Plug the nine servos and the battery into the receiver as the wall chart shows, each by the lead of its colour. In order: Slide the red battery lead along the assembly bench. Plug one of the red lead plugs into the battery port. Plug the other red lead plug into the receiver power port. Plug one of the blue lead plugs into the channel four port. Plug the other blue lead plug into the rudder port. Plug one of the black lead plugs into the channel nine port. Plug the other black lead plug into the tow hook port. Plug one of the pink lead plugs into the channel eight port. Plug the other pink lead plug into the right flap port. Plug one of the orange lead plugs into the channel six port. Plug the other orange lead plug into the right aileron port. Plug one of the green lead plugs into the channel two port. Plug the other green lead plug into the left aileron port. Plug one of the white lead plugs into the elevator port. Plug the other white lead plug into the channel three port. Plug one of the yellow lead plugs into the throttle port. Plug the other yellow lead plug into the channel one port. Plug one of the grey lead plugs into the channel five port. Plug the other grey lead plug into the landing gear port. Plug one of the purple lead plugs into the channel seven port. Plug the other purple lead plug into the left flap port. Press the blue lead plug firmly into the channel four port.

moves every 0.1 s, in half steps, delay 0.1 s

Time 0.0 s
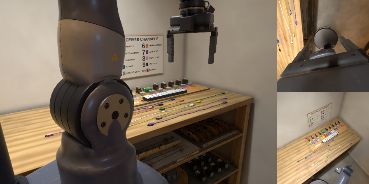C515 R538513384501600501582500442110e482433325

hold
R500504500
R501518498e500518500
R501534498e500536500
R501546498e500544500
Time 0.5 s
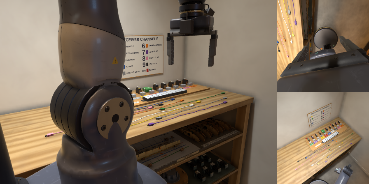C515 R538518384501600501582500442110e482436325

R500550500e501542502
R500546500e502542501
R500542500e500542500
R501534498e499542498
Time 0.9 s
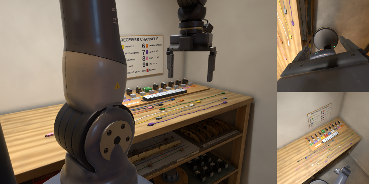C515 R538528384501600501582500442110e482446325

R501522498e497536497
hold
hold
hold
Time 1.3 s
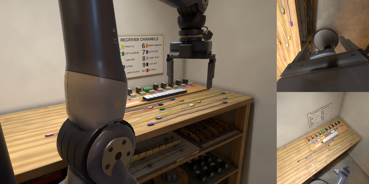C515 R538531384501600501582500442110e482450325

hold
R500500500
B500499502
B502497507
B505494515
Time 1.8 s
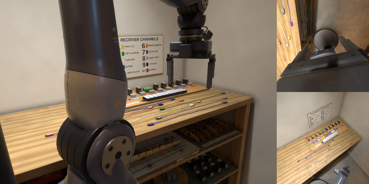C515 R538531385501600501582500443110e482450325

B507490524
B509486533
B512482540
B514479548
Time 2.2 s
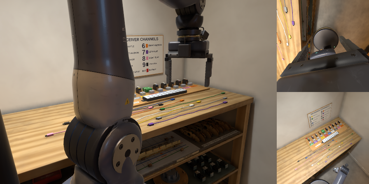C515 R538531390501600501586500450110e488450326

B516477555
B518475561
B520473567
B522471571
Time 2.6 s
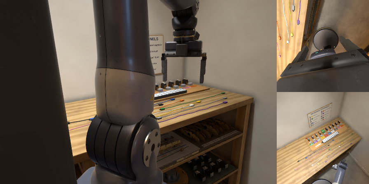C515 R535531402500600501595500468110e498450329

B523469575
B524467578
B524467579
B525467580
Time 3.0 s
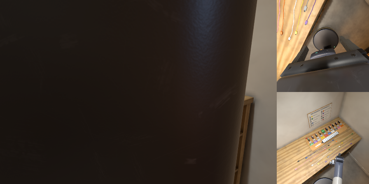C515 R531531415500600501599500488110e510450337

B525467581
B524468580
B524468579
B523469576
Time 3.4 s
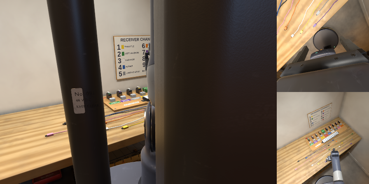C515 R521531427500600501599500513110e521450347

B522470572
B521472568
B519474562
B517476557
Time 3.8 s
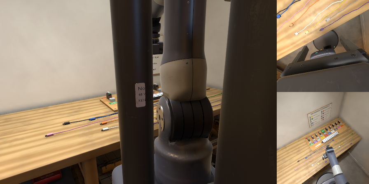C515 R510531437500600501594500534110e527450358

B514479550
B512482543
B510485535
B508489527
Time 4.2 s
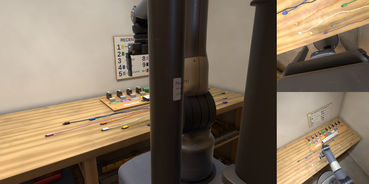C515 R502531441500600501588500547110e530450365

B505493518
B503496510
hold
hold
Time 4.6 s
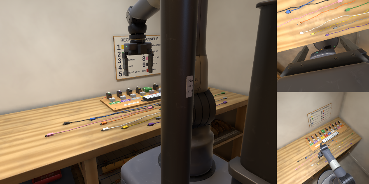C515 R499531443500600501586500552110e531450367

hold
hold
R502500501500500500460
R500500500502500501460
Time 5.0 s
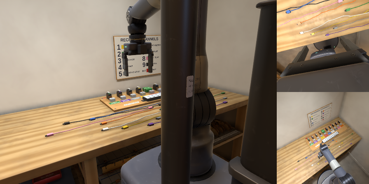C515 R499531443500600501586500552108e531450367

R500500500503498503460
R502500501507498506460
R501500502510498509460
R494498509512498509462
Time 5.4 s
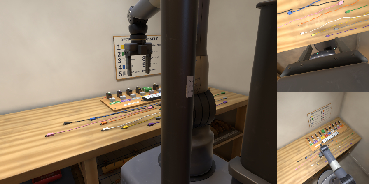C515 R499531443496600506585501553072e532450364

R486498521512496509500
R471500546512496509500
R457500567512496509500
R448500581513496507500
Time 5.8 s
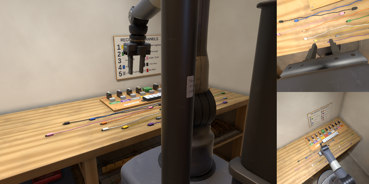C515 R493531452489598515583502555043e530450368

R444500589513496507500
R443500592512498509500
R443500592512498509500
R443500592514496510500
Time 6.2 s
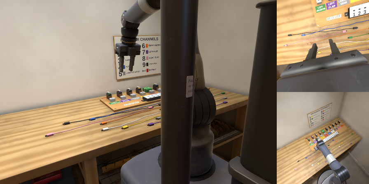C515 R481531472483596523582501557043e523453384

R443498590514496510500
R443498590514498510500
R441498592514498510500
R443500590514496510500
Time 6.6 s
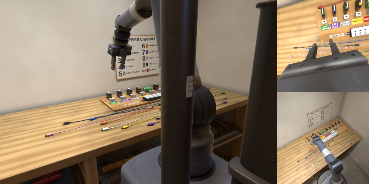C515 R468531493476592531581501559043e516459399

R443500590514496508500
R443508592513498507500
R443520592513498507500
R443542592511498507500
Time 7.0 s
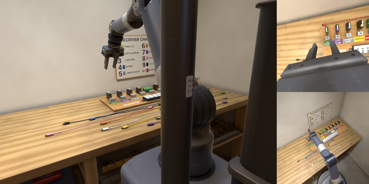C515 R455533513470587539579500561043e508469414

R441560590507498506500
R443572590
R446578587504500501500
R454582573
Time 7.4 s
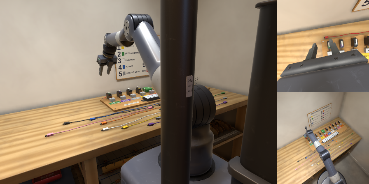C515 R442549533468585541579500562043e498492433

R465580555
R481580534
R492580514
R499568502
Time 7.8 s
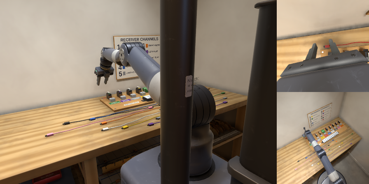C515 R437567541468585542579500562043e494511441

R502558499
R502536499
R502518499
hold
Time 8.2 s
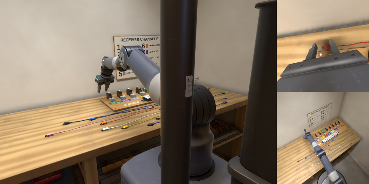C515 R437576541468585542579499562043e493513441

hold
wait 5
R501496498
hold
hold
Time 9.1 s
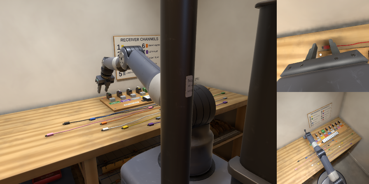C515 R437576541468585542579499562043e493513441

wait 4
R505502497
R507508496
R507518496
R505530497
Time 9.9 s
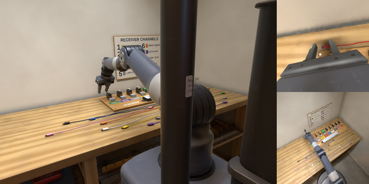C515 R438577541468585542579499562043e494513441

R504536499
R502534499
R503526497
R503516497
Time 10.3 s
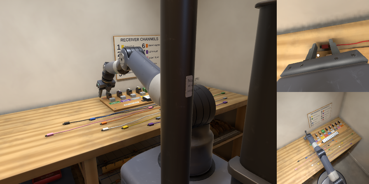C515 R438585541468585542579500562043e493515442

R503508497
R503502497
hold
hold
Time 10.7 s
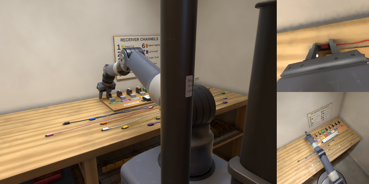C515 R438587540468585542579499562043e493515442

R501498498499500502460
R501498498499500502460
R502498499500500500460
hold
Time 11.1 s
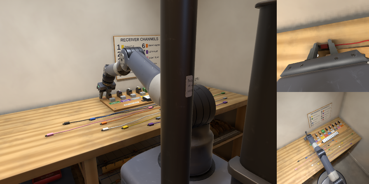C515 R438587540467585542579500562032e494515442

hold
hold
R501496498
R501492498
R495488497
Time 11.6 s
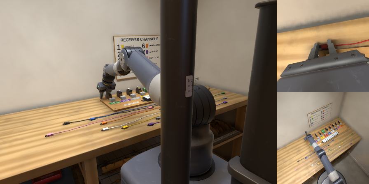C515 R438586540467585542579500562032e494514442

R487486493500498500500
R470490482500496500500
R452494471500494500500
R436498460500490500500
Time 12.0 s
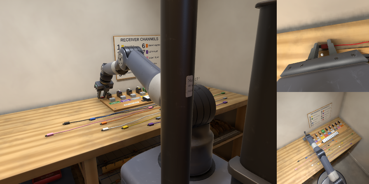C515 R431584537466585541577500564032e490514440

R427498454500488500500
R423498449500488500500
R421498446499488502500
R424498443501488502500
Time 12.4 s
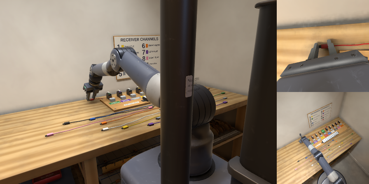C515 R414584526463585537571500571032e483515436

R425498441501488502500
R427496439500488500500
R429498440500488500500
R430498436499488502500
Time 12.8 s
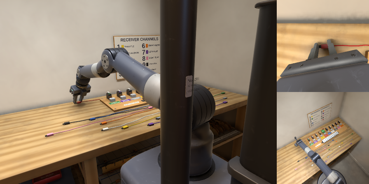C515 R398584513459585534564500577032e475515430

R431498432499486502500
R433498431500486500500
R435498431500488500500
R438498430501488502500
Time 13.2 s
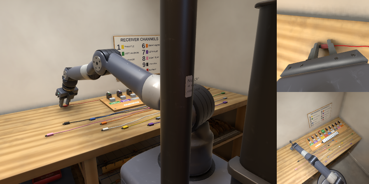C515 R382584498456584530556500583032e468516424

R440498428501488502500
R441496426500488500500
R442496423500488500500
R444498421499488502500
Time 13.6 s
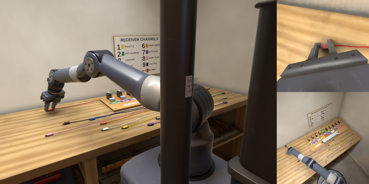C515 R368584482453584527549500587032e462516416

R449498420499488502500
R451498419500488500500
R453496419500488500500
R453496419499488502500
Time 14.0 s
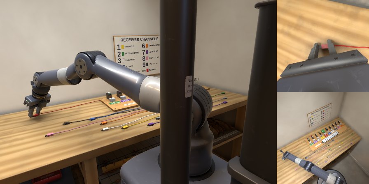C515 R357584464450584522540500591032e457516409

R458498423499488502500
R468498434500490500500
R478496451500492500500
R487496470
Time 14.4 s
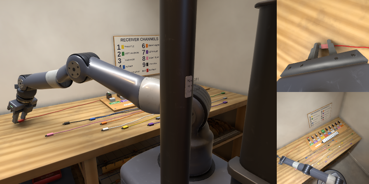C515 R349584450448584518533500594032e453517403

R496498484
hold
hold
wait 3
R504496499
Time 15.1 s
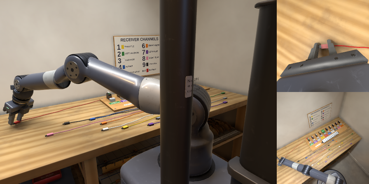C515 R348584448448584518533500594032e453517402

hold
hold
hold
R499498496
R497498489
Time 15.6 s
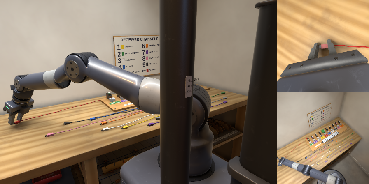C515 R348584448448584518533500594032e453517402

R488498474501500502500
R478496457
R472496443501502502500
R468498434501504502500
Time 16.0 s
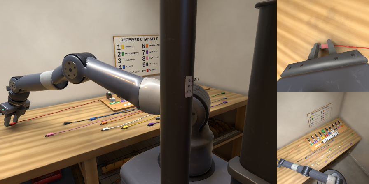C515 R344584441447583518533500594032e451517397

R467498427501502504500
R469498428501502504500
R475500438
R480504449501502502500
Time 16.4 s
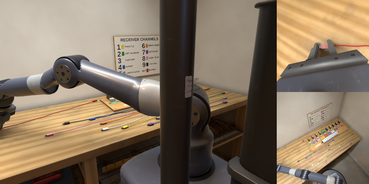C515 R336584426446582520535500594032e447519389

R489506470
R498504485
R501502496
R502500499500500500511
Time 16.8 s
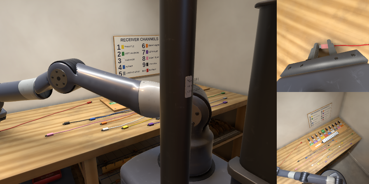C515 R334586420445581521536500593032e446520386

hold
hold
hold
hold
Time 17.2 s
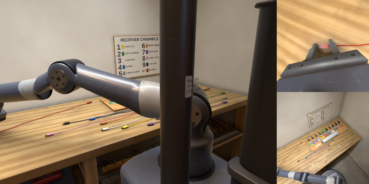C515 R334586420446581521536500593043e446521386

hold
R502486501
R502472501
R502450499
R506434502500500500484
R515444514507496496500
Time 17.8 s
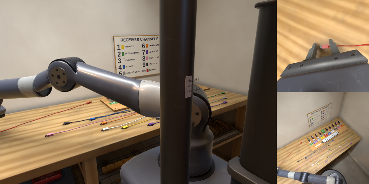C515 R334579420445581521536500593043e447516386

R529468530515492491500
R550488554525486484500
R567492576533480478500
R577496584537476470500
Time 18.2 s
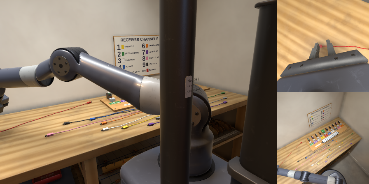C515 R342573429451582529528483595027e451508389

R582498590537476468500
R583498592536476466500
R583498592534476464500
R582498590533476461500
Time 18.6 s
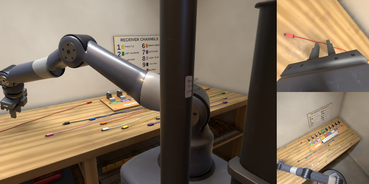C515 R359573449465583544502454589027e456501394

R580496589531478461500
R582498590529478460500
R584498590528478458500
R582498590526478455500
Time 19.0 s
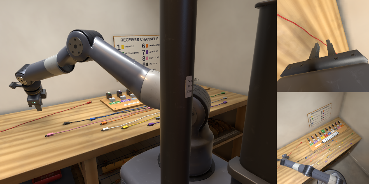C515 R377573469481579558470439574027e460498400

R581496592525478453500
R580498589520480454500
R581498592519482451500
R580498589517482451500
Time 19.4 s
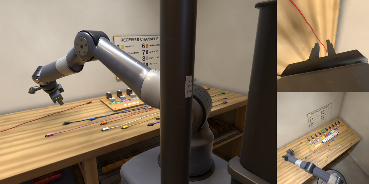C515 R395573489498572569438445556027e463501408

R580498589515482450500
R580496589513484450500
R576498586511486449500
R564498571511488449500
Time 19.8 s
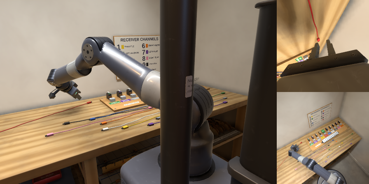C515 R412573509515562577415469542027e466507416

R548502552509490451500
R528514528506492462500
R511526511502496476500
R504526501502498486500
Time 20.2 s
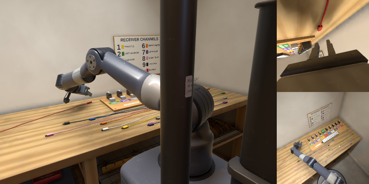C515 R421575519528551581406496534027e465517420

R502520499
R501508498
hold
R502498499
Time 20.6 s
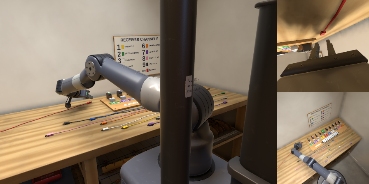C515 R421579519529550582406500534027e464520420

hold
hold
hold
R498502501
R495504503
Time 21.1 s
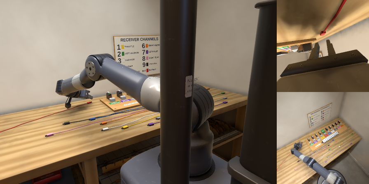C515 R421579519529550582406500534027e464520421

R493512502499500502500
R493520502
R497522503
R500520500
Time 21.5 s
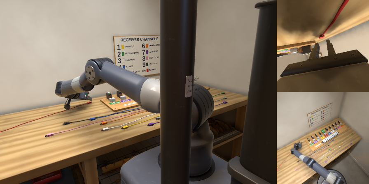C515 R419583520529550582406499534027e463525421

R502514499
R502508499
hold
hold
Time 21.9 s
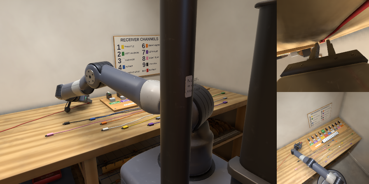C515 R419586520529550582406499534027e463527421

R502498501500500500473
hold
hold
hold
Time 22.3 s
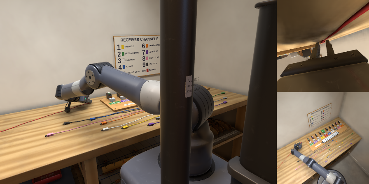C515 R419586520529550582406500534014e463527421

hold
hold
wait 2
R502488499
R502474499
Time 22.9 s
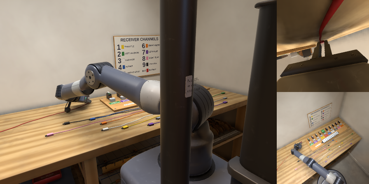C515 R419585520529550582406499534013e463527421

R502446499
R502422499499500502500
R502412499500502506500
R504418501501506513500
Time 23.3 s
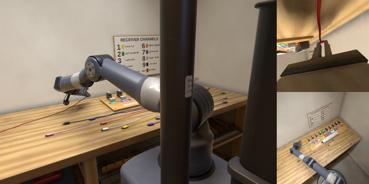C515 R418570520528550582406497534013e464517420

R504444501501512527500
R504470499502516540500
R502488499500520548500
R502494499498524553500
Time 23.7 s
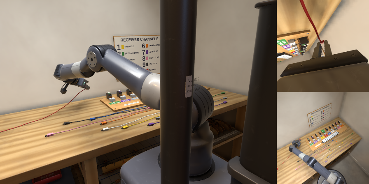C515 R419562520522558578417468547013e468509420

R502498499498524555500
R504498499498526555500
R508498500496528553500
R519498499493530552500
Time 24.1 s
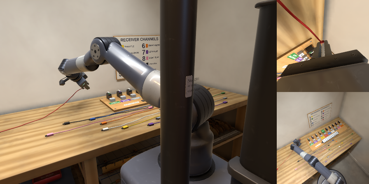C515 R419562520513566574443443560013e472503420

R549498496491530551500
R580498496491530549500
R611498494489532549500
R628498492487534548500
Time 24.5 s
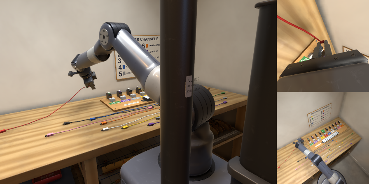C515 R435562520502573568483433573013e484487420

R636498493485534548500
R636500495484536545500
R631500497484538545500
R619500504482536543500
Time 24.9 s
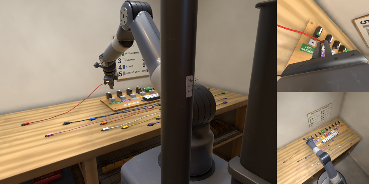C515 R464562519492579560527444578013e503474418

R612498523481536541500
R604498544479538540500
R603500562477540539500
R607500574477540539500
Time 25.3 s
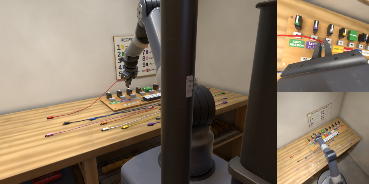C515 R488562528483584551563470571013e517475424

R608498578478538538500
R608498578477534531500
R602498575481528524500
R592500566490520516500
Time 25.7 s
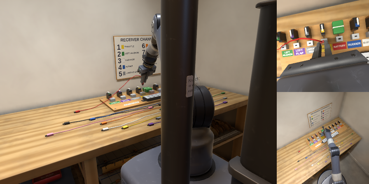C515 R512562545474587542583499555013e530489438

R566508546496510507500
R540520527
R518534511
R506542502
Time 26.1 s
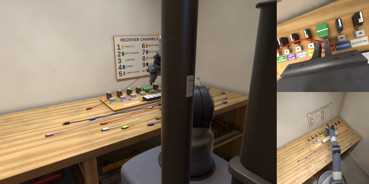C515 R522567552473587541586502551013e535499445

R501536498
R499520498
R499506498
hold
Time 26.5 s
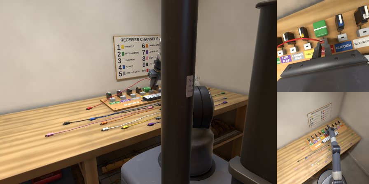C515 R522573552473587542586502551013e535501446

R501498498
hold
hold
hold
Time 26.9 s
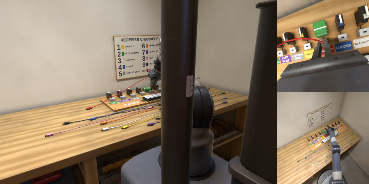C515 R522573552473587542586502551013e535501446

R499498498
R497498497
hold
hold
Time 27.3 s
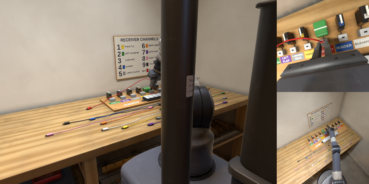C515 R522573552473587542586502551013e535501446

hold
hold
hold
hold
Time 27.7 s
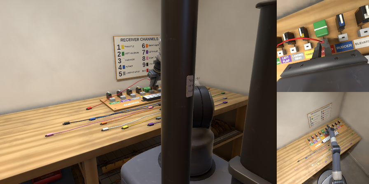C515 R522573552473587542586502551013e535501446

R501502498
R502504499501500502500
R502506499
R502506499
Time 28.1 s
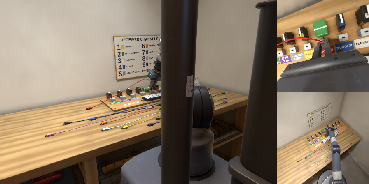C515 R522574552472586542586503551013e535501446

R501508498
R501510498
R499512496499500498500
R497514495
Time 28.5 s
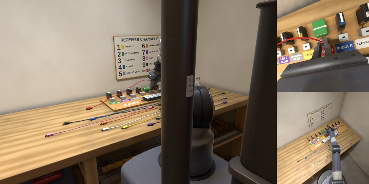C515 R522575552472586543586502551013e535502446

R501516496496500499500
R505518497
R503520497
R500524494
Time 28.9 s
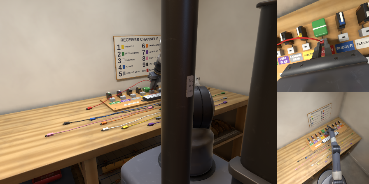C515 R522576552472586542586503551013e535502446

R500530494495500497500
R502532494
R502530494
R502528494
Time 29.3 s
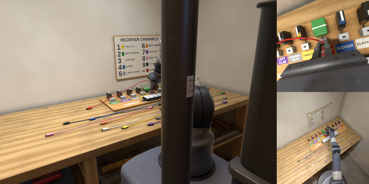C515 R522577552472586543586502551013e535503446

R501516496
R499506498496500499500
R499498498500500500500
R498494499
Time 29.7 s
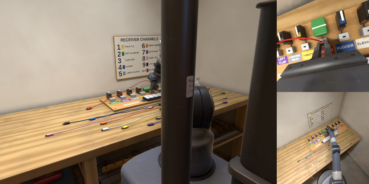C515 R522577552473586542586502551013e535502446

R498492499499500502500
hold
hold
R499492498502500501510
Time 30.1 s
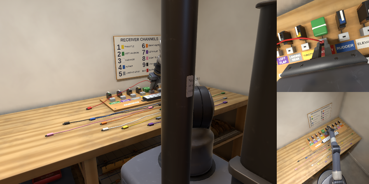C515 R522577552473587542586503551013e535503446

R499492498502500501508
R501496498
hold
R501496496
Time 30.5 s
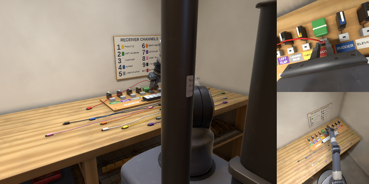C515 R522576552472586542586502551021e535502446

R503486495
R506466491
R510440486
R505430481499502502500
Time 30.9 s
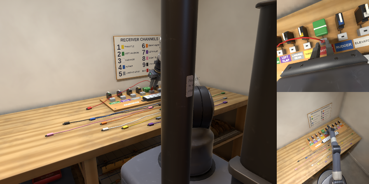C515 R523569551472586542586502551021e535498444

R498440477497504505500
R478460474489508510504
R451480464481514516500
R429492456475518522500
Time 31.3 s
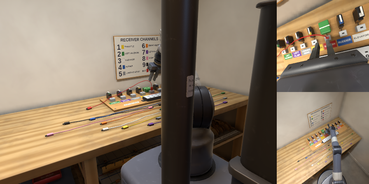C515 R518560545468587537588513545025e534491440

R414496448471522525500
R409498445464524526500
R407500444462524525500
R409500445463526523500
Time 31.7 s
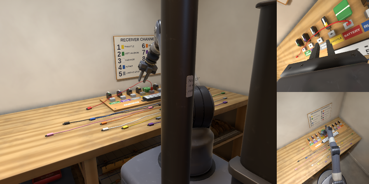C515 R498560534457587522589539522025e528489439

R409498445461526521500
R407496444460524518500
R409498445460522518500
R409498445459524516500
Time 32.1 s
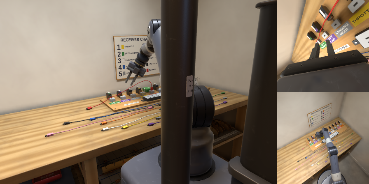C515 R477560522446584505584554491025e521489438

R411498445457524514500
R409498445455522513500
R409498445456522511500
R409498445454520509500
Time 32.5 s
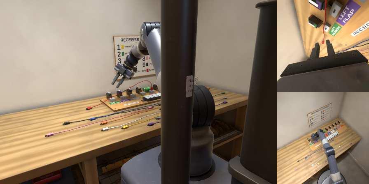C515 R457560511438578488574553459025e513492438

R409498445455520507500
R409500447453518504500
R410496447453518504500
R420504452452518502500
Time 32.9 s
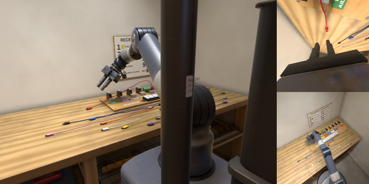C515 R437560499432568471565536433025e504498439

R436514460452516500500
R456534472455512498500
R479552486459510498500
R495562495468508498500
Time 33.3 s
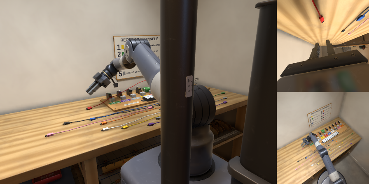C515 R426568493430557457558509419025e499511443

R501560498480506499500
R501546498
R502526501
R502510501500500500500
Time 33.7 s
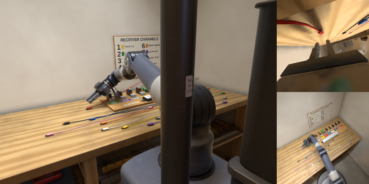C515 R426578493429553453555501417025e498520446

hold
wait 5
R502500499
hold
hold
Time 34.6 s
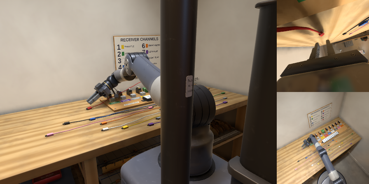C515 R426579493429553453555501417025e498521446

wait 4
R503498497501500502491
R506498493505500503500
R508500492514500510500
R509502488523500516500
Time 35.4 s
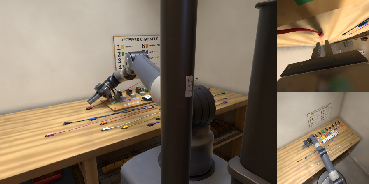C515 R426579492428553455555505417016e499516445

R512510487528502518500
R512514487530502518500
R509518488525500515500
R509518490516500508500
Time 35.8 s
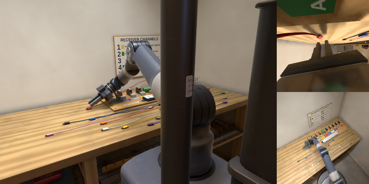C515 R429582490421550466552529420016e501507442

R506512493507500504500
R501504498
R497502505
R491502510
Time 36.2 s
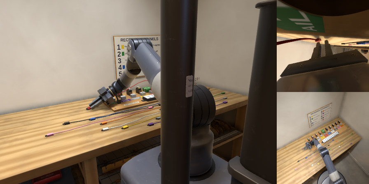C515 R429584489419550469551534421016e501507443

R491502510
R492504508
R491502512
R488500515498500499500
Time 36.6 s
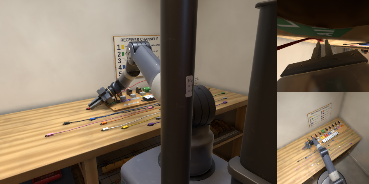C515 R427585491419550469552534422016e500511444

R491500512487500488500
R494502507475500479500
R497502503481500485500
R500500500493500494500
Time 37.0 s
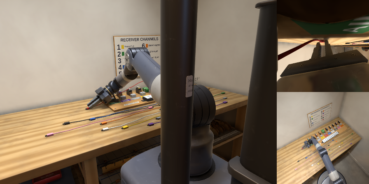C515 R425586494424553462554520418016e498518445

hold
hold
hold
R499500502487500488496
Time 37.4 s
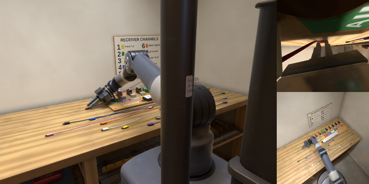C515 R425586494425554462555518418016e498518445

R499500502473500478500
R500504500479500484500
R502504499493500494493
R502500499500500500493
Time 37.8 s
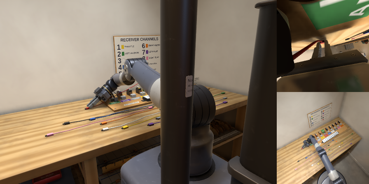C515 R425586494431556454556501417014e497528447

R501498498500500500493
hold
hold
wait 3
R502488499
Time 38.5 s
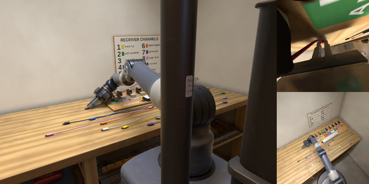C515 R425586494431556454556501417013e497528447

R502474499
R502446499
R501422498502500501500
R501406498506498502500
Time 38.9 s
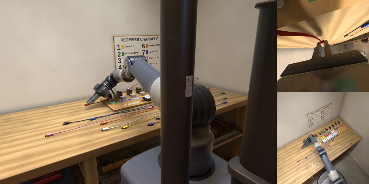C515 R425575494431556455556501417013e497521446

R502404499512496501500
R502420499524494502500
R502442499538490504500
R506470500547486504500
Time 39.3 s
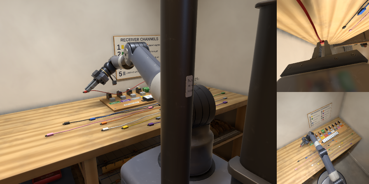C515 R425559494432563462559517421013e498505441

R517488505551484503500
R546496514552482499500
R578498527550482497500
R603498540550480497500
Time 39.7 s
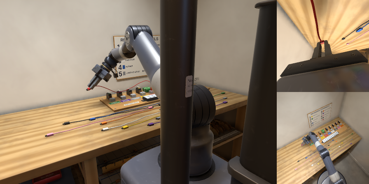C515 R434557498436574480568544442013e503491434

R618500546549480494500
R628500546548478490500
R628498546549478488500
R628498548547476486500
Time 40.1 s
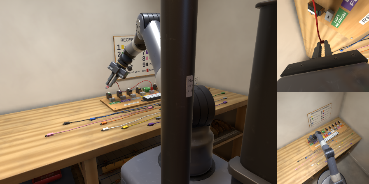C515 R461557508442581499578556473013e515482431

R628500548546476483500
R628500548546474481500
R628498546544474481500
R626498548543476478500
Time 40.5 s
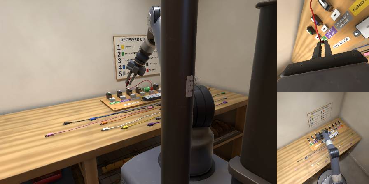C515 R489557519452586518588548507013e526478429

R626500548542476476500
R626498548540474473500
R626498548539474471500
R626498548537476470500
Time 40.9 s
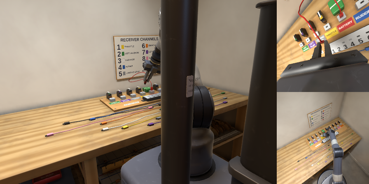C515 R517557530464586536590523536013e535478429

R626498548532480471500
R628498548525484478500
R628500548514490485500
R625500550
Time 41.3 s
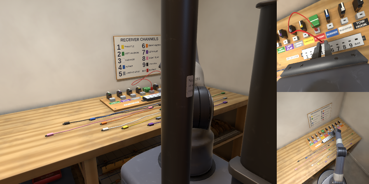C515 R546557540473584548587500549013e546483433

R622500549502500499500
R607502541
R587508531
R555528521
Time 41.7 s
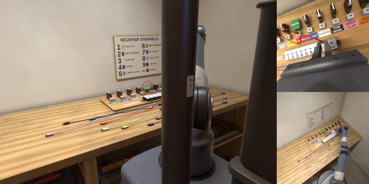C515 R569558549473584548587500549013e558501441

R525546509
R506554502
R501554498
R499538498
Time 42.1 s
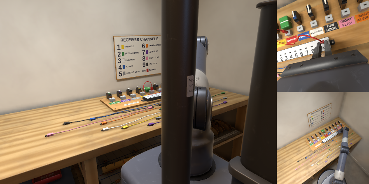C515 R573570551473583548587499549013e560507444

R499520498
R499506498
hold
hold
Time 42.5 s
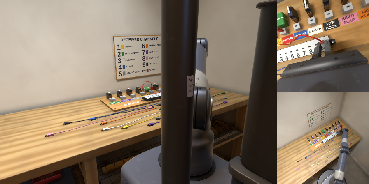C515 R573573551473583548587499549013e560508444

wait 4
R498498499
R496498499
hold
hold
hold
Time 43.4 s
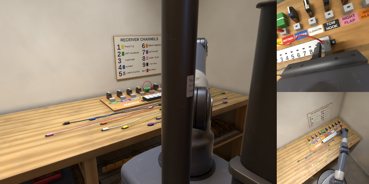C515 R572573551473583548587499549013e560508444

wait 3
R501500498
R501504498502498501500
R499506498
R499506498
R499508498
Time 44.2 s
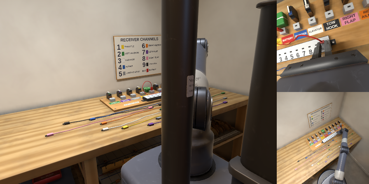C515 R572574551473583549587499550013e560509444

R501512496498500499500
R500512494
R498514493497500497500
R502518494
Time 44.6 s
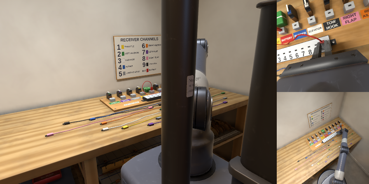C515 R572575551473583549587499550013e560508444

R505520497
R503522495
R500526494494500498500
R500534494
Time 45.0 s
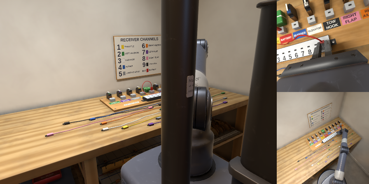C515 R573576551473583549587499550013e561509444

R502542494493500496500
R502538494
R502528494
R501516496496500499500
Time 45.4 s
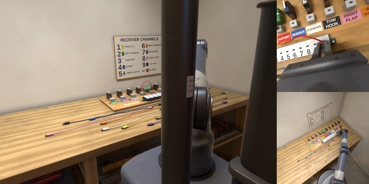C515 R573578551474583549587498550013e561510445

R498502499498500501500
R498494499499500502500
R498488501
hold
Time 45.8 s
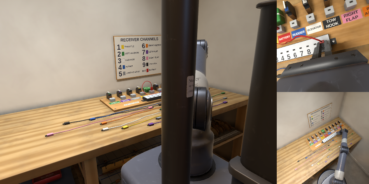C515 R573578551473584547587499550013e561510445

hold
R498490499
R498494499
hold
hold
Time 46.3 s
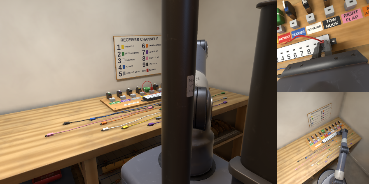C515 R573578551473584548587499550013e561510445

R498494501502500501510
R498494501502500501508
hold
hold
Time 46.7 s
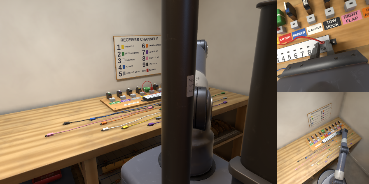C515 R572577551473583548586499550021e560510445

R501494496
R504484493
R506462487
R509434480
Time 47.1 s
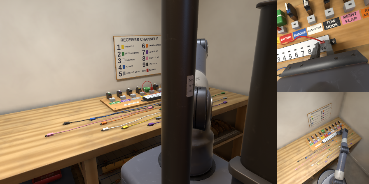C515 R573573550473583548587499550021e561507443

R511416476503498497500
R512416476504496493500
R509434482505490481500
R505462489509482467500
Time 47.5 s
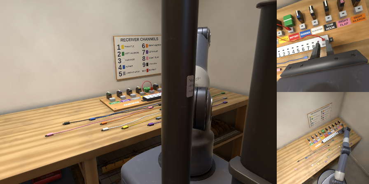C515 R576557546477584550584491553021e559495438

R500484494509474457500
R499496496509472451500
R499498496506470446500
R494498492504470447500
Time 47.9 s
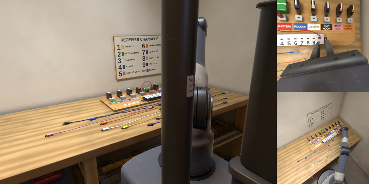C515 R576555545498585552562460567021e553488435

R487498486501472449500
R478498474498472446500
R470498465494472445500
R467498460491472446500
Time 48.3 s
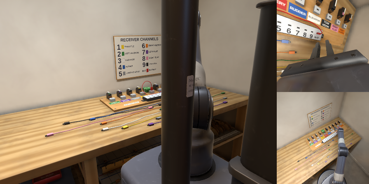C515 R571555540521582553526443578021e544480430

R465498460489472447500
R466498458485474446500
R466498458483476448500
R465498460480476449500
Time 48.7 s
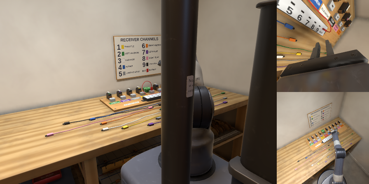C515 R563555531542575551487450585021e535474425

R467500460478478449500
R467500460474480448500
R468512463474482450500
R474532466473484454500
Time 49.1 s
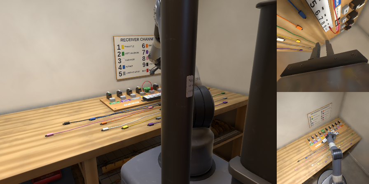C515 R555556523562564546458477588021e526474425

R480552474475486462500
R489570487484492475500
R498576493491496487500
R499572496
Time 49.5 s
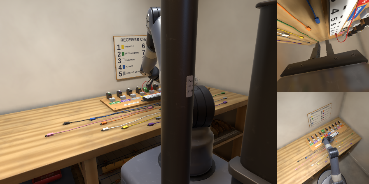C515 R552571520571556542449499586021e521482432

R501554498498500499500
R501530498
R501512498
hold
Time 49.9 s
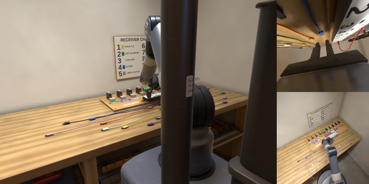C515 R552579520571556542449500586021e520486436

hold
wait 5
R502500499
hold
hold
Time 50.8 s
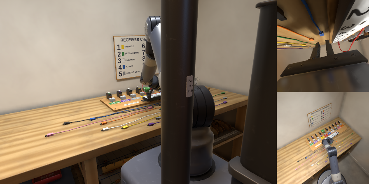C515 R552579520571556542449500586021e520486436

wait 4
R500502500
R499506502
R499512504
R499520504
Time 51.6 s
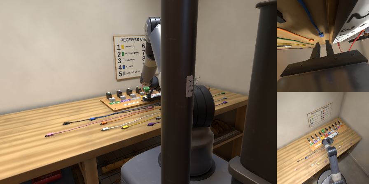C515 R552581520571556542449500586021e520488437

R499524502
R500520500
R501514498
R501508498
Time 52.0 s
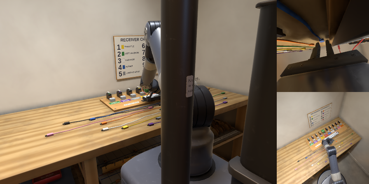C515 R552586521571556542449500586021e520491439

hold
R501500498
R501498498502502501479
hold
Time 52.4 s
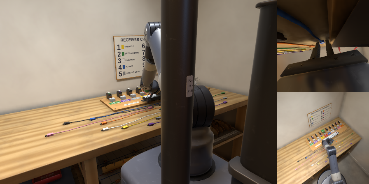C515 R552586521571556542450499587020e519491439

R501498498500500500500
hold
hold
hold
R502490499
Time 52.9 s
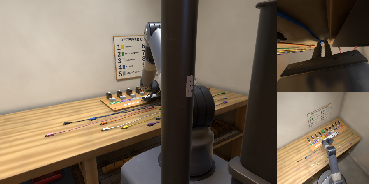C515 R552586521571556542450499587013e519491439

R502476499
R501452498
R501434498
R498434499503502503500
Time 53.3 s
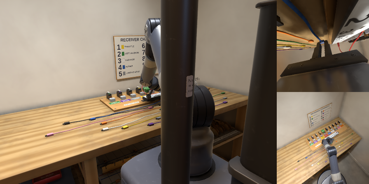C515 R552577521571556542450499587013e520486435

R496452501508504510500
R493474502513506520500
R491490504519510530500
R486498505525514540500
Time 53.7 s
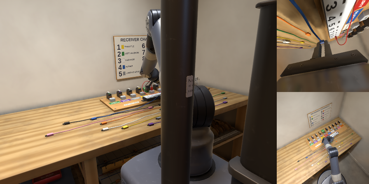C515 R550570522563563545457480588013e522480431

R482500504526516544500
R482498506523516545500
R484500506521518545500
R484500506521520547500
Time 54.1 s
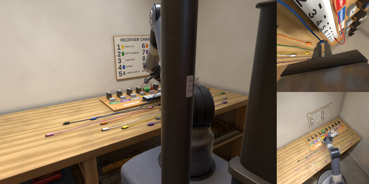C515 R547570523548572549477456587013e525476427

R484500504518522548500
R482498504514522547500
R482498506512522547500
R482498506510524548500
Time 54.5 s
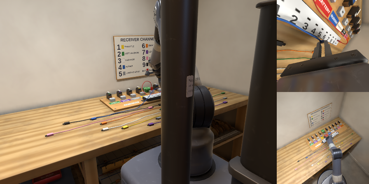C515 R543570525529580552511443582013e529474425

R484498506508524548500
R484498506506524547500
R484498506504524549500
R482498506502526548500
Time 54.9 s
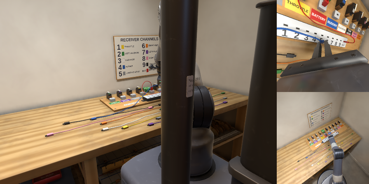C515 R539570526509585553545450574013e533473425

R482500506500526548500
R482500506495526548500
R482498506494526548500
R484498504492526547500
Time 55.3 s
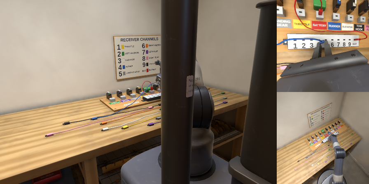C515 R535570528488585551573473562013e537475426

R487500503491524543500
R491504502491518535500
R496508501493512525500
R501512498496506514500
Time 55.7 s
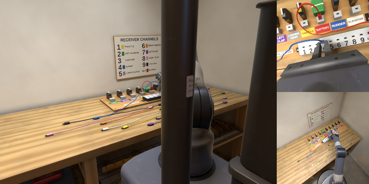C515 R533571529473583548586498552013e540478429

R501514498
R499510498
R499504498500502500500
hold
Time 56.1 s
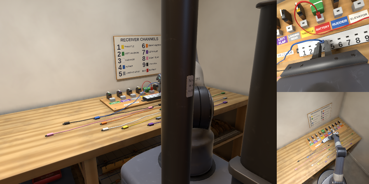C515 R533574529471583548586500550013e541479430

R501498498
hold
hold
hold
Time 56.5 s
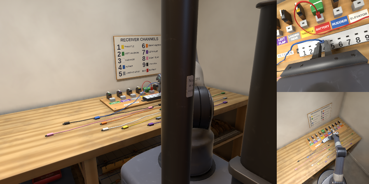C515 R533574528472583548586500550013e541479430

R501498498
hold
hold
hold
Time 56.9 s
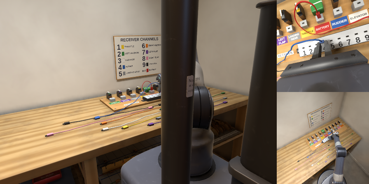C515 R533574528472583548586500550013e541479430

hold
hold
hold
hold
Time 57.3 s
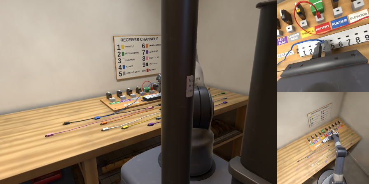C515 R533574528472583548586500550013e541479430

hold
hold
R501502498
R501506498501500502500
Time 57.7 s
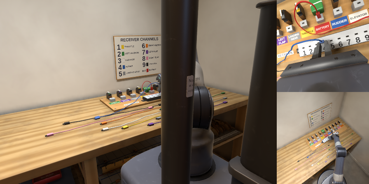C515 R533574528472583548586500550013e541479430

R500508500
R500506500
R501506498
R501508496
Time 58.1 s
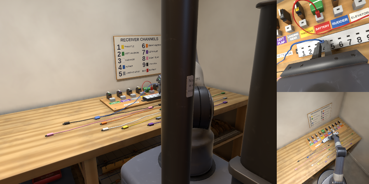C515 R533576529471582549586501550013e541480431

R501510496499500498500
R499510496
R501512496496500499500
R505512497
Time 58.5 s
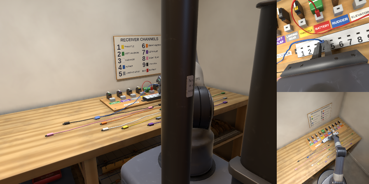C515 R533577529471582549586500550013e541480431

R503516497496500499500
R502518494
R500522494
R502524494
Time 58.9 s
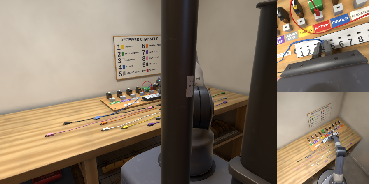C515 R533578529471582549586500550013e541481431

R502524494494500498500
hold
R501514496
R501506498496500499500
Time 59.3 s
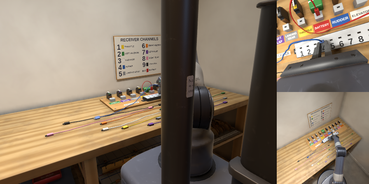C515 R533578528471582549586500550013e541481431

R501502498498500499500
R500498500500500500500
R500496500
hold
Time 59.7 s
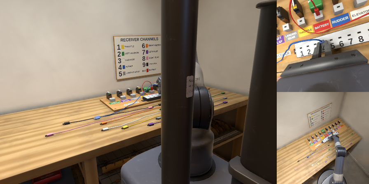C515 R533578528471583548586501550013e541481431

hold
hold
hold
hold
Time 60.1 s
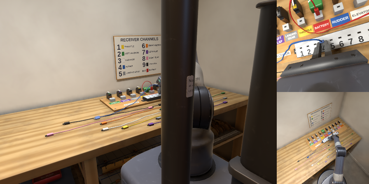C515 R533578529471583548586501550013e541481431

hold
hold
hold
hold
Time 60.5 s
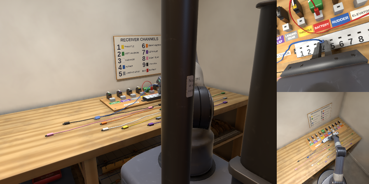C515 R533578529471583548586501550013e541481431

hold
hold
hold
hold
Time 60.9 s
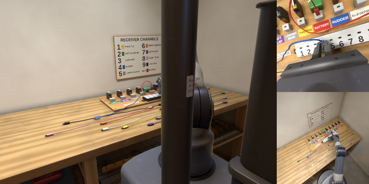C515 R533578529471583548586501550013e541481431

hold
hold
hold
hold
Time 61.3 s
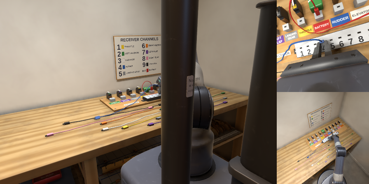C515 R533578529471583548586501550013e541481431

hold
hold
hold
hold
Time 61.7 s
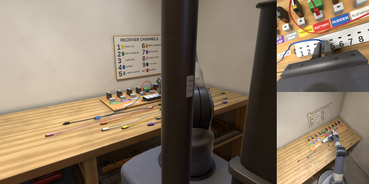C515 R533578529471583548586501550013e541481431

hold
hold
hold
hold
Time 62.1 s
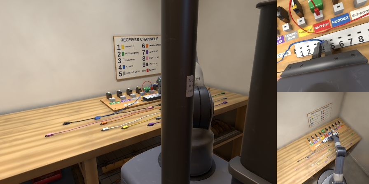C515 R533578529471583548586501550013e541481431

hold
hold
hold
hold
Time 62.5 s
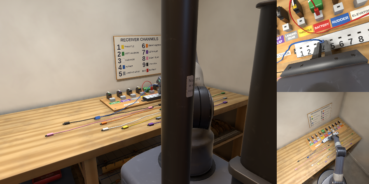C515 R533578529471583548586501550013e541481431

hold
hold
hold
hold
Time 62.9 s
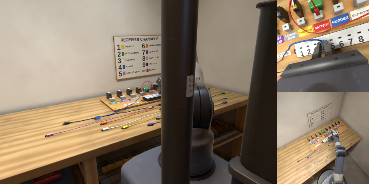C515 R533578529471583548586501550013e541481431

hold
hold
hold
hold
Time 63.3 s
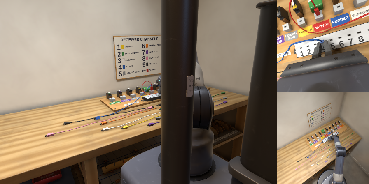C515 R533578529471583548586501550013e541481431

hold
hold
hold
hold
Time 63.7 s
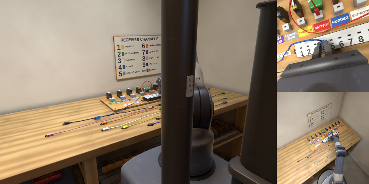C515 R533578529471583548586501550013e541481431

hold
hold
hold
hold
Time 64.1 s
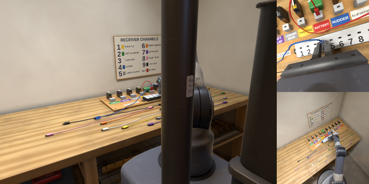C515 R533578529471583548586501550013e541481431

hold
hold
hold
hold
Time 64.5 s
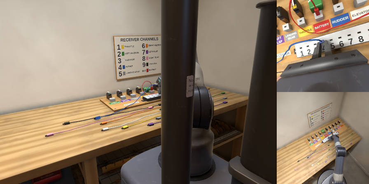C515 R533578529471583548586501550013e541481431

hold
hold
hold
hold
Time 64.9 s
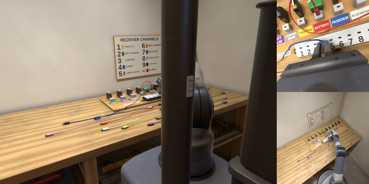C515 R533578529471583548586501550013e541481431

hold
hold
hold
hold
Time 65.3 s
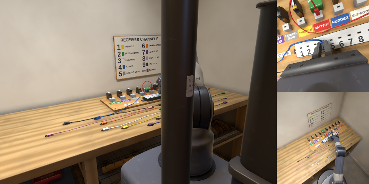C515 R533578529471583548586501550013e541481431

hold
hold
hold
hold
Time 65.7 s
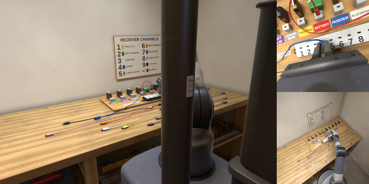C515 R533578529471583548586501550013e541481431

hold
hold
hold
hold
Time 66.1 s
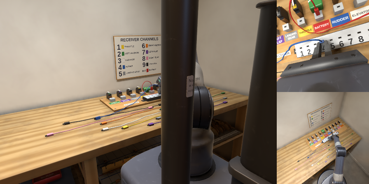C515 R533578529471583548586501550013e541481431

hold
hold
hold
hold
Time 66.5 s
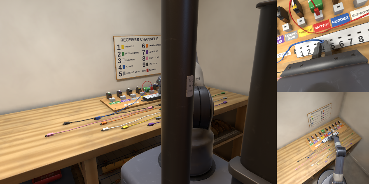C515 R533578529471583548586501550013e541481431

hold
hold
hold
hold
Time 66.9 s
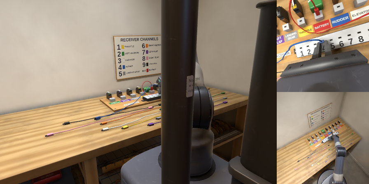C515 R533578529471583548586501550013e541481431

hold
hold
hold
R501496498502500501510
R501496498502500501508
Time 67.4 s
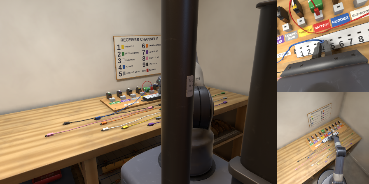C515 R533578529471583548586501550013e541481431

hold
hold
R501496498
R502486494
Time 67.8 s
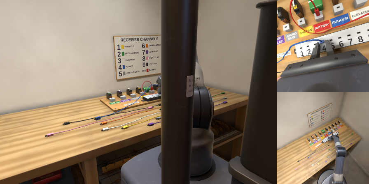C515 R533577529471582549586501550021e541480431

R505464489
R511436482
R507418473499500502500
R497412464495502505500
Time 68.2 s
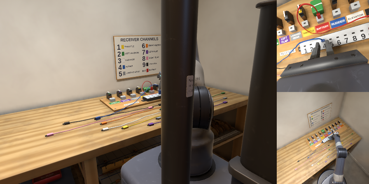C515 R535565525471582549586501550021e541474424

R473424454489506510500
R441446441484510514500
R413470431478514519500
R395488429474516522500
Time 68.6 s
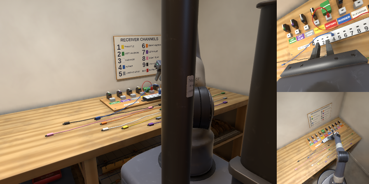C515 R523553513465584542589516543021e537465413

R387498427471516523500
R387500427469516523500
R387498427468516520500
R387498427468516520500
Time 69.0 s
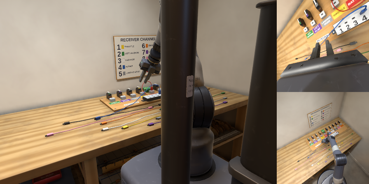C515 R495552495455585526589540522021e529461407

R387498427468516519500
R387500427466516518500
R387500427465518516500
R387498427465516516500
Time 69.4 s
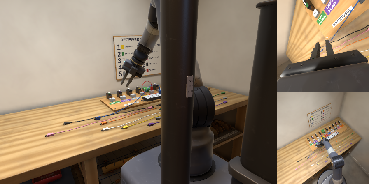C515 R473553482447584513585553502021e522460404

R387498427465516514500
R389500427463516513500
R389500427464516511500
R388498429464516511500
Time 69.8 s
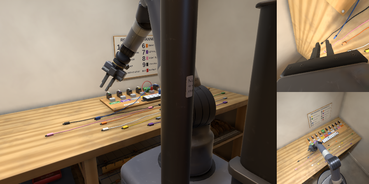C515 R448553465440580497578558476021e514461402

R388498429463514509500
R388500429461514506500
R388498429463514507500
R386498429461514506500
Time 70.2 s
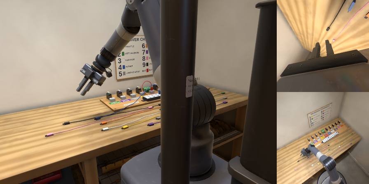C515 R423553450435574482571551452021e503464403

R386498429462512504500
R388498431462512502500
R388498429460512502500
R388498429461510500500
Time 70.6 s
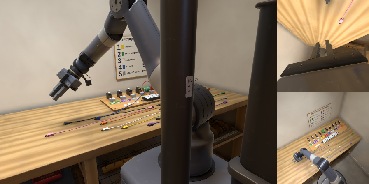C515 R397553434432565467565535433021e490471403

R388498431461510500500
R386498431461510498500
R395500435463508499500
R410498443468506498500
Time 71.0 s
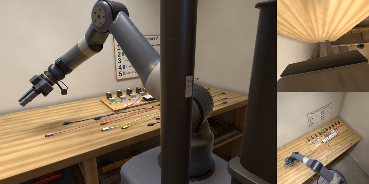C515 R373553418431555454561512422021e476481403

R432498459476504498500
R462498478485502500500
R486498492
R496496499
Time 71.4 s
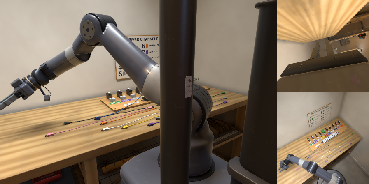C515 R363553412430550448560501420021e469488402

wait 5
R504498499
hold
hold
R504498501
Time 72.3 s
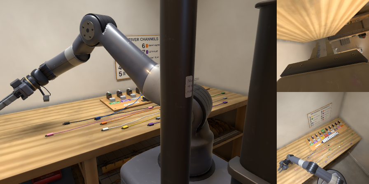C515 R362553412430550448560501420021e469488402

hold
hold
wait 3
B500497501
B499490501
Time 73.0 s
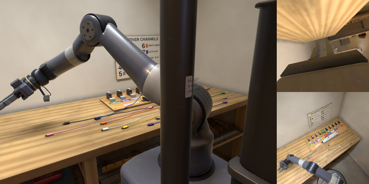C515 R363553412430550448560501420021e470488402

B498481500
B498470499
B497461500
R504498501498500499500 B496452500
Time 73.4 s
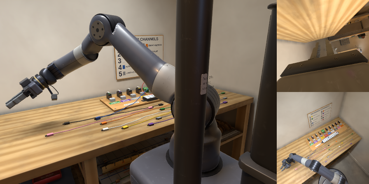C515 R374553418430550448560501420021e481488408

B495446500
R502498499 B495440500
B495436500
B494434500
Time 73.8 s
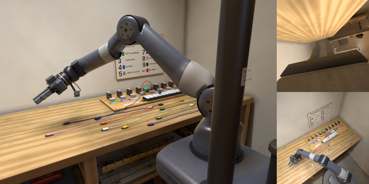C515 R397553429430550448560500420021e504488419

B494434500
B494434500
B495436500
B495442500
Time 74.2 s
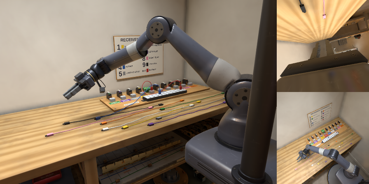C515 R424553442430550448560500420021e530488432

B495448500
B496454500
B497462500
B498471500
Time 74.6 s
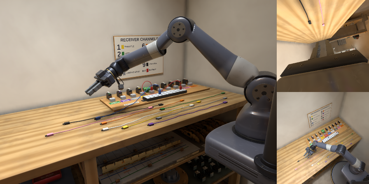C515 R442553451430549448560500420021e548488441

B498482500
B499492500
hold
hold
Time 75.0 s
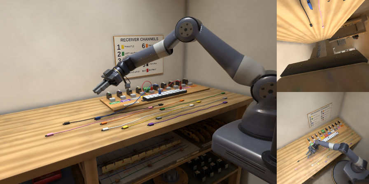C515 R447553453430550448560500420021e553488443

hold
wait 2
R502498499498500499500
R502506501493500494500
R500516506486500490500
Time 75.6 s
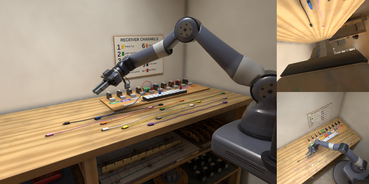C515 R446553453431550447560499420021e552489444

R490536522475500483500
R481554534469500477500
R485568527473500478500
R494572515479500484500
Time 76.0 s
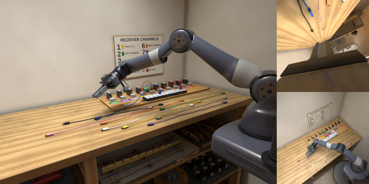C515 R443563458438548438558476422021e545507452

R500564506487502493500
R502552501
R502532499500500500500
R502516499
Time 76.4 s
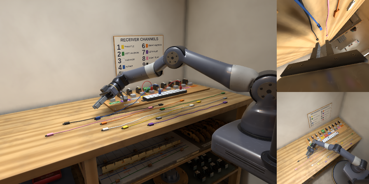C515 R443576459440547435556466424021e543517454

hold
hold
R502498501
hold
hold
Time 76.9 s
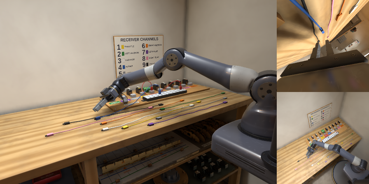C515 R443578460440547435556467424021e543518454

hold
R506502493500500500495
R511506489
R511514489
R511522490500502500500
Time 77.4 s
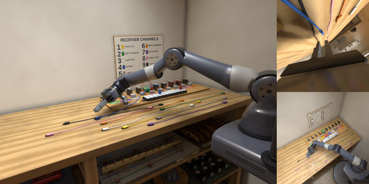C515 R444579458440547435556467424016e543516454

R508522492
R505510497
R502510501
R502510501
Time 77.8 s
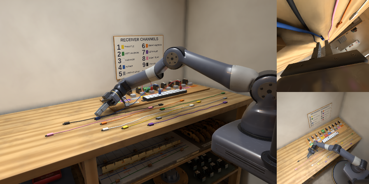C515 R445583457440547435556466424016e543517453

R505506497
R508506494
R508506492
R508506492
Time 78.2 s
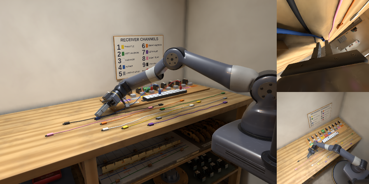C515 R445584457439546435556466424016e543516453

R508506492504498501500
R508506492509500504500
R508506492514500508500
R506504493516500510500
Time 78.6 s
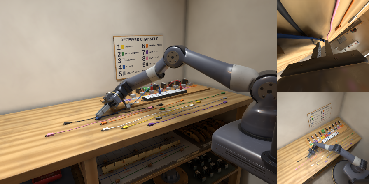C515 R446584455439547437557471423016e543513452

R505498497510500509500
R504496499505500503500
hold
R502498499500500500496
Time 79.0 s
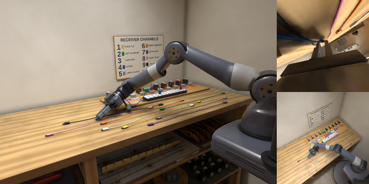C515 R447585455436548440558478421016e544510451

hold
R502498499502500501500
R502500499511500507500
R505500497521500516500
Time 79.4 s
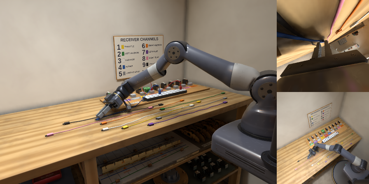C515 R447585454436549441558480421014e544509451

R505502497524500519500
R503502497521500516500
R502504499512500509500
R502504499505500503493
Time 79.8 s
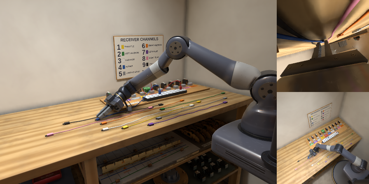C515 R447585454430549449559500419014e545504449

R502502501500500500493
R502500501501500498493
hold
hold
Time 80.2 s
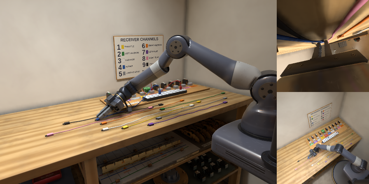C515 R447586454430550449559501419013e545504449

hold
R502490501
R502476501
R502448499
R504424501
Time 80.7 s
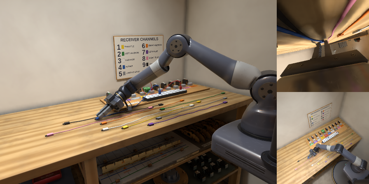C515 R447582454430550449559501419013e546501448

R508408508504498501500
R520402520510498503500
R540408544520496503500
R561416568532492504500
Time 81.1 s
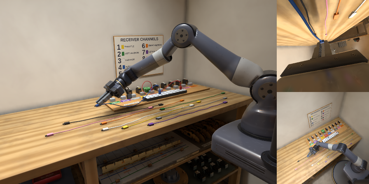C515 R450563457430552451560506420013e554488446

R576442588543490503500
R582470596547488502500
R586488599549486501500
R587496600550484499500
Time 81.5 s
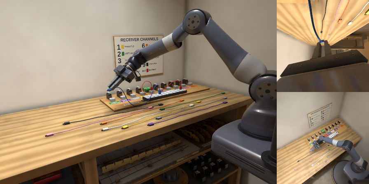C515 R466552477432564465565532432013e567478448

R586498599548484498500
R585500601547482496500
R585500601545482493500
R586498599546482491500
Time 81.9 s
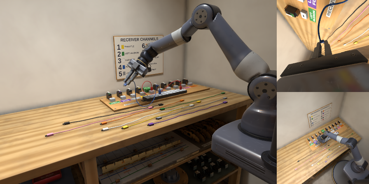C515 R485552499437576482574551456013e575475452

R587500600546480489500
R586500599545478487500
R586498599543478486500
R585498601543478485500
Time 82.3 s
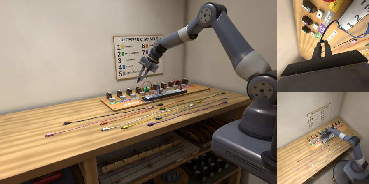C515 R504552521445584500583554487013e582474456

R586500599542476482500
R586500599542476480500
R584500599539476479500
R580502596537476477500
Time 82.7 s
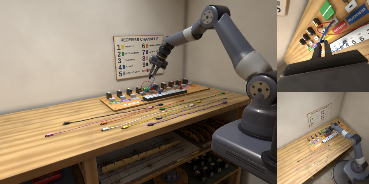C515 R523552544456588519589541519013e587476462

R570514580538478475500
R556530562536478474500
R534552536532478473500
R515566514527482476500
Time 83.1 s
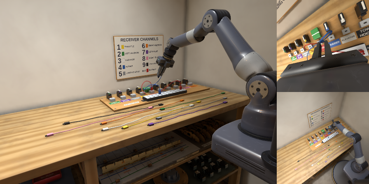C515 R537557560468588535589515542013e588480466

R503566503519488484500
R501558498510494492500
R499538496503498497500
R501516496
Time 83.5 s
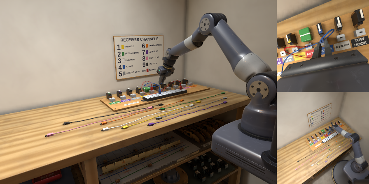C515 R538571561474586543586500550013e585483468

R501504498500500500500
R502502499
hold
hold
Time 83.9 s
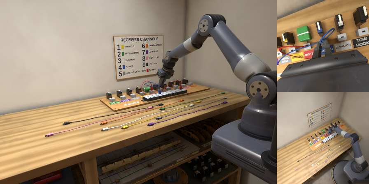C515 R538573561475586544586500550013e585483468

hold
hold
R501498498
R499498498
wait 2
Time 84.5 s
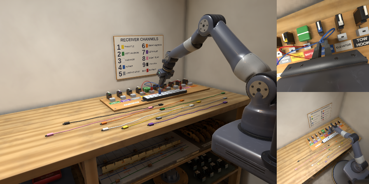C515 R537573561475586543586500550013e585483468

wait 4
R502502499502498501500
R504504499
R504506499502498501500
R502506499
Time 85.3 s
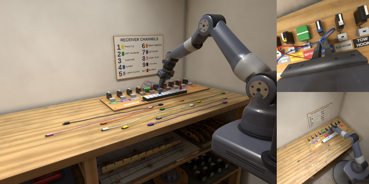C515 R538574561474586544586500551013e585483468

R501506498
R501506498
R502506499
R502508499
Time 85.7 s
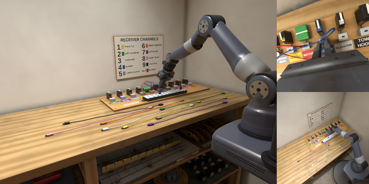C515 R538576561474586544586500552013e585484469

R501510496499500498500
R499512496
R503514497
R506516500496500499500
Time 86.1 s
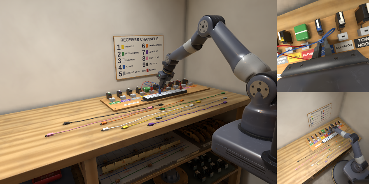C515 R538576561474586545586499551013e585484469

R505520497
R501522496
R502528494
R503534495495500497500
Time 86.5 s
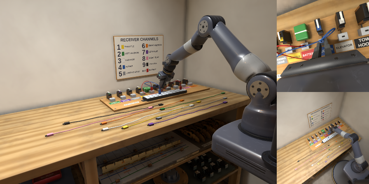C515 R538577561474585545586499551013e585484469

hold
hold
R501516498494500498500
R500506500496500499500
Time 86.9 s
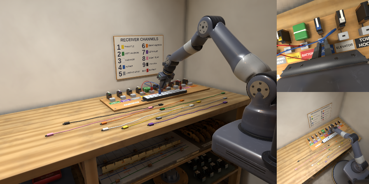C515 R538578561474586544586499551013e585485469

R500500500498500499500
R499496502500500500500
hold
hold
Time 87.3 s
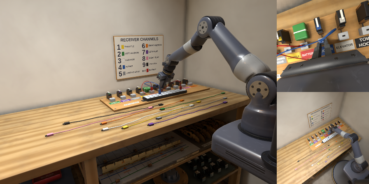C515 R538578561475586543586499552013e585485469

R500494500492500498500
R500492500485500494500
R500488500491500496500
R500482500
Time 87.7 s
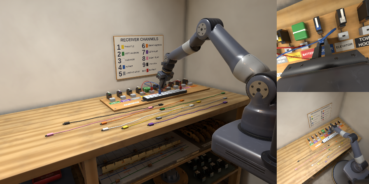C515 R538577561478590537586500551013e584487471

R500478500
R501476498500500500500
hold
R502500499
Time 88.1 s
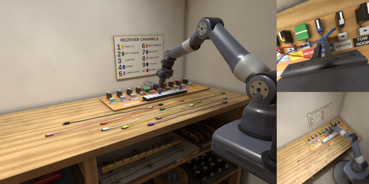C515 R538574561478591536586500551013e584486470

R502500499
hold
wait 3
R506500493
R507502489499498502500
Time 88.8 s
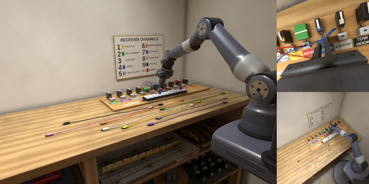C515 R538575561478591536586500551013e584486470

R507504489
R506504493
R503504497
R500504500
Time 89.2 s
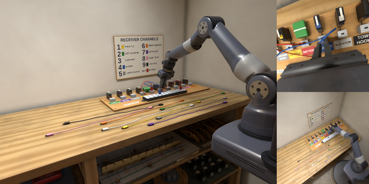C515 R539576559477591536585501552013e585485470

R497502503
R496500507
R496500507
hold
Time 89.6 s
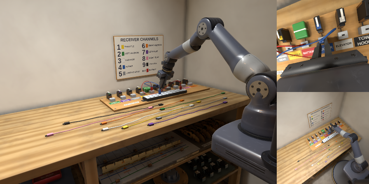C515 R538576561477591536585501552013e584487471

R500502500
R500508500
R501510498
R499512498
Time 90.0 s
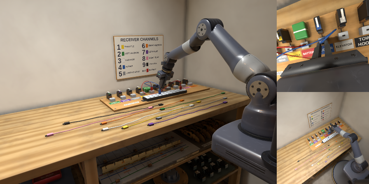C515 R538577561477590536585501552013e584487471

R502514499499500498500
R506516500
R504516499
R502514499
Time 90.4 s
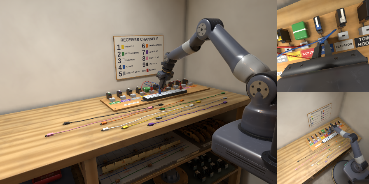C515 R538577561477590536585500552013e584487471

R501512498
hold
hold
R501516498499500502500
R499520498501498502500
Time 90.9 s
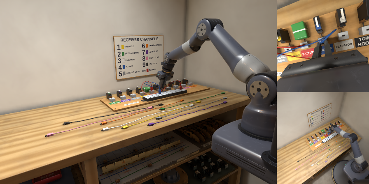C515 R538577561477590537585500552013e584487471

R502524499
R504526499
R502530499
R501536498
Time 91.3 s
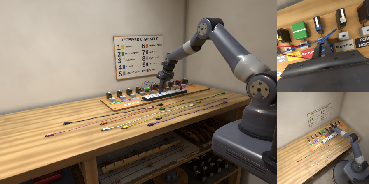C515 R538578561475589539585501553013e585487471

hold
R503528497
R503516497497500497500
R501506498
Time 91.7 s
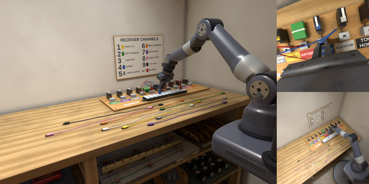C515 R538579561475589539585500553013e584487471

R501500498498500499500
R500494500
hold
hold
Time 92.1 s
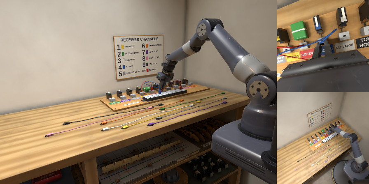C515 R538579561476590538585501553013e584487471

R502496499
R502498499502500501510
R502498499500500500505
hold
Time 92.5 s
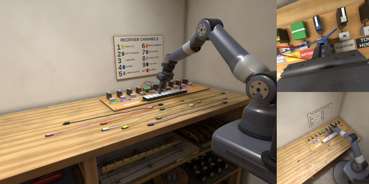C515 R538579561476589538585500553020e584487471

hold
hold
hold
hold
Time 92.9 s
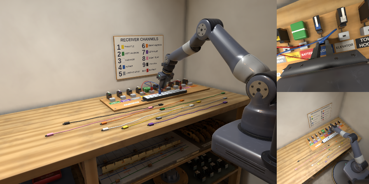C515 R538579561476590538585501553018e584487471

R500494500502504501500
R499488502504506501500
R500488500504504501500
hold
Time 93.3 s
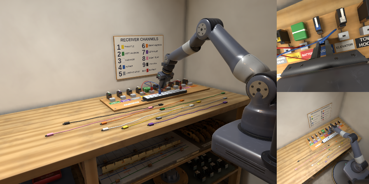C515 R538578561477589540586500551018e584486470

hold
R502498501500500500482
hold
hold
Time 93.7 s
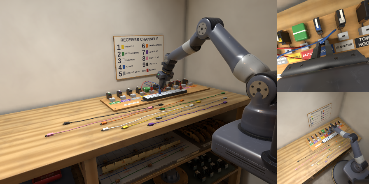C515 R538577561477589540586500550014e584486470

R502500499
hold
hold
R501506498493500494500
R499512496488498491500
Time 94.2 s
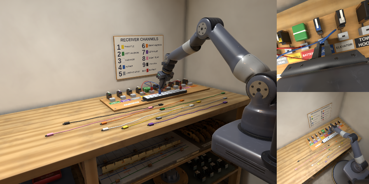C515 R538577561478590539586500550013e584487471

R501518496490498491500
R505524497
R505530495495500497500
R503536495
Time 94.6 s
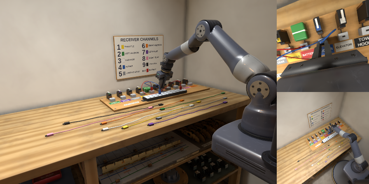C515 R538578562480591536586498551013e583489472

hold
hold
R503518495
R503506497496500499500
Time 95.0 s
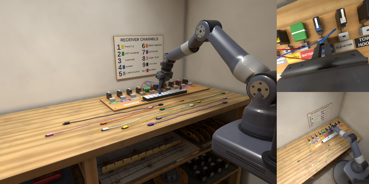C515 R538578562480591536586498551013e583489472

R502498499
R502492499500500500500
hold
hold
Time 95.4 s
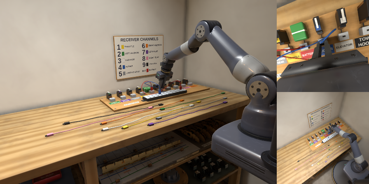C515 R538578562480591535586499551013e583489472

hold
R501494498
R501496498
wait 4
R501494498
hold
hold
R501494498500498500510
R501494498500498500508
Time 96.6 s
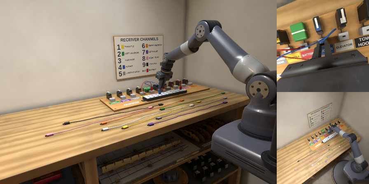C515 R537577562480591536586498551019e583488472

R503498497
hold
R502496499
R503488497
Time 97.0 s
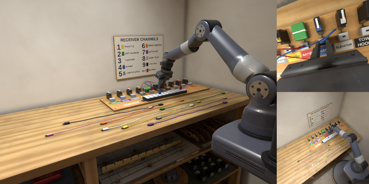C515 R537577561480591535586498552021e583488471

R506466493
R509438488
R510418484501500498500
R509416482502496494500
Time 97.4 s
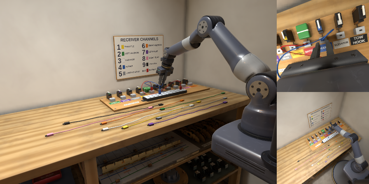C515 R539565559481591536586498552021e585482467

R508432486504490485500
R506458493507482473500
R503480497508474463500
R501494498507470456500
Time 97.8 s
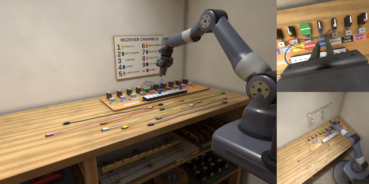C515 R540555557493592538576480562021e583479463

R500498494506468454500
R499498487503468451500
R497498470499468450500
R494498445496470451500
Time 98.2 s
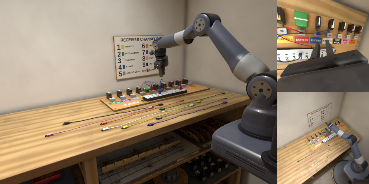C515 R539555554518590541546456577021e576483462

R491498423494470451500
R489498410492470452500
R486498403488472451500
R488498404486474451500
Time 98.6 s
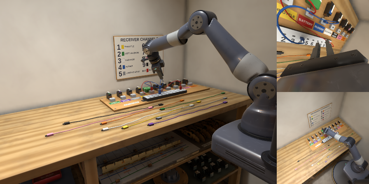C515 R536555535540581542510450586021e569480453

R488498404482476450500
R488498404480478451500
R486500403478478451500
R488504404473480452500
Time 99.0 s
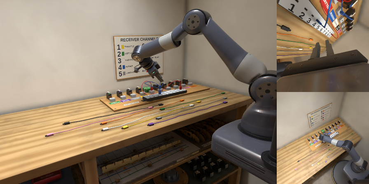C515 R533555514561568541477466591021e560481445

R490518413473484454500
R492538428474486458500
R495558449478490465500
R498570475485494477500
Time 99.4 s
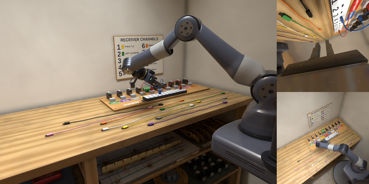C515 R530563498576553537460494592021e550490441

R501574490491498487500
R503566497
R502550499
R502528501
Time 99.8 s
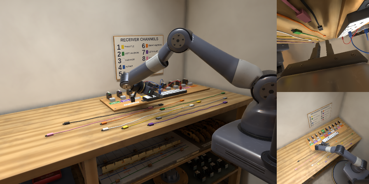C515 R530577497579550535459500591021e545499443

R502510501
hold
hold
hold
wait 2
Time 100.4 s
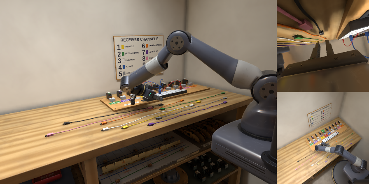C515 R530579497579550535459500591021e544500443

hold
hold
R504500501
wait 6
R501502502
R501506504
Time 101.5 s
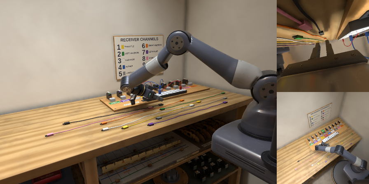C515 R530579497579550535459500591021e544501444

R501514504499500502500
R501520502
R501524502
R502522501
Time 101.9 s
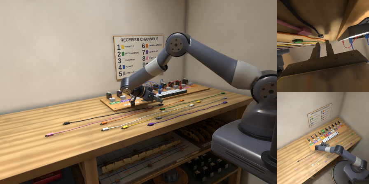C515 R530583498579551535459500591021e543503445

R502516501
R502508499
hold
hold
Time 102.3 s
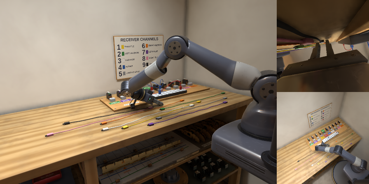C515 R530586498579551535459500591021e543505445

R502498501500500500479
hold
hold
hold
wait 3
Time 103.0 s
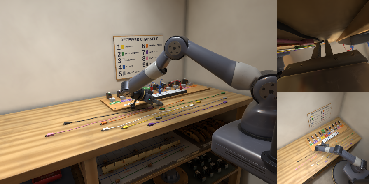C515 R530586498579551535459500591013e543505445

hold
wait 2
R502488499
R502474499
R502446499
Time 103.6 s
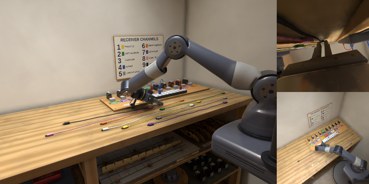C515 R530584498579551535459500591013e543503445

R502420501501500502500
R502404501505502505500
R504402499510504511500
R504414499517506523500
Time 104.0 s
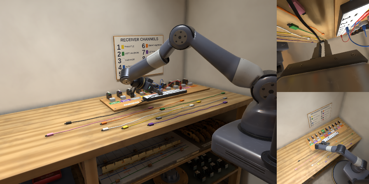C515 R530565498577553536460495592013e549491442

R508432500525510538500
R524462504528514545500
R546486512528516549500
R581496521526518550500
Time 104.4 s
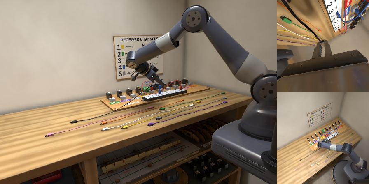C515 R535556500561567542476465591013e562475437

R612498530524520552500
R628498534521522553500
R632498533519524553500
R632500533515526552500
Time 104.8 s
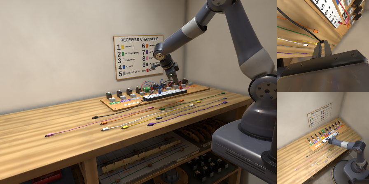C515 R561555507539580546509447584013e588459432

R630500534513526553500
R608500537510526554500
R579498544507528553500
R527494561503528552500
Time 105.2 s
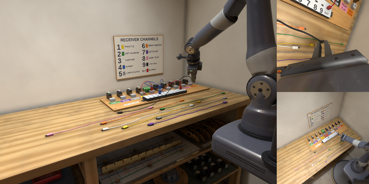C515 R585555515514587547547452574013e606453427

R477492581501528552500
R440494594497530551500
R424494600495530550500
R428506593494526548500
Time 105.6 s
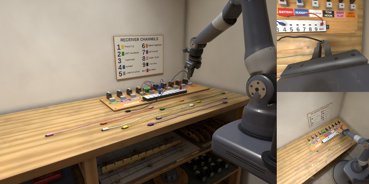C515 R575554535490589545577478560013e604458440

R438526577493522544500
R461550548494514530500
R480568522497508518500
R493572504
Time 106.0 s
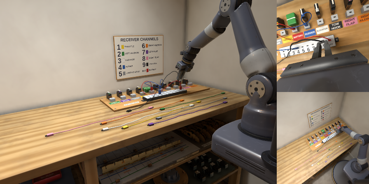C515 R566564548474586544586500551013e601466454

R499564498
R499542496
R501522496498500499500
R501508498
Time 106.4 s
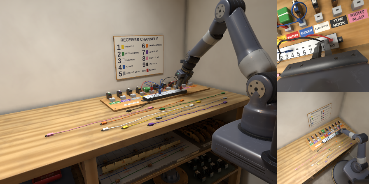C515 R566574547474586543586500551013e600470459

R501500498500500500500
hold
hold
hold
hold
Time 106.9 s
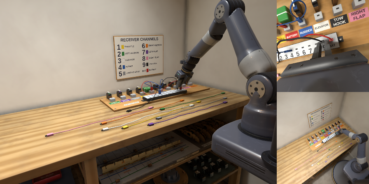C515 R566574547474586543586500551013e600470459

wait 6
R500502500
R500504500498500501500
R501504498
R501506498
R501508498
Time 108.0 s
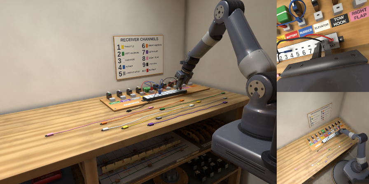C515 R565575547474587542586502551013e599471460

R501508498
R501508498
R501510496498500499500
R502512499
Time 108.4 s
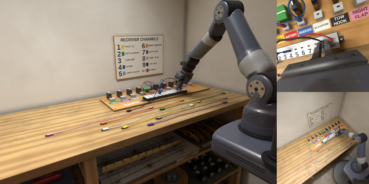C515 R565576547473586543586501551013e599471460

R504514499
R503518497
R501518496
R501524496497500497500
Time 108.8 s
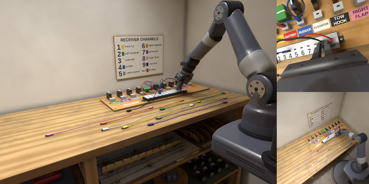C515 R566577547473586543586502551013e599471461

R501526496495500497500
R502524494
hold
R501516496
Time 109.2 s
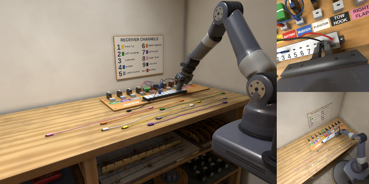C515 R565578547474586543586501551013e599472461

R501508498496500499500
R501502498498500499500
R500498500
hold
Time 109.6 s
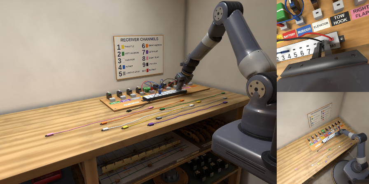C515 R565578547474587543586501551013e599472461

hold
R500498500501500502510
R500498500501500502508
hold
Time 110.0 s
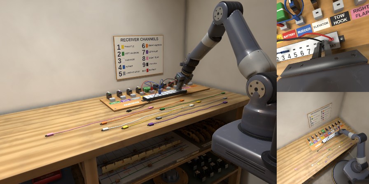C515 R565578547474586543586501550018e599472461

hold
R503494497
R503484495
R506462491
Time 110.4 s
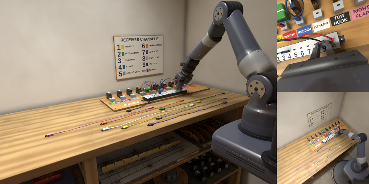C515 R566577547473586543586501551021e599471460

R510436484
R511418480498502501500
R511416480493504504500
R510434484484510512500
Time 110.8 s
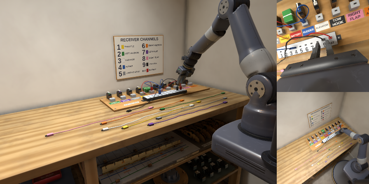C515 R567563544473587542587503550021e603464451

R507462489475518522500
R495484488466522528500
R474496481459526529500
R450498462455528528500
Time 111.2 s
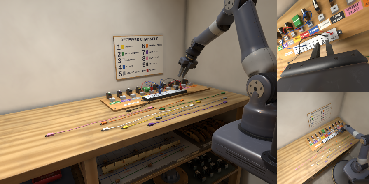C515 R567555541463589528590527534021e605464452

R423498440454528525500
R403498427451528522500
R395498421449526520500
R391500418448526517500
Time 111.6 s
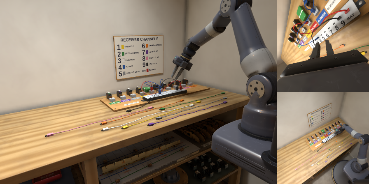C515 R549555528450587505587550500021e600466453

R391500418448526515500
R392500416447524513500
R392498416446524510500
R393498418445522506500
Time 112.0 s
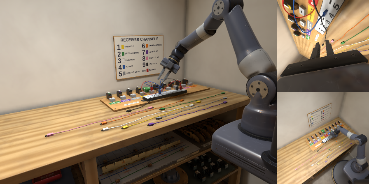C515 R525555510440578482578551463021e591469454

R393498420445520504500
R391502418444518502500
R393502418442516499500
R400514424445514496500
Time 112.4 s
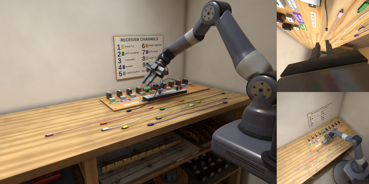C515 R501555492435565461569530434021e579475456

R415532436450512495500
R440554453462510496500
R468572473478506498500
R488576491490502499500
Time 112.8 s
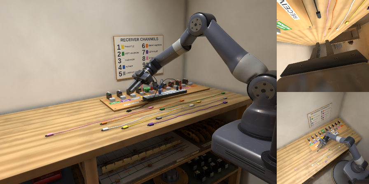C515 R484564480433552446564503423021e568487460

R499570498
R502552499
R502528499
R502512499
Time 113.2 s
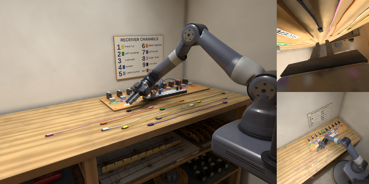C515 R483578479433550445564501423021e564494463

hold
hold
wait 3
R504502499
R507506498
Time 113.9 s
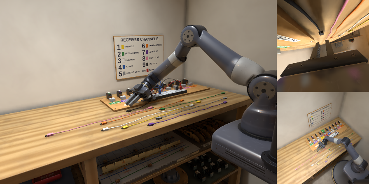C515 R483579479433550445564501423021e564494463

R507512496
R505518495
R505524497
R502522499
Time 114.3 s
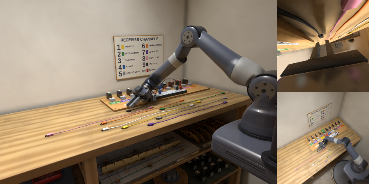C515 R484583478433550445564501423021e564496464

R502514501
R502506501
R502502499
hold
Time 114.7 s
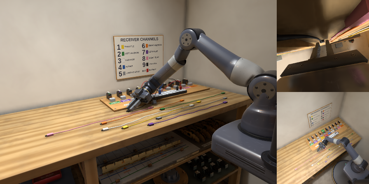C515 R484586479433550445564501423021e563497465

hold
R502498501500500500479
hold
hold
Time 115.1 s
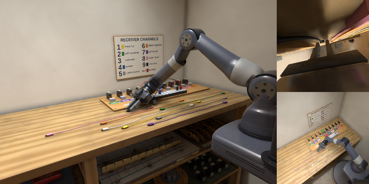C515 R484586479433550445564501423021e563498465

hold
hold
hold
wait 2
R502490499
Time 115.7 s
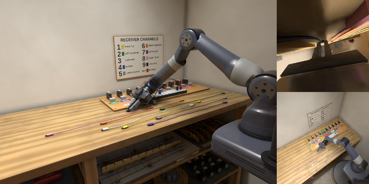C515 R484586479433550445564501423013e563498465

R502476499
R502450499
R502426501502500501500
R509410506504500501500
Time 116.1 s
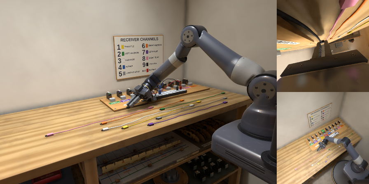C515 R484576479433550446563501423013e566491462

R518406517510498503500
R537408541520496503500
R555418564532494504500
R572440581540490504500
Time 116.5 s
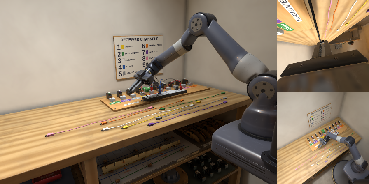C515 R491557487433557452565514426013e575480458

R579464591546488506500
R581486594548486505500
R582496596549486501500
R580500596548486498500
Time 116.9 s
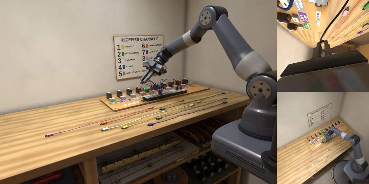C515 R509552508435570469571540443013e585476460

R581498594546484498500
R583498594547482496500
R582500596547480494500
R580500596546480491500
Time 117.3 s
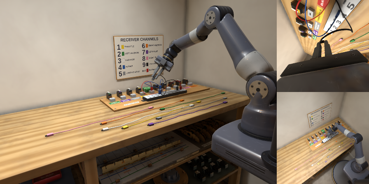C515 R527552529441580487579554470013e592476464

R581500594544480489500
R583500594545480487500
R582500596545480485500
R580498596543478485500
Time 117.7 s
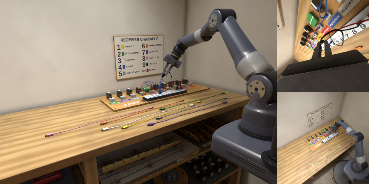C515 R545552551450586506586550501013e597479468

R581498594542478482500
R581502594541478480500
R577506591539478477500
R564520577538478475500
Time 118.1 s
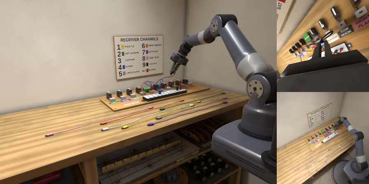C515 R563553571460588525590532529013e602485475

R551536557536478474500
R529556532533480476500
R513570512528482479500
R502568501519488484500
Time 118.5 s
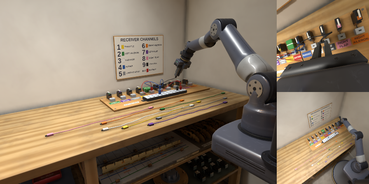C515 R570565580471587541587506548013e602487477

R499556498509494490500
R499536496
R501518496
hold
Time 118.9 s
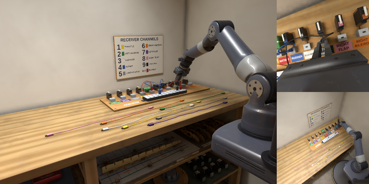C515 R570574580474586544586500551013e601489478

hold
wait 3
R501500498502500501500
R501504498502498501500
R501504498502498501500
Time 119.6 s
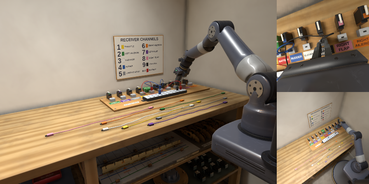C515 R570574580474586544586500551013e601489478

R501504498
R501508498
R501512498
R499512496498500499500
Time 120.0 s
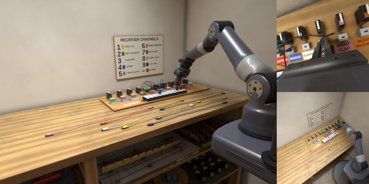C515 R570576580474585545586500551013e601490479

R500512494
R503514497497500497500
R505516497
R503520497
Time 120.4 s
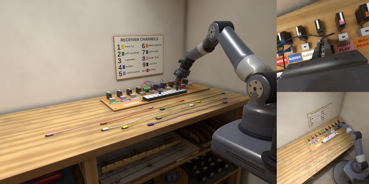C515 R570576580474586545586499551013e601490479

R502524494
R502530494494500498500
R503536495
R504532493493500496500
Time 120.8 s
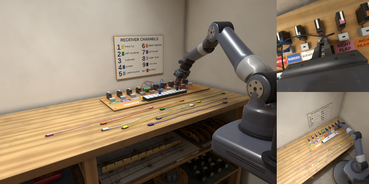C515 R570578580474585545586500551013e601491479

R504530493
R503518495494500498500
R501506496498500499500
R501500498
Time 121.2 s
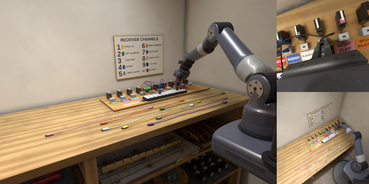C515 R570578580474586545586500551013e601491479

R501494498500500500500
hold
R502492499
hold
hold
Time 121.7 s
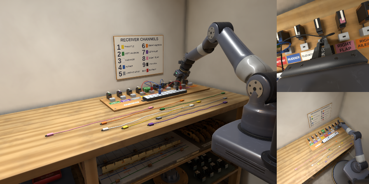C515 R570578580474586544586500551013e601491479

R501492498502500501510
R501492498502500501508
hold
hold
R502498499
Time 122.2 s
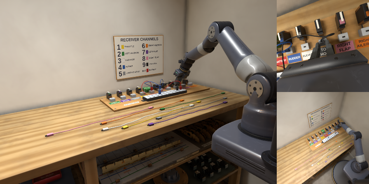C515 R570577580474585545586499551021e601490479

R503488495
R507466489
R508438484
R511420480501498498500
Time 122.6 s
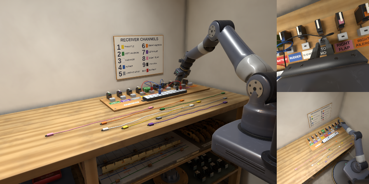C515 R571572579474585545586499551021e602485476

R512418478502496494500
R510434484504492485500
R507458489509484473500
R502482492512478462500
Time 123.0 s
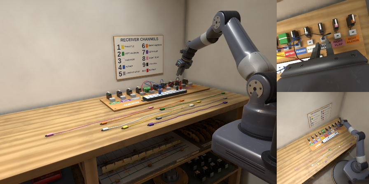C515 R573556575479586546583491555021e602478469

R498494491512474454500
R487496478511472451500
R472498455507472450500
R455498428505472450500
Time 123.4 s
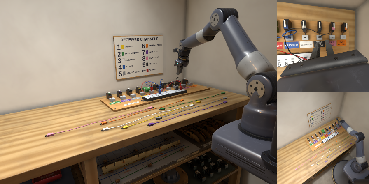C515 R571555571499586551562460568021e595476464

R442498406503472449500
R435498394499474448500
R430498388497474448500
R432498391495474449500
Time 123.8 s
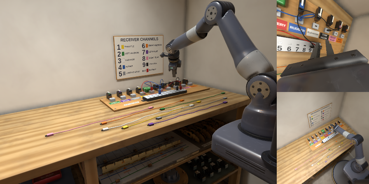C515 R557555551522581554527442577021e584471453

R432498391491476448500
R432498391487478447500
R430500388485480446500
R432500391483480448500
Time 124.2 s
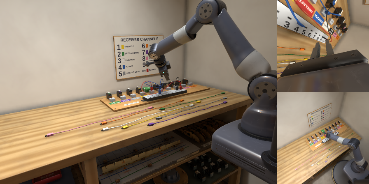C515 R541555527542572555489445582021e570473444

R430500388480482449500
R432502391478484449500
R431506393476486448500
R439518403475488452500
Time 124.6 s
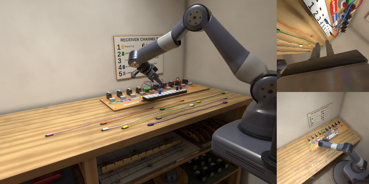C515 R525555502561559552459468585021e553483436

R451538419474490458500
R465558443478494465500
R485572471487496478500
R497574489492498490500
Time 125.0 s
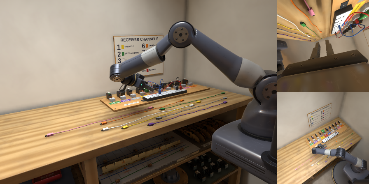C515 R515565487574548547448496585021e540498433

R501566498
R502550501
R504528501
R502510499
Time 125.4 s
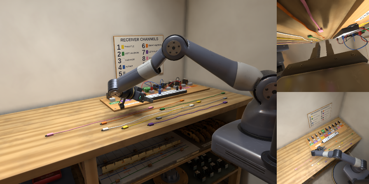C515 R514578486575547547447500585021e537505434

R502502499
hold
hold
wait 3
R501502502499500502500
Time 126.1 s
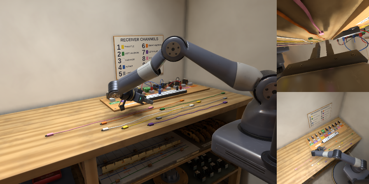C515 R515579486575547547447500585021e537505434

R499506504497500503500
R498514506497500505500
R501520504
R501522502499500502500
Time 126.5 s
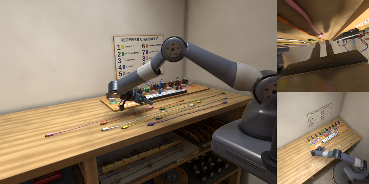C515 R514582487574550546447500585021e537507435

R502522501499500502500
R502518501
R502508499
R502502499
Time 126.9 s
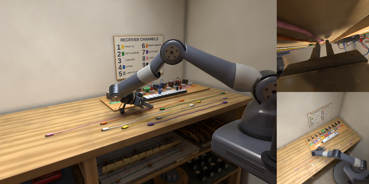C515 R514586487573550546447499585021e536509435

hold
R502498501500500500479
hold
R502498499
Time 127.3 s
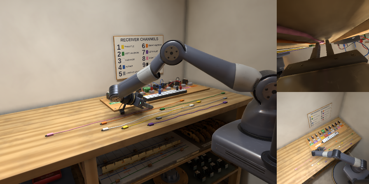C515 R514586487573550546447499585014e536509435

hold
hold
hold
R502490501
R502476501
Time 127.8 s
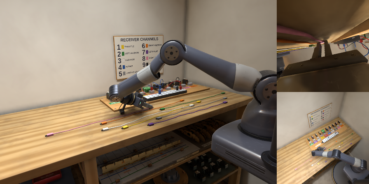C515 R514586487574550546447500585013e536509435

R502450499
R502426499
R502410499503500505500
R504406501506502510500
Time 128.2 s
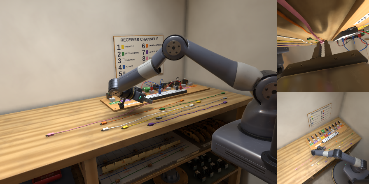C515 R514574487573551546447499585013e540500434

R502406501513506520500
R502416501519510532500
R502440499522512541500
R504464499525516548500
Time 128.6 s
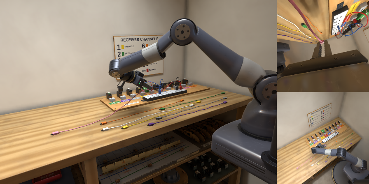C515 R514555487565558548454480586013e549485431

R506484502522518549500
R509496506520520551500
R521500522518520550500
R536500543516522550500
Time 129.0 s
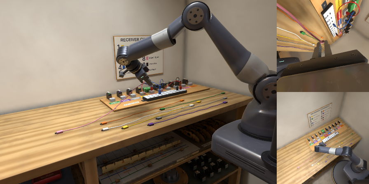C515 R515552489548571551479452585013e560474429

R550498561513524551500
R559498574511524551500
R564498577507526552500
R566500579505526551500
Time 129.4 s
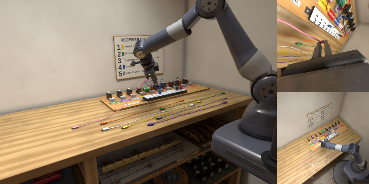C515 R526552503528581552515443581013e575465433

R567498582503528550500
R565498581501528550500
R566498579499528549500
R564498579495530548500
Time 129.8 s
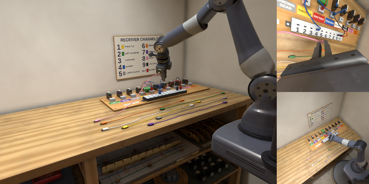C515 R542552523503587549556458571013e588461437

R564500579494530548500
R560506578492530547500
R553520566488528544500
R541538550488524538500
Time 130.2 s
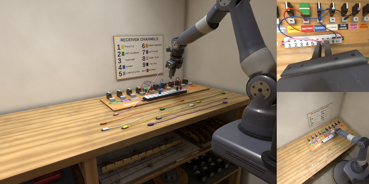C515 R554553538485588545579483559013e597462446

R523558529493516525500
R511570511496510515500
R504568501
R501556498
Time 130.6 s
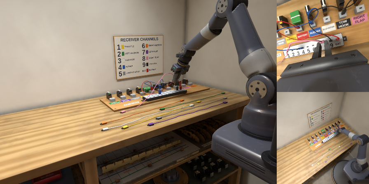C515 R559567544475587543586501550013e597467455

R499536496
R501518498
hold
R501500498
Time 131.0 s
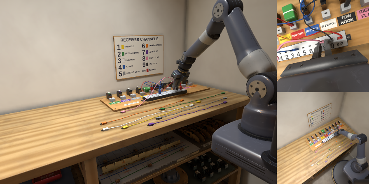C515 R559574544475587543586500550013e596469457

hold
hold
hold
R502502499499500502500
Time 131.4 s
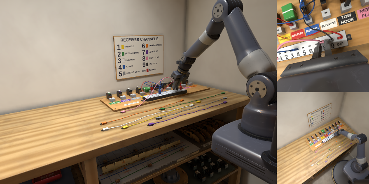C515 R559574544475587543586500550013e596469457

R502504499
R501506498
R501506498
R501506498
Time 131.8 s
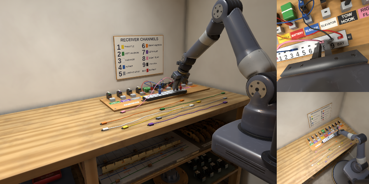C515 R559576544474587543586501550013e596470458

R502508499
R501508498
R499510496498500499500
R501512498
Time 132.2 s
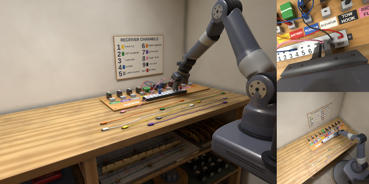C515 R559576544474586543586501550013e596470458

R504514499
R503518497
R501516496
R501522496497500497500
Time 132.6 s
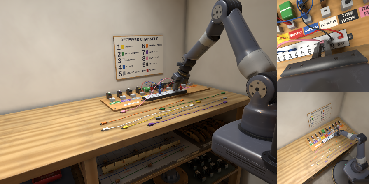C515 R559577544474586543586501550013e596471459

R501524496
R502524494494500498500
R502522494
R501516496494500498500
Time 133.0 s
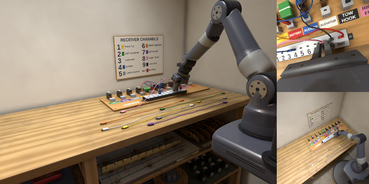C515 R559578544474586544586501550013e596471459

R501508498496500499500
R501502498498500499500
R501498498
hold
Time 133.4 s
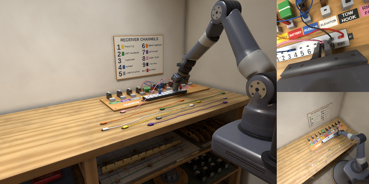C515 R559578544474586543587501550013e596471459

hold
R501498498500500500510
R501498498500500500508
hold
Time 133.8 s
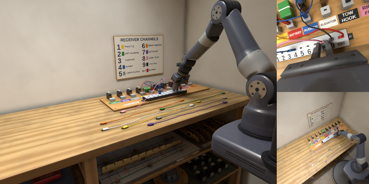C515 R559578544474587543587501550022e596471459

hold
R502492499
R503484497
R506464491
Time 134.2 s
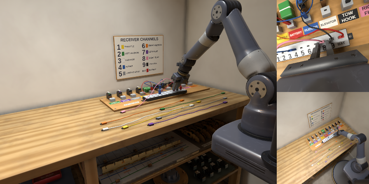C515 R559576543474587543587501550021e596470458

R510436484
R508418477499500504500
R499416471494504507500
R477434461487510511500
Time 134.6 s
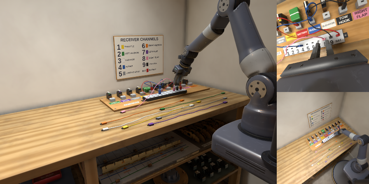C515 R560560539472587542587504549021e600463448

R451462450479514517500
R430484442471520523500
R419494439464524526500
R414498436460524525500
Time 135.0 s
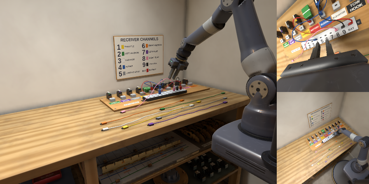C515 R546555527463589528591527533021e598461444

R414500434459524522500
R414500436459526520500
R412500433458526520500
R414498434456524517500
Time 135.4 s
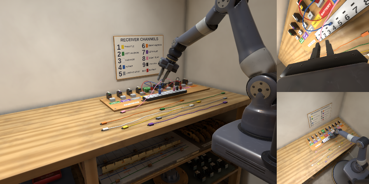C515 R526555512453588508588547503021e592463444

R415498436455524515500
R414498436455524513500
R414500436456522511500
R414498436452522508500
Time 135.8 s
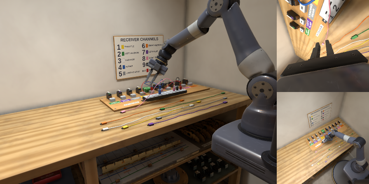C515 R506555498444582488581551470021e584466446

R415498436453520506500
R414500436453520506500
R414502434451520504500
R423514440451518499500
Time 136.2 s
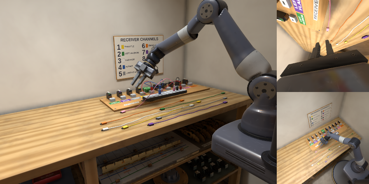C515 R487556484438572469572537442021e575473448

R433532449449516497500
R453552465451514497500
R476570481455512497500
R493574494466510497500
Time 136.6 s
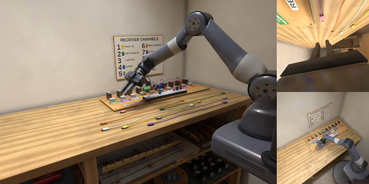C515 R476567476436559451566510426021e564485455

R501570498478506498500
R502550499490502499500
R502528499
R502510499
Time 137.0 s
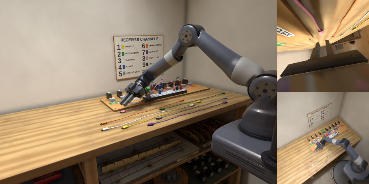C515 R475578476435554447564501423021e561494460

hold
hold
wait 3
R504502499501500498500
R505506497
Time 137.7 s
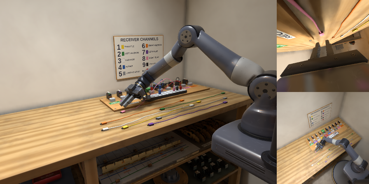C515 R475579476435555447564501423021e560494460

R505512495
R505520495502500499500
R505524497
R502522499
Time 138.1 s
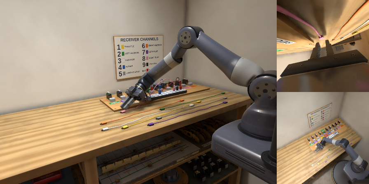C515 R476584475436556448564501423021e560496460

R502514501
R502506501
R502502499
R502500499
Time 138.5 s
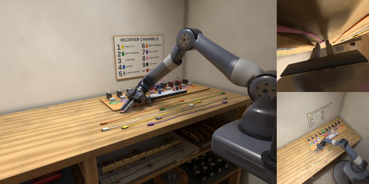C515 R476586475436556448564501423021e559497461

hold
R502498501500500500479
hold
hold
hold
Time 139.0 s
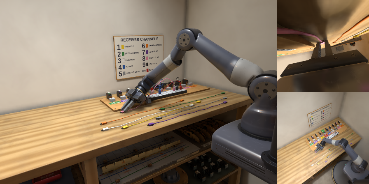C515 R476586475436556448564501423013e559497461

hold
hold
R502488499
R502474499
R502448499
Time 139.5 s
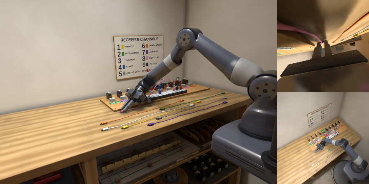C515 R476584475436556448564501423013e560496460

R504422501
R512406509504498501500
R524404521510496503500
R544406545519496505500
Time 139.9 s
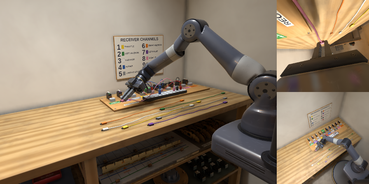C515 R478565477436558449565505424013e566485456

R567416567530494506500
R585444585538490506500
R591472592542488507500
R592488597542486505500
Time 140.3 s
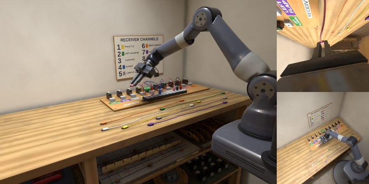C515 R495553495436567462569527433013e578476456

R593496595543486503500
R592500597545486502500
R591500594544486499500
R593500595542484497500
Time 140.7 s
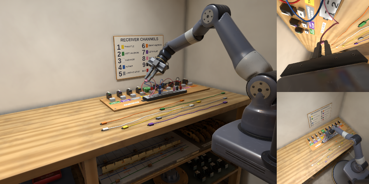C515 R515552516439576478575547453013e587474460

R593498595542484497500
R592498597543484495500
R593500595541482492500
R593500595541482492500
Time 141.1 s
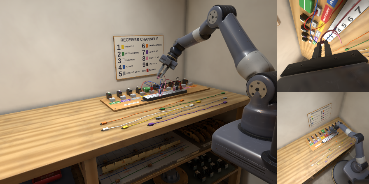C515 R536552538444583496581554480013e595475464

R591498594540482490500
R591498594540482488500
R592500597541482486500
R591498594539482485500
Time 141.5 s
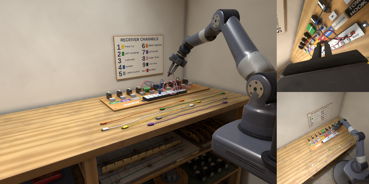C515 R557552559451586514587549508013e602479470

R591500594538482483500
R591500594536482481500
R587502593536480481500
R576516580535480478500
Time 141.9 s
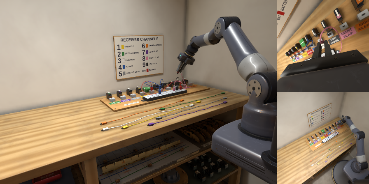C515 R577553580459586531589531533013e609488478

R562534564535482476500
R536554536533484478500
R517570515526486480500
R503570503518490486500
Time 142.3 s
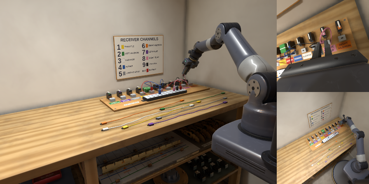C515 R586564590469583546587506548013e610492481

R501560498510496492500
R501538496505498497500
R499518496
hold
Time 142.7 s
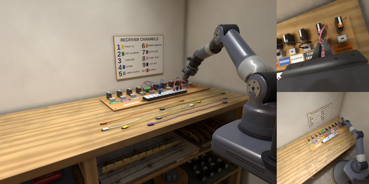C515 R586574590471582550586500551013e610493482

R501500498
hold
R501498498
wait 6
R501500498
R501502498
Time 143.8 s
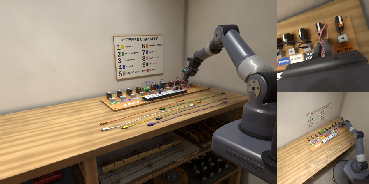C515 R586574590470582549586500551013e610494482

R501504498
R501506498501498498500
R501510496
R501510496498500499500
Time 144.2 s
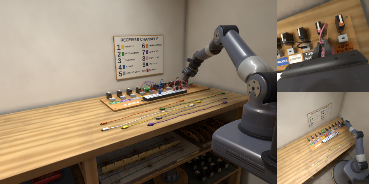C515 R586576590471582549586500552013e609494483

R499512496
R500514494
R503516497496500499500
R507516498
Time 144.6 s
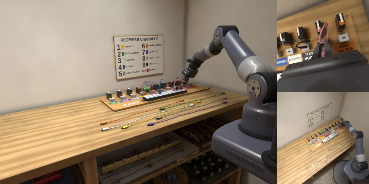C515 R586576589471582549586500551013e609495483

R505518497497500497500
R502520494
R502526492497500497500
R504534493495500497500
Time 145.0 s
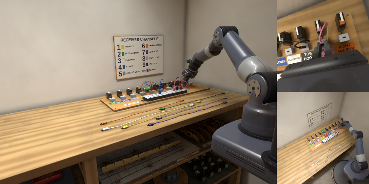C515 R586578589471582550586499551013e609495483

hold
hold
R503522495492500498500
R503510497496500499500
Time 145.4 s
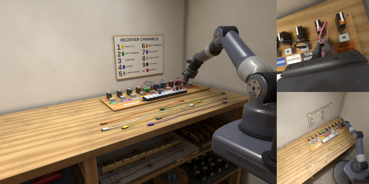C515 R586578589471582550586499551013e609495483

R501502498498500499500
R501496498
R501494498500500500500
hold
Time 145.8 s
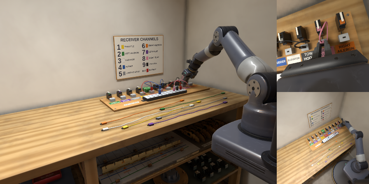C515 R586578589471582549586500551013e609495483

hold
R502494499500500500510
R502494499500500500508
hold
hold
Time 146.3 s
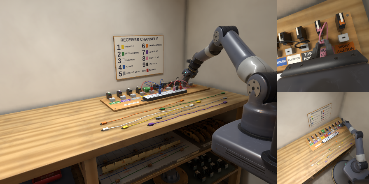C515 R586577590471582549586500551021e609495483

R501496498
R502486494
R505464489
R511438482
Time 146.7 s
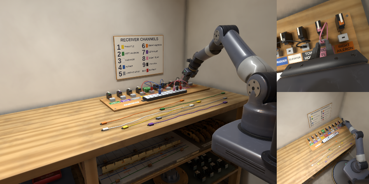C515 R586574589471582549586500551021e610493482

R514422477502498499500
R514418477503496495500
R511432480506492485500
R506460487510484472500
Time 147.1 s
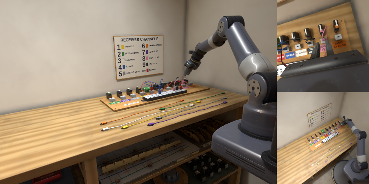C515 R589557584474582551584494554021e611482474

R502482494511478459500
R501492498513476452500
R501498496511474449500
R500498492507474448500
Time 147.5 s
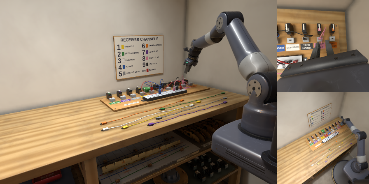C515 R589555583493583555565463566021e606480472

R495498478506474448500
R485498455504472447500
R477498432500474446500
R473496412497476448500
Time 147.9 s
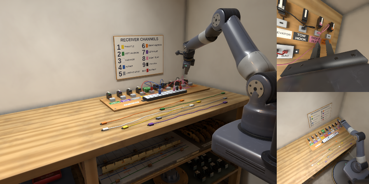C515 R586555574515581557531441575021e599475465

R470498403495476447500
R469498399491476446500
R469498399487478447500
R469498399485480446500
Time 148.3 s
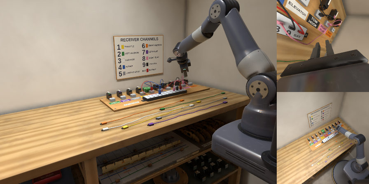C515 R578555550538573557488443581021e591469454

R469498399483480446500
R469498399481482447500
R469502399478484449500
R469506399474484448500
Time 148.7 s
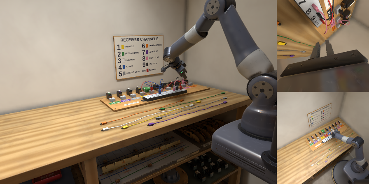C515 R571555531555563555461462584021e582468446

R473518406474486450500
R477538422474490456500
R483560446478494465500
R493574471485498477500
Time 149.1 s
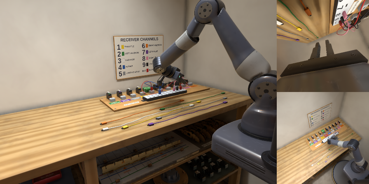C515 R565563514570551550445493584021e570474445

R499576487491498487500
R503568497
R502548501
R502528501
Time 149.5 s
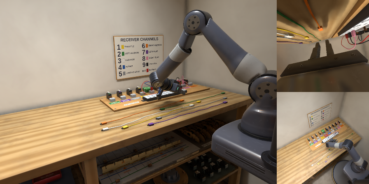C515 R565578513572549549444500583021e563483450

R502512499
hold
hold
hold
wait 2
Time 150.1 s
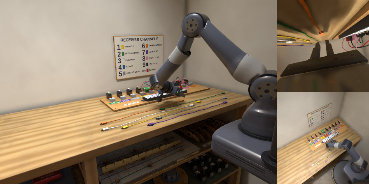C515 R565579512572549548444500583021e562483450

R499502502
R499506504499500502500
R499512504
R501520504499502502500
R501524502
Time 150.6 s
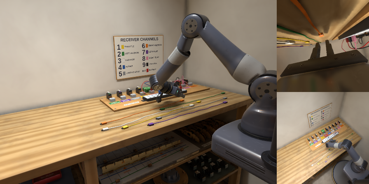C515 R564581513572550548445499583021e561485452

R502522501
R500514500
R500508500
hold
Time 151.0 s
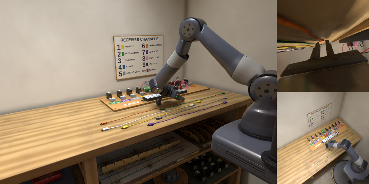C515 R564586514572550548445499584021e560488453

R502500499
R502498499500500500479
hold
hold
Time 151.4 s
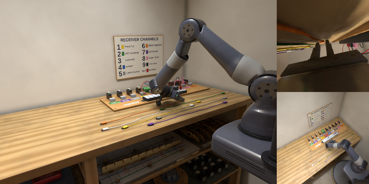C515 R564586514572550548445499584015e560488453

hold
hold
hold
R502490499
R502478499
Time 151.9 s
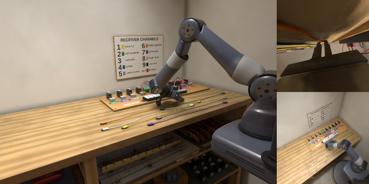C515 R564585514572550548445499584013e560488453

R502452499
R502426501
R502410501503500505500
R502406499506502510500
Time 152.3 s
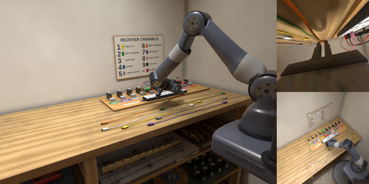C515 R564571514571551548445498584013e566479448

R502408499511506521500
R502416499518510534500
R502442499522514541500
R502468499523518545500
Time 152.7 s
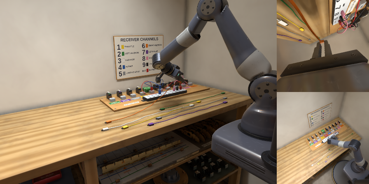C515 R564554513562560550454476585013e577466439

R501486502522520549500
R501496504520520551500
R494500509517520552500
R488500515515522552500
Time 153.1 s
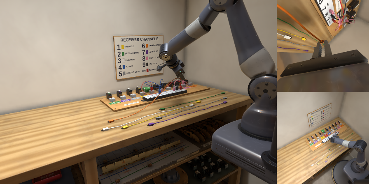C515 R564552515544573553482450585013e586460435

R480500522511524551500
R476500529510526550500
R475498533508528550500
R475498531505528551500
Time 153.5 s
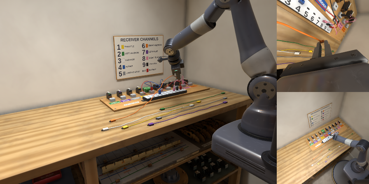C515 R558552521525582552520443580013e590459435

R475500531503528550500
R473498530501528550500
R473498530497528549500
R475500531495530548500
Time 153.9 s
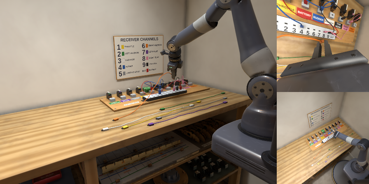C515 R552552528503587549556458571013e593460438

R475502531492530547500
R475506531490530547500
R479518525488528544500
R485536519488524538500
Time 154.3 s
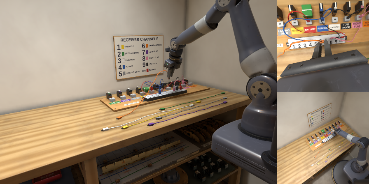C515 R547554534483588544581487557013e594462444

R491558510491516527500
R497570503496508515500
R500568500498504506500
R502558499
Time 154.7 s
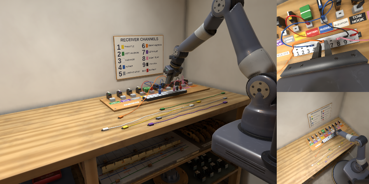C515 R546568536475587542587501550013e592467451

R501536498
R501518496
hold
R502500499
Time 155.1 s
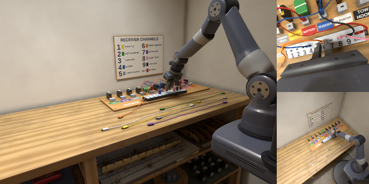C515 R546574536475587542586501550013e590469454

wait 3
R502502499501500502500
R502504499
R502504501
R502506501
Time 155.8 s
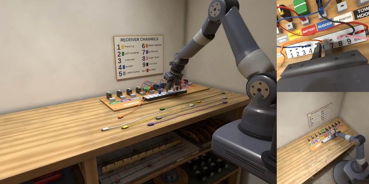C515 R546575536474587542586501550013e591469454

R502508499
R502508499
R501508496498500499500
R501510496
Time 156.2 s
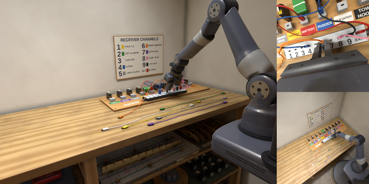C515 R546576536474587543586501550013e590469455

R503512497
R505514497
R505518497
R503522497495500497500
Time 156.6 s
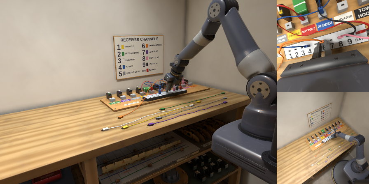C515 R546576536473586543586502550013e590469455

R503528497
R503528497
hold
hold
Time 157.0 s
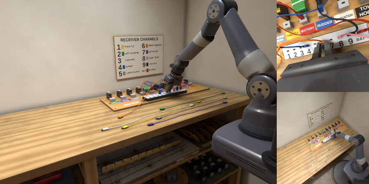C515 R546578536473586543586501551013e590470456

R502512499
R502504499496500499500
R502500501498500499500
R502496501
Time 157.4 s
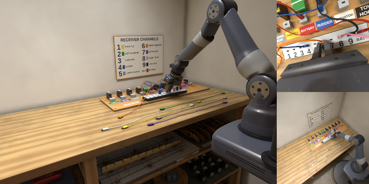C515 R546578536474587542586501551013e590470455

R502494501
hold
hold
R502494501502500501510
R502494501502500501508
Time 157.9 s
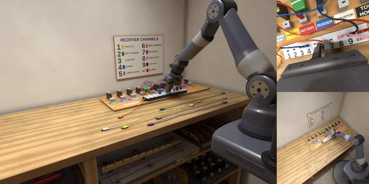C515 R546578536474587541586502551013e590470456

hold
hold
R501496496
R503488495
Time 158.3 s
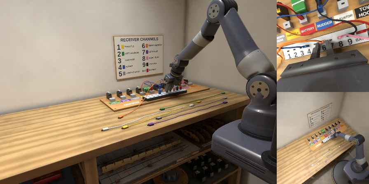C515 R546577536474587542586501551021e590470455

R506468491
R510440486
R511422480498502501500
R513418481495504505500
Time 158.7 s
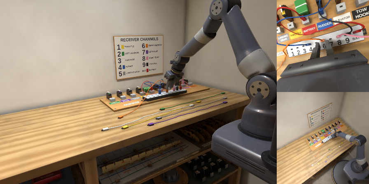C515 R547568534474587542586501550021e594464448

R510434484489508511500
R507458489479514517500
R505478495467520522500
R502492499460524527500
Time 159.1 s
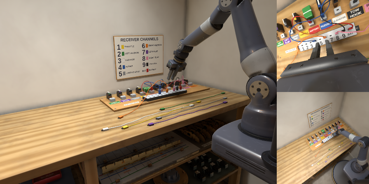C515 R549555531468589534589516542021e598461445

R499500498458524526500
R493500494454526525500
R480498480453526523500
R461498459452526518500
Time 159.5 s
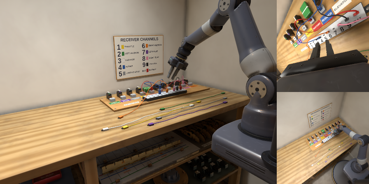C515 R548555530455589511589543514021e599465453

R440498437453524514500
R424500420451524512500
R416500410447524511500
R414498409448522509500
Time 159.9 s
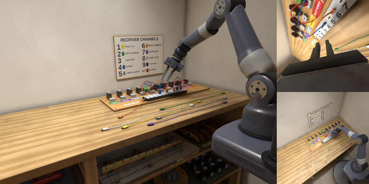C515 R533555515445583488583552479021e594467453

R414498411447520507500
R414500409446520502500
R414498411446518500500
R412498409447516498500
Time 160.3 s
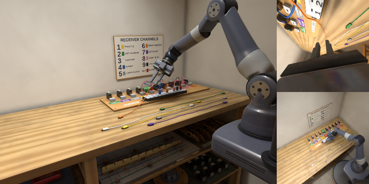C515 R514555496439571466575539447021e586470454

R416498412447514496500
R421498417448512494500
R437502434456510495500
R456508453468506496500
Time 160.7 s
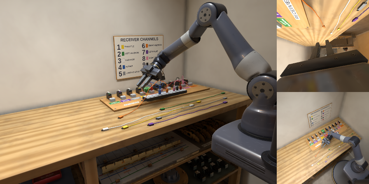C515 R495555477437556446570512430021e576476454

R476518473480504497500
R493532488
R501534498
R502526501
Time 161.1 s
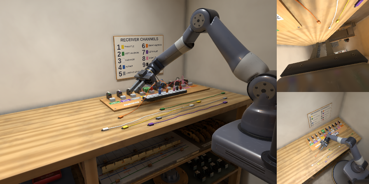C515 R490561472437550441568501427021e572480456

R502512501
R504504499
hold
R502498499
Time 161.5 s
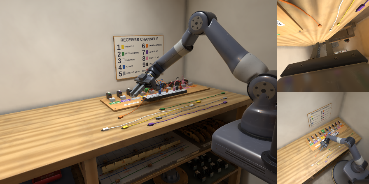C515 R491564472436550441568501427021e571481457

hold
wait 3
R502498501502498501500
R502498501508496502500
R502498499517494505500
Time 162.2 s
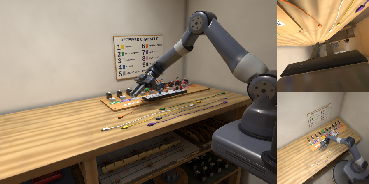C515 R490564473437551442569503428021e571481456

R504498499531488506500
R504498501543480509500
R501498502547476508500
R503500503548476506500
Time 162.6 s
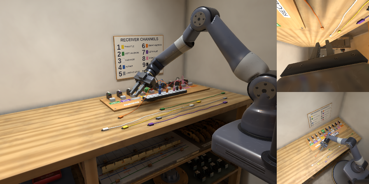C515 R491564473441564451577527442021e572476452

R503498503550472505500
R504498501548470505500
R503498503547470502500
R503498503546468500500
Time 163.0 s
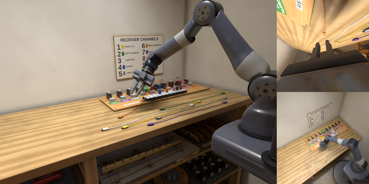C515 R491564474448578465585545474021e573472445

R501498502544466497500
R501498502544464497500
R504498501543464495500
R506498502541464492500
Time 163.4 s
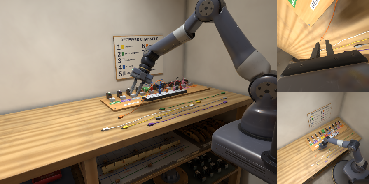C515 R491563474458589481588545514021e573469440

R503500503537462491500
R501498502538462489500
R503498503537460487500
R504498501535460484500
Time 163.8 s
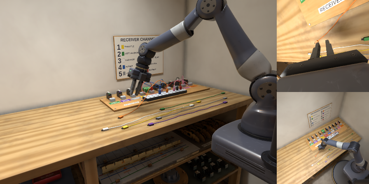C515 R491563475469595497582528550021e571468435

R503500503534460482500
R503498503532460480500
R503498503531458477500
R503498503529458477500
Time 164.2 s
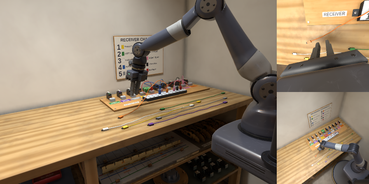C515 R491563475483598514564500577021e568468431

R503498503528458474500
R503498503526458472500
R501500502522460471500
R503498503523460469500
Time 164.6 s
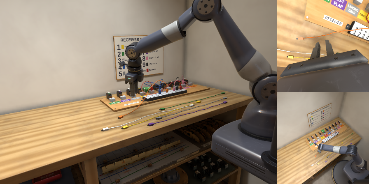C515 R491564476497596529534473590021e563471428

R503498503521460466500
R503498503517462465500
R503498503516462463500
R503498503516462463500
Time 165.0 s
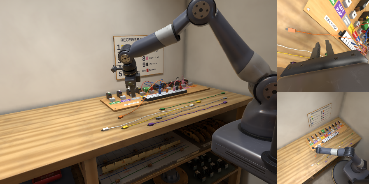C515 R492563477511589544496456590021e557475425

R501498502515464460500
R503498503513466458500
R503500503509466457500
R503498503507468456500
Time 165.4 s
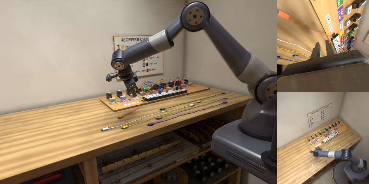C515 R492563477524579556459456580021e551480423

R503498503508470455500
R503500503506472452500
R501502502505474452500
R501508502505474452500
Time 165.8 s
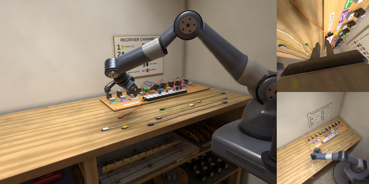C515 R492564478537565566429474565021e544488421

R504526501502478455500
R502546499501482459500
R502556501501488471500
R502556501500494484500
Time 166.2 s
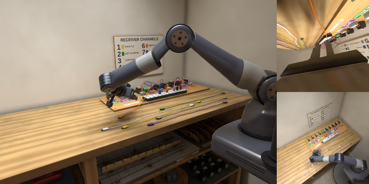C515 R492573478545552573416497554021e537499421

R502540501
R502520499
R502506499
hold
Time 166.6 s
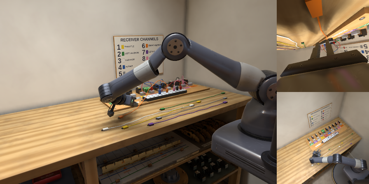C515 R492579478546551573416499554021e535503421

R502498501500500500500
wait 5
R504498501
hold
hold
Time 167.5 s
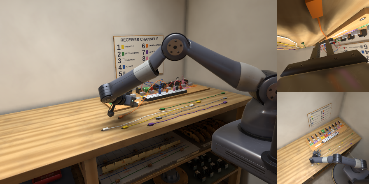C515 R492579478546550573416499554021e535503421

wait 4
R502486499
R502474499
R502470499499500502500
R502474501500502506500
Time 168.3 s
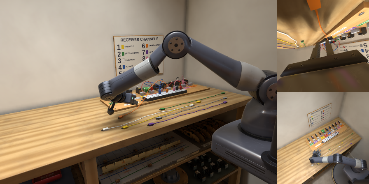C515 R492575478546551573416499554021e536500421

R501482498499508518500
R499492498498514531500
R497496497498520541500
R495500495496526547500
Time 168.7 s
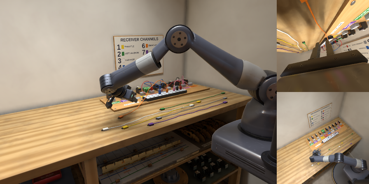C515 R491573478541561568423483562021e539495422

R496498493494530548500
R495498495492530547500
R497498495490532545500
R497500495490534545500
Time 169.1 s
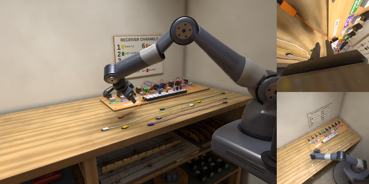C515 R490573476531577556450464578021e544488424

R495498495489536543500
R495498495487538540500
R495498495485540540500
R497498495484540537500
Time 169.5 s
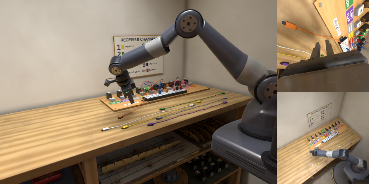C515 R488573475518589541487461591021e550483427

R496498493483540535500
R495498495481542532500
R495500495478544529500
R495498495478544527500
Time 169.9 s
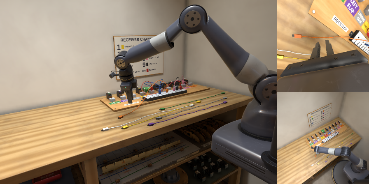C515 R487573474505597523526476594021e554479431

R495498495477544525500
R495498495475544524500
R497498495474544522500
R497498495472544520500
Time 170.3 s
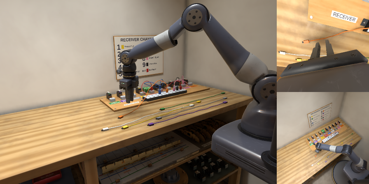C515 R485573473492600505558501581021e558478435

R496498493469544517500
R495498495467546516500
R495498495468544512500
R495498495466542510500
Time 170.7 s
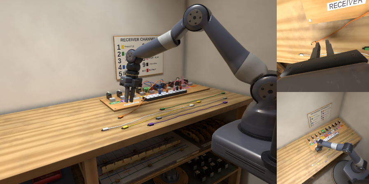C515 R484573472479597486581525554021e560478440

R495498495465542507500
R497498495463542507500
R496498493462540504500
R495498495460540502500
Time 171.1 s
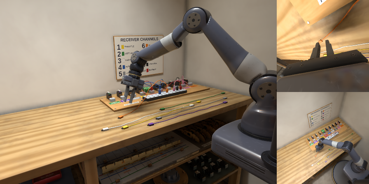C515 R482573471467589468590539516021e562480445

R495498495459538499500
R497498495457538497500
R495498495455536497500
R495498495454532494500
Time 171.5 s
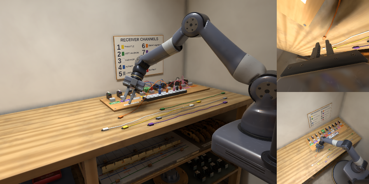C515 R481573470457576452590537477021e562484451

R495498495455530492500
R497498495455530490500
R497498495453528490500
R499502498457524491500
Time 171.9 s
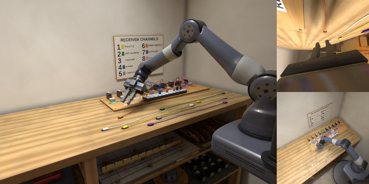C515 R480573469449560438584517448021e561491457

R501516498467516491500
R502526499477510494500
R502526499486506496500
R502518499
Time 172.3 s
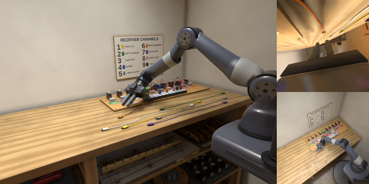C515 R479578469446550432579501438021e559497461

R502508499
R502502499
hold
hold
hold
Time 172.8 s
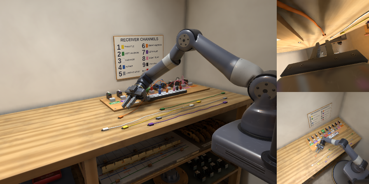C515 R479579469446550432579501438021e559498461

R502498499499500498495
R502498499497500495500
R502498501491500487500
R502498501484498481500
R502502501479498476500
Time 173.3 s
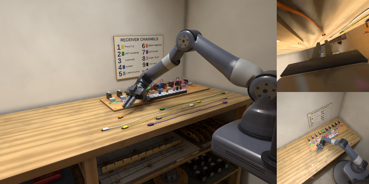C515 R479579469450550430579492439016e558501462

R502508501478500474500
R502516501483500477500
R502520499488500484500
R502516499494500492500
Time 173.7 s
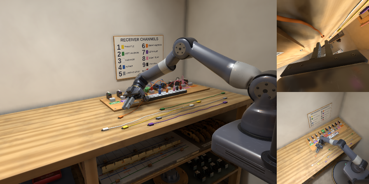C515 R479582469459548422576470442016e555510465

R504510499499500498500
R509504496
R513502491
R513502491
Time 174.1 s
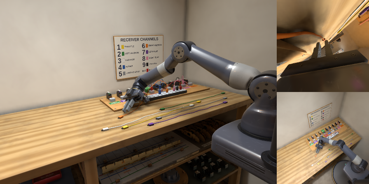C515 R480584469460547421575467442016e555510465

R513504491
R515502490
R518498488501500502500
R517498490512500516500
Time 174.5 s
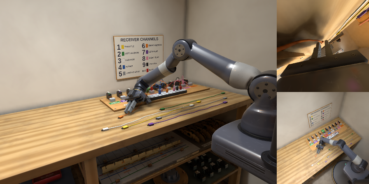C515 R483585466460547422575467442016e556507464

R512502493520500526500
R505500495515498521500
hold
hold
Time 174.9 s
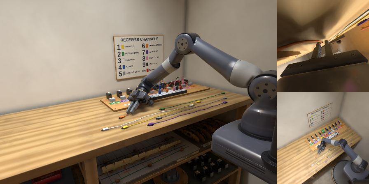C515 R485586465454549426578484440016e558502463

hold
R504500499512500516496
R505502497521500528500
R504500499515502521500
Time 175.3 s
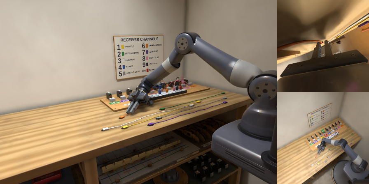C515 R485586465450550429579494440012e559499462

R502502501506500508488
hold
R502496499
hold
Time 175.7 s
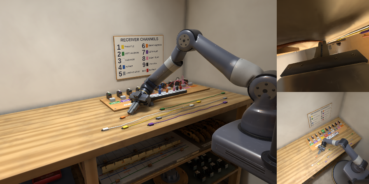C515 R485586465447550432580502439002e559498462

hold
hold
R502498499500500500523
hold
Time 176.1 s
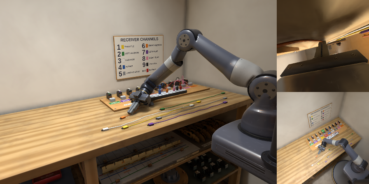C515 R485586465447550432580502439003e559498462

hold
hold
hold
hold
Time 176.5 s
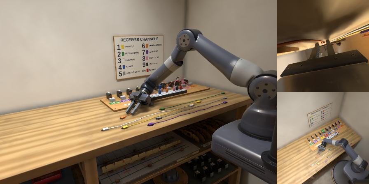C515 R485586465447550432580501439025e559498462

R502494499
R502490499
R502480499
R502470499
R502468499
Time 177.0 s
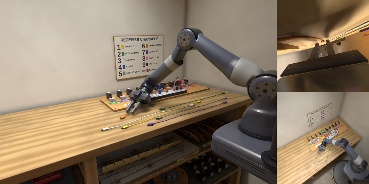C515 R485583465447550432580501439025e560496461

R502476501
R502486501
hold
hold
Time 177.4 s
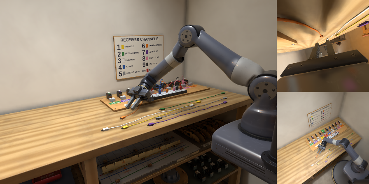C515 R485579465447550432580501439025e561494460

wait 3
R502488499
R502476499
R502468499499500498500
R500470500495500495496
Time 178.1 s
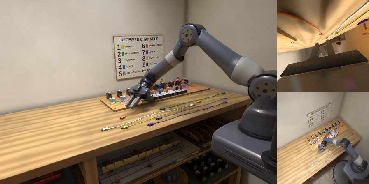C515 R485576465447550432580501439025e562491459

R495480503489500487500
R489492510483500477500
R479500517479500472500
R471506523477500471500
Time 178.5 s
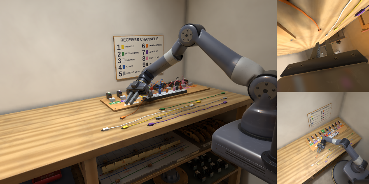C515 R483573467454550427579485440021e559498461

R479520515483500479500
R493530504491502487500
R500526500495502495500
R502518501
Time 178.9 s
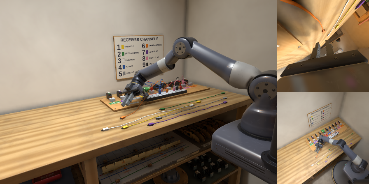C515 R479578469460548421575467442021e555508464

hold
hold
hold
hold
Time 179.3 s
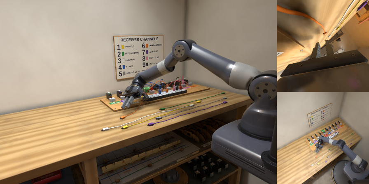C515 R479580469460547421575467442021e555509464

hold
R505498497501500502500
R510498494504500507500
R515498491510500515500
R518498486517502523500
R521498483519502530500
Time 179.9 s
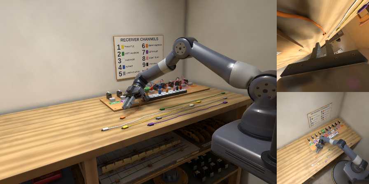C515 R481580468454548425577479440021e557502463

R521502483521502530500
R518510488517502523500
R515514490509502513500
R510518494505500505500
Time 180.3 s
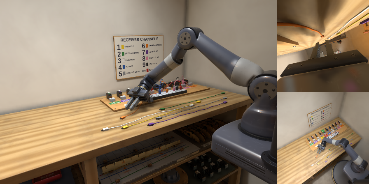C515 R484581465445548431578499438021e560496461

R502518499501500502500
R501514498
R502506499
hold
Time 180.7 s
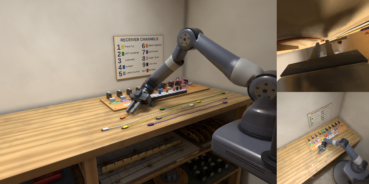C515 R485585465444548432578501437021e560497462

hold
R502498501500500500479
hold
R502498499
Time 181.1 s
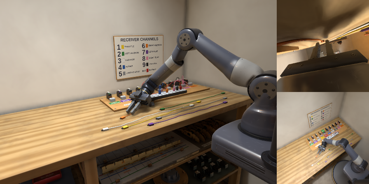C515 R485585465445548432578501437011e560497462

hold
hold
hold
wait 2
R502498499500500500525
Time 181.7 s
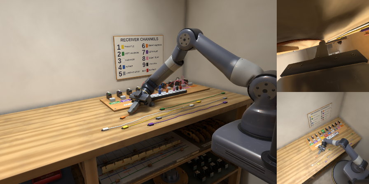C515 R485585465445548432578501437000e560497462

hold
hold
hold
R502498501
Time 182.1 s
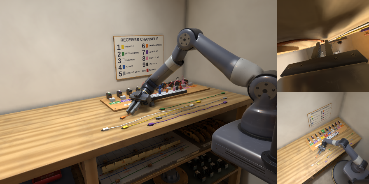C515 R485585464445548432578501437025e560497462

hold
R502496499
R502490499
R502480499
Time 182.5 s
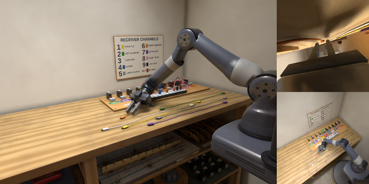C515 R485584465445548432578501437025e560497461

R502468499
R502466499
R502476499
R502488501
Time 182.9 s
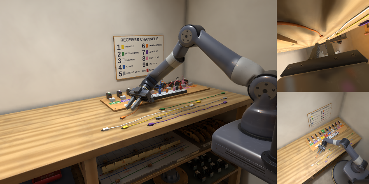C515 R485579464445548432578501437025e561493460

hold
R502496499
hold
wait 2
R498498493
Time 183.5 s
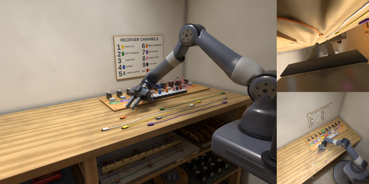C515 R485578465445548432578501437025e562493460

R489500487
R476502473502502499500
R469506461502504499500
R472514464502504499500
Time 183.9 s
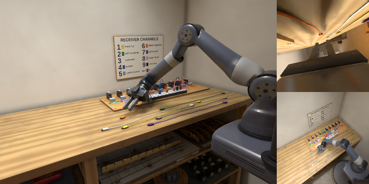C515 R480579459444549433577501436025e559493457

R481524476
R492526490
R501522498
R502516501
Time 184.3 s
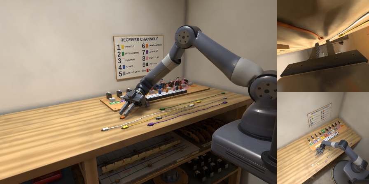C515 R477585456444550434577501436025e556496456

R502508501
hold
hold
R502498499500500500475
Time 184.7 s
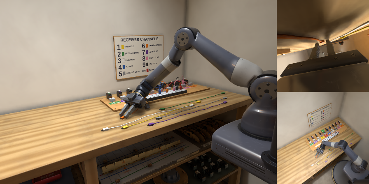C515 R477586456444550434576501436025e555496456

hold
hold
hold
hold
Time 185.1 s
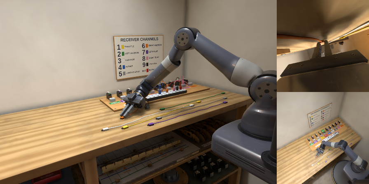C515 R477586456444550434576501436013e555496456

hold
R502488501
R502476501
R504448499
R504424499502500501500
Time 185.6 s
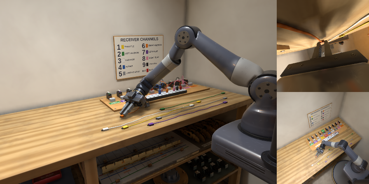C515 R477580456444550434576501435013e557493455

R502408499502498499500
R502404499505494495500
R502406499510488492500
R502416501518484488500
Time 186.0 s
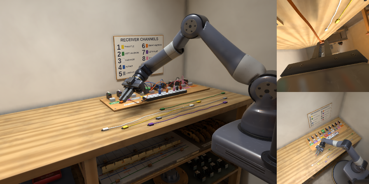C515 R477560456448555434579501439013e562482449

R500444500523480485500
R502470501525476484500
R512488509527474484500
R523496523526476486500
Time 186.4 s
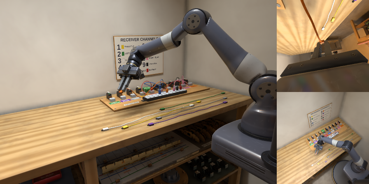C515 R478552457467572439589501454013e561481445

R544498547528476487500
R565498569530474489500
R577498584530476489500
R581498592529476491500
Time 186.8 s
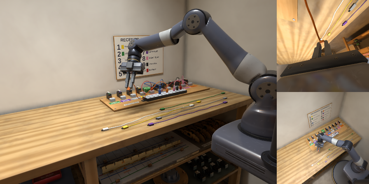C515 R490552471484586452596501471013e563480447

R583498592529476491500
R585498593531474494500
R583498592532474496500
R585500593532476496500
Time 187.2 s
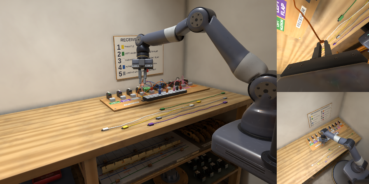C515 R508552491496596471599501489013e569477450

R585498593532476498500
R583498592533476500500
R585498595532476502500
R583500592532476502500
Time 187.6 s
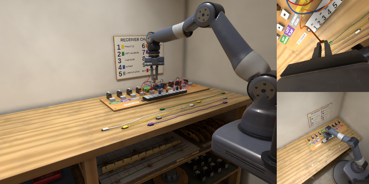C515 R526552512500600494600501508013e578473452

R583500592532476504500
R583498592531474506500
R583500592531476506500
R581500592531476508500
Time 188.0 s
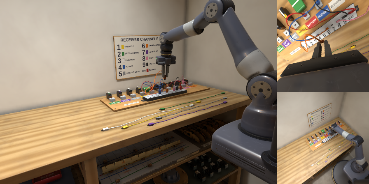C515 R545552533495598517596500526013e588469453

R581500592530476510500
R583498592530476512500
R583498592527478513500
R583498594526480513500
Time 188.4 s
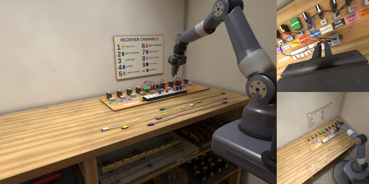C515 R563552553482592536590500543013e598469457

R581498594518486509500
R581498592511490505500
R583500592
R583500594504500501500
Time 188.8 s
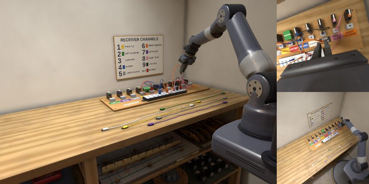C515 R581552574475587542586500551013e607477469

R581500594
R578504589
R567518576
R555536560
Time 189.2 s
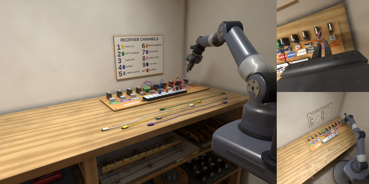C515 R598555593475587543586500550013e614495484

R532554537502500501500
R514568516
R503566503
R501558498
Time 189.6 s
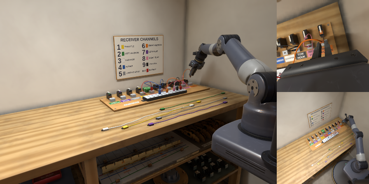C515 R602568599475587543586500550013e616506489

R501536498500500500500
R501516498
R501504498
hold
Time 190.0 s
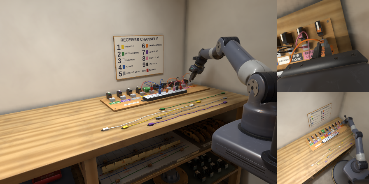C515 R603574599475587543586500550013e617508490

hold
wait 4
R499498496
hold
R499498498
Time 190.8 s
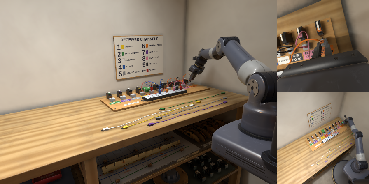C515 R602574598475587543586500550013e616507490

hold
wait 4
R501500498
R501504496502498501500
R501506496
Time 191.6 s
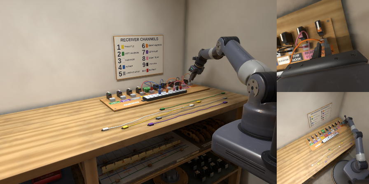C515 R602575598475586543586500551013e616507490

R501504498
R501508498
R499512498498500499500
R497512495
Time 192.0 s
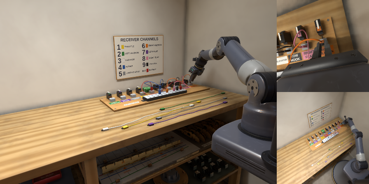C515 R602576598474586544586500551013e617508490

R498516493
R501516496496500499500
R505518497
R503520497
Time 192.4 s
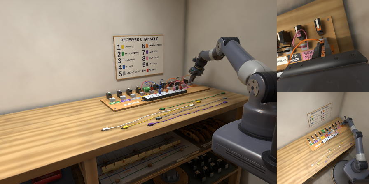C515 R602578598474587543586500551013e617509490

R500520494
R500528494497500497500
R502536492495500497500
R504538493492500498500
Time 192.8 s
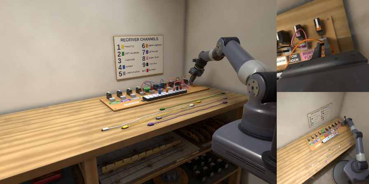C515 R602578598475586544586499551013e616508490

R504534493
R501518496494500498500
R501502498498500499500
R501494498
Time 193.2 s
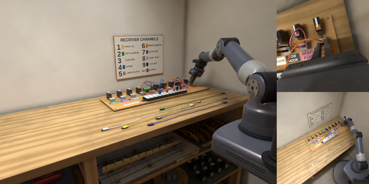C515 R602579598474586543586500551013e617509490

R500488500500500500500
R500486500
hold
hold
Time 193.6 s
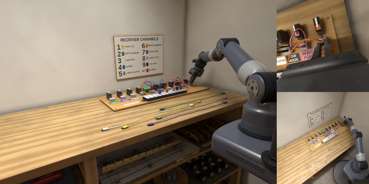C515 R602579598475587542586500551013e616509490

R500490500
R500494500
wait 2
R501496498
R501498498500500500510
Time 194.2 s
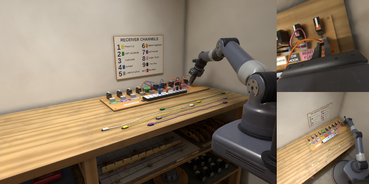C515 R602579598475587543586500551013e616509490

R501498498500500500505
hold
hold
R501500496
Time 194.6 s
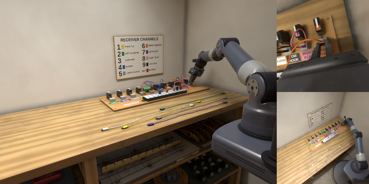C515 R602579598475587543586500551018e616509490

R501494498500502500500
R501488498
R499490498502502501500
hold
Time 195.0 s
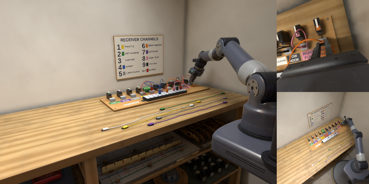C515 R602577598475587543586500550018e616508490

hold
hold
R501500498500500500482
hold
hold
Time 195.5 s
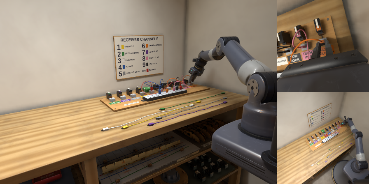C515 R602577598475586544587500550014e616508490

hold
hold
hold
R499506496498502499500
R500516494
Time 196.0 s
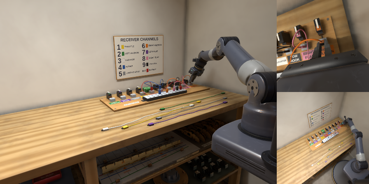C515 R602577598475586544587500549013e616508490

R504524493496500499500
R506530493492500498500
R506540493
R504548493
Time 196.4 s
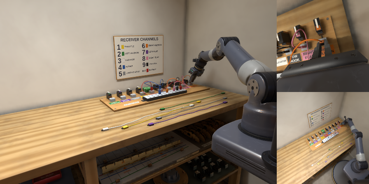C515 R602579598475586544587500549014e616509490

R504540493
R502532492
R501516496496500499500
R501498498498500499500
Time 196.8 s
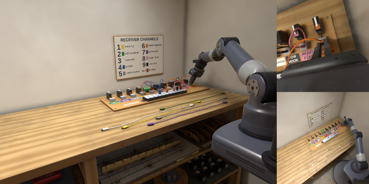C515 R602580598475586544587500549013e616508490

R498488499499500502500
R498480499501500502500
hold
R500480500
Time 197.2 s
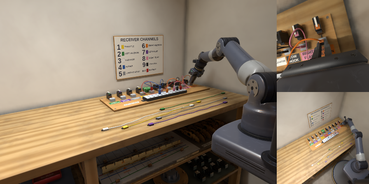C515 R602579598475587543587501549013e616508490

R500484500504500501500
hold
R498498499
hold
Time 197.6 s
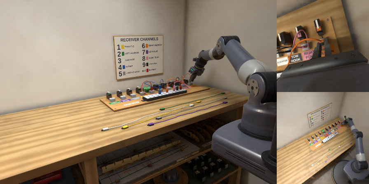C515 R602577598475586544587500549013e616507489

hold
R503496497497500497500
R503496497495498497500
hold
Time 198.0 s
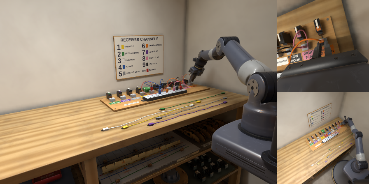C515 R602577598476587542587500550013e616508490

R501504498
R501508498
R501512496498500499500
R499512496
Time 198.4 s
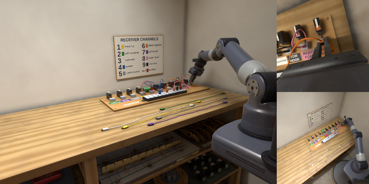C515 R602578598475587542587500550013e616509490

R498516493497500497500
R502518494
R507516498
R505516497
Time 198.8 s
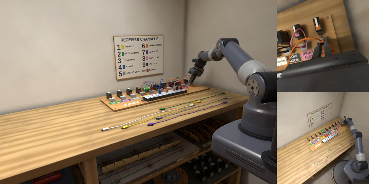C515 R602579598476588542587500550013e616510491

R502512494
hold
hold
R500514494500500500500
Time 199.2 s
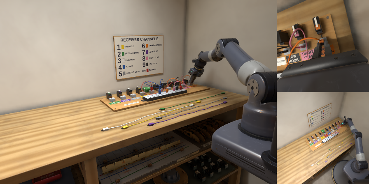C515 R602579598476588542587500550013e616510491

R500518494503500503500
R502524494499500502500
R506532493494500498500
R506542493
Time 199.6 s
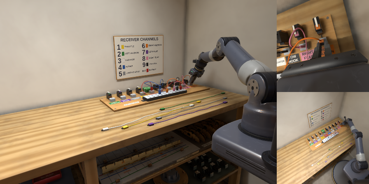C515 R602579598475586544587500550013e616508490

R504550493
R504552491493500496500
R504550491
R502534494494500498500
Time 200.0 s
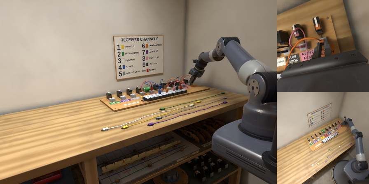C515 R602579598475586545587499550013e616508490

R501516496496500499500
R501506498498500499500
R500498500500500500500
R500496500
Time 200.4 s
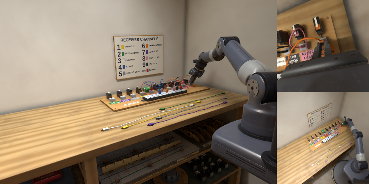C515 R602579598475586545587500550013e616508490

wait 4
R501498498500500500510
R501498498500500500505
hold
hold
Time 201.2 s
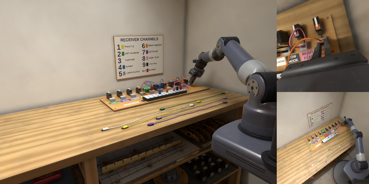C515 R602579598475586544587500550013e616508490

hold
hold
R501496498
R501490498502500501500
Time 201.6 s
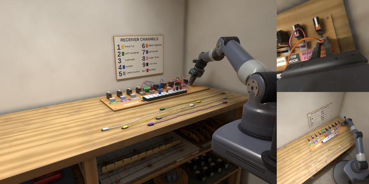C515 R602579598475586544587500550018e616508490

R498484499
hold
R501496498
hold
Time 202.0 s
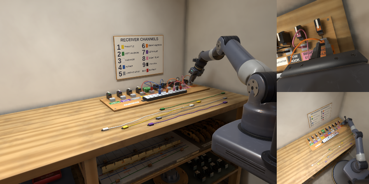C515 R602577598475586545587500550018e616507489

R501498498500500500482
hold
hold
hold
R501498498
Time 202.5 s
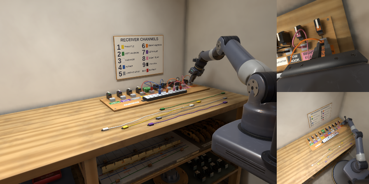C515 R602577598475586545587500550013e616507489

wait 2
R499506496499500502500
R500512494
R502516494498500501500
R505520495
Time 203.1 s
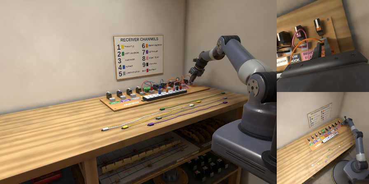C515 R602578598474585546587500550013e617507489

R503526495
R502530494
R502532494493502496500
R502528494
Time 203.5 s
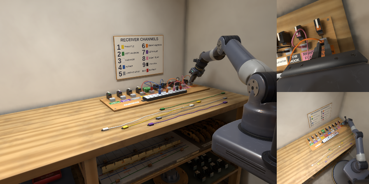C515 R602578598474585546587500550013e617507489

R501516496496500499500
R501504498498500501500
R501498498499500502500
R501492498
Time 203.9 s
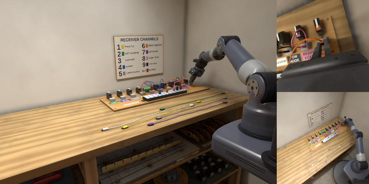C515 R602578598473585546587501549013e617507489

hold
R500490500
hold
hold
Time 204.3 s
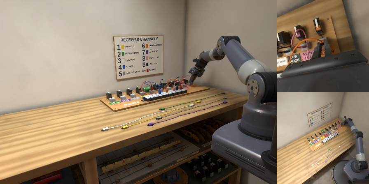C515 R602578598473585545587501549013e617507489

R501492498504500501510
R501492498504500501508
hold
hold
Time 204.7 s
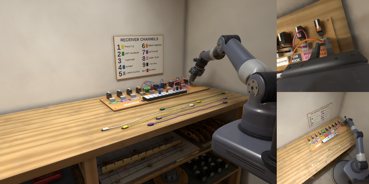C515 R602577598473585546587501549021e617506489

R499498498
R501490496
R504478493
R508452486
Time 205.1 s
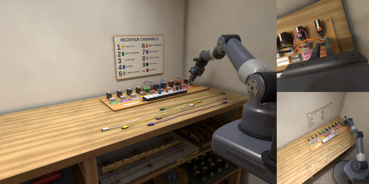C515 R603575598473584546587501549021e617504488

R510426478
R506414469497502503500
R495424455492506508500
R473448437485512517500
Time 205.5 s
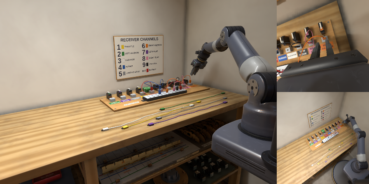C515 R603559591472585545588505547021e618492482

R453472419477516523500
R441488404470520527500
R434496396466524528500
R429498392463524530500
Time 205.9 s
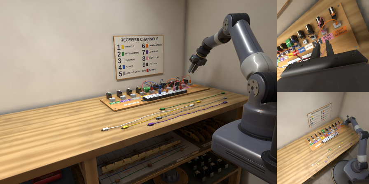C515 R591555571461586532590530530021e615479472

R429498394464524528500
R431498395460524525500
R429500394458524524500
R429500394457524522500
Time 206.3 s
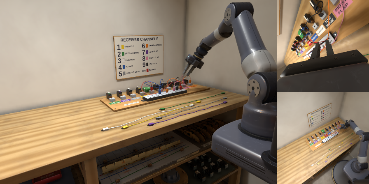C515 R575555549448584516585553501021e612471462

R429498394458524520500
R431498395456522519500
R431498395454522517500
R431500395455520515500
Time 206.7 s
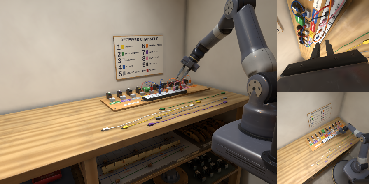C515 R559555526438578500574559468021e608465455

R431500395453518512500
R432498397452518510500
R432498397452518510500
R432502397450518508500
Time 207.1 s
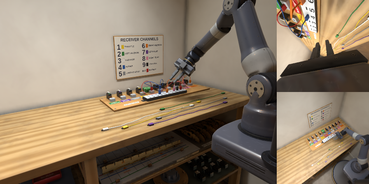C515 R544555503430569483562548438021e603463449

R433508400449516505500
R442526412450514503500
R454546430450512501500
R472564457454510500500
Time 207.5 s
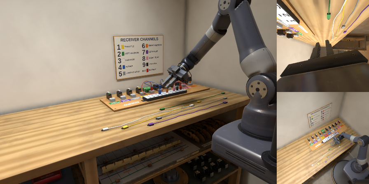C515 R531561484425557466553521418021e597465451

R488574482461508500500
R497572495471506499500
R501560498484502500500
R502540499
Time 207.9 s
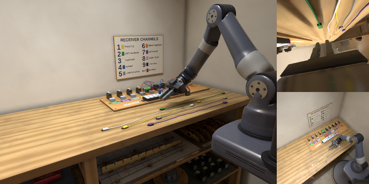C515 R529576481424549457550501413021e591477464

R502520501
R502506501
hold
hold
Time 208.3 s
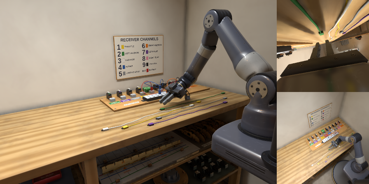C515 R529579482424549457550501413021e590478466

hold
hold
hold
hold
R502500499
hold
hold
R502498501
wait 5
R503502497
R503506495501502498500
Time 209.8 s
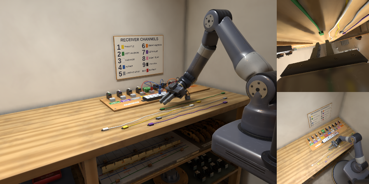C515 R529579482424549457550501413021e591479466

R503514495
R503520495501500498500
R503524497
R502522499
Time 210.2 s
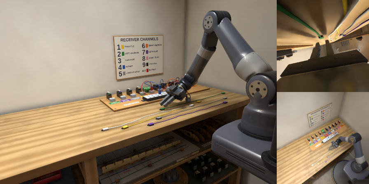C515 R530584481424550458549501413021e590480468

R502516499
R502508499
R500502500
hold
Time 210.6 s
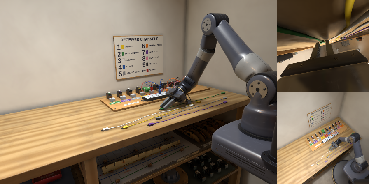C515 R530586481424550458549501413021e589482469

R501498498500500500479
R502498499
hold
hold
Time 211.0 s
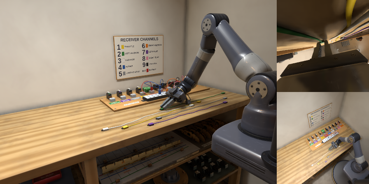C515 R530586481424550458549501413013e589482469

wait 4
R501490498
R501478498
R502452499
R502428499502500501500
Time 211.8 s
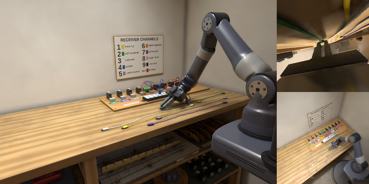C515 R530583481425550458549501413013e590479466

R502410499506498502500
R501406498510496501500
R500410500523494500500
R500418500537492501500
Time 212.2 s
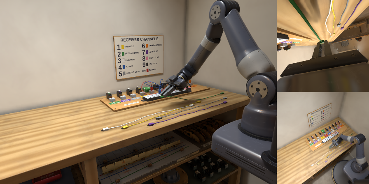C515 R530564481425553460551507414013e596466452

R501440498547488502500
R501464498551484501500
R501486502552482497500
R500496506553482495500
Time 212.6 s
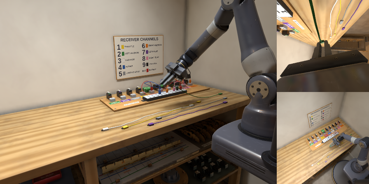C515 R530552481428565474559536428013e600458438

R498500516553480493500
R494500530552478491500
R491500543551478489500
R488498553549476486500
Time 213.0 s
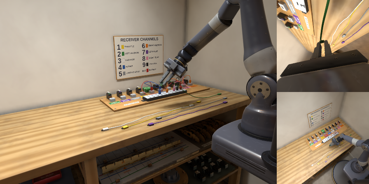C515 R529552486436576492571556457013e600456433

R487498557550476484500
R487500559548476482500
R485500558547474479500
R487500559545472477500
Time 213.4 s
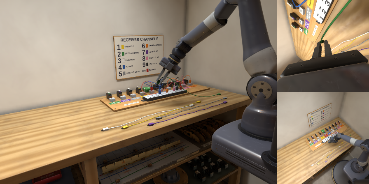C515 R525552498446584510583555492013e596457434

R487498557544472474500
R487498557540472473500
R487500557539472471500
R488506555539472471500
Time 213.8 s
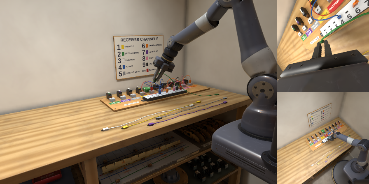C515 R522552511459587527590534526013e590460437

R490522547535474470500
R493538535528478472500
R497556520520484480500
R500570506511492489500
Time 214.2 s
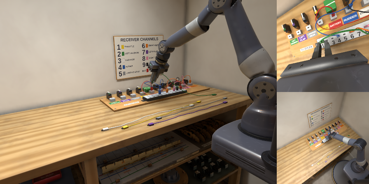C515 R519559520472586542588505548013e583465442

R502568501505496495500
R502556501
R504536499
R502518499
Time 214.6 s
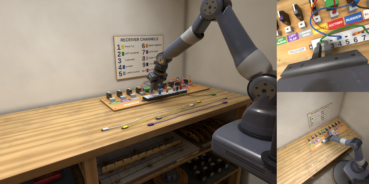C515 R519573521474586544586500550013e579469446

hold
hold
hold
hold
hold
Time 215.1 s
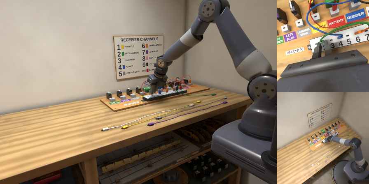C515 R519574521474586544586501550013e578470447

R504500499
R504504499502500501500
R502504499
R502506499
R502508499
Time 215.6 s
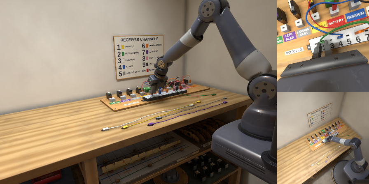C515 R520575521474586545586500550013e578470447

R502508499
R501508498499500498500
R501508498
R502508499
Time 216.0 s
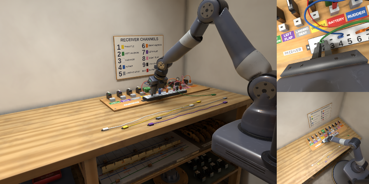C515 R520577521475586545586499550013e577471447

R504510499
R504512499
R503516497
R503520497496500499500
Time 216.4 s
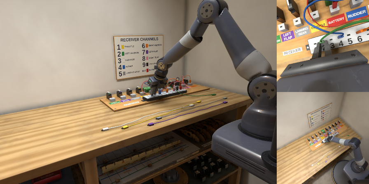C515 R520578521474585545586500550013e577471448

R503522497
R505522497495500497500
R505520497
R503514497497500497500
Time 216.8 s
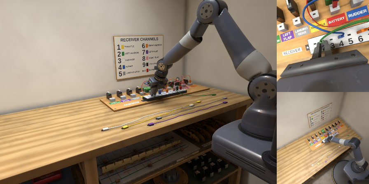C515 R520578521474586545586500550013e577471448

R502506499499500498500
R502500499498500499500
R502496499500500500500
hold
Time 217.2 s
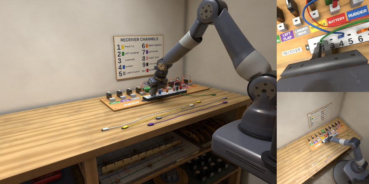C515 R520578521474586545586500550013e577471448

hold
R502496501500500500510
R502496501500500500508
hold
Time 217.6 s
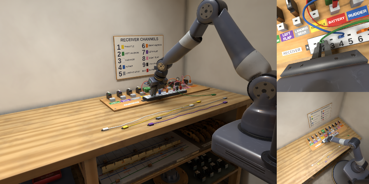C515 R520578521474586545586500551021e577471448

R502498499
R502496499
R503490497
R504478493
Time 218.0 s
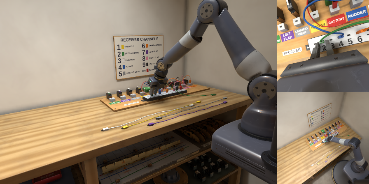C515 R520577521474586545586500550021e577470447

R507452487
R515428483
R524416481496498499500
R535422486493494496500
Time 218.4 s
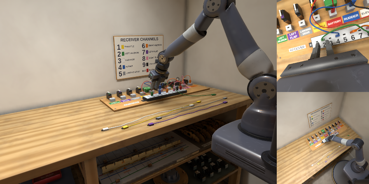C515 R523561517474587543586500552021e584464440

R556444498484486490500
R577470508475480483500
R593488516471474478500
R602496521469472475500
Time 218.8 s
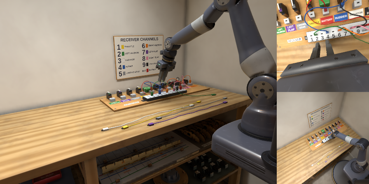C515 R541555519481596523576499565021e592461441

R606500522470472473500
R608500522471470470500
R608500522473470468500
R607500524474470466500
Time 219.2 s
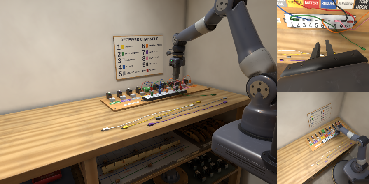C515 R561555523498600502562500579021e595465451

R605500524477470463500
R606500522479470461500
R608500522483470462500
R608500522485470461500
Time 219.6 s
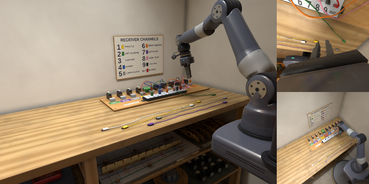C515 R585555528526596488542500591021e596471460

R608500522486470459500
R607500524488470458500
R605504524490470458500
R602512521493470457500
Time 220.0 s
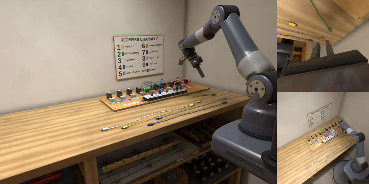C515 R608555533555582488521500598021e598475465

R588528519497470458500
R568548516499468458500
R541566509500470461500
R517574505503474466500
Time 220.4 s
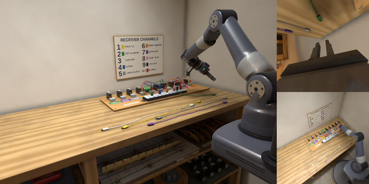C515 R623565536579561500500500600021e596480470

R504572501502482476500
R500562500501490488500
R500540500
R501518498501498498500
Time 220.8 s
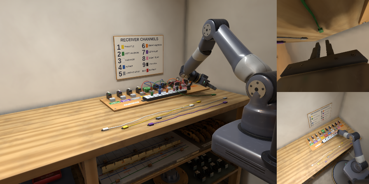C515 R624578537585551507492500600021e592488475

R501506498
hold
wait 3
R501502502
R501506504
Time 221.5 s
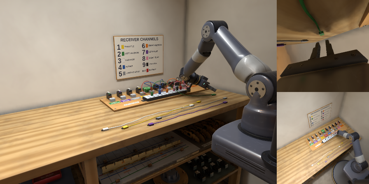C515 R624579537586551508491500600021e592489476

R501512504
R501520504
R501524502
R500522500
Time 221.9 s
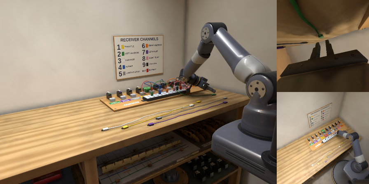C515 R624583538586551508491500600021e592492478

R501514498
R501508498
hold
hold
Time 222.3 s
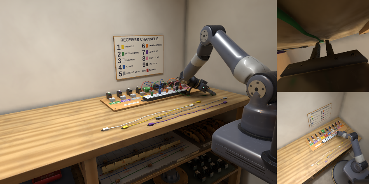C515 R624586538586551508491500600021e591494479

R501498498502500501479
hold
R501498498500500500500
hold
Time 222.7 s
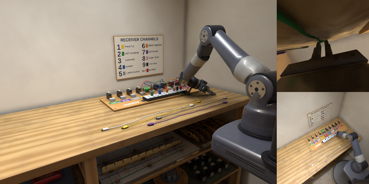C515 R623586538586551508491499600013e591494479

hold
hold
R502490499
R502476499
R500450500
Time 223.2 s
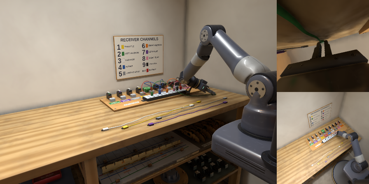C515 R624584538586551508491500600013e592492478

R500424500
R501408498499502502500
R503406497498506506500
R502408499500512516500
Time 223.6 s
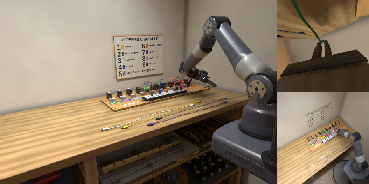C515 R624565538585553506493500600013e594482471

R500418500500518525500
R501442498501522529500
R495470497502524533500
R476488496501526535500
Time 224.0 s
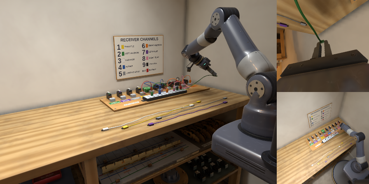C515 R623553538571570494509499600013e600476466

R452496494503526534500
R421500487507526535500
R395500483509526536500
R381498481510526534500
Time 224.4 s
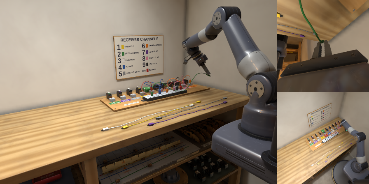C515 R606552536548587486528500596013e599475466

R377498480510526534500
R377500480512526534500
R377500482516526533500
R375500479517526531500
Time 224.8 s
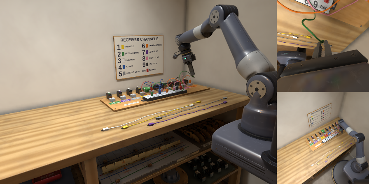C515 R579552532523597488546500589013e595474462

R375500479519526532500
R375500479519526532500
R377500482521524530500
R375500481523524529500
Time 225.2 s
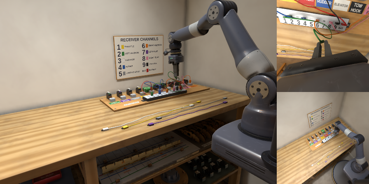C515 R552552528499600500562501578013e590470456

R377500480524526527500
R375500479526526528500
R377500482526526526500
R377500482527526524500
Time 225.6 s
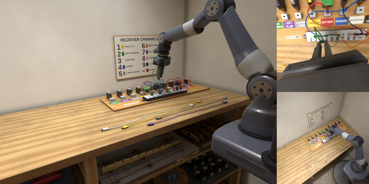C515 R524552524481596521576501565013e583468448

R377500482527524522500
R377500482526520517500
R377500482521514514500
R377500482513508507500
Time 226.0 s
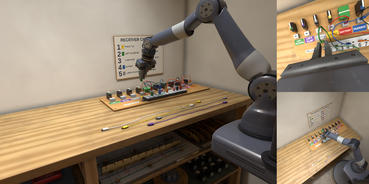C515 R496552521474588540585501553013e571472444

R377500482507504504500
R377500482
R382502483
R400518486
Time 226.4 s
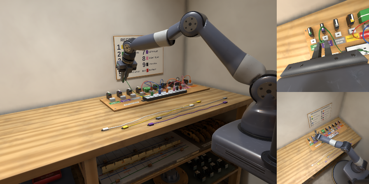C515 R469553517474586543586501551013e554488445

R423534488
R453552492
R482566497
R496566499
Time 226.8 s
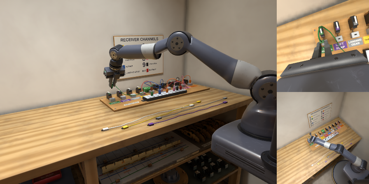C515 R457564515474586544586501551013e545502447

R500558500
R502536499
R504516499
R504504499
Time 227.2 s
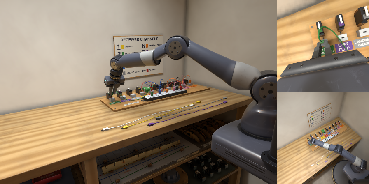C515 R457573515473586544586501551013e544505447

hold
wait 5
R502496501
hold
hold
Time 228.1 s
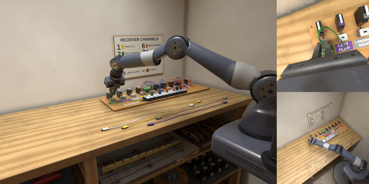C515 R457574515473586543586501551013e544505447

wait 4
R504502499
R505504497501498502500
R504506499
R502506499
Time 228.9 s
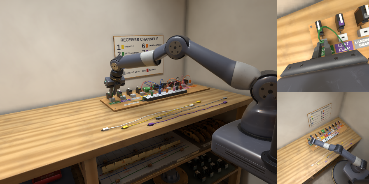C515 R457575515472586544586501552013e544504447

R502508499498500499500
R502510499
R503512497
R501514496499500498500
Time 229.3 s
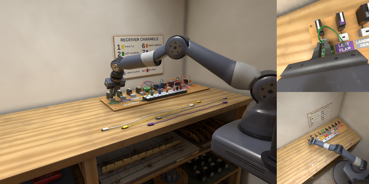C515 R457576515472586543586502552013e544505447

R505516497497500497500
R508520500
R507524498
R503526497
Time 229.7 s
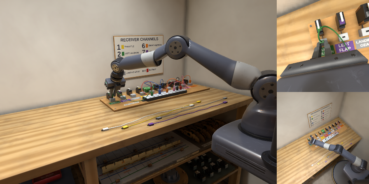C515 R457577515472585544585502552013e544505448

R503532495495500497500
R505538495
R505532495495500497500
R505526495
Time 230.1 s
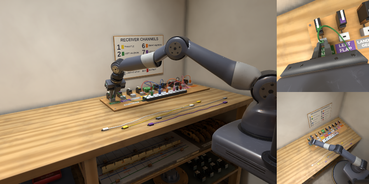C515 R457578515472585544586502552013e544506448

R505518497
R504506499497500497500
R504500499498500499500
R502494501500500500500
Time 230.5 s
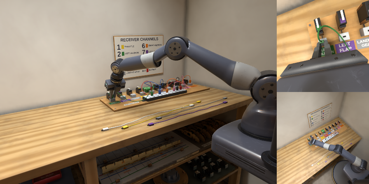C515 R457578515472586543586501552013e544506448

hold
R502492501
hold
hold
R502492501501500502510
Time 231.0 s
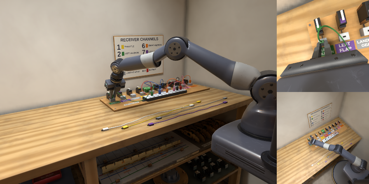C515 R457578515473586543586501552013e544506448

R502492501501500502508
hold
hold
R505498497
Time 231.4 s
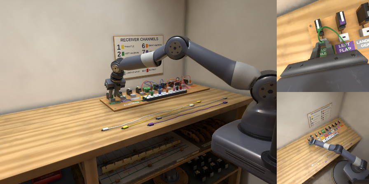C515 R457577515472586543586502552021e544505448

R505488495
R506466491
R510440484
R520420480501500498500
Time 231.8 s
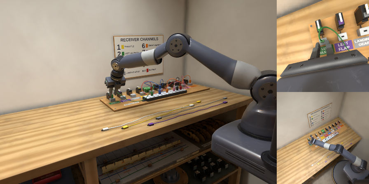C515 R458570514472585544586502552021e546500446

R528416479502498494500
R545432479504492486500
R568456479506486477500
R588476480509480467500
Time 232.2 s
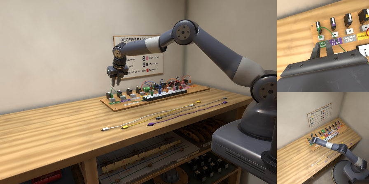C515 R468556509478587545582492557021e553487441

R600490481508476461500
R608498481507476458500
R613498480505474456500
R611498480503474455500
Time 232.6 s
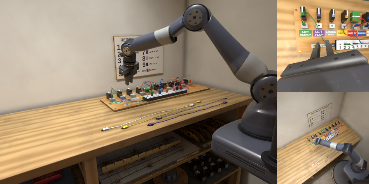C515 R490555504496588547563465569021e562475436

R611498480501474457500
R608500481499476456500
R610500482497476456500
R608498481493476455500
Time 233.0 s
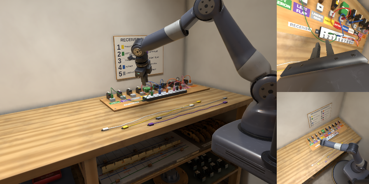C515 R514555500516586548534449579021e570468432

R611498480491476454500
R611498480491476456500
R610498482489478456500
R608498481486478457500
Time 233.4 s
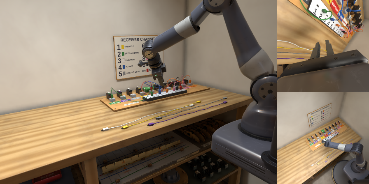C515 R537555496535581547502449586021e577462429

R608500481485478457500
R609502479483480456500
R606506481480482458500
R598520482478482457500
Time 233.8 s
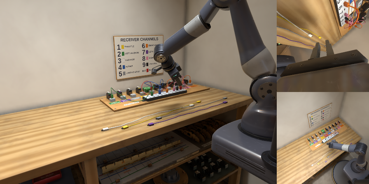C515 R561556491553573544473465590021e583459428

R578538486478482459500
R554558491477484461500
R528572495478488465500
R511572499482492473500
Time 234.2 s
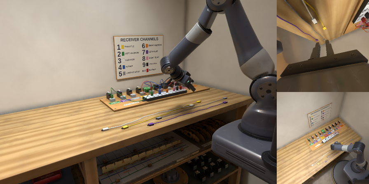C515 R573568489568562540456491589021e576465434

R502564499490494485500
R501548498495498495500
R500526500
R502510501500500500500
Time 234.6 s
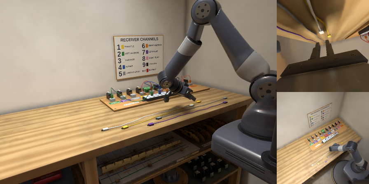C515 R573579489571559538453500588021e568472440

hold
hold
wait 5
R500502500
hold
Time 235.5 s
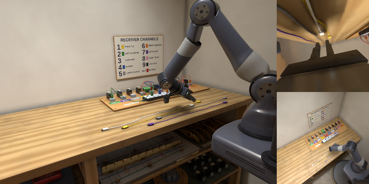C515 R573579489571559538453500588021e567473440

hold
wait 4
R501502502501500496500
R501506504503500495500
R499514504504500493500
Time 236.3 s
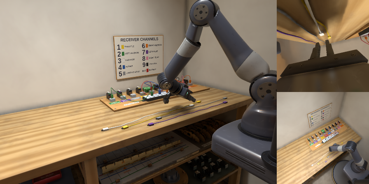C515 R573580489573557539453500588021e566474441

R499520504503500495500
R501524502503500497500
R502522501
R502516501
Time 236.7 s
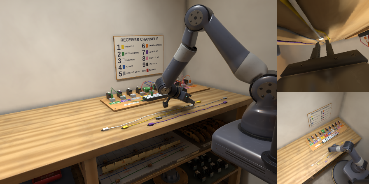C515 R573584490575553540453499588021e561479443

R502510501
hold
hold
R502500501500500500479
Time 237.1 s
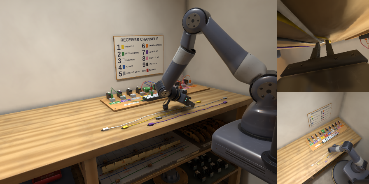C515 R573586490575553540453499588021e561480444

hold
hold
R502500499
hold
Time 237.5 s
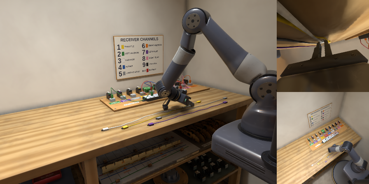C515 R573586490575553540453499588013e561480444

hold
R502490499
R502476499
R502448501
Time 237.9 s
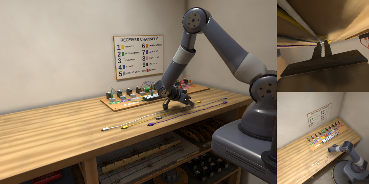C515 R573584490575553540453499588013e562478443

R502422501499500502500
R502406499503502505500
R502402499508504510500
R502408501517508523500
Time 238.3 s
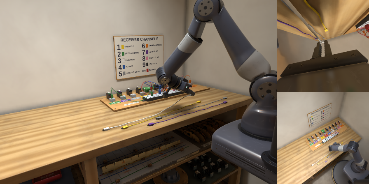C515 R573565490573556540454495589013e573467435

R502418501524512535500
R502446499526516544500
R502474501527518548500
R499492512524520550500
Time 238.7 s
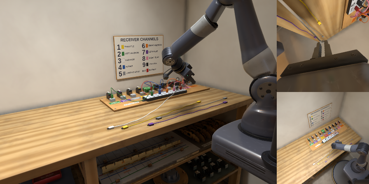C515 R573552490558568545471466589013e589457425

R495498526522522551500
R487500557520524551500
R479500588517526552500
R473502611515526552500
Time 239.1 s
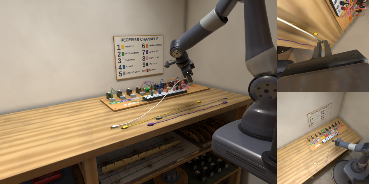C515 R570552502537580547505447585013e595455426

R472500623513526553500
R471500627509528552500
R471500627507528552500
R469500626503528552500
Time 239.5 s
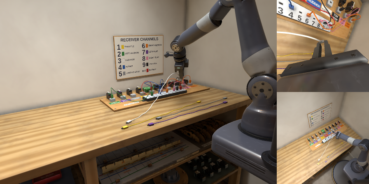C515 R564552529515587548543451576013e594460439

R469500626500530554500
R469502626499530551500
R469504624495530550500
R474518607491528549500
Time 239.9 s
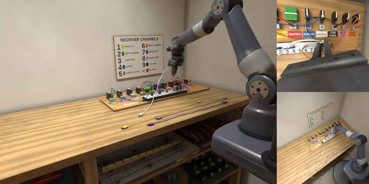C515 R557552557491589546574475562013e593470458

R479536588490524545500
R486558554493518533500
R493572525495512519500
R497572505497506510500
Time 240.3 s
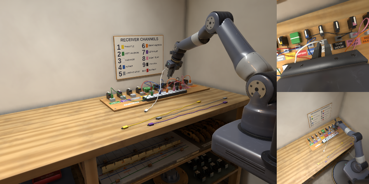C515 R554564571476587543586499551013e594482471

R499564498
R501544496
R501520498
hold
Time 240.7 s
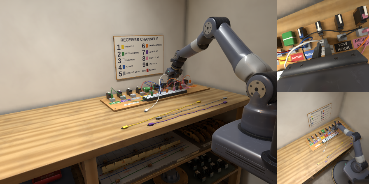C515 R554574571475587543586500550013e593486473

hold
hold
hold
hold
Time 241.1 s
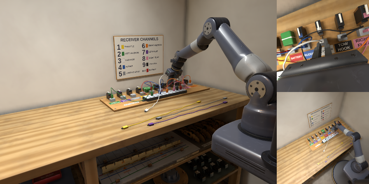C515 R554574571475587543586500550013e593486473

hold
hold
hold
hold
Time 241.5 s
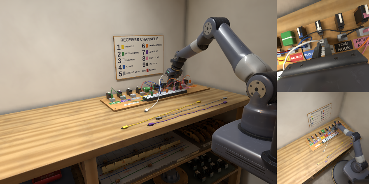C515 R554574571475587543586500550013e593486473

hold
hold
hold
hold
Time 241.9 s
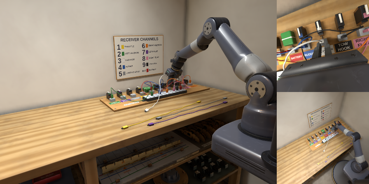C515 R554574571475587543586500550013e593486473

hold
hold
hold
hold
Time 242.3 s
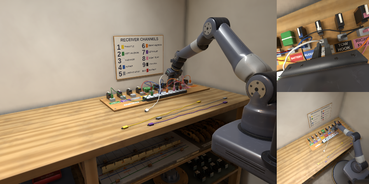C515 R554574571475587543586500550013e593486473

hold
hold
hold
hold
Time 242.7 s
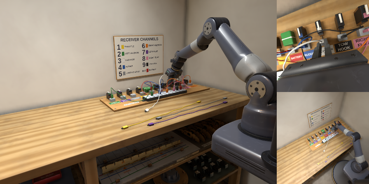C515 R554574571475587543586500550013e593486473

hold
R501502498
R501504498
R501506498499500502500
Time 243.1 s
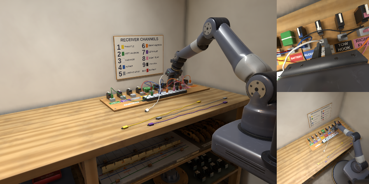C515 R554575571475587543586500550013e593486474

R502506499
R502508499
R501508498
R499510496
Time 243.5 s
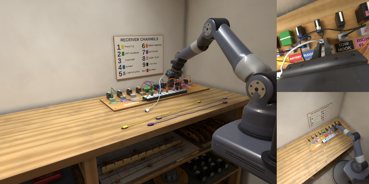C515 R554576571474586543586501550013e593487474

R499514496499500498500
R503516497
R504518499496500499500
R505518497
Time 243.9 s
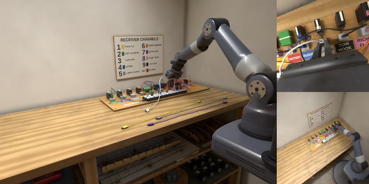C515 R554577571474586543586501550013e593487474

R501522496
R502530494495500497500
R503534495
R503528495
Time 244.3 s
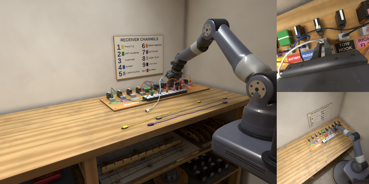C515 R554578571474586544586501550013e593487475

R503526495
R503518497
R502508499496500499500
R502502499498500499500
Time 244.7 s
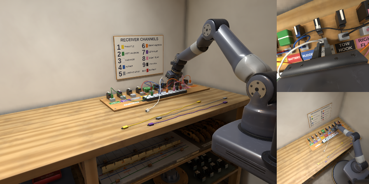C515 R554578571474586543586501550013e593487475

R501496498500500500500
hold
hold
hold
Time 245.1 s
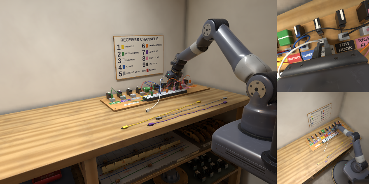C515 R554578571474586543586501550013e593487474

hold
hold
hold
hold
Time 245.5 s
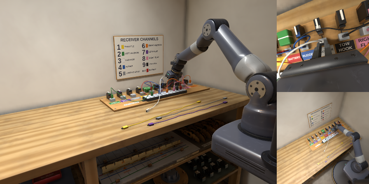C515 R554578571474586543586501550013e593487474

hold
hold
hold
R502496501500500500510
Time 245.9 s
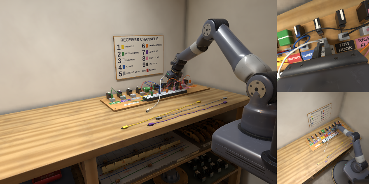C515 R554578571474587543586501550013e593487474

R502496501500500500508
hold
hold
R501498496
R502492494
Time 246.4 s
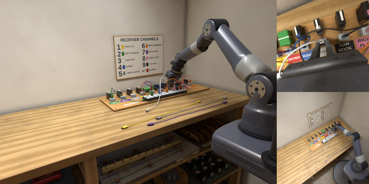C515 R554578571474587543586501550021e593487474

R503480495
R507454489
R511426482
R508416469
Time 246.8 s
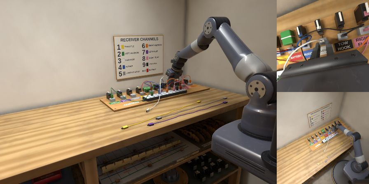C515 R555570569474586543586501550021e594481470

R499420456
R478444434497504497500
R459470413489510493500
R445488396481520487500
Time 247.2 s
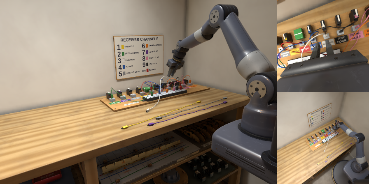C515 R552556557476588542587500548021e594471459

R439494387472528480500
R435498386467534477500
R435498386462538478500
R434500383458538479500
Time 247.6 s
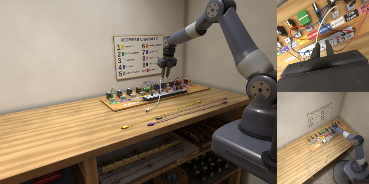C515 R538555533497597525596496528021e583471452

R434500383458538481500
R434500383457538484500
R434500383456538488500
R434500383453538490500
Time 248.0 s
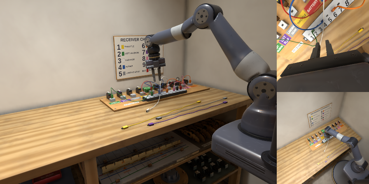C515 R523555508513599492599488502021e570478452

R435500386453538492500
R441498393453540496500
R450498408452540500500
R466500439452538502500
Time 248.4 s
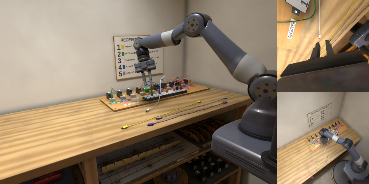C515 R509555484510589456596479479021e564485454

R481506468453538504500
R493520488452540508500
R501538496454540511500
R502556501458536510500
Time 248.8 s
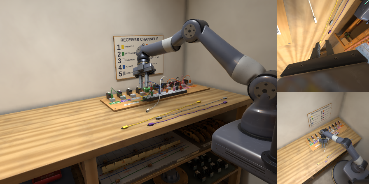C515 R505559477490568428588472461021e565491462

R502570501464530511500
R502572501477522508500
R502560499488514505500
R502540499495506503500
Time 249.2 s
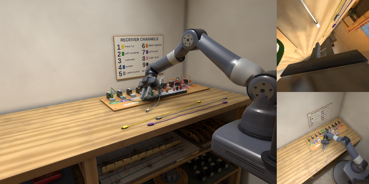C515 R505574478470549418581467451021e566500469

R502522499
R502506501500500500500
hold
hold
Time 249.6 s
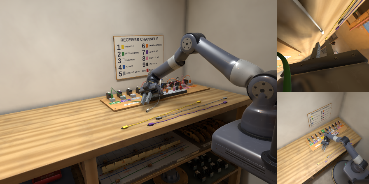C515 R505578478469547418580467450021e566502470

hold
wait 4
R505502495500500500495
R510508492500498500500
R513518491
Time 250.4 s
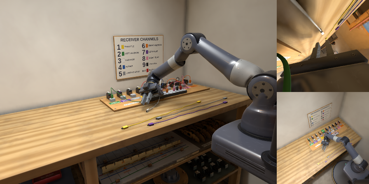C515 R506579477469548418580467451021e566502470

R512524493
R509520496
R505512497
R502510499
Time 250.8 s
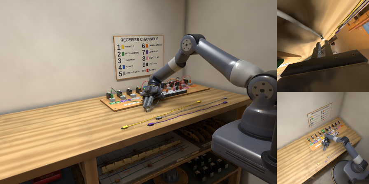C515 R508584476469547417581467451016e566504471

R501512498
R502508499
R507506496
R508506494
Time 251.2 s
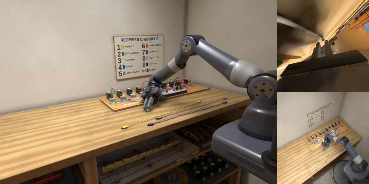C515 R508584476469547417581467451016e566504471

R508506494502500501500
R507506496503500503500
R507506496506500508500
R507504496511500513500
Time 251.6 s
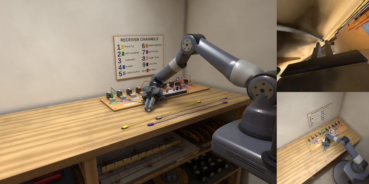C515 R510585475468547418582469451016e567503471

R507500496512500518500
R507496498507500512500
hold
hold
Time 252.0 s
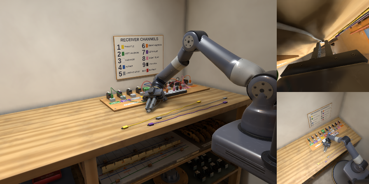C515 R510585475464549420584479450016e568500470

R501500498500500500496
hold
R502498499501500502500
R505500497507500512500
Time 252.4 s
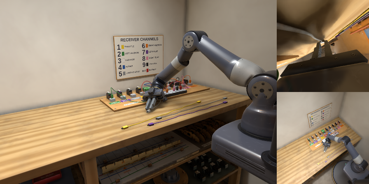C515 R510585474464549420584479449014e568499470

R505502497513500522500
R504502499516500525500
R502502499515500523500
R502504499509500513500
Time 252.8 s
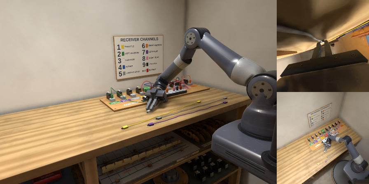C515 R511586474456550426586499448014e571496469

R502504499503500505493
R502502501500500500493
R502500501501500498493
hold
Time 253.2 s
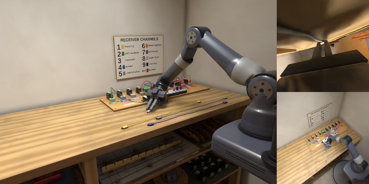C515 R511586474455550426586501449013e571495469

R501500498500500500500
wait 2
R502490499
R502476499
R502446501
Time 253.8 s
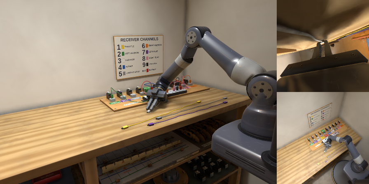C515 R511585474455550426586502448013e571494469

R500420500
R502406499505496497500
R502402499510492494500
R501408498521484489500
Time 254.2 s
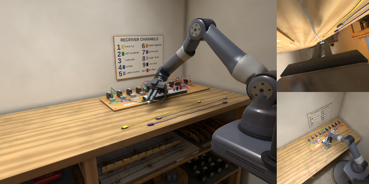C515 R511567474457553427587502450013e575482461

R500418500533476484500
R502446499540470482500
R504474501544466483500
R507490514547466486500
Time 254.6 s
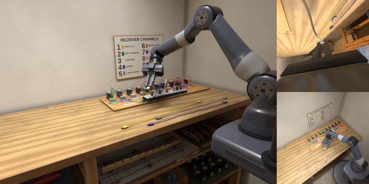C515 R511553474478575437595501468013e574475451

R511498530548468490500
R517500554550468492500
R524498575551466495500
R528500584550466499500
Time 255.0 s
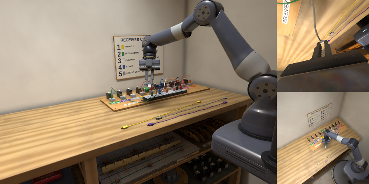C515 R513552483497594466600501493013e573472446

R528500588551466503500
R532500591550466505500
R532500591549468509500
R530500591550468513500
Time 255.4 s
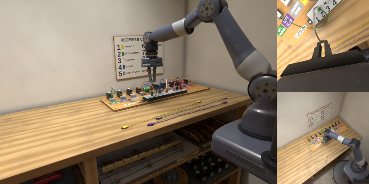C515 R519552503499600503598500519013e578468443

R528502588550468515500
R525516577545468516500
R523532562541470517500
R516552540531478516500
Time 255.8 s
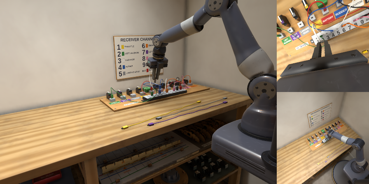C515 R525555521484592536591500542013e585464442

R510570517520488511500
R505574505511494507500
R502562501503498503500
R504542499
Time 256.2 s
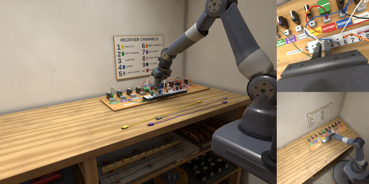C515 R526569525474585546586500550013e583467446

R502520499
R502506499
hold
hold
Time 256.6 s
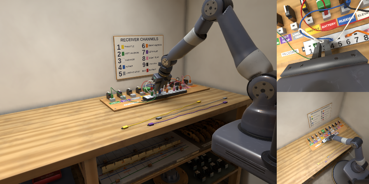C515 R526573525474585546587500550013e582468448

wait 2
R503500490
R503500482500498500500
R502504484
R502508492
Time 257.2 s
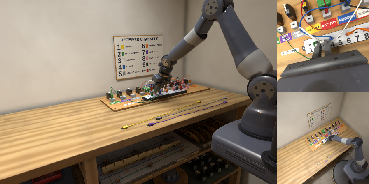C515 R526573523473585545586500551013e582468447

R501506502502500501500
R501502513
R497500526
R495498534
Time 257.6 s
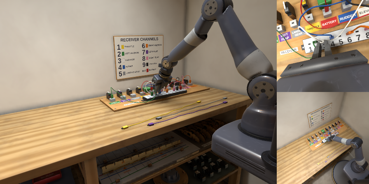C515 R526575524473585546586499551013e581469448

R497498526
R501496513
R503494495
R505490481
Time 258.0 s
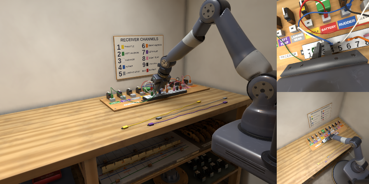C515 R526574528473585546586500551013e581470450

R506490479
R506494485
R504498493
hold
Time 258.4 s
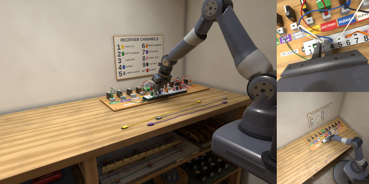C515 R526573525473585546586499551013e582468448

hold
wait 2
R502490499
R502476499
R500450500
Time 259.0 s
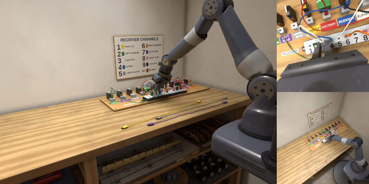C515 R526571525473585546586499551013e583467447

R500426500498500499500
R502414501496502499500
R502418501491508496500
R502444501480516491500
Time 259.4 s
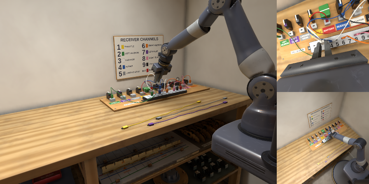C515 R526554525476587544587500549013e587463441

R500468500471524486500
R501488498463530484500
R501496496457534484500
R504500485454536488500
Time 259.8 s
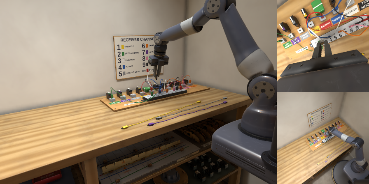C515 R526550524495598517597501525013e581469448

R502500469453536490500
R501498449454534494500
R501500434453534498500
R501498424452534500500
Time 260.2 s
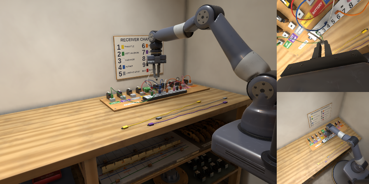C515 R526550514499599487600502501013e577476456

R502500422452534502500
R502510422453536506500
R500526421454536511500
R501546426455534515500
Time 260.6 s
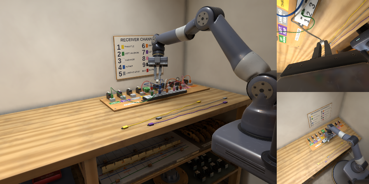C515 R525553498487588455597502475013e579476457

R501564434457534515500
R501576451463530515500
R502582468472524513500
R502580484485516510500
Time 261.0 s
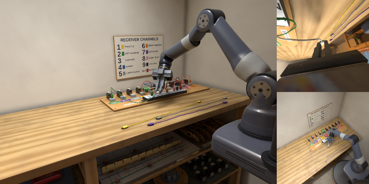C515 R525569487466570437588502453013e581481463

R502572494495508505500
R502558499498502501500
R502542501
R502528501
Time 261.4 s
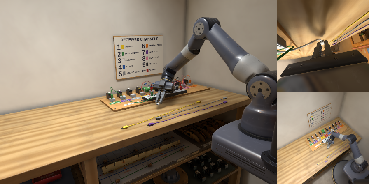C515 R525583486462567436587502450013e579487469

R502518499
R502510499
R502506499
hold
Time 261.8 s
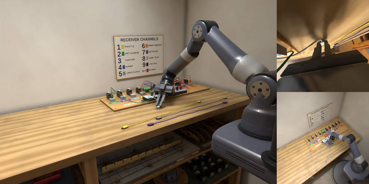C515 R525586486462567436587502450013e578489470

R502498499500500500512
hold
hold
hold
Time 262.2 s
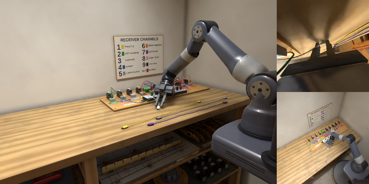C515 R525586486462567436587502450025e579489470

hold
R500490500
R500478500
R502456499
R502440499
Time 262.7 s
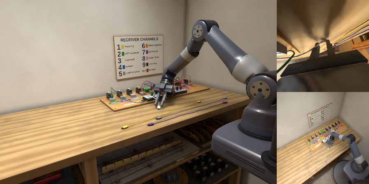C515 R525583486462567436587502450025e579486468

R502450499
R502470499
R501486498
hold
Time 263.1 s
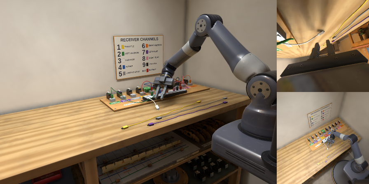C515 R525574486462567437587502450025e581483465

hold
hold
hold
hold
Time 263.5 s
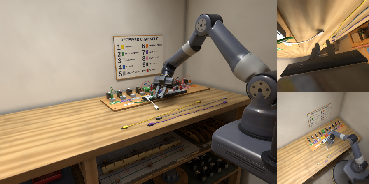C515 R525574486462567436587502450025e581483465

hold
hold
hold
hold
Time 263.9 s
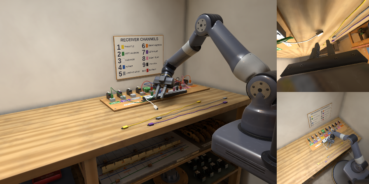C515 R525574486462567436587502450025e581483465

hold
hold
hold
hold
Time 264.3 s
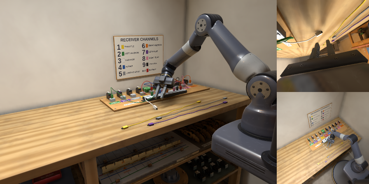C515 R525574486462567436587502450025e581483465

hold
hold
hold
R502486499
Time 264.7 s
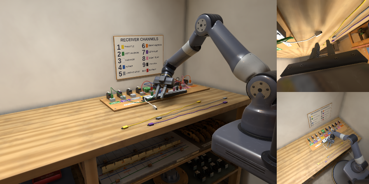C515 R525574486462567436587502450025e581483465

R502474501502500501496
R502474501502496501500
R502480499502488501500
R501488498504474499500
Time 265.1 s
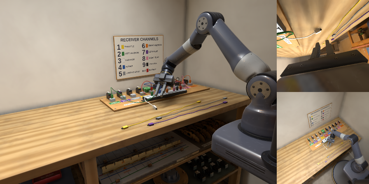C515 R525569486463568436588503452021e581481464

R501496498508460500500
R501500498510450503500
R501498498510444503500
R497498495512440503500
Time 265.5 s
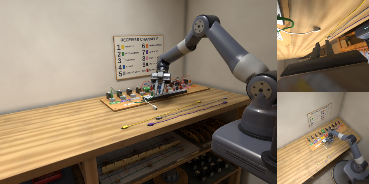C515 R525569486484572432598505483021e574486465

R494500492511440505500
R490498489511440505500
R489498489511440507500
R489498489508442508500
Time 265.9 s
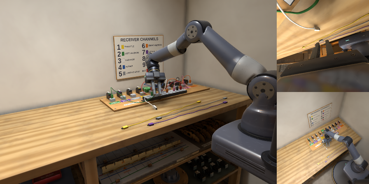C515 R523568485512578438595508529021e566490461

R490500491508444508500
R493504494506450508500
R497512495504462507500
R499528498503476505500
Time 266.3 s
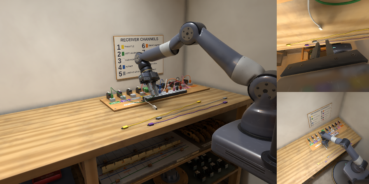C515 R520569483530582451576511564021e560492457

R501538498501490502500
R502534499
R504522499
R502510499
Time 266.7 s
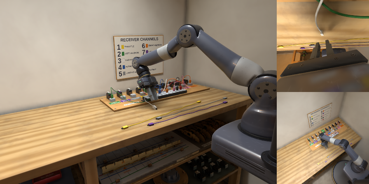C515 R520577483532583454571511570021e558494457

hold
hold
hold
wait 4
R502498499502500499500
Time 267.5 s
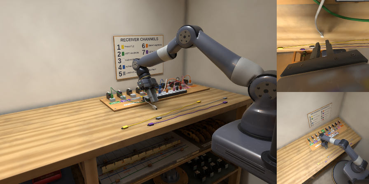C515 R520578483532583454571511570021e558494458

R502500501503500497500
R502504501508502492500
R501510502511506489500
R500518500510504492500
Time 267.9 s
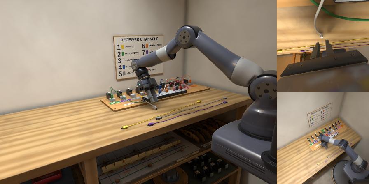C515 R520579483536583458573503568021e557495457

R500522500505502495500
R502522499
R502520499
R502514499
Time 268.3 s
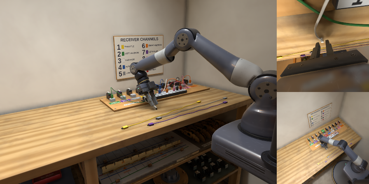C515 R520584483538583459574500568021e555498457

R502506499
hold
hold
R502498501502500501479
hold
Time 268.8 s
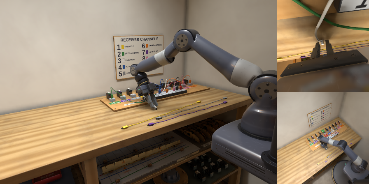C515 R520585483537583459574500568019e555498457

hold
hold
hold
hold
R502490499
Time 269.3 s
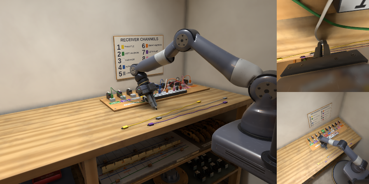C515 R520585483537584460574499568007e555498457

R502478499
R502450499
R502426501
R502410501499498504500
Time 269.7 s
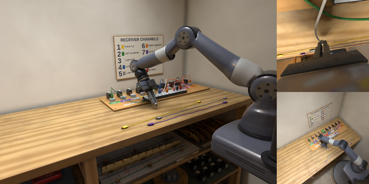C515 R520575483537584460574499568007e557493455

R502408499496494509500
R502410499493486519500
R502420501492480531500
R504444499492474539500
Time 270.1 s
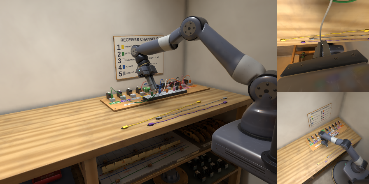C515 R520556483529587460566513574007e564483452

R504470501493468544500
R503486511494466546500
R506494524498466547500
R509498544500466548500
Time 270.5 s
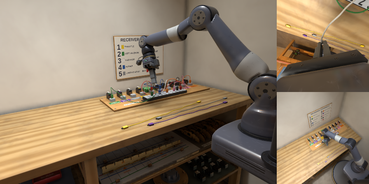C515 R520552486508592461537534587007e572475450

R511500561502466546500
R513500576507466545500
R514500580509466546500
R514500580511466544500
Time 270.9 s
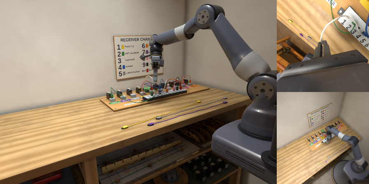C515 R523552502486592464500537593007e579476457

R512500580515466543500
R512500580517466544500
R513504576519468544500
R512520563520470541500
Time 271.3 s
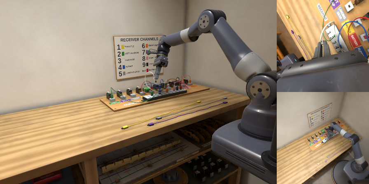C515 R525553519464588469467519592007e584480465

R510538548522474535500
R505558528518482525500
R503568511510488515500
R501568502504494507500
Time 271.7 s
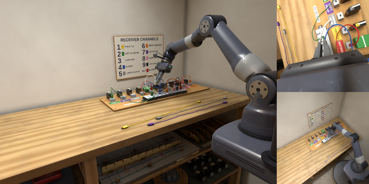C515 R526565527452583473451500587007e587485470

R502558499
R503536497
R502518499
R504508499
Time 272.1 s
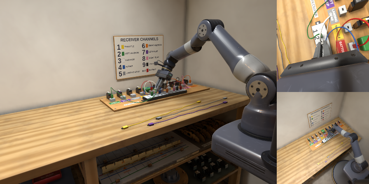C515 R526573527451583473450499587007e586488473

R504504499500500500500
hold
hold
hold
R506500491
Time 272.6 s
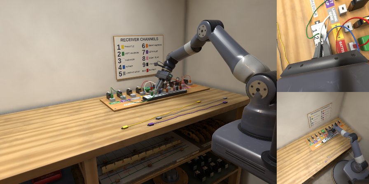C515 R526574527451583473450498587007e586488473

R509500488
R509504490
R507508496498502499500
R503506503
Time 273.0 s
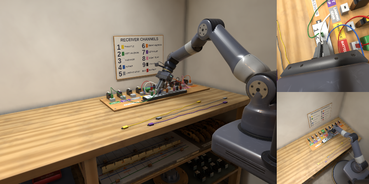C515 R527575525450583473451499587007e586487472

R499504510
R494504521
R492502529
R494502521
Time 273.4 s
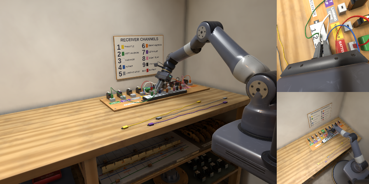C515 R526575529450582472451499587007e585491475

R497502510
R502496494
R507490483
R509490480
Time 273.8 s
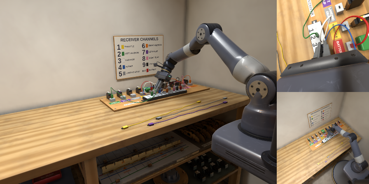C515 R526575529450583473451499587007e586490474

R508494484
hold
hold
hold
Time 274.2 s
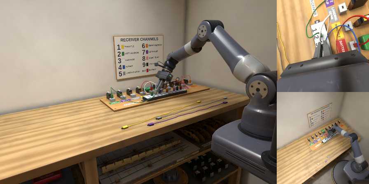C515 R527574527451583473451499587007e586489473

hold
hold
hold
hold
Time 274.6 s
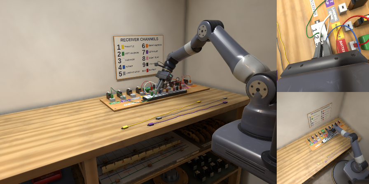C515 R527574527451583473451499587007e586488473

R501496498
hold
hold
hold
hold
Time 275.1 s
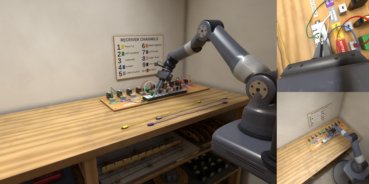C515 R526574527451583473451499587007e586488473

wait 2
R501500496501502498500
R501502496
R503504497
R502506499
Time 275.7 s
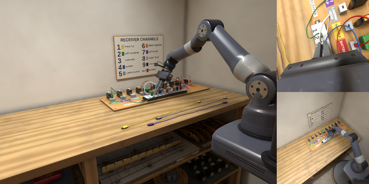C515 R526575526451583474452500588007e586488473

R502508499
R502508499
R501510498
R500510500501500498500
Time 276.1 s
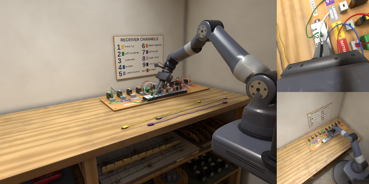C515 R527576527451583474452499588007e586489473

R504510499
R506512500
R504512499
R502516499501502496500
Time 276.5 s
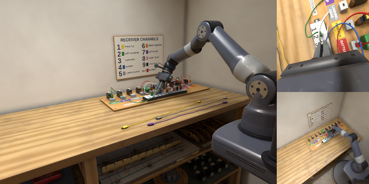C515 R527577527451583473452499588007e586489474

R502522499
R504526499501500496500
R504524499
R504520499502500494500
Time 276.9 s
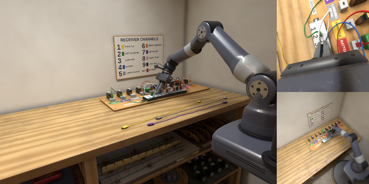C515 R527578527451583474452499588007e586490474

R504514499501500496500
R503506497499500498500
R501500496
R501496496498500499500
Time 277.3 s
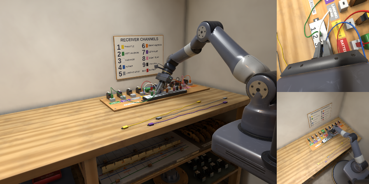C515 R527578527451583474452500588007e586489473

hold
hold
R501496496500498500514
hold
R501496498499500502500
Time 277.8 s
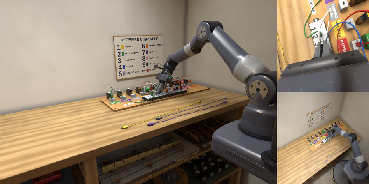C515 R526578526452583474452500588012e585489473

R502498501
hold
R506490502
R511480505
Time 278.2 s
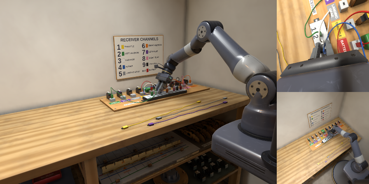C515 R527577526451583473452500588021e586489473

R526456513
R539436518
R546426522496504499500
R543426524492510498500
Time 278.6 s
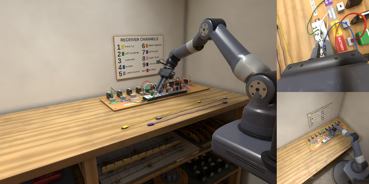C515 R533567530451583473453500588021e591485472

R535440517485522496500
R524458511475532493500
R513478506469538492500
R504494501466542489500
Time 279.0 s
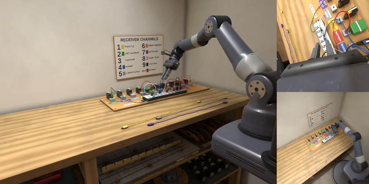C515 R540555534449581471470515594021e594485473

R501500498464544488500
R501498498464546488500
R501498496464544488500
R496498491462542488500
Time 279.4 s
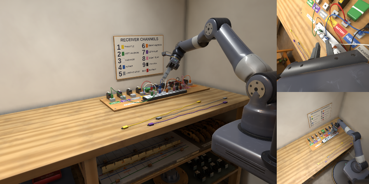C515 R540555534445577467505542591021e595487475

R487500472462542488500
R474500450462542486500
R460496425460540485500
R450498408460540485500
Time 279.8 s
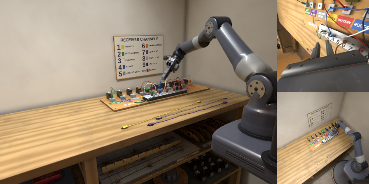C515 R535555526441572464536564568021e594482470

R446498399461540483500
R447498397459538483500
R447498397458536485500
R445498396458538485500
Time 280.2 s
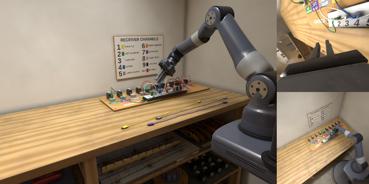C515 R523555504438567460559574532021e590473459

R447498397459536483500
R446498399457534482500
R446498399455534482500
R446498399458534481500
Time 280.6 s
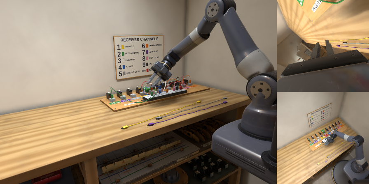C515 R510555482435562457572569490021e585468449

R447498397458534481500
R448498399455532482500
R447498401455532482500
R446498401456532480500
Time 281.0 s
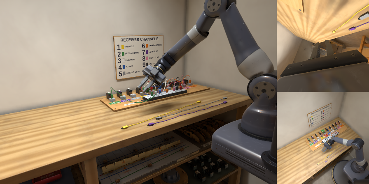C515 R497555459432556453573548451021e580465440

R446500399454530480500
R449508404456528480500
R457526418461524482500
R467544436469520486500
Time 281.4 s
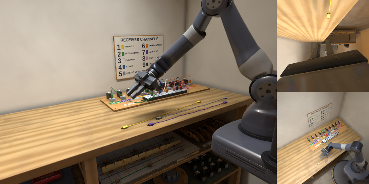C515 R485557438429551451564516424021e573466433

R480562459480512491500
R492572481488506497500
R499570496
R502558501500500500500
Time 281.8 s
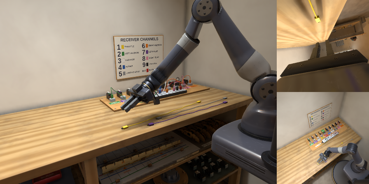C515 R481571430428548450557500418021e563474436

R504538501
R502518501
hold
hold
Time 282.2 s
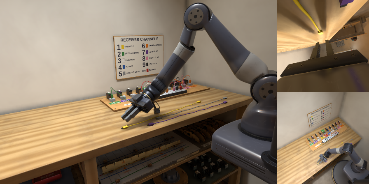C515 R481579430428548450558501418021e560477438

hold
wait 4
R504498501
hold
hold
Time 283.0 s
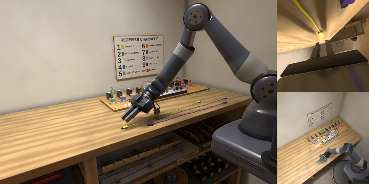C515 R481579430428548450558501418021e560477438

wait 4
R504502499
R505506497500498500500
R505514497502498499500
R505520497502498499500
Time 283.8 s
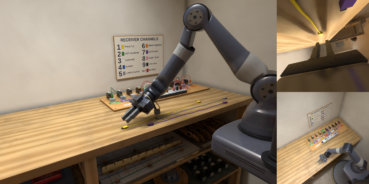C515 R481580430429549449558501419021e559478438

R505524497
R502524499
R502516501
R502506501
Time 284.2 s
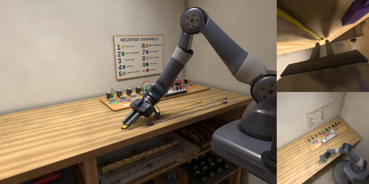C515 R482585429430550449559501419021e557481439

R502502501
hold
R502498499500500500479
hold
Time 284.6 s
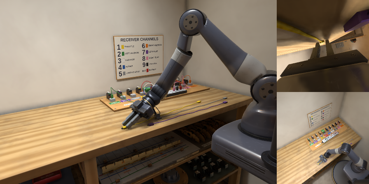C515 R481586430429550449559501419021e556482440

hold
R502498501
hold
hold
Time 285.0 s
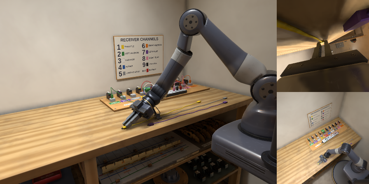C515 R481586429430550449559501419013e556482440

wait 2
R502490501
R502476501
R502448499
R502424499
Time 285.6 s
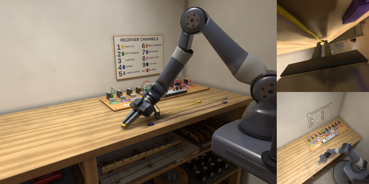C515 R481580430429550449559501419013e559478438

R502408499506498502500
R502404501512498501500
R502408501524494502500
R503420503538490504500
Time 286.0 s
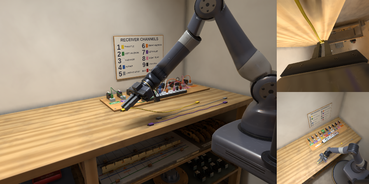C515 R481560429430554453561510421013e572465429

R505444514548488505500
R506470533555486504500
R509488569556484500500
R515496599554482498500
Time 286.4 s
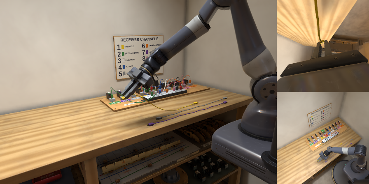C515 R483552437433568470568540438013e580460424

R518498619555480496500
R520500627556478492500
R519500631554478490500
R519500631551476489500
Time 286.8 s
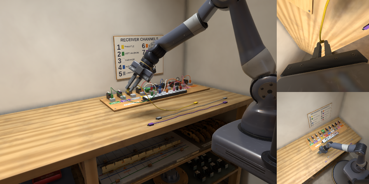C515 R486552465440580491578555470013e581461429

R519500631550476484500
R519500631550476482500
R519500631549474480500
R521500632547472477500
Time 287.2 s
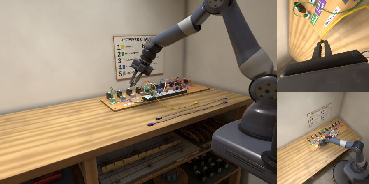C515 R490552494451586512587548506013e578465437

R519500631546472475500
R520502629545472472500
R518504627541472471500
R518510621539474471500
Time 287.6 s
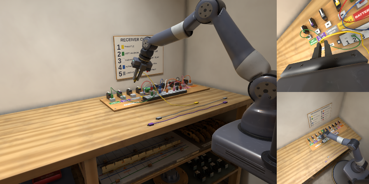C515 R495552522465588532590523538013e573473447

R515530593532480473500
R510550563522484479500
R506564533511490489500
R505572512505496495500
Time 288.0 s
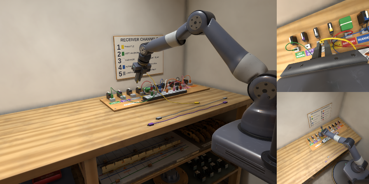C515 R497562538474586543586501550013e568483455

R506564502
R508550500
R519526507
R527512513
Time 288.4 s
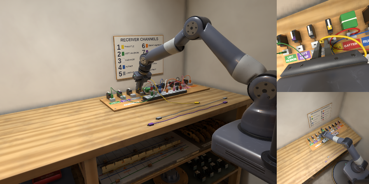C515 R499573539474586544586500551013e566486458

R533502517
R535500517
R526498513
R515498506
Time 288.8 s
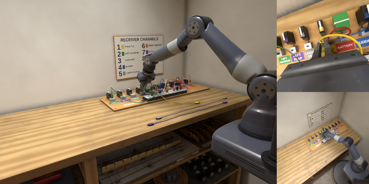C515 R505574543474586544586500551013e569485459

hold
hold
hold
hold
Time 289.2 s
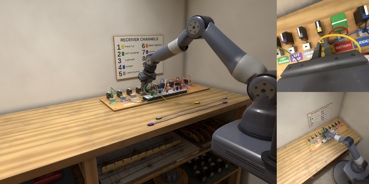C515 R506574543474586544586500551013e570485459

hold
hold
hold
hold
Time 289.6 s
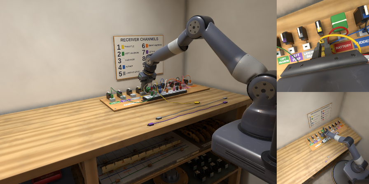C515 R506574543474586544586500551013e570485459

hold
hold
hold
hold
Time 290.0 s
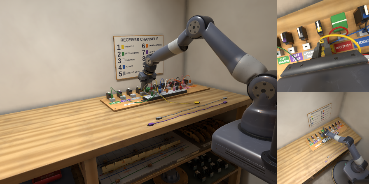C515 R506574543474586544586500551013e570485460

hold
hold
hold
hold
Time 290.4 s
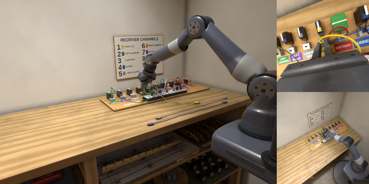C515 R506574543474586544586500551013e570485460

hold
hold
hold
hold
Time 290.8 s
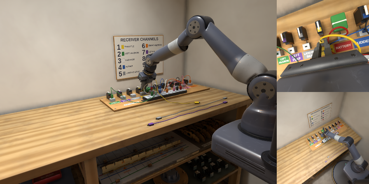C515 R506574543474586544586500551013e570485459

hold
hold
R502502499
R502504499
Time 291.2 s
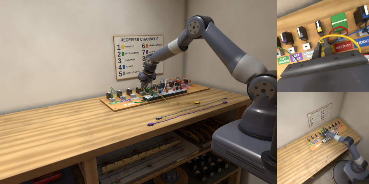C515 R506574543474586544586500551013e569485460

R502506499500498500500
R502506499
R502508499
R502510499
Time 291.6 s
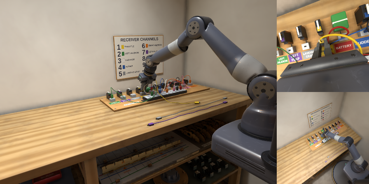C515 R506576543474586544586500552013e569486460

R501510496
R501512496498500499500
R503516497
R506514500497500497500
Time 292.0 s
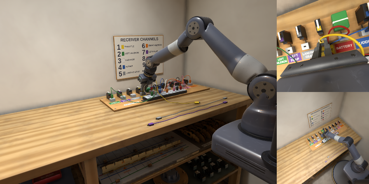C515 R505577543473586544586500552013e569486460

R505518497
R503522497
R503528497495500497500
R505530495
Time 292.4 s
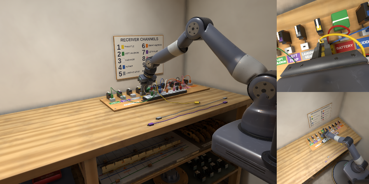C515 R505578543474586544586500552013e569487461

R505528495
R505526495
R505516497495500497500
R504506499496500499500
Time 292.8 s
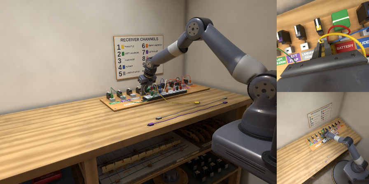C515 R505578543474586544586500552013e569487461

R504500499498500499500
R504496499
hold
R502494499
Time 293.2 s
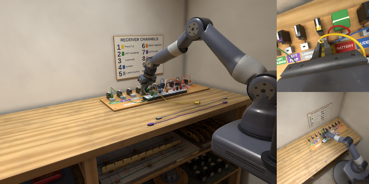C515 R505578543474586543585500552013e569487461

hold
hold
hold
hold
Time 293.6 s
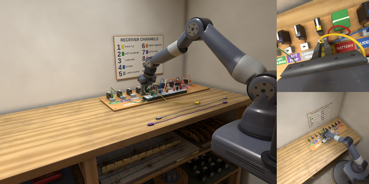C515 R505578543474586543586500552013e569487461

hold
hold
hold
hold
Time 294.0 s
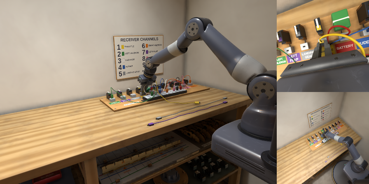C515 R505578543474586543586500552013e569487461

hold
hold
hold
hold
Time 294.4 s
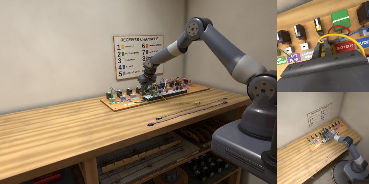C515 R505578543474586543586500552013e569487461

hold
hold
R504494499502500501500
hold
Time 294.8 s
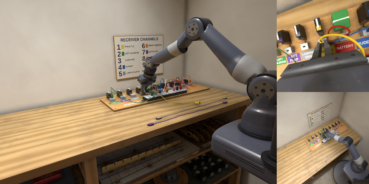C515 R505578543474586543586500552013e569487460

hold
hold
hold
hold
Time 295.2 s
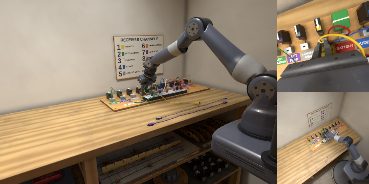C515 R505578543474586543585500552013e569486460

hold
hold
hold
hold
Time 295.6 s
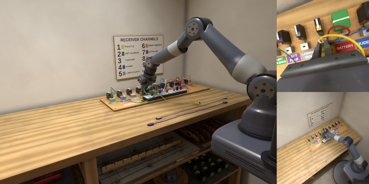C515 R505578543474586543585500552013e569486460

hold
hold
hold
hold
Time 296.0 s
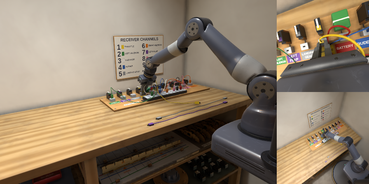C515 R505578543474586543585500552013e569486460

hold
hold
hold
hold
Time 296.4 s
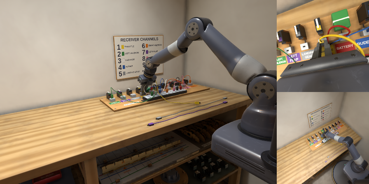C515 R505578543474586543585500552013e569486460

hold
hold
hold
hold
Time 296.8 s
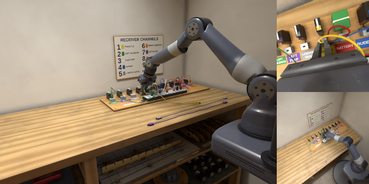C515 R505578543474586543585500552013e569486460

hold
hold
hold
hold
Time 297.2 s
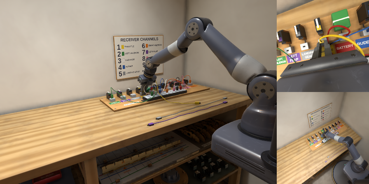C515 R505578543474586543585500552013e569486460

hold
R504494499500502500510
R504494499500502500508
R504494499502500501500
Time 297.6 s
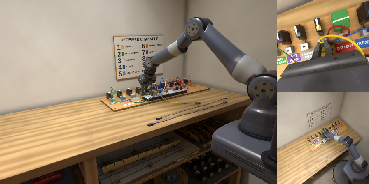C515 R505577543474586544586500551021e569486460

R502502499
hold
R502492499
R503480495
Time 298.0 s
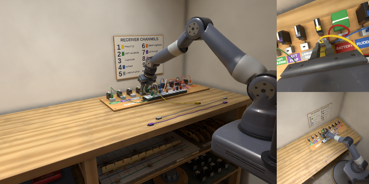C515 R506577543474586544586500551021e569486460

R507456487
R513432483
R523418477
R535420470498500499500
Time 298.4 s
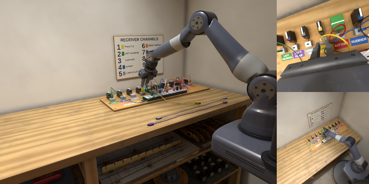C515 R508564539474586544586500552021e573478455

R558440460495496497500
R584464450487492493500
R602486442479486486500
R612496436469478477500
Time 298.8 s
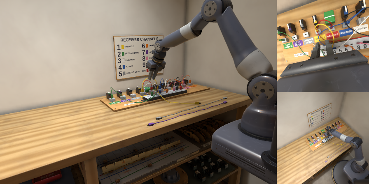C515 R525555529476591535582500557021e585467447

R617498434464472472500
R619498434461470467500
R619500434462470463500
R619500434465470460500
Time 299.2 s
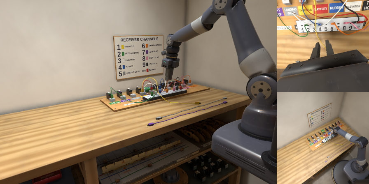C515 R550555515495600505568500573021e593463445

R619500434468470458500
R616498436468470458500
R607498441471470455500
R591500452475468454500
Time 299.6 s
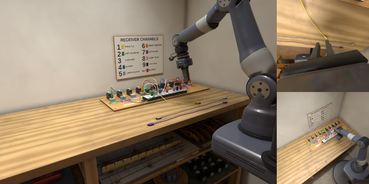C515 R574555501527595485550500587021e595461443

R560502468477468453500
R531506483480470449500
R512524495483470448500
R504544499486470451500
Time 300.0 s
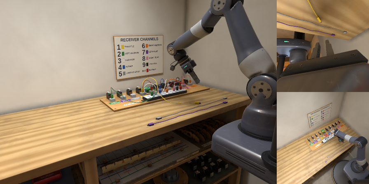C515 R583558496562576482528500596021e586467448

R502562501489472454500
R502574501492474459500
R502572499496482470500
R502564499498488483500
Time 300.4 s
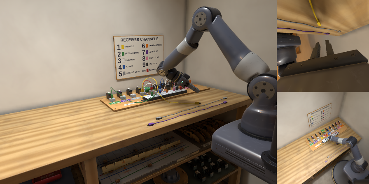C515 R583573496585552491510500599021e571481457

R502542499500494494500
R502522499
R500508500
hold
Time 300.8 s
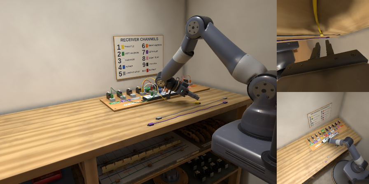C515 R583579496587550493507500600021e568485459

hold
hold
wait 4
R502502501
R503506503
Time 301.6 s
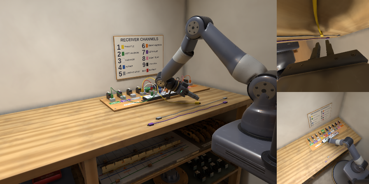C515 R583579496586550493508500600021e568486459

R503514505
R503520505501502502500
R501524502
R502524501
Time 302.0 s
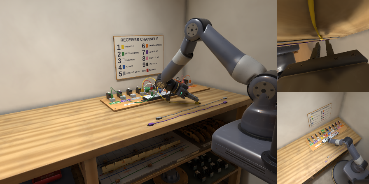C515 R583584497586551493509500600021e567488461

R502516499
R502506499
R502502499
hold
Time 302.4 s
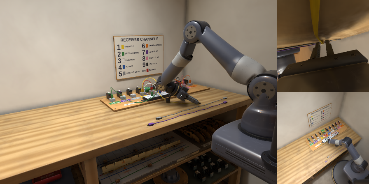C515 R583586497586551493508500600021e567490462

R502500501500498500479
hold
R501498498500500500500
hold
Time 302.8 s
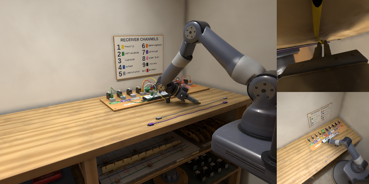C515 R583586497586550493508500600007e567490462

hold
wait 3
R502490499
R502476499
R502448499
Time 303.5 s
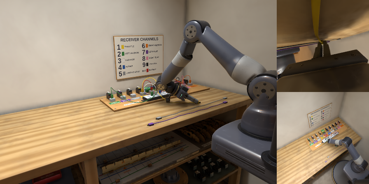C515 R583584497586551493508500600007e567488461

R502420501
R502406501506504502500
R502404499514506502500
R502408499526512503500
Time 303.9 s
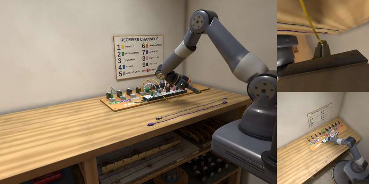C515 R583565497585552494510495599007e574477454

R502418499540518506500
R502446499547524508500
R502474499551528511500
R502492501551528511500
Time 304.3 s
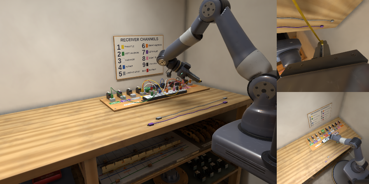C515 R583552497581558498528463589007e580468446

R500498500550528513500
R489500501548530513500
R478500505548532515500
R457500514550532515500
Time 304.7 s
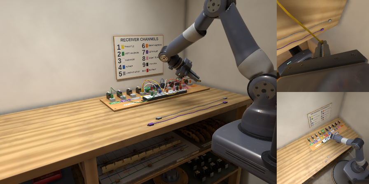C515 R580552498575566504551439561007e582466443

R440500517547534517500
R426500522545534518500
R422500523545536518500
R420500522545536518500
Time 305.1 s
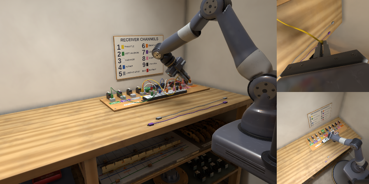C515 R565552502568573509570432521007e577469444

R422498523545538518500
R422498523542538519500
R422500523540538521500
R422500523539538523500
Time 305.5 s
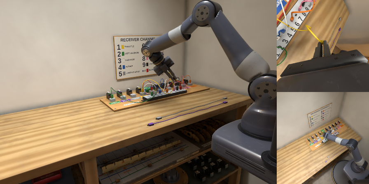C515 R547552508561578514579443478007e569475447

R424500523539540523500
R422500523537542524500
R422500523535542524500
R422500523535542524500
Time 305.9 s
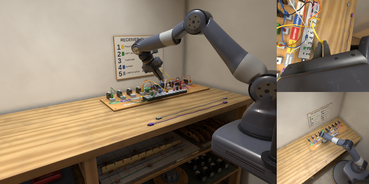C515 R529552513552583519573468440007e562483449

R422504521535542526500
R433516519531538525500
R446534517525534521500
R468556510517524515500
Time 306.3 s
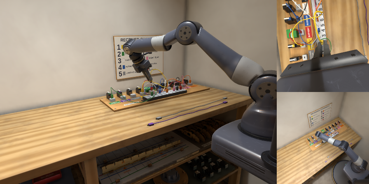C515 R514556517544587524555496417007e554493452

R487570503508512508500
R498570499503504503500
R502560499
R502542499
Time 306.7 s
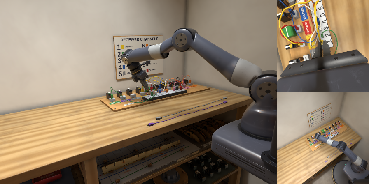C515 R511571518543587525550501413007e552498453

R502520501
hold
hold
hold
hold
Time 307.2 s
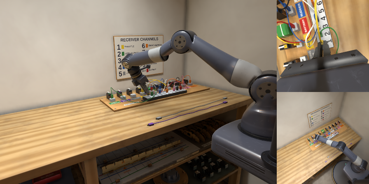C515 R511574518542587525550501413007e551499454

hold
R504502499502500501500
R505506497502502501500
R505506497
R502506499
R502506501
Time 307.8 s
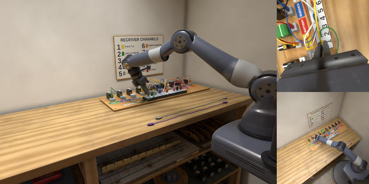C515 R512576518543587526549501413007e551500454

R502508499
R501510496499500502500
R499510496
R502512499
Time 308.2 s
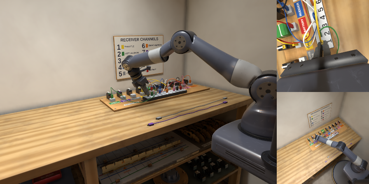C515 R512576518542587526549502413007e551500454

R504514499
R504516499
R501520498
R501526498495500503500
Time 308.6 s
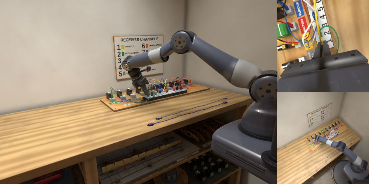C515 R511577518542587527549503413007e551500454

R501532498
hold
hold
R502516499
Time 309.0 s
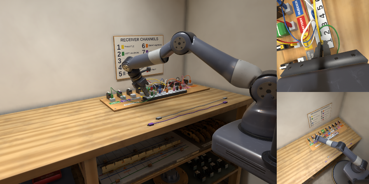C515 R511578518542587526549502413007e551501454

R504508499498500499500
R504502499
R504498499500500500500
hold
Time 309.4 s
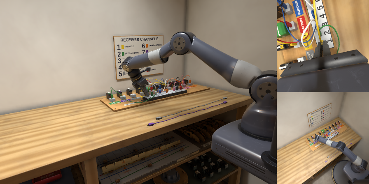C515 R511578518542587526549501413007e551501454

hold
R504498499500500500514
hold
hold
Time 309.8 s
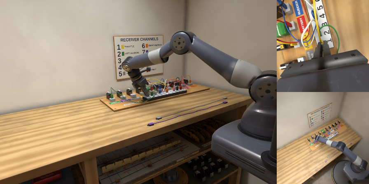C515 R512578518542587526549502413015e551500454

hold
R501494498
R497486495
R488468491
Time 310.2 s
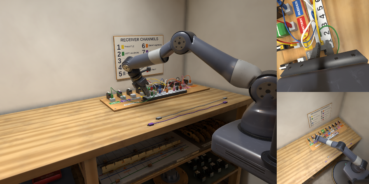C515 R511577518542587526549502413021e551500454

R475444483
R467426475499500502500
R465420468497500505500
R478430459493500511500
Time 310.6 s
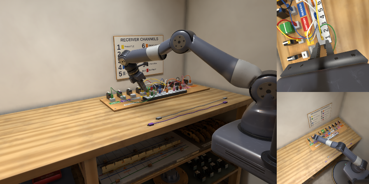C515 R505565513541587525549502413021e550498450

R493448448489500520500
R507470442482500528500
R518488441481500534500
R523496438480500536500
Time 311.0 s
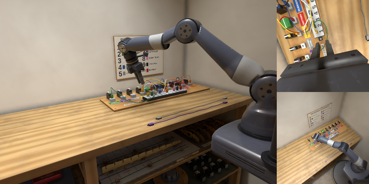C515 R504555502526595516550501413021e559482444

R525498436478500538500
R525498438478500538500
R524498440478500538500
R525498438478500536500
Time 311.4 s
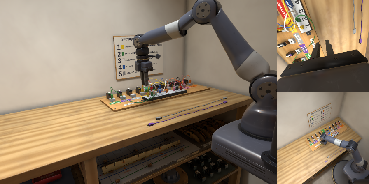C515 R508555488498600501549502413021e574467438

R525498438478500536500
R523498438478500538500
R523498438478500538500
R523498438478500536500
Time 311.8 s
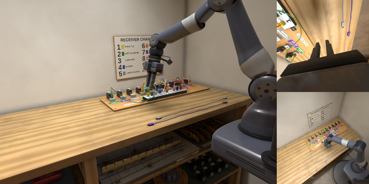C515 R513555475470594485549502413021e587459432

R525498438478500536500
R525502438478498538500
R523504438478498538500
R519516443478500536500
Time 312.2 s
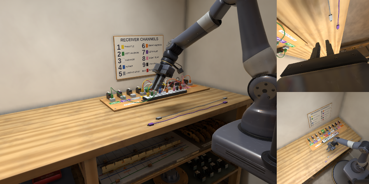C515 R518556461446579471549502413021e594456429

R517536453478500536500
R510556470478500536500
R506570485481500532500
R503572495487500526500
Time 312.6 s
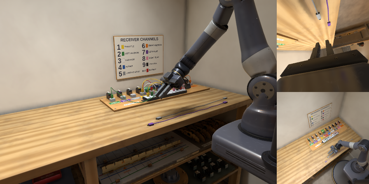C515 R521565453428557460549501413021e589463442

R501566498492500516500
R501548498496498507500
R502526499
R502510499
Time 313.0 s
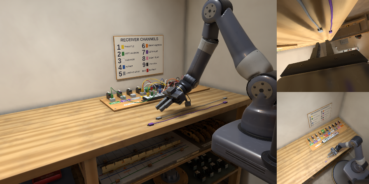C515 R521578452423547457549501413021e583472454

hold
hold
hold
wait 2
R502502499
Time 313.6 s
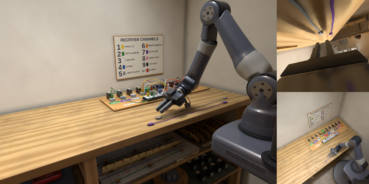C515 R521579452423547457550501413021e582472454

R503506497503498497500
R503514495503498495500
R503520495503498497500
R502526499
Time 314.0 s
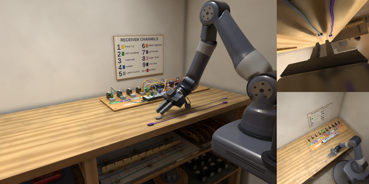C515 R521582451425550456551501414021e581473454

R502524501
R502516501
R502508499
hold
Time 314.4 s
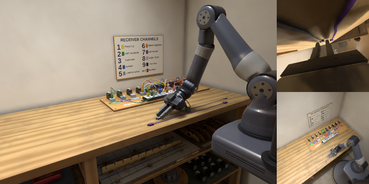C515 R521586451425550456551501414021e579476457

hold
R502500501500500500479
hold
hold
hold
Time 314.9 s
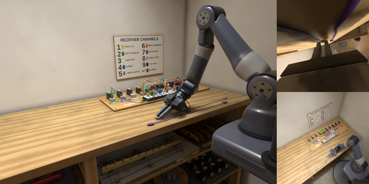C515 R521586451425550456551501414013e579476457

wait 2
R501490498
R501476498
R502450499
R502424501
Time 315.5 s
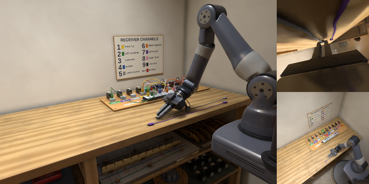C515 R521583451425550456551501414013e582472453

R502408501504498499500
R500406500512496501500
R501410498526494503500
R502418499539492502500
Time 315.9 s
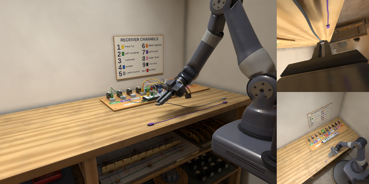C515 R521563451426553459552507415013e593459436

R502442499549488501500
R501470502554484500500
R502488507554482498500
R504496518553480493500
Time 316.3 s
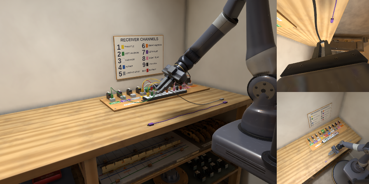C515 R521552452429566474560537429013e602453421

R509500544554478491500
R514500574554478490500
R519500602551478489500
R522500620549476486500
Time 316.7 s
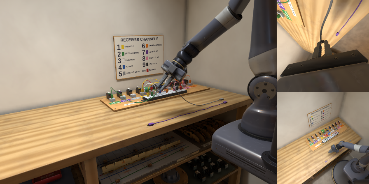C515 R524552463437577493573555460013e603452420

R524500628550474482500
R523500626549474480500
R523500626547474477500
R524500628545472477500
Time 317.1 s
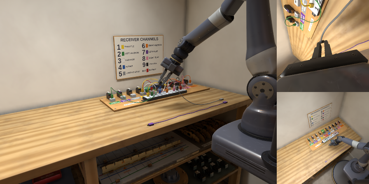C515 R529552491448585511585552497013e599455429

R525500626544472474500
R525502626543472472500
R524508622539472469500
R522518613538472467500
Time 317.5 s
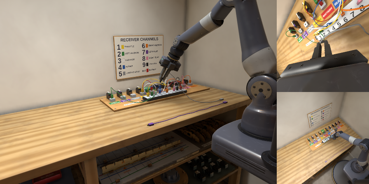C515 R534552519462587530591530530013e594460441

R516538587532476471500
R511556559525482476500
R507570529514490485500
R502576507506494493500
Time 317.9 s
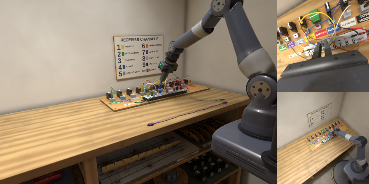C515 R537562536474586543588503548013e589467450

R501562498
R501544496
R503526495
R506510493
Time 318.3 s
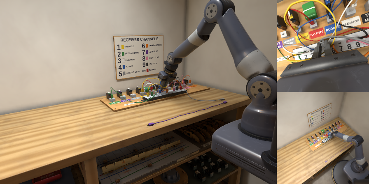C515 R537574536475586544587500550013e586471454

R509500488
R511498482
R512498478
R511498480
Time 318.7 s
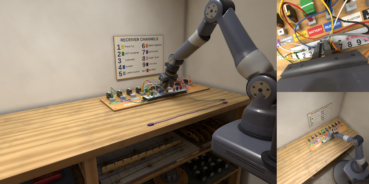C515 R539575534475586544587501549013e587469453

hold
hold
R502498501
R501498502
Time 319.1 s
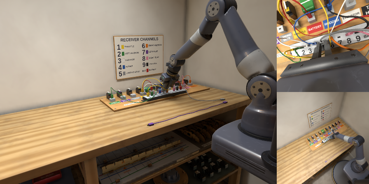C515 R539575532475586544587501549013e587469452

R499498502
hold
hold
hold
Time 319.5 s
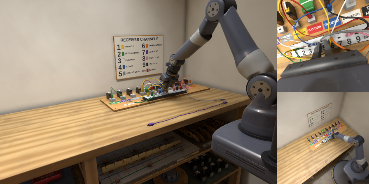C515 R539575532475586544587501549013e587469452

hold
R502500499
R502502499500498500500
R502504499
R501508498
R501508498499500498500
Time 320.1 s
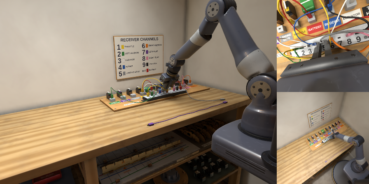C515 R539576532474586543586501550013e587469453

R501508496
R503510497
R504512499
R504514499
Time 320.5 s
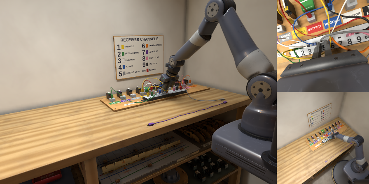C515 R539576532475586544586500550013e587469453

R503518497
R503524497
R503526497495500497500
R503522495
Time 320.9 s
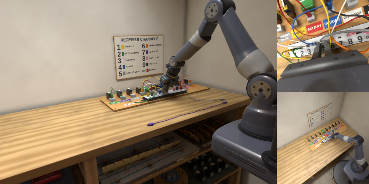C515 R539578532474586544586500550013e586470454

hold
R503514497496500499500
R502506499
R502500499498500499500
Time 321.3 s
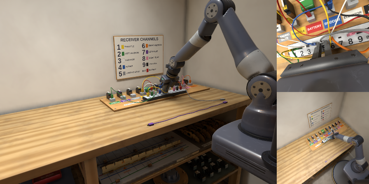C515 R539578532475586544586500550013e586470453

R502496499
hold
hold
R502496499500500500510
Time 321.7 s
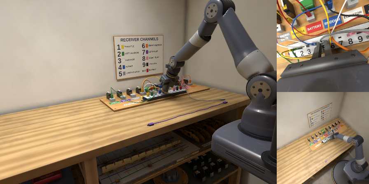C515 R539578532475587543586500550013e587470453

R502496499500500500508
hold
hold
R502494499
R503486497
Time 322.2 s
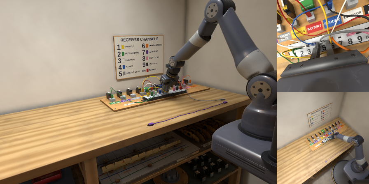C515 R539577532475587543586500550021e587470453

R506466491
R510442486
R511424482500498500500
R511418480497496497500
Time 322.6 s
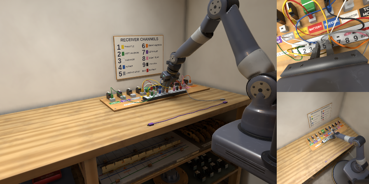C515 R541568530475587543586500550021e591464446

R510432484487490493500
R507458489479480486500
R503480497472474480500
R504492499467468475500
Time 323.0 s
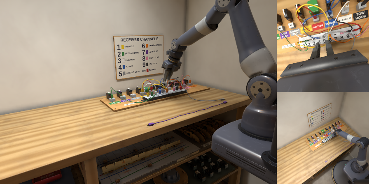C515 R542556527478593530580500560021e593463445

R518498496466466470500
R539500492469464467500
R568500487472464464500
R598500480475466462500
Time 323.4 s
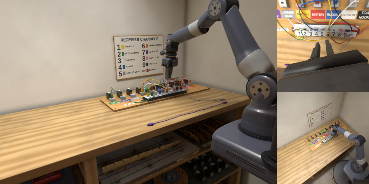C515 R548555526496600504562500579021e589470454

R618498475475466460500
R626498475477464461500
R631498475482464458500
R633498473485464457500
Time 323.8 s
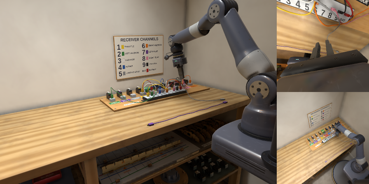C515 R573555522526596489539500592021e592469456

R631498473487464455500
R631500475491464454500
R629502474496464453500
R626506475498464454500
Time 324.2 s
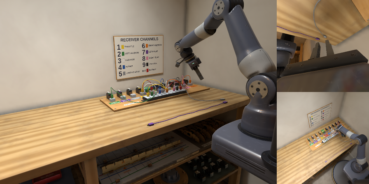C515 R602555516559581493512500599021e596466452

R615520479499466456500
R594540481502468459500
R564558486504474468500
R533574492504482478500
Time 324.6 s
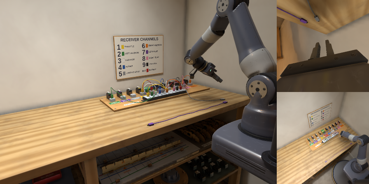C515 R624562512581558509488500599021e597466453

R512576495503490488500
R502566499
R501548498500498500500
R501528498
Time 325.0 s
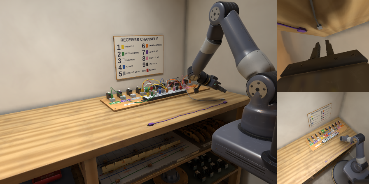C515 R627577511584551516482500598021e593474462

R501512498
hold
hold
hold
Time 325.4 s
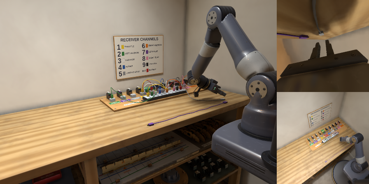C515 R627579511584552516482500598021e593475463

hold
hold
hold
hold
R501500498
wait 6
R500502500
R499506502501500498500
R499514504
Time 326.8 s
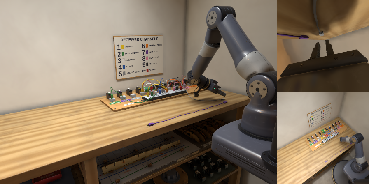C515 R627580511584551516482500598021e592476464

R499520504501500498500
R499524502
R499522502
R502516501
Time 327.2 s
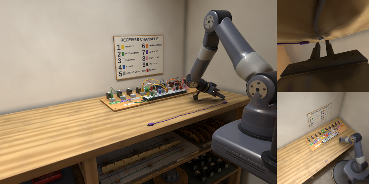C515 R626585512585550516482500598021e591480468

R502508499
hold
hold
R500500500500500500479
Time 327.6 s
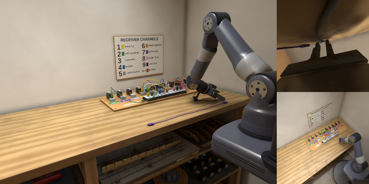C515 R627586512585550516482500598021e590481468

hold
hold
hold
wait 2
R501490498
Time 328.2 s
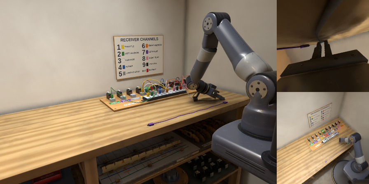C515 R626586512585550516482500598013e590481468

R501476498
R502450499
R500426500502500501500
R489412501503500503500
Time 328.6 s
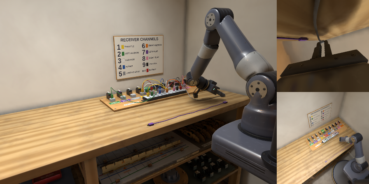C515 R626576512585551516481499598013e593474462

R475406502507502506500
R446408509515504514500
R416418513521506522500
R390440517525508529500
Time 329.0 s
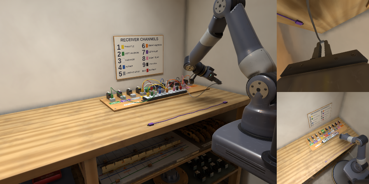C515 R614557514579557520485487598013e595464448

R377468519528510534500
R373486520530510537500
R373498520527512538500
R373502520525514540500
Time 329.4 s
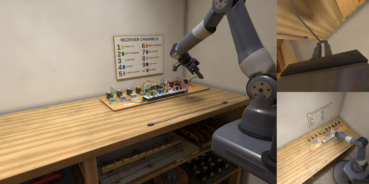C515 R586552518564572528499464593013e589463444

R373504520525514540500
R373504520523516539500
R372502522520516541500
R372502522518516542500
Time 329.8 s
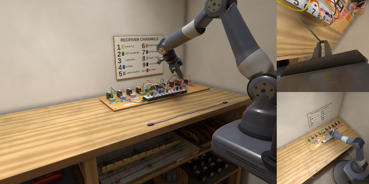C515 R558552523545583535522452585013e582467445

R373502520517518544500
R373504520515520543500
R373502520514520543500
R370502522511520544500
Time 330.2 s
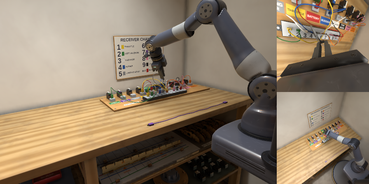C515 R529552527523589540549455574013e573473447

R372502522509520544500
R374504523507520543500
R377510521505520545500
R398524519503518544500
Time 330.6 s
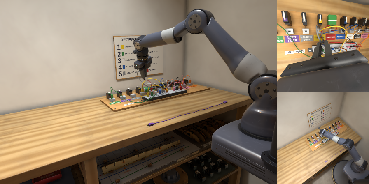C515 R501553532499591542572471563013e564483451

R422540514501518544500
R452560508498518541500
R482574504497516536500
R499572502498510524500
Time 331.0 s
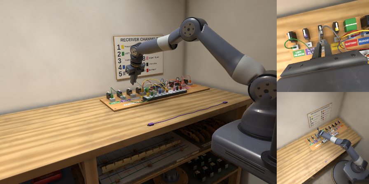C515 R489564534478588543585495553013e561487454

R504560501498506514500
R504540501
R504520499
hold
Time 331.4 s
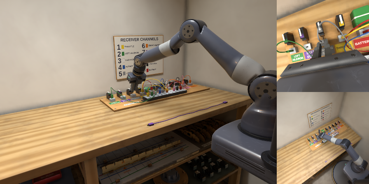C515 R489574534474586543586501551013e561489456

hold
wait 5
R504498501
hold
hold
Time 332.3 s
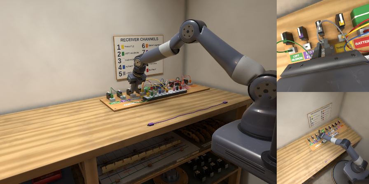C515 R489574534474586543586501551013e561489456

hold
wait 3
R502500499499500502500
R502502499
R502504499
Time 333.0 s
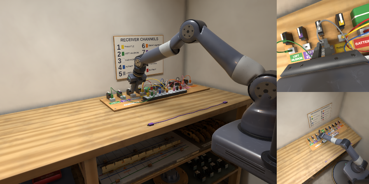C515 R489575534473586543586501551013e561489456

R502504499
R502508499
R502510499
R501512496
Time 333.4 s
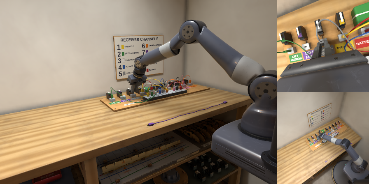C515 R489576534473586543586501551013e561490456

R501512496498500499500
R505514497
R506516500496498499500
R505518497
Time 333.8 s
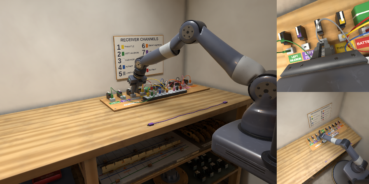C515 R489577534472586543586502551013e561490456

R503520497
R503522495497502497500
R503528495
R505530495495500497500
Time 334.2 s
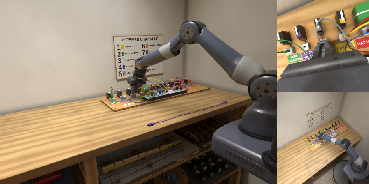C515 R489578534473586544586502551013e561490456

R505528495
R505518497495500497500
R502508499496500499500
R502502499498500499500
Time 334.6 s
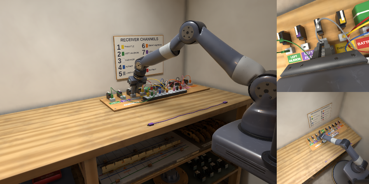C515 R489578534473586543586502551013e561490456

R502498501
R502496501
hold
hold
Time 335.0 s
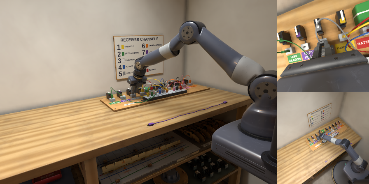C515 R489578534473586543586501551013e561490456

R502496501502500501510
R502496501502500501508
hold
hold
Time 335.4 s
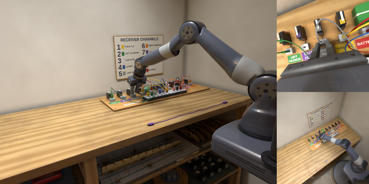C515 R489577534473586543586501551021e561490456

R503494497
R503486495
R506464491
R512436487
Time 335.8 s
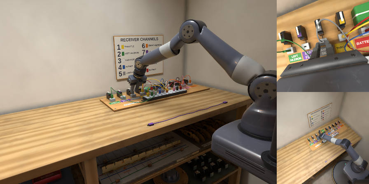C515 R490574533473586543586501551021e562488455

R520420480501498498500
R531418475502496494500
R554432475504492486500
R581458474507486475500
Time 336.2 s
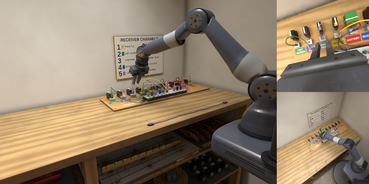C515 R497557528476587544584496554021e569476448

R602482473509480465500
R617492471511476459500
R624496471509474457500
R628498470505474456500
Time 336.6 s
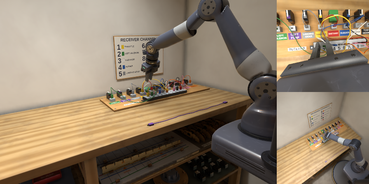C515 R520555522493588548568469566021e579466441

R630500470504476453500
R627500472502476453500
R626500471500476454500
R627500472498476454500
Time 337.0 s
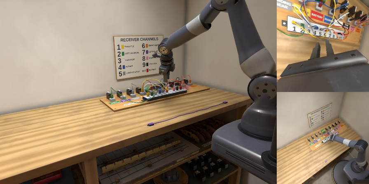C515 R548555515514585550541449576021e589459434

R626498471496476453500
R627498472494476453500
R628500470492478452500
R626500471488480453500
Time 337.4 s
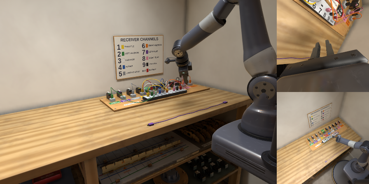C515 R575555509534579551507444582021e597455428

R626500471486480453500
R626500471486480453500
R626502471483482454500
R624504471481484454500
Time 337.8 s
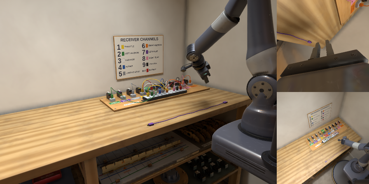C515 R603555502552570549476457587021e603453425

R612518474479484455500
R595538477477486455500
R568558485476488457500
R535572493477490461500
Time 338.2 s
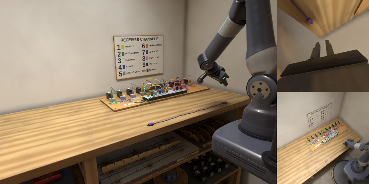C515 R623563497569557545456483588021e602456434

R513574497483492471500
R504568499488496482500
R502552501494498492500
R500530500
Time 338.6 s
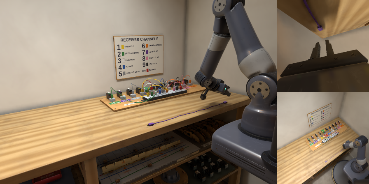C515 R625578497575550542451499587021e592467451

R501512498500500500500
hold
hold
hold
hold
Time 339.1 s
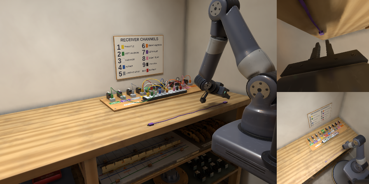C515 R625579497575550542451499587021e591468453

hold
hold
hold
R500500500
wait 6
R499504502
R499508504
R499514504
R499520504
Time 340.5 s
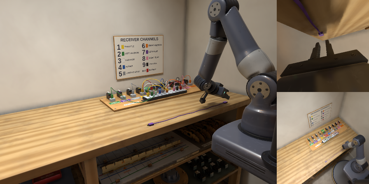C515 R624581498575550542451499587021e590470455

R499524502
R500524500
R501518498
R500508500
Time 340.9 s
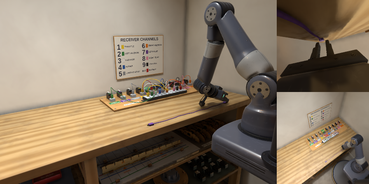C515 R624586498575550542452500587021e587474459

R500502500
hold
R502500499500498500479
hold
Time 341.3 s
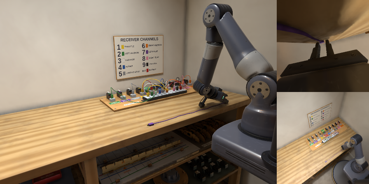C515 R624587498575550543451499587017e587474459

hold
hold
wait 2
R500490500
R500478500
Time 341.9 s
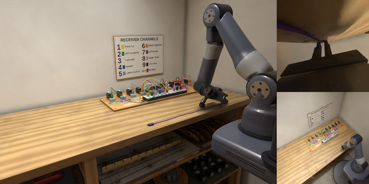C515 R624586498575550543451500587013e588473459

R501452498
R502428499
R502414499503502503500
R502410499506504508500
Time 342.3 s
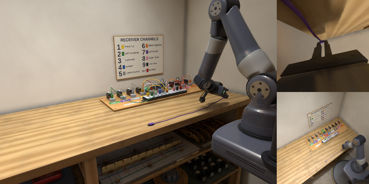C515 R624574498575551543451499587013e594463446

R500410500513506520500
R500418500521508530500
R502440499525512540500
R502464501525516546500
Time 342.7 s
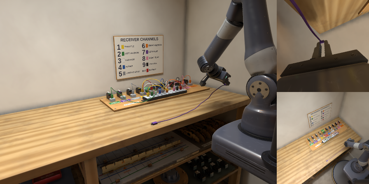C515 R624555498567558546457480588013e607453424

R497484503525518548500
R488496505522518549500
R469502517520520551500
R446500531516522550500
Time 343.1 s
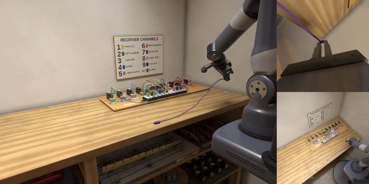C515 R622552499550571549482453586013e613451414

R422500546514522549500
R407500556513524551500
R397502560511524551500
R395500559508526550500
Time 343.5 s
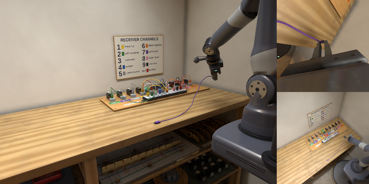C515 R604552510529581551518443580013e610452420

R395500559505526551500
R395500561503526552500
R397500560499526549500
R397502560497528549500
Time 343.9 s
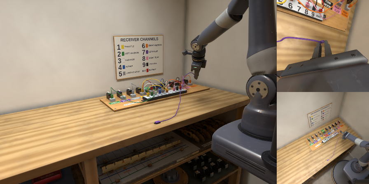C515 R581552523507586550554455571013e604455431

R398504558493528550500
R400508556491528549500
R417522546490526545500
R437540535490522539500
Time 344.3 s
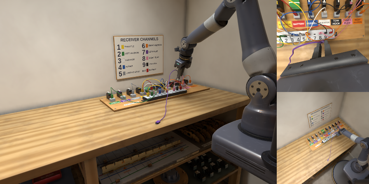C515 R559553536486588546579483558013e598461444

R463560521493516527500
R485572509496508515500
R498570499
R503558497499502502500
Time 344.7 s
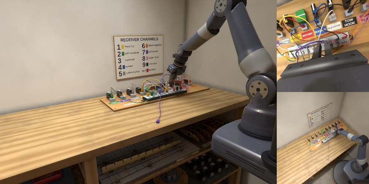C515 R552567540475586544586500550013e594467453

R503536497
R502518499
R501506498
hold
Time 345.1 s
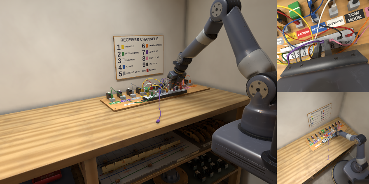C515 R552574540475586544587500550013e593469455

hold
hold
hold
hold
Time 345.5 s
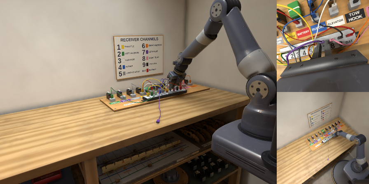C515 R552574540475586544587500550013e593469455

R502500499499498502500
R502502499
R502504499
R502506499
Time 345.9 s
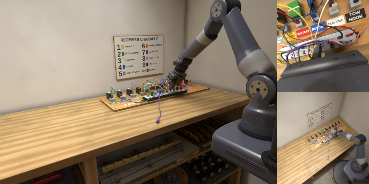C515 R552575540474586543586501550013e593469456

R502508499498500499500
R501508498
R501508496
R499510496
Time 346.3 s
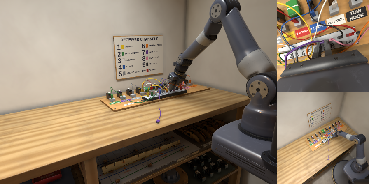C515 R552576540474586543586501550013e593470456

R503512497
R504512499
R503514497
R501518496497500497500
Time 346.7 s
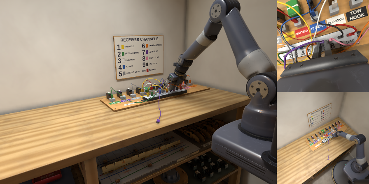C515 R552577540473586543586502551013e593470457

R501524496495500497500
R503528497
R503522495
hold
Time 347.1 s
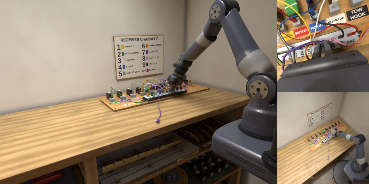C515 R552578540473586543586501550013e593470457

R503514497
R502506499496500499500
R502502499498500499500
R502498499
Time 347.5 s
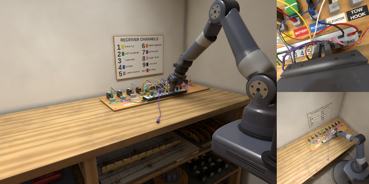C515 R552578540474586543586501550013e593470457

R502496499
hold
hold
R502496499500500500510
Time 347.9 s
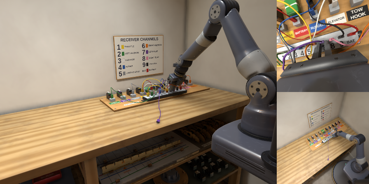C515 R552578540474587543586501550013e593470457

R502496499500500500508
hold
hold
R501494498
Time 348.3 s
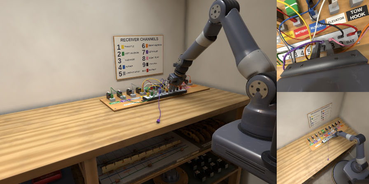C515 R552578540474587543586501550021e593470457

R501486496
R506466491
R510438484
R511420474498500499500
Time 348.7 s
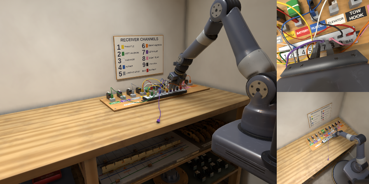C515 R553572539474587543586501551021e595466452

R507416465495504497500
R495434447487508493500
R481460425476514488500
R470482409467518483500
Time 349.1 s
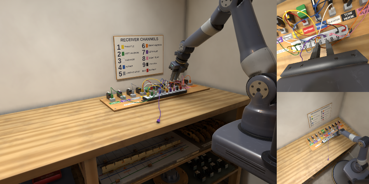C515 R553557529479590537588501547021e597460441

R463494399461520482500
R460498392457522482500
R459500390455524484500
R457502389454522486500
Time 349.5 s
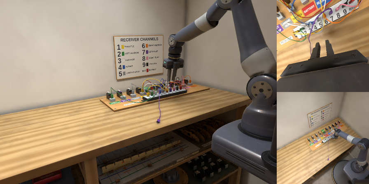C515 R544555507495599511595501531021e591460438

R457502389453522490500
R457500389453524492500
R458500392455522492500
R459500390454522494500
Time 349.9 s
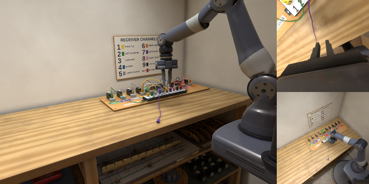C515 R535555483502597478599501514021e584463439

R457500387451524497500
R457502389452524500500
R458506392454522502500
R460518401451522504500
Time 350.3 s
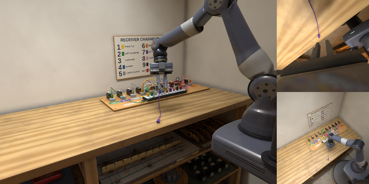C515 R525555459498584446600501497021e580465439

R466536417451524506500
R477558440455524507500
R488572468461522508500
R495576486469518508500
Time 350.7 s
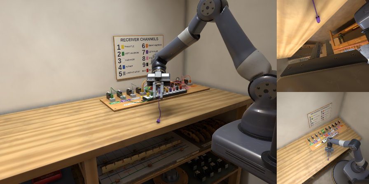C515 R519565443484561423598501480021e572473447

R501570496480512505500
R502552501491506504500
R502530501
R502512501
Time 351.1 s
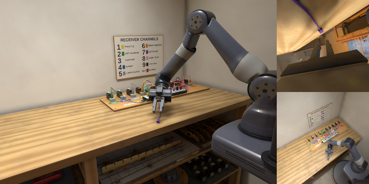C515 R518579442476550416596501473021e568482455

hold
hold
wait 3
R502498499499500502495
R507498498502500507500
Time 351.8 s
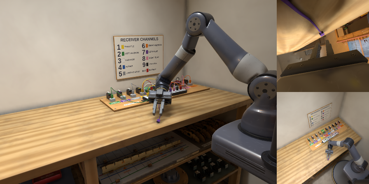C515 R518579442476550417596501473021e568482455

R511498497504500516500
R516500496506500524500
R518504494508500531500
R518508494510500534500
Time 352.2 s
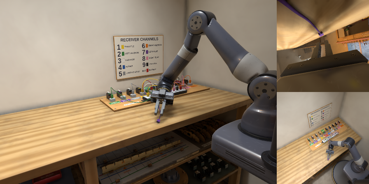C515 R521580442469549419595516473016e571480455

R516514496509500527500
R513520497508500519500
R509518498503500511500
R504512499
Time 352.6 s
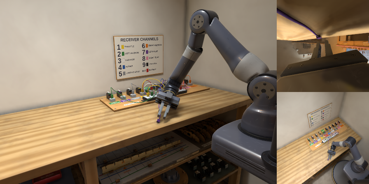C515 R524583441460548422590534475016e572481457

R496506501
R489502503
R487502503
R489504503
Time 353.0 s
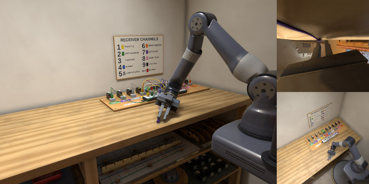C515 R522585441460547421590535475016e571482458

R486502505
R482500506501500498500
R485502502496500482500
R491502502492500467500
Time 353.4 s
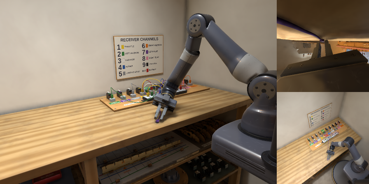C515 R518585442461548421591533475016e568484457

R498500501494500476500
hold
hold
R502498499500500500500
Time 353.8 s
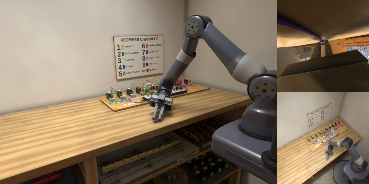C515 R517586443468550419595519474016e567485457

R502500499499500498496
R501500498494500482500
R498502499492500469500
R500504500494500476500
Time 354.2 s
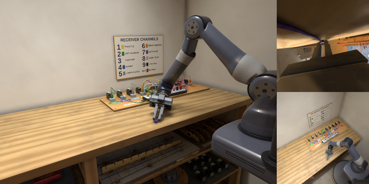C515 R517586442473550418596509474014e565486457

R502504501496500491493
R502502501499500498493
R502500501500500500493
R502500501502500501500
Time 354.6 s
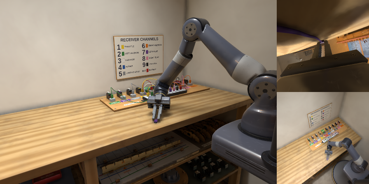C515 R517586443477550416596501474013e564487457

hold
hold
R502490501
R502476501
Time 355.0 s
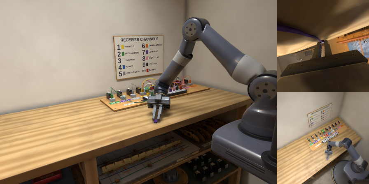C515 R517586443477550417596501474013e565487457

R502448499
R502422501
R498406508503500503500
R491404520511500505500
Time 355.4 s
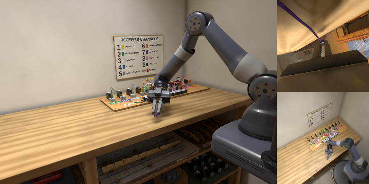C515 R517573443477551417596501473013e570477451

R478408544522498510500
R466418567533496515500
R455444583541494517500
R451472592545494518500
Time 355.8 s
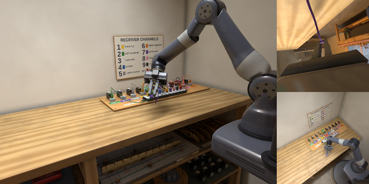C515 R511554454473564428596514477013e576470446

R448490594547492519500
R450498594548490515500
R450502594548488513500
R450502594549488511500
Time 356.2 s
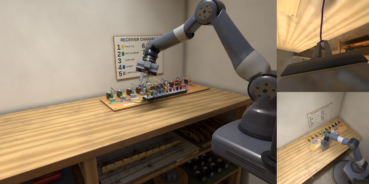C515 R499552475469582452595531492013e573473448

R450502594549488509500
R448500594550486507500
R448502594550486505500
R450502594551486503500
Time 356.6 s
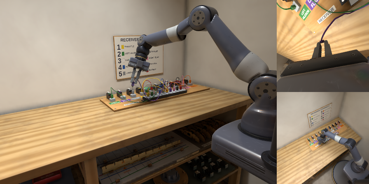C515 R488552496467593482593535514013e567480451

R450502594552484499500
R451506591550484497500
R458520580549484494500
R467536564548484492500
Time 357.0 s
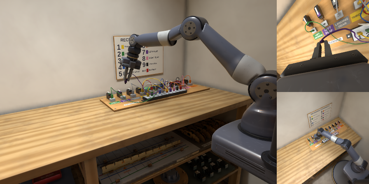C515 R477553517469594513590524536013e558490454

R479556540546486491500
R492570516539490492500
R499574502529492493500
R502566499516494494500
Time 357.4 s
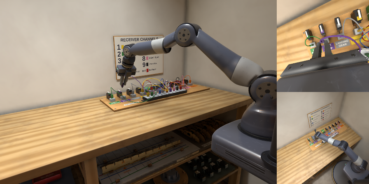C515 R473565524473588539587505549013e554493451

R504542499507498498500
R504520499
hold
hold
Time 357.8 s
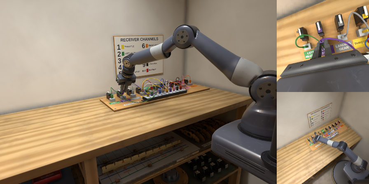C515 R473573524474586543586501550013e553495451

hold
R502498499
hold
hold
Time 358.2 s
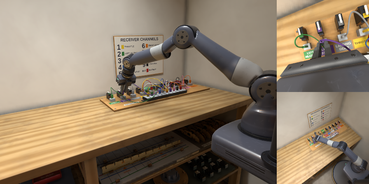C515 R473573524474586543586501550013e553495451

hold
hold
hold
R504496499
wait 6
R502502499502498501500
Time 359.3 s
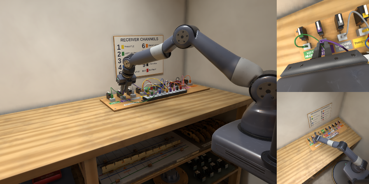C515 R473573524474586543586501550013e553494451

R502504499502496501500
R502504499
R502504501
R502508501
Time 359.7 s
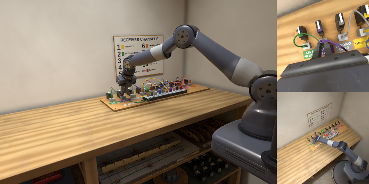C515 R473575524473586544586501552013e553494451

R502510499
R503510497498500499500
R501512496
R505514497
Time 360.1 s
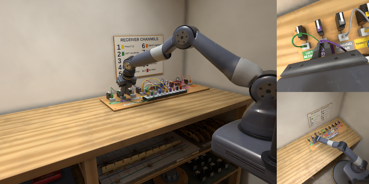C515 R473576524473586544586501552013e553495452

R509516498
R507518498
R503522495495500497500
R503526495
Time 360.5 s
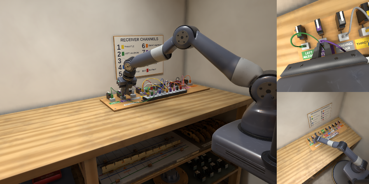C515 R473577524472586544586501552013e553495452

R505528495
R505530495495500497500
R505526495
R505514497497500497500
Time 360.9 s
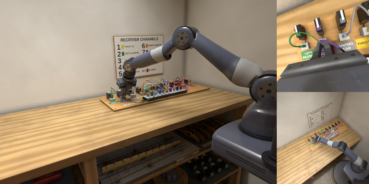C515 R473578524472586544586501552013e552496452

R504502499499500498500
R502496499
R502490501500500500500
hold
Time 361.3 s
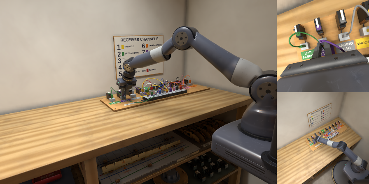C515 R473578524473586543586501552013e552496452

hold
hold
R502494501
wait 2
R502494499502500501510
R502494499502500501508
hold
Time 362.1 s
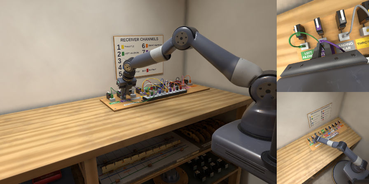C515 R473577524473586544586501552018e553495452

hold
R504496499
R505488497
R508466492
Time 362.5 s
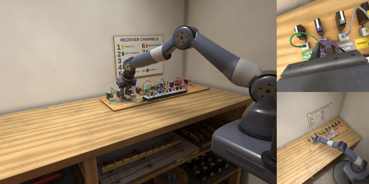C515 R473576524473586544586501552021e553495451

R510440484
R520416478
R533408476500498500500
R557410474502496499500
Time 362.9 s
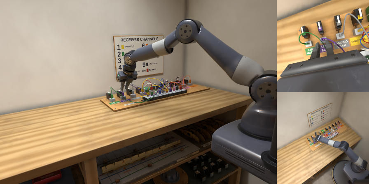C515 R476563521473586544585501552021e559484446

R586420471507496496500
R611438471510494494539
R625464475510492494500
R632480479510492494500
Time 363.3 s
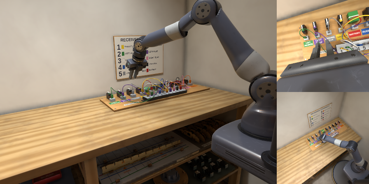C515 R496547515473584548583495556026e576465437

R632486479510492492500
R630486478510492492500
R632488477510492492500
R623488479510492492500
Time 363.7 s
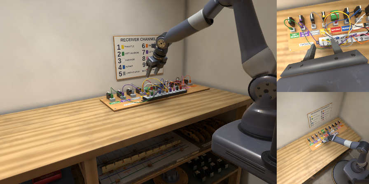C515 R524544510474581553579487560060e595455426

R606490482508494492500
R577494489505496495500
R543496495503498497500
R519498497
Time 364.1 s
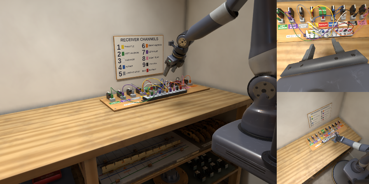C515 R545543506474579556575480563060e606452418

hold
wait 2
R502498501
hold
hold
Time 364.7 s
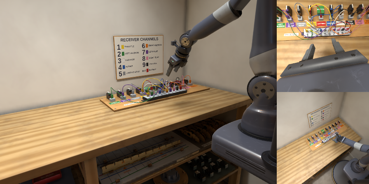C515 R546542506475579556575479563060e606452417

hold
hold
hold
R500502500
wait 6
R501498502
R499498504500500500461
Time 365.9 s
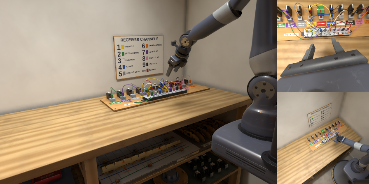C515 R546543506475579556575479563060e606452417

R492502516499502502500
R481508534495504505500
R466522559490508506500
R457538578488512507500
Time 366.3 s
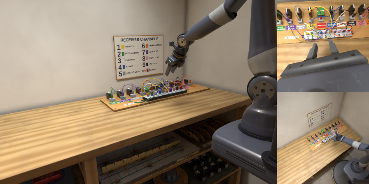C515 R541545514475580554578483561030e600454425

R458558574483514510500
R465570561483514510500
R480574536485514509500
R492574514488512507500
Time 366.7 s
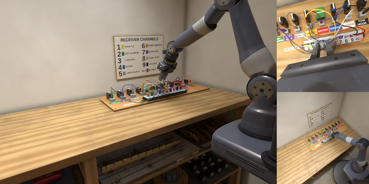C515 R534560527475585546584496553021e589463442

R499566502492508506500
R502554499497504503500
R502532499
R502516499500500500500
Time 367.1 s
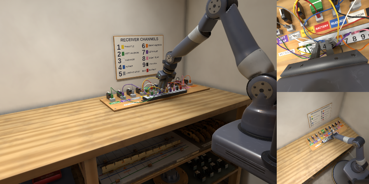C515 R533572528475586544587500550021e586467448

hold
hold
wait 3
R500502500
R500508500
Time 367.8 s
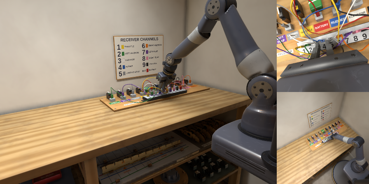C515 R533572528475586544587500550021e585467449

R499516502
R499520504
R499516504
R499510504
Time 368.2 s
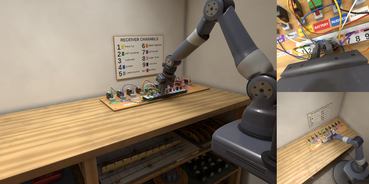C515 R533576528475586544587500550021e584469451

R499506504
R497504503
R499502504
R499500502
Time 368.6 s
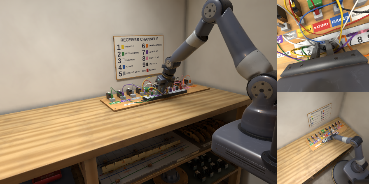C515 R532578529475586544587500550021e583470452

hold
R500498500500500500479
hold
R502500499
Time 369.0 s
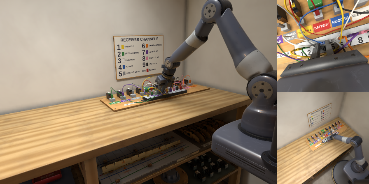C515 R532577529475586544587500550014e583470452

hold
hold
hold
R501504498496500499500
R501506496494500498500
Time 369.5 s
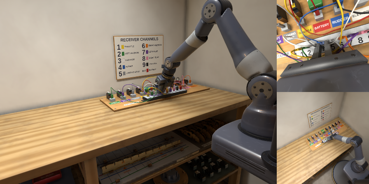C515 R532577529474586544586500550013e583470452

R503510497494500498500
R505514497
R505518497
R503522497497500497500
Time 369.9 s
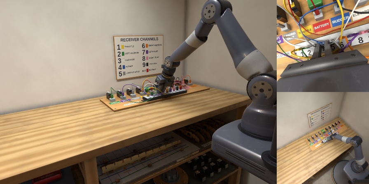C515 R532578530474587543586501550013e583471452

hold
hold
R503514497496500499500
R502506499498500499500
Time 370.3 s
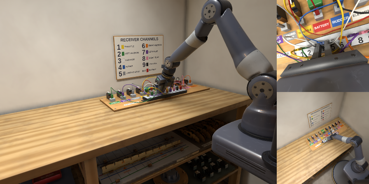C515 R532578530475587543586500550013e583471452

R501500498
R501496498
R500496500500500500500
hold
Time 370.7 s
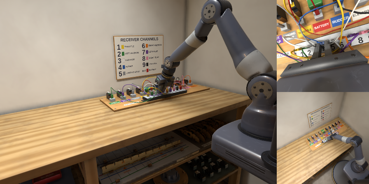C515 R532578530475587542586500550013e583471452

hold
R502496499501500502510
R502496499501500502508
R502496501500500500500
hold
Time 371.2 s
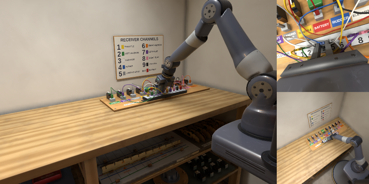C515 R532577529475587543586501550021e583470452

R501496498
R503490497
R506472493
R509448488
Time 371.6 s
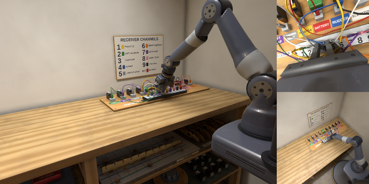C515 R532576529475587542586500550021e584469451

R512426478502498501500
R518416472502498499500
R527410460509492496500
R541408440517486492500
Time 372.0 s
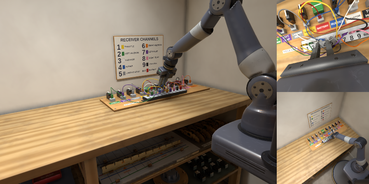C515 R535559524475586544586499552021e592460439

R547418430521482489539
R547440432523480490500
R537464446519482491500
R523482467512490493500
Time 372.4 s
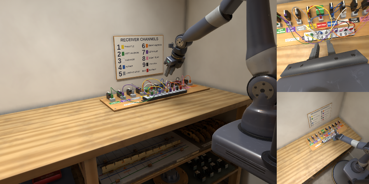C515 R545544510474580554577483561036e605452419

R510494486505496495500
hold
R502500501500500500500
hold
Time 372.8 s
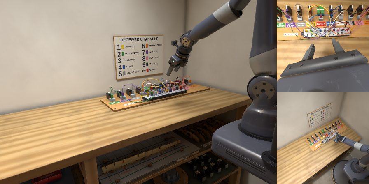C515 R547542507475579556574479563060e606452417

R502500501
hold
hold
hold
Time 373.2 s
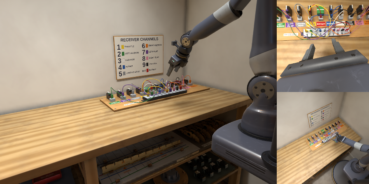C515 R547542507475579556575479563060e606452417

hold
hold
hold
hold
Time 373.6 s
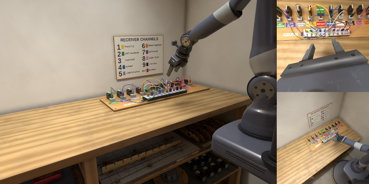C515 R547542507475579556575479563060e606452417

done
